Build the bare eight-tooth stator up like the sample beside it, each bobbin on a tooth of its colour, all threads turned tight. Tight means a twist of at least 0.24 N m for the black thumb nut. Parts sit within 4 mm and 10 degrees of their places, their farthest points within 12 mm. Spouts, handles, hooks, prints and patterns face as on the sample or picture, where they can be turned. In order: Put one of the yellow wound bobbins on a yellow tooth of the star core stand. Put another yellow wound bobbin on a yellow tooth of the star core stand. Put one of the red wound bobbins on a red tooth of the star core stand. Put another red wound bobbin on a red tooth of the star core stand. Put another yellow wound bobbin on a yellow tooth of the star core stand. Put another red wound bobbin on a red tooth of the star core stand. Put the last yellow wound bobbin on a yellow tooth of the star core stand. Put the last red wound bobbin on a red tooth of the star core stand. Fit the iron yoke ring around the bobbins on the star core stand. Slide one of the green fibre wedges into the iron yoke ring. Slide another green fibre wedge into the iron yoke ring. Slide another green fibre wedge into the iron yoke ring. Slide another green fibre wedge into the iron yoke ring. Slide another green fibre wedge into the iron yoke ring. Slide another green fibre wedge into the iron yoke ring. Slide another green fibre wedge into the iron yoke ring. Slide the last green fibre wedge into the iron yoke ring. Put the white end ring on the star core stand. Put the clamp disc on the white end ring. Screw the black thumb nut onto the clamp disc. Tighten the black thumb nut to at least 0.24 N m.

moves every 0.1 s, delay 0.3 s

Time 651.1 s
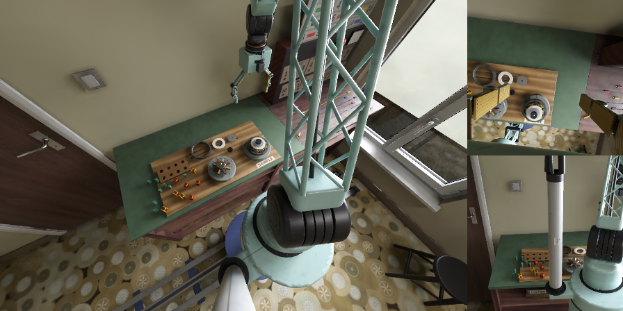C559 R527640431500600500589500546176e534460362

hold
B500498503
B500494509
B500489518
B500483529
B500476539
B499470547
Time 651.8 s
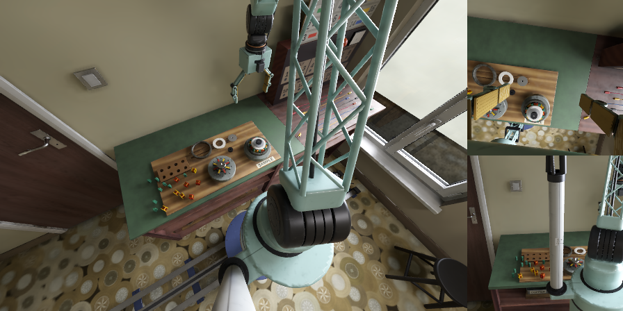C559 R527640431500600500589500546176e534460362

B498464555
B496459562
B494454569
B491450574
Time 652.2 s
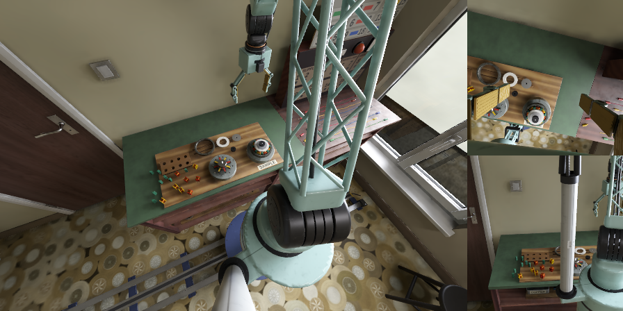C559 R527640431500600500589500546176e534460362

B488447579
B484445583
B480445585
B476445586
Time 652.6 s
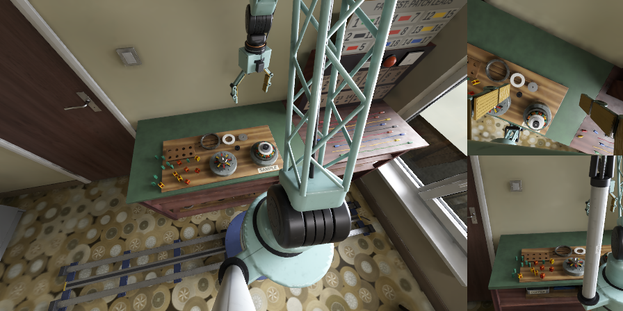C559 R527640431501600500589499546176e534460362

B473446586
B470448585
B468452583
B467457580
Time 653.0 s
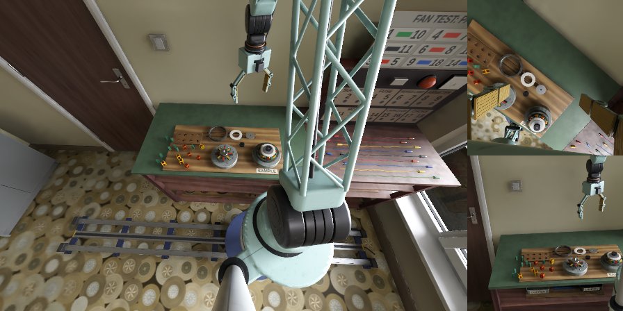C559 R527640431501600500589499546176e534460363

B467462575
B468467569
B470471563
B473476556
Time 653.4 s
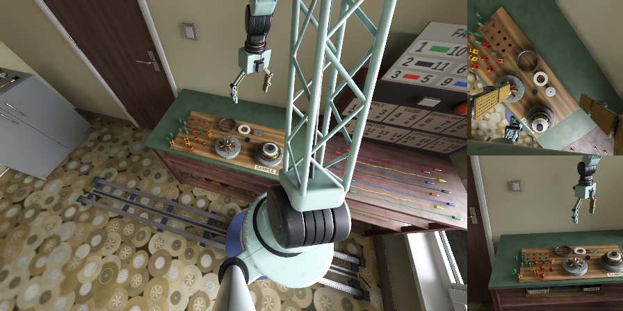C559 R527640431501600500589499546176e534460363

B476482548
B480486539
B485490530
B489493521
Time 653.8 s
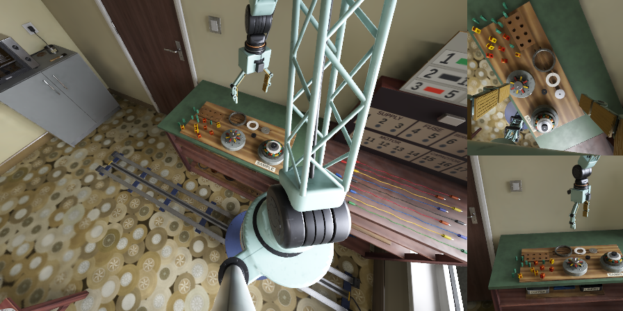C559 R527640431501600500589499546176e533460362

B494497511
hold
hold
R500500500500500500500
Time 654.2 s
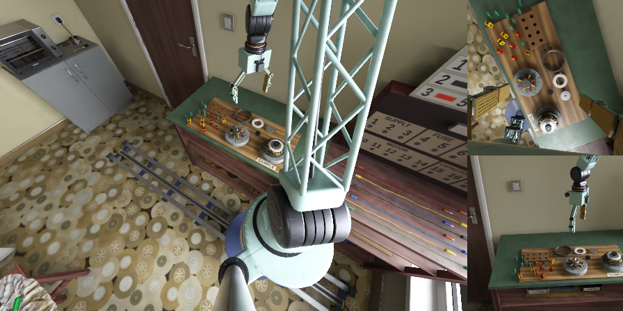C559 R527639432501600500589499546176e534460363

R500502500
R500506500e500506500
R500513500e500513499
R500519500e500520499
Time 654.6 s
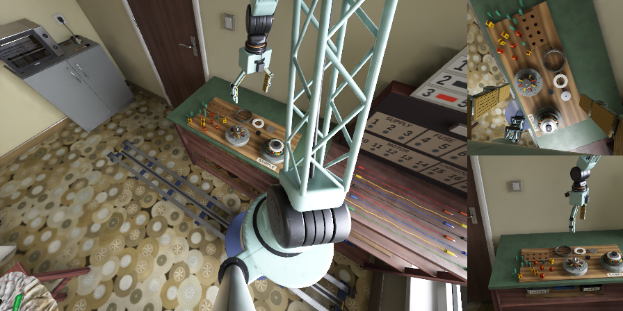C559 R527640431500600500589500546176e534460362

R500523500e500523500
R500528500e500525503
R500528500e500525503
R500524500e500523501
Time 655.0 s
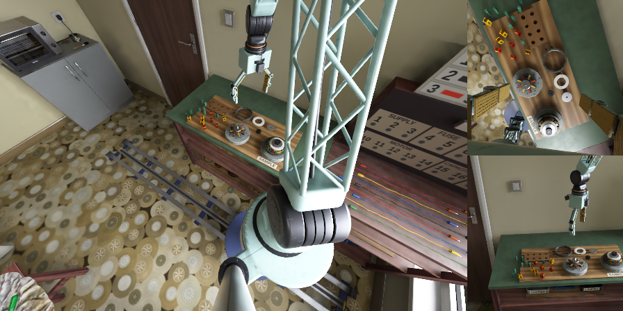C559 R527640432500600500589500546176e534459362

R500521500e500521499
R500521500e500521499
R500522500e500522500
R500522500e500522500
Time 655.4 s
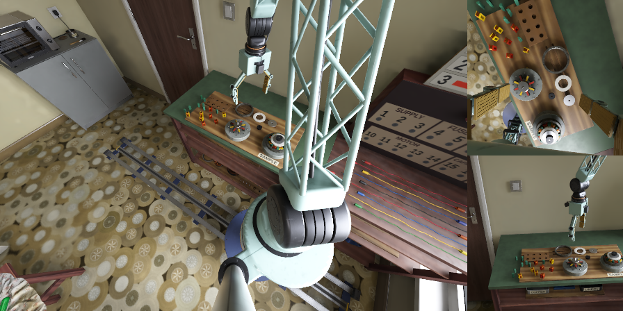C559 R527641431500600500589500546176e534460363

R500522500e500522500
R500522500e500522499
R500522500e500522499
R500521500e500522499
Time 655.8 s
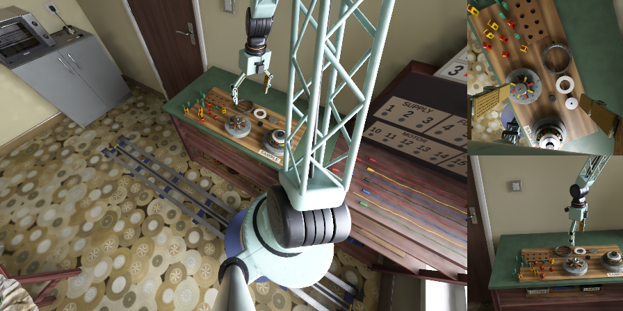C559 R527641431500600500589500546176e534459363

R500522500e500522500
R500522500e500522500
R500520500e500521498
R500515500e500518495
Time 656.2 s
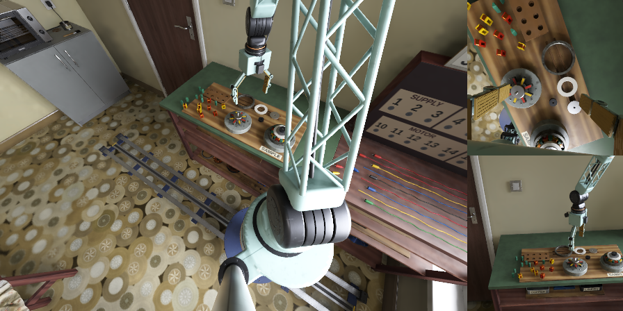C559 R527641431500600500589500546176e534459363

R500508500e500511496
hold
hold
hold
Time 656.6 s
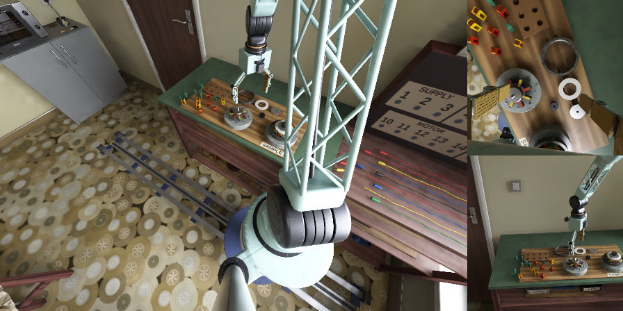C559 R527640431500600500589500546176e534459363

hold
hold
R489498505500501500460
R476496512500502500460
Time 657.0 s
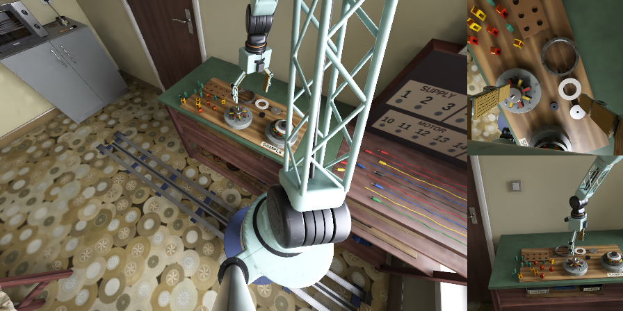C559 R527640431500600500589500546176e534460362

R462501519500504500460
R455508522500506500460
R450513525500508500460
R448513525500509501460
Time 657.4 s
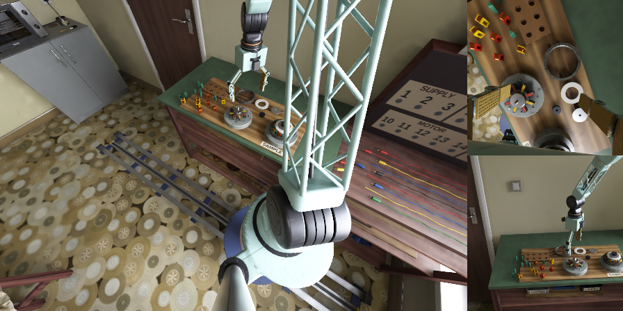C559 R521638435501600500590499545167e532460363

R449513525501509502460
R451513524501507502460
R459513520501505502460
R469513516501503501460
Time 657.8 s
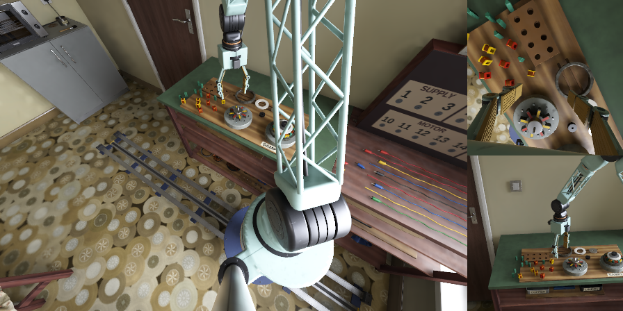C559 R500643445501600499594499534118e519468370

R484510508502502502460
R494507503502501502460
hold
hold
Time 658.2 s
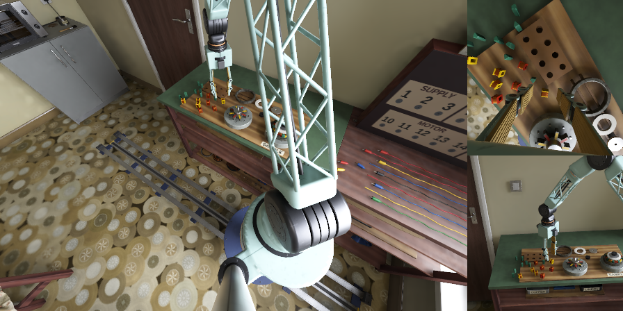C559 R485648452502600498596499527060e509476377

R501500500
hold
hold
hold
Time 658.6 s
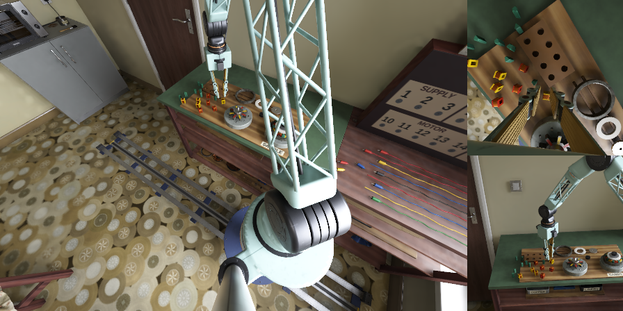C559 R484650453500600500596500527028e508477378

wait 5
R503507501
R505513502
R505516502
R502512501500501500500
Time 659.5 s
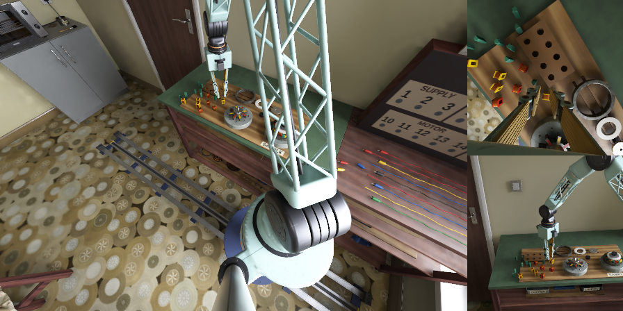C559 R485650453500600500596500527028e509477378

R501507501
hold
hold
hold
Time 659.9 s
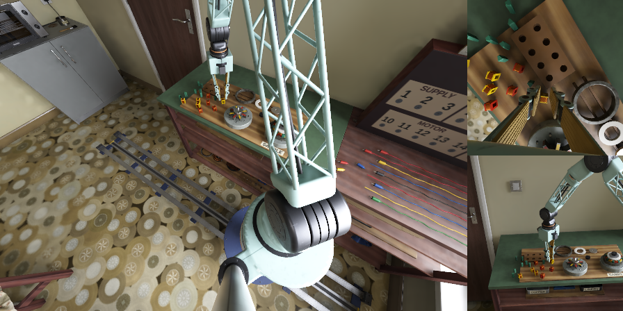C559 R486655453500600500597500526028e509480381

hold
hold
hold
R499500499
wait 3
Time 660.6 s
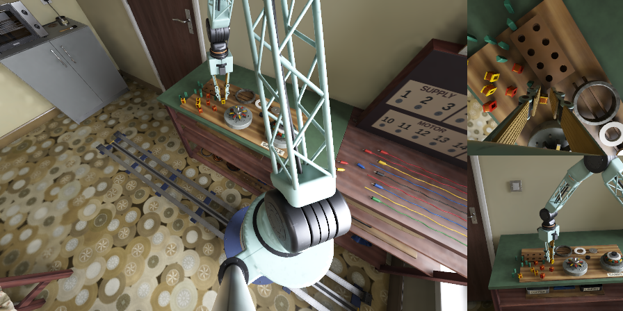C559 R486656453500600500597500526028e509480381

R500500500500500500490
hold
hold
hold
hold
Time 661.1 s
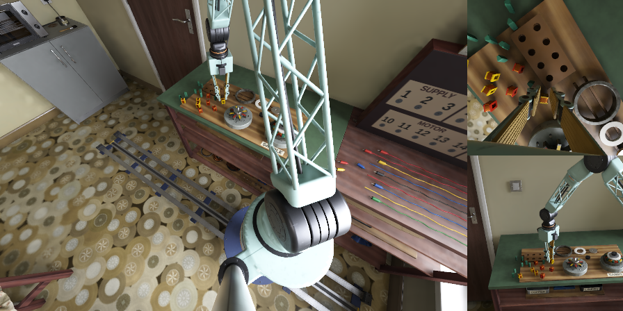C559 R486656453500600500597500526027e509480381

hold
R501498500
R503489498
R507479494
R517476485500501500500
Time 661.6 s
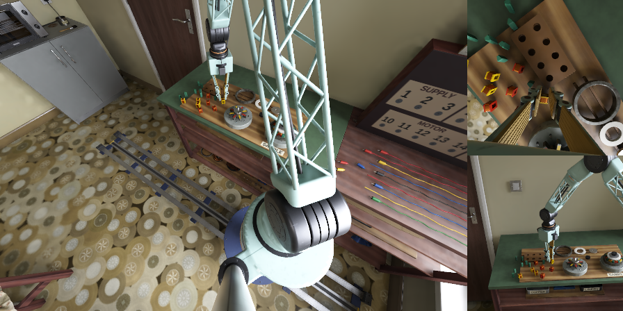C559 R486656453500600500597500526021e509480381

R527481477499502500500
R533488471499502500500
R533493470499502499500
R528499474499502499500
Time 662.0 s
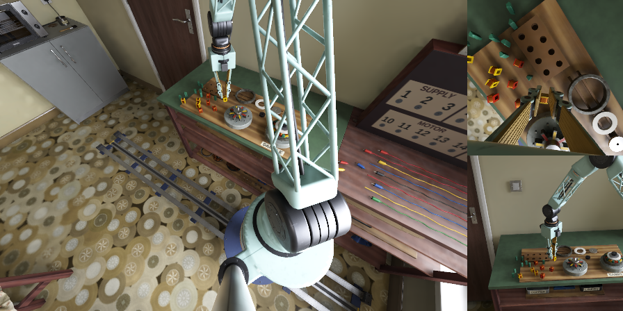C559 R491648449500600501597500525021e512475376

R521503480
R511505489
R504506496
hold
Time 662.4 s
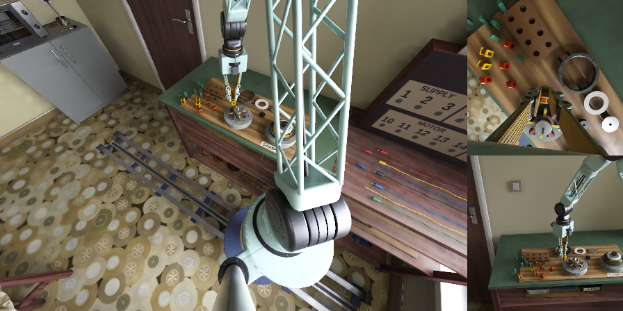C559 R503646438499600502598501522021e520467369

R499502500
R499500500
hold
hold
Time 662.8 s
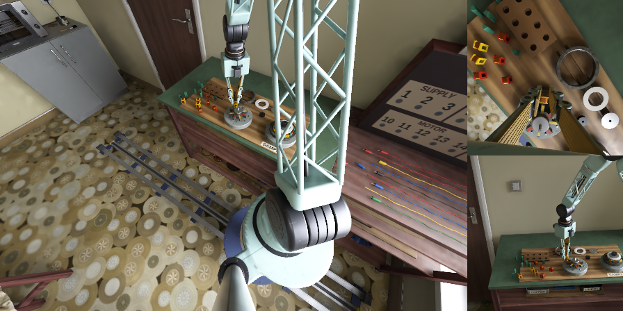C559 R505648436500600500598500522021e521467369

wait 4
R501501498500501500500
R501501496
R502501494
R501500494
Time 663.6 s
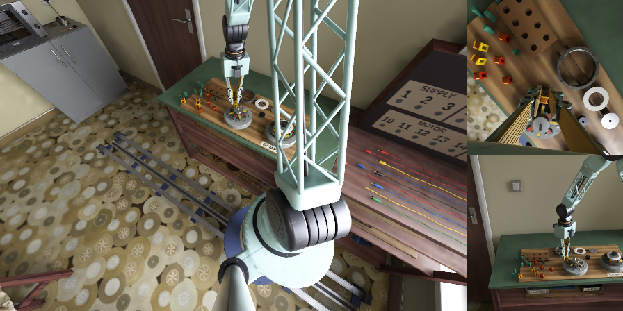C559 R505648436500600500598500522021e520467370

R502500492
R502500490
R503500489
R502500489
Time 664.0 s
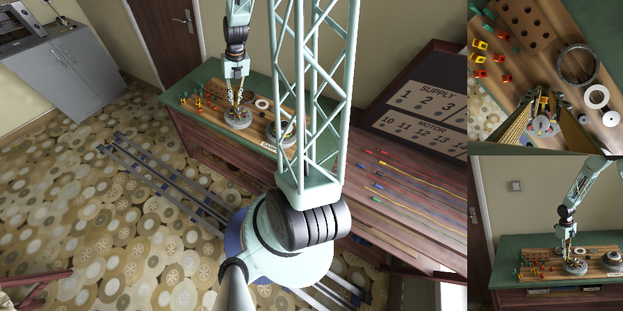C559 R506648434500600500598500521021e521466369

R502500490
R501500492
R501500495
hold
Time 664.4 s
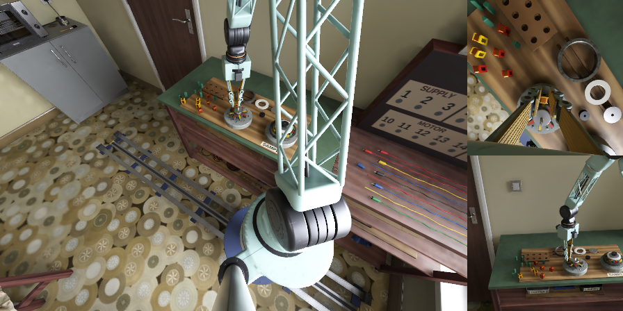C559 R506648430500600501598500521021e521465367

R501500497
R500500498
hold
hold
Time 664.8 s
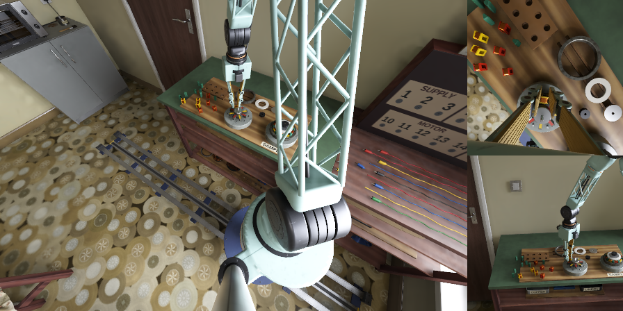C559 R507648429500600501598500521021e521464366

R500500500500500500500
hold
hold
hold
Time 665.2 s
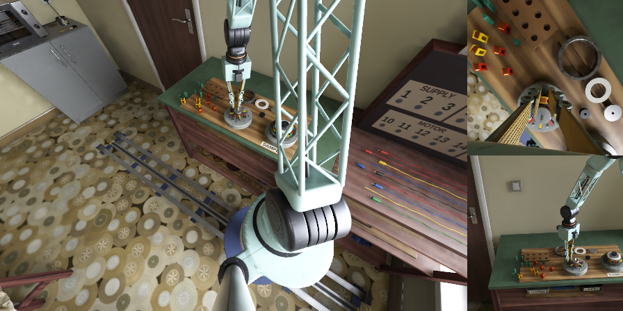C559 R507648429500600501598500521021e521464366

R500500500501500500510
hold
R500500500500500500500
R500500500
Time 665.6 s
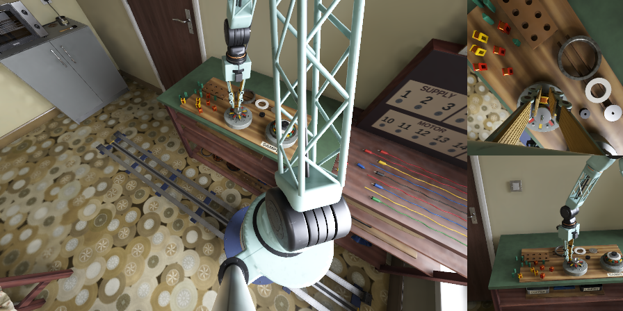C559 R507648429500600501598500521021e521464366

R500495500499500500500
R498484500499499500500
R490476502499496500500
R475476506500491500500
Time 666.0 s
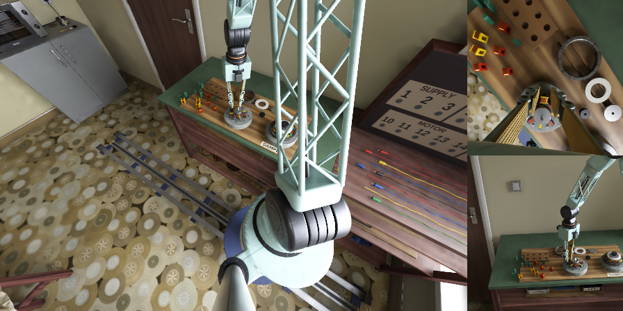C559 R507648429500600501598500521031e521464366

R461484510500486500500
R452495511499481500500
R448502511499477500500
R447506511500474500500
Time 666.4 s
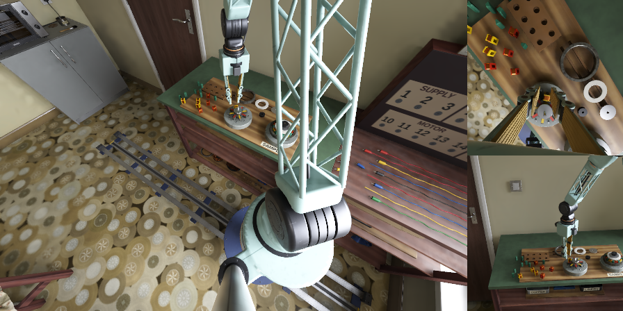C559 R502640430500600501596500527031e520461361

R447505510501472501500
R447505511500471502500
R447505511500471502500
R447505511500470502500
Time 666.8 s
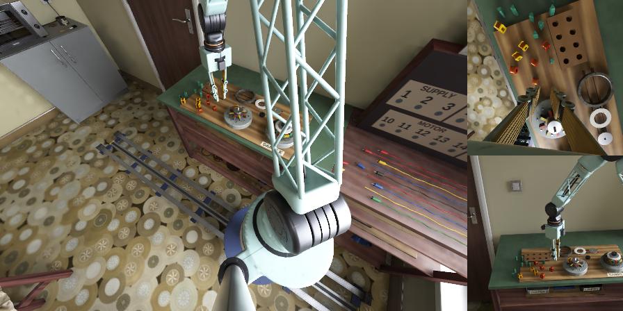C559 R482640434501600499583499555031e508465363

R448505510501470502500
R448505511501471502500
R447506511501473502500
R447505511501474502500
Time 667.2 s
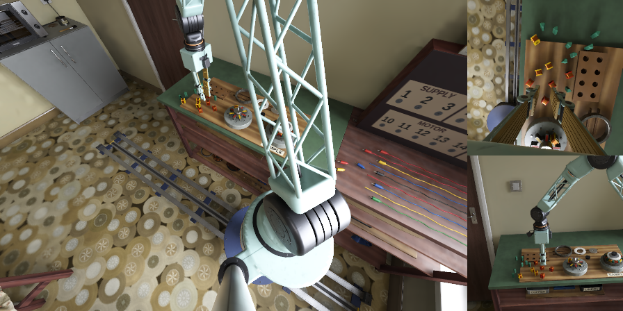C559 R460641439501600499553500584031e495472366

R448506510501476502500
R450505510501479502500
R455508510500484501500
R466512507500490501500
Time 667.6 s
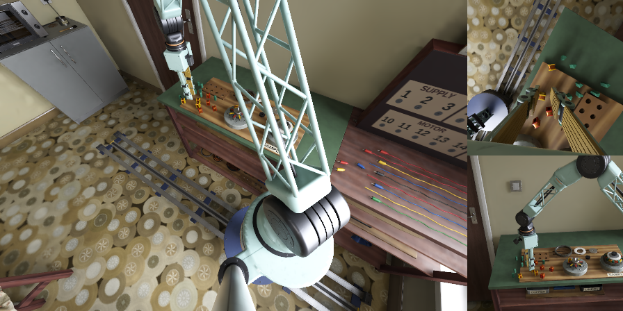C559 R439643443501600499516500599031e483480369

R478514505501495502500
R490511502
R498506501
hold
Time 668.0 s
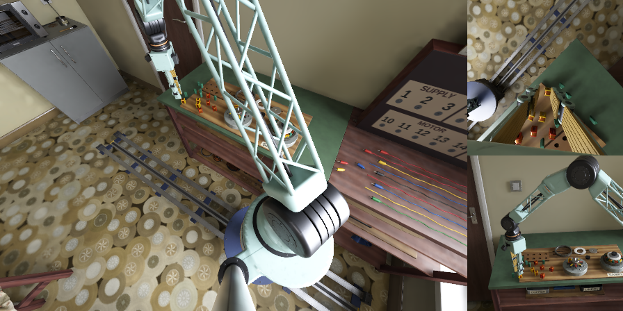C559 R421646447502600499492502600031e472489371

R501502500
hold
hold
hold
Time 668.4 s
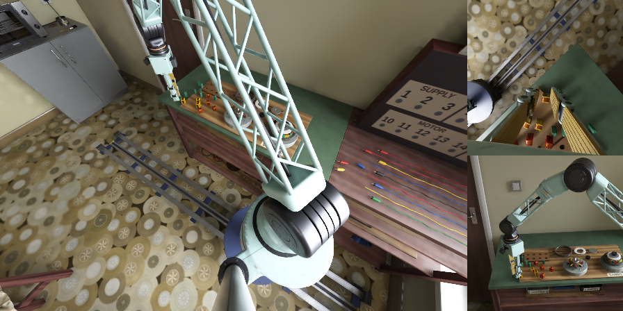C559 R418649447501600500491500600031e470491372

hold
hold
hold
R500500501
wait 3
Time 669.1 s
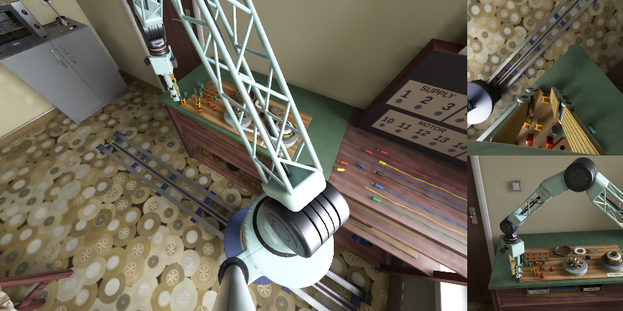C559 R418650447500600500491500600031e471491372

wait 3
R503499502
R505500504
R505508504
R503518502
R501520501
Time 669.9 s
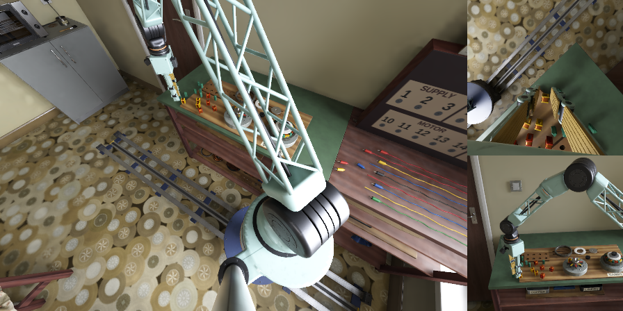C559 R418650448500600500491500600031e471491373

R501514500
R500506500
hold
hold
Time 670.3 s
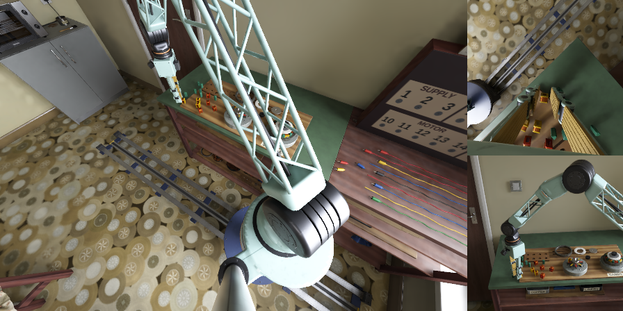C559 R420655449500600499491501600031e471494375

hold
R500500500500499500486
hold
hold
hold
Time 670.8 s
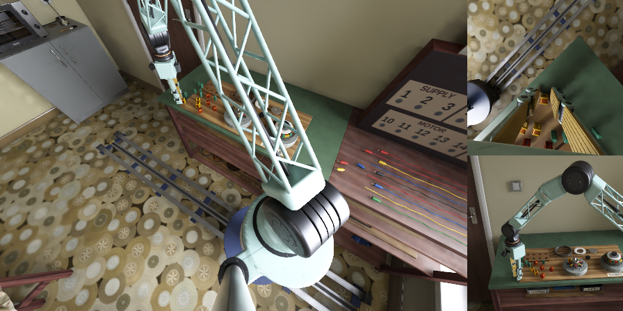C559 R420657449500600500491500600031e470494376

hold
hold
R500500500500500500495
hold
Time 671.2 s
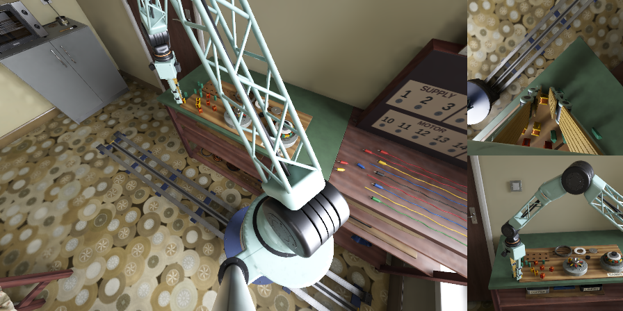C559 R420657449500600500490500600021e470494376

R501492499
R504480497
R515472491
R531477482500499500500
R544487475499498500500
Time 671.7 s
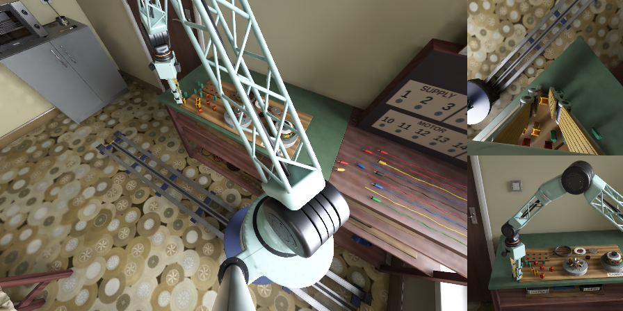C559 R420656449500600500490500600021e471494375

R550494471499498499500
R551498471498498498500
R551499470498497498500
R552499471498497498500
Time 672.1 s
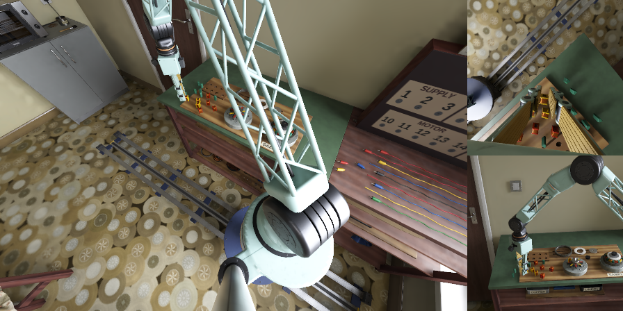C559 R431647442499600501489498599021e479482369

R551498470498497498500
R551499470498497498500
R551499470498497498500
R551499471499497498500
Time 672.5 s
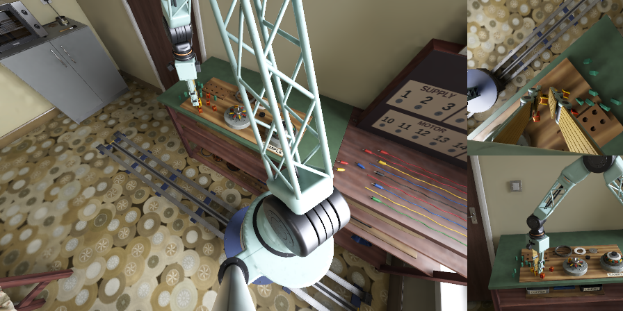C559 R451646430499600501485498599021e490471363

R550499472499497498500
R545501475
R537505482498499498500
R524508489
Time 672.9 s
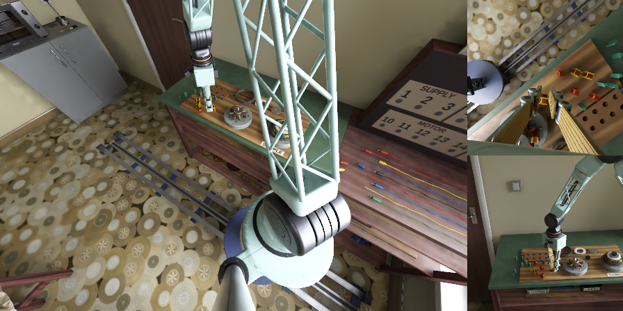C559 R472646418499600501481499598021e502463358

R511508496
R502505499
hold
R499501500
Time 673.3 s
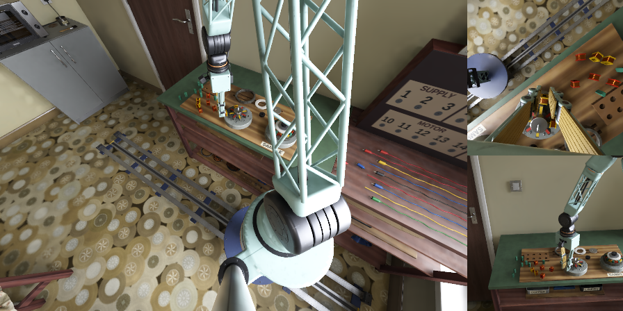C559 R488647410499600501479499598021e509460356

hold
hold
hold
R502501501
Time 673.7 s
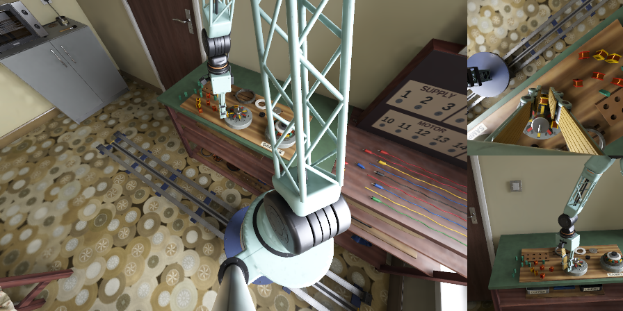C559 R488648410500600500479501598021e509460357

R504502501501499501500
R506502501
R507500501
R508500502
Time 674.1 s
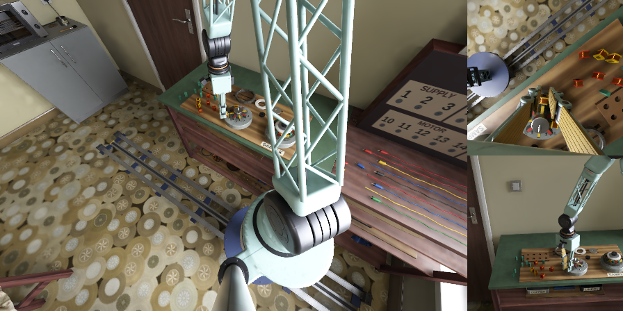C559 R489649410500600500479500598021e509461357

R509500502
R510500502500500499500
R511500502
R511500503
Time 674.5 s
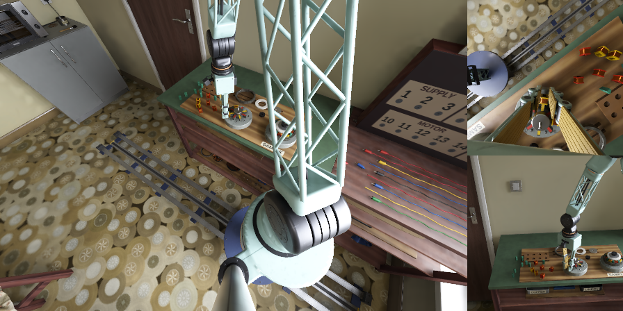C559 R492649410499600500478499598021e511460358

R509500502
R505500501
hold
R503500501
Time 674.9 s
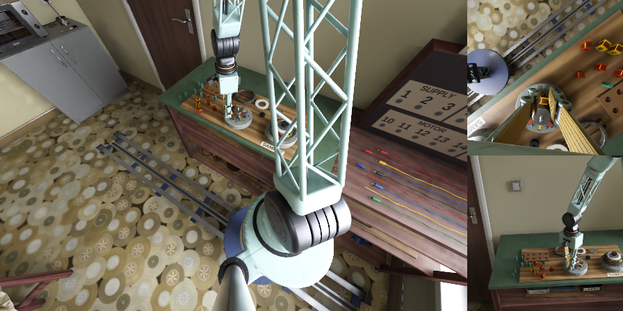C559 R495649411499600500478500598021e514460359

R501500500
hold
hold
R501500500500500500500
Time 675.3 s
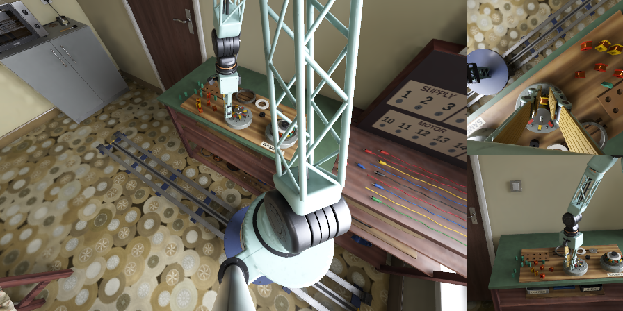C559 R495649411499600500478500598021e514460359

hold
hold
R501500500
R500500500500500501500
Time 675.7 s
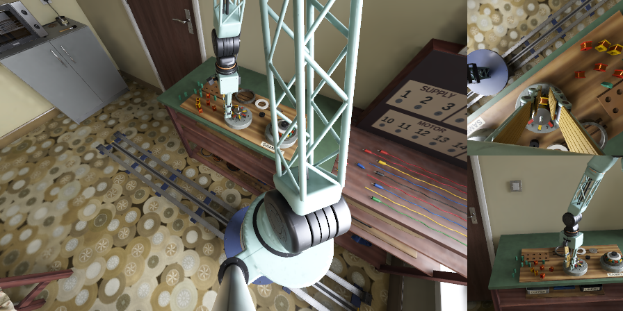C559 R495649411498600500478499597021e514460359

hold
hold
R500500500500500499500
R500500500500500500510
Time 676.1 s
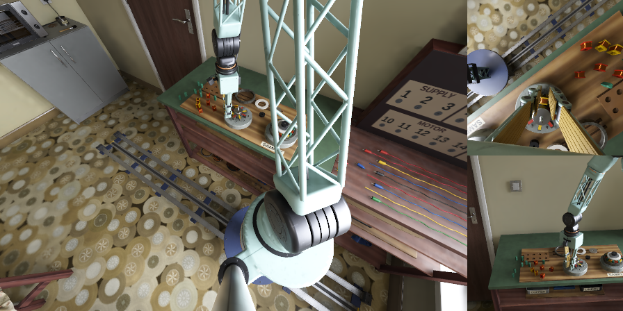C559 R495649411498600500478499598021e514460359

hold
hold
hold
R498498500
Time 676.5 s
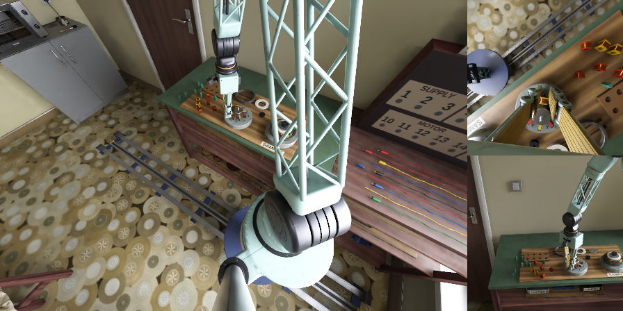C559 R495649411499600500478499598026e514460359

R492492501500499499500
R483487504500498498500
R469490508500497499500
R459496511500495500500
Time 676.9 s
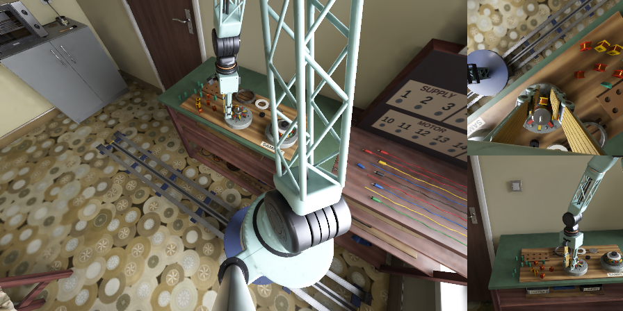C559 R495649411498600500478499598031e514460358

R453501512499493500500
R451502513500492500500
R450503513500492501500
R451503512500492501500
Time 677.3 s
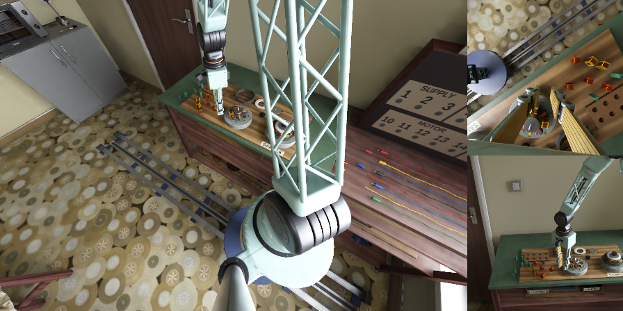C559 R481645414500600500472500596031e508460356

R452502513501493502500
R456503512501494502500
R464504509501496502500
R473506507500497502500
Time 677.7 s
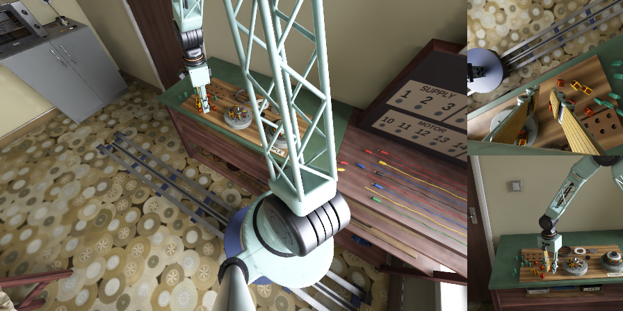C559 R461646420502600499462501592031e495466359

R486506503
R496505502
R501504500
hold
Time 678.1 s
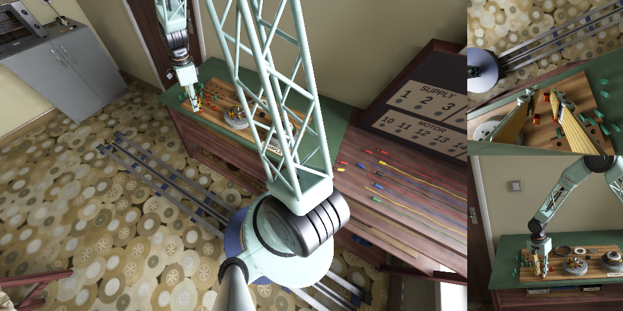C559 R447648423501600499456501590031e486471361

hold
hold
hold
hold
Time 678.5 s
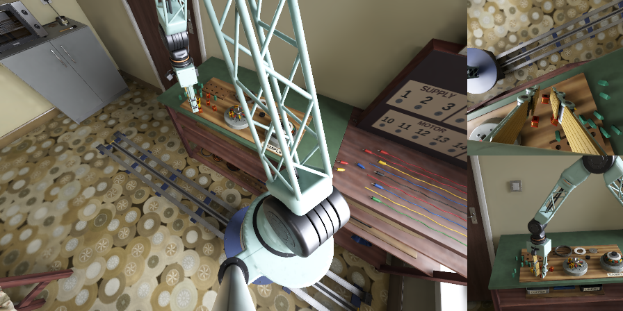C559 R447649423500600500456500590031e486472362

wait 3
R505495510500503500500
R511490521500508500500
R518492533500517500500
R520498538500523500500
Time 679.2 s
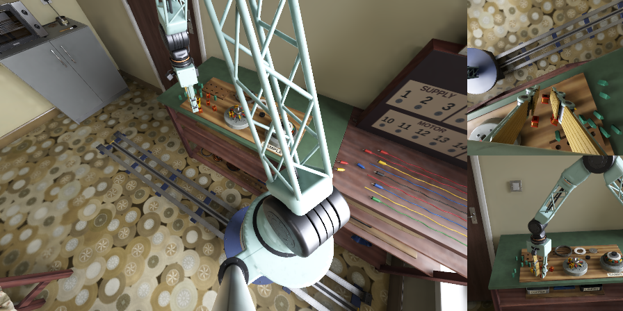C559 R447649424500600500457500590031e486472362

R519504537501521499500
R516505529501514499500
R508505516501507500500
R504506506
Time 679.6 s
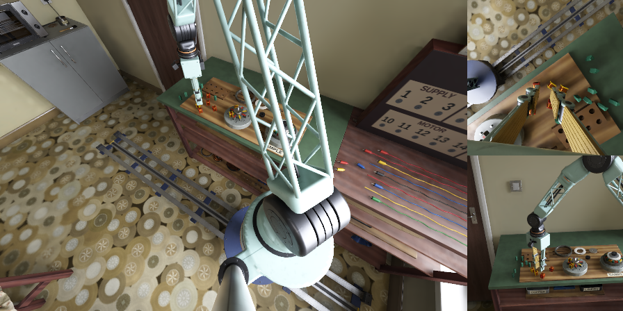C559 R454647437500600499481501598031e491474367

hold
hold
R499500500
hold
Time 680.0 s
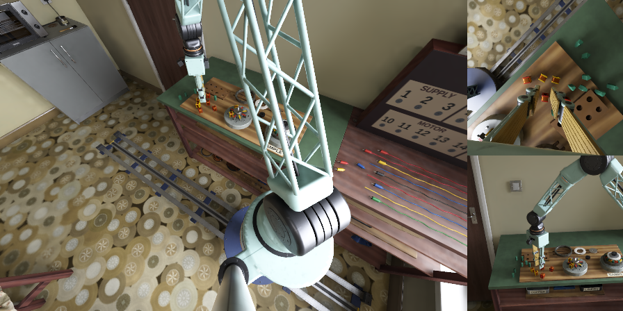C559 R458649443500600499490501599031e493478372

hold
hold
hold
hold
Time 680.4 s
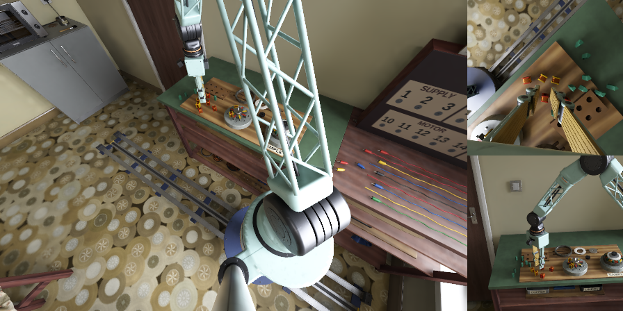C559 R458649443500600500490500599031e493477372

hold
R503508502
R505516503500501499500
R505519503
R502515501
R501508500
hold
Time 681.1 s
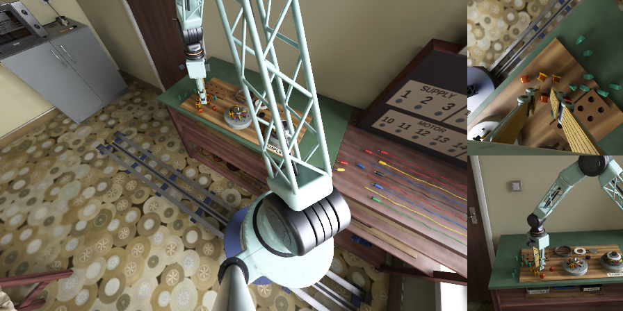C559 R459654444501600500490500600031e493479374

R500499500
hold
R500501500501500500486
R500500500
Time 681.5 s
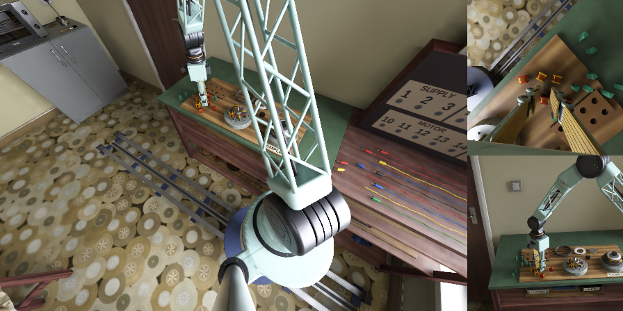C559 R459656444501600500490500600031e492482376

hold
hold
hold
hold
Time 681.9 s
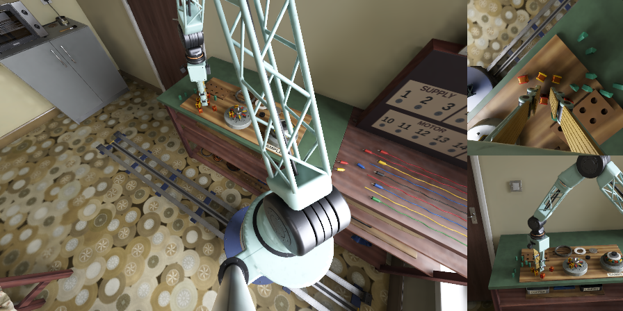C559 R459656444501600501490499600022e492481376

R500498500
R501487498
R505475494499498500500
R514470482499493500500
R522474471499487500500
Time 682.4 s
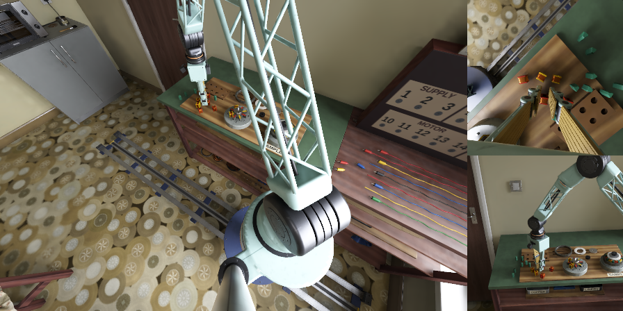C559 R459656444501600501490499600021e492481375

R529480462500482500500
R532484459499480499500
R534488457498478499500
R534489457498476498500
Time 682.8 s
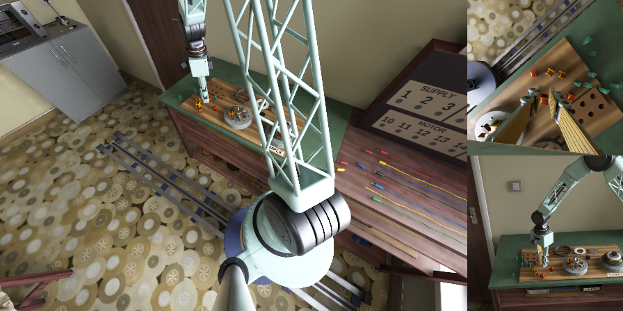C559 R464646437500600501481499598021e497472367

R534489457498475498500
R533488457498475498500
R533488458498476498500
R533491458498478498500
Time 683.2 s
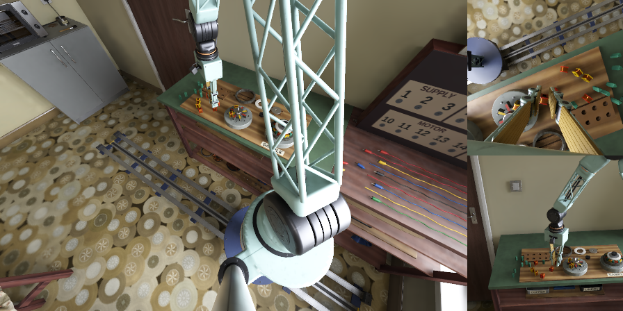C559 R478640420499600502451498587021e506460355

R529505465498481498500
R524520472498485498500
R515530486498491498500
R507530496498496499500
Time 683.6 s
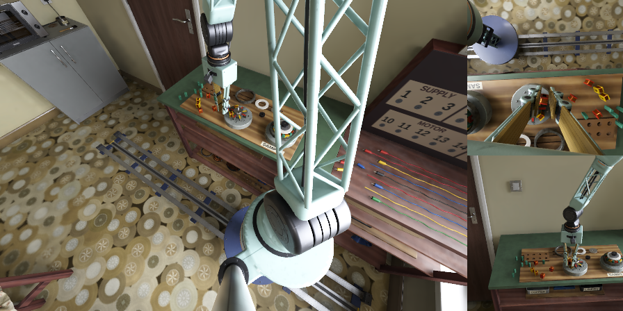C559 R491636403500600503425498566021e514451343

R501521501
R499511501
hold
R500501500
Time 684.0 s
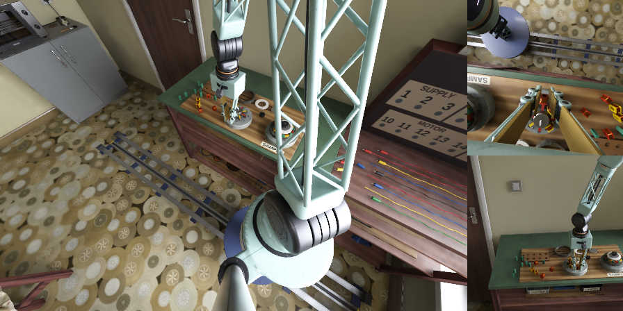C559 R498645395500600501416500554021e515454348

hold
hold
hold
R501501501500499500500
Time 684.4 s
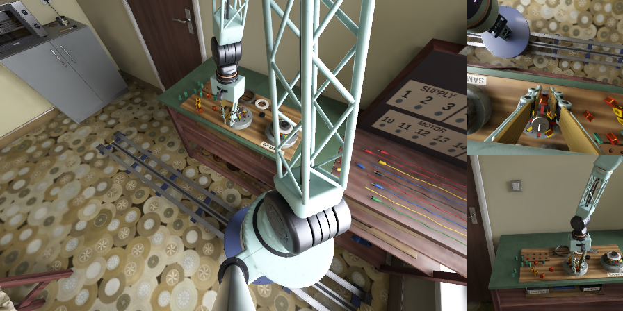C559 R498648396501600501416500554021e514455351

R503502503500498500500
R503502504
R503500505
R504500507
R506500509
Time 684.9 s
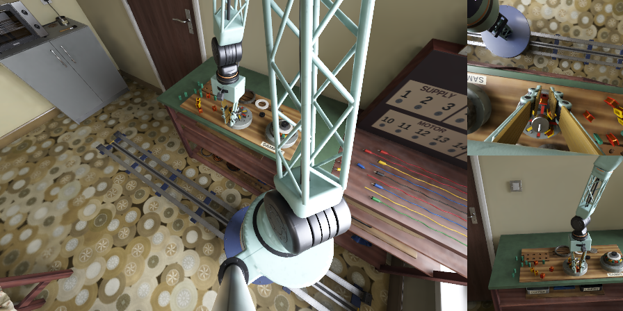C559 R499649396501600501415500553021e514456352

R507500510
R506499510501500499500
R505500509
R505500507
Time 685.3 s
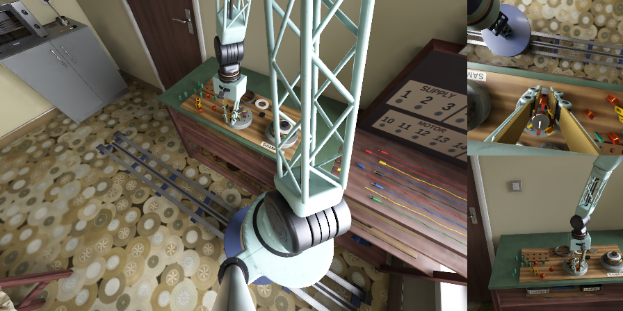C559 R500649398500600500415500552021e515457353

hold
R503500504
R502500503
R501500502
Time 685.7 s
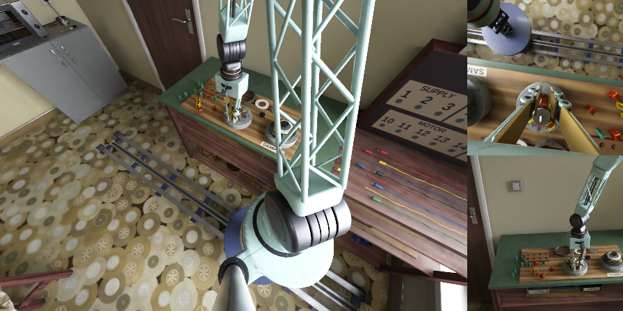C559 R502649401501600500415501552021e517457355

hold
hold
R500500500500500500500
hold
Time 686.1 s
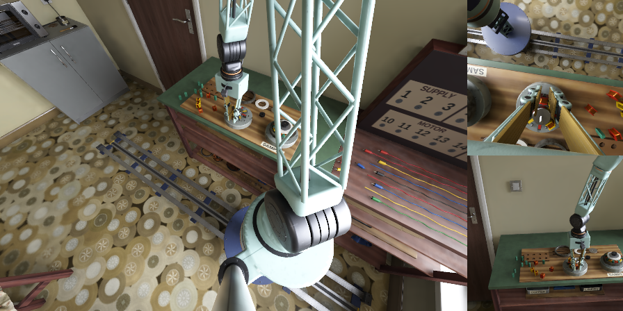C559 R502649401501600500415500552021e516457355

hold
hold
R500500500
hold
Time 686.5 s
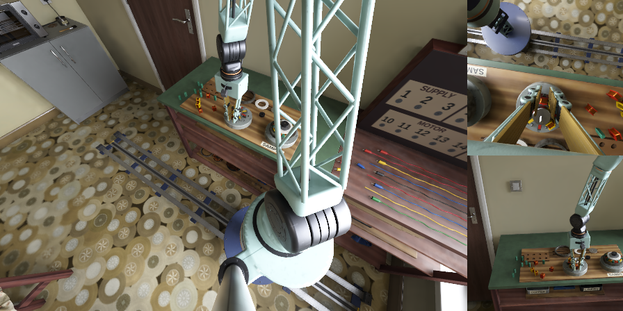C559 R502649401501600500415500552021e516457355

hold
hold
R500500500500500500510
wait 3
R500497500
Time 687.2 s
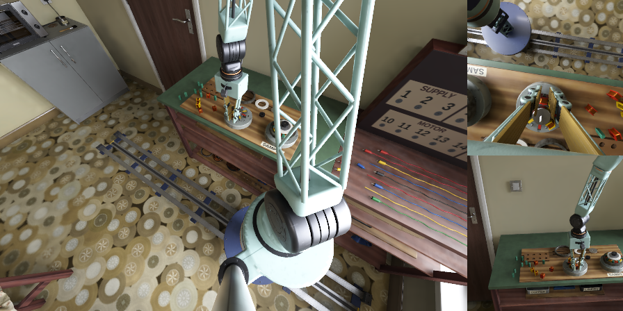C559 R502649401501600500415501552027e516457355

R499485501501501500500
R495475506501503500500
R484475518500508500500
R474485532499514500500
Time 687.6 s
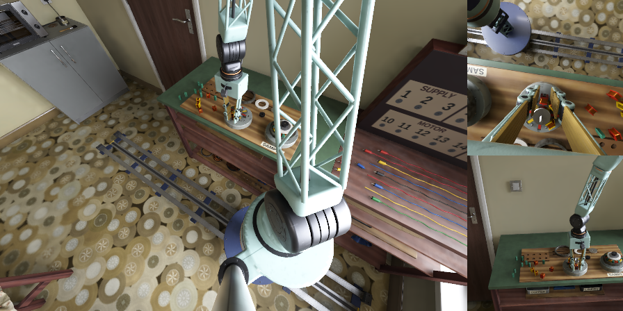C559 R502649401501600500415501552031e516457354

R467497541499519500500
R466504544500522500500
R465508547501525501500
R465508546501526501500
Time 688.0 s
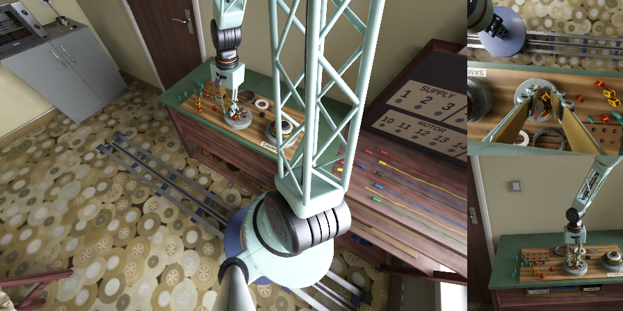C559 R496640408501600501421500561031e516454350

R465507545501527501500
R465508546502527501500
R465507546502526501500
R466507545502524502500
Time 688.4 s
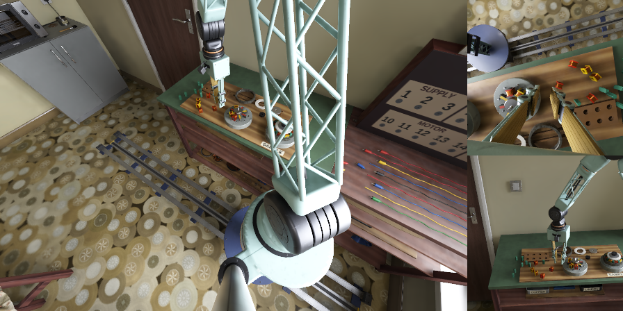C559 R482642427502600499446502584031e507463361

R466508544503522502500
R468508542503518501500
R473509535502513501500
R481509526502508501500
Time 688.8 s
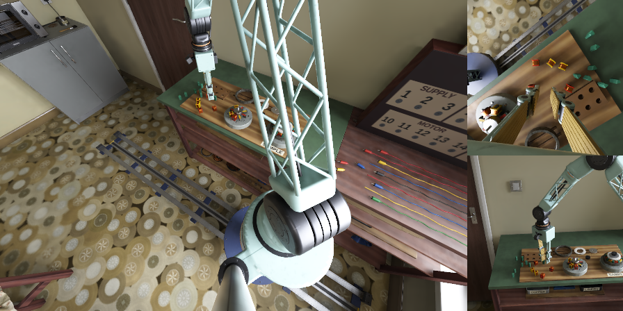C559 R468644445502600498481502598031e499475372

R490508514
R497506504
R500504500502500502500
hold
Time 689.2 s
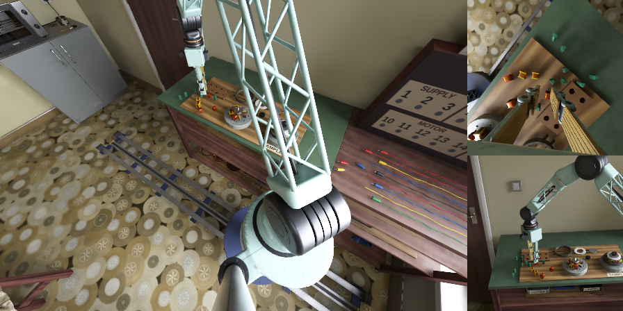C559 R457648459502600498501502600031e493485380

hold
hold
hold
hold
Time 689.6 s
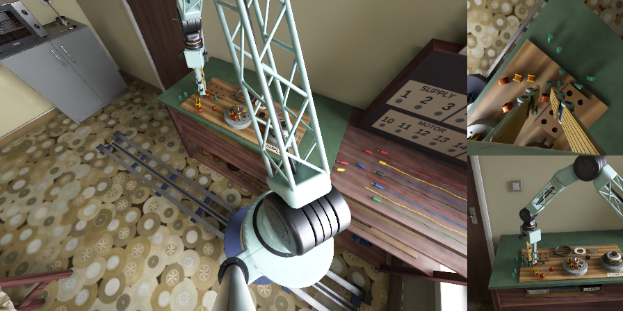C559 R456649461500600500502500600031e492486381

R501500500
hold
hold
hold
hold
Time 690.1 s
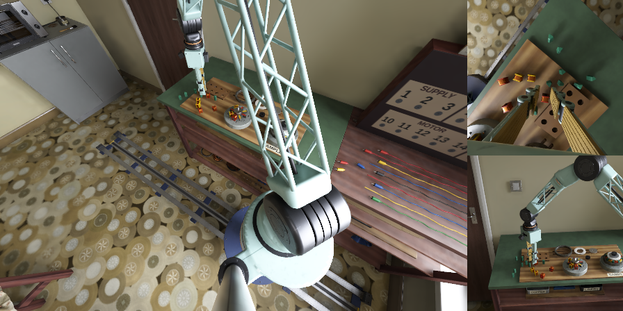C559 R456649460500600500502500600031e493486380

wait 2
R503508503
R505515504500501500500
R505519504
R502515501
R500509500
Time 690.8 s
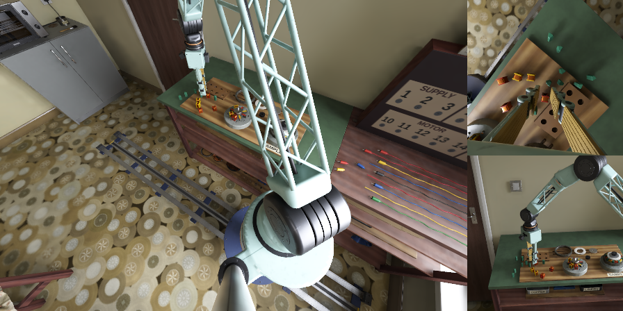C559 R457651461500600500502500600031e493486381

hold
hold
hold
R500500500500501500486
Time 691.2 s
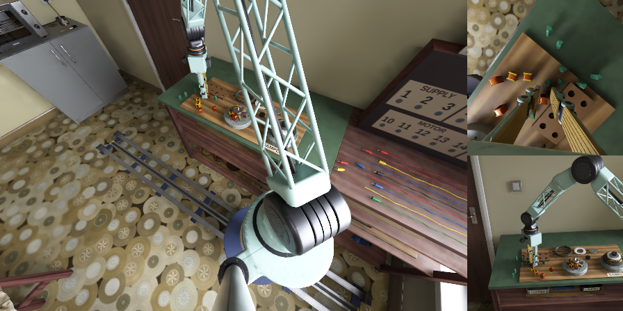C559 R458657462500600500503500600031e493490384

hold
hold
hold
hold
hold
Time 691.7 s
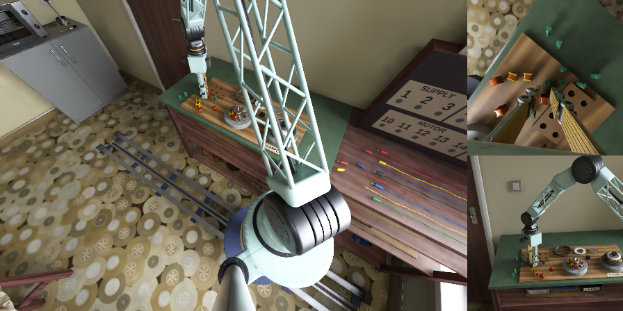C559 R458657462500600500504500600024e493490384

R500498501500500500495
R500486500
R502474498500502499500
R511466488500506499500
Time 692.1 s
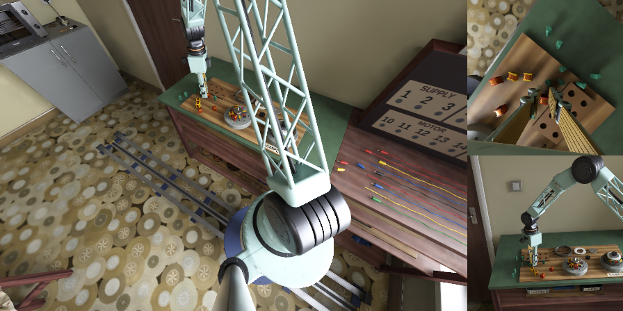C559 R458657462500600500504500600021e493490384

R521471478500511500500
R531482467500515500500
R536495461499518500500
R539503459498520499500
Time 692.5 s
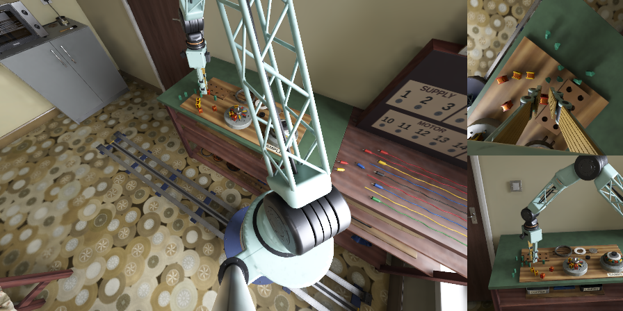C559 R460648460501600500507499600021e495484379

R539503459498520499500
R538503459498518499500
R537504461498515499500
R531507468498511499500
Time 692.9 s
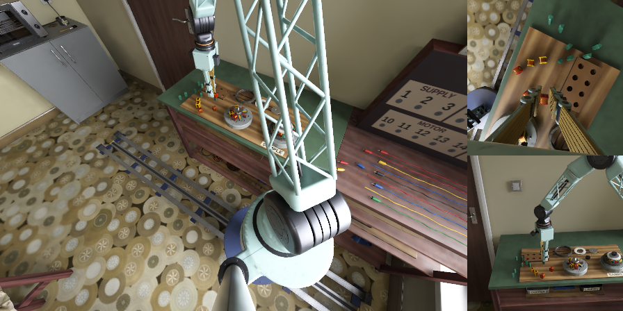C559 R473644445500600502531498595021e503472370

R523509476498507499500
R513509487
R505506496
R500504500
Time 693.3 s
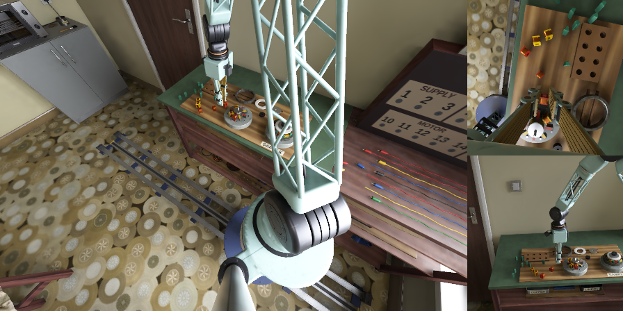C559 R488646430499600502551499586021e511465364

R499502501
hold
R500500500500500500500
hold
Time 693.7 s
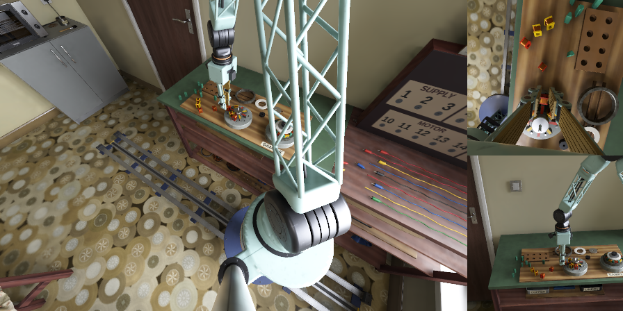C559 R491648426500600500554500584021e512465365

R500500500
R500500500
R501501499
R503502498500501500500
R504501497
R505500496
R507500495
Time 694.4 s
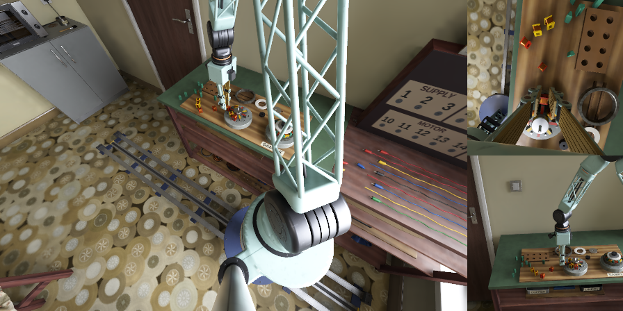C559 R491649426500600500554500584021e512465365

R509500495
R510500494
R510500494
R509500494
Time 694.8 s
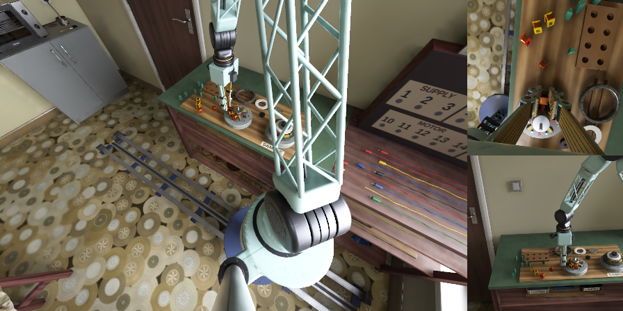C559 R493649425500600501554499584021e513465364

R507500495
R504500497
hold
R502500498
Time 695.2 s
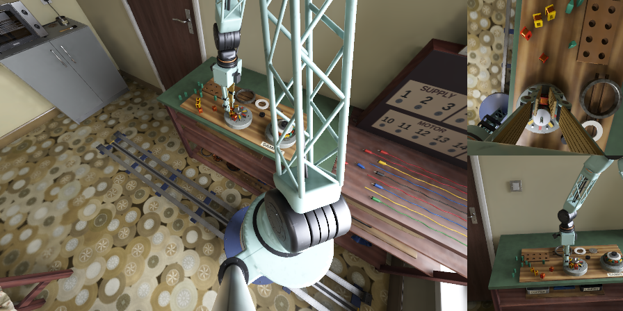C559 R497649423500600501554500584021e515463364

R501500499
R501500499
hold
hold
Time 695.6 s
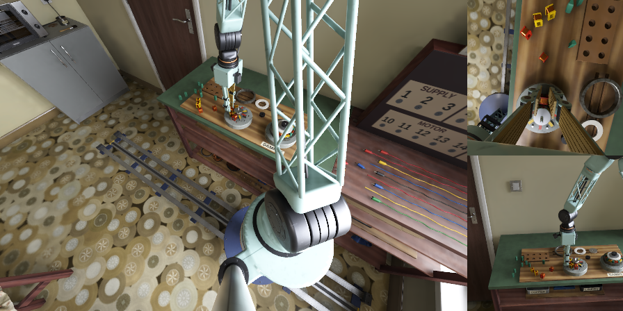C559 R497649423499600501554500584021e516463363

R500500500500500500500
hold
hold
hold
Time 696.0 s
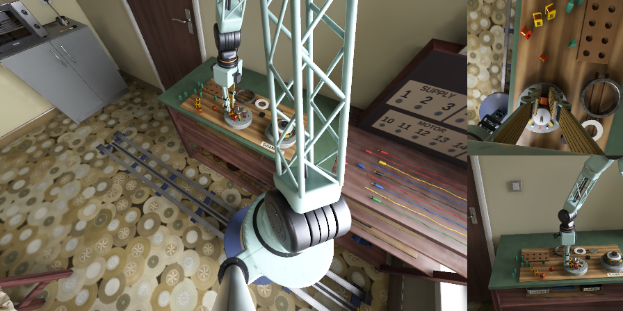C559 R497649423500600501554500584021e515463364

R500500500500500500510
hold
hold
hold
R498497501
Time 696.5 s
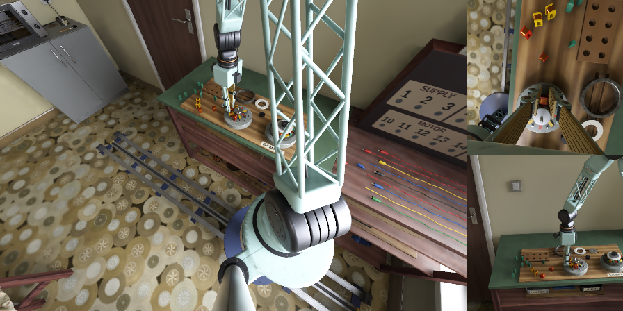C559 R497649423500600500554500584022e515464364

R491490504500499500500
R481487509500497500500
R468491515500493499500
R460498519499490499500
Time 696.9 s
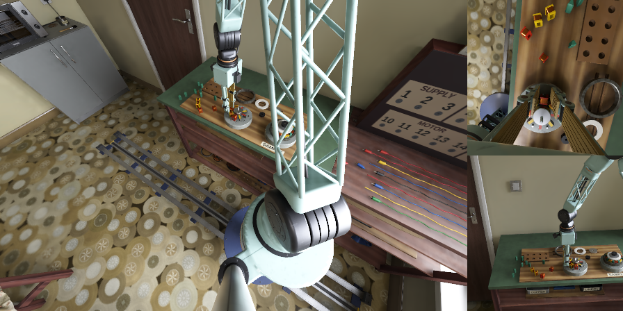C559 R497648423500600500554500584031e515463363

R454501521499487500500
R453502522500484501500
R453502522501483501500
R452503522501483501500
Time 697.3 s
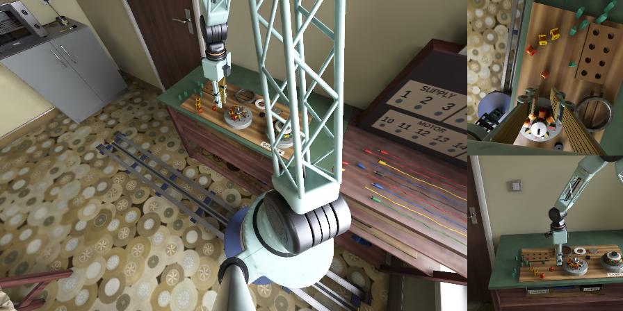C559 R483645429501600499545500589031e509465363

R453502522501484501500
R453503522501484502500
R455502520501486502500
R460503519501489502500
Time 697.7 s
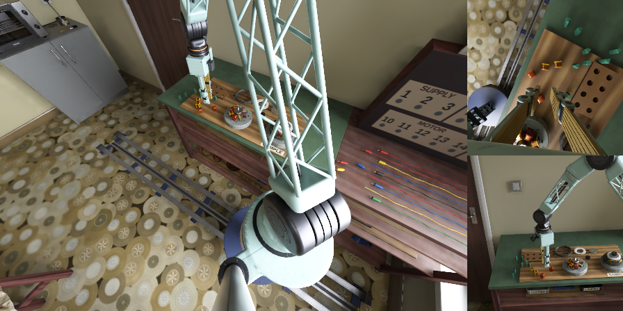C559 R464646438502600499523501597031e498472368

R467505516501493502500
R477507511501496502500
R489507505
R497504501
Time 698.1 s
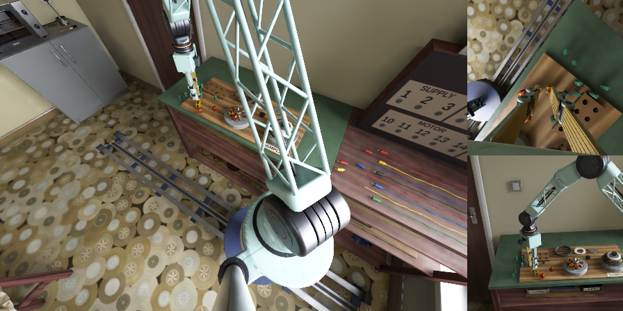C559 R446647446502600499504501600031e487480372

R501503500501500501500
hold
hold
hold
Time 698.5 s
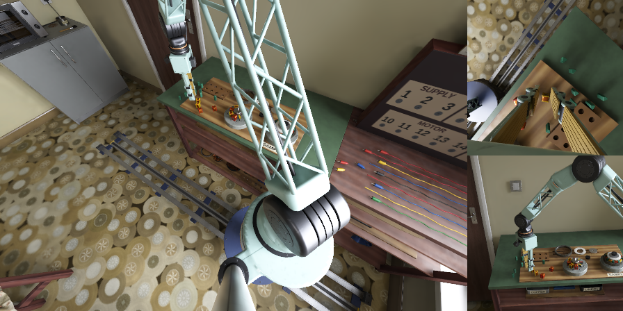C559 R442649448501600499502501600031e484484374

hold
hold
hold
R503508502
R506516504
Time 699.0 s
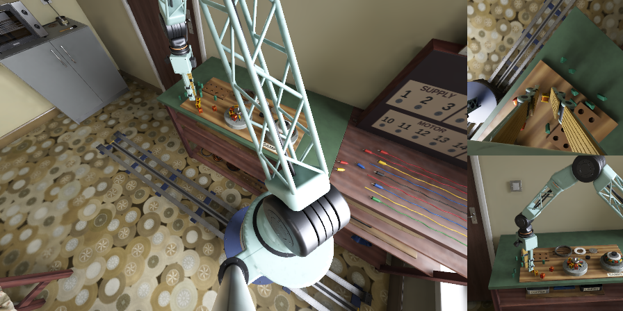C559 R442649448500600500502500600031e484484374

R505519504500501500500
R502514502
R500507500
hold
hold
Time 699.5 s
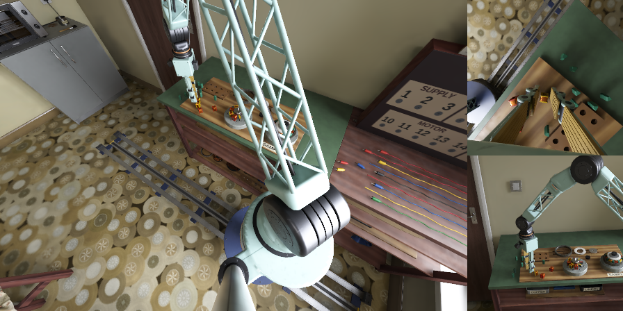C559 R443655449500600499502501600031e484487377

R500500500
hold
hold
R500500500500500500486
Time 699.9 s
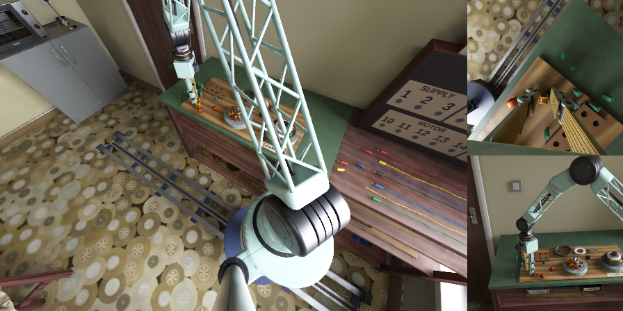C559 R444656450500600500503500600031e483488377

hold
hold
hold
hold
hold
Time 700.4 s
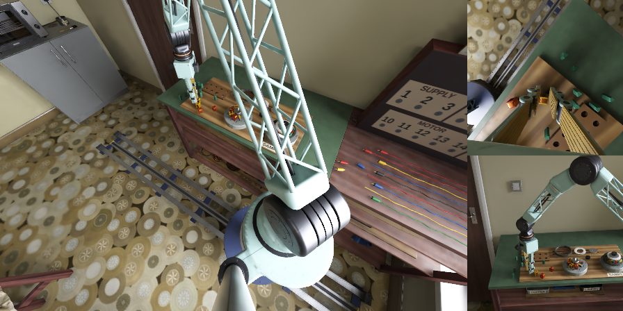C559 R444657450500600500503500600022e483488378

R500493500500501500495
R500480500500502500500
R507468497500508500500
R519464494500519500500
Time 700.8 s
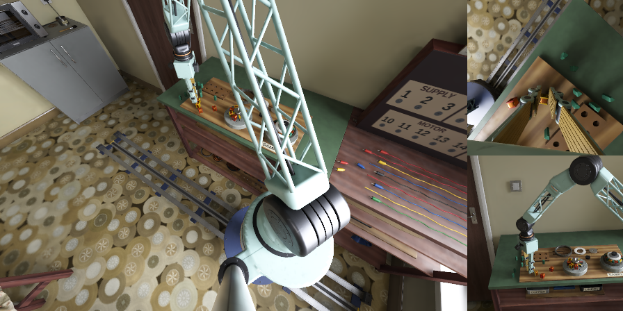C559 R444656450500600500503500600021e483488377

R532470490500527500500
R540482487499532500500
R542492486499533500500
R541497486499534499500
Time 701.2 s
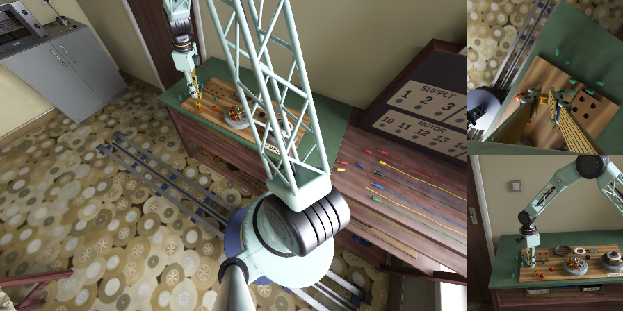C559 R448644448500600501521499598021e488480372

R539496487499534499500
R537496488499534499500
R536496488498534499500
R534496488498533499500
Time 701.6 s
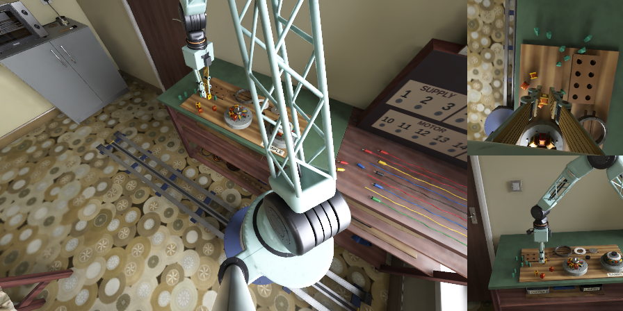C559 R465640442499600501564500577021e498471367

R533497489499533499500
R533497489499534499500
R533496490499534499500
R533496490499533499500
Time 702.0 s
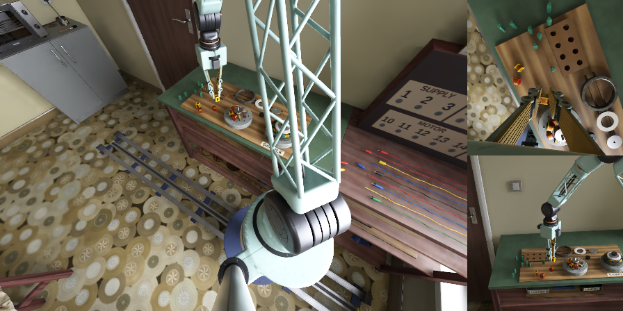C559 R480639437499600500593501538021e507466364

R533497488499533499500
R533497489499534499500
R534496489499534499500
R535496488499534499500
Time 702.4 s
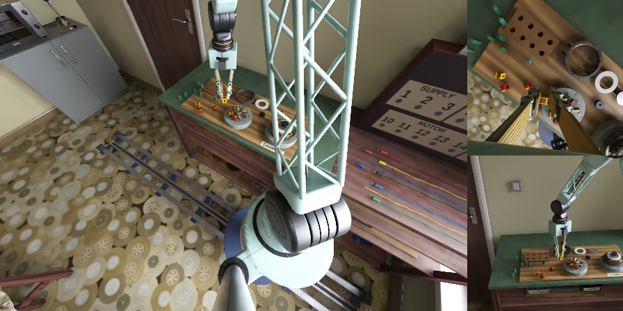C559 R493638433499600501600501490021e515462361

R536496488499533499500
R537495487499533499500
R540496487499534499500
R543496486499534498500
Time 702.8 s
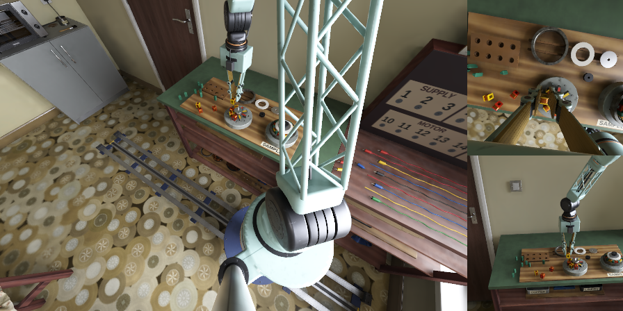C559 R508636428499600500583501444021e523458358

R541503486500532498500
R535518487499529498500
R523530491499522499500
R510533496499512499500
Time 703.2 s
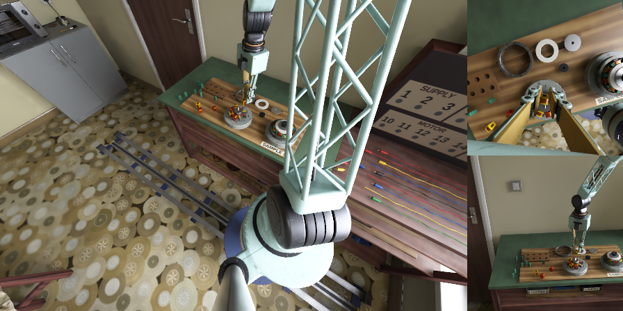C559 R524634423499600501547501412021e532455354

R501526498500504498500
R498516500
R499506500
hold
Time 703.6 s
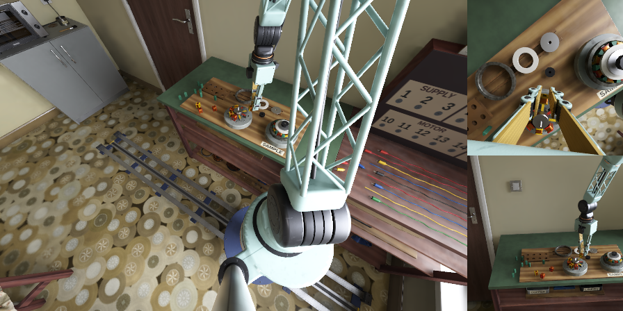C559 R532646419499600500522500402021e538458360

R500501500500500501500
hold
hold
hold
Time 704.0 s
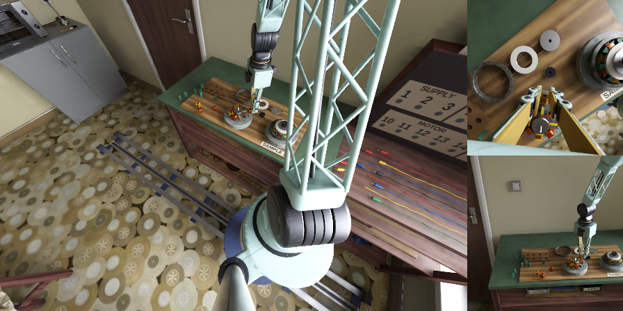C559 R532649419500600500522500402021e536460363

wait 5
R497501499
R495502498501499500500
R494501498
R494500499
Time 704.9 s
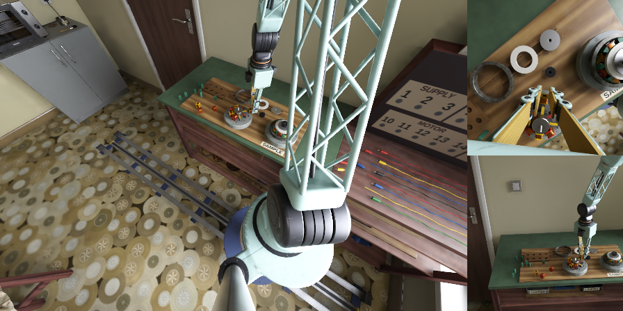C559 R532649419500600500522500402021e537460363

R493500498
R490501498
R489500497
R488500497
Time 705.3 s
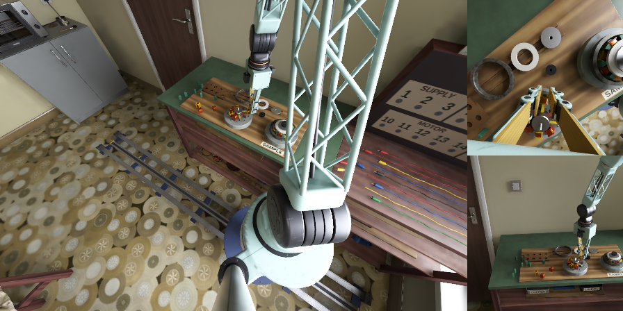C559 R530649419500600501522501403021e535460363

R490500497
R492500498
R495500499
hold
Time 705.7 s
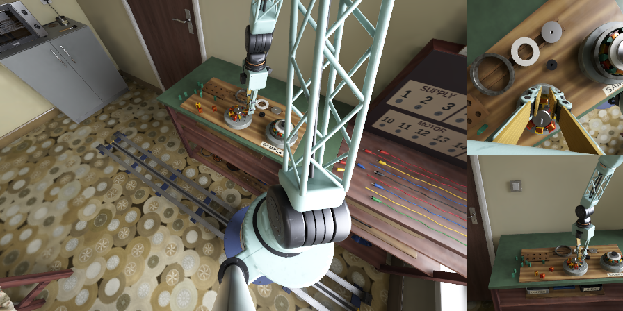C559 R526649418500600501523501403021e532460362

R497500500
R499500500
hold
hold
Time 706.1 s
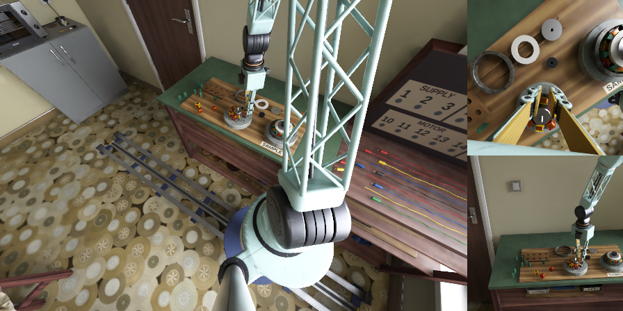C559 R524649417500600501523501403021e531460362

R500500500500500499500
hold
R499500500
R499500500500500501500
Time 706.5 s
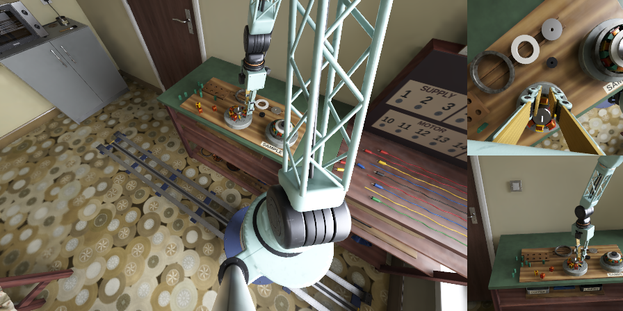C559 R525649418500600501523501403021e532460362

R500500500500500500500
hold
hold
hold
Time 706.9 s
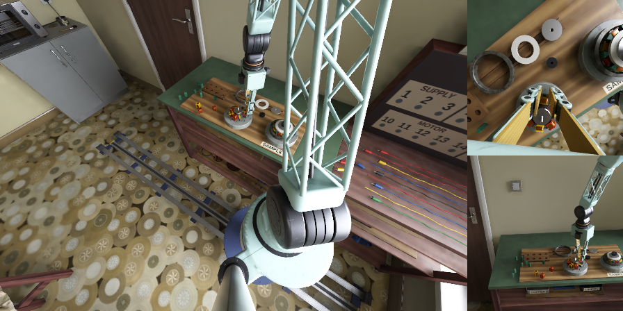C559 R525649418501600501523501403021e531460362

R500500500500500500510
hold
hold
hold
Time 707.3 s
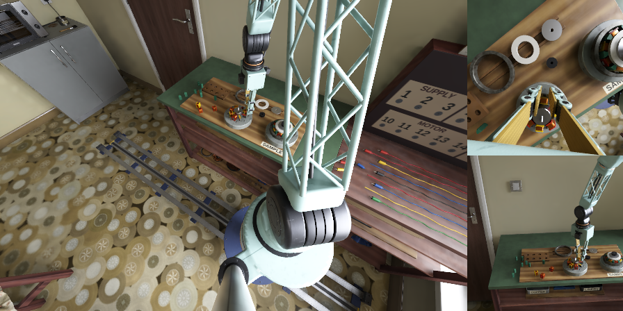C559 R525649418501600501523501403021e531460362

R500497500
R500486500500500502500
R499472500500499502500
R497459502500498501500
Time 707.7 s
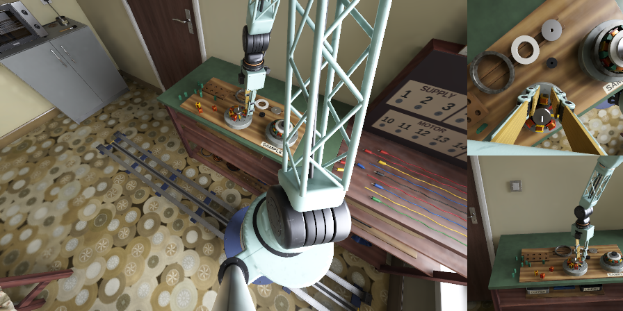C559 R525649418501600501523501403031e531460362

R490458505499496500500
R474475510499494500500
R458497515499493500500
R448512518499493499500
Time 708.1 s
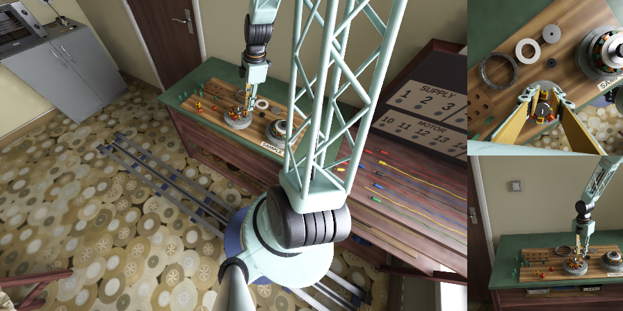C559 R524639418500600501524501403031e533455354

R448516517500493500500
R448517517500493501500
R450518517500493501500
R450518517501494501500
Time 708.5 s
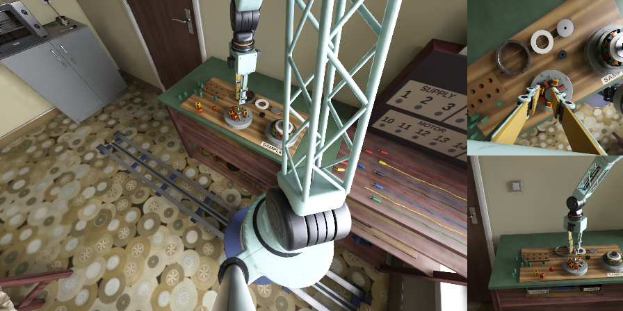C559 R510634423501600500533500405031e525455354

R454518515501495502500
R464519512501496502500
R476520508
R488515503
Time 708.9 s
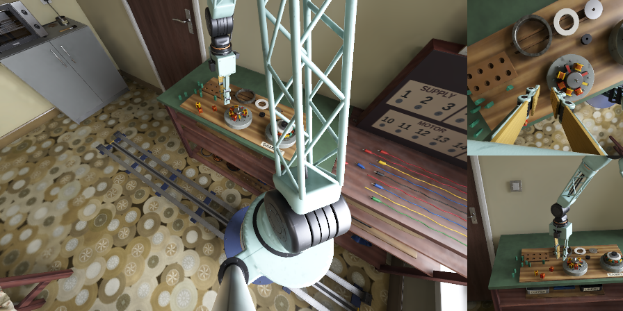C559 R489641430502600499541498409031e511463362

R496508502
R500504500
hold
R500501500
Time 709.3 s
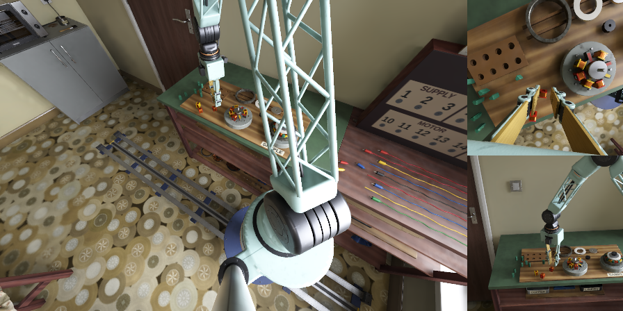C559 R479648433502600499544499410031e504470368

hold
hold
hold
hold
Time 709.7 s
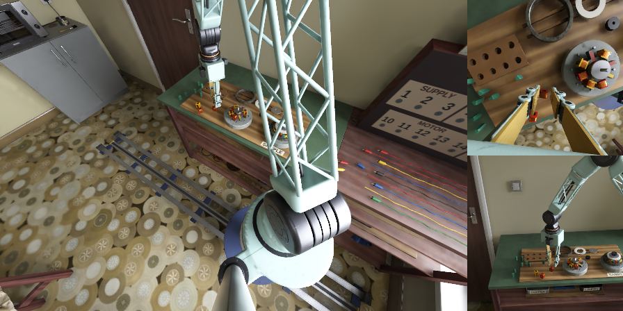C559 R478649433500600500545500410031e504470368

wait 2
R502508501
R504516503
R504519503
R502514501
R500508500
hold
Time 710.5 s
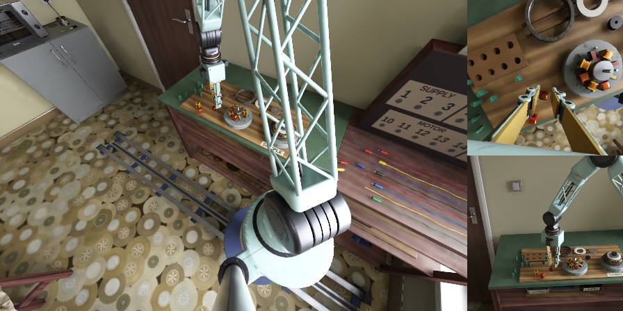C559 R479653434500600500544500410031e504472370

hold
hold
R501500500500500500486
hold
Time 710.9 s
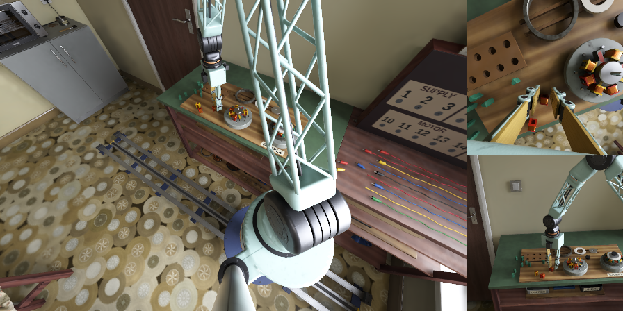C559 R479657434500600500544500410031e503474373

hold
hold
hold
R500500500500500500495
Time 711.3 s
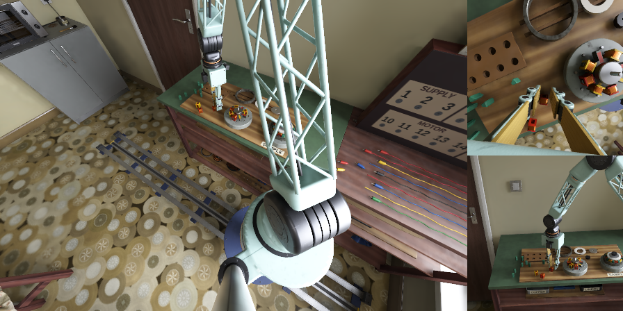C559 R480657434500600500544500410022e503474373

R500497500
R502486500
R508473500500498500500
R524468500500493500500
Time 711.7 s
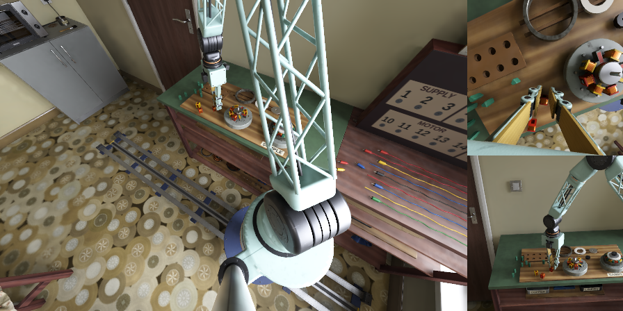C559 R480657434500600500544500410021e503474373

R539470500500487500500
R550476500499483500500
R555480500499480500500
R557483501499479499500
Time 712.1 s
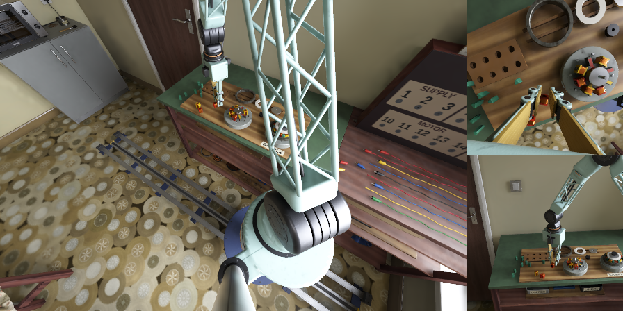C559 R484648434501600501548500412021e508468368

R556486500499479498500
R550498499500482497500
R541514498500485497500
R524527498500491498500
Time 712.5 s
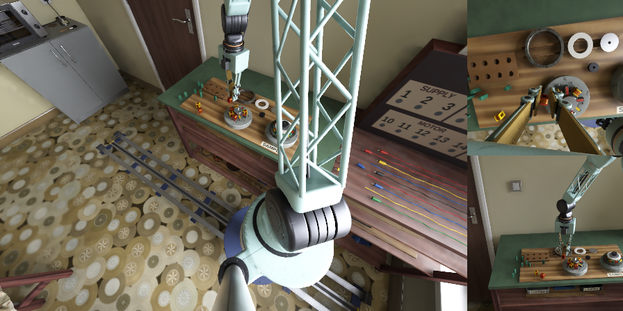C559 R505639434498600500570502429021e523461363

R508530498500495498500
R499523499
R498512499
R500504500
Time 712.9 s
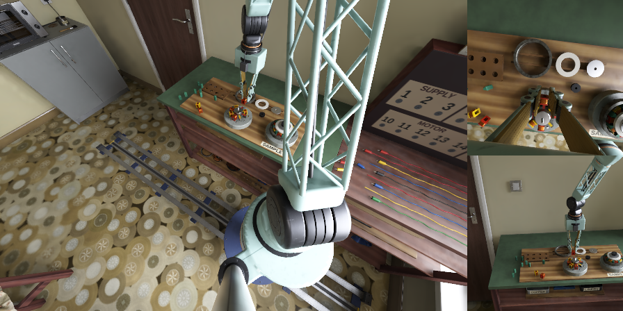C559 R522642434499600500584501445021e532462365

hold
hold
hold
hold
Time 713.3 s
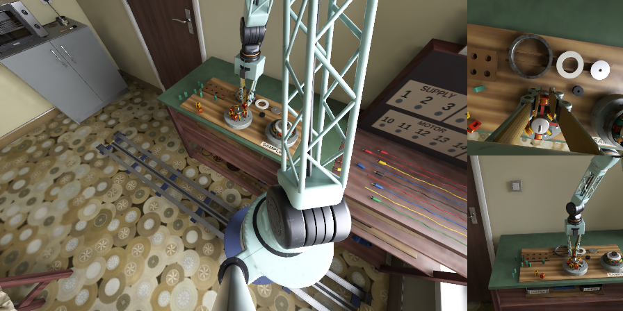C559 R522649433501600500585500447021e530465369

hold
R499500500
hold
R499500500
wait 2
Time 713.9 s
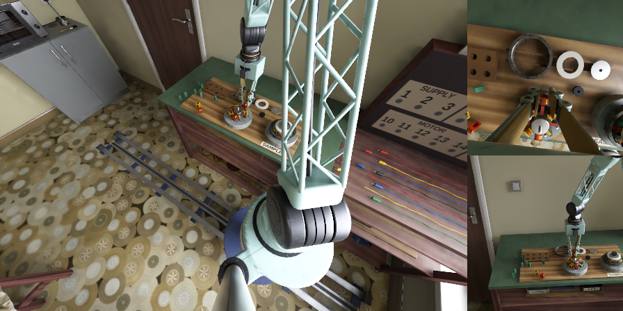C559 R522649433500600500585500447021e530465369

R499501499500499500500
R498501497
R497501496500499500500
R496500495
R496500493
R494500491499500500500
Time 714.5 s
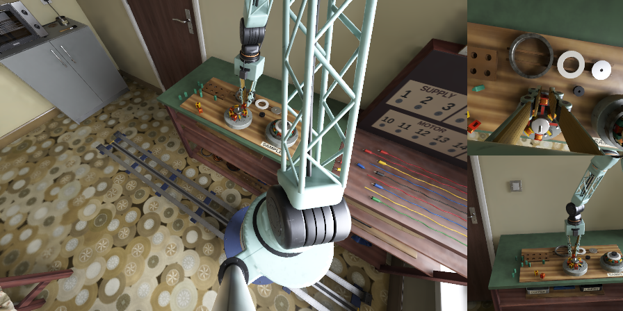C559 R522649433500600500585500447021e530465369

R494500490
R494500490
R494500491
R495500493
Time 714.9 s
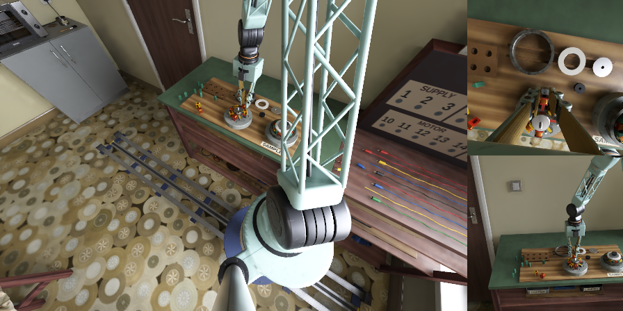C559 R520649430501600501585500448021e529464368

R497500496
hold
R499500497
R499500498
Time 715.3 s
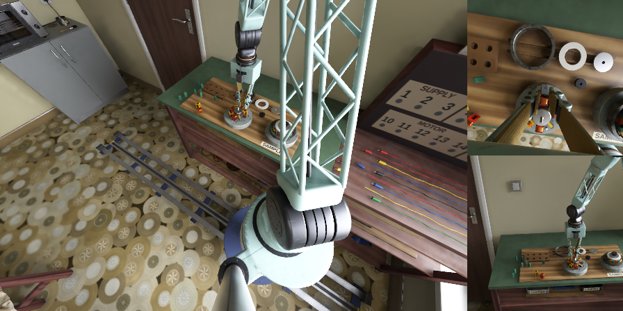C559 R518649427501600501585499448021e527463366

R499500498
hold
hold
R500500500500500500500
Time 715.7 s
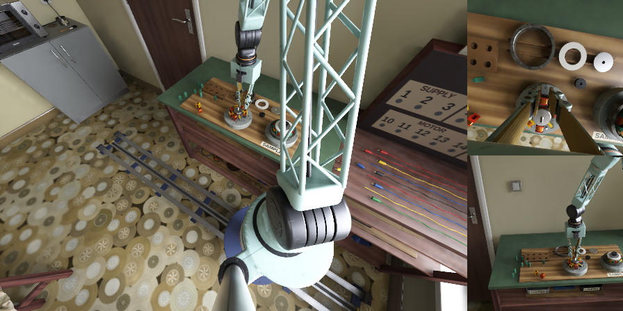C559 R518649427501600501585499448021e527464367

hold
hold
hold
R500500500500500500510
hold
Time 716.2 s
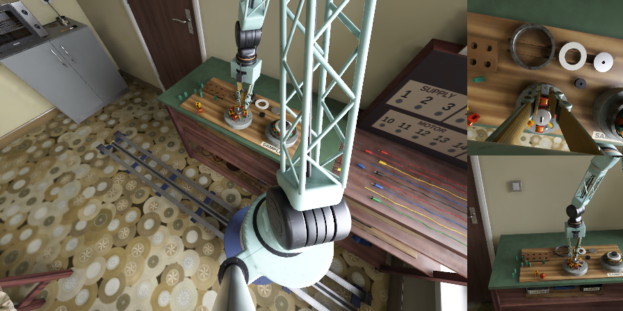C559 R518649427501600501585499448021e527464367

hold
hold
R499495500
R499482500499501501500
R492471502499505501500
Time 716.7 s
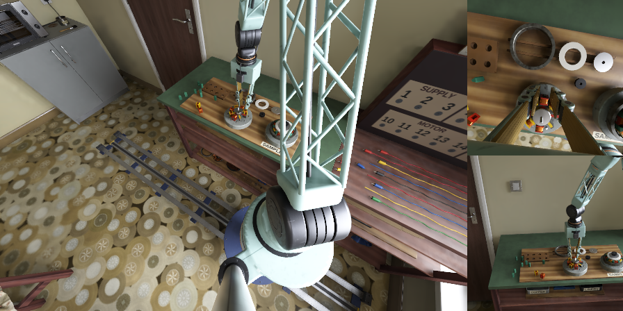C559 R518649427501600500585499448031e527464367

R477471505500512501500
R460481508500519500500
R449495509499524500500
R443505511499528500500
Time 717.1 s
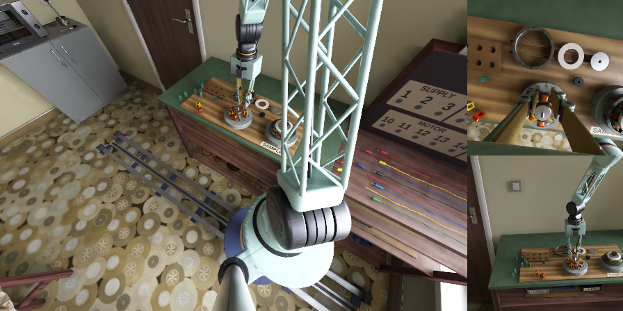C559 R517643428500600500584500446031e528461363

R442509510500531500500
R442509510501532501500
R442509509501533502500
R442509510501533502500
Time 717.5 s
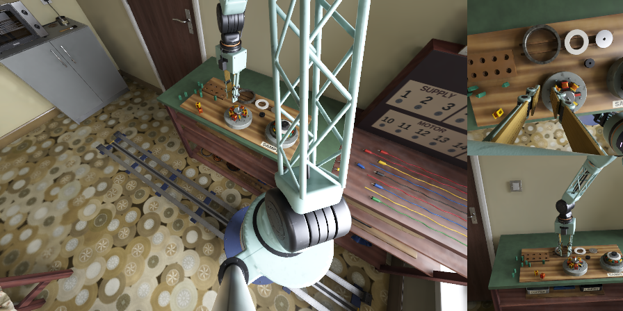C559 R498639431501600499562499422031e517462362

R442509510501532502500
R442509510501529502500
R443509510501526502500
R448509509501521502500
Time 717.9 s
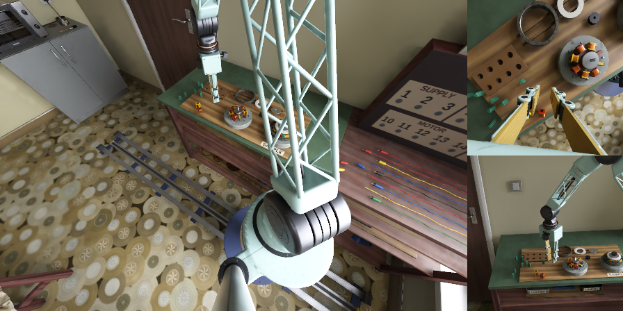C559 R475642435502600499520499402031e503468365

R458510507501515502500
R470510505501509502500
R485509503
R496506501
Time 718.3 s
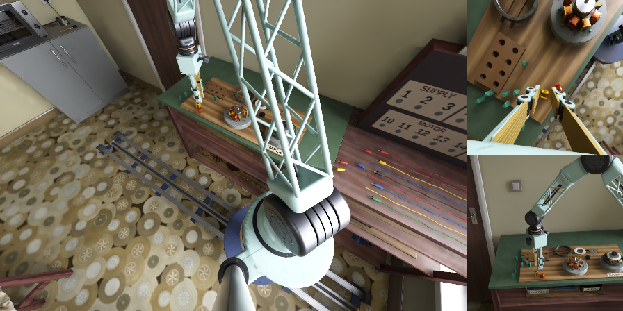C559 R452646439502600499483499402031e490476368

hold
hold
R501500500500500501500
hold
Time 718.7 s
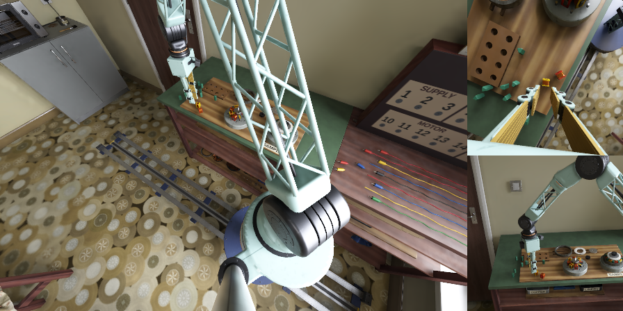C559 R444649441501600499475500403031e484480370

hold
hold
hold
hold
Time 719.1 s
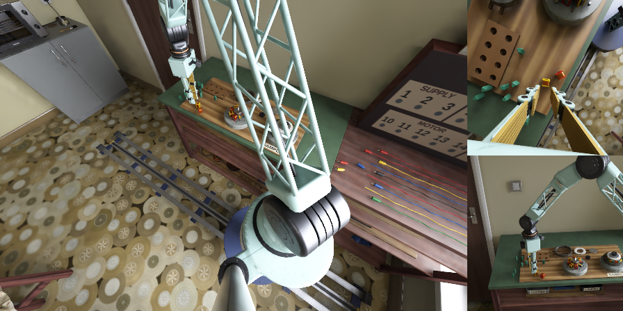C559 R444649441500600500475500403031e485480370

hold
R501500500
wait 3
R500509500
R500517500
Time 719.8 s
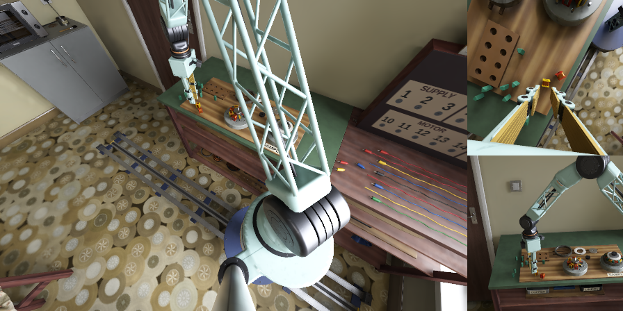C559 R444649441500600500475500403031e485480370

R500520500
R500514500
R500507500
hold
hold
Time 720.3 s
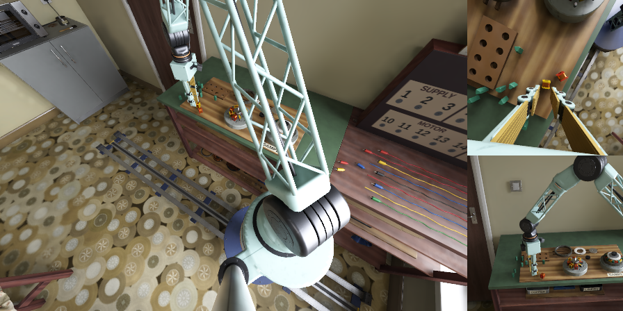C559 R445655441500600499475499403031e484483372

hold
R500500500501500500486
hold
R500500500500500500500
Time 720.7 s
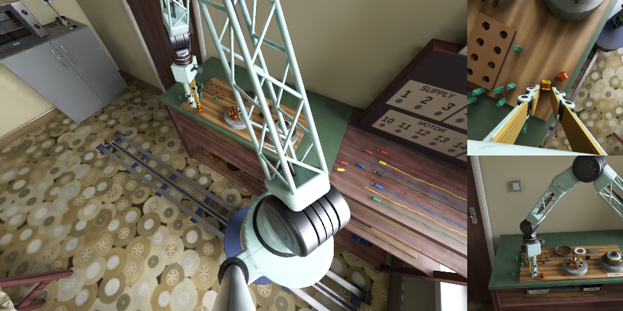C559 R444657441500600500475500403031e483484373

R500500500
hold
hold
R500498500
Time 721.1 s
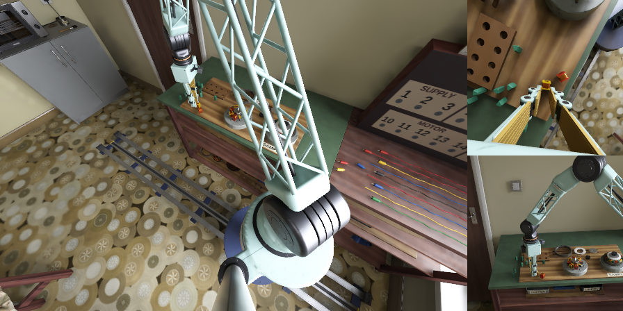C559 R444657441500600500475500403021e483483373

R501487499500499500500
R504475497500496500500
R515468490500489500500
R527471482500481500500
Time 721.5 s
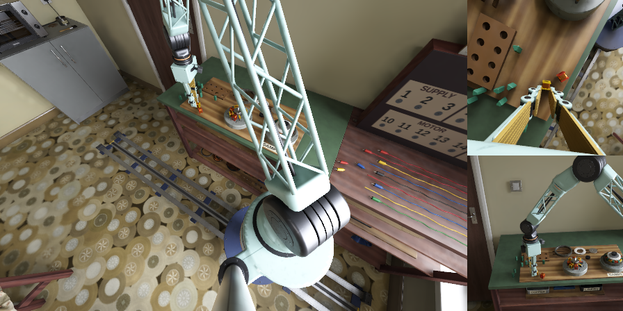C559 R444656440500600500475500403021e484483373

R538480474499474500500
R542487470499470499500
R543493470498468498500
R541493471498467498500
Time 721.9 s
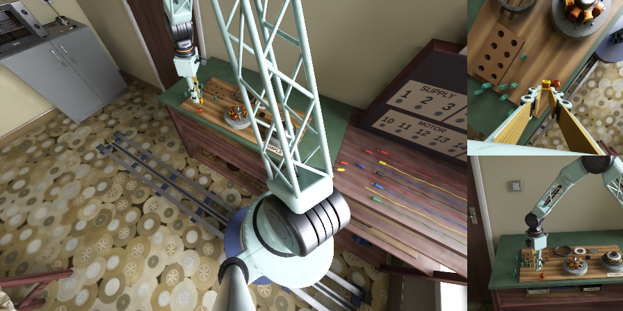C559 R452644436499600502494501400021e489474366

R539494474498466498500
R538494474499466498500
R537495474499466498500
R536494474499466498500
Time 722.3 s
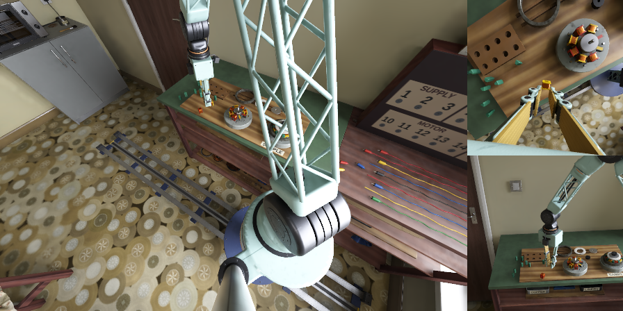C559 R469641423499600501540502408021e500464358

R536494475499466498500
R537494475499466498500
R538494474499467498500
R540494472499467498500
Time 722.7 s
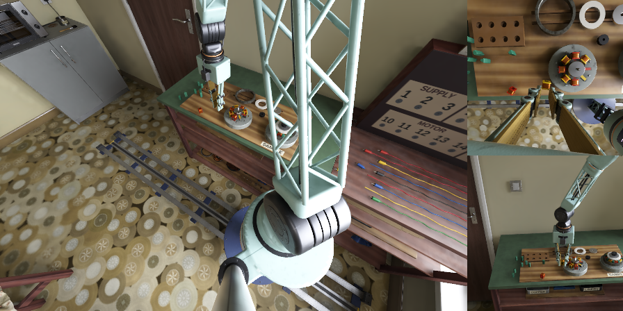C559 R484639413499600501578502438021e509457351

R542493471499467498500
R543496471499468498500
R537509475499472498500
R529524482499478498500
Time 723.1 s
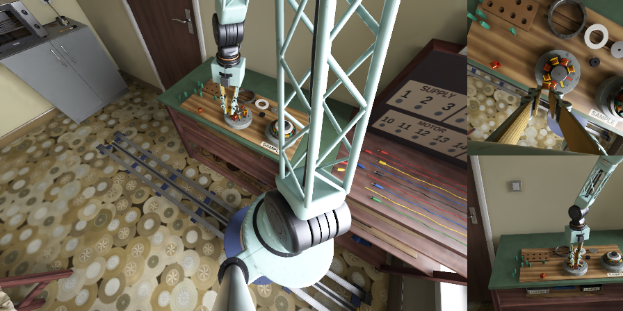C559 R500636402499600502598502481021e519451344

R516532491498486497500
R506530498499494498500
R499521501
R499511501
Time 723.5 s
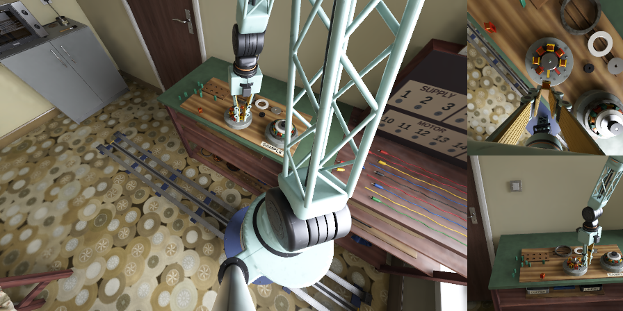C559 R514641392499600501598501518021e526448342

R500503500500500500500
hold
hold
hold
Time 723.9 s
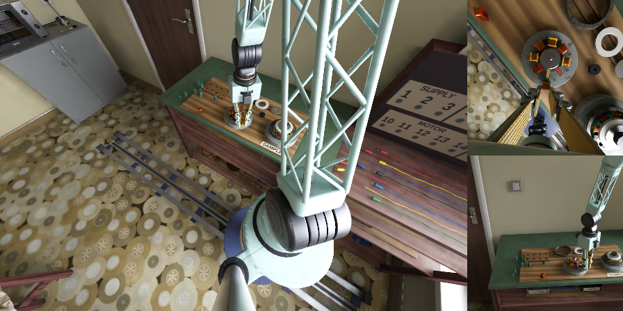C559 R515649392500600500598500521021e524454351

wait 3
R499501502
R499502503
R499502505
R499501506
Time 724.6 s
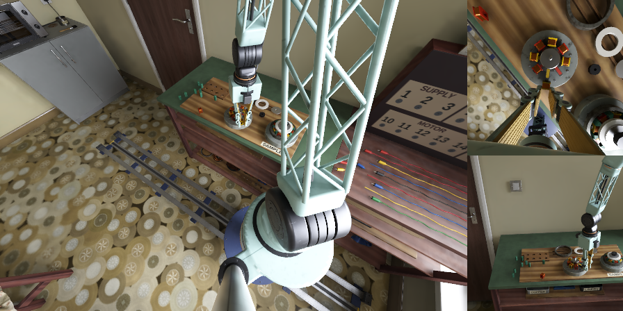C559 R515649392500600500598500521021e524454352

R499500508
R498500509
R497500511
R497500511
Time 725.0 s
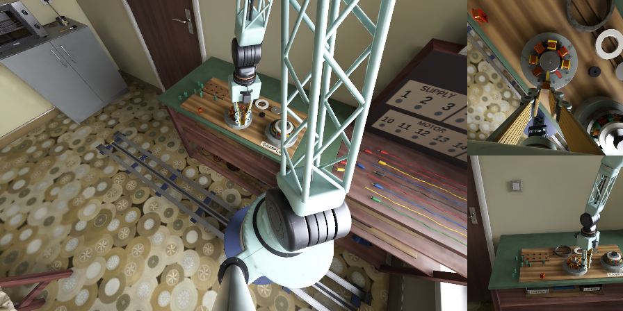C559 R514649394500600500598500521021e524455353

R498500511
R498500509501500501500
hold
hold
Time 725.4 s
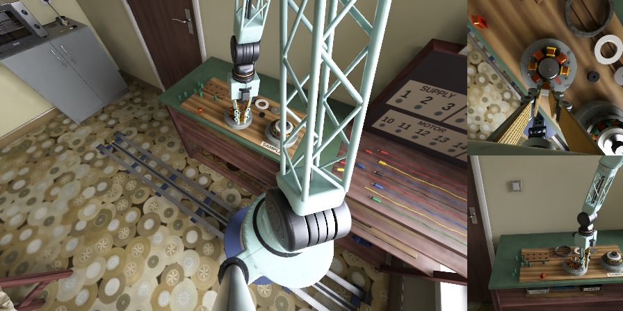C559 R513649399500600499598500521021e524456354

R499500503
R499500501
hold
hold
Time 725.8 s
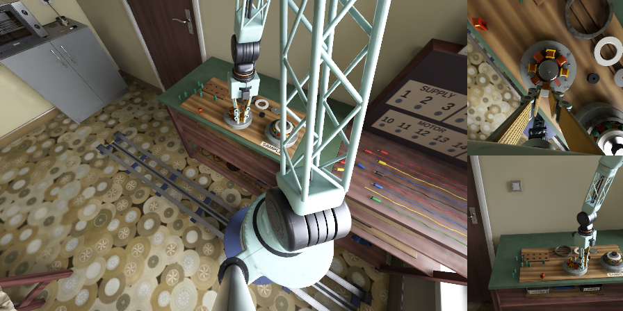C559 R513649400500600499598500521021e524456355

R500500500500500500500
hold
hold
hold
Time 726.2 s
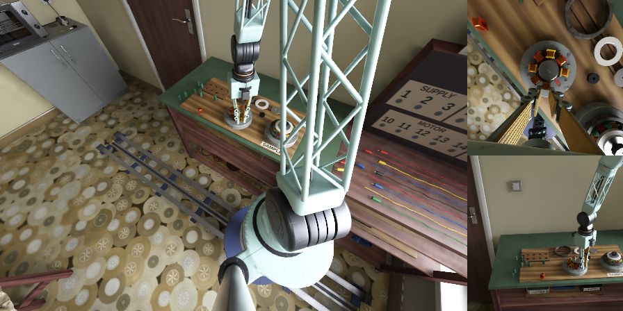C559 R513649399500600500598500521021e524456355

R500500500499500500510
hold
hold
hold
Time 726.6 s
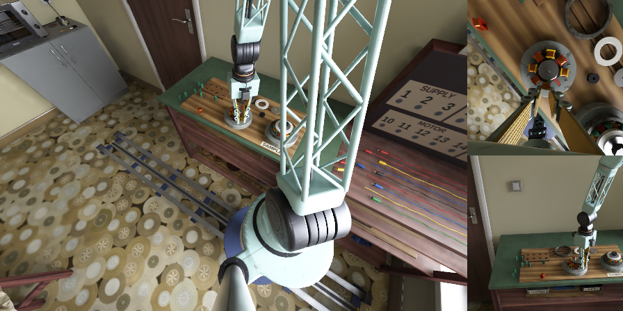C559 R513649399500600500598500521021e524456355

R500500500
hold
R500495500501500500500
R500481498
R500473497
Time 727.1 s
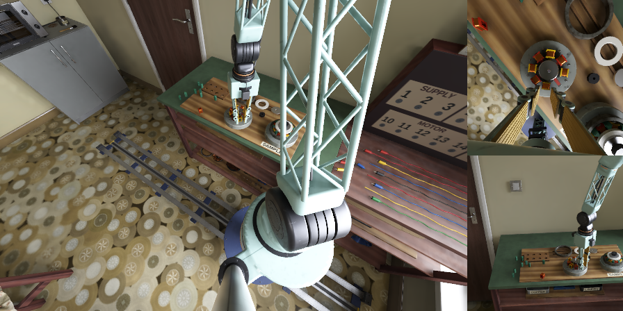C559 R513649399500600499598500521031e524456355

R500481498
hold
hold
hold
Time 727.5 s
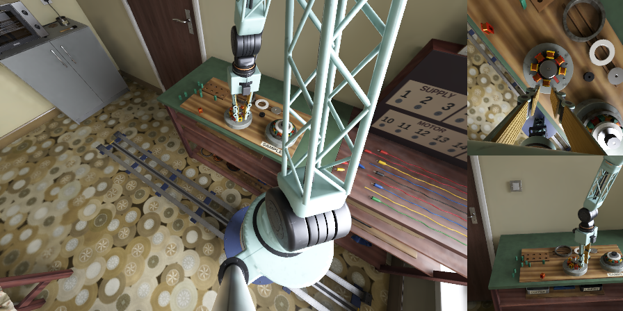C559 R513642399500600501598500521031e525452349

R491495505500503500505
R480491510499506500500
R466493517498511500500
R458499522498517500500
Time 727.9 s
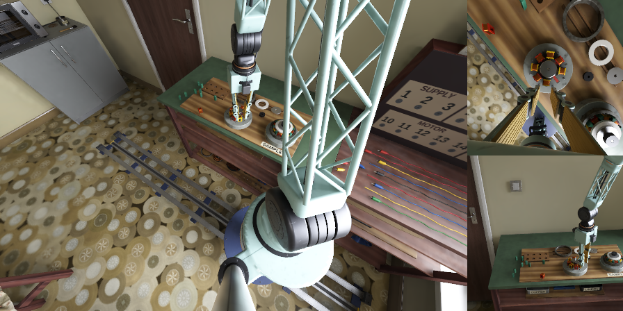C559 R513642399500600500598500521031e525451347

R452503525497523500500
R451503525497526501500
R451504526497528502500
R451504525498529502500
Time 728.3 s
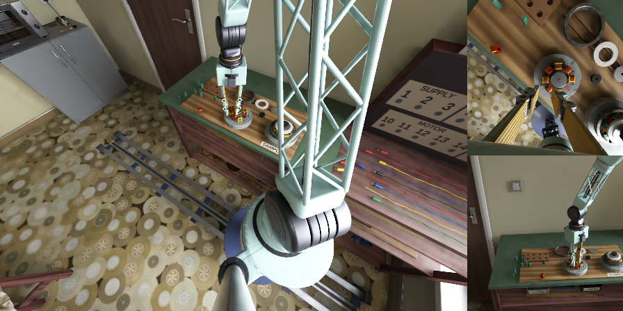C559 R499639406501600498600499501036e519453349

R450503525498529503500
R450503525498527504500
R452504525498524504500
R455505523499520504500
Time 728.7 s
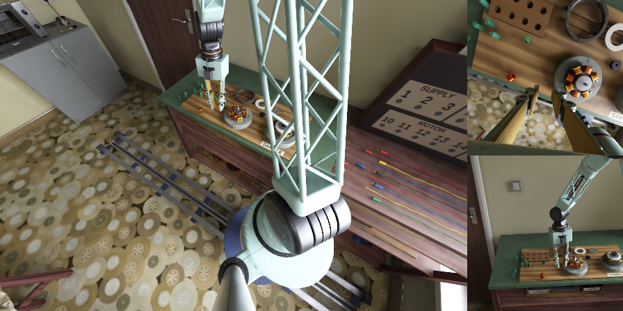C559 R479641416500600493593498462036e508460357

R464509519500514503500
R475512514501508503500
R487513507501504503500
R496508502
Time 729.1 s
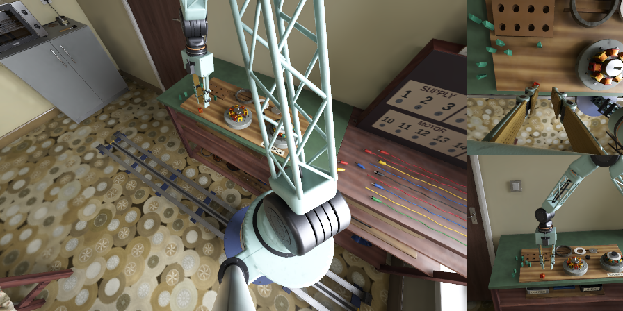C559 R460642426495599491576498435036e499468363

R500503500
hold
R501501500
hold
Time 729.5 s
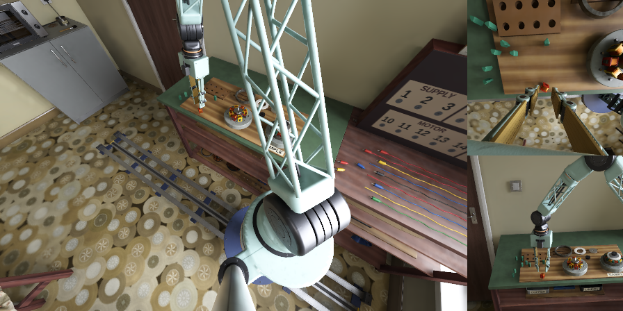C559 R455646429493599491572499431036e495473367

hold
hold
hold
hold
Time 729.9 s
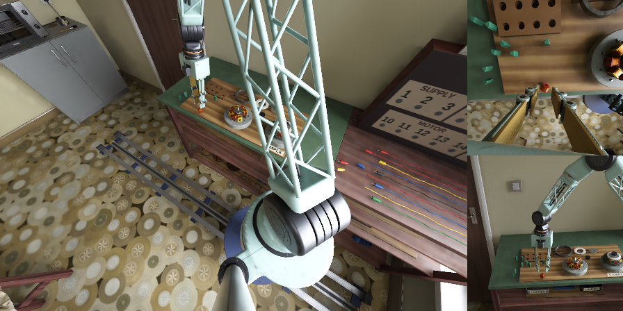C559 R455647429492599492572500431036e495472367

hold
R500488500500501499495
R501479501501503499500
R505488502503512497500
R508511503504522495500
R508530503504525493500
R506535502504521494500
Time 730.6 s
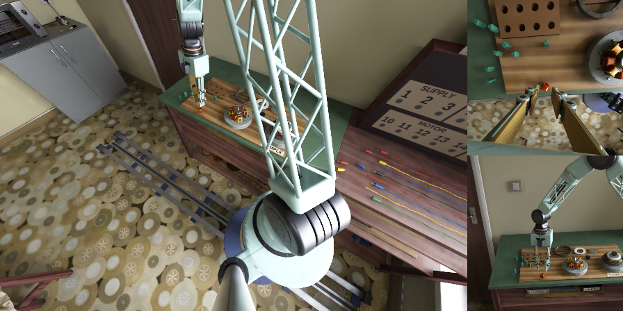C559 R455642429492599493571500430036e496470365

R504530501503512496500
R502522501
R501510501501501499500
R500504500
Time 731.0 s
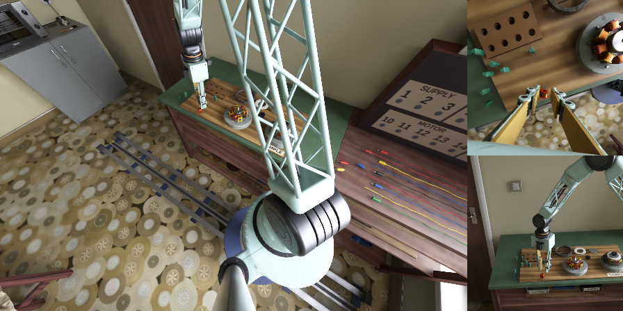C559 R458651430499600499547500412031e493473367

hold
hold
R500500500500500500486
hold
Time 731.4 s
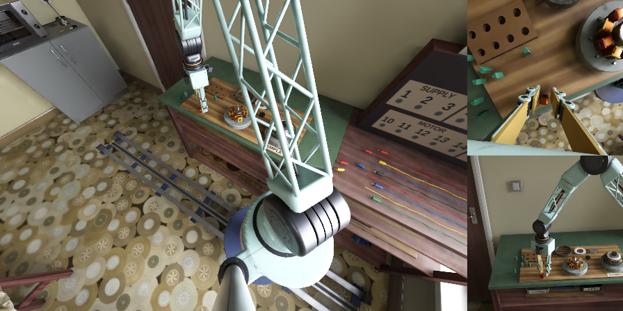C559 R459656430500600500543500410031e491476369

hold
hold
hold
hold
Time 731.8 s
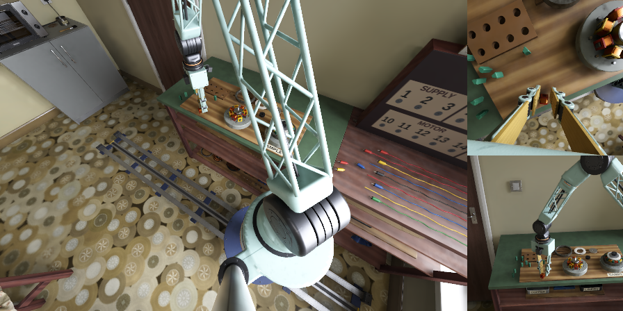C559 R459656430500600500543500410023e491476369

R501498500500500500495
R504488499
R510477496500502500500
R523472490500506500500
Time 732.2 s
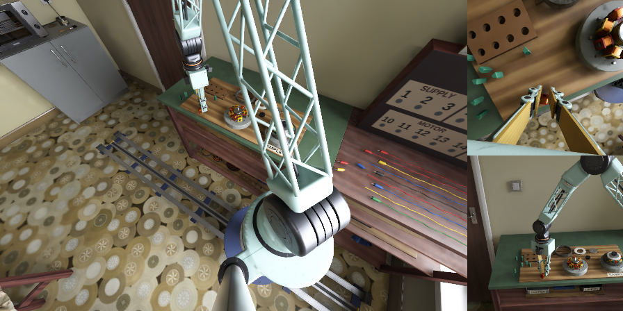C559 R459656430500600500543500410021e491476369

R536475485500510500500
R545479483499513500500
R548481481499515500500
R549484481498518499500
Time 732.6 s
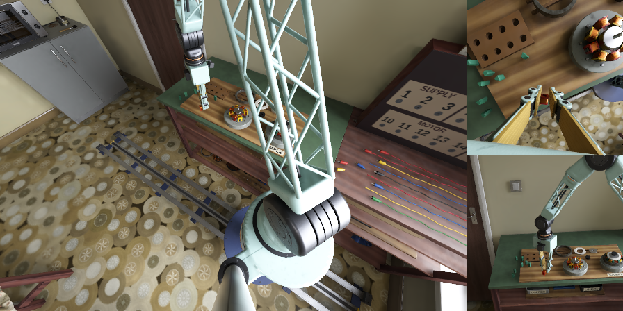C559 R463649428500600501539500408021e495470364

R549484480498519498500
R549484481498520498500
R549483481499521498500
R550483480499522498500
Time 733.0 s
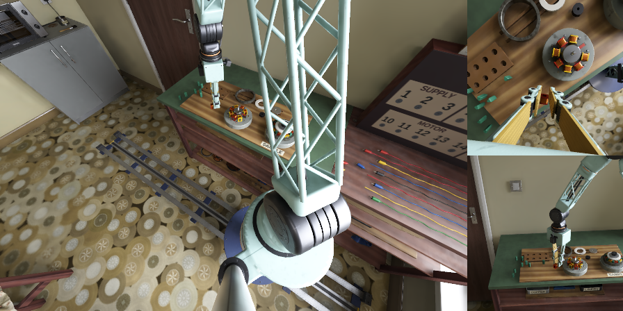C559 R482641421498600501519502402021e509460356

R550484480499522498500
R550484480498521498500
R549486481498520498500
R547494482499518498500
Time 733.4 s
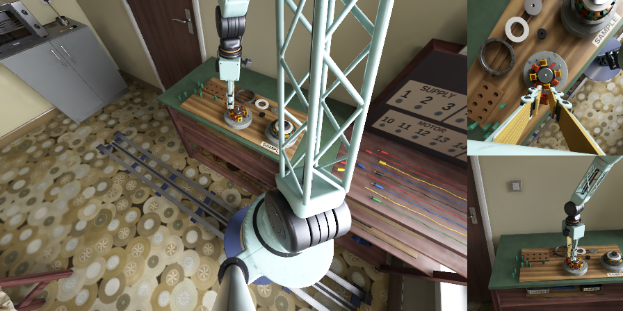C559 R502634412499600501489501401021e522452348

R542506484499517498500
R527526490499515498500
R511541497499512498500
R500544501499507497500
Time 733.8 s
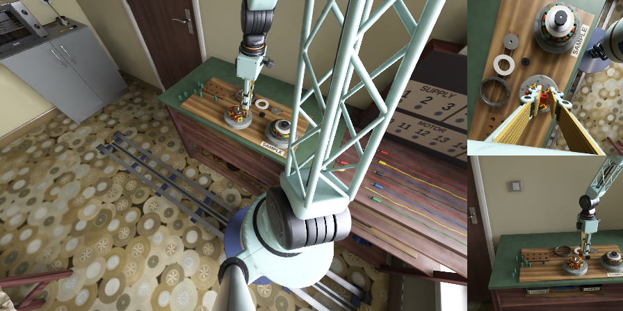C559 R522629405499600501462500408021e533446339

R498534501
R499520500
R500510500
R500504499
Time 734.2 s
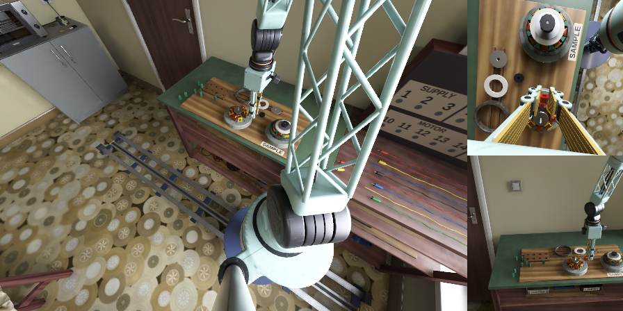C559 R529643402500600499446500416021e535452350

hold
hold
hold
R498501502
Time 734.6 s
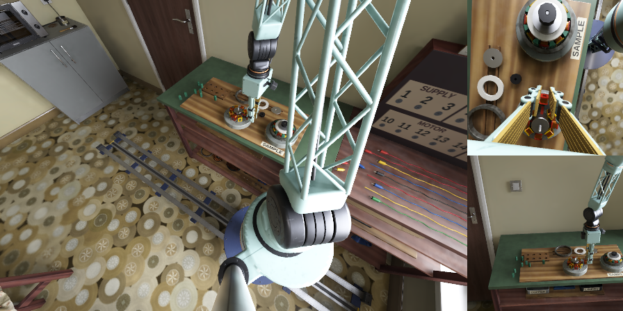C559 R529648402501600500446501416021e534455356

R497502503500500501500
R496502504
R495501503
R493500504
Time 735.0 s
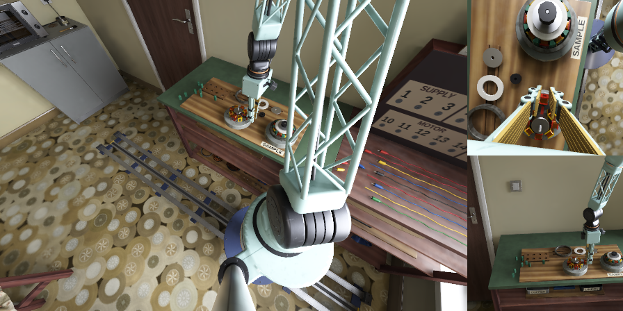C559 R528649402501600500446500416021e533456356

R492500505
R490500506
R490500507
R491500506
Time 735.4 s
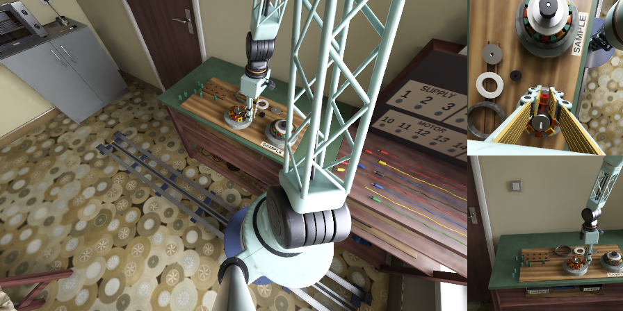C559 R526649404500600500446500416021e532456357

R493500504
R495500503
hold
R498500502
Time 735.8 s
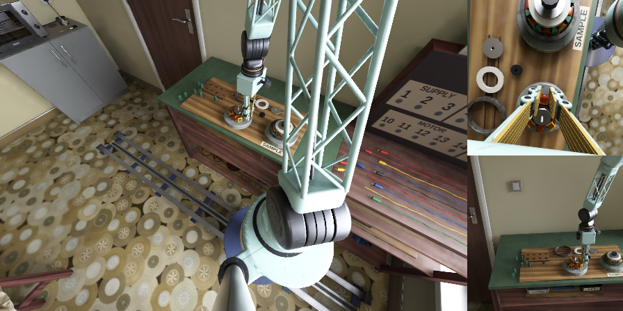C559 R523649406501600499446500416021e530457358

R499500501
hold
R499500501
hold
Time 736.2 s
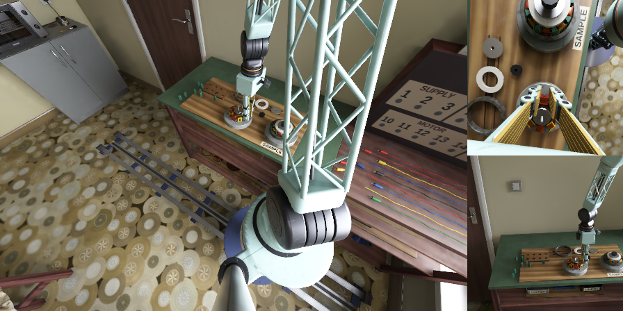C559 R523649406501600499446500416021e530457358

hold
R500500500500500500500
hold
hold
hold
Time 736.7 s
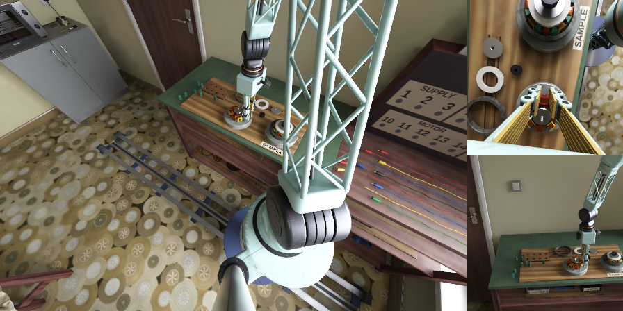C559 R523649406501600500446500416021e530457358

R500500500500500500510
hold
hold
hold
R500497500
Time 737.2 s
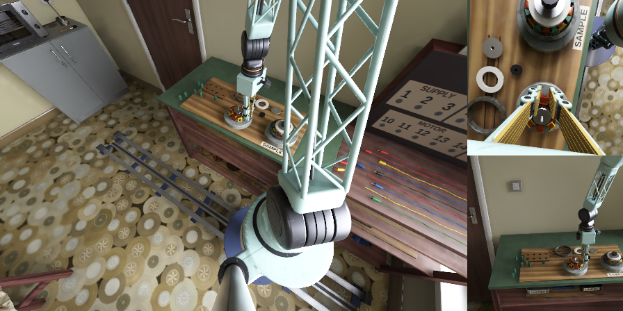C559 R523649406501600500446500416025e530457358

R501489499
R502484498
R502488499
hold
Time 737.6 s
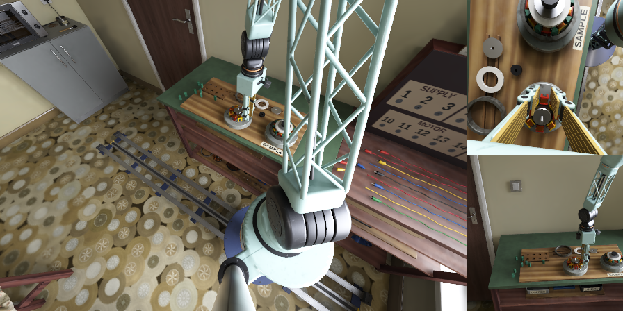C559 R523649406501600500446500416031e530457358

hold
hold
R500486500500500500540
R500472502500500500540
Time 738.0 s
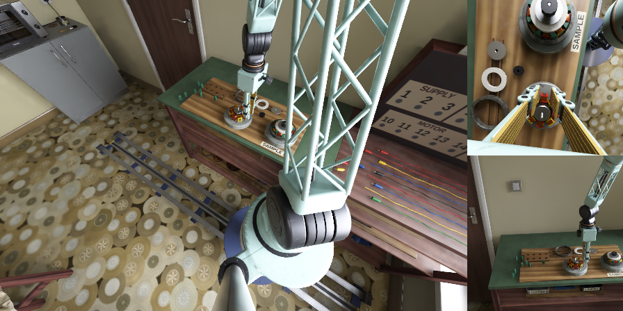C559 R524644406501600500446500416031e531454353

R500460509500500501540
R499464520500500501540
R498483536500500500540
R497506548500500500540
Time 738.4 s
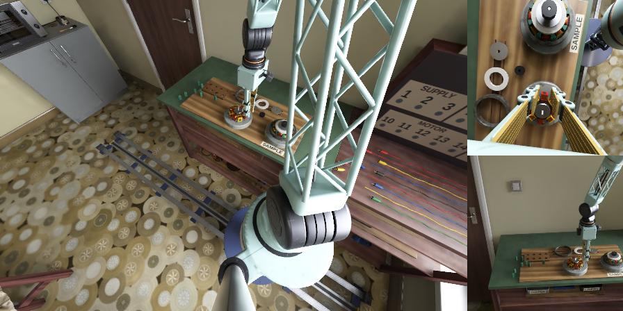C559 R524639406501600500446500416032e532451349

R497523556499500500540
R498524556500500500540
R497524555501500500540
R497524555502500500530
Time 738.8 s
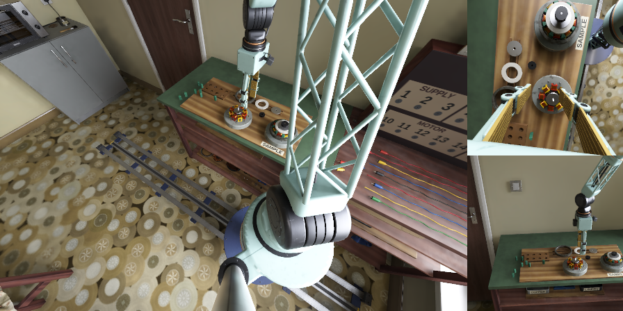C559 R523631419500600500447500415087e533452349

R497524554
R498524551
R499525540
R499523527
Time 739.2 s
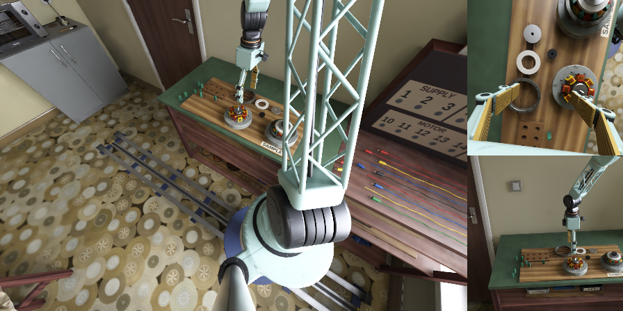C559 R522641441500600497447498415145e531465369

R499517514
R499510506
R500505500
hold
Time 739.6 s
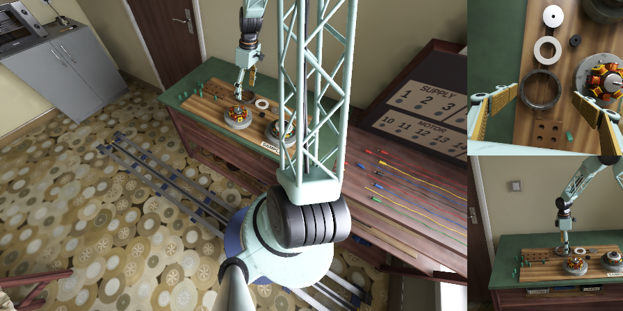C559 R521650458500600497447498415146e530477382

hold
hold
R502507502
R504515502
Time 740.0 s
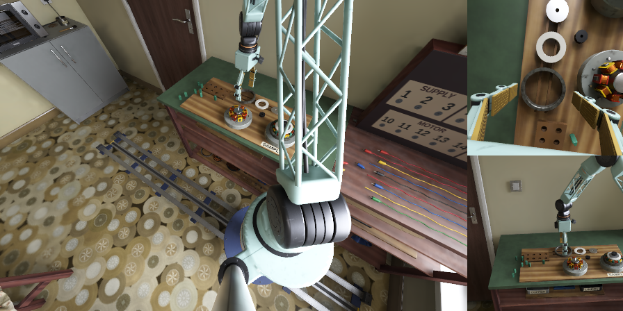C559 R521653459500600499447499415146e530478384

R504518502
R502513500
R500506500501500500500
hold
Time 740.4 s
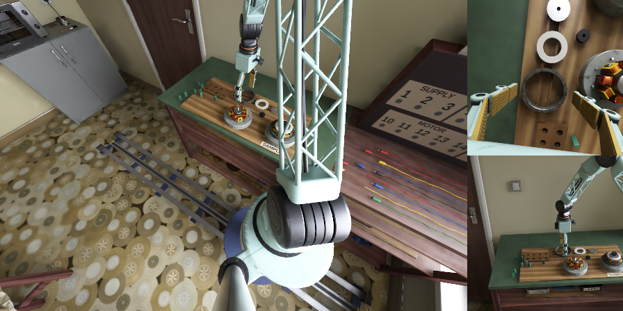C559 R522655459500600500447500415146e531480385

R500500500
hold
hold
hold
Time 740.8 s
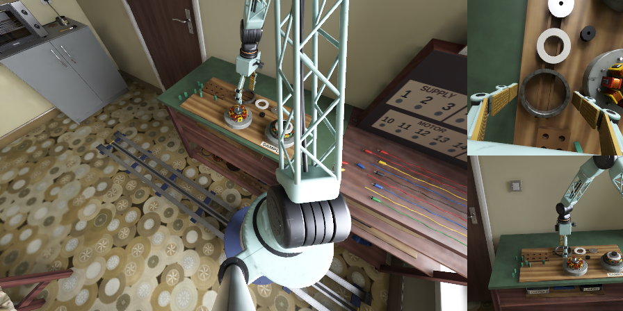C559 R523659460500600500447500416146e531482387

R500500500500500500478
hold
hold
hold
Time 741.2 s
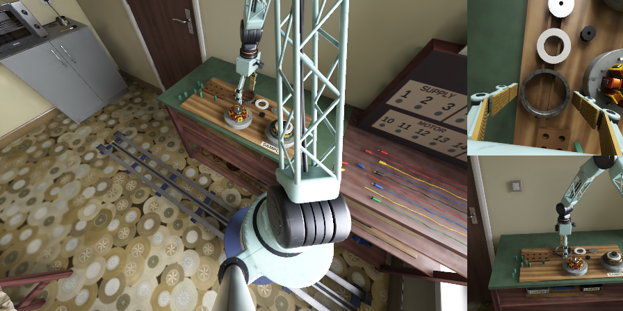C559 R523659460500600500447500416146e531482387

hold
hold
R500493500500500500494
R500480500
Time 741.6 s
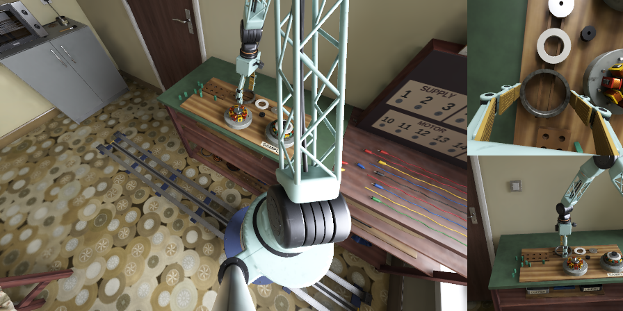C559 R523659460500600501447500416129e531481387

R498465494
R496455485
R492459472
R489469459
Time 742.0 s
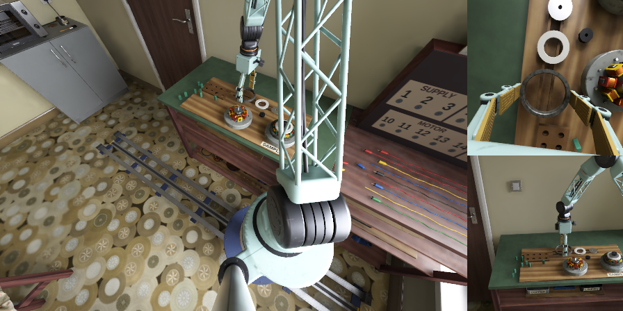C559 R523654459500600501447501416128e531480385

R486480451
R485482447
R485483448
R486483447
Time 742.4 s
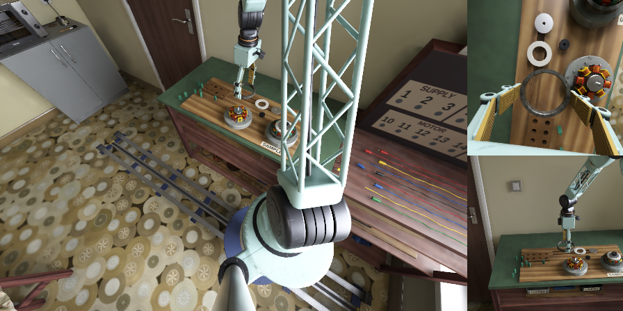C559 R519640446500600502446502416128e530467371

R487491451
R488505456
R491520469
R495527484
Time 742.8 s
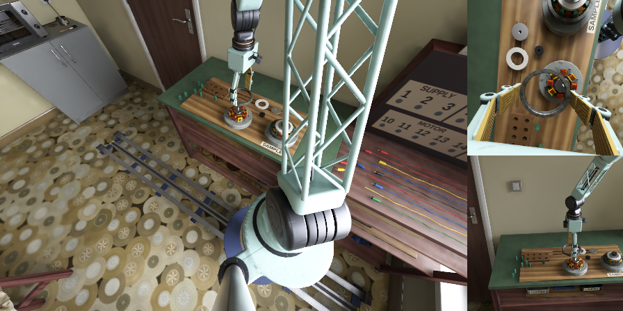C559 R513633425500600503446503416128e527456355

R499524496
R500516500
R501505500
R500500500
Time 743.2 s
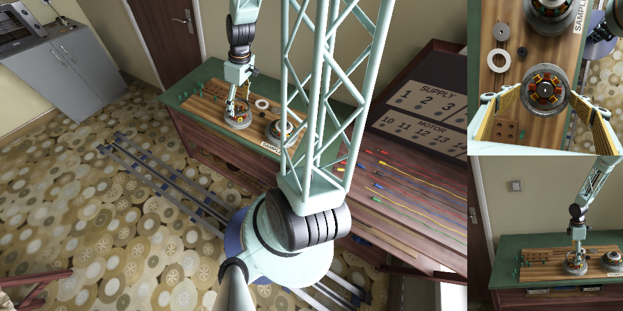C559 R510642414500600501447501416128e524455353

hold
hold
R500502500
R501505500499500500500
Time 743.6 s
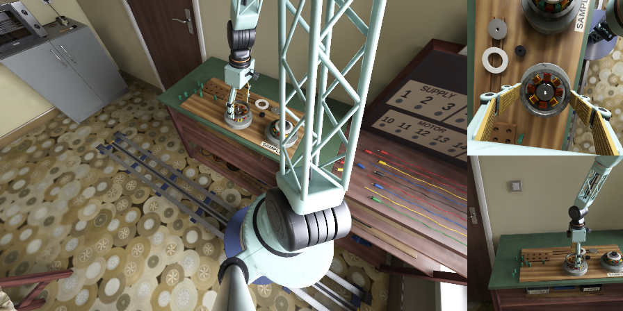C559 R510644414500600501446501416128e523457357

R501507500
R500506500
R499503500
hold
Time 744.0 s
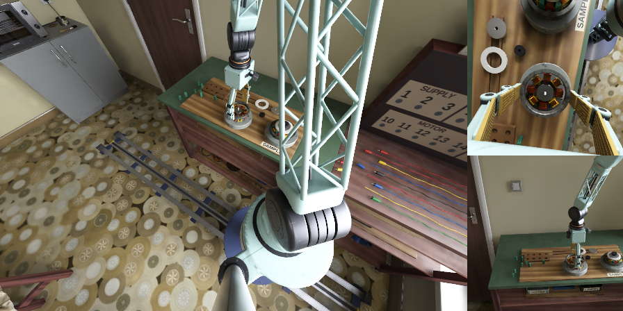C559 R510646414500600500447500416128e523458358

hold
hold
R500503500
R501507500
R500511500
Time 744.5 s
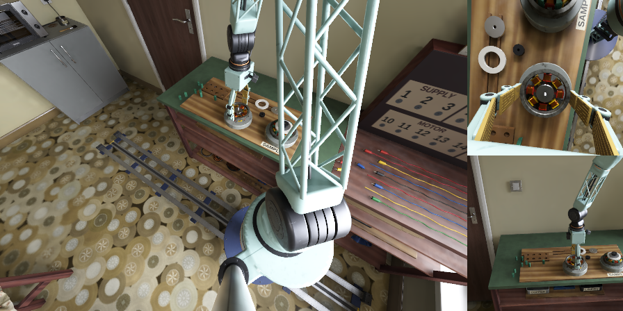C559 R510648414500600500447500416128e523459360

R500510500
R500510500
R500509500
R500507500
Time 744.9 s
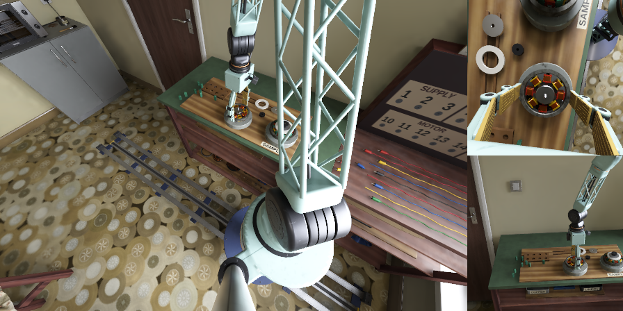C559 R510650414500600499446500416128e522461362

R500508500
hold
hold
R500503500
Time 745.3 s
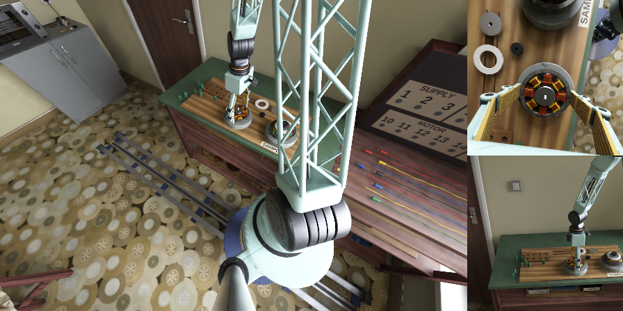C559 R510652414500600500446500416129e522462364

R500499500
hold
hold
hold
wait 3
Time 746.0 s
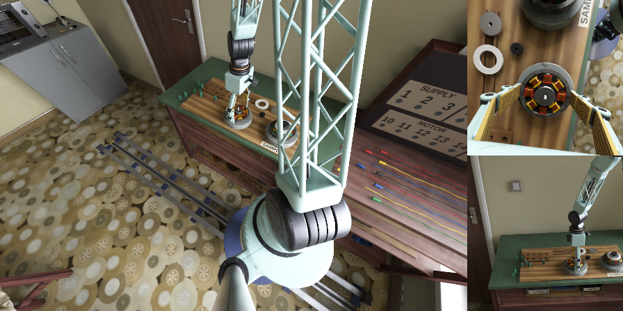C559 R510652414500600500446500416128e522462363

R500500500500500500512
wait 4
R500493500
R500485500
R500477500
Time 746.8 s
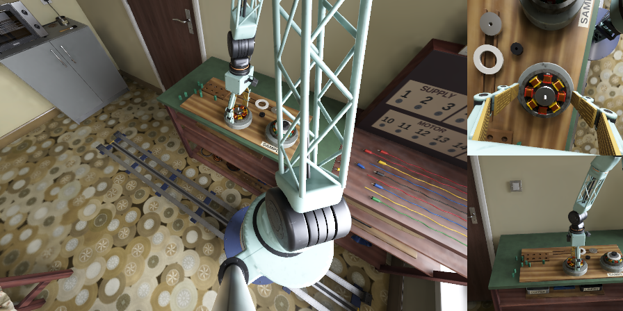C559 R510652414500600500446500416140e522462363

R500475500
R500481500
hold
hold
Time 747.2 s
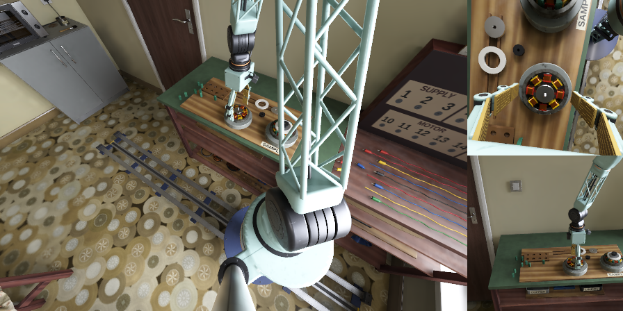C559 R510647414500600500446500416141e523459359

hold
R499486501500500500460
R496474505500500500460
R485475517500500500460
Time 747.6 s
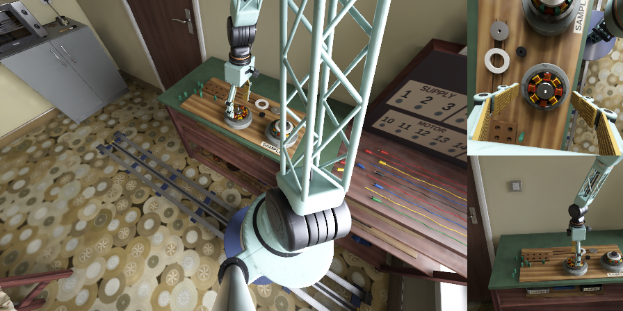C559 R510642414500600500446500416140e524456355

R473491532
R465506542499501500460
R464514543500501500460
R463519544500501501460
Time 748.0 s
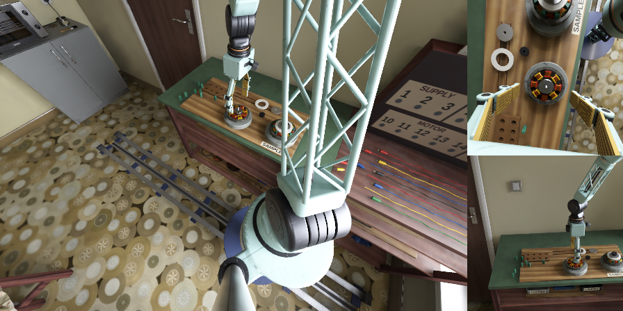C559 R508634417500600501446501416129e524453351

R463520544501500501460
R464518543502500501460
R465518541502500501467
R471517534
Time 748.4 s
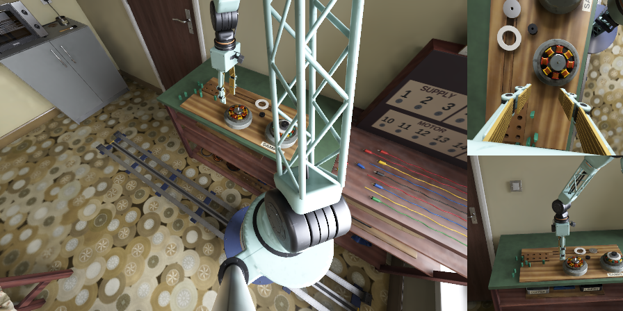C559 R494638434501600498445499416072e515463363

R478517526
R489512514
R496509506
hold
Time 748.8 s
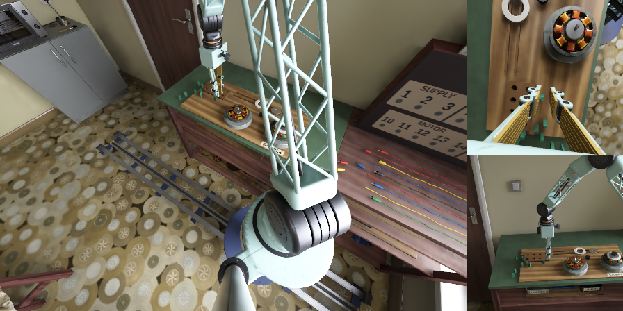C559 R480645450501600498445499416024e506475375

R500502499
hold
hold
hold
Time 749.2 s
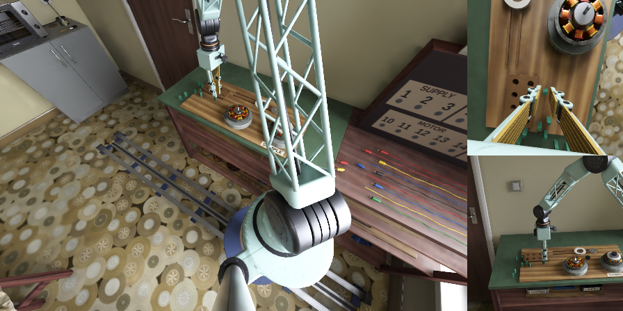C559 R477649454501600499445499416024e504479378

R500505500
R499510500
R499512500
R499509500
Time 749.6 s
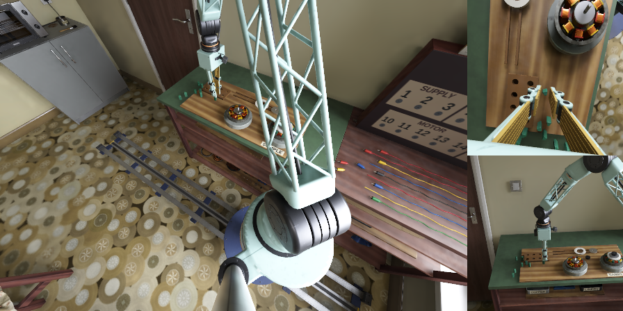C559 R477649454500600500445500416024e504479378

R500505500
hold
hold
hold
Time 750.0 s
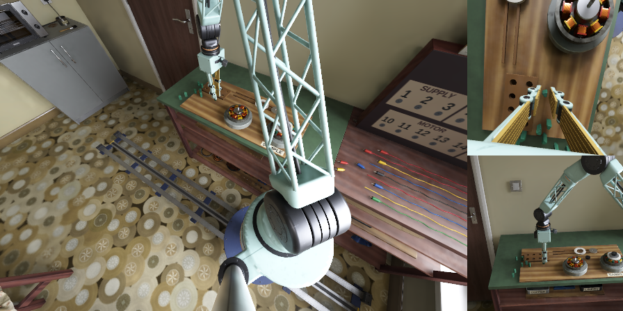C559 R476653454500600500445500416024e503481380

R500500500501500500487
hold
R500500500500500500500
hold
hold
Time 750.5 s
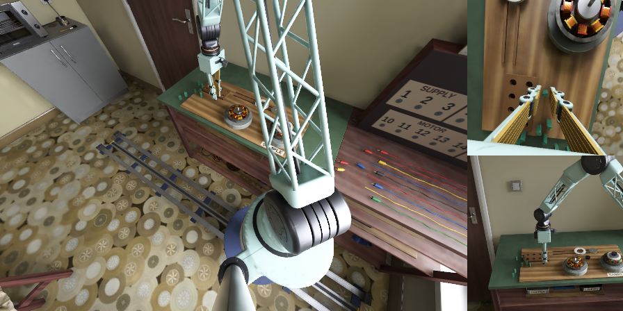C559 R476653454500600500445500416024e503481380

hold
R502493498
R506481495
R515473486
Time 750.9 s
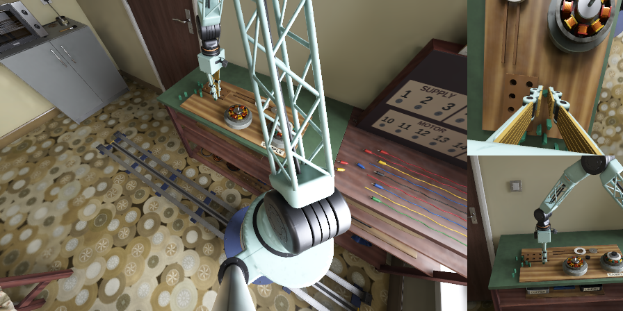C559 R476653454500600500445500416014e503481380

R527474475
R537478467
R542481463
R543484462
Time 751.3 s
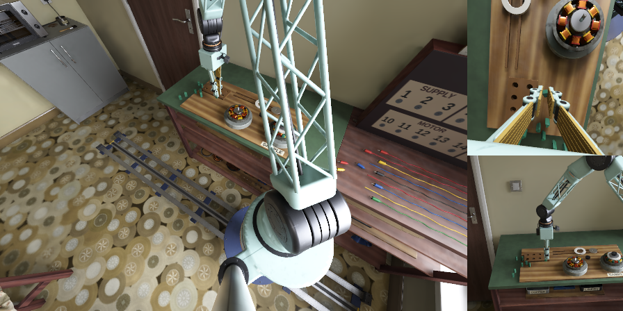C559 R481646450500600501445500416014e506476376

R543485462
R543485462498499499500
R543485461
R543486462
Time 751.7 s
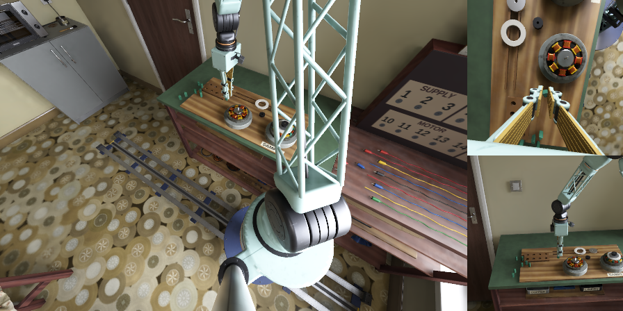C559 R500638433499600502445501416014e519461361

R542488462
R535498469
R523512479
R511520490
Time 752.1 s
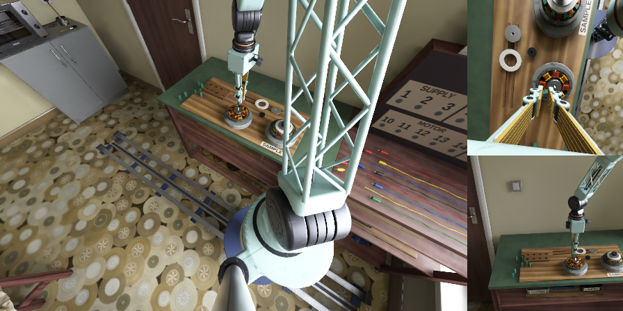C559 R515632419498600502446501416014e528453351

R504515496
R501506499
R500502500
hold
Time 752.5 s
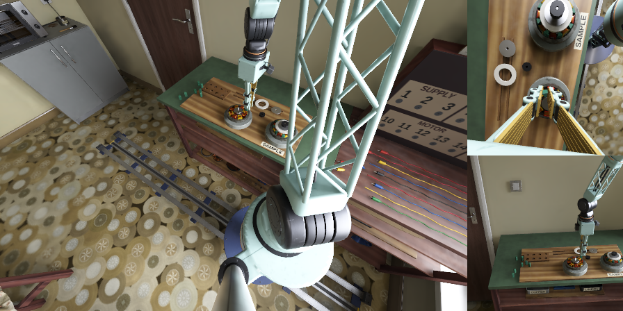C559 R523637411499600501446500416014e533451349

hold
hold
R501501500499500500500
R501503500499500501500
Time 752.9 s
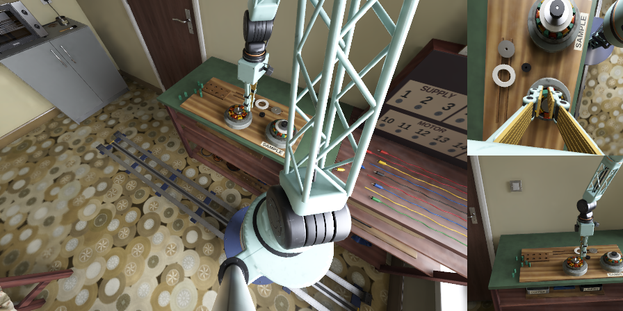C559 R523638411500600500446500416014e532452350

R501506501
R500508500
R499512500
R499515500
R499514500
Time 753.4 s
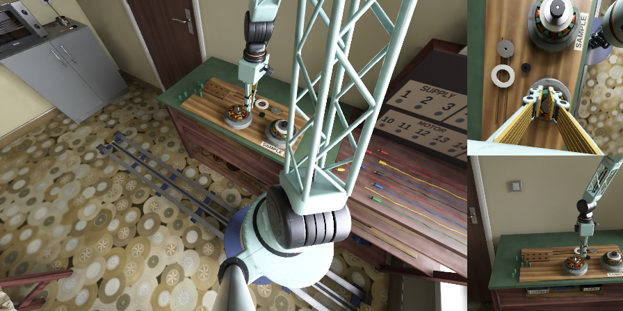C559 R524639412499600499446499416014e533453352

R499510500
hold
hold
hold
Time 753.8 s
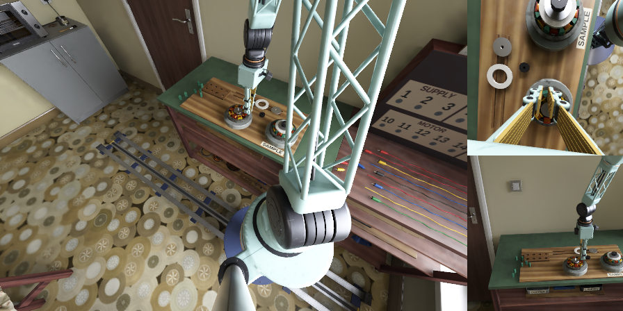C559 R523644412499600499446498416014e532456356

hold
R500500500500500500510
hold
hold
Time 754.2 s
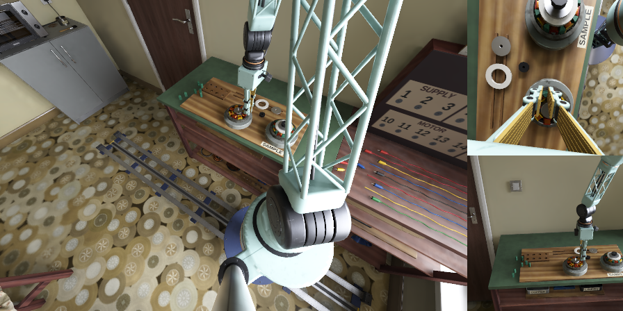C559 R523645412499600499446499416014e532457357

R500501500
R500499500
R499488501500499500500
R497476503
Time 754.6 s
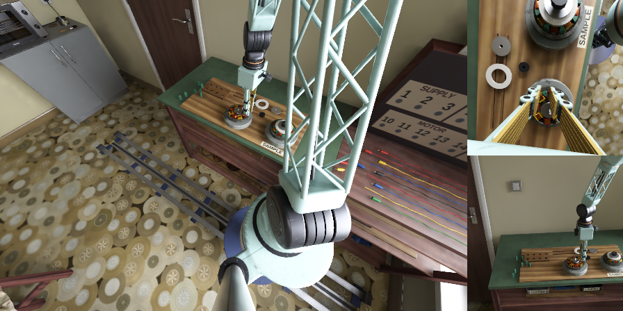C559 R523645412499600499446499416024e532457357

R488471513500497500500
R478478525500494500500
R468491535499492500500
R464501539499491500500
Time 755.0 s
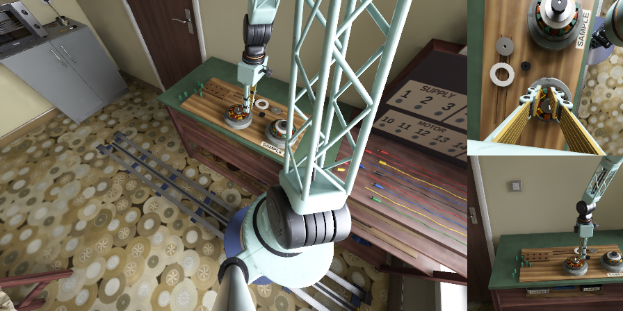C559 R522639413499600499447499415024e532454354

R463507542500490500500
R462508541501489500500
R462507540502488501500
R462508541502487501500
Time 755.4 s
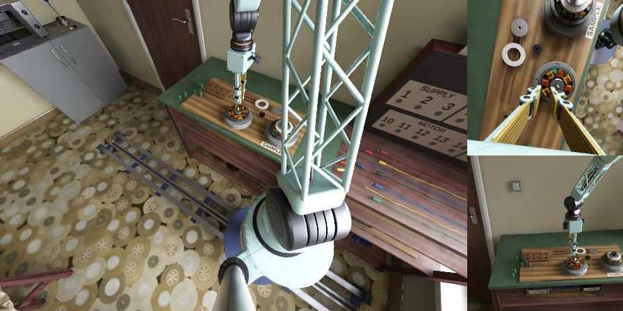C559 R510635426500600498457498410024e526456356

R463508542502487501500
R462508542502487501500
R462508541502487502500
R462508541502486502500
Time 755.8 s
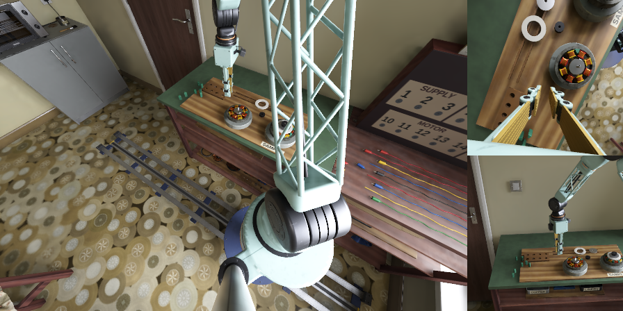C559 R494638443501600498473498404024e517465367

R463508541502487501500
R462508541502487501500
R462508541502487501500
R463508541502488502500
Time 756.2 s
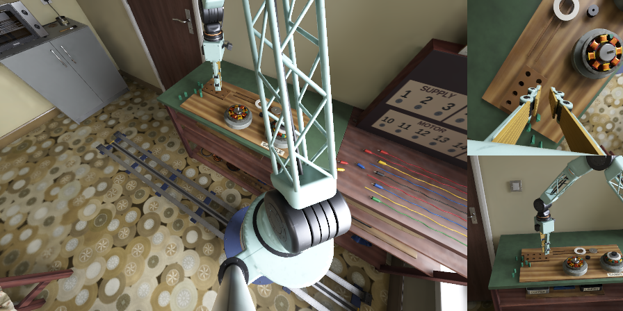C559 R479641460501600498492498400024e508476377

R462509541502489502500
R463508541502490502500
R464509540503491501500
R466508538503492501500
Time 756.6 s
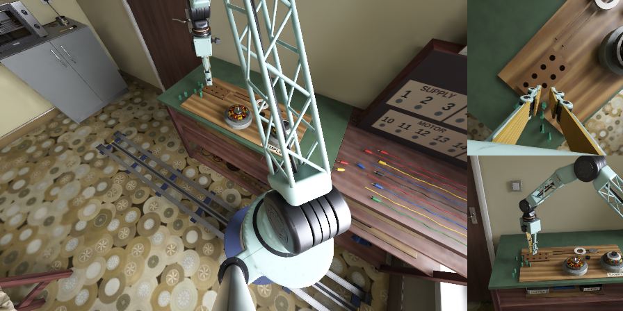C559 R464644476501600497509497400024e499490387

R470509531502494501500
R478510524502496501500
R489509514
R496506506
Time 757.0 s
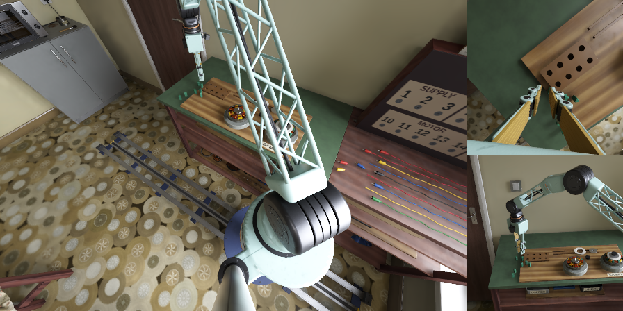C559 R450646492501600498522498402024e491506396

R500505501
hold
R500500500501500501500
R500500500
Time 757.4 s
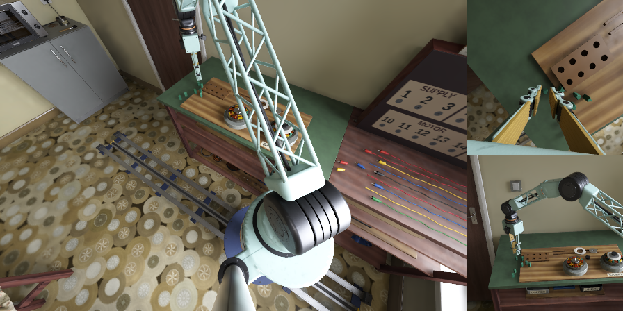C559 R445650497501600499524499403024e487515400

hold
hold
R500508500
R500515500
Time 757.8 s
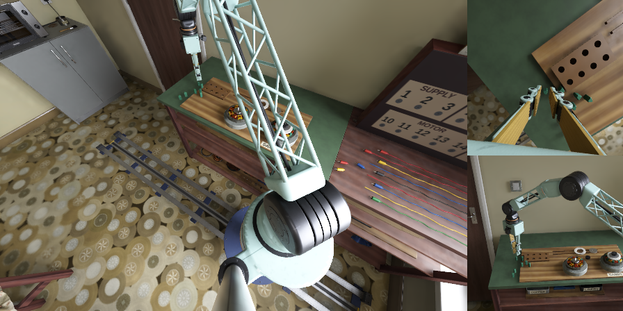C559 R445650497500600500524500403024e487514399

R500518500
R500513499
R500507499
hold
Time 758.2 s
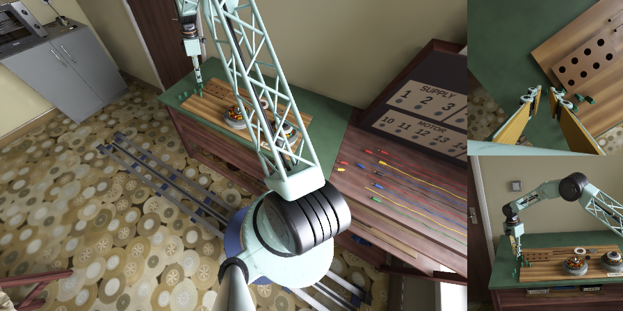C559 R445654497500600500524500403024e487515400

hold
hold
R500500500500501500487
hold
R500500500500500500500
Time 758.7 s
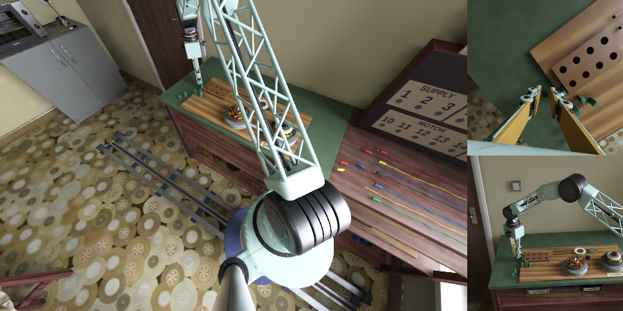C559 R445656497500600500524500403024e487517401

hold
hold
hold
R500493500
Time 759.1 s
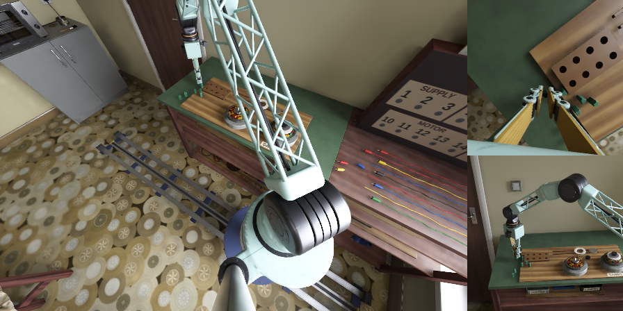C559 R445656497500600500524500403014e487517401

R500479500500499500500
R506467494500497500500
R515462485500494500500
R526470474500492500500
R535481465499490500500
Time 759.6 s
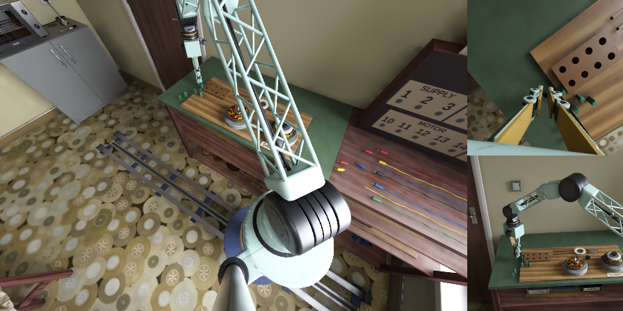C559 R445651496500600500525500403014e488512398

R540493460498488499500
R541496459497487499500
R540496459498486499500
R541496459498485499500
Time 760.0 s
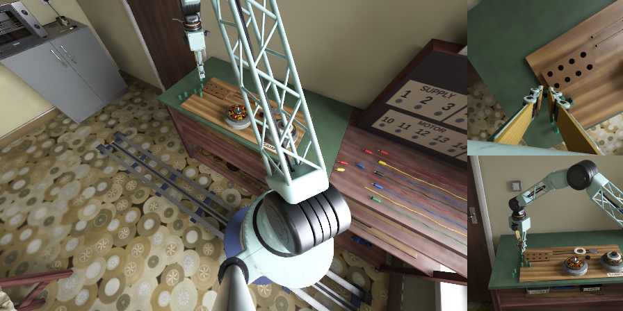C559 R455641487499600502535502406014e494497391

R541496459498485498500
R541496459497485498500
R541496459497484498500
R541496459498485498500
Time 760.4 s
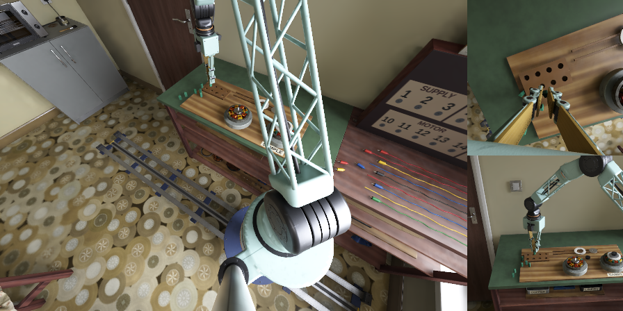C559 R471640470498600502553503415014e504482381

R541496459498486498500
R541496459498487499500
R540496460498488499500
R540496460498489499500
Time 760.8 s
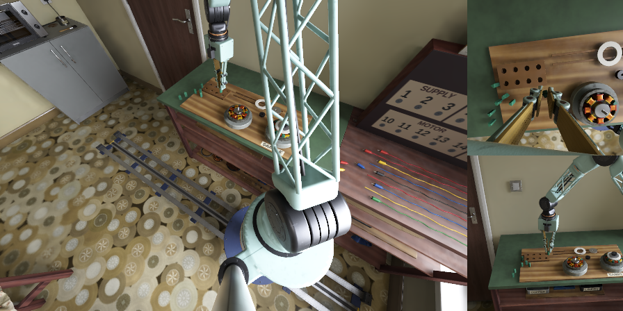C559 R488638453499600502570502429014e513470371

R535498465498491498500
R528501472498494498500
R518504482498497498500
R509505492
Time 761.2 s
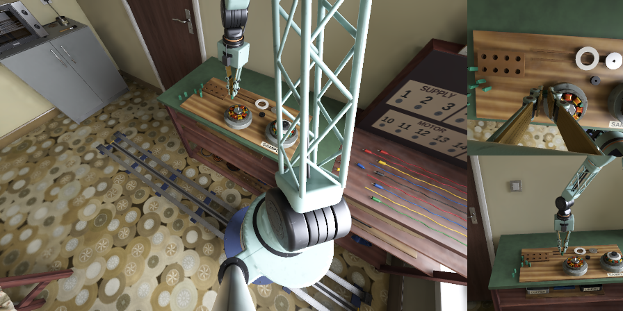C559 R505636436498600502581502442014e523461362

R502505499
hold
hold
hold
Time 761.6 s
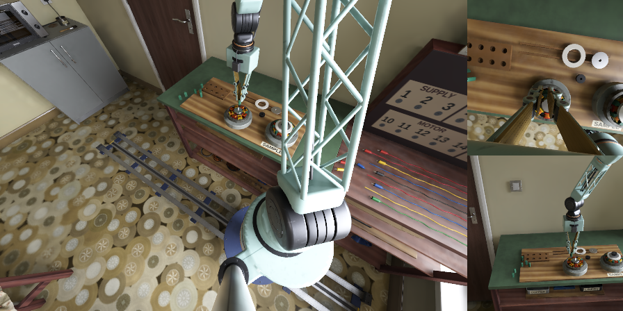C559 R513637428499600501585501447014e527458358

hold
R500501500
R500502500
R500505500
R500508500
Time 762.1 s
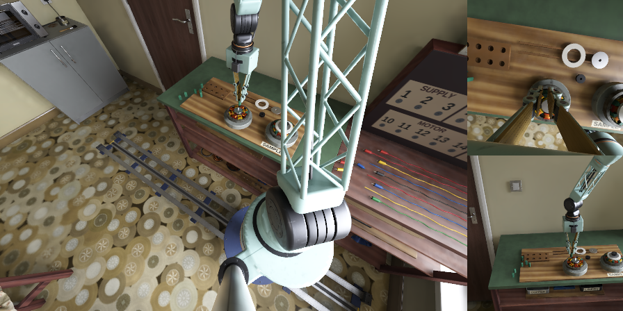C559 R513638428500600500585500447014e526458359

R500513499
R500515499
R499514499
R499509499
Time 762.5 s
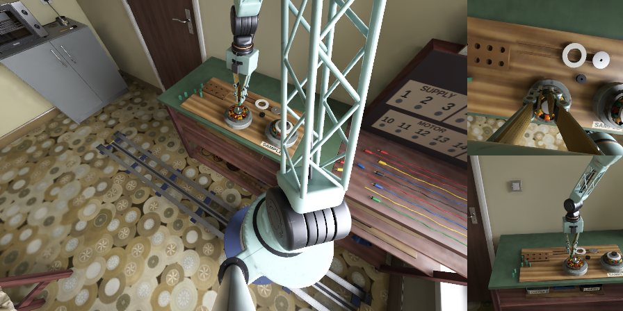C559 R513640428500600500585500447014e526459360

R500504499
hold
hold
hold
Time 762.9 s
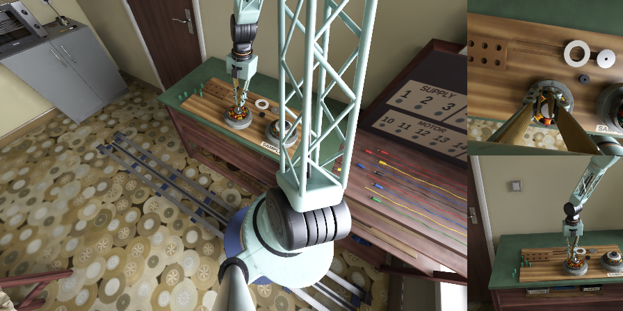C559 R513645428500600500585500447014e525462364

R500500500500500500510
hold
hold
hold
R500501500
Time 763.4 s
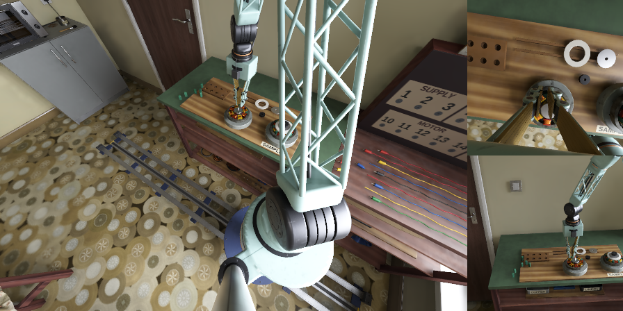C559 R513645428500600500585500447014e525462364

hold
R497496503
R492488508
R483485516
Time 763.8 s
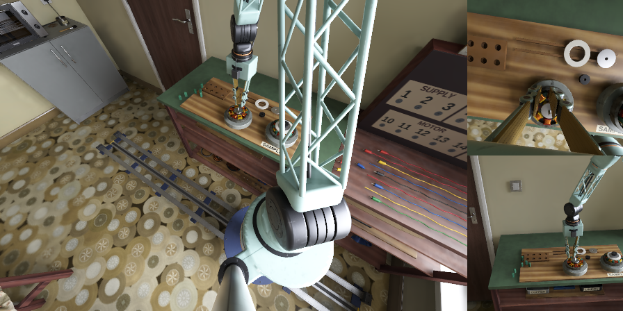C559 R513645428500600500584500447024e525462364

R473491526
R465500534500501500500
R461505537
R461505537500502500500
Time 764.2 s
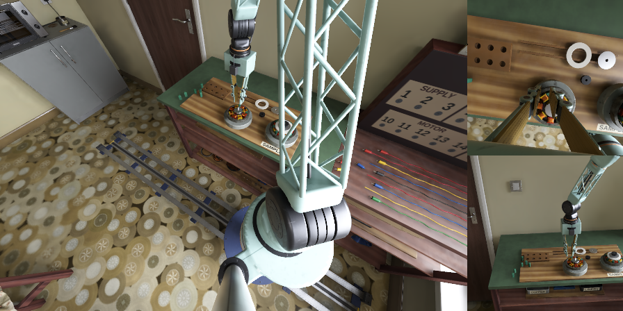C559 R509641431500600500585500447024e524461363

R461505538
R461505538501501501500
R460505538502501502500
R461505538502502502500
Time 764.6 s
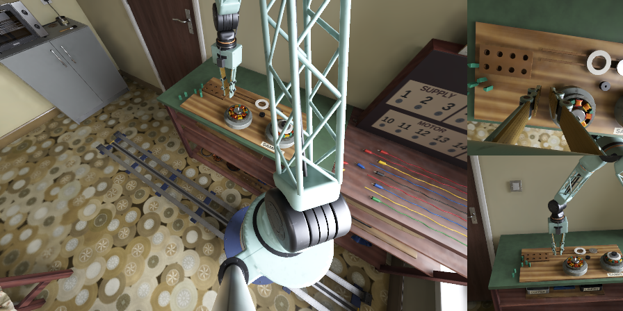C559 R494642445501600499584498445024e515469371

R461505538
R461505538502501501500
R461506537502501501500
R461505536
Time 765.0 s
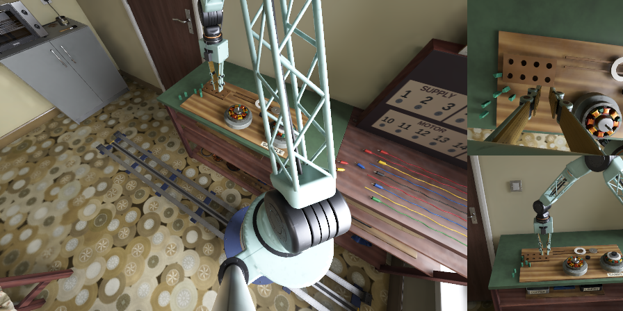C559 R478643461501600498582498443024e506479379

R463505536502501502500
R467506532
R473508526502501501500
R482508517
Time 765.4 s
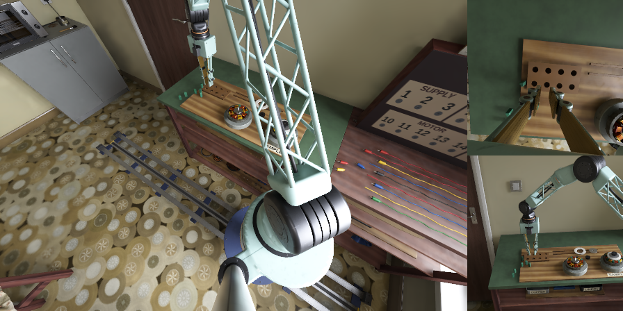C559 R462645476501600498582498442024e497492388

R493507509
R500505502
hold
hold
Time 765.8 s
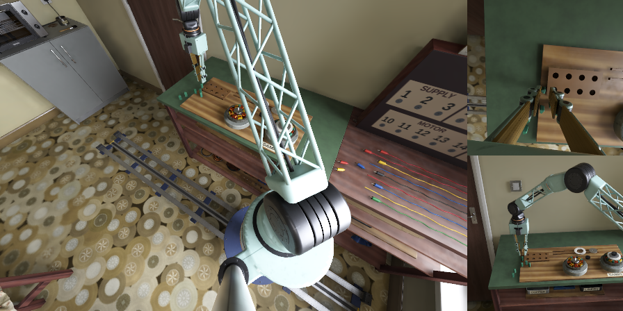C559 R451648486501600498581498441024e490504394

hold
hold
hold
R500506500
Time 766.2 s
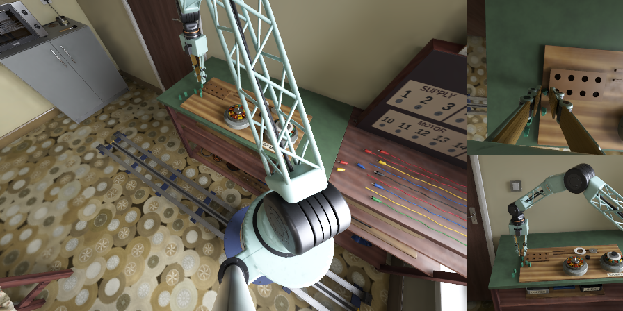C559 R451649487500600500581500441024e490504394

R500511501
R500513501
R500509501
R500504500
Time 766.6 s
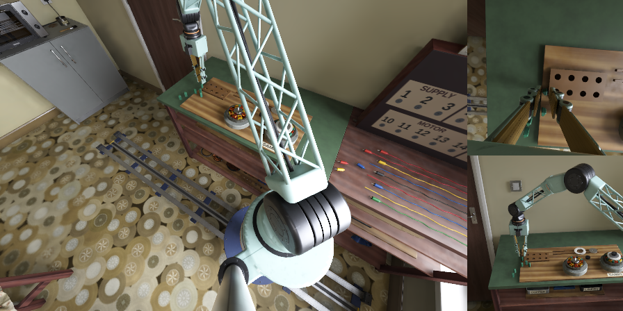C559 R451650487500600500581500441024e490504394

hold
R500499500500500501500
hold
hold
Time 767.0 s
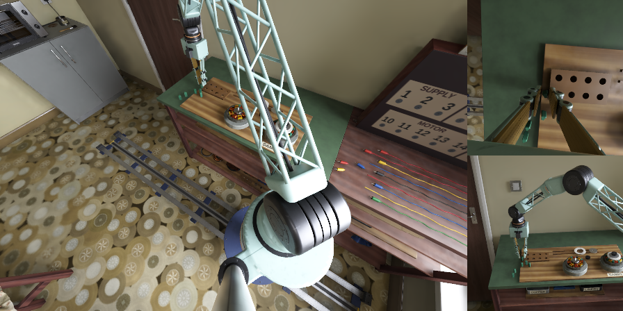C559 R451654487500600500581500441024e490506396

R500500500500500500487
hold
hold
hold
R500498499
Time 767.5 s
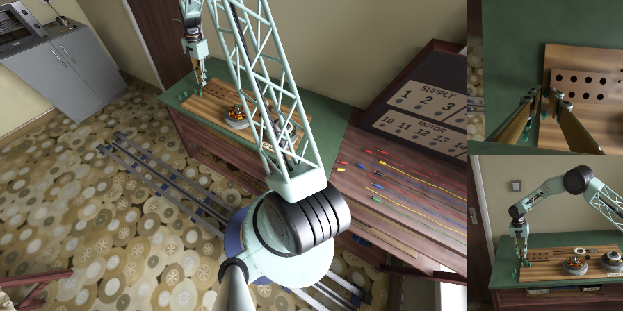C559 R451653487499600500581500441024e490506396

R501488499
R503476497500499500500
R511469487500495500500
R521472475500491500500
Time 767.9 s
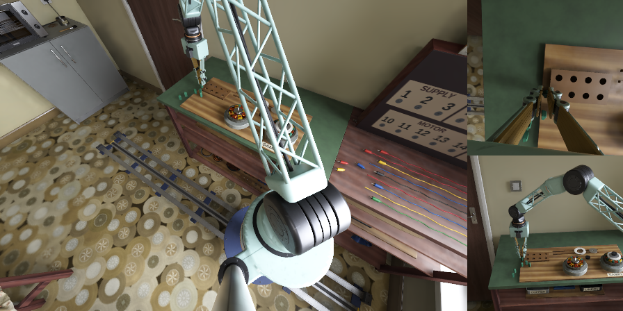C559 R451653487500600500581500441014e490506395

R529479466500487500500
R533488461499485499500
R534494458498483499500
R535494458497481499500
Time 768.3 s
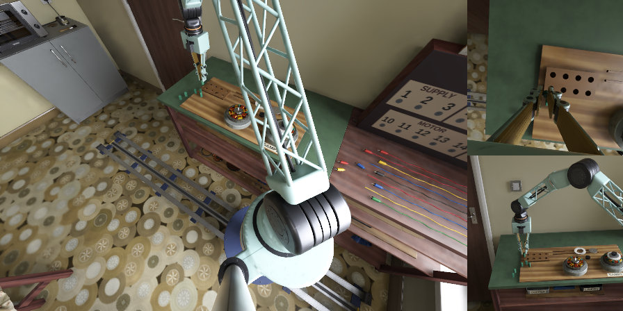C559 R455643482499600501585501447014e494495389

R536493458497480499500
R535494459498480499500
R535494458498480498500
R535494458498481498500
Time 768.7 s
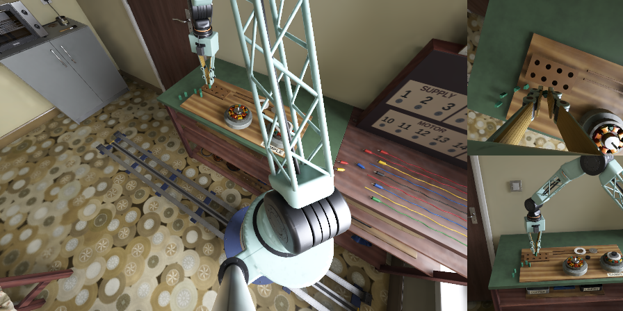C559 R469639466498600502595502469014e503480378

R535494458498482498500
R535494459498483499500
R534495460498485499500
R533497462497487499500
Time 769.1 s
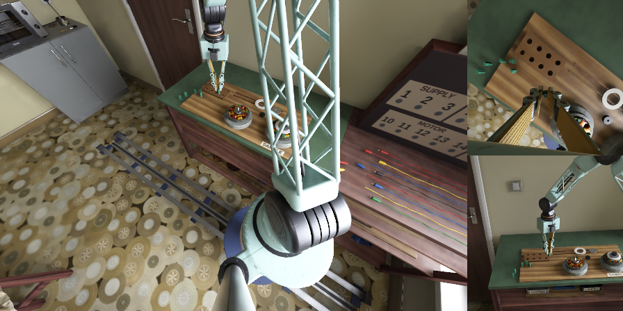C559 R484636448498600502600502496014e511468368

R526502469497491498500
R518508479498495498500
R509510490
R503508496
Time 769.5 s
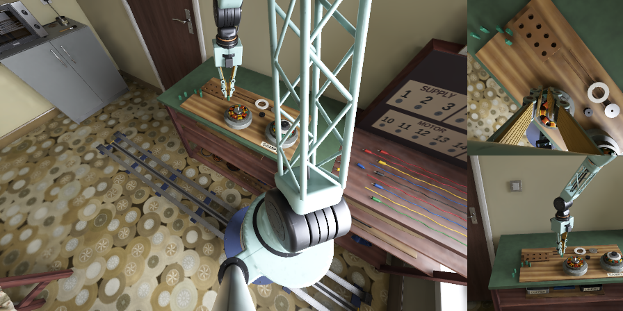C559 R497634432498600501598502518014e519459358

R500504500
hold
hold
hold
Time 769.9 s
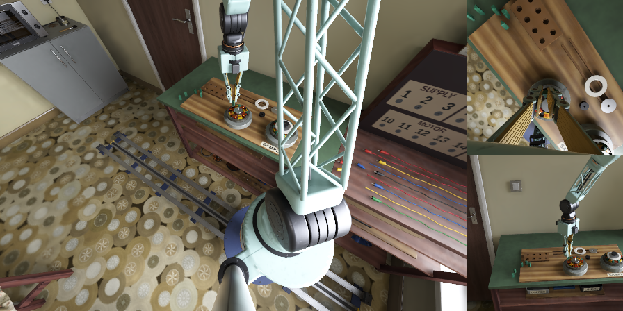C559 R502637426499600500597501522014e521458358

R500501501500500502500
R500502501500500503500
R501505501
R500508500
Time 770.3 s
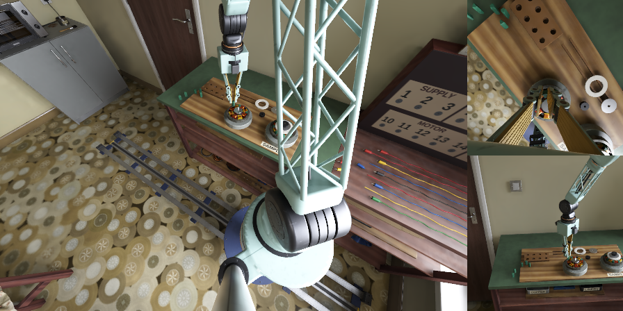C559 R502638426500600499597501522014e521459358

R500513499
R500515499
R501514499
R501510499
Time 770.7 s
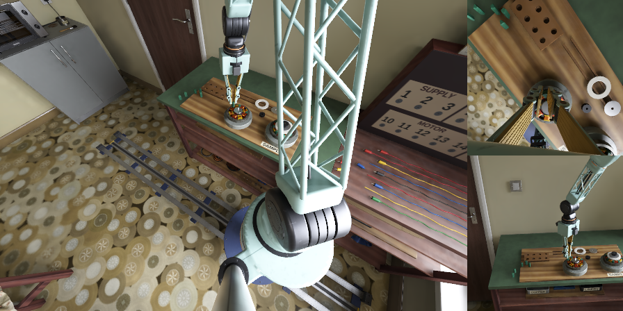C559 R502640426497600499597503522014e521459359

hold
hold
hold
R500500500500501500510
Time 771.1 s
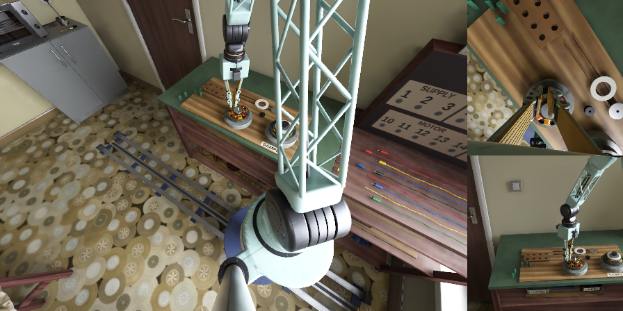C559 R503645426497600499597503522014e521462363

hold
R500500500500500500500
hold
hold
hold
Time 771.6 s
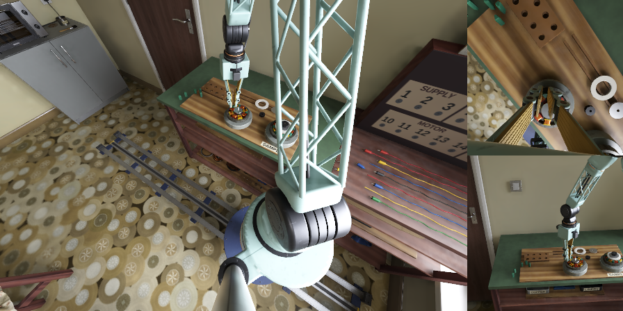C559 R503645426497600499598503521019e521462363

R497496503
R491488507
R481486514500498500500
R469492522500496500500
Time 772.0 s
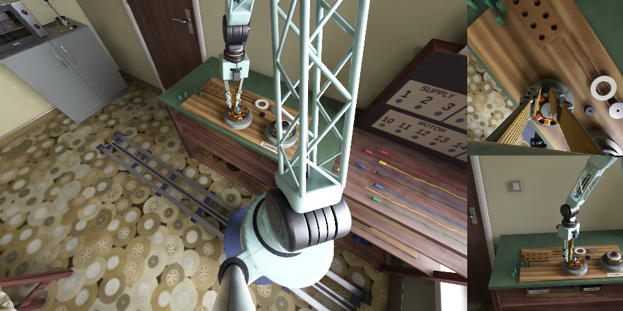C559 R503645426497600499598503522024e521462363

R460501528500495499500
R457505530500494499500
R457506531501493500500
R457507532501493500500
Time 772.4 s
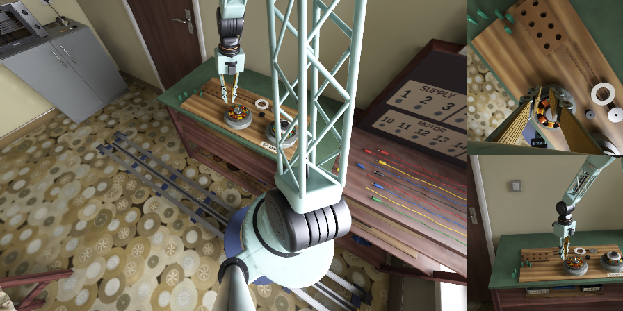C559 R495641431497600499597503524024e517462363

R456507531501492500500
R456507531502492501500
R457506531502493501500
R458505530502494501500
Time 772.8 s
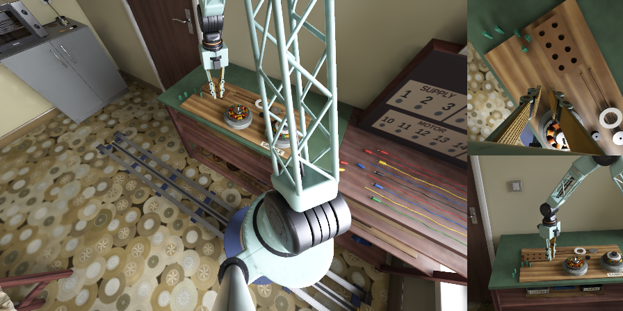C559 R478643444500600498594501533024e506471370

R463507527502496501500
R471508520502497501500
R481508513
R491507507
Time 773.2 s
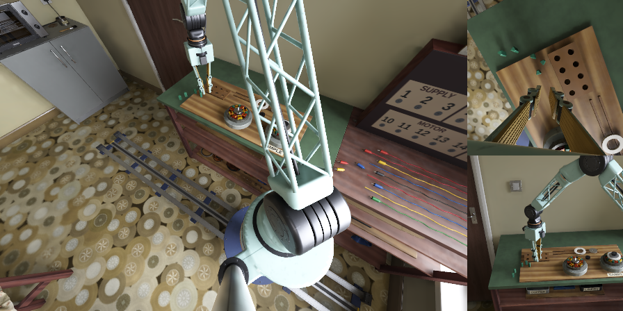C559 R460645456501600498591500542024e496482377

R499505502
R501503500
hold
hold
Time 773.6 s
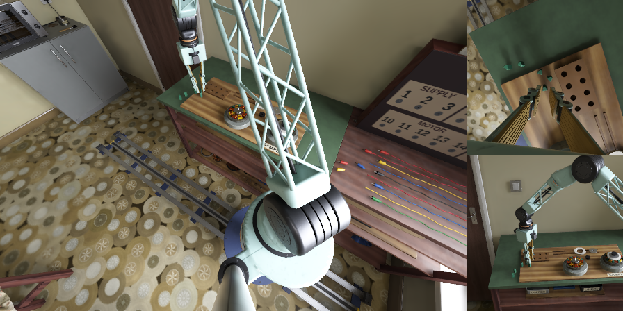C559 R452648463501600499589499545024e490488381

R500505499
R501511499
R501513499
R500509500
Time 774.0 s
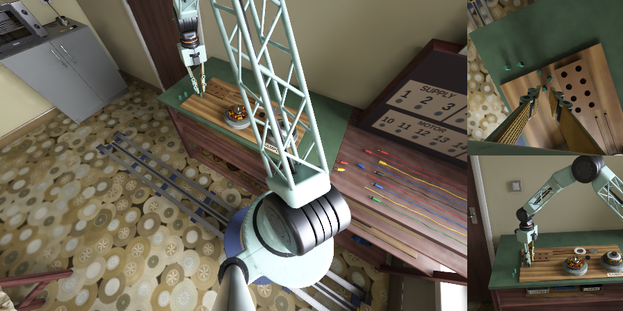C559 R452649463500600500589500545024e490488381

R500504500
hold
hold
hold
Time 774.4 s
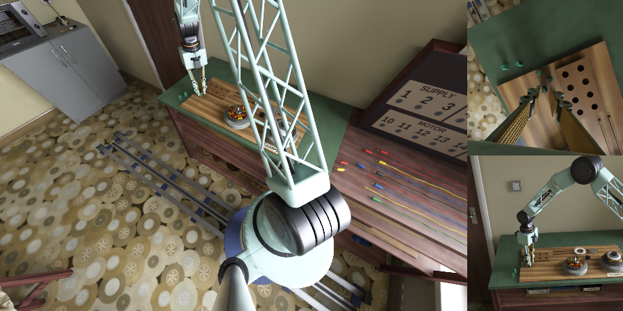C559 R452653462500600500589500545024e490490383

R500500500500499500487
hold
hold
hold
hold
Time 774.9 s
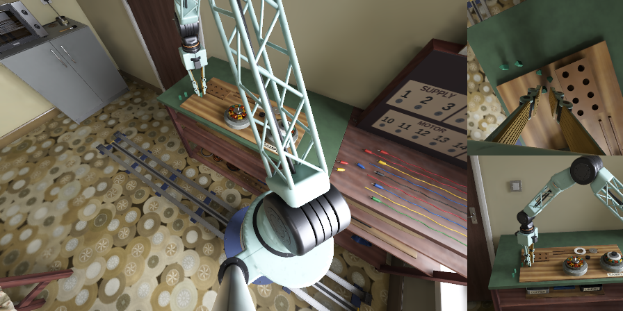C559 R452653462500600500589500545024e490490383

hold
R500498499
R503488497
R508477493500501500500
R520472483500502500500
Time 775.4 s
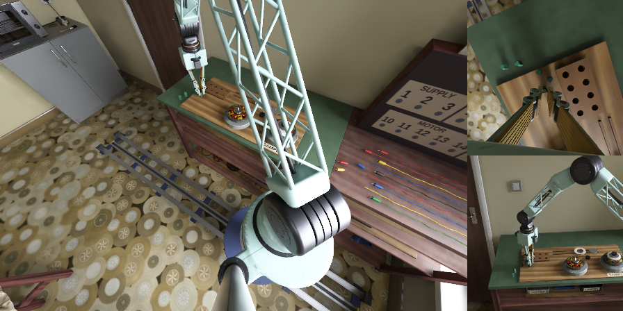C559 R452653462500600500589500546014e490490383

R531476473500503500500
R539481466499503500500
R540484464499504500500
R541487464499504500500
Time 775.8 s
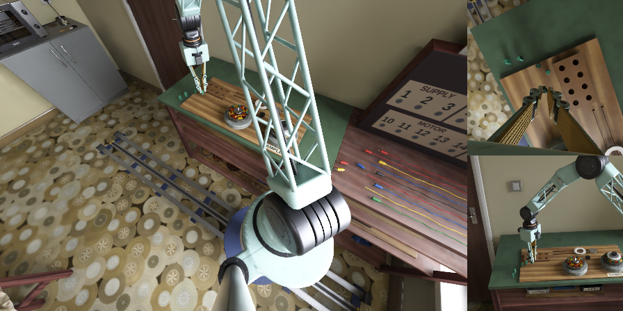C559 R457645458500600501590500544014e493483378

R541486464499505499500
R541485464498505499500
R541486464498505499500
R542486464498505499500
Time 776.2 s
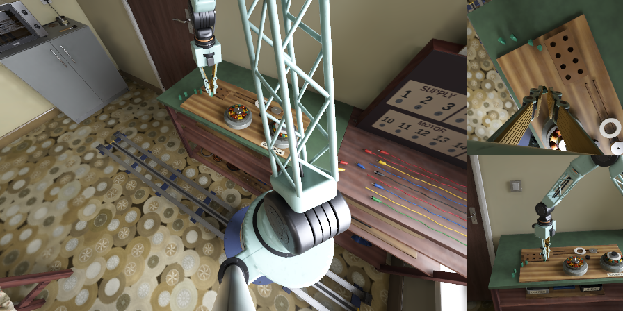C559 R474638443498600502592501539014e504470367

R541486463498505498500
R541486464498505498500
R541486464498505498500
R542486464497505499500
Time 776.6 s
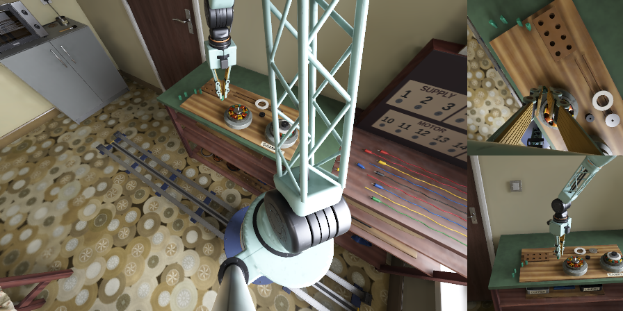C559 R491633428498600502595501532014e515458356

R540488465498504499500
R536501468498503498500
R530515473498503498500
R518527485
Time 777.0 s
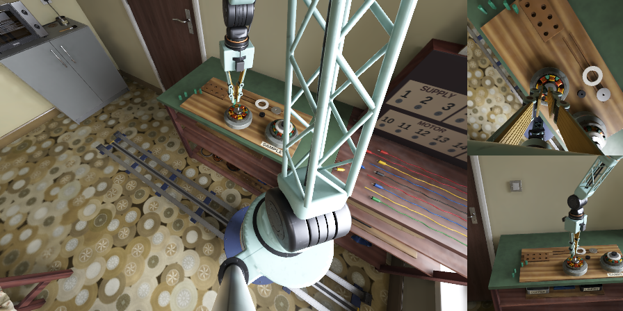C559 R507627413498600502597502525014e525449343

R507529495
R500522500
R500511501
R500502500
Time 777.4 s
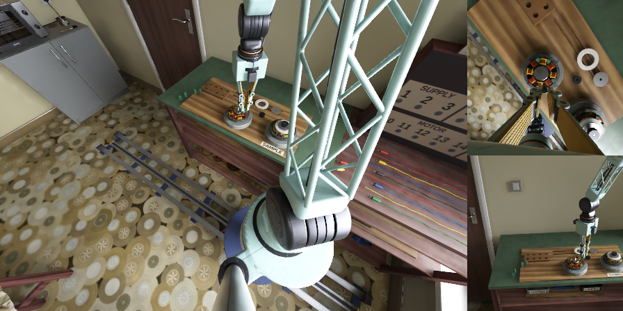C559 R518633404498600501597501522014e530447341

hold
R500501500
hold
hold
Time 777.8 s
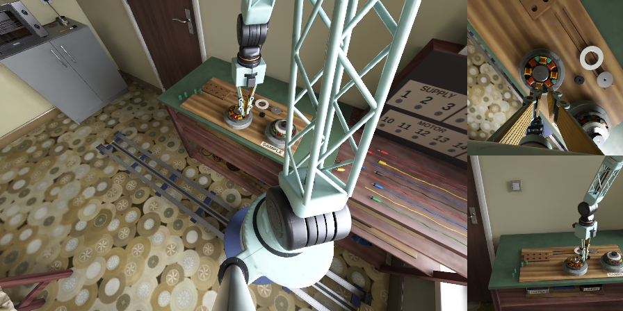C559 R518638404499600500598501522014e529450346

hold
R499500500501500497500
R499501499501500495500
R498504499501500496500
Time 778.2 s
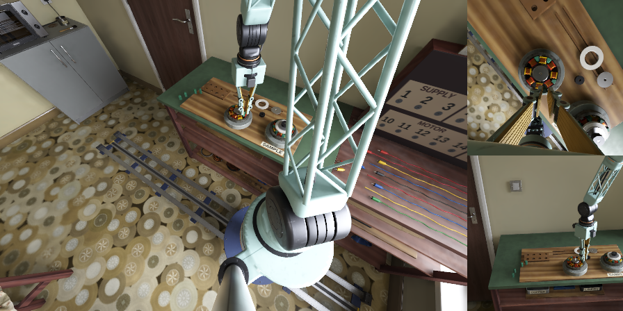C559 R518638404500600500597500522014e529450347

R500508500
R500513501
R499515500
R499514501
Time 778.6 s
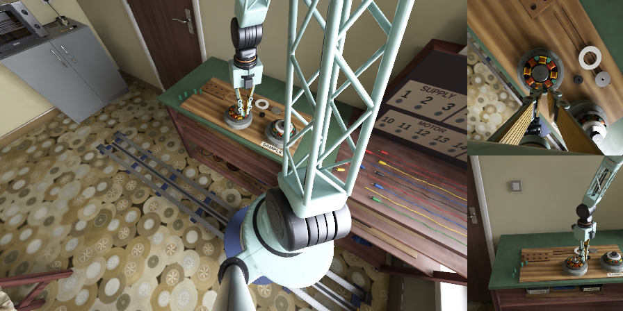C559 R517639404504600501597496522014e526451347

R499509500
R500504500
hold
hold
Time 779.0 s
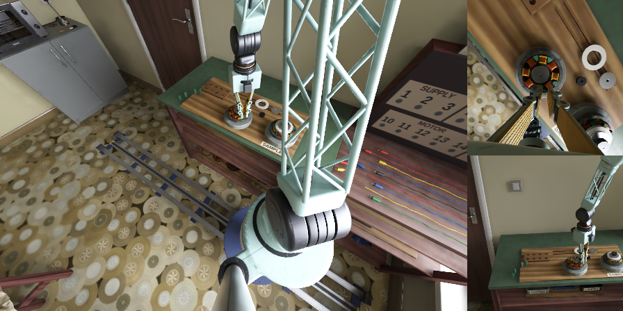C559 R517644404504600501597496522014e525454352

R500500500500500500510
hold
hold
hold
R500498500
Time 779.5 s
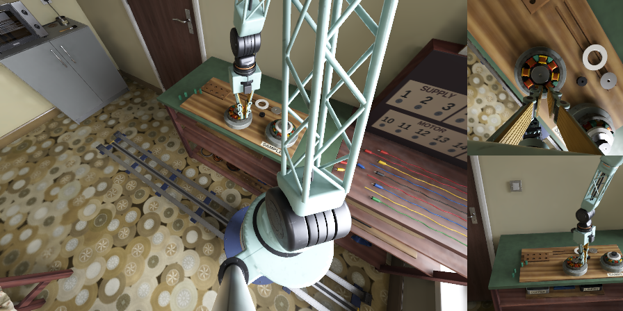C559 R517645404504600501597496522014e525454352

R499487500
R496476502
R484472508500498500500
R471478517500496500500
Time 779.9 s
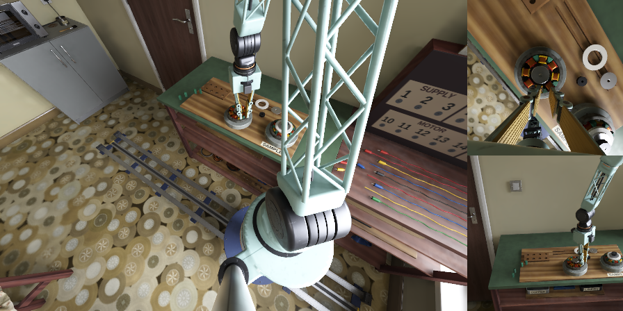C559 R517645404504600501597496522024e525454352

R459491524500495500500
R454501527500494501500
R451507528499494501500
R452508527499493502500
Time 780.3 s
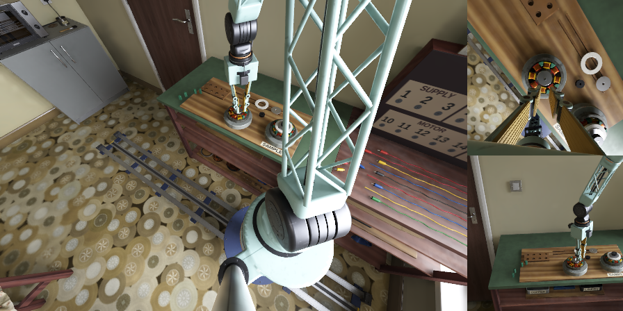C559 R511635407504600502597495525024e524450345

R451507527500493502500
R452508528501492502500
R452507527501492503500
R452508527501492503500
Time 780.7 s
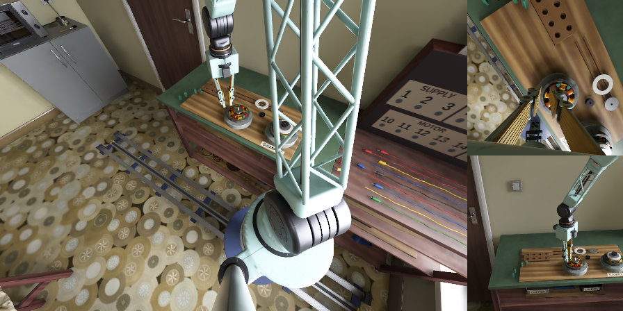C559 R492636418505600500594496533024e513456352

R451507527501492503500
R451508527501492502500
R452508528501492502500
R452508528501492502500
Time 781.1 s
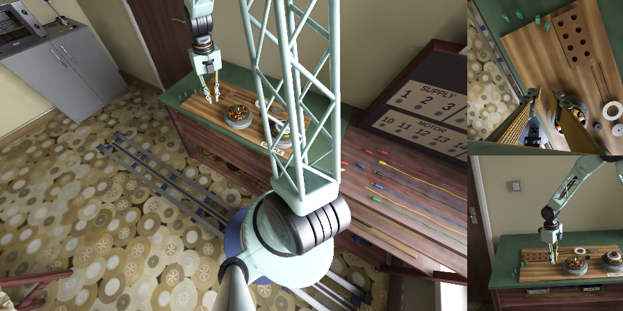C559 R472639429503600500590497543024e501464360

R452508528501492503500
R452508527501492503500
R452508527501493503500
R452507527501494502500
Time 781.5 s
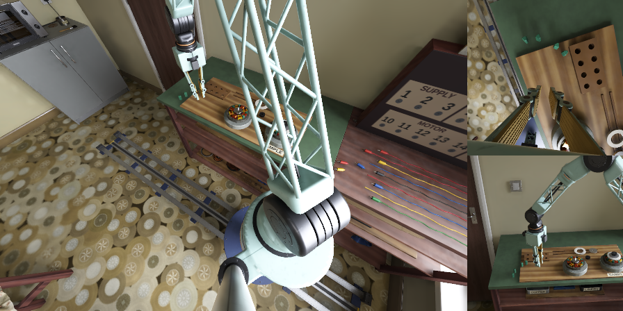C559 R452642440503600500585498553024e490474367

R454507527501495502500
R456508526501495502500
R463509521501496502500
R472510516
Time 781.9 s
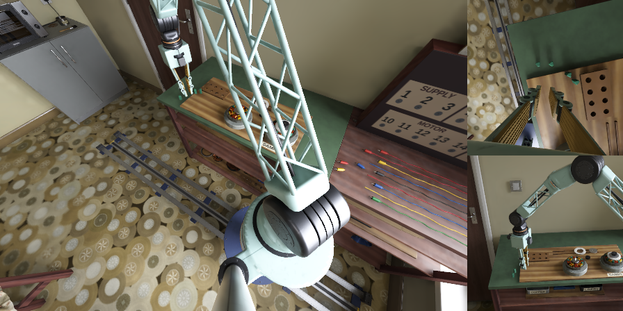C559 R433644451502600499579499561024e480486374

R485508509502499502500
R495507504
hold
R501502500
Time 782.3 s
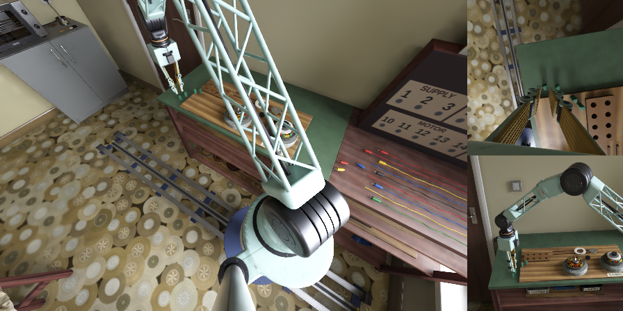C559 R417647460502600498576500565024e471498379

hold
hold
hold
R500508500
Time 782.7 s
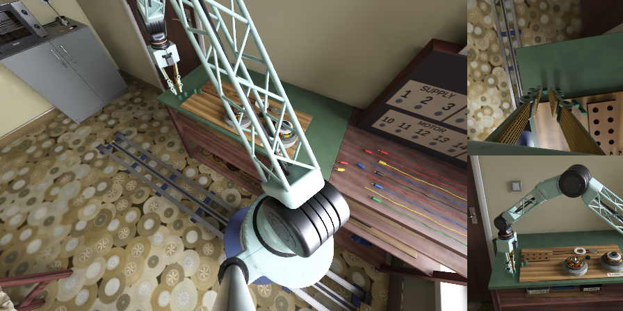C559 R416649461500600500576500566024e470499380

R500516501
R500519501
R501515500
R500507500
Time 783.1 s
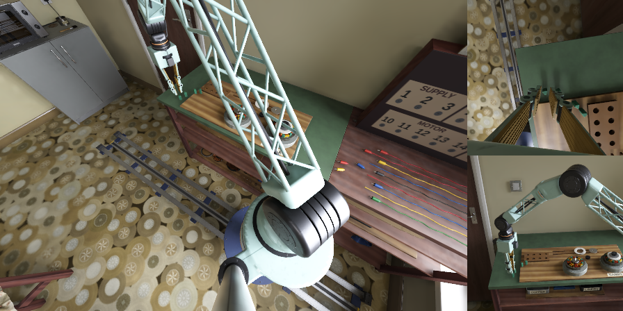C559 R416651461500600500576500565024e470499380

hold
hold
hold
R500500500500500500487
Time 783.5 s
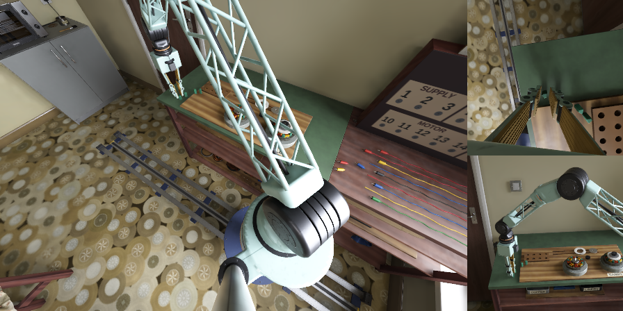C559 R416656461500600500576500565024e469502382

hold
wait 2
R501498499
R502487498
R506474496500498500500
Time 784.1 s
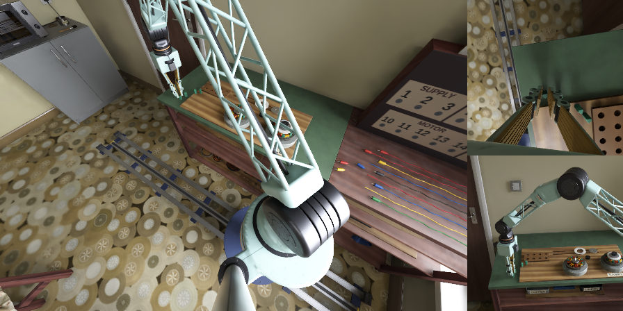C559 R416656461500600500576500565014e469502382

R518470488500494500500
R532476479500490500500
R542484473499487500500
R546489470499484499500
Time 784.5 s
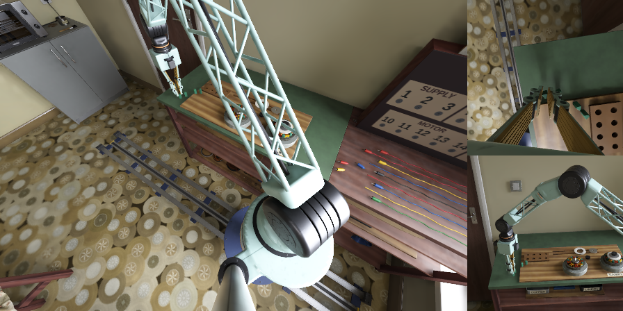C559 R417651461500600500575500566014e471499380

R548493469499482499500
R548493468499481499500
R548493468498480499500
R547494469498478498500
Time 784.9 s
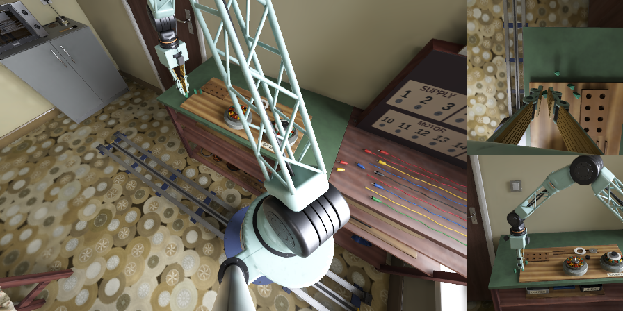C559 R433644450499600501562500578014e481484372

R547494469498478498500
R548493469498478498500
R548494469499479498500
R548494469499479498500
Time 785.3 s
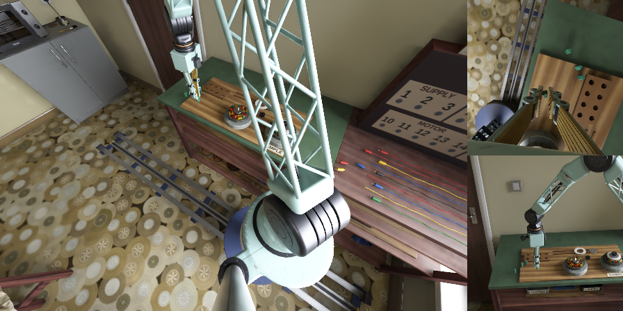C559 R452641437498600501537499593014e492471364

R547494468498480498500
R548494469498482498500
R547494470498484498500
R545494471499486498500
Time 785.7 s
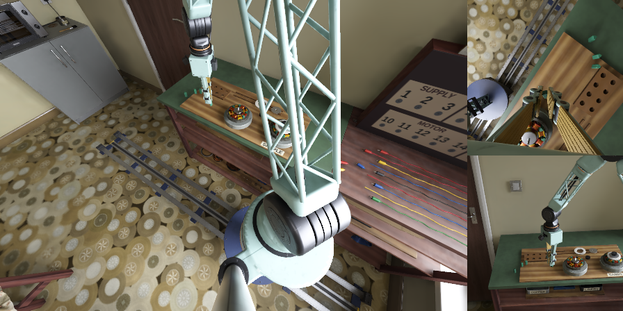C559 R472638424498600502507498600014e504461356

R537497476498490498500
R528501481498494498500
R515504491
R505505496499499498500
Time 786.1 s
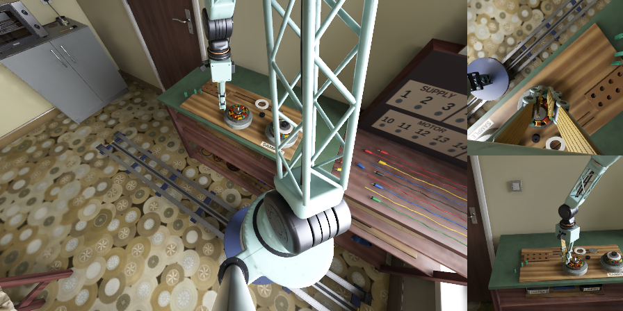C559 R491636412498600501484498599014e515454348

R500504501
hold
hold
hold
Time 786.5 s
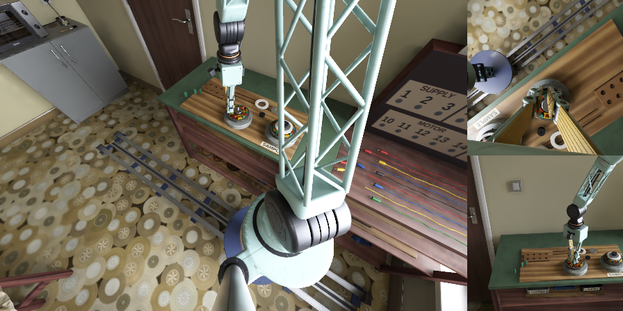C559 R498637407499600500478499598014e519452347

hold
hold
hold
R499501500
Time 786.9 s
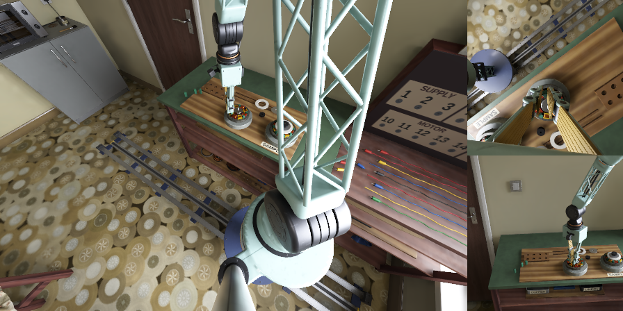C559 R498637407500600500478500598014e518452347

R499501499501500501500
R499501499
R500501500
R500505501
R500509500
R500513500
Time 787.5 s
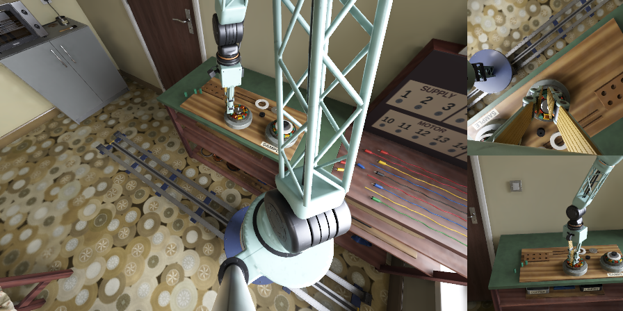C559 R498638407499600501478499598014e518452347

R501515500
R501514500
R501510500
hold
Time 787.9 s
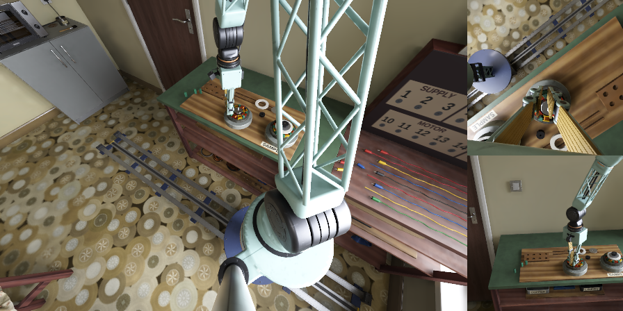C559 R498641407499600501478499598014e517454350

hold
R500500500
hold
R500501500500500500510
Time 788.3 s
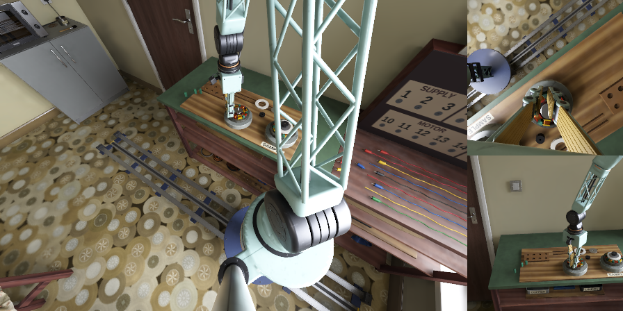C559 R498645407499600501478499598014e516456353

hold
hold
hold
R499499500
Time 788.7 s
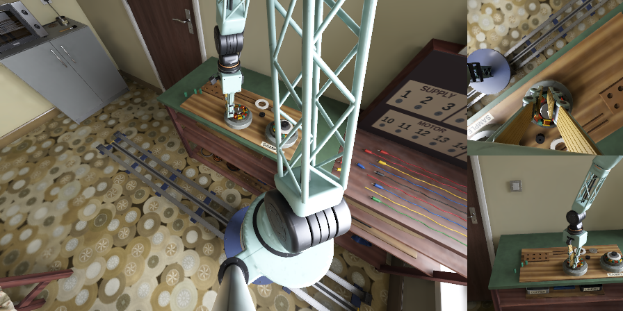C559 R498645407499600501478499598014e516456354

R494491504
R487484510
R476487520
R466496529
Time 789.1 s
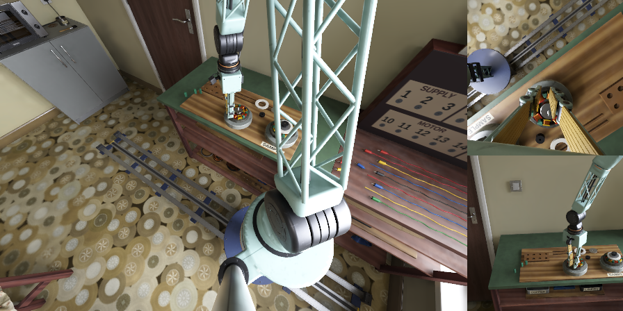C559 R498645407499600501478499598024e516456353

R459504533499500500500
R457504534
R458504534
R458505534
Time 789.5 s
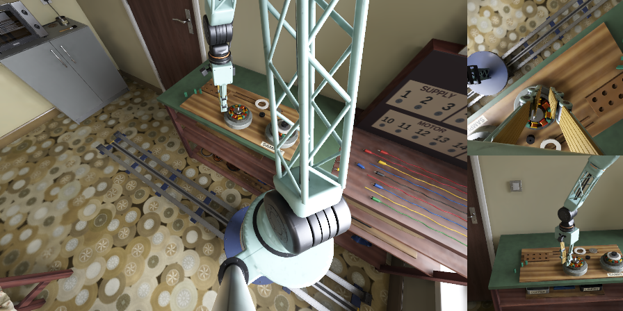C559 R487641416500600500478500598024e512457353

R458505534
R457505534
R458505534
R458505534502499501500
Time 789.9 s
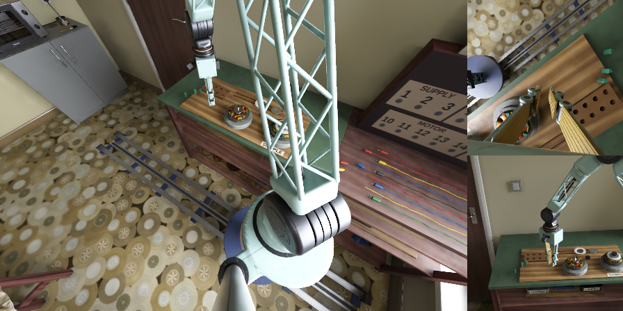C559 R470642430501600499478501598024e502465361

R458505534
R457505534
R458505534
R458505534
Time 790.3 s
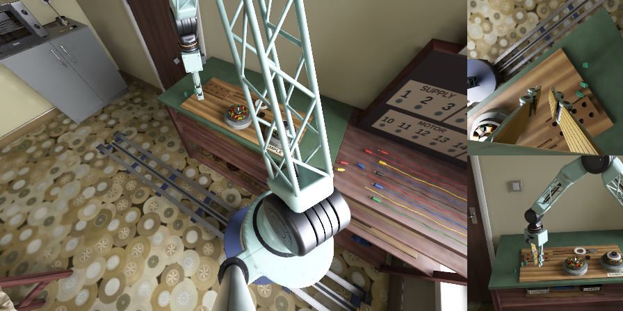C559 R453644444501600499477501597024e492475369

R459505533
R461505532
R468507527501500502500
R476508520
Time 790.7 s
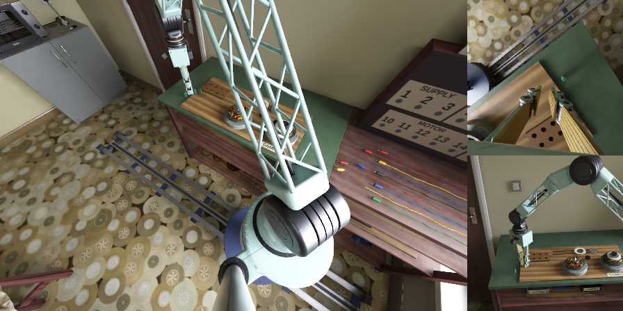C559 R436646458501600499477501597024e482487377

R487508511
R495506504
hold
R501502500
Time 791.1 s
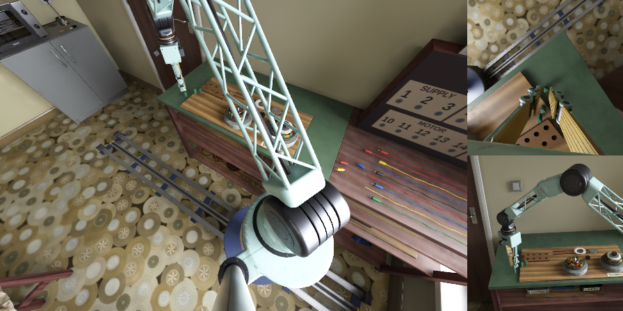C559 R424648467501600498477502597024e475500383

hold
hold
hold
R500508499500499500500
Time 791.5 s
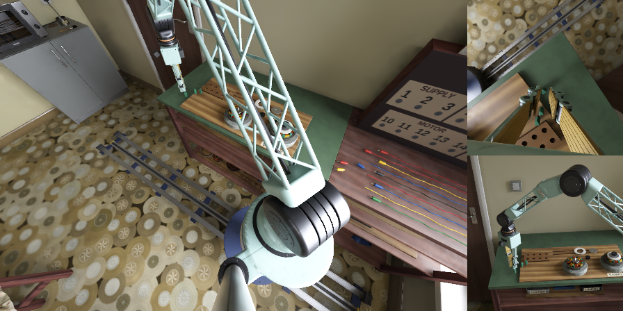C559 R423650468500600500477500597024e474501384

R500516499
R499519500
R500513500501500499500
R500506500
R500503499
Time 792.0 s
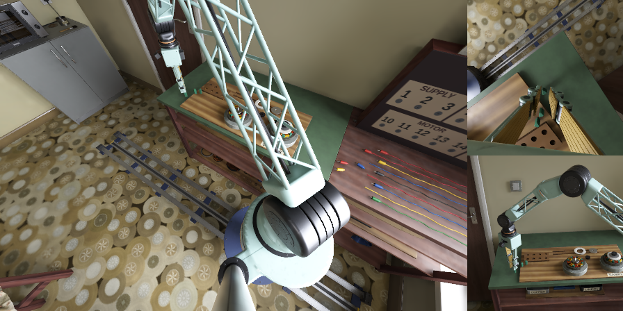C559 R423653468500600500476500597024e474502384

hold
hold
R500500501500500500487
hold
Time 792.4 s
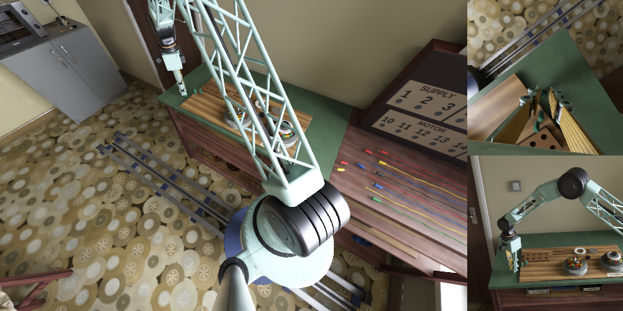C559 R423656468501600500476500597024e473504385

R500500500
hold
hold
hold
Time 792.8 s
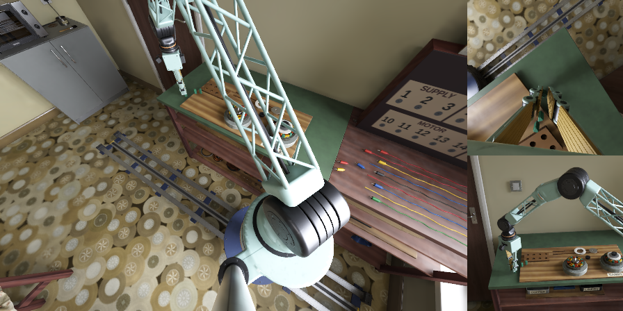C559 R423656468501600500476500597014e473504385

R500498500
R502486499
R506474496
R519469487
R533474477
R543483470
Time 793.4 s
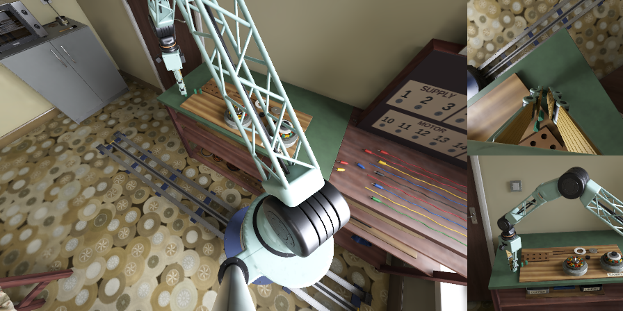C559 R423655467501600500476500597014e473502384

R547489468499501500500
R549493467
R549492466
R548492466
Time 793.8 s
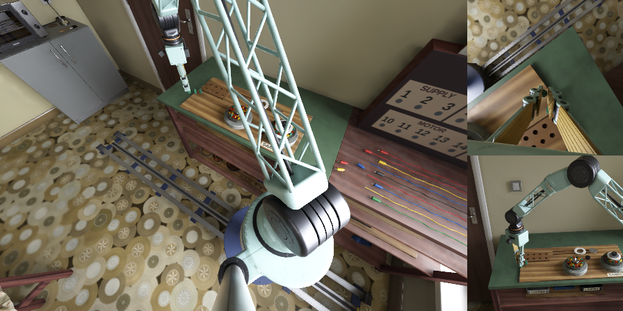C559 R435644460500600502476498597014e482488377

R548493467498501498500
R548493467
R548493467498501498500
R548493467
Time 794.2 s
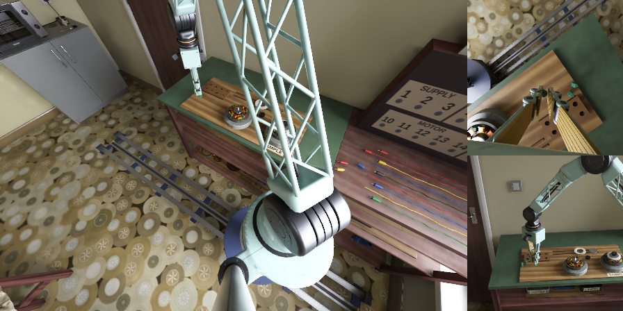C559 R455641446499600502477498597014e494474368

R548493467
R547493467498501498500
R545494469
R538497474
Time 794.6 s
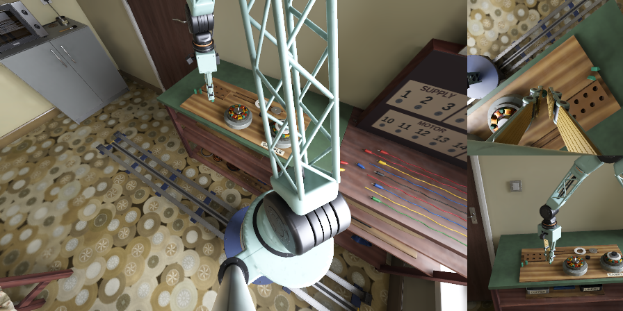C559 R474638432499600502478498598014e505464360

R529500480
R516504489
R506505496
hold
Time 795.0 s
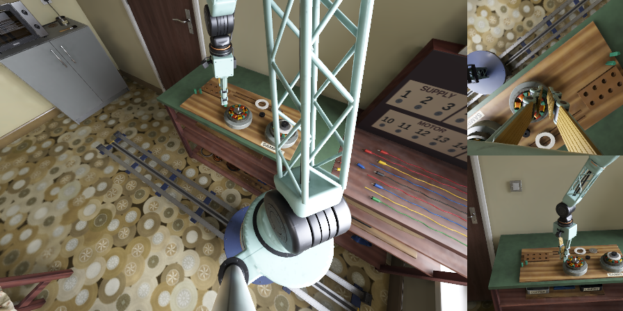C559 R492636419499600502479498598014e515456352

R500502501
hold
hold
hold
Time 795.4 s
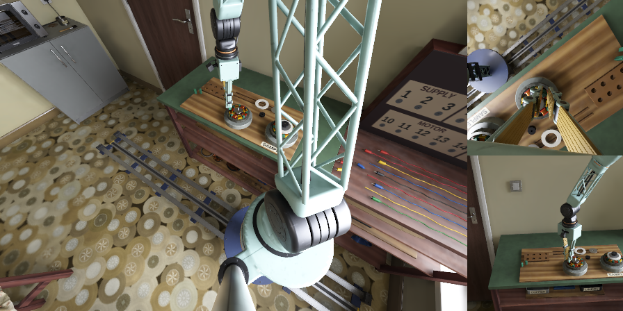C559 R497637416500600501479499598014e517455352

R499501500501500501500
R500502500
R500505499
R500509499
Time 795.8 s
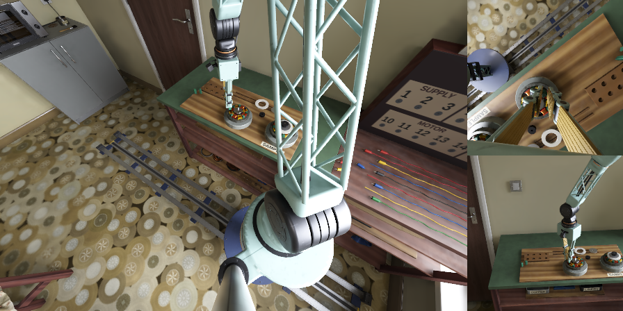C559 R497637417501600500479500598014e517456353

R500513500
R501515500
R501514500
R501510500
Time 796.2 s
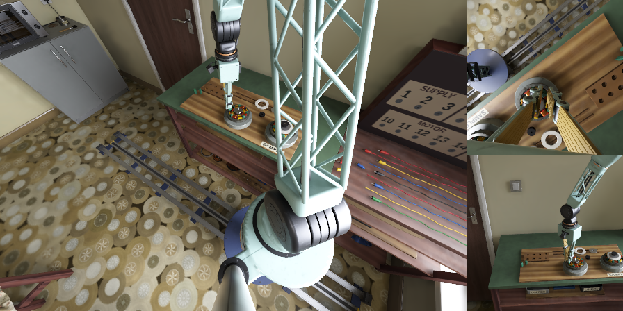C559 R496639416500600501479499598014e516456354

R501504500
hold
hold
hold
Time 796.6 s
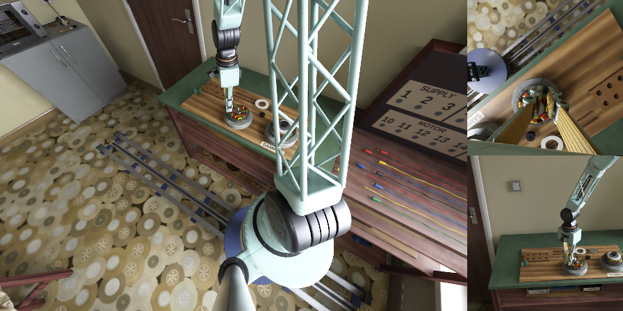C559 R497645416500600501479499598014e515459358

R500500500500500500510
hold
hold
hold
R497496503
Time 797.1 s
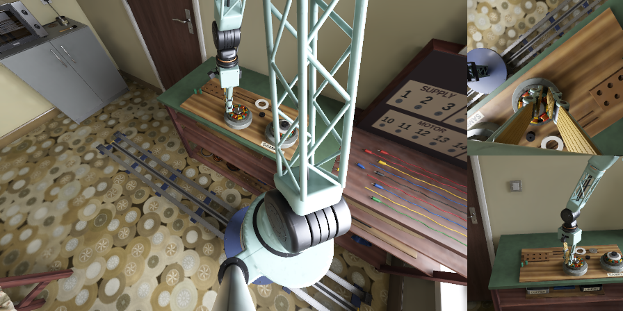C559 R497645416500600501479499598014e515459358

R491487509
R481485518
R471492529500499500500
R463501537500498500500
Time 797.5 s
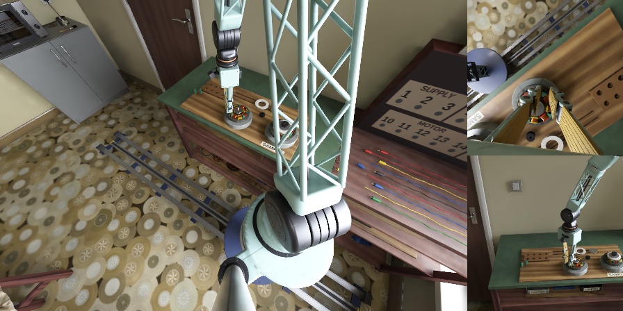C559 R496645417500600501479499598024e515459357

R461505540500498500500
R460505540500498500500
R460506540501497501500
R459506540501497501500
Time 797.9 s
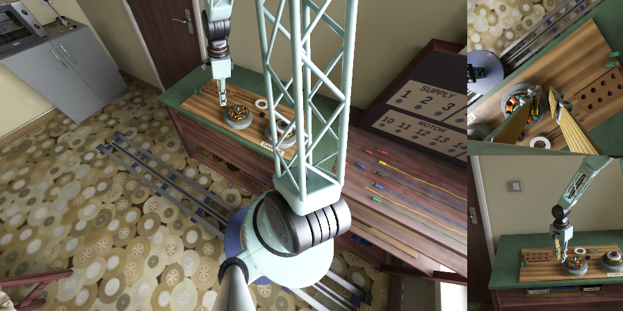C559 R486641427500600501478500598024e510462360

R460506540502497502500
R460506541502497502500
R460506540502497502500
R460505540501498501500
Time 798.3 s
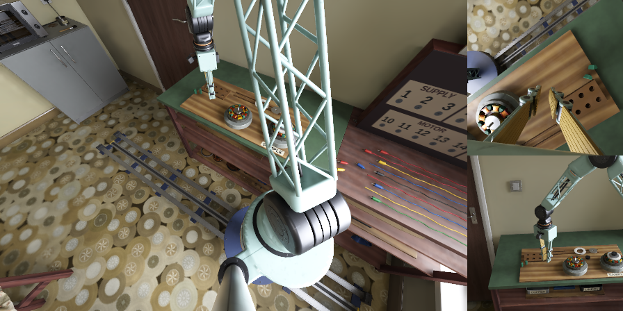C559 R470643444501600499474501597024e500473370

R461506539502498501500
R465507535
R472508527502499502500
R483508519
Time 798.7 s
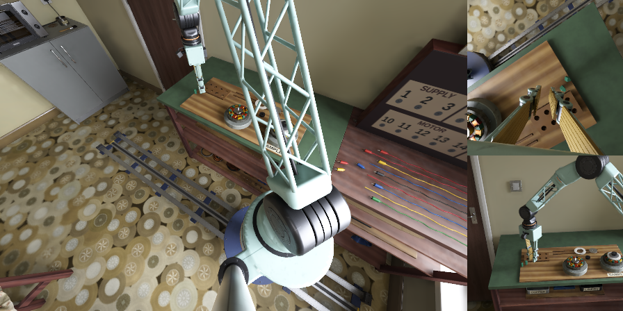C559 R454645460501600498471502596024e491485379

R492507509
R498505502
hold
hold
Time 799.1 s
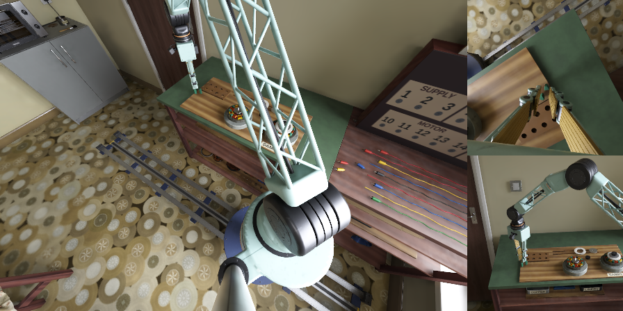C559 R442648472501600498469502595024e485496386

hold
hold
hold
R500506499500499500500
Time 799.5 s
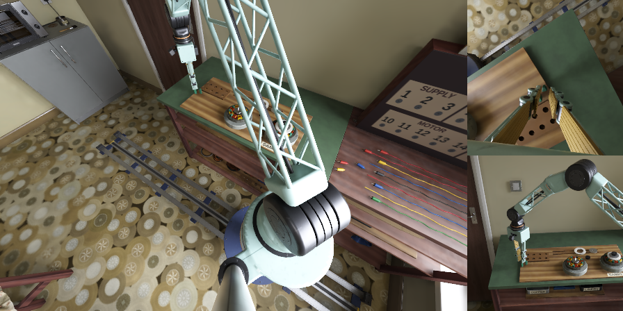C559 R441649472500600500469500595024e485496386

R500511499
R500513499
R500509500
R500505500
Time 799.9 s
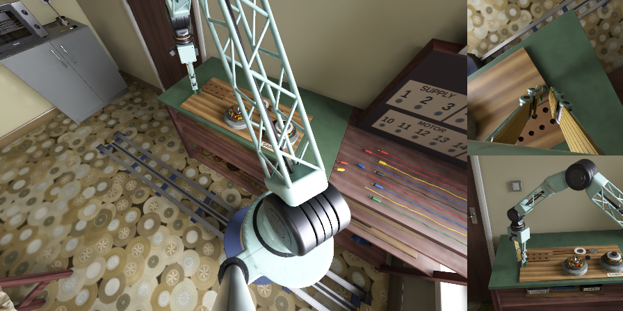C559 R441650472500600500469500595024e485497386

hold
hold
hold
R500500500500500500487
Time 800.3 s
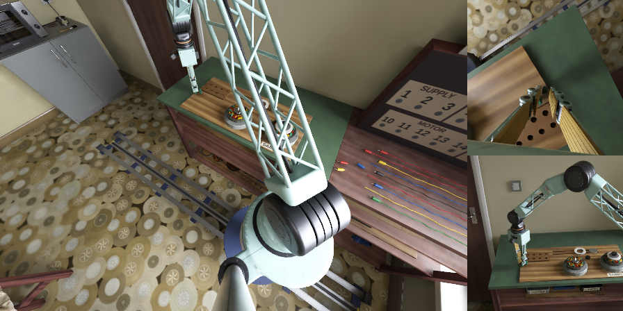C559 R441654472500600500469500595024e484499387

hold
hold
hold
R500492500
R500479500
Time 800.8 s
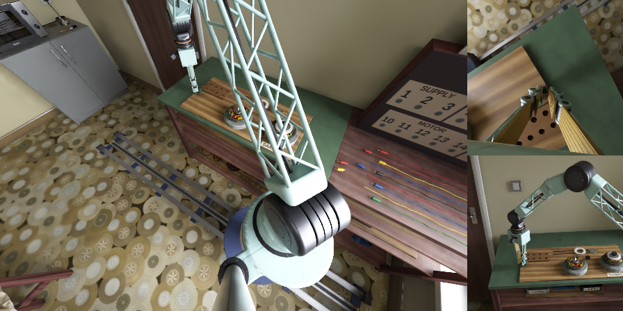C559 R441654472500600500469500595015e484499387

R507468495
R518465488
R532472480500501500500
R541482475500502500500
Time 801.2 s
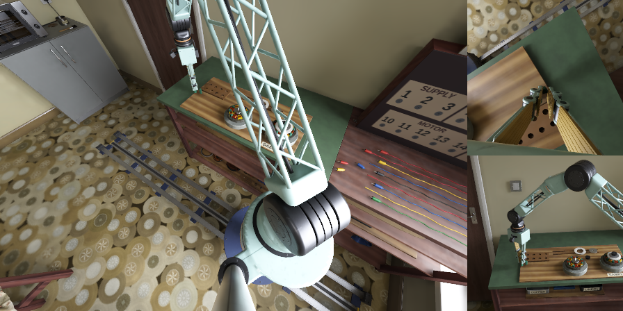C559 R441650472500600500469500595014e485497386

R546493471499502499500
R548497470
R549496469498502499500
R548495470
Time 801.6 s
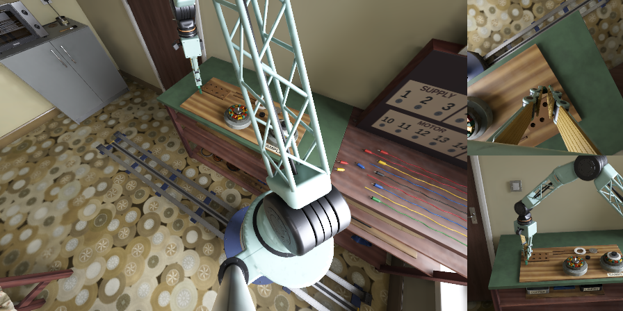C559 R453639465499600501470498595014e493483378

R548496470498502499500
R548496470498502499500
R549496470499502498500
R549496470499502498500
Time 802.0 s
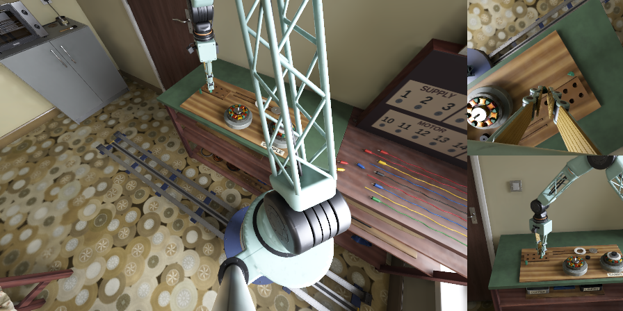C559 R472637452499600501472498596014e504472371

R548496470498502498500
R549496470498502499500
R548496470
R547497470498501498500
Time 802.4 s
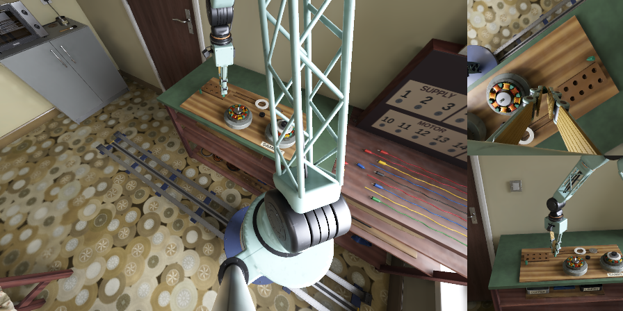C559 R492635440499600502475498597014e516463363

R540501475498501498500
R530507482
R519510489
R508509495
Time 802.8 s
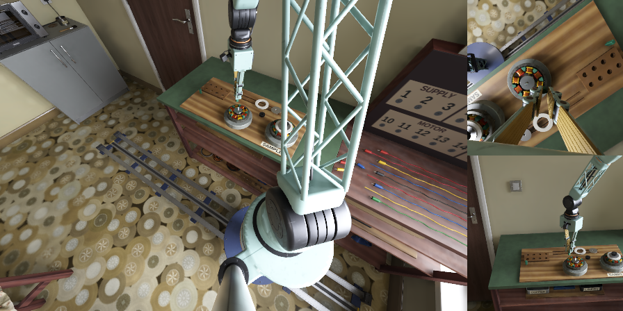C559 R512634428498600501477498597014e527456356

R502506499
hold
R500501500
hold
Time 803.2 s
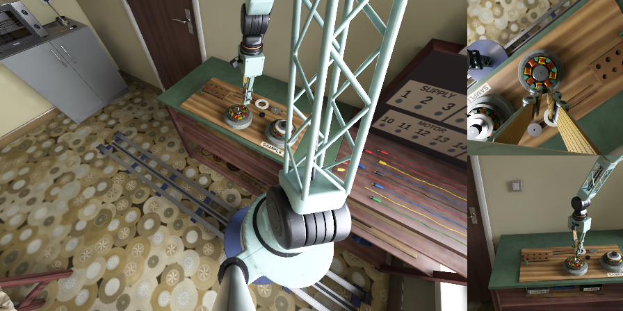C559 R521637422499600501478499597014e531455355

hold
R500501500502501500500
R500502499
R500505498502501500500
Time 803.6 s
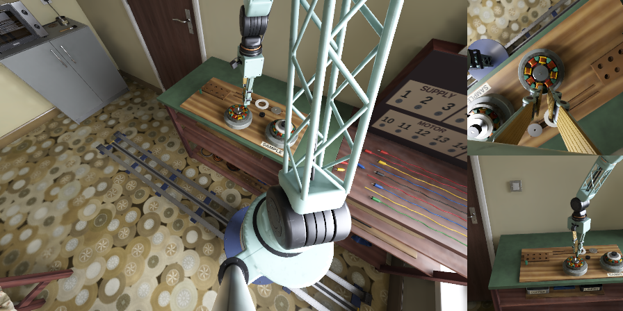C559 R521638422500600500477500597014e531456356

R500509500
R500513500
R499514500
R499512499
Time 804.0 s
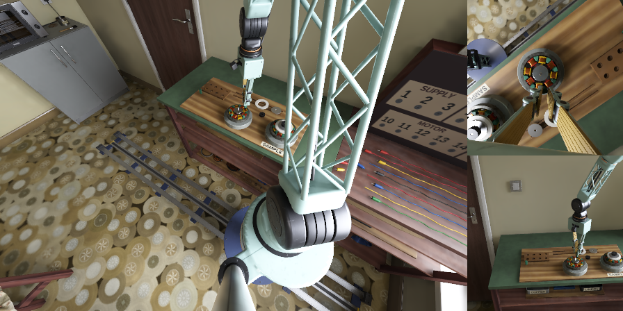C559 R521639422500600502479498598014e530456356

R499510499
hold
hold
hold
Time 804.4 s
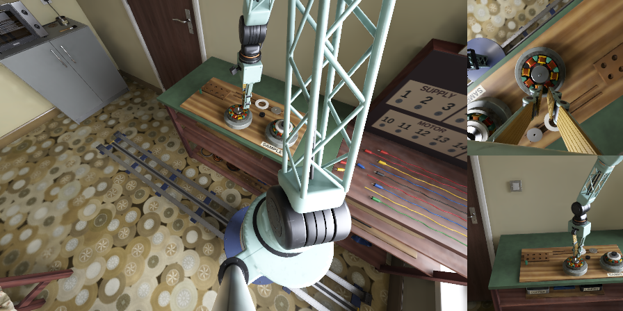C559 R520644421500600502479498598014e530458359

hold
R500500500500500500510
hold
hold
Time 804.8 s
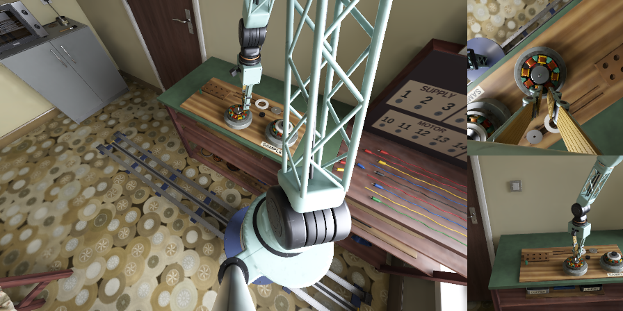C559 R520645421500600502479498598014e529459360

hold
R500499500
R496489503500499500500
R489480507500498500500
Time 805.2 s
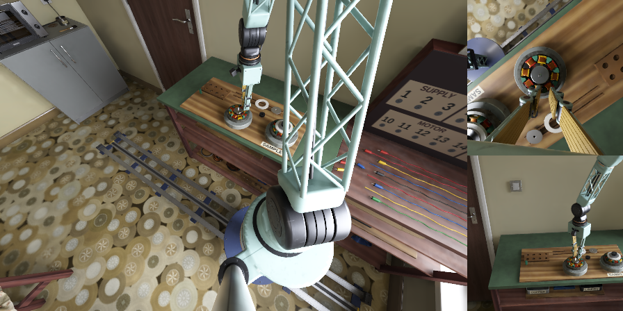C559 R520645421500600502479498598024e529459360

R476482516500496500500
R464494525499493500500
R457503530499490500500
R454505531500487500500
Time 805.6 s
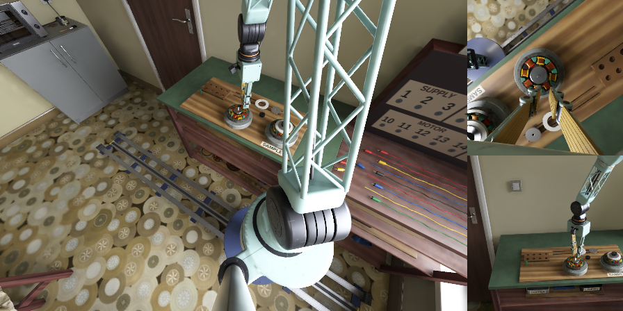C559 R518641423500600503478497597024e529457358

R454506531500486501500
R454507532500485501500
R455507531500484501500
R454506531501484501500
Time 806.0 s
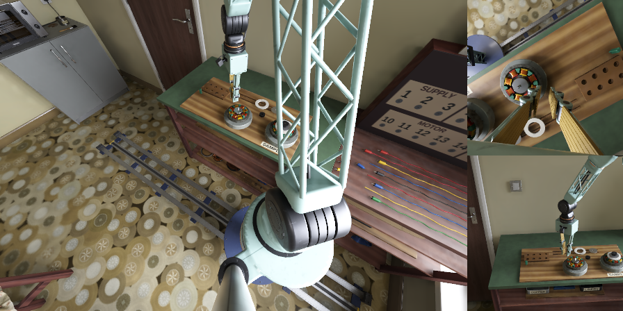C559 R502640434501600501465499594024e520462363

R454507531501484501500
R454507531501484502500
R454506531501485502500
R455506532502486502500
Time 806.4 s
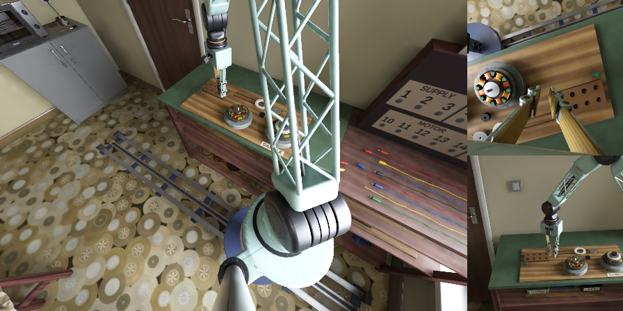C559 R484642447501600500445501584024e509471371

R455507531502488501500
R458507528501490501500
R465508524501492501500
R474508518502495502500
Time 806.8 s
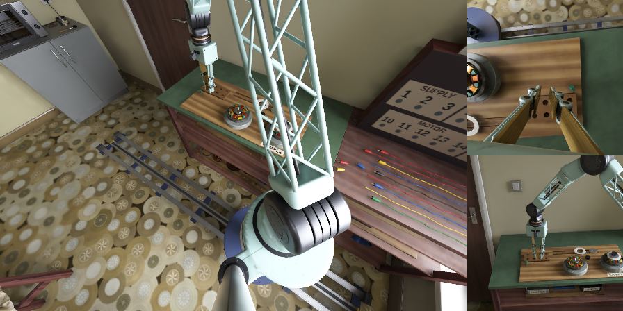C559 R465644459501600499429501570024e498481378

R486508510502498502500
R495506504
R500504501
hold
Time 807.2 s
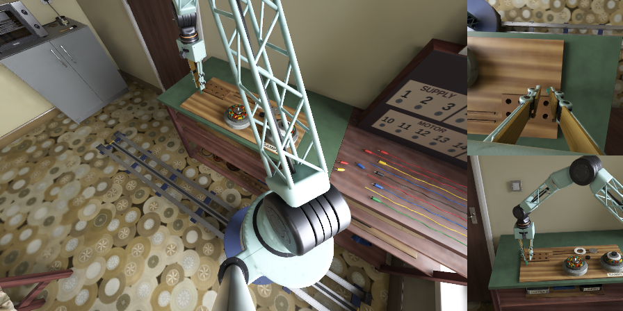C559 R450647469502600499421502561024e489492384

hold
R500500500
hold
hold
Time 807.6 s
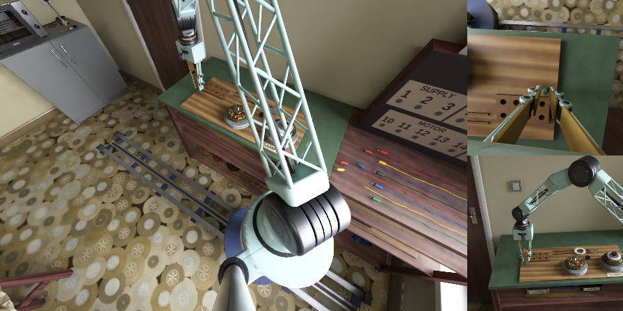C559 R449649470501600500421500561024e489493385

R500506499
R499511499
R499513499
R500509500
R500504500
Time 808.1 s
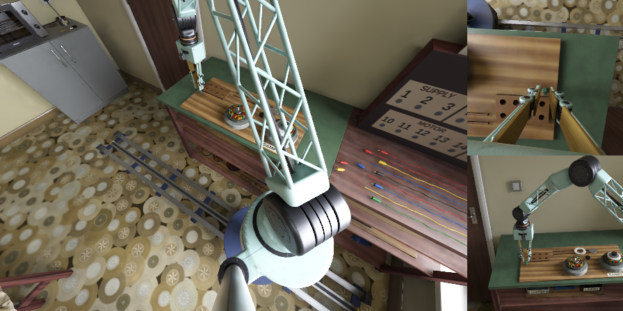C559 R449649470500600500421500561024e489493385

R500502500
hold
hold
R500500500500500500487
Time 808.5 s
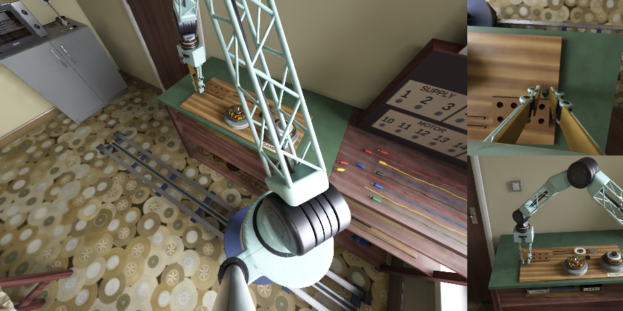C559 R449654470500600500421500561024e488495386

hold
hold
hold
R500498499
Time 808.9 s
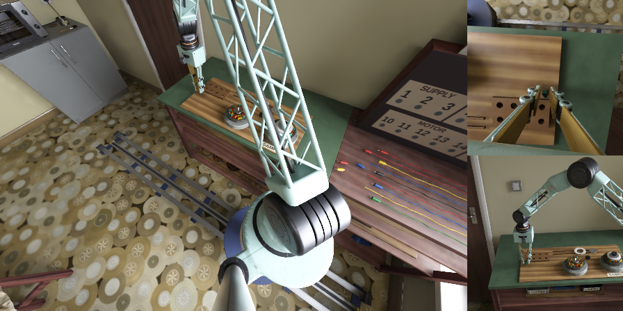C559 R449654470500600500421500561024e488495387

R503487496
R509476490
R520473478500499500500
R530480465
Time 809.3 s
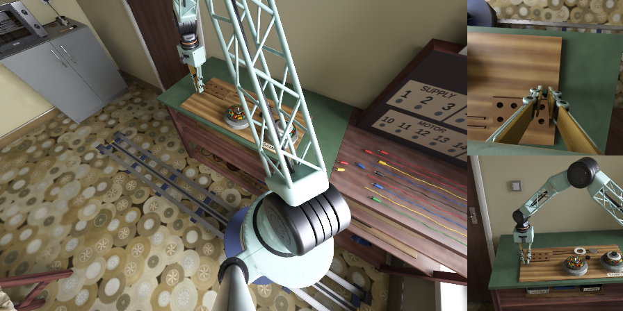C559 R449653469500600500421500561014e488495386

R536487458499499500500
R538489456499498500500
R538490456499498499500
R538490455498498499500
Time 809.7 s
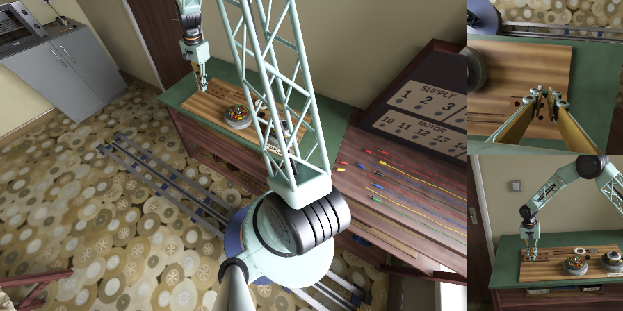C559 R458644459500600501420499560014e494484379

R539490455498498498500
R539491455498498498500
R538490455498498499500
R538490455498498499500
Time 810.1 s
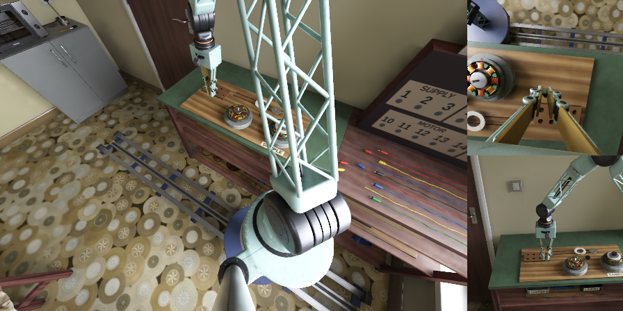C559 R474640441499600502418498558014e503469367

R539490455497498499500
R538490455
R538492457498499498500
R535495458498499498500
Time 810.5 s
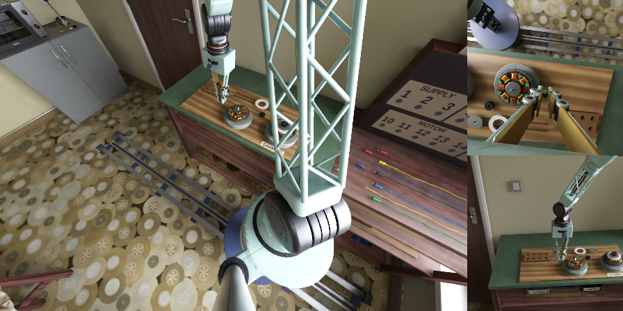C559 R489636422499600503417498555014e513458355

R528504467498499498500
R519513479
R509514490
R503509497
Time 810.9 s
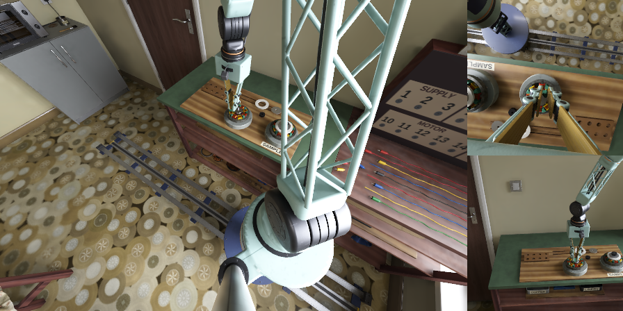C559 R504633405499600503416498554014e522449343

hold
hold
R500500500
hold
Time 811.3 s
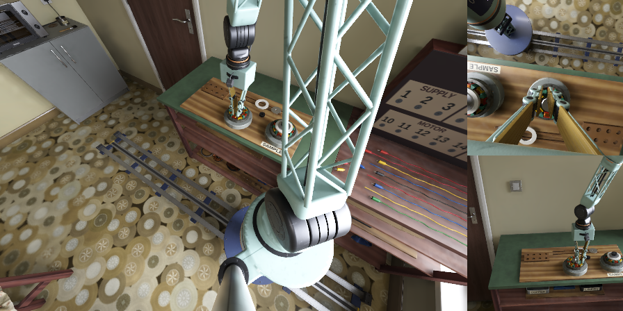C559 R508637401500600501416499554014e523450344

hold
hold
R500501500500500501500
R500503500501500502500
R500506500
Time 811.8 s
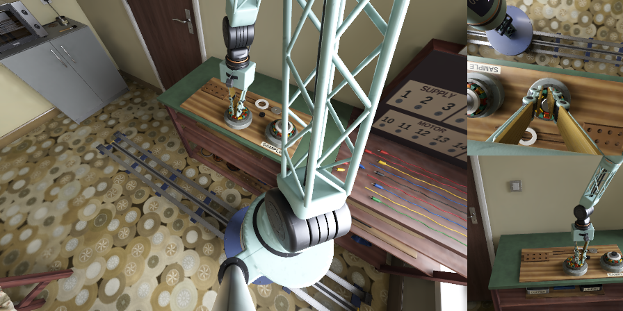C559 R507638401500600500416500554014e523450345

R500508499
R500512500
R500514501
R500514501
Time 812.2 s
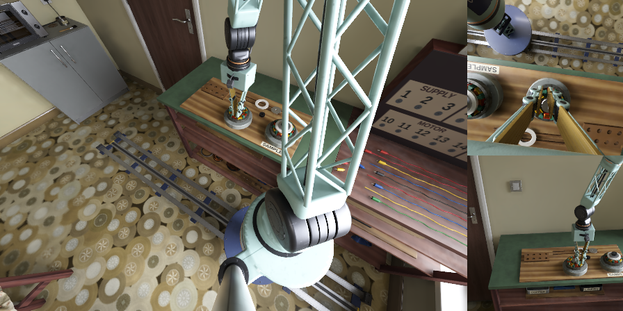C559 R507639401499600501416498554014e523451345

R500510501
hold
R500501500
hold
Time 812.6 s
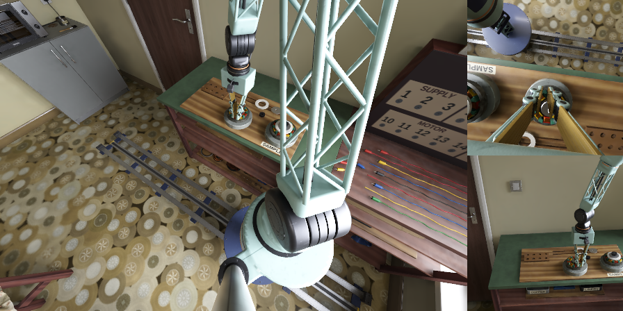C559 R508644401499600501416498554014e522453350

hold
R500500500500500500510
hold
hold
hold
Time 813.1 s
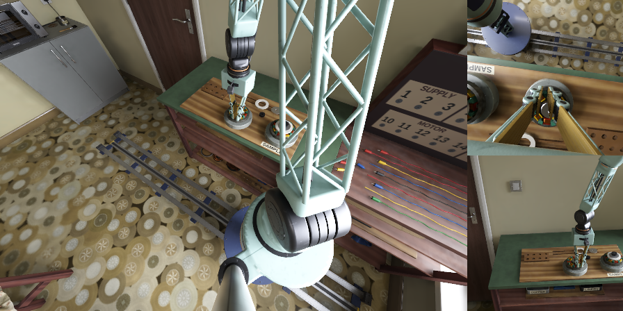C559 R508645401499600501416498554014e522454351

R500500500
R500494500
R500488500
R500489500
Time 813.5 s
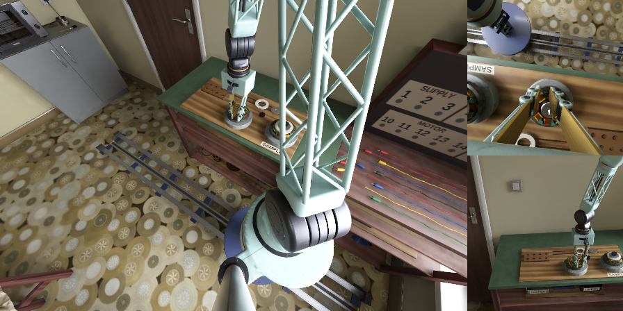C559 R508645401499600501416498554024e522454351

hold
hold
hold
R501487501500501500540
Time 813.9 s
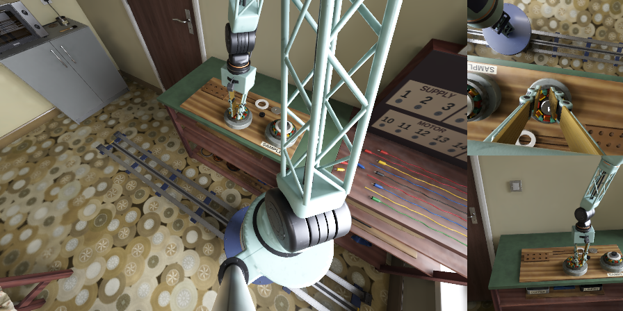C559 R507642401499600502416498554024e523452348

R504476504500503500540
R514475513500509500540
R525486526499517500540
R534500536499524500540
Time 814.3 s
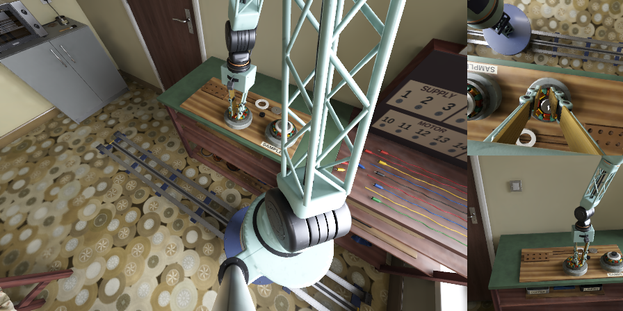C559 R508639401499600501416498555024e523451346

R537509538499528499540
R538515539500531499539
R538516539500533499500
R538515538501533498500
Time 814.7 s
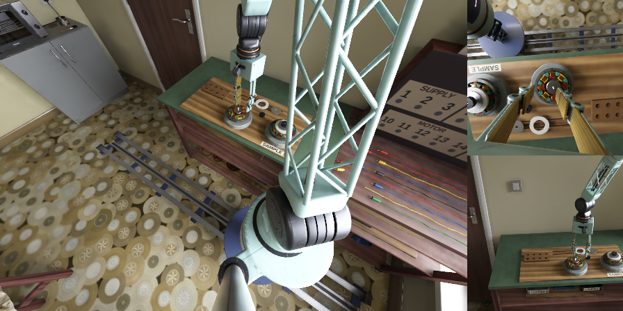C559 R518634412498600501433498574068e530450346

R538516538501531498500
R537515538501528498500
R535516536501524498500
R527518528501516498500
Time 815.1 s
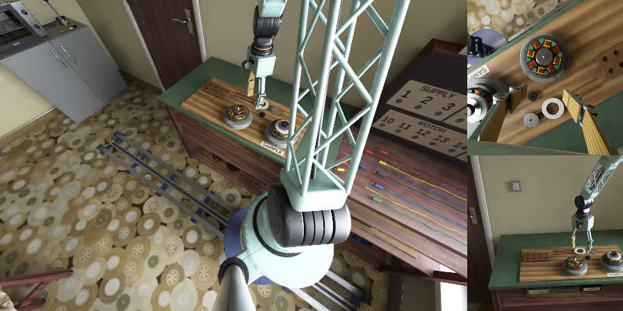C559 R534640428499600499473500596100e538458360

R519519519502509498500
R510515510
R503508503502501499500
R500503500
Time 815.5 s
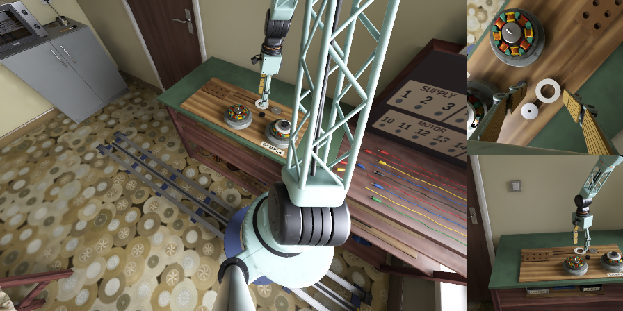C559 R546647441499600498502502600100e545466371

R500502499
hold
hold
hold
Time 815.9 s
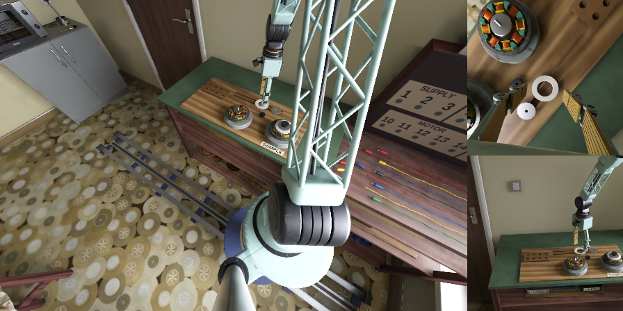C559 R548650442500600500504500600100e547469375

R499509500
R498517500
R499520501
R500514500
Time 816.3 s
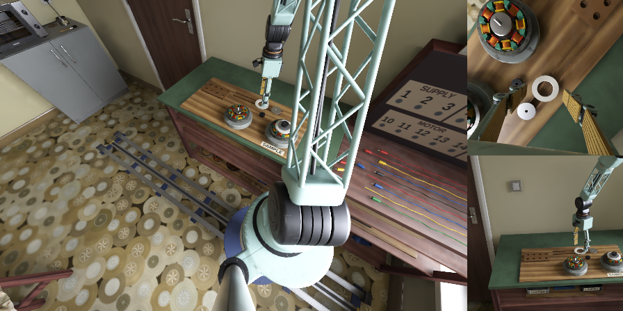C559 R548650442500600500504500600100e546469375

R500507500
hold
R500500500
hold
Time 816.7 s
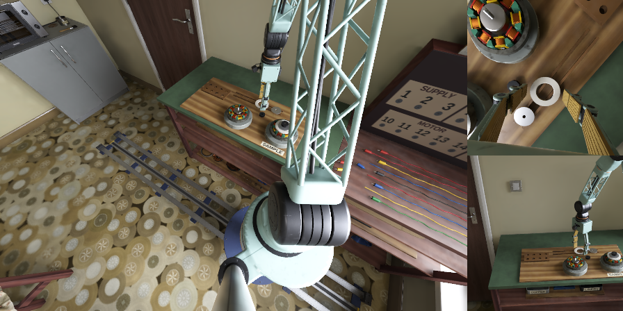C559 R548657442500600500504500600100e546473379

R500500500500500500479
hold
hold
hold
hold
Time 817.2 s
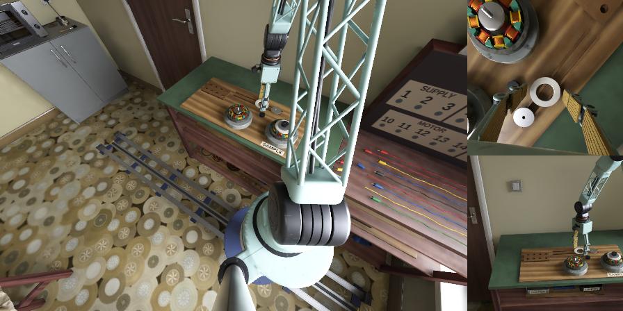C559 R548658442500600500504500600100e546473379

hold
R500499500
R497489498
R493479495
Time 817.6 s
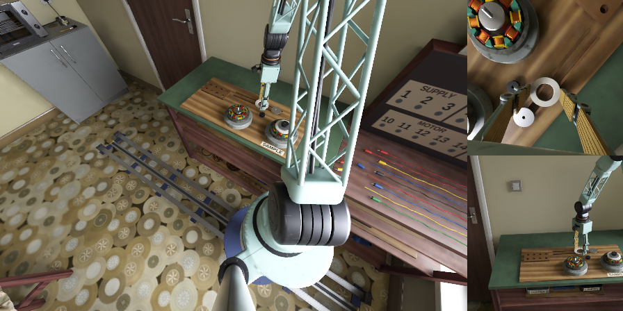C559 R547658442500600500504500600082e546473379

R483471487
R475471481
R468473476
R465475474
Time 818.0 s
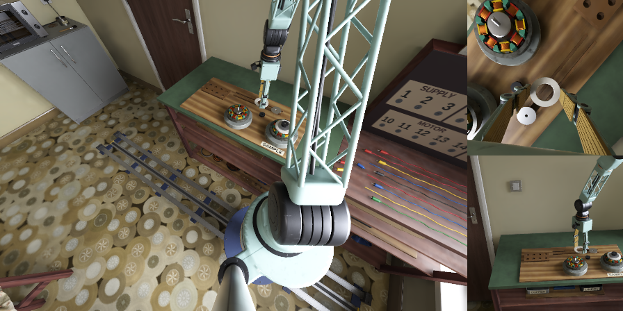C559 R546652441500600501504499600082e545470376

R464476473
R464475473
R464476473
R464477473
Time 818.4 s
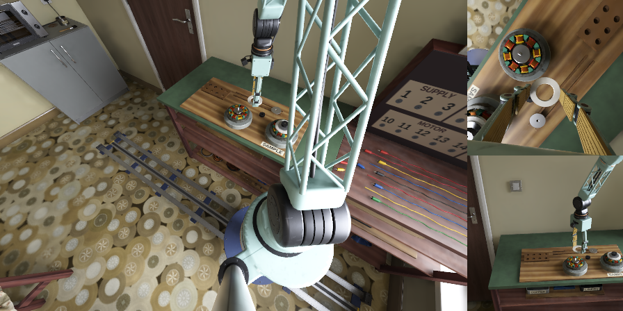C559 R532641431501600502504498600082e538461364

R465484474
R468494476
R479510484
R490519493
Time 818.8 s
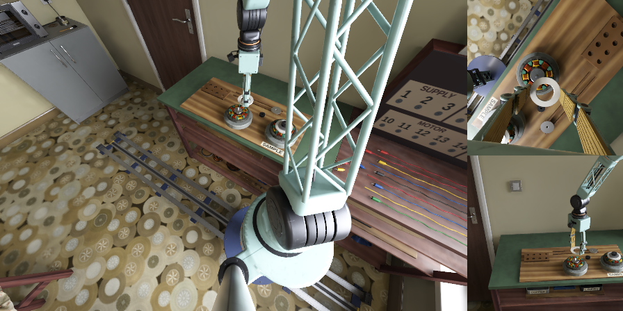C559 R518631420501600502504498600082e530453351

R498518499
R500511499
R500504499
hold
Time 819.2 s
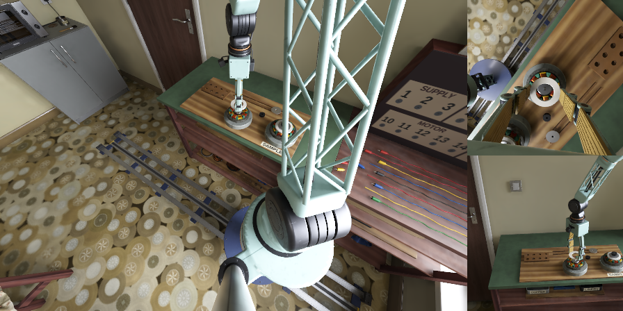C559 R510635414501600500504500600082e525452349

hold
hold
hold
hold
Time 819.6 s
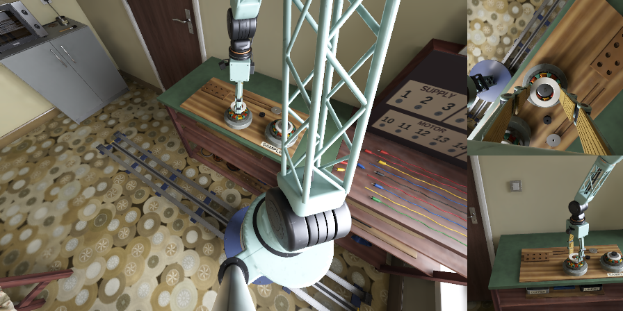C559 R510637414500600500504500600082e525454351

hold
R500505500
R500510500
R500513500
R500512500
R500510500
R500508500
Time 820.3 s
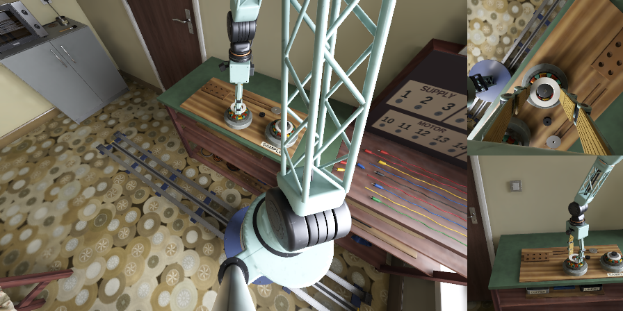C559 R510640414500600500504500600082e524455353

R500506500
R500504500
R500502500
hold
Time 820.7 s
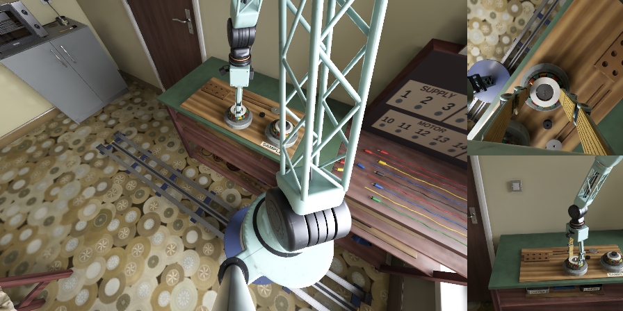C559 R510644414500600500504500600082e524457356

hold
R500501500500500499513
hold
R500501500500500500500
hold
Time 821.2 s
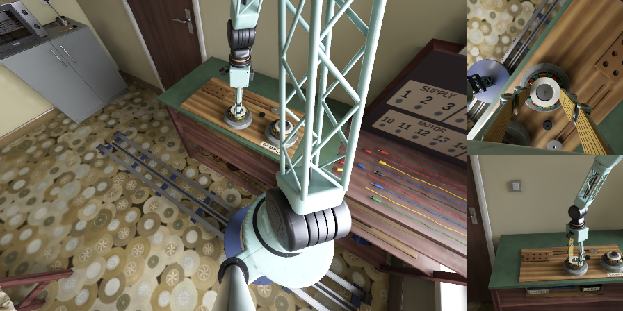C559 R510644414500600500504500600082e523457357

hold
hold
R502494501
R506483501
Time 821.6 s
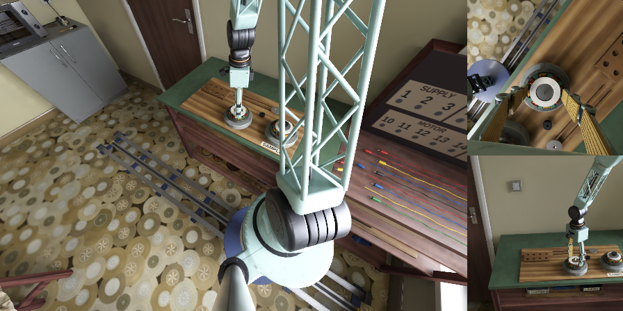C559 R510644414500600500504500600095e523457357

R517480504500503500500
R532488508500507500500
R545499512500510500500
R551506513500513500500
R551508513500515499500
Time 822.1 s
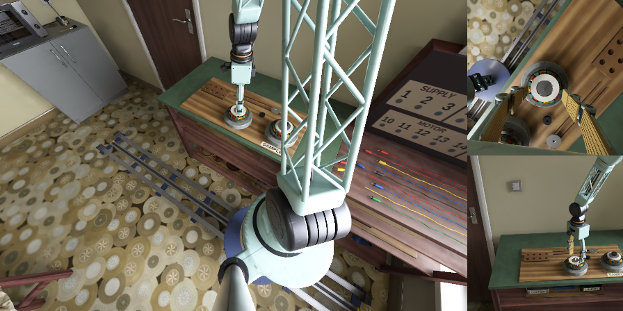C559 R513639415500600500505500600095e526455354

R552510513500516499500
R552510512500516498500
R552510513500516498500
R550510513500515498500
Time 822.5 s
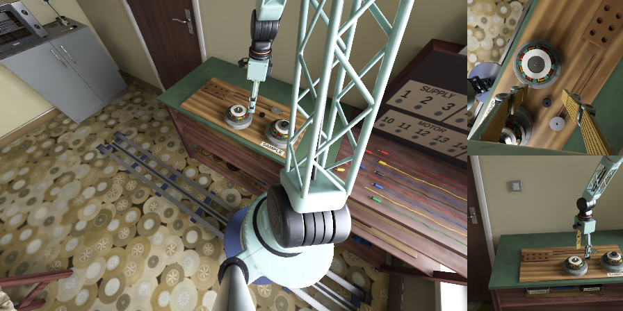C559 R532640420499600500523500597095e537456357

R549509512501513498500
R543510511501510498500
R535511509501507498500
R523509506501504498500
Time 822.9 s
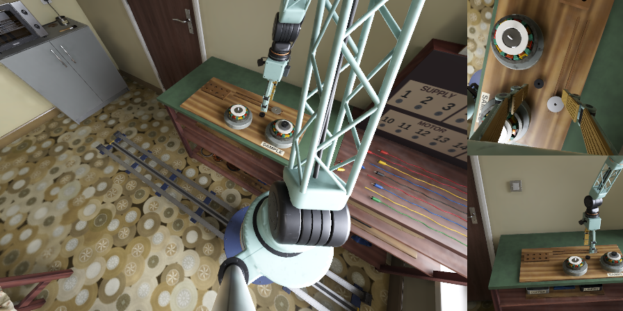C559 R553644425499600499544501590095e550460363

R510507502
R502505501
R499503500
hold
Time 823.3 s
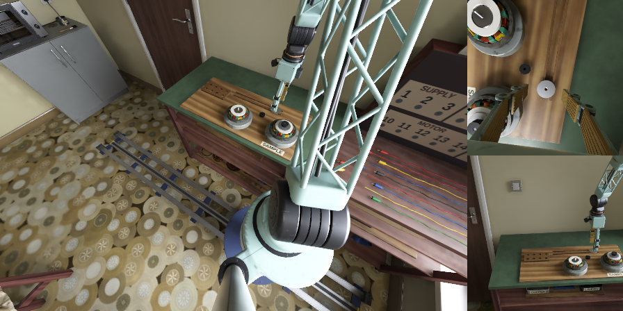C559 R568648429498600500553501585095e559464367

hold
hold
R500510500500500500481
R499519500
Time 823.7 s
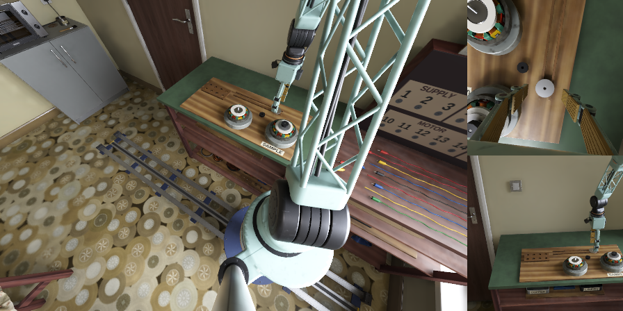C559 R568649429500600500554500584095e559464368

R499521501
R499515500
R500508500
hold
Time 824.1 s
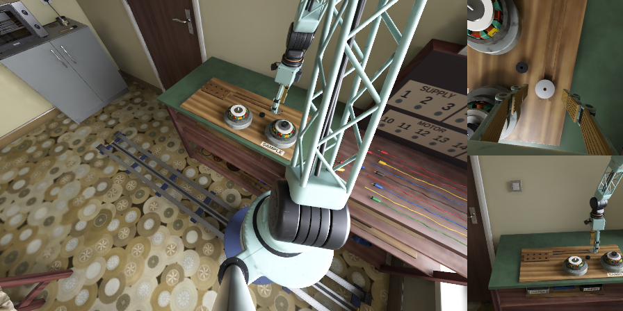C559 R568653429500600500554500584095e559466370

hold
hold
hold
hold
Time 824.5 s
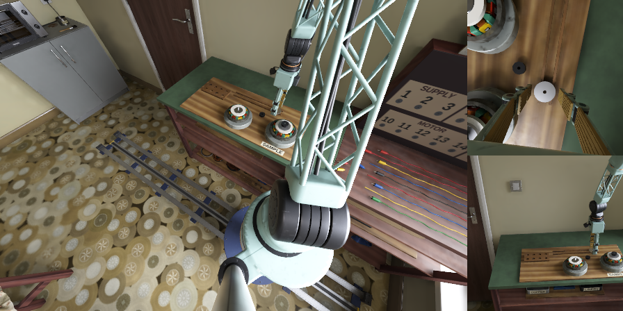C559 R568657429500600500554500584076e560469373

R500500500500500499479
hold
hold
hold
hold
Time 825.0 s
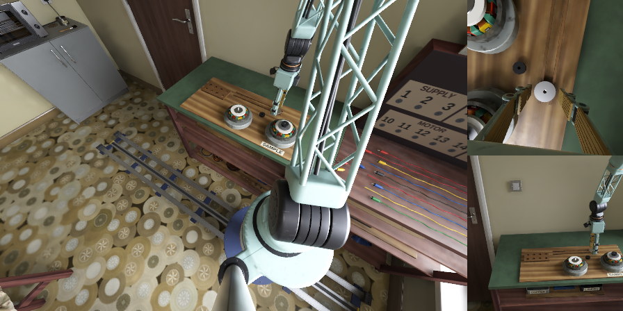C559 R568657429500600500554500584076e559469373

hold
R497494500500499500497
R492482498500499500497
R481474495500495500497
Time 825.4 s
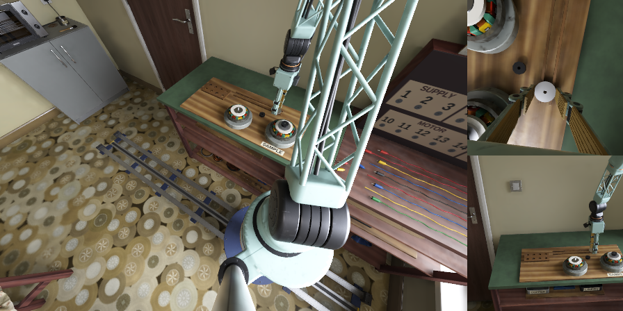C559 R568657429501600500554499584057e559469373

R467473491500490500497
R456478489499485500500
R450480487499481500500
R449482488499478501500
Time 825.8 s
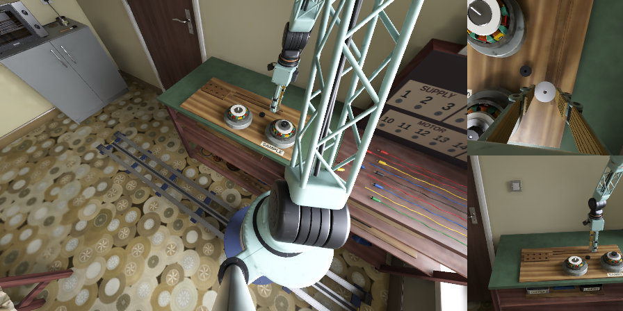C559 R563650428501600501549499587057e556465369

R449482487499477501500
R449482487499477501500
R449482487499477502500
R449482487499479502500
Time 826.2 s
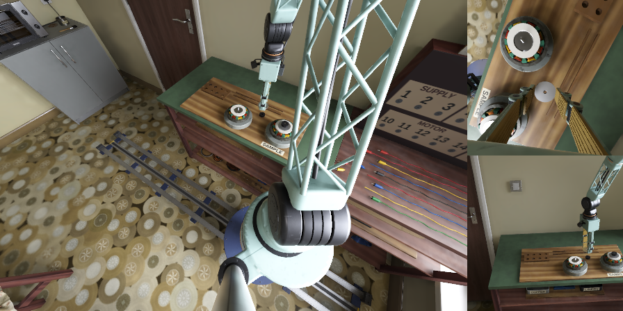C559 R543642423502600501523499597057e544458360

R450483487499482502500
R456491489499487502500
R468504492498492502500
R482512496
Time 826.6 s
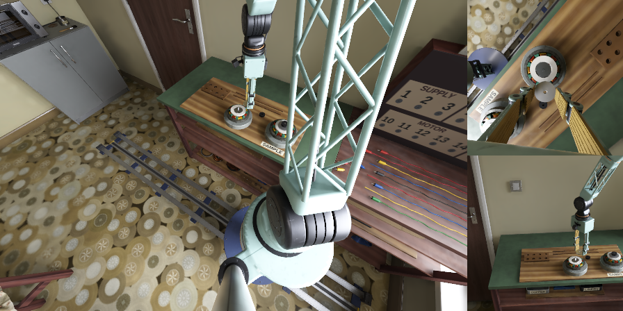C559 R522634417502600501493499600057e532453352

R492511498499499502500
R499506500
hold
R500501500
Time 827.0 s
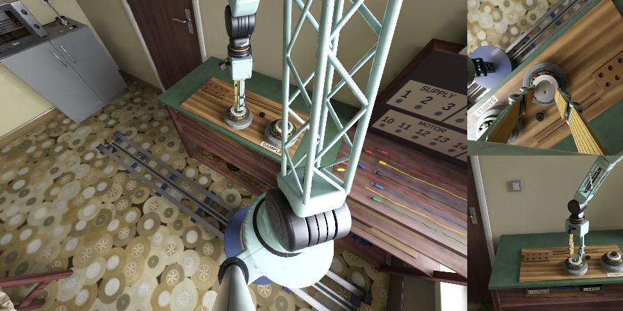C559 R510636414502600500483500598057e524453350

hold
R500500500
hold
hold
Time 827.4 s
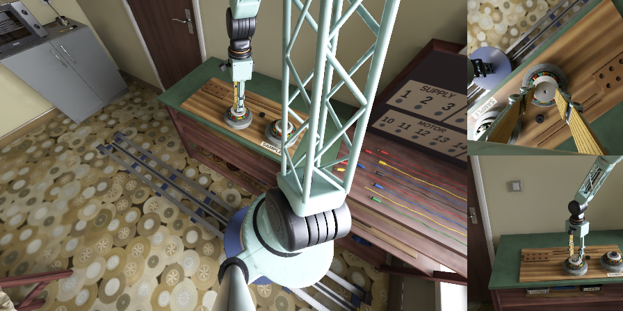C559 R510637414501600500483500598057e524454351

R500501500
R499502499
R499503499
R500503500
R501504501
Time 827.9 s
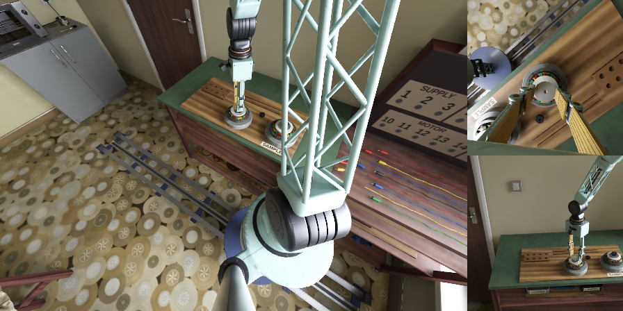C559 R510637414501600500483500598057e525454351

R500504500
R500503500
hold
R500500500
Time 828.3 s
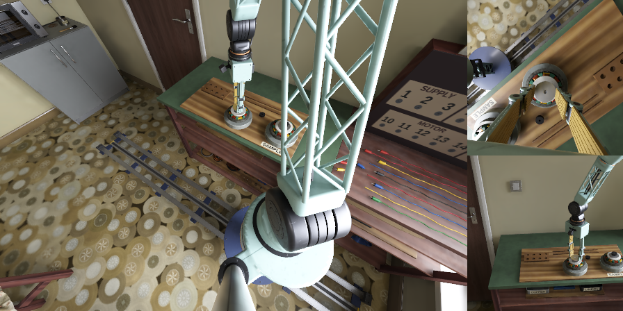C559 R510638414501600500483500598057e524454352

hold
hold
R500504500
R500508500
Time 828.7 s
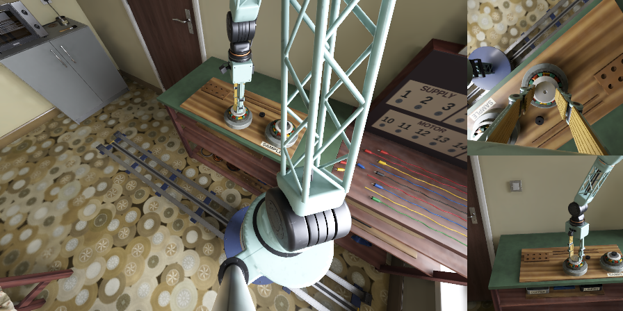C559 R510639414501600500483500598057e524455353

R500510500
R500507500
R500504500
hold
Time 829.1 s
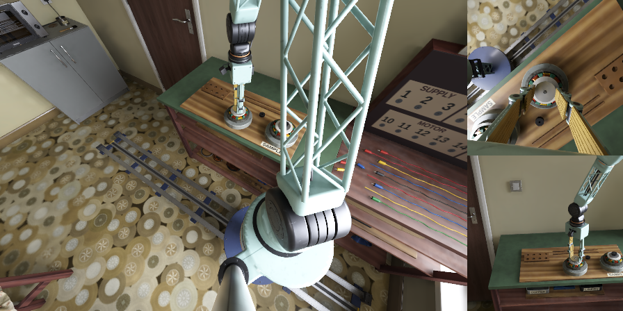C559 R510641414501600500483500598057e524455354

R500501500
hold
R500500500
hold
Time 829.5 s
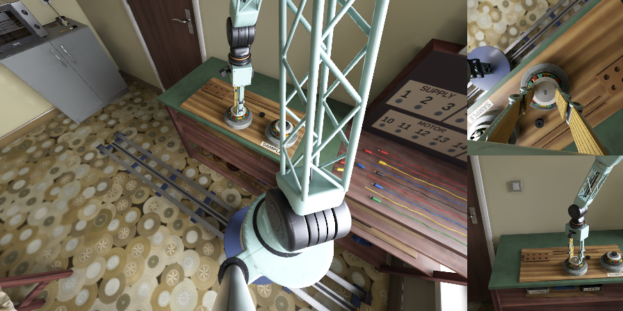C559 R510642414501600500483500598057e523456355

hold
hold
R500500500500500500514
hold
hold
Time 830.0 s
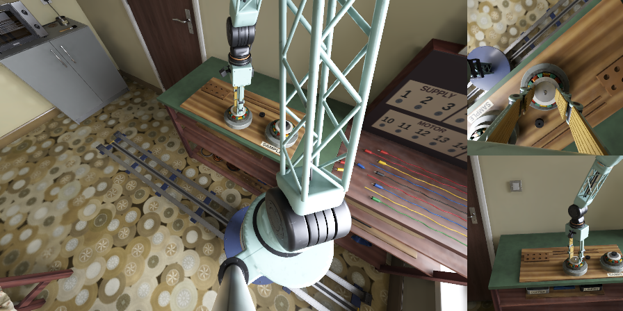C559 R510642414501600500483500598057e523456355

hold
hold
R503492501
R509483502500499500500
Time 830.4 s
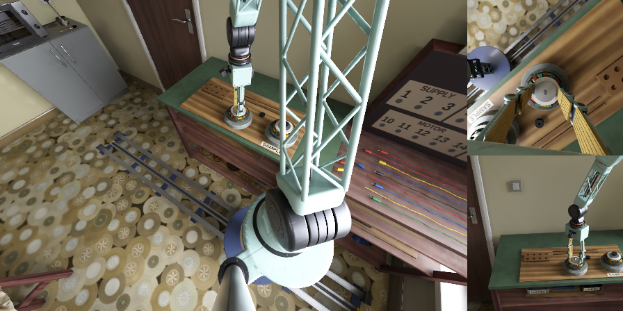C559 R510642414501600500483500598071e523456355

R522485504500492500500
R536497506500484500500
R547510508499477500500
R550515507500472500500
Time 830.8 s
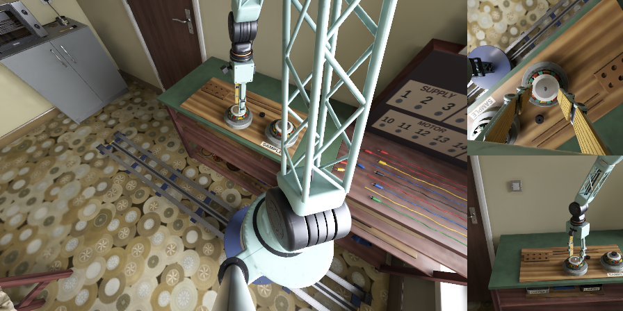C559 R512638415500600500481500598072e525455353

R548517508500472499500
R546516507500474499500
R539515506500480498500
R530515504501487498500
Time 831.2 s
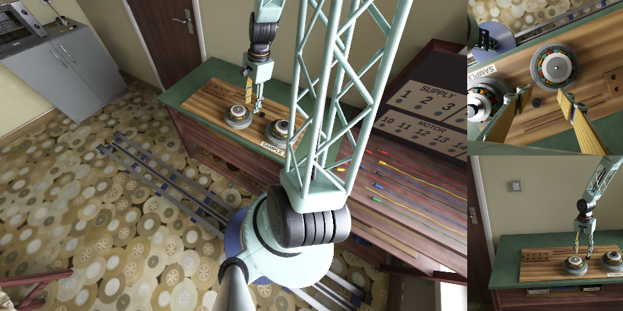C559 R531642418499600500449500586072e535456356

R517511503501494498500
R507508501
hold
R499502500
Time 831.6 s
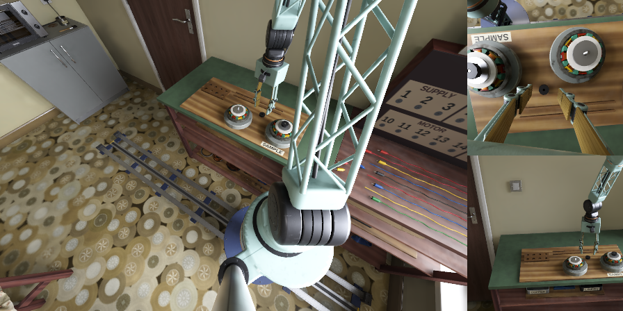C559 R545648420499600500429499570072e545460362

hold
R500501500
hold
hold
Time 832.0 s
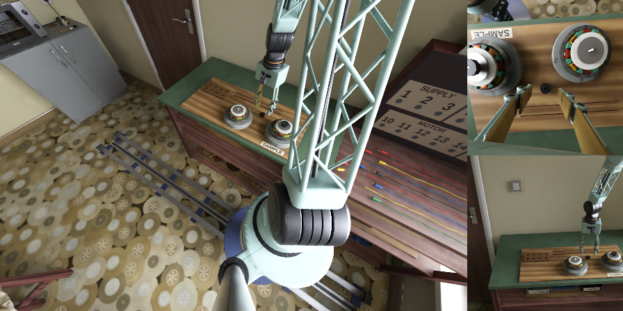C559 R546649420500600500429500570072e545461364

R499510500500500500473
R499521501
R499525501
R500518500
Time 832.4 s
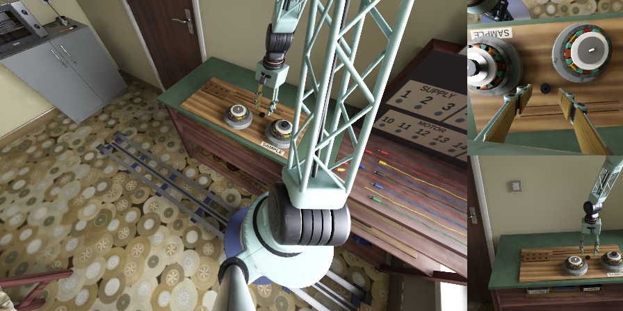C559 R546650420500600500429500570072e545461364

R500508500
R500503500
hold
hold
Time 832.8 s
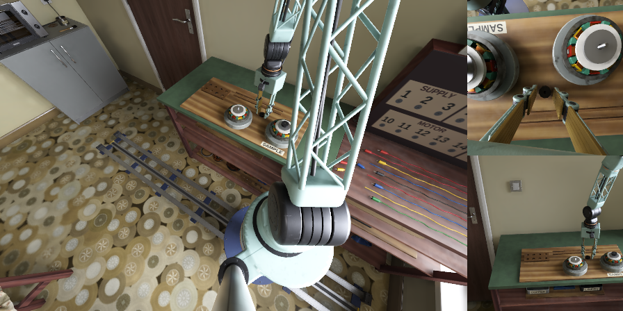C559 R546658420500600500429500570045e545466371

R500500500500500500484
hold
hold
hold
hold
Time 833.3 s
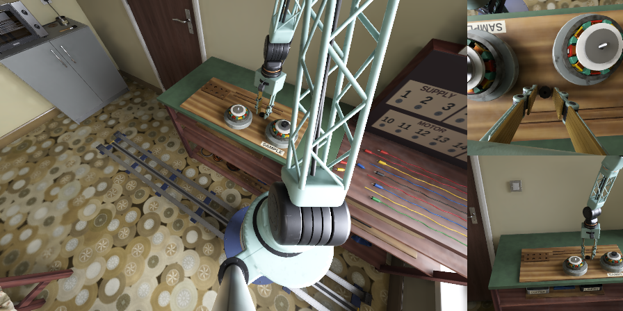C559 R546658420500600500429500570045e545466371

hold
R500498500500499500494
R499488500
R496477499500497500500
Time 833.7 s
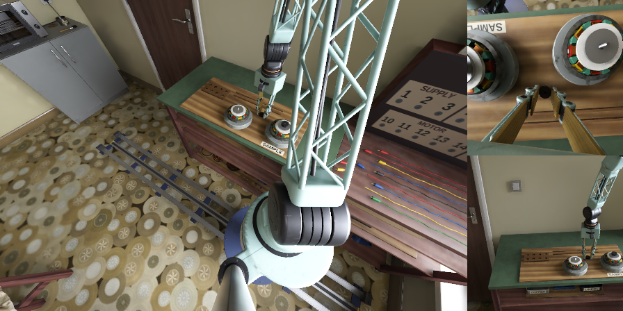C559 R546658420500600500429500570033e545466371

R487467497500491500500
R476464496500483500500
R465466494499475500500
R459471493499471500500
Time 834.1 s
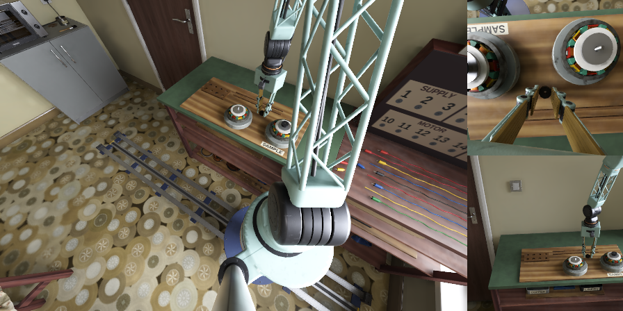C559 R545654420500600500427500569033e544463368

R456475493499469501500
R455475493499469501500
R456477493499473502500
R458482494499478502500
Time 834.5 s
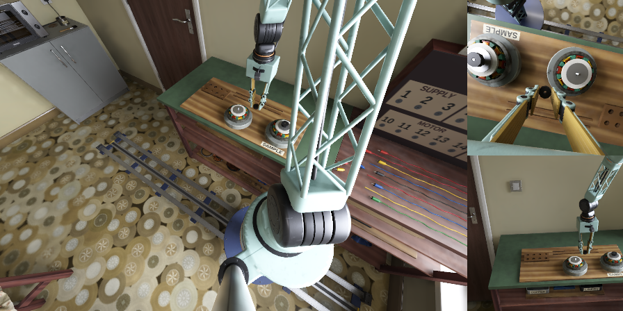C559 R533640418501600501409501542033e537455355

R469498495499487502500
R481513497499494502500
R492517499
R497510499
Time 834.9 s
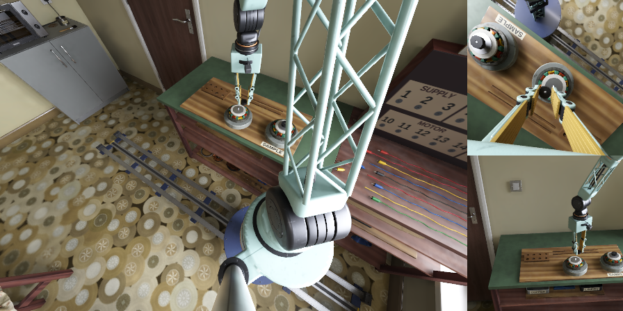C559 R515631415502600501400502505033e528451347

R500504499
hold
R500501500
hold
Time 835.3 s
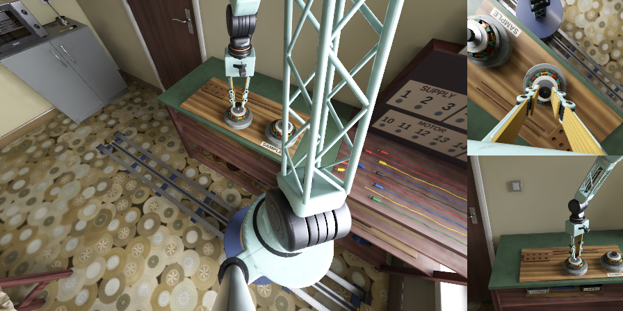C559 R510635414500600500400500500033e525453350

hold
R500501500
R500503500
R500504500
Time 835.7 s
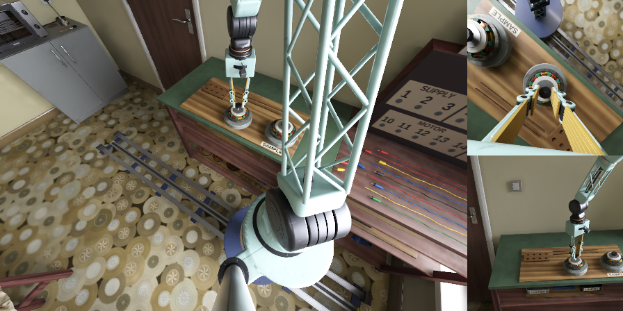C559 R510636414500600500400500500033e525453350

R500504500
R500505500
R500507500
R500507500
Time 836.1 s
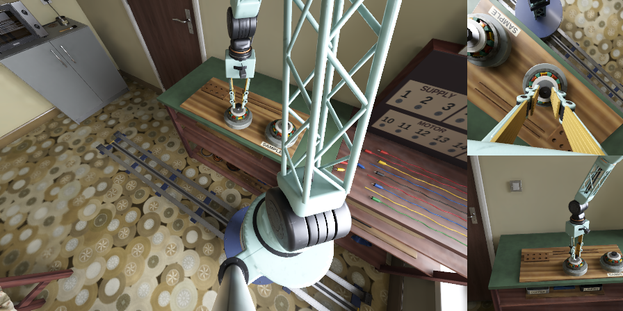C559 R510637414500600500400500500033e525453351

R500505500
hold
hold
R500502500500517500500
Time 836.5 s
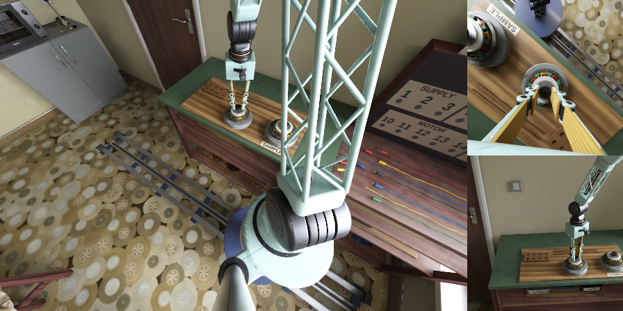C559 R510639414500600500400500500033e524455353

R500502500500534500500
R500502500500543500500
R500502500500543500500
R500502500500543500500
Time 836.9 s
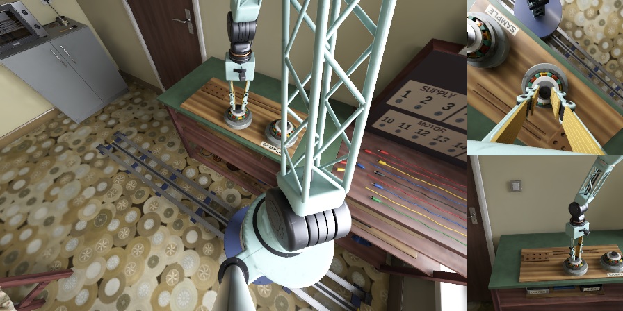C559 R510639414500600500400500508033e524455353

R500502500500543500500
R500502500500543500500
R500502500500543500500
R500502500500543500500
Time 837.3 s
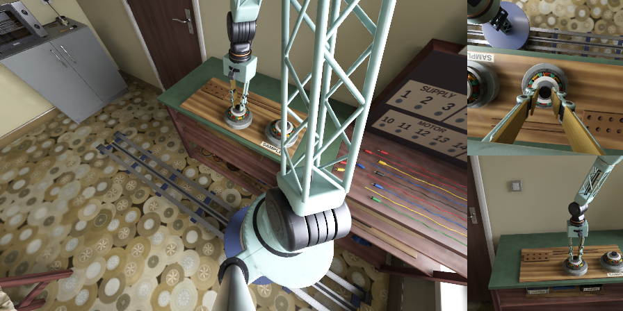C559 R510639414500600500423500563033e524455353

R500502500500543500500
R500502500500543500500
R500502500500543500500
R500502500500543500500
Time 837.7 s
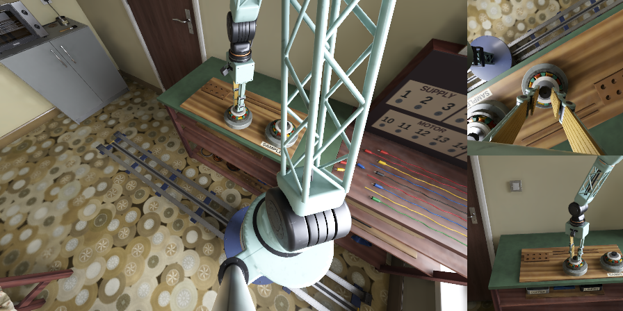C559 R510639414500600500473500596033e524455353

R500502500500543500500
R500502500500544500500
R500502500500544500500
R500502500500543500500
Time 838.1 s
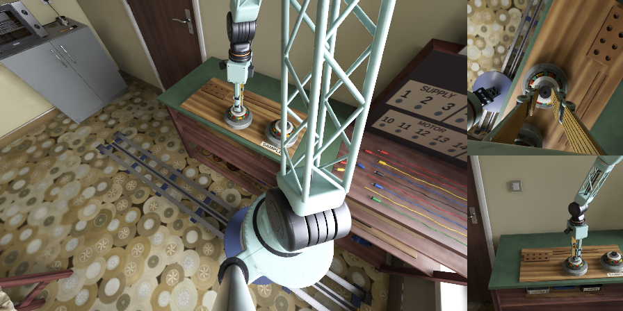C559 R510639414500600500533500594033e524455353

R500502500500543500500
R500502500500543500500
R500502500500543500500
R500502500500543500500
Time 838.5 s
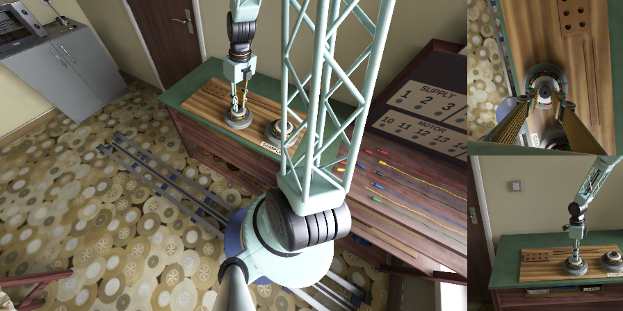C559 R510639414500600500581500558033e524455353

R500502500500543500500
R500502500501543500500
R500502500500543500500
R500502500500543500500
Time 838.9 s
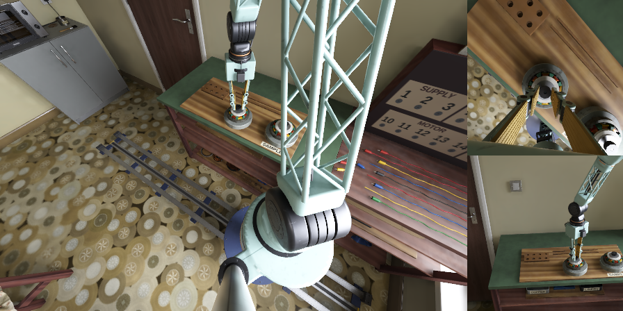C559 R510639414500600500600500501033e524455353

R500502500500543500500
R500502500500543500500
R500502500500543500500
R500502500500544500500
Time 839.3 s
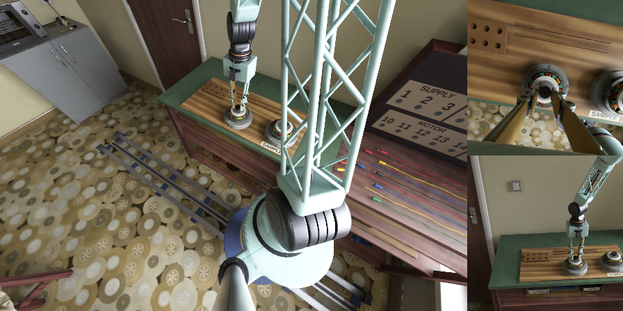C559 R510639414500600500582500443033e524455353

R500501500500543500500
R500501500500543500500
R500501500500543500500
R500501500500543500500
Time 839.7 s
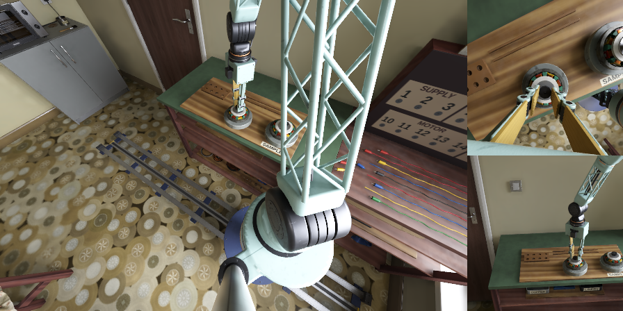C559 R510639414500600500535500406033e524455353

R500501500500543500500
R500501500500542500500
R500501500501542500500
R500501500500543500500
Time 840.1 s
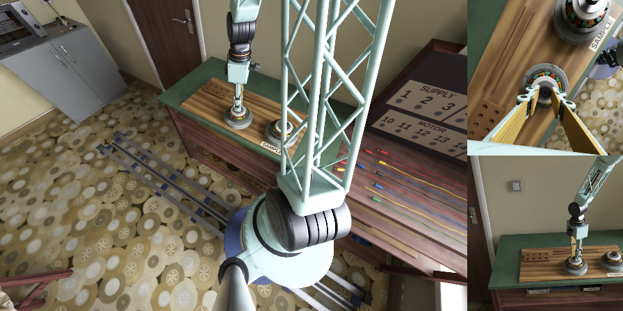C559 R510639414500600500474500403033e524455353

R500501500500540500500
R500501500501525500500
R500501500501510500500
hold
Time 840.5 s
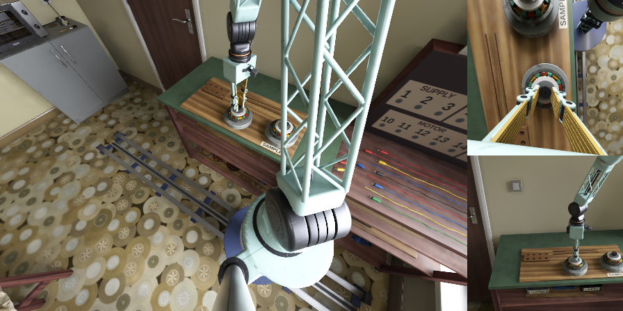C559 R510639414500600500423500436033e524455353

hold
R500500500500500500500
hold
hold
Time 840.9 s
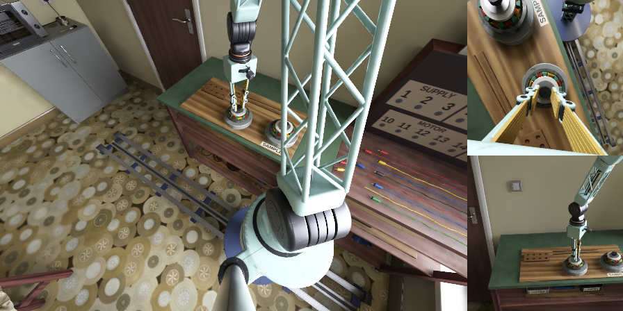C559 R510639414500600500411500455033e524455353

hold
R500500500500500500510
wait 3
R500500500500499500500
R500501500500485500500
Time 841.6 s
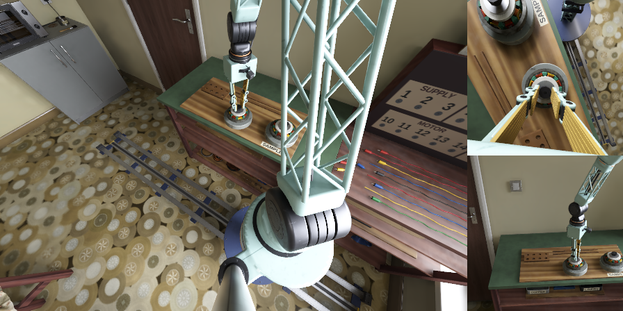C559 R510639414500600500410500455039e524455353

R500501500500468500500
R500501500500458499500
R500500500500457499500
R500500500500457500500
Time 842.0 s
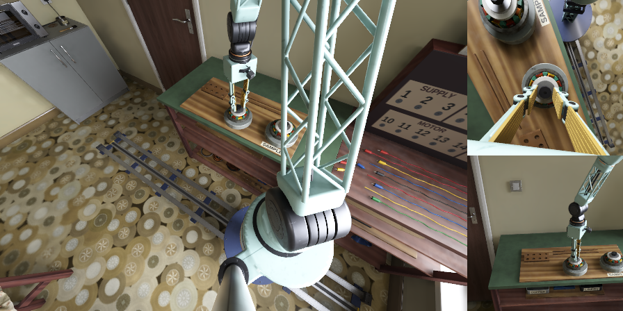C559 R510639414500600500414500449044e524455353

R500500500499456500500
R500500500500456500500
R500500501500457500500
R501500500500457500500
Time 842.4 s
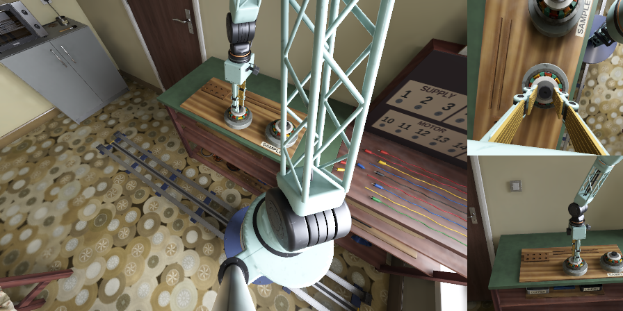C559 R510640414500600500459500409044e524455353

R500500500500456500500
R499500500500456500500
R500500500500457500500
R500500500499457500500
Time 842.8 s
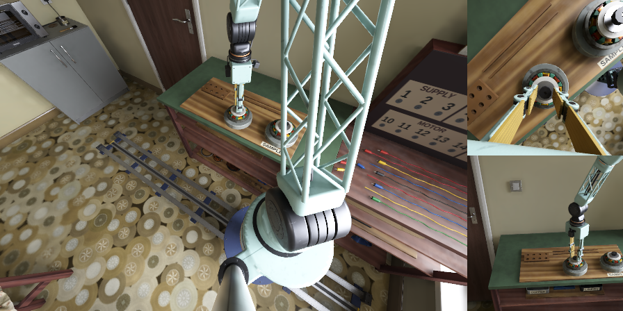C559 R510640414500600500520500402044e524455353

R500500500499457500500
R500500500500456500500
R500500500500456500500
R500500500500457500500
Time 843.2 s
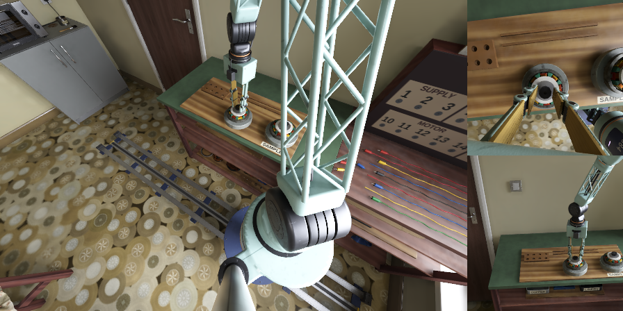C559 R510640414500600500574500433044e524455353

R500500500500457500500
R500500500500457500500
R500500500500456500500
R500500500500456500500
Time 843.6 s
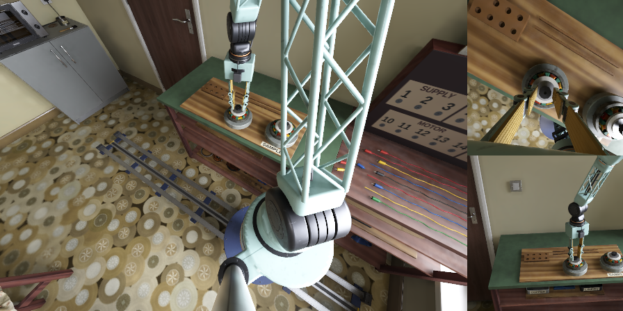C559 R510639414500600500599500489044e524455353

R500500500500456500500
R500500500500457500500
R500500500500457500500
R500500500500457500500
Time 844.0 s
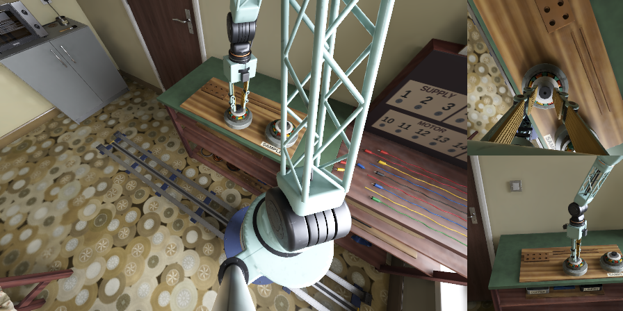C559 R510640414500600500587500550044e524455353

R500500500500457500500
R500500500500456500500
R500500500500456500500
R500500500500456500500
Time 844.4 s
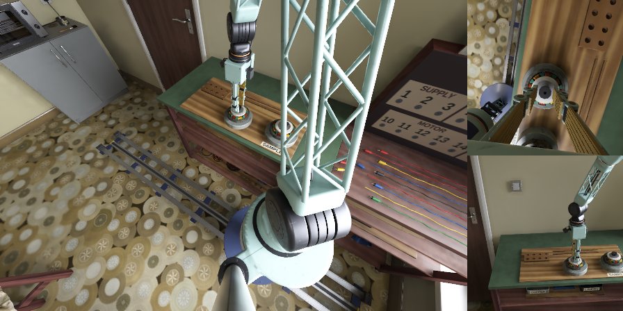C559 R510639414500600500541500591044e524455353

R500500500500457500500
R500500500500457500500
R500500500500457500500
R500500500500457500500
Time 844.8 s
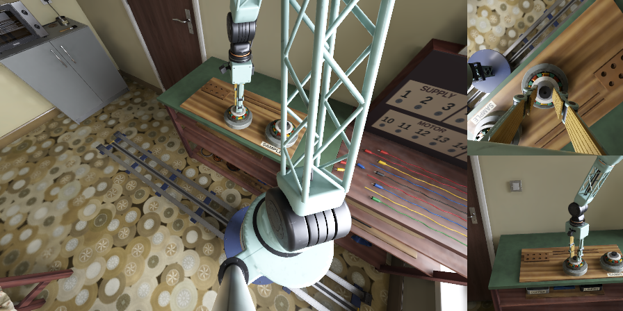C559 R510640414500600500479500598044e524455353

R500500500500457500500
R500500500500456500500
R500500500500457500500
R500500500500471500500
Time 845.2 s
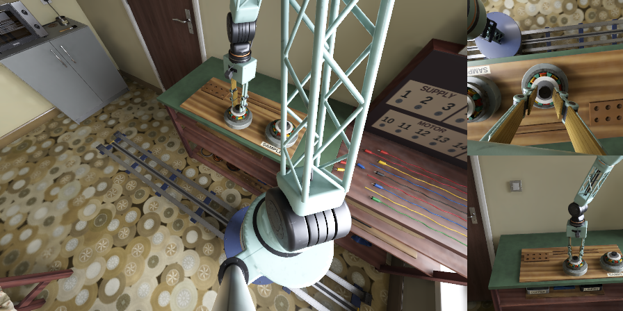C559 R510640414500600500426500567044e524455353

R500500500500488500500
hold
hold
R500500500500500500485
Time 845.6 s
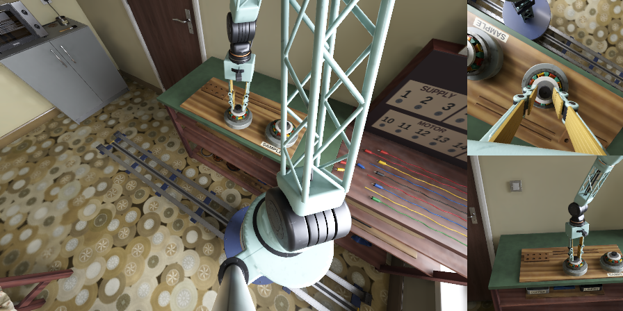C559 R510639414500600500402500518044e524455353

hold
hold
hold
hold
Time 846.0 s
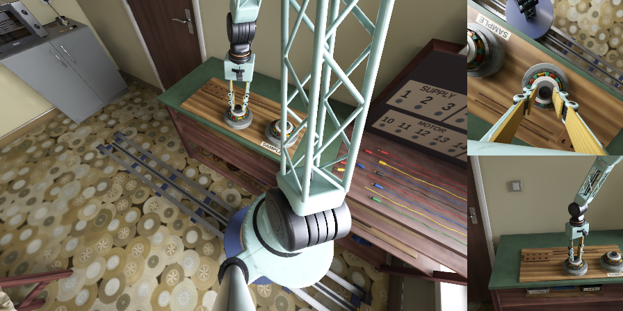C559 R510640414500600500401500515043e524455353

hold
R500500500500501500494
R500499500500514500500
R500499500500531500500
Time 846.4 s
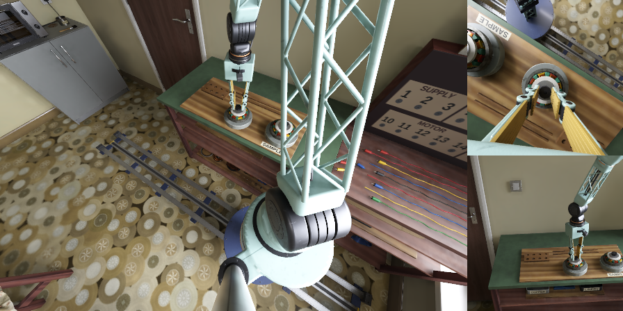C559 R510640414500600500401500516033e524455353

R500499500500542500500
R500499500500544500500
R500499500500544500500
R500499500500543500500
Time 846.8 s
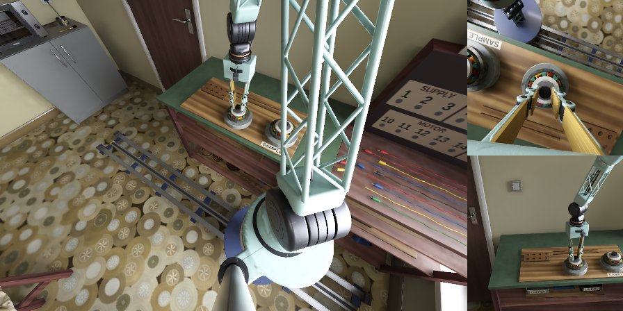C559 R510640414500600500410500543033e524455353

R499499500500543500500
R499499500500543500500
R499499500500544500500
R500499500500544500500
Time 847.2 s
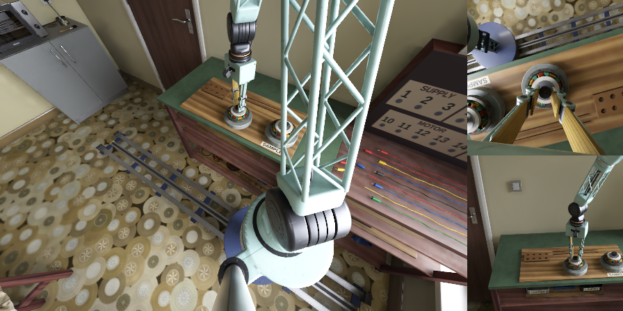C559 R510640414500600500452500588033e524455354

R499499500500544500500
R499499500500543500500
R499499500500543500500
R499499500500543500500
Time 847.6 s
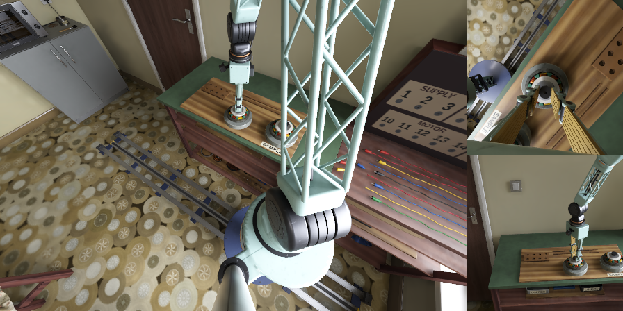C559 R510640414500600500513500599033e524455354

R499499500500544500500
R500499501500544500500
R500499501500544500500
R500499501501543500500
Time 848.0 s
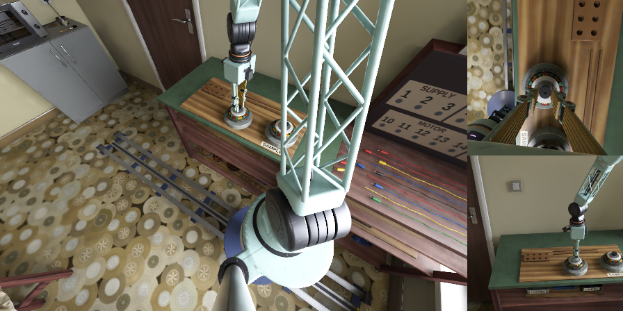C559 R510640414500600500569500573033e524455354

R499499501501543500500
R499499501500544500500
R500499501500544500500
R500499501500543500500
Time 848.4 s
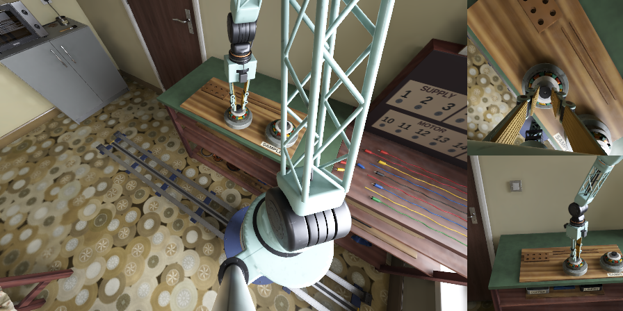C559 R510640414500600500598500519033e524455354

R500499501500543499500
R500499501500543499500
R500499501500544500500
R500499501500544500500
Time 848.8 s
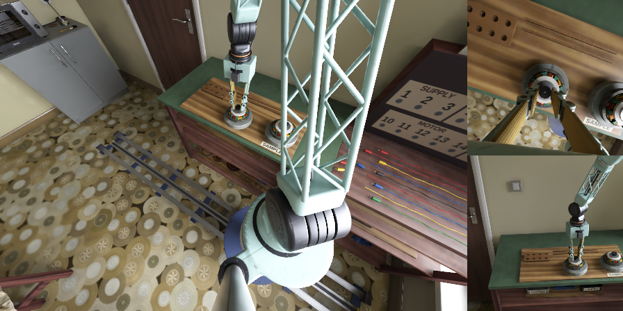C559 R510640414500600500590500457033e524455354

R500499501500544499500
R500499500500543499500
R500499500500543500500
R500499500500543500500
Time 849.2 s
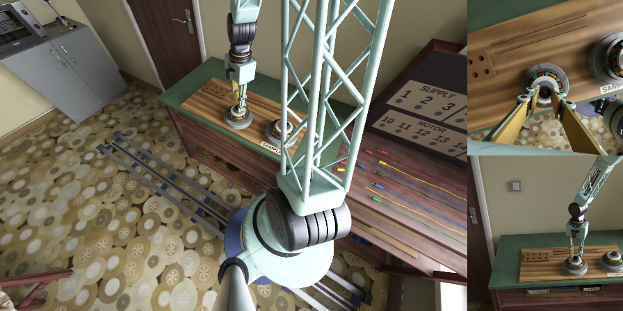C559 R510640414500600500547500412033e524455354

R500499500500544500500
R500499500500544500500
R501499500500543500500
R500499500500543500500
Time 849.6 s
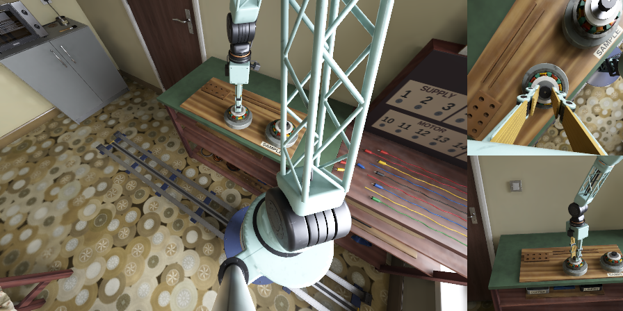C559 R510640414500600500487500401033e524455353

R500499500500544500500
R500499500500543500500
R500498500500529500500
R500498500500513500500
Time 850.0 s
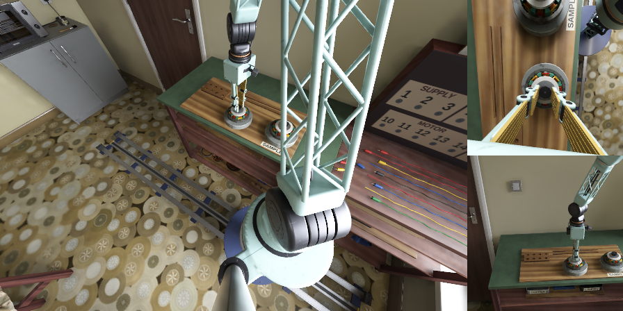C559 R510640414500600500431500427033e524455354

hold
hold
R500498500500499500510
hold
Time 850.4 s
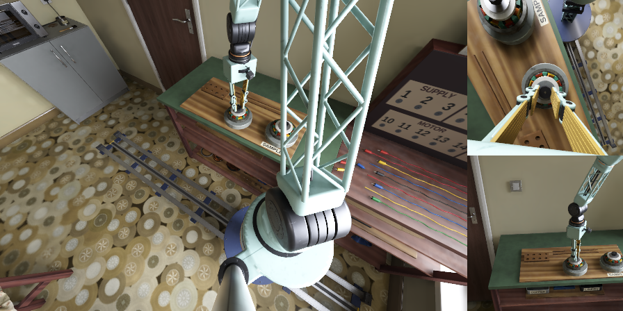C559 R510640414500600500411500455033e524455354

hold
hold
R500501500500499500500
R500501499500486500500
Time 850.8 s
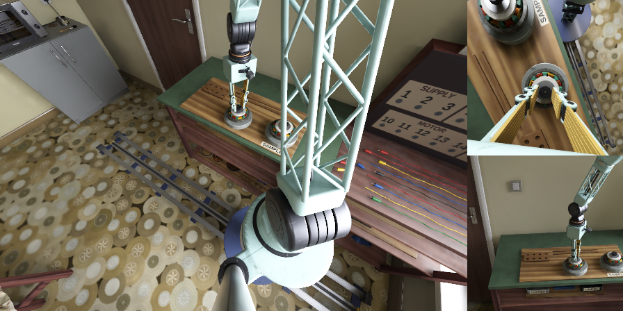C559 R510639414500600500411500455044e524455354

R500500499500469500500
R500500500500459500500
R500500500500457500500
R500500500500457500500
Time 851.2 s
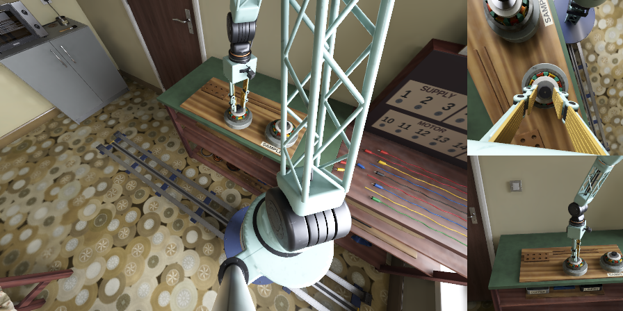C559 R510640414500600500418500443043e524455353

R500500500500456500500
R500500500500456500500
R500500500500456500500
R500499500500457500500
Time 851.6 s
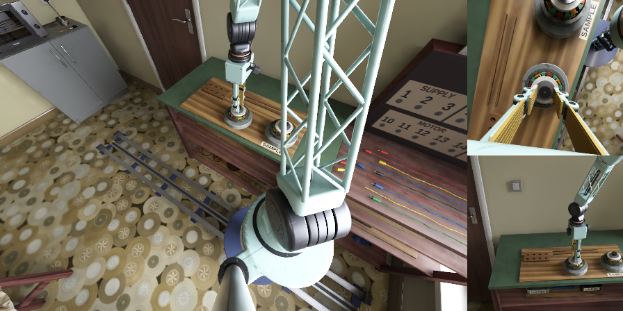C559 R510639414500600500466500406043e524455353

R500500500500457500500
R500500500500457500500
R500500500500456500500
R500500500500456500500
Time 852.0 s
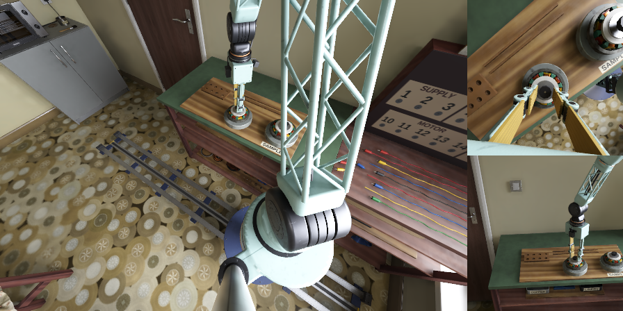C559 R510639414500600500528500404043e524455353

R500500500500457500500
R500500500500457500500
R500500500500456499500
R500500500500456499500
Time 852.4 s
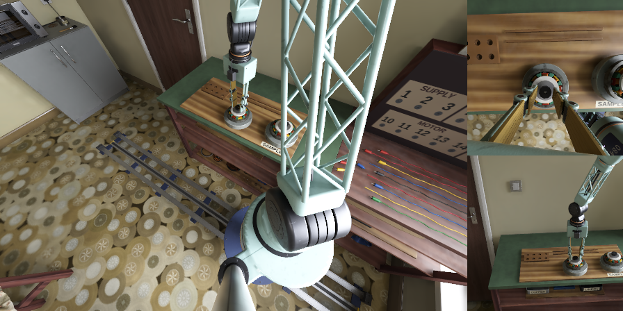C559 R510639414500600500579500439043e524455353

R500500500500457500500
R500499500500457500500
R500500500500457500500
R499500499500456500500
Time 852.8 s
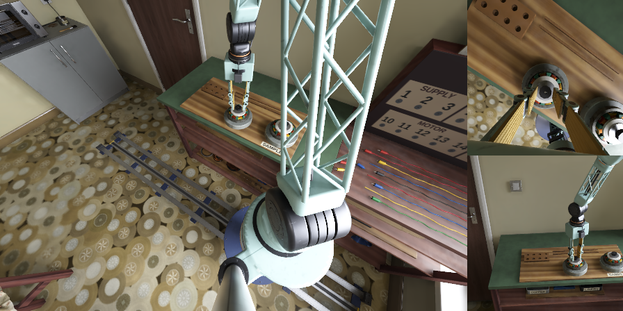C559 R510639414500600500600500497043e524455353

R500500500499456500500
R500500500500457500500
R500500500500457500500
R500500499500457500500
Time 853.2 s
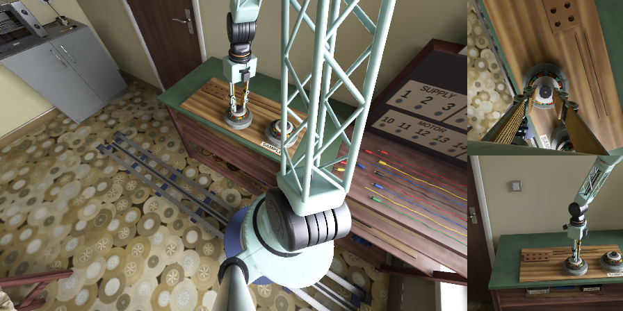C559 R510639414500600500582500557043e524455353

R500499500500456500500
R500500500500457500500
R500500500500457500500
R500500500500456499500
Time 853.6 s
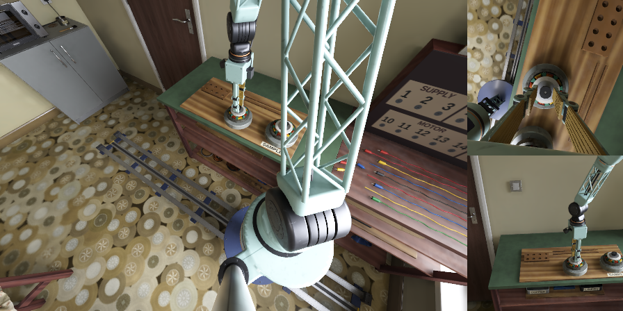C559 R510639414500600500534500594043e524455353

R500500500500456500500
R500500500500457500500
R500500500500457500500
R500500500500457500500
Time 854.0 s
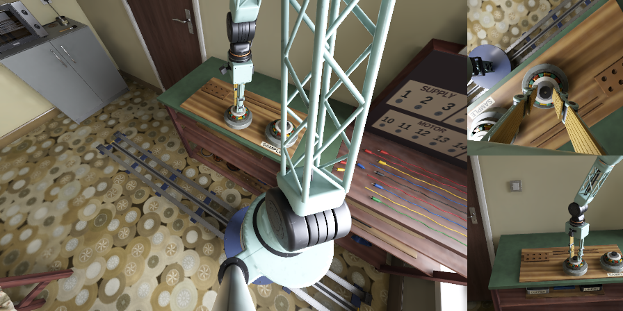C559 R510639414500600500472500596043e524455353

R500500500500456500500
R500500500500456500500
R500499499500458500500
R500499500500471500500
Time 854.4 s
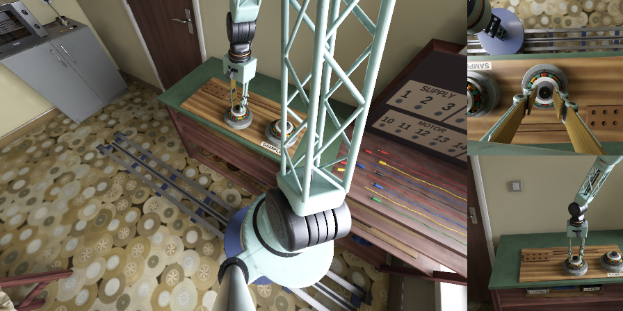C559 R510639414500600500421500561043e524455353

R500500500
R500501500500498500500
hold
R500500500500500500485
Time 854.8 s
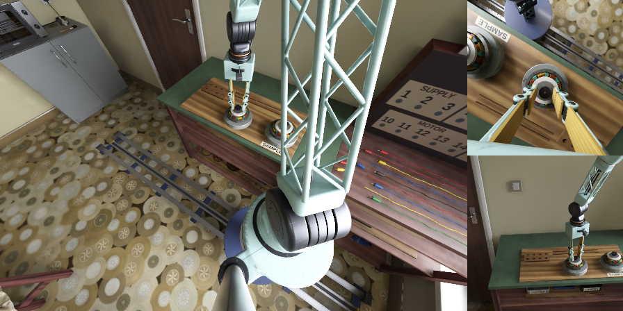C559 R510639414500600500401500516043e524455353

hold
hold
hold
hold
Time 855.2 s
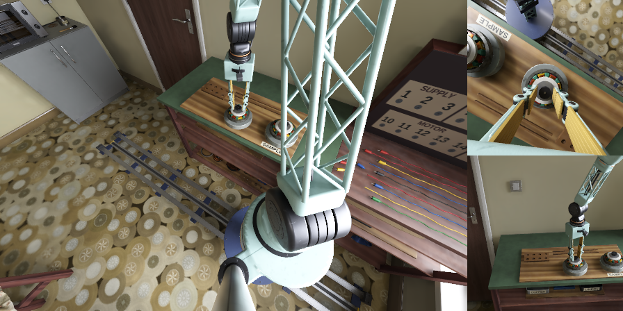C559 R510639414500600500401500515043e524455353

hold
R499500500500502500494
R499500500500514500500
R499500500500531500500
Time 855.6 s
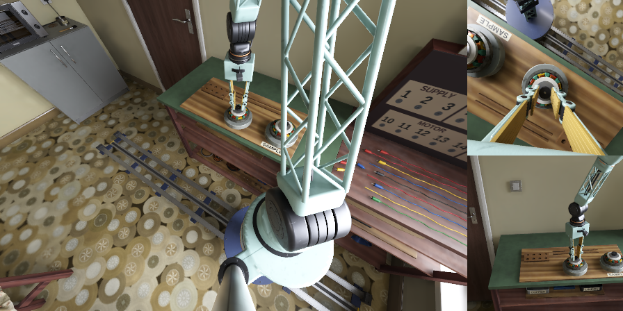C559 R510639414500600500401500516033e524455353

R500500500500541500500
R500500500500544500500
R500500500500544500500
R500500500500544500500
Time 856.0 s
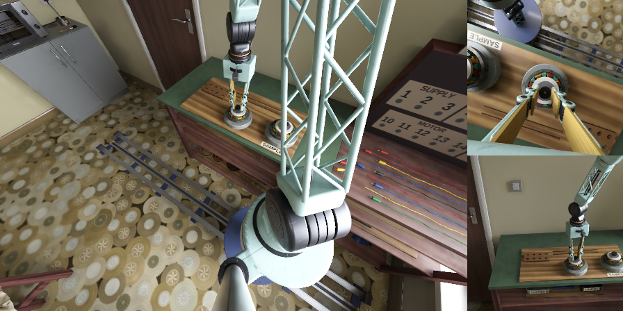C559 R510639414500600500410500543033e524455353

R500500500500544500500
R500500500500544500500
R500500499500543500500
R501500499500543500500
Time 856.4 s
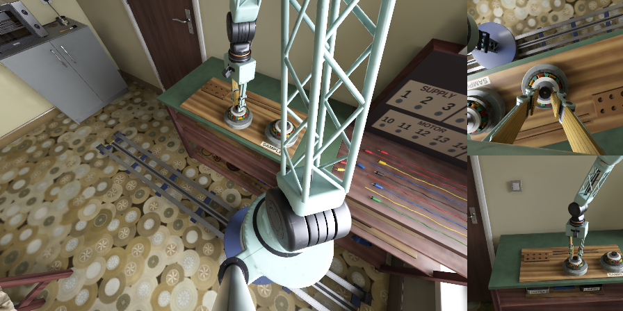C559 R510639414500600500452500588033e524455353

R501500499500543500500
R501500499500544500500
R500500499500544500500
R500499498500544500500
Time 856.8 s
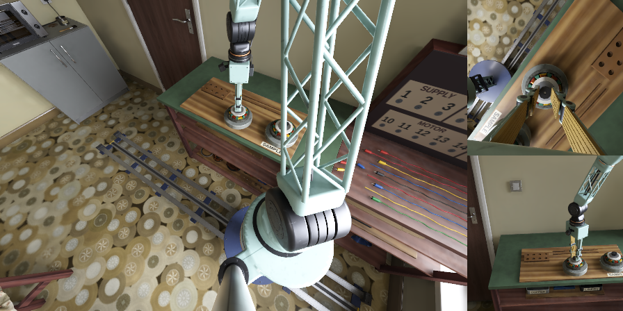C559 R510639414500600500513500599033e524455353

R500499498500543500500
R500499498500543500500
R500499498500544500500
R500499498500544500500
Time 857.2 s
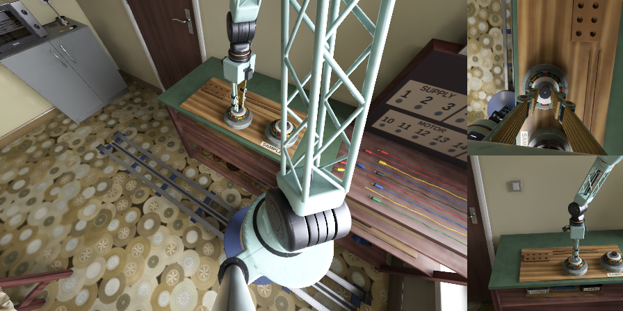C559 R510639414500600500569500572033e524455353

R500499497500543500500
R500499497500543500500
R499499497499544500500
R499499497499544500500
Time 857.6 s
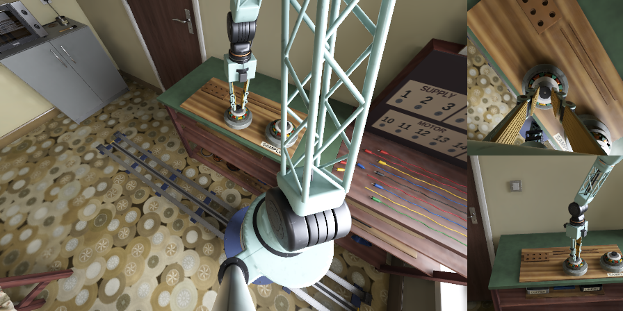C559 R510639415500600500598500518033e524455353

R499499497499543500500
R499499498499543500500
R499499498499544500500
R498499498499544501500
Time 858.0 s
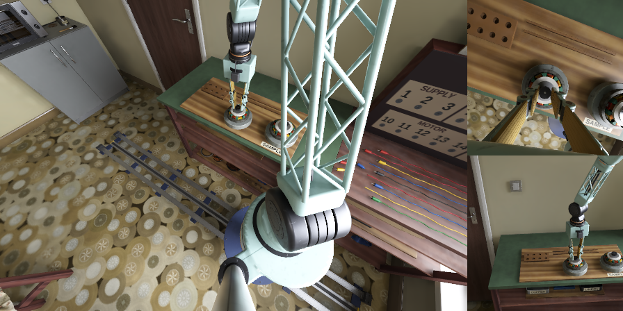C559 R510639414500600501590500457033e524455353

R498499498499543501500
R498499498500543501500
R498499498500544501500
R498499499500544501500
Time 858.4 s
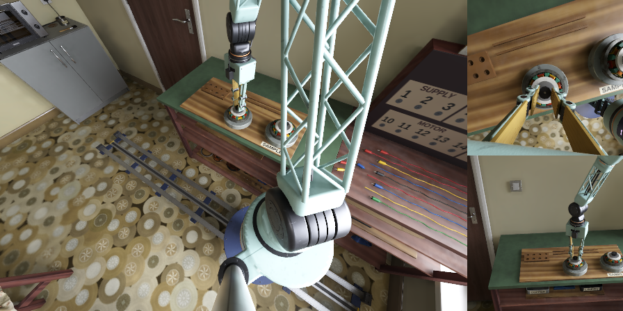C559 R510639414501600500548500412033e524455353

R498499499500543501500
R498499499500543501500
R498499499500543501500
R498499499501544501500
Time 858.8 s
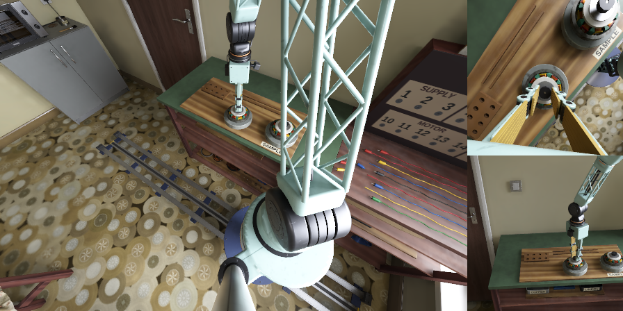C559 R510639414501600500487500401033e524455353

R498499500501544501500
R498499500501542500500
R498499500500529500500
R498499500500513500500
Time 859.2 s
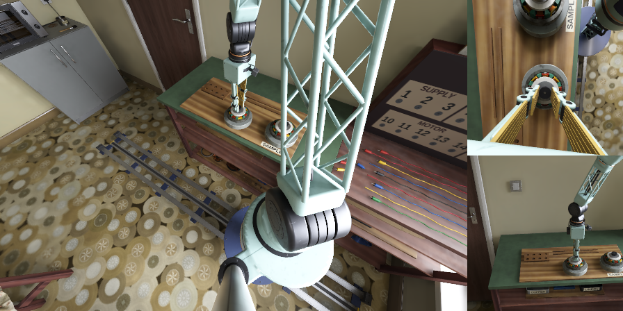C559 R510639414501600500431500428033e524455353

hold
hold
R500500500500500500500
hold
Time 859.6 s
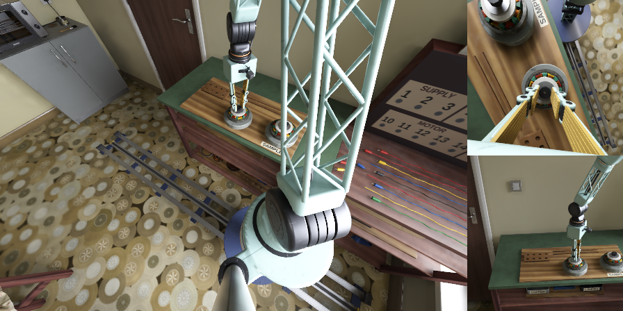C559 R510639414500600499411500455033e524455353

hold
hold
R499500500500500500510
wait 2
R500500500
R501500500500499500500
R500500500500489500500
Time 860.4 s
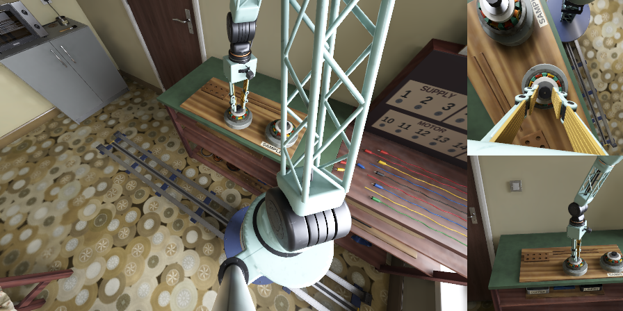C559 R510639414500600499410500456044e524455353

R499499500500474500500
R499499500500463500500
R499499500500458500500
R500500500500457500500
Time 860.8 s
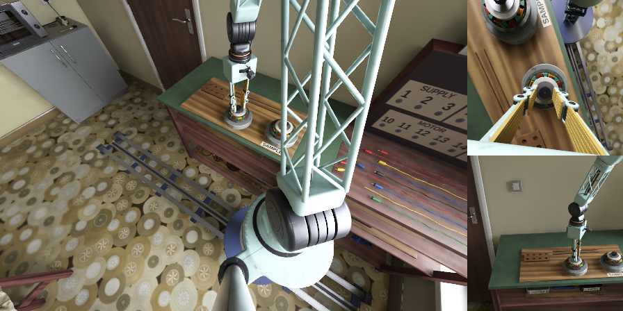C559 R510639414500600499415500447043e524455353

R500500500500456500500
R500500500500456500500
R500500500500457500500
R500500500500457500500
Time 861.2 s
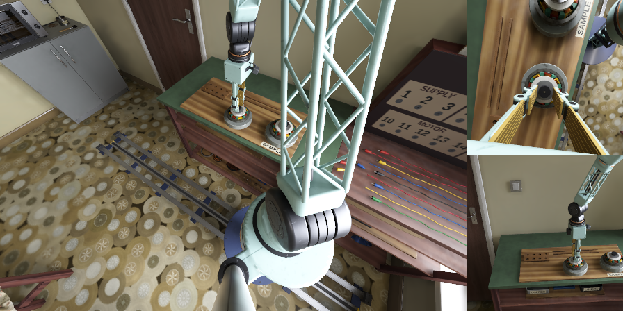C559 R510639414501600500460500408043e524455353

R500500500500457500500
R500500500500456500500
R500500500499456500500
R500501501499457500500
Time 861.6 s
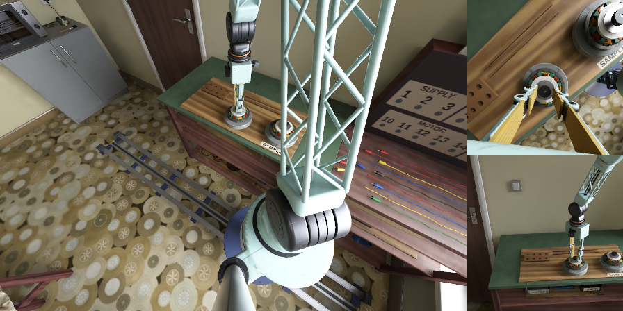C559 R510639414500600500522500402043e524455353

R500501501500457500500
R500500500500457500500
R500499499500456500500
R500500500500456500500
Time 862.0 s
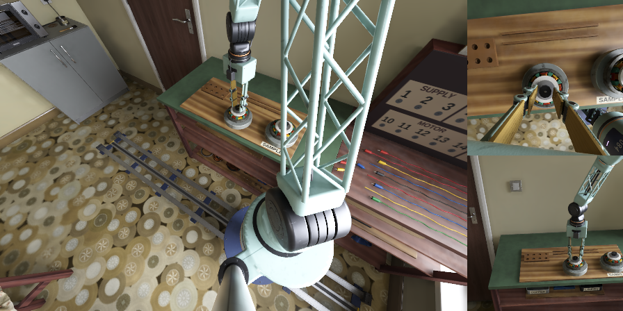C559 R510639414500600500575500434043e524455353

R500500500500457500500
R500500500500457500500
R500500500500457500500
R500500500500456500500
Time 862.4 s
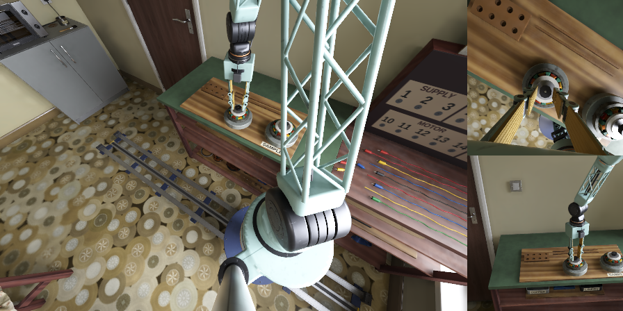C559 R510639414500600500600500491043e524455353

R500501500500456500500
R500501500500456500500
R500500500500457500500
R500499500500457500500
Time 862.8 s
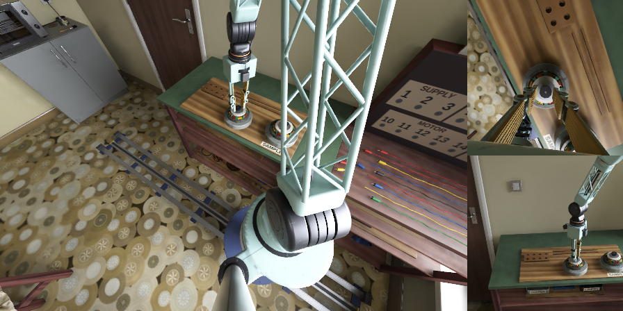C559 R510639414500600500586500551043e524455353

R500500500500457500500
R500501500500456499500
R500500500500456499500
R500500500500457500500
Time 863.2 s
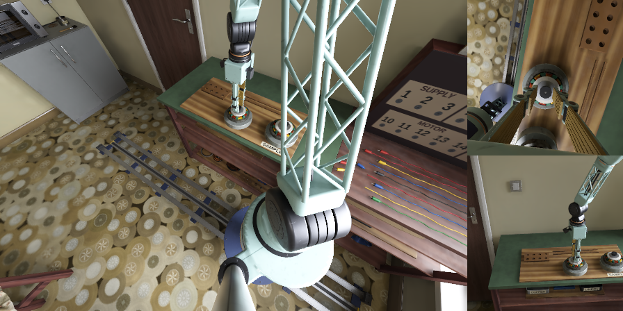C559 R510639414500600500540500592043e524455353

R501500500500457500500
R500500500500457500500
R499500500500457500500
R500500500500456500500
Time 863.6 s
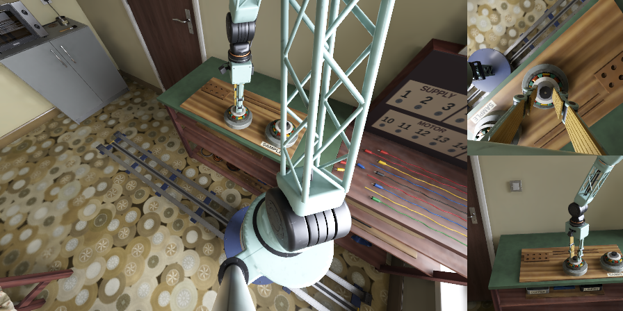C559 R510639414500600500478500598043e524455353

R500501500500456500500
R500500500500457500500
R500500500500457500500
R500500500500464500500
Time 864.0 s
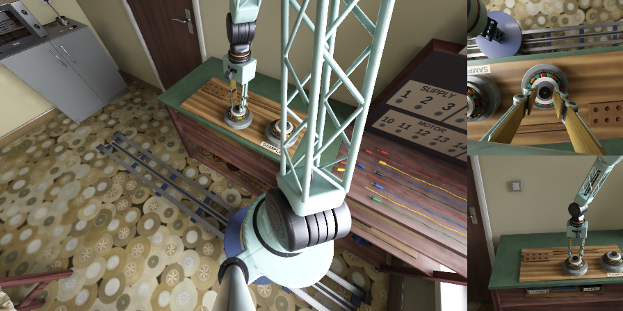C559 R510640414500600500425500566043e524455353

R500500500500481500500
hold
R500500500500500500500
hold
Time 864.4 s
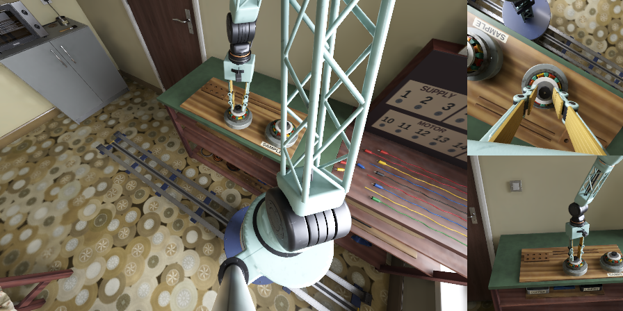C559 R510640414500600500401500517043e524455353

hold
R500500500500500500485
hold
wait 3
R500500500500500500494
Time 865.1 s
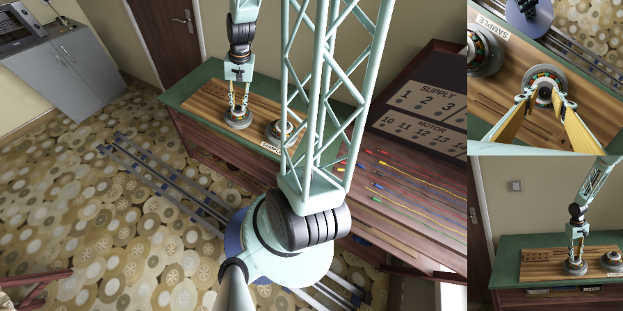C559 R510640414500600500401500515035e524455353

R499500500500508500500
R499500500500525500500
R499500500500538500500
R500500500500543500500
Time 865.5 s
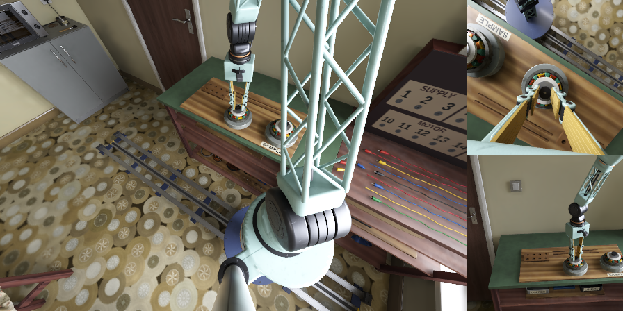C559 R510640414500600500401500515033e524455353

R500500500500544500500
R500500500500544500500
R500500500500544500500
R500500500500543500500
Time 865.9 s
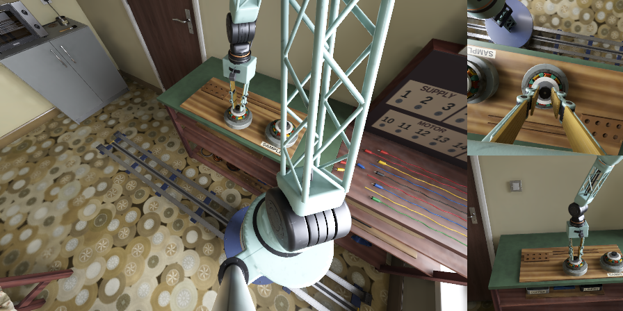C559 R510640414500600500418500557033e524455353

R500500500500543500500
R500499499500544500500
R501499499500544500500
R501499499500544500500
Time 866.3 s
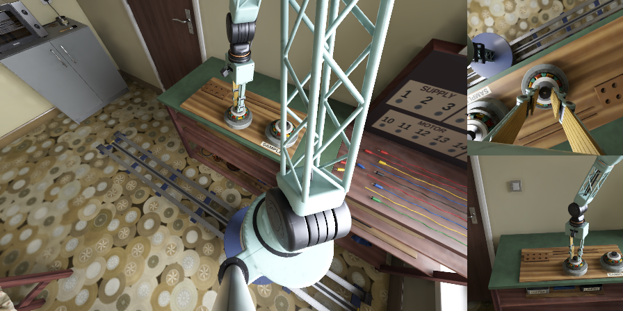C559 R510640414500600500468500595033e524455353

R501499499500544500500
R500499498500544500500
R500499498500543500500
R500499498500543500500
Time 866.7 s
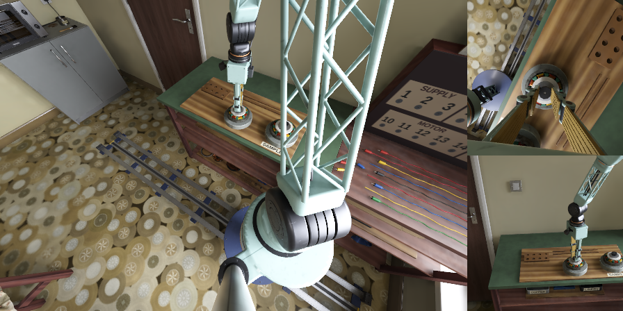C559 R510640414500600500530500595033e524455353

R500499498500543500500
R500499498500544500500
R500499498500544500500
R500499498500544500500
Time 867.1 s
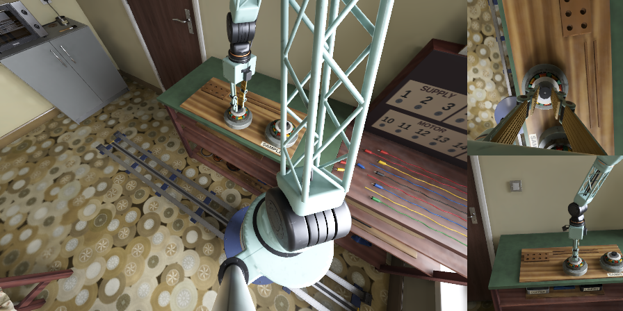C559 R510640414500600500580500560033e524455353

R500499497500544500500
R499499497500544500500
R499499498500543500500
R499499498499543500500
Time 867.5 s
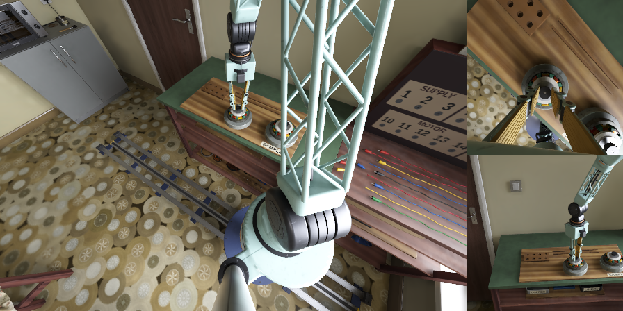C559 R510640415500600500600500501033e524455353

R499499498499543500500
R499499498499544501500
R498499498500544501500
R498499498500544501500
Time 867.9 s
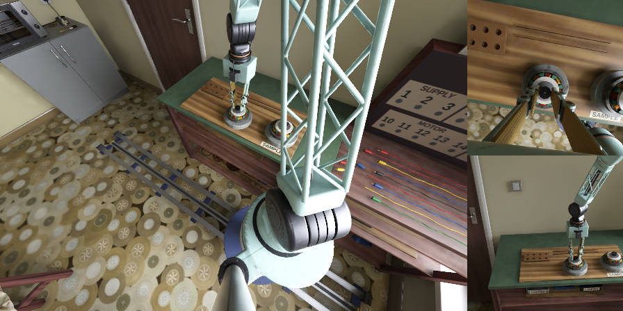C559 R510640414501600501582500442033e524455353

R498499498500543501500
R498499499500543501500
R498499499500543501500
R498499499500544501500
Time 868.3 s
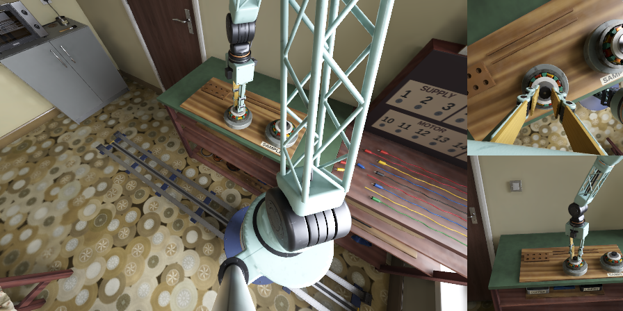C559 R510640414501600500532500405033e524455353

R498499499500544501500
R498499499501544501500
R498499500501543501500
R498499500501543501500
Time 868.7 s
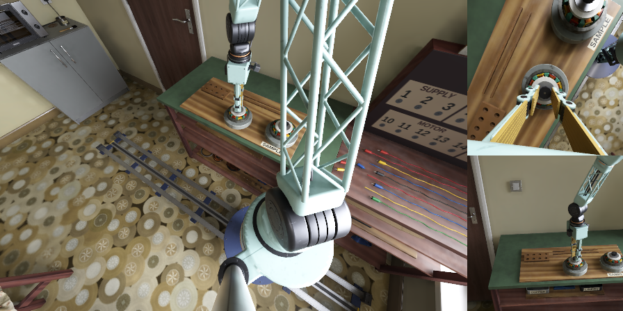C559 R510640414501600500470500405033e524455353

R498499500501536500500
R498499500501520500500
hold
hold
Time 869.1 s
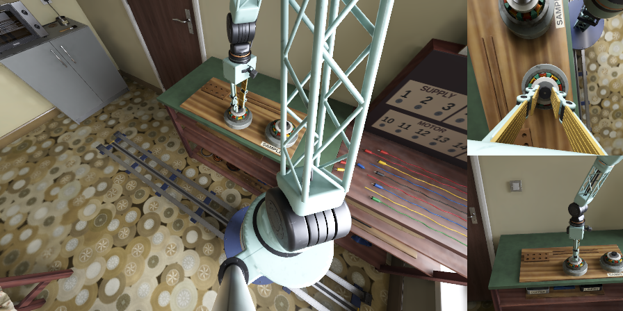C559 R510640414501600499420500440033e524455354

R500500500500500500500
hold
hold
hold
R499500500500500500510
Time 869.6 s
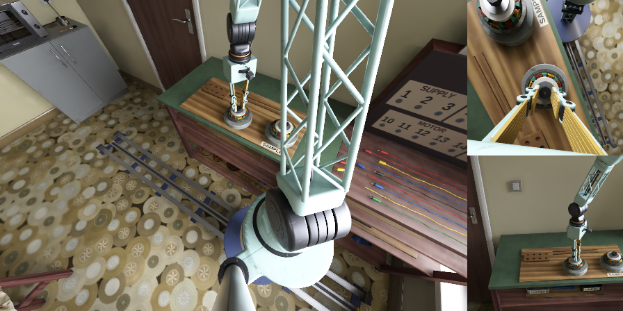C559 R510640414500600499410500456033e524455354

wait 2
R500500500
R501500500500499500500
R500500500500488500500
R499499500501473500500
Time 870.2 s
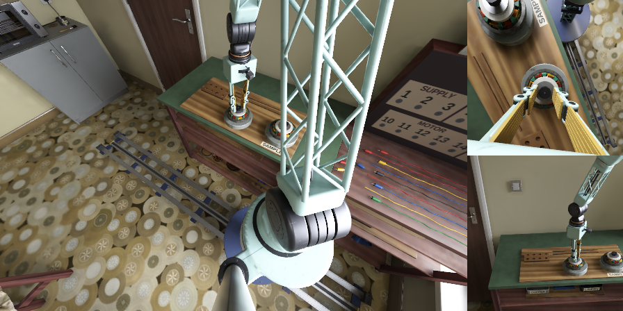C559 R510640414500600499410500456043e524455354

R499499500500463500500
R500499500500459500500
R500500501500457500500
R500500500500457500500
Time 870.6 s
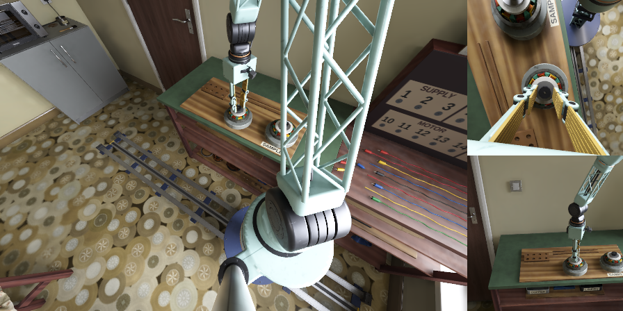C559 R510640414500600500424500435043e524455353

R500500500500457500500
R500500500500456500500
R500500500500456500500
R500500500500457500500
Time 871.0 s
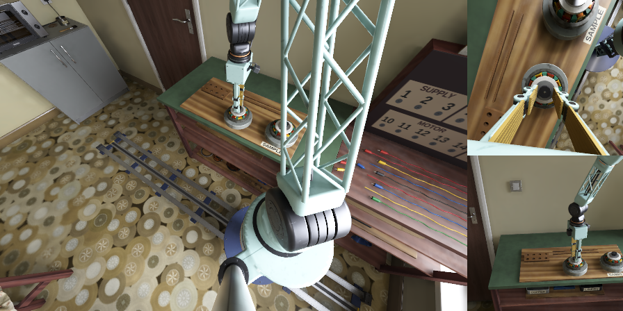C559 R510640414500600500475500403043e524455353

R500500500499457500500
R500500500499456500500
R500500500500456500500
R500500500500457500500
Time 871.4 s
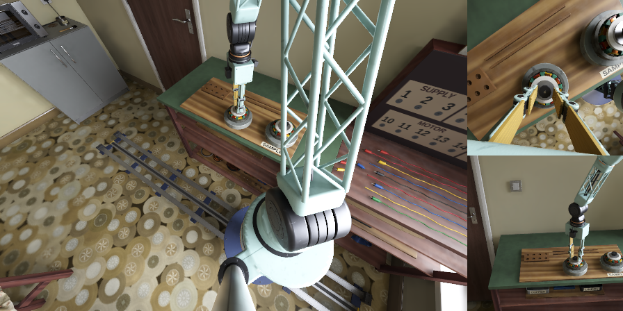C559 R510640414500600500537500407043e524455353

R500499500500457500500
R500500500500457500500
R500500500500456500500
R500500500500456500500
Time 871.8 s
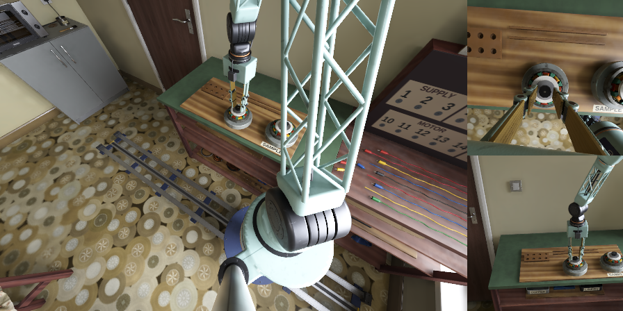C559 R510639414500600500584500446043e524455353

R500500500500457500500
R500500500500457500500
R500500500500457500500
R500500500500456500500
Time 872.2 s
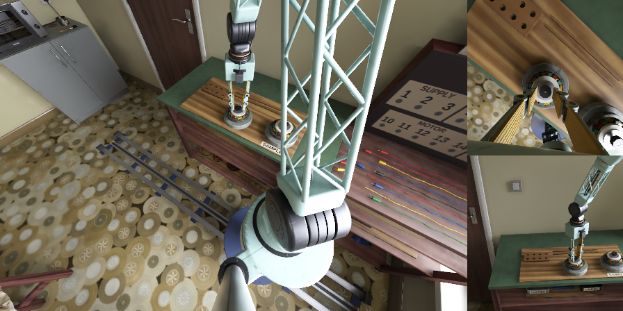C559 R510640414500600500600500507043e524455353

R500500500500456500500
R500500500500457500500
R500500500500457500500
R500500500500456500500
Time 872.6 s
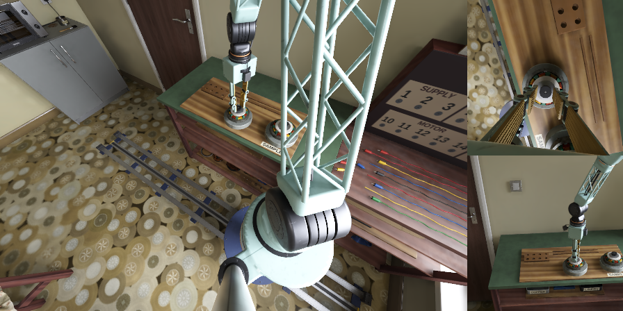C559 R510639414500600500577500564043e524455353

R500500500500456500500
R500500500500457500500
R500500500500457500500
R500500500500457500500
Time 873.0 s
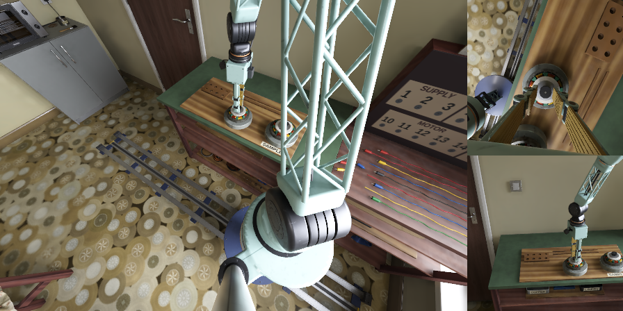C559 R510639414500600500524500597043e524455353

R500500500500457500500
R500500500500456500500
R500500500500456500500
R500500500500457500500
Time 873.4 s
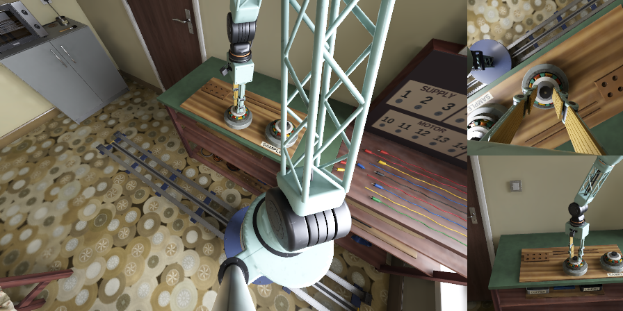C559 R510640414500600500463500593043e524455353

R500500500500457500500
R500500500500456500500
R500500500500464500500
R500500500500481500500
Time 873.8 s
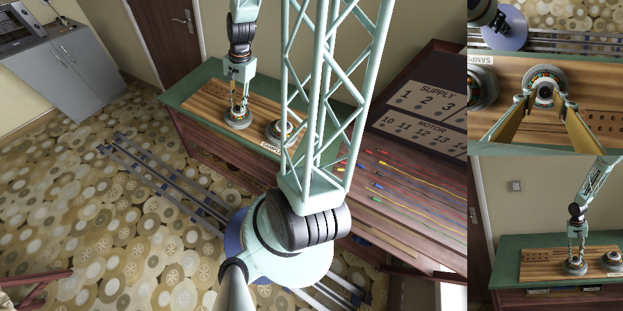C559 R510639414500600500416500554043e524455353

hold
hold
hold
R500500500500500500485
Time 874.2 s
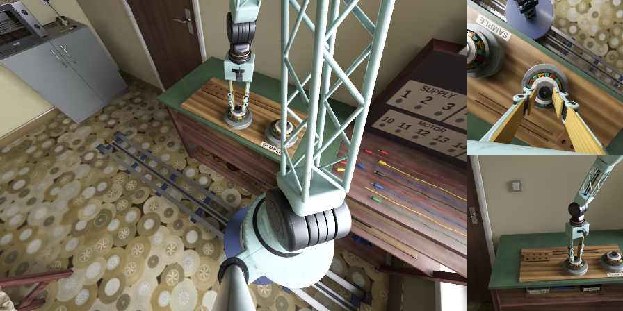C559 R510640414500600500401500515043e524455353

hold
hold
hold
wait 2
R499500500500501500494
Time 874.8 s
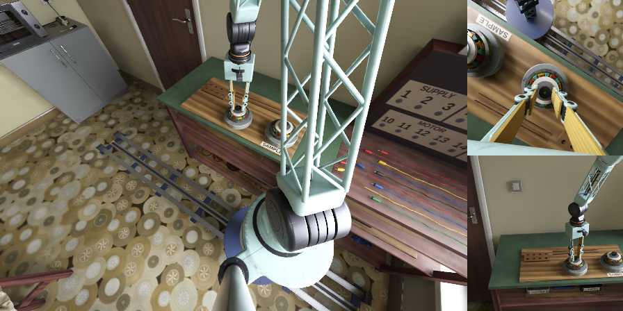C559 R510640414500600500401500515034e524455353

hold
R500500500500508500500
R500500500500524500500
R500500500500538500500
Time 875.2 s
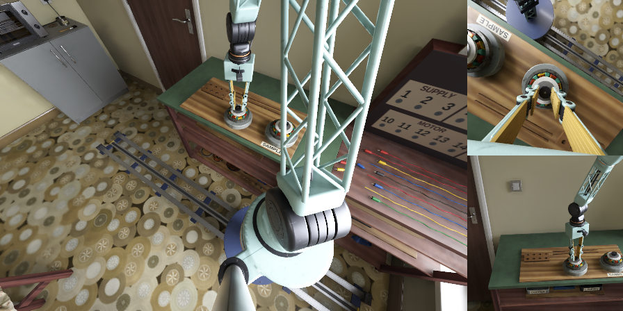C559 R510640414501600500401501516033e524455353

R499500500500543500500
R500500500501543500500
R500500500501543500500
R500500500500544500500
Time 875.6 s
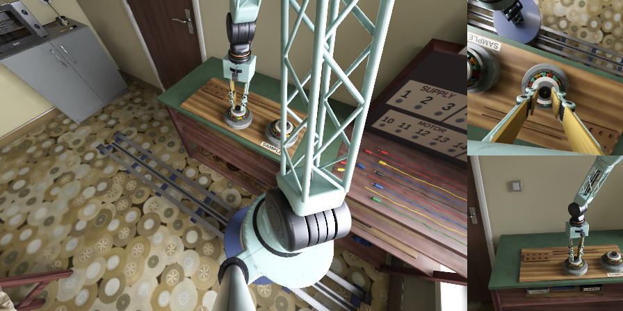C559 R510640414500600500410501545033e524455353

R500500500500544500500
R500500499501538500500
R500500499501527500500
R500500499500518500500
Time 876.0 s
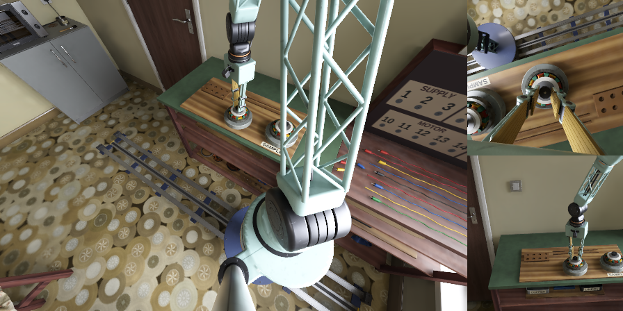C559 R510640414501600500454501589033e524455353

R500500499501515500500
R500500499501514500500
R500500499500514500500
R500500499501518500500
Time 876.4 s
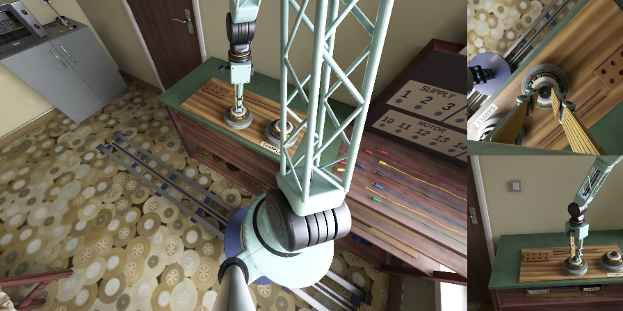C559 R510640414500600499495501600033e524455353

R500500499501529500500
R500500499501539500500
R500500499501543500500
R500500499501543500500
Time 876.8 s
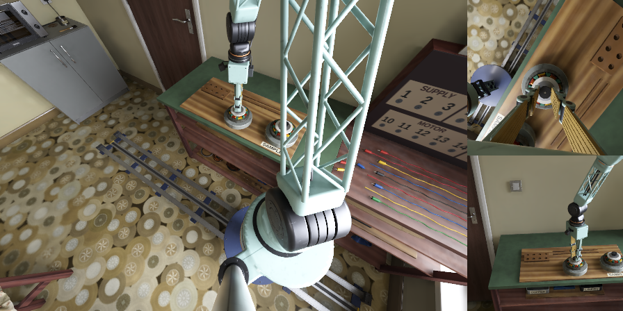C559 R510640414500600500517500599033e524455353

R500499498501543500500
R500499498500544500500
R500499498500544499500
R500499498500544499500
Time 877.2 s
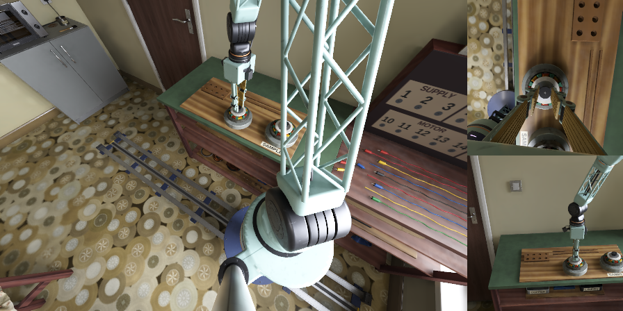C559 R510640414500600500569500573033e524455353

R499499498500544500500
R499499498499543500500
R499499498499543500500
R499499498499544500500
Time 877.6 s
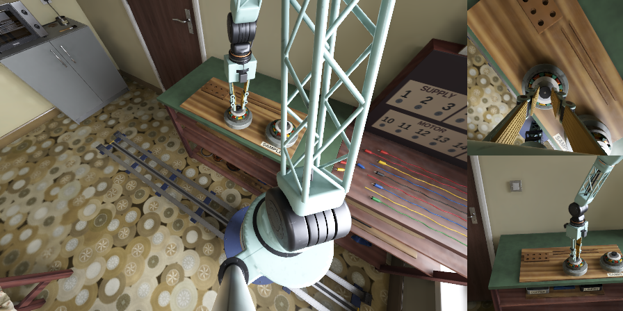C559 R510640414500600500598500518033e524455353

R499499498499544500500
R499499498499543500500
R499499498499543500500
R499499498500543500500
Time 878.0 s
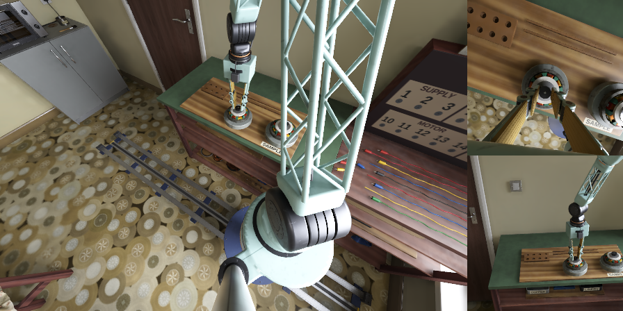C559 R510640414500600501590500457033e524455353

R499499499500544500500
R498499499500544501500
R498499499500544501500
R498499499500543501500
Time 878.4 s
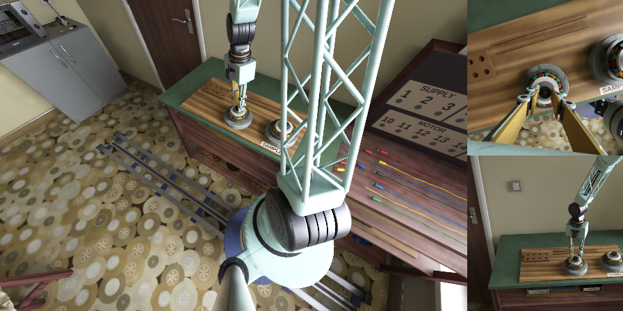C559 R510640414501600501548500412033e524455353

R499499499500543501500
R499499499500544501500
R499499499500544501500
R498499499501544501500
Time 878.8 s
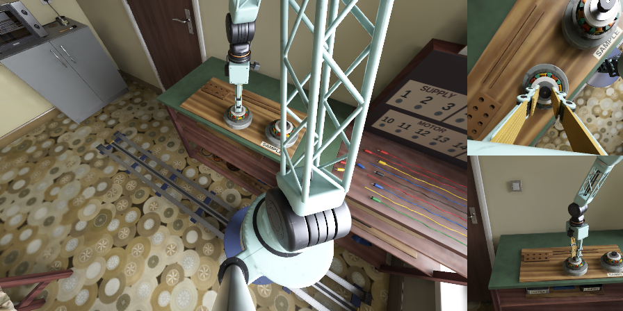C559 R510640414501600500487500401033e524455353

R498499500501544501500
R499499500500538500500
R499499500500521500500
R499499500500507500500
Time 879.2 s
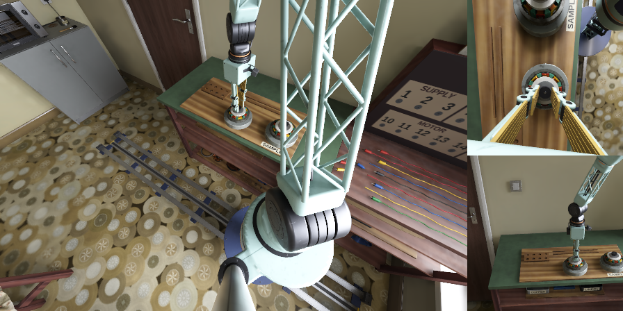C559 R510640414501600500432500427033e524455353

hold
hold
R499499500500500500510
hold
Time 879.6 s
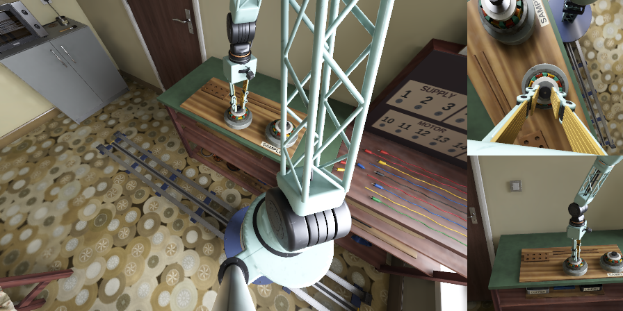C559 R510640414500600500411500454033e524455354

hold
hold
R500500500500494500500
R500500500500478500500
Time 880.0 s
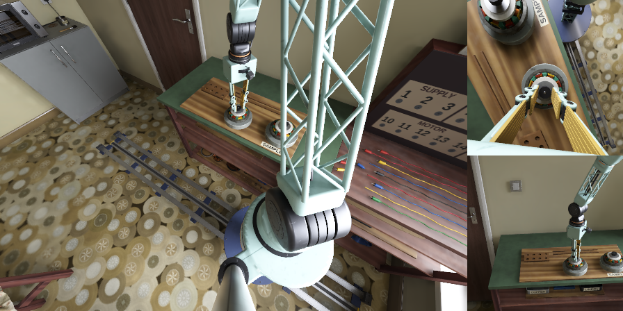C559 R510640414500600500411500455044e524455353

R500500500500463500500
R500501500500456500500
R500501500500456500500
R500500500500457500500
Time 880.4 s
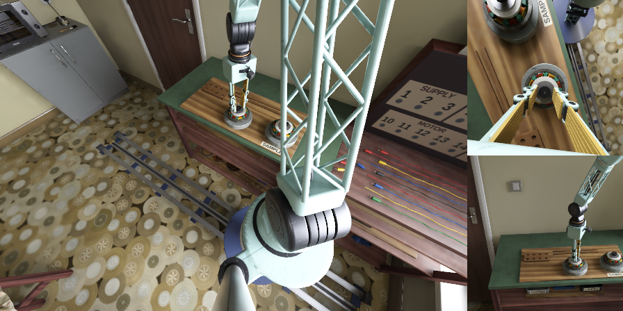C559 R510640414500600500417500444043e524455353

R500500500500457500500
R500500500500456500500
R500501501500456500500
R500500500500456500500
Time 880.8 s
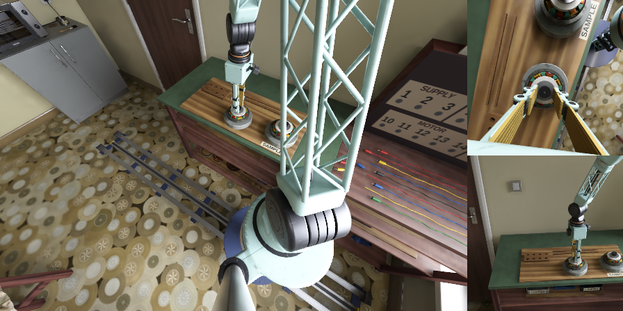C559 R510640414501600500466500406043e524455353

R500500500499457500500
R500500500499457500500
R500501501500463500500
R500500500500479500500
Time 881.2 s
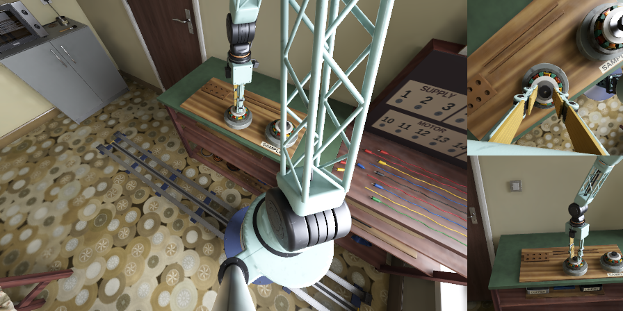C559 R510640414500600500528500404043e524455353

hold
hold
hold
R500500500500500500485
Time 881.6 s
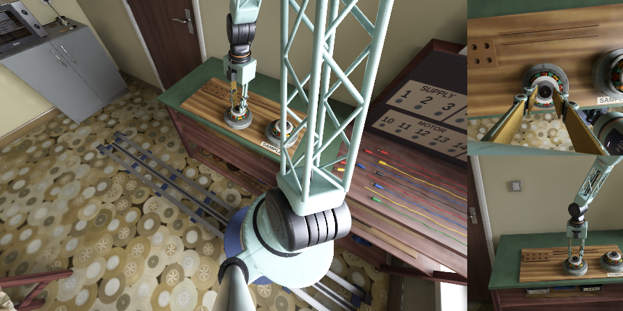C559 R510640414500600500571500429043e524455354

hold
hold
hold
hold
hold
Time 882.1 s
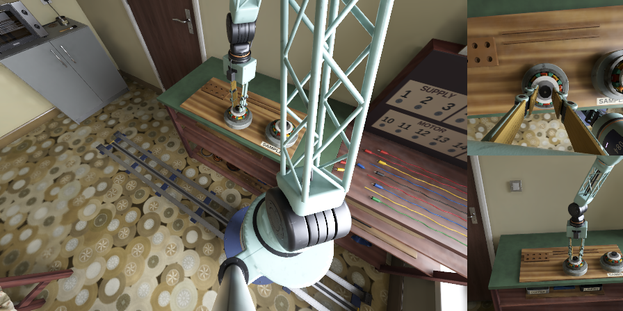C559 R510640414500600500571500429034e524455354

R500500500500507500494
R500500500500523500500
R500500500500537500500
R500500500500544500500
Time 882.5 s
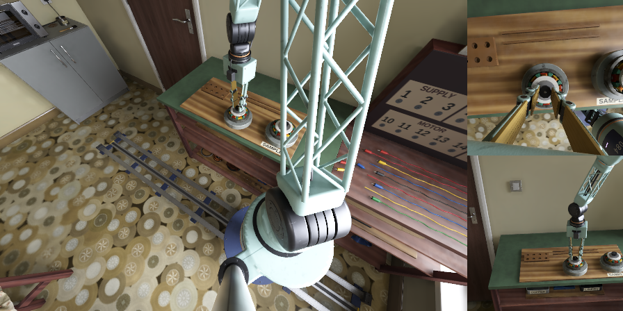C559 R510640414500600500570500429033e524455354

R500500500500540500500
R500500500500500500500
hold
hold
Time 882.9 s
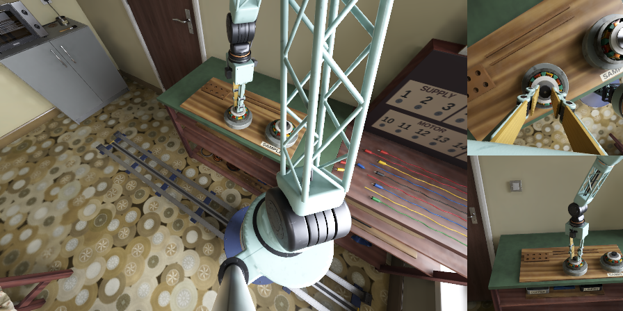C559 R510640414500600500527500404033e524455354

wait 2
R500500500500500500500
R500500500500506500500
R500500500501512500500
R500500500501511500500
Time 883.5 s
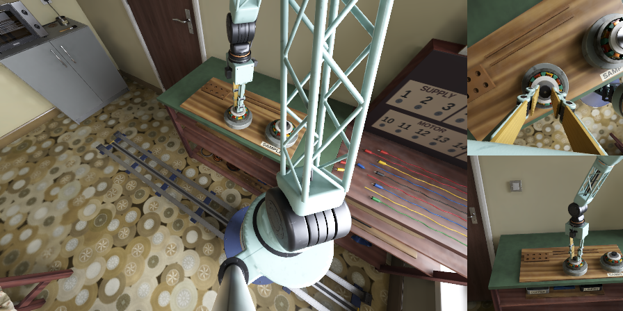C559 R510640414500600500534500406033e524455354

hold
hold
R500500500501510500500
R500500500501517500500
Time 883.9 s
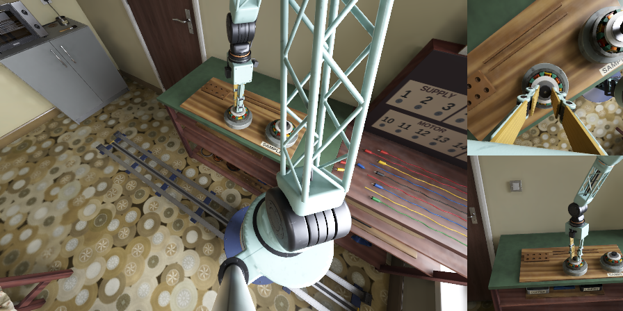C559 R510640414500600500524500403033e524455354

R500500500501514500500
R500500500501507500500
hold
hold
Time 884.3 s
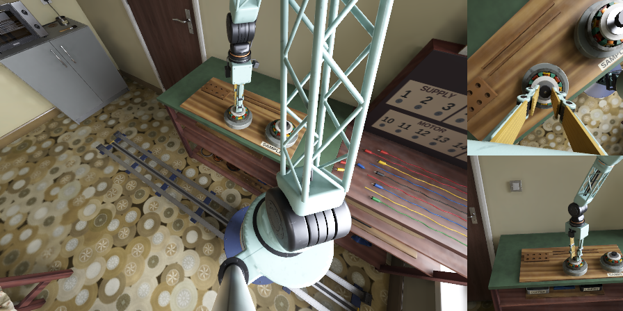C559 R510640414500600500513499401033e524455354

R500500500501502500540
R500500500501502500540
R500500500501501500540
R500500500501501500540
R500500500500501500540
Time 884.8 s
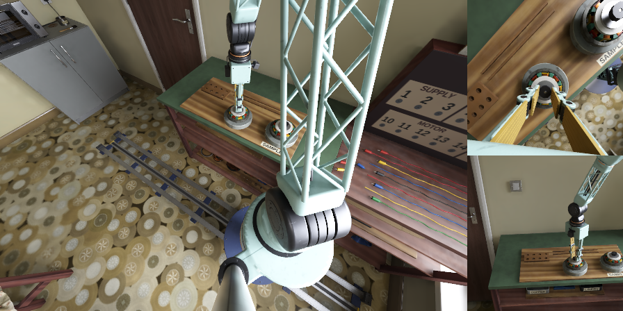C559 R510640414500600500508499400033e524455354

hold
hold
hold
R500497500
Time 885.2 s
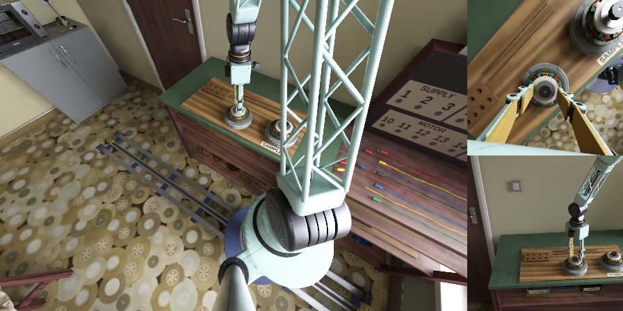C559 R510640414500600500507500400073e524455354

R500483500
R500466500
R500453499
R500449500
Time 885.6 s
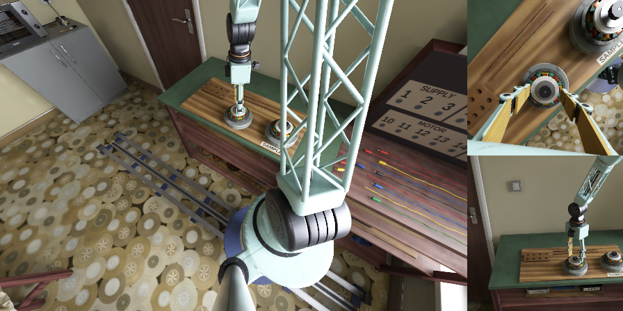C559 R510640414500600500507500400085e524455353

R500454500
R500463500
R500480500
R500492500
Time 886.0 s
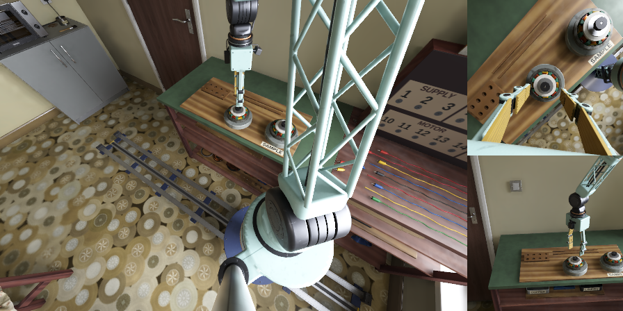C559 R510623414500600500507500400085e527447340

R500500501
hold
hold
hold
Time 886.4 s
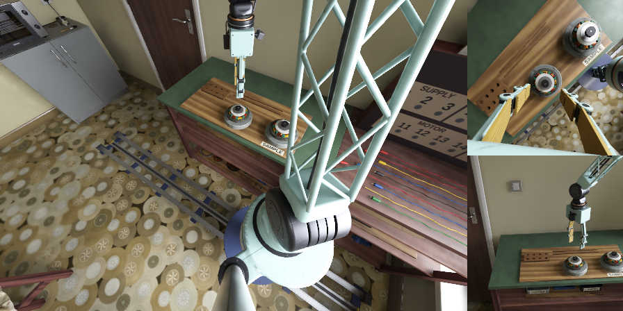C559 R510612414500600500507500400085e529444333

hold
hold
hold
hold
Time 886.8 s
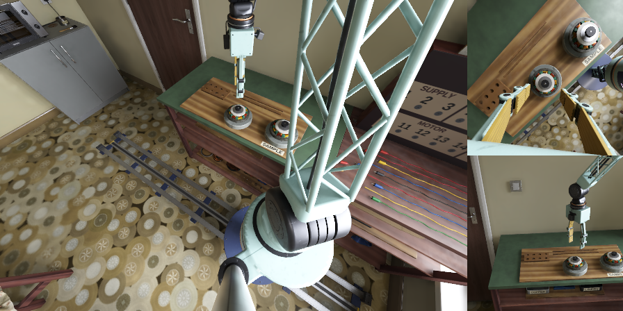C559 R510612414500600500507500400085e529444333

hold
hold
hold
hold
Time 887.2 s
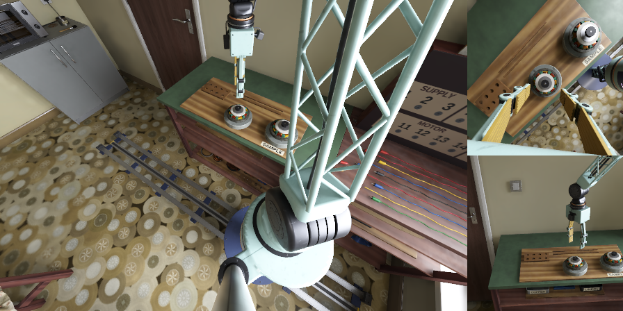C559 R510612414500600500507500400085e529444333

done
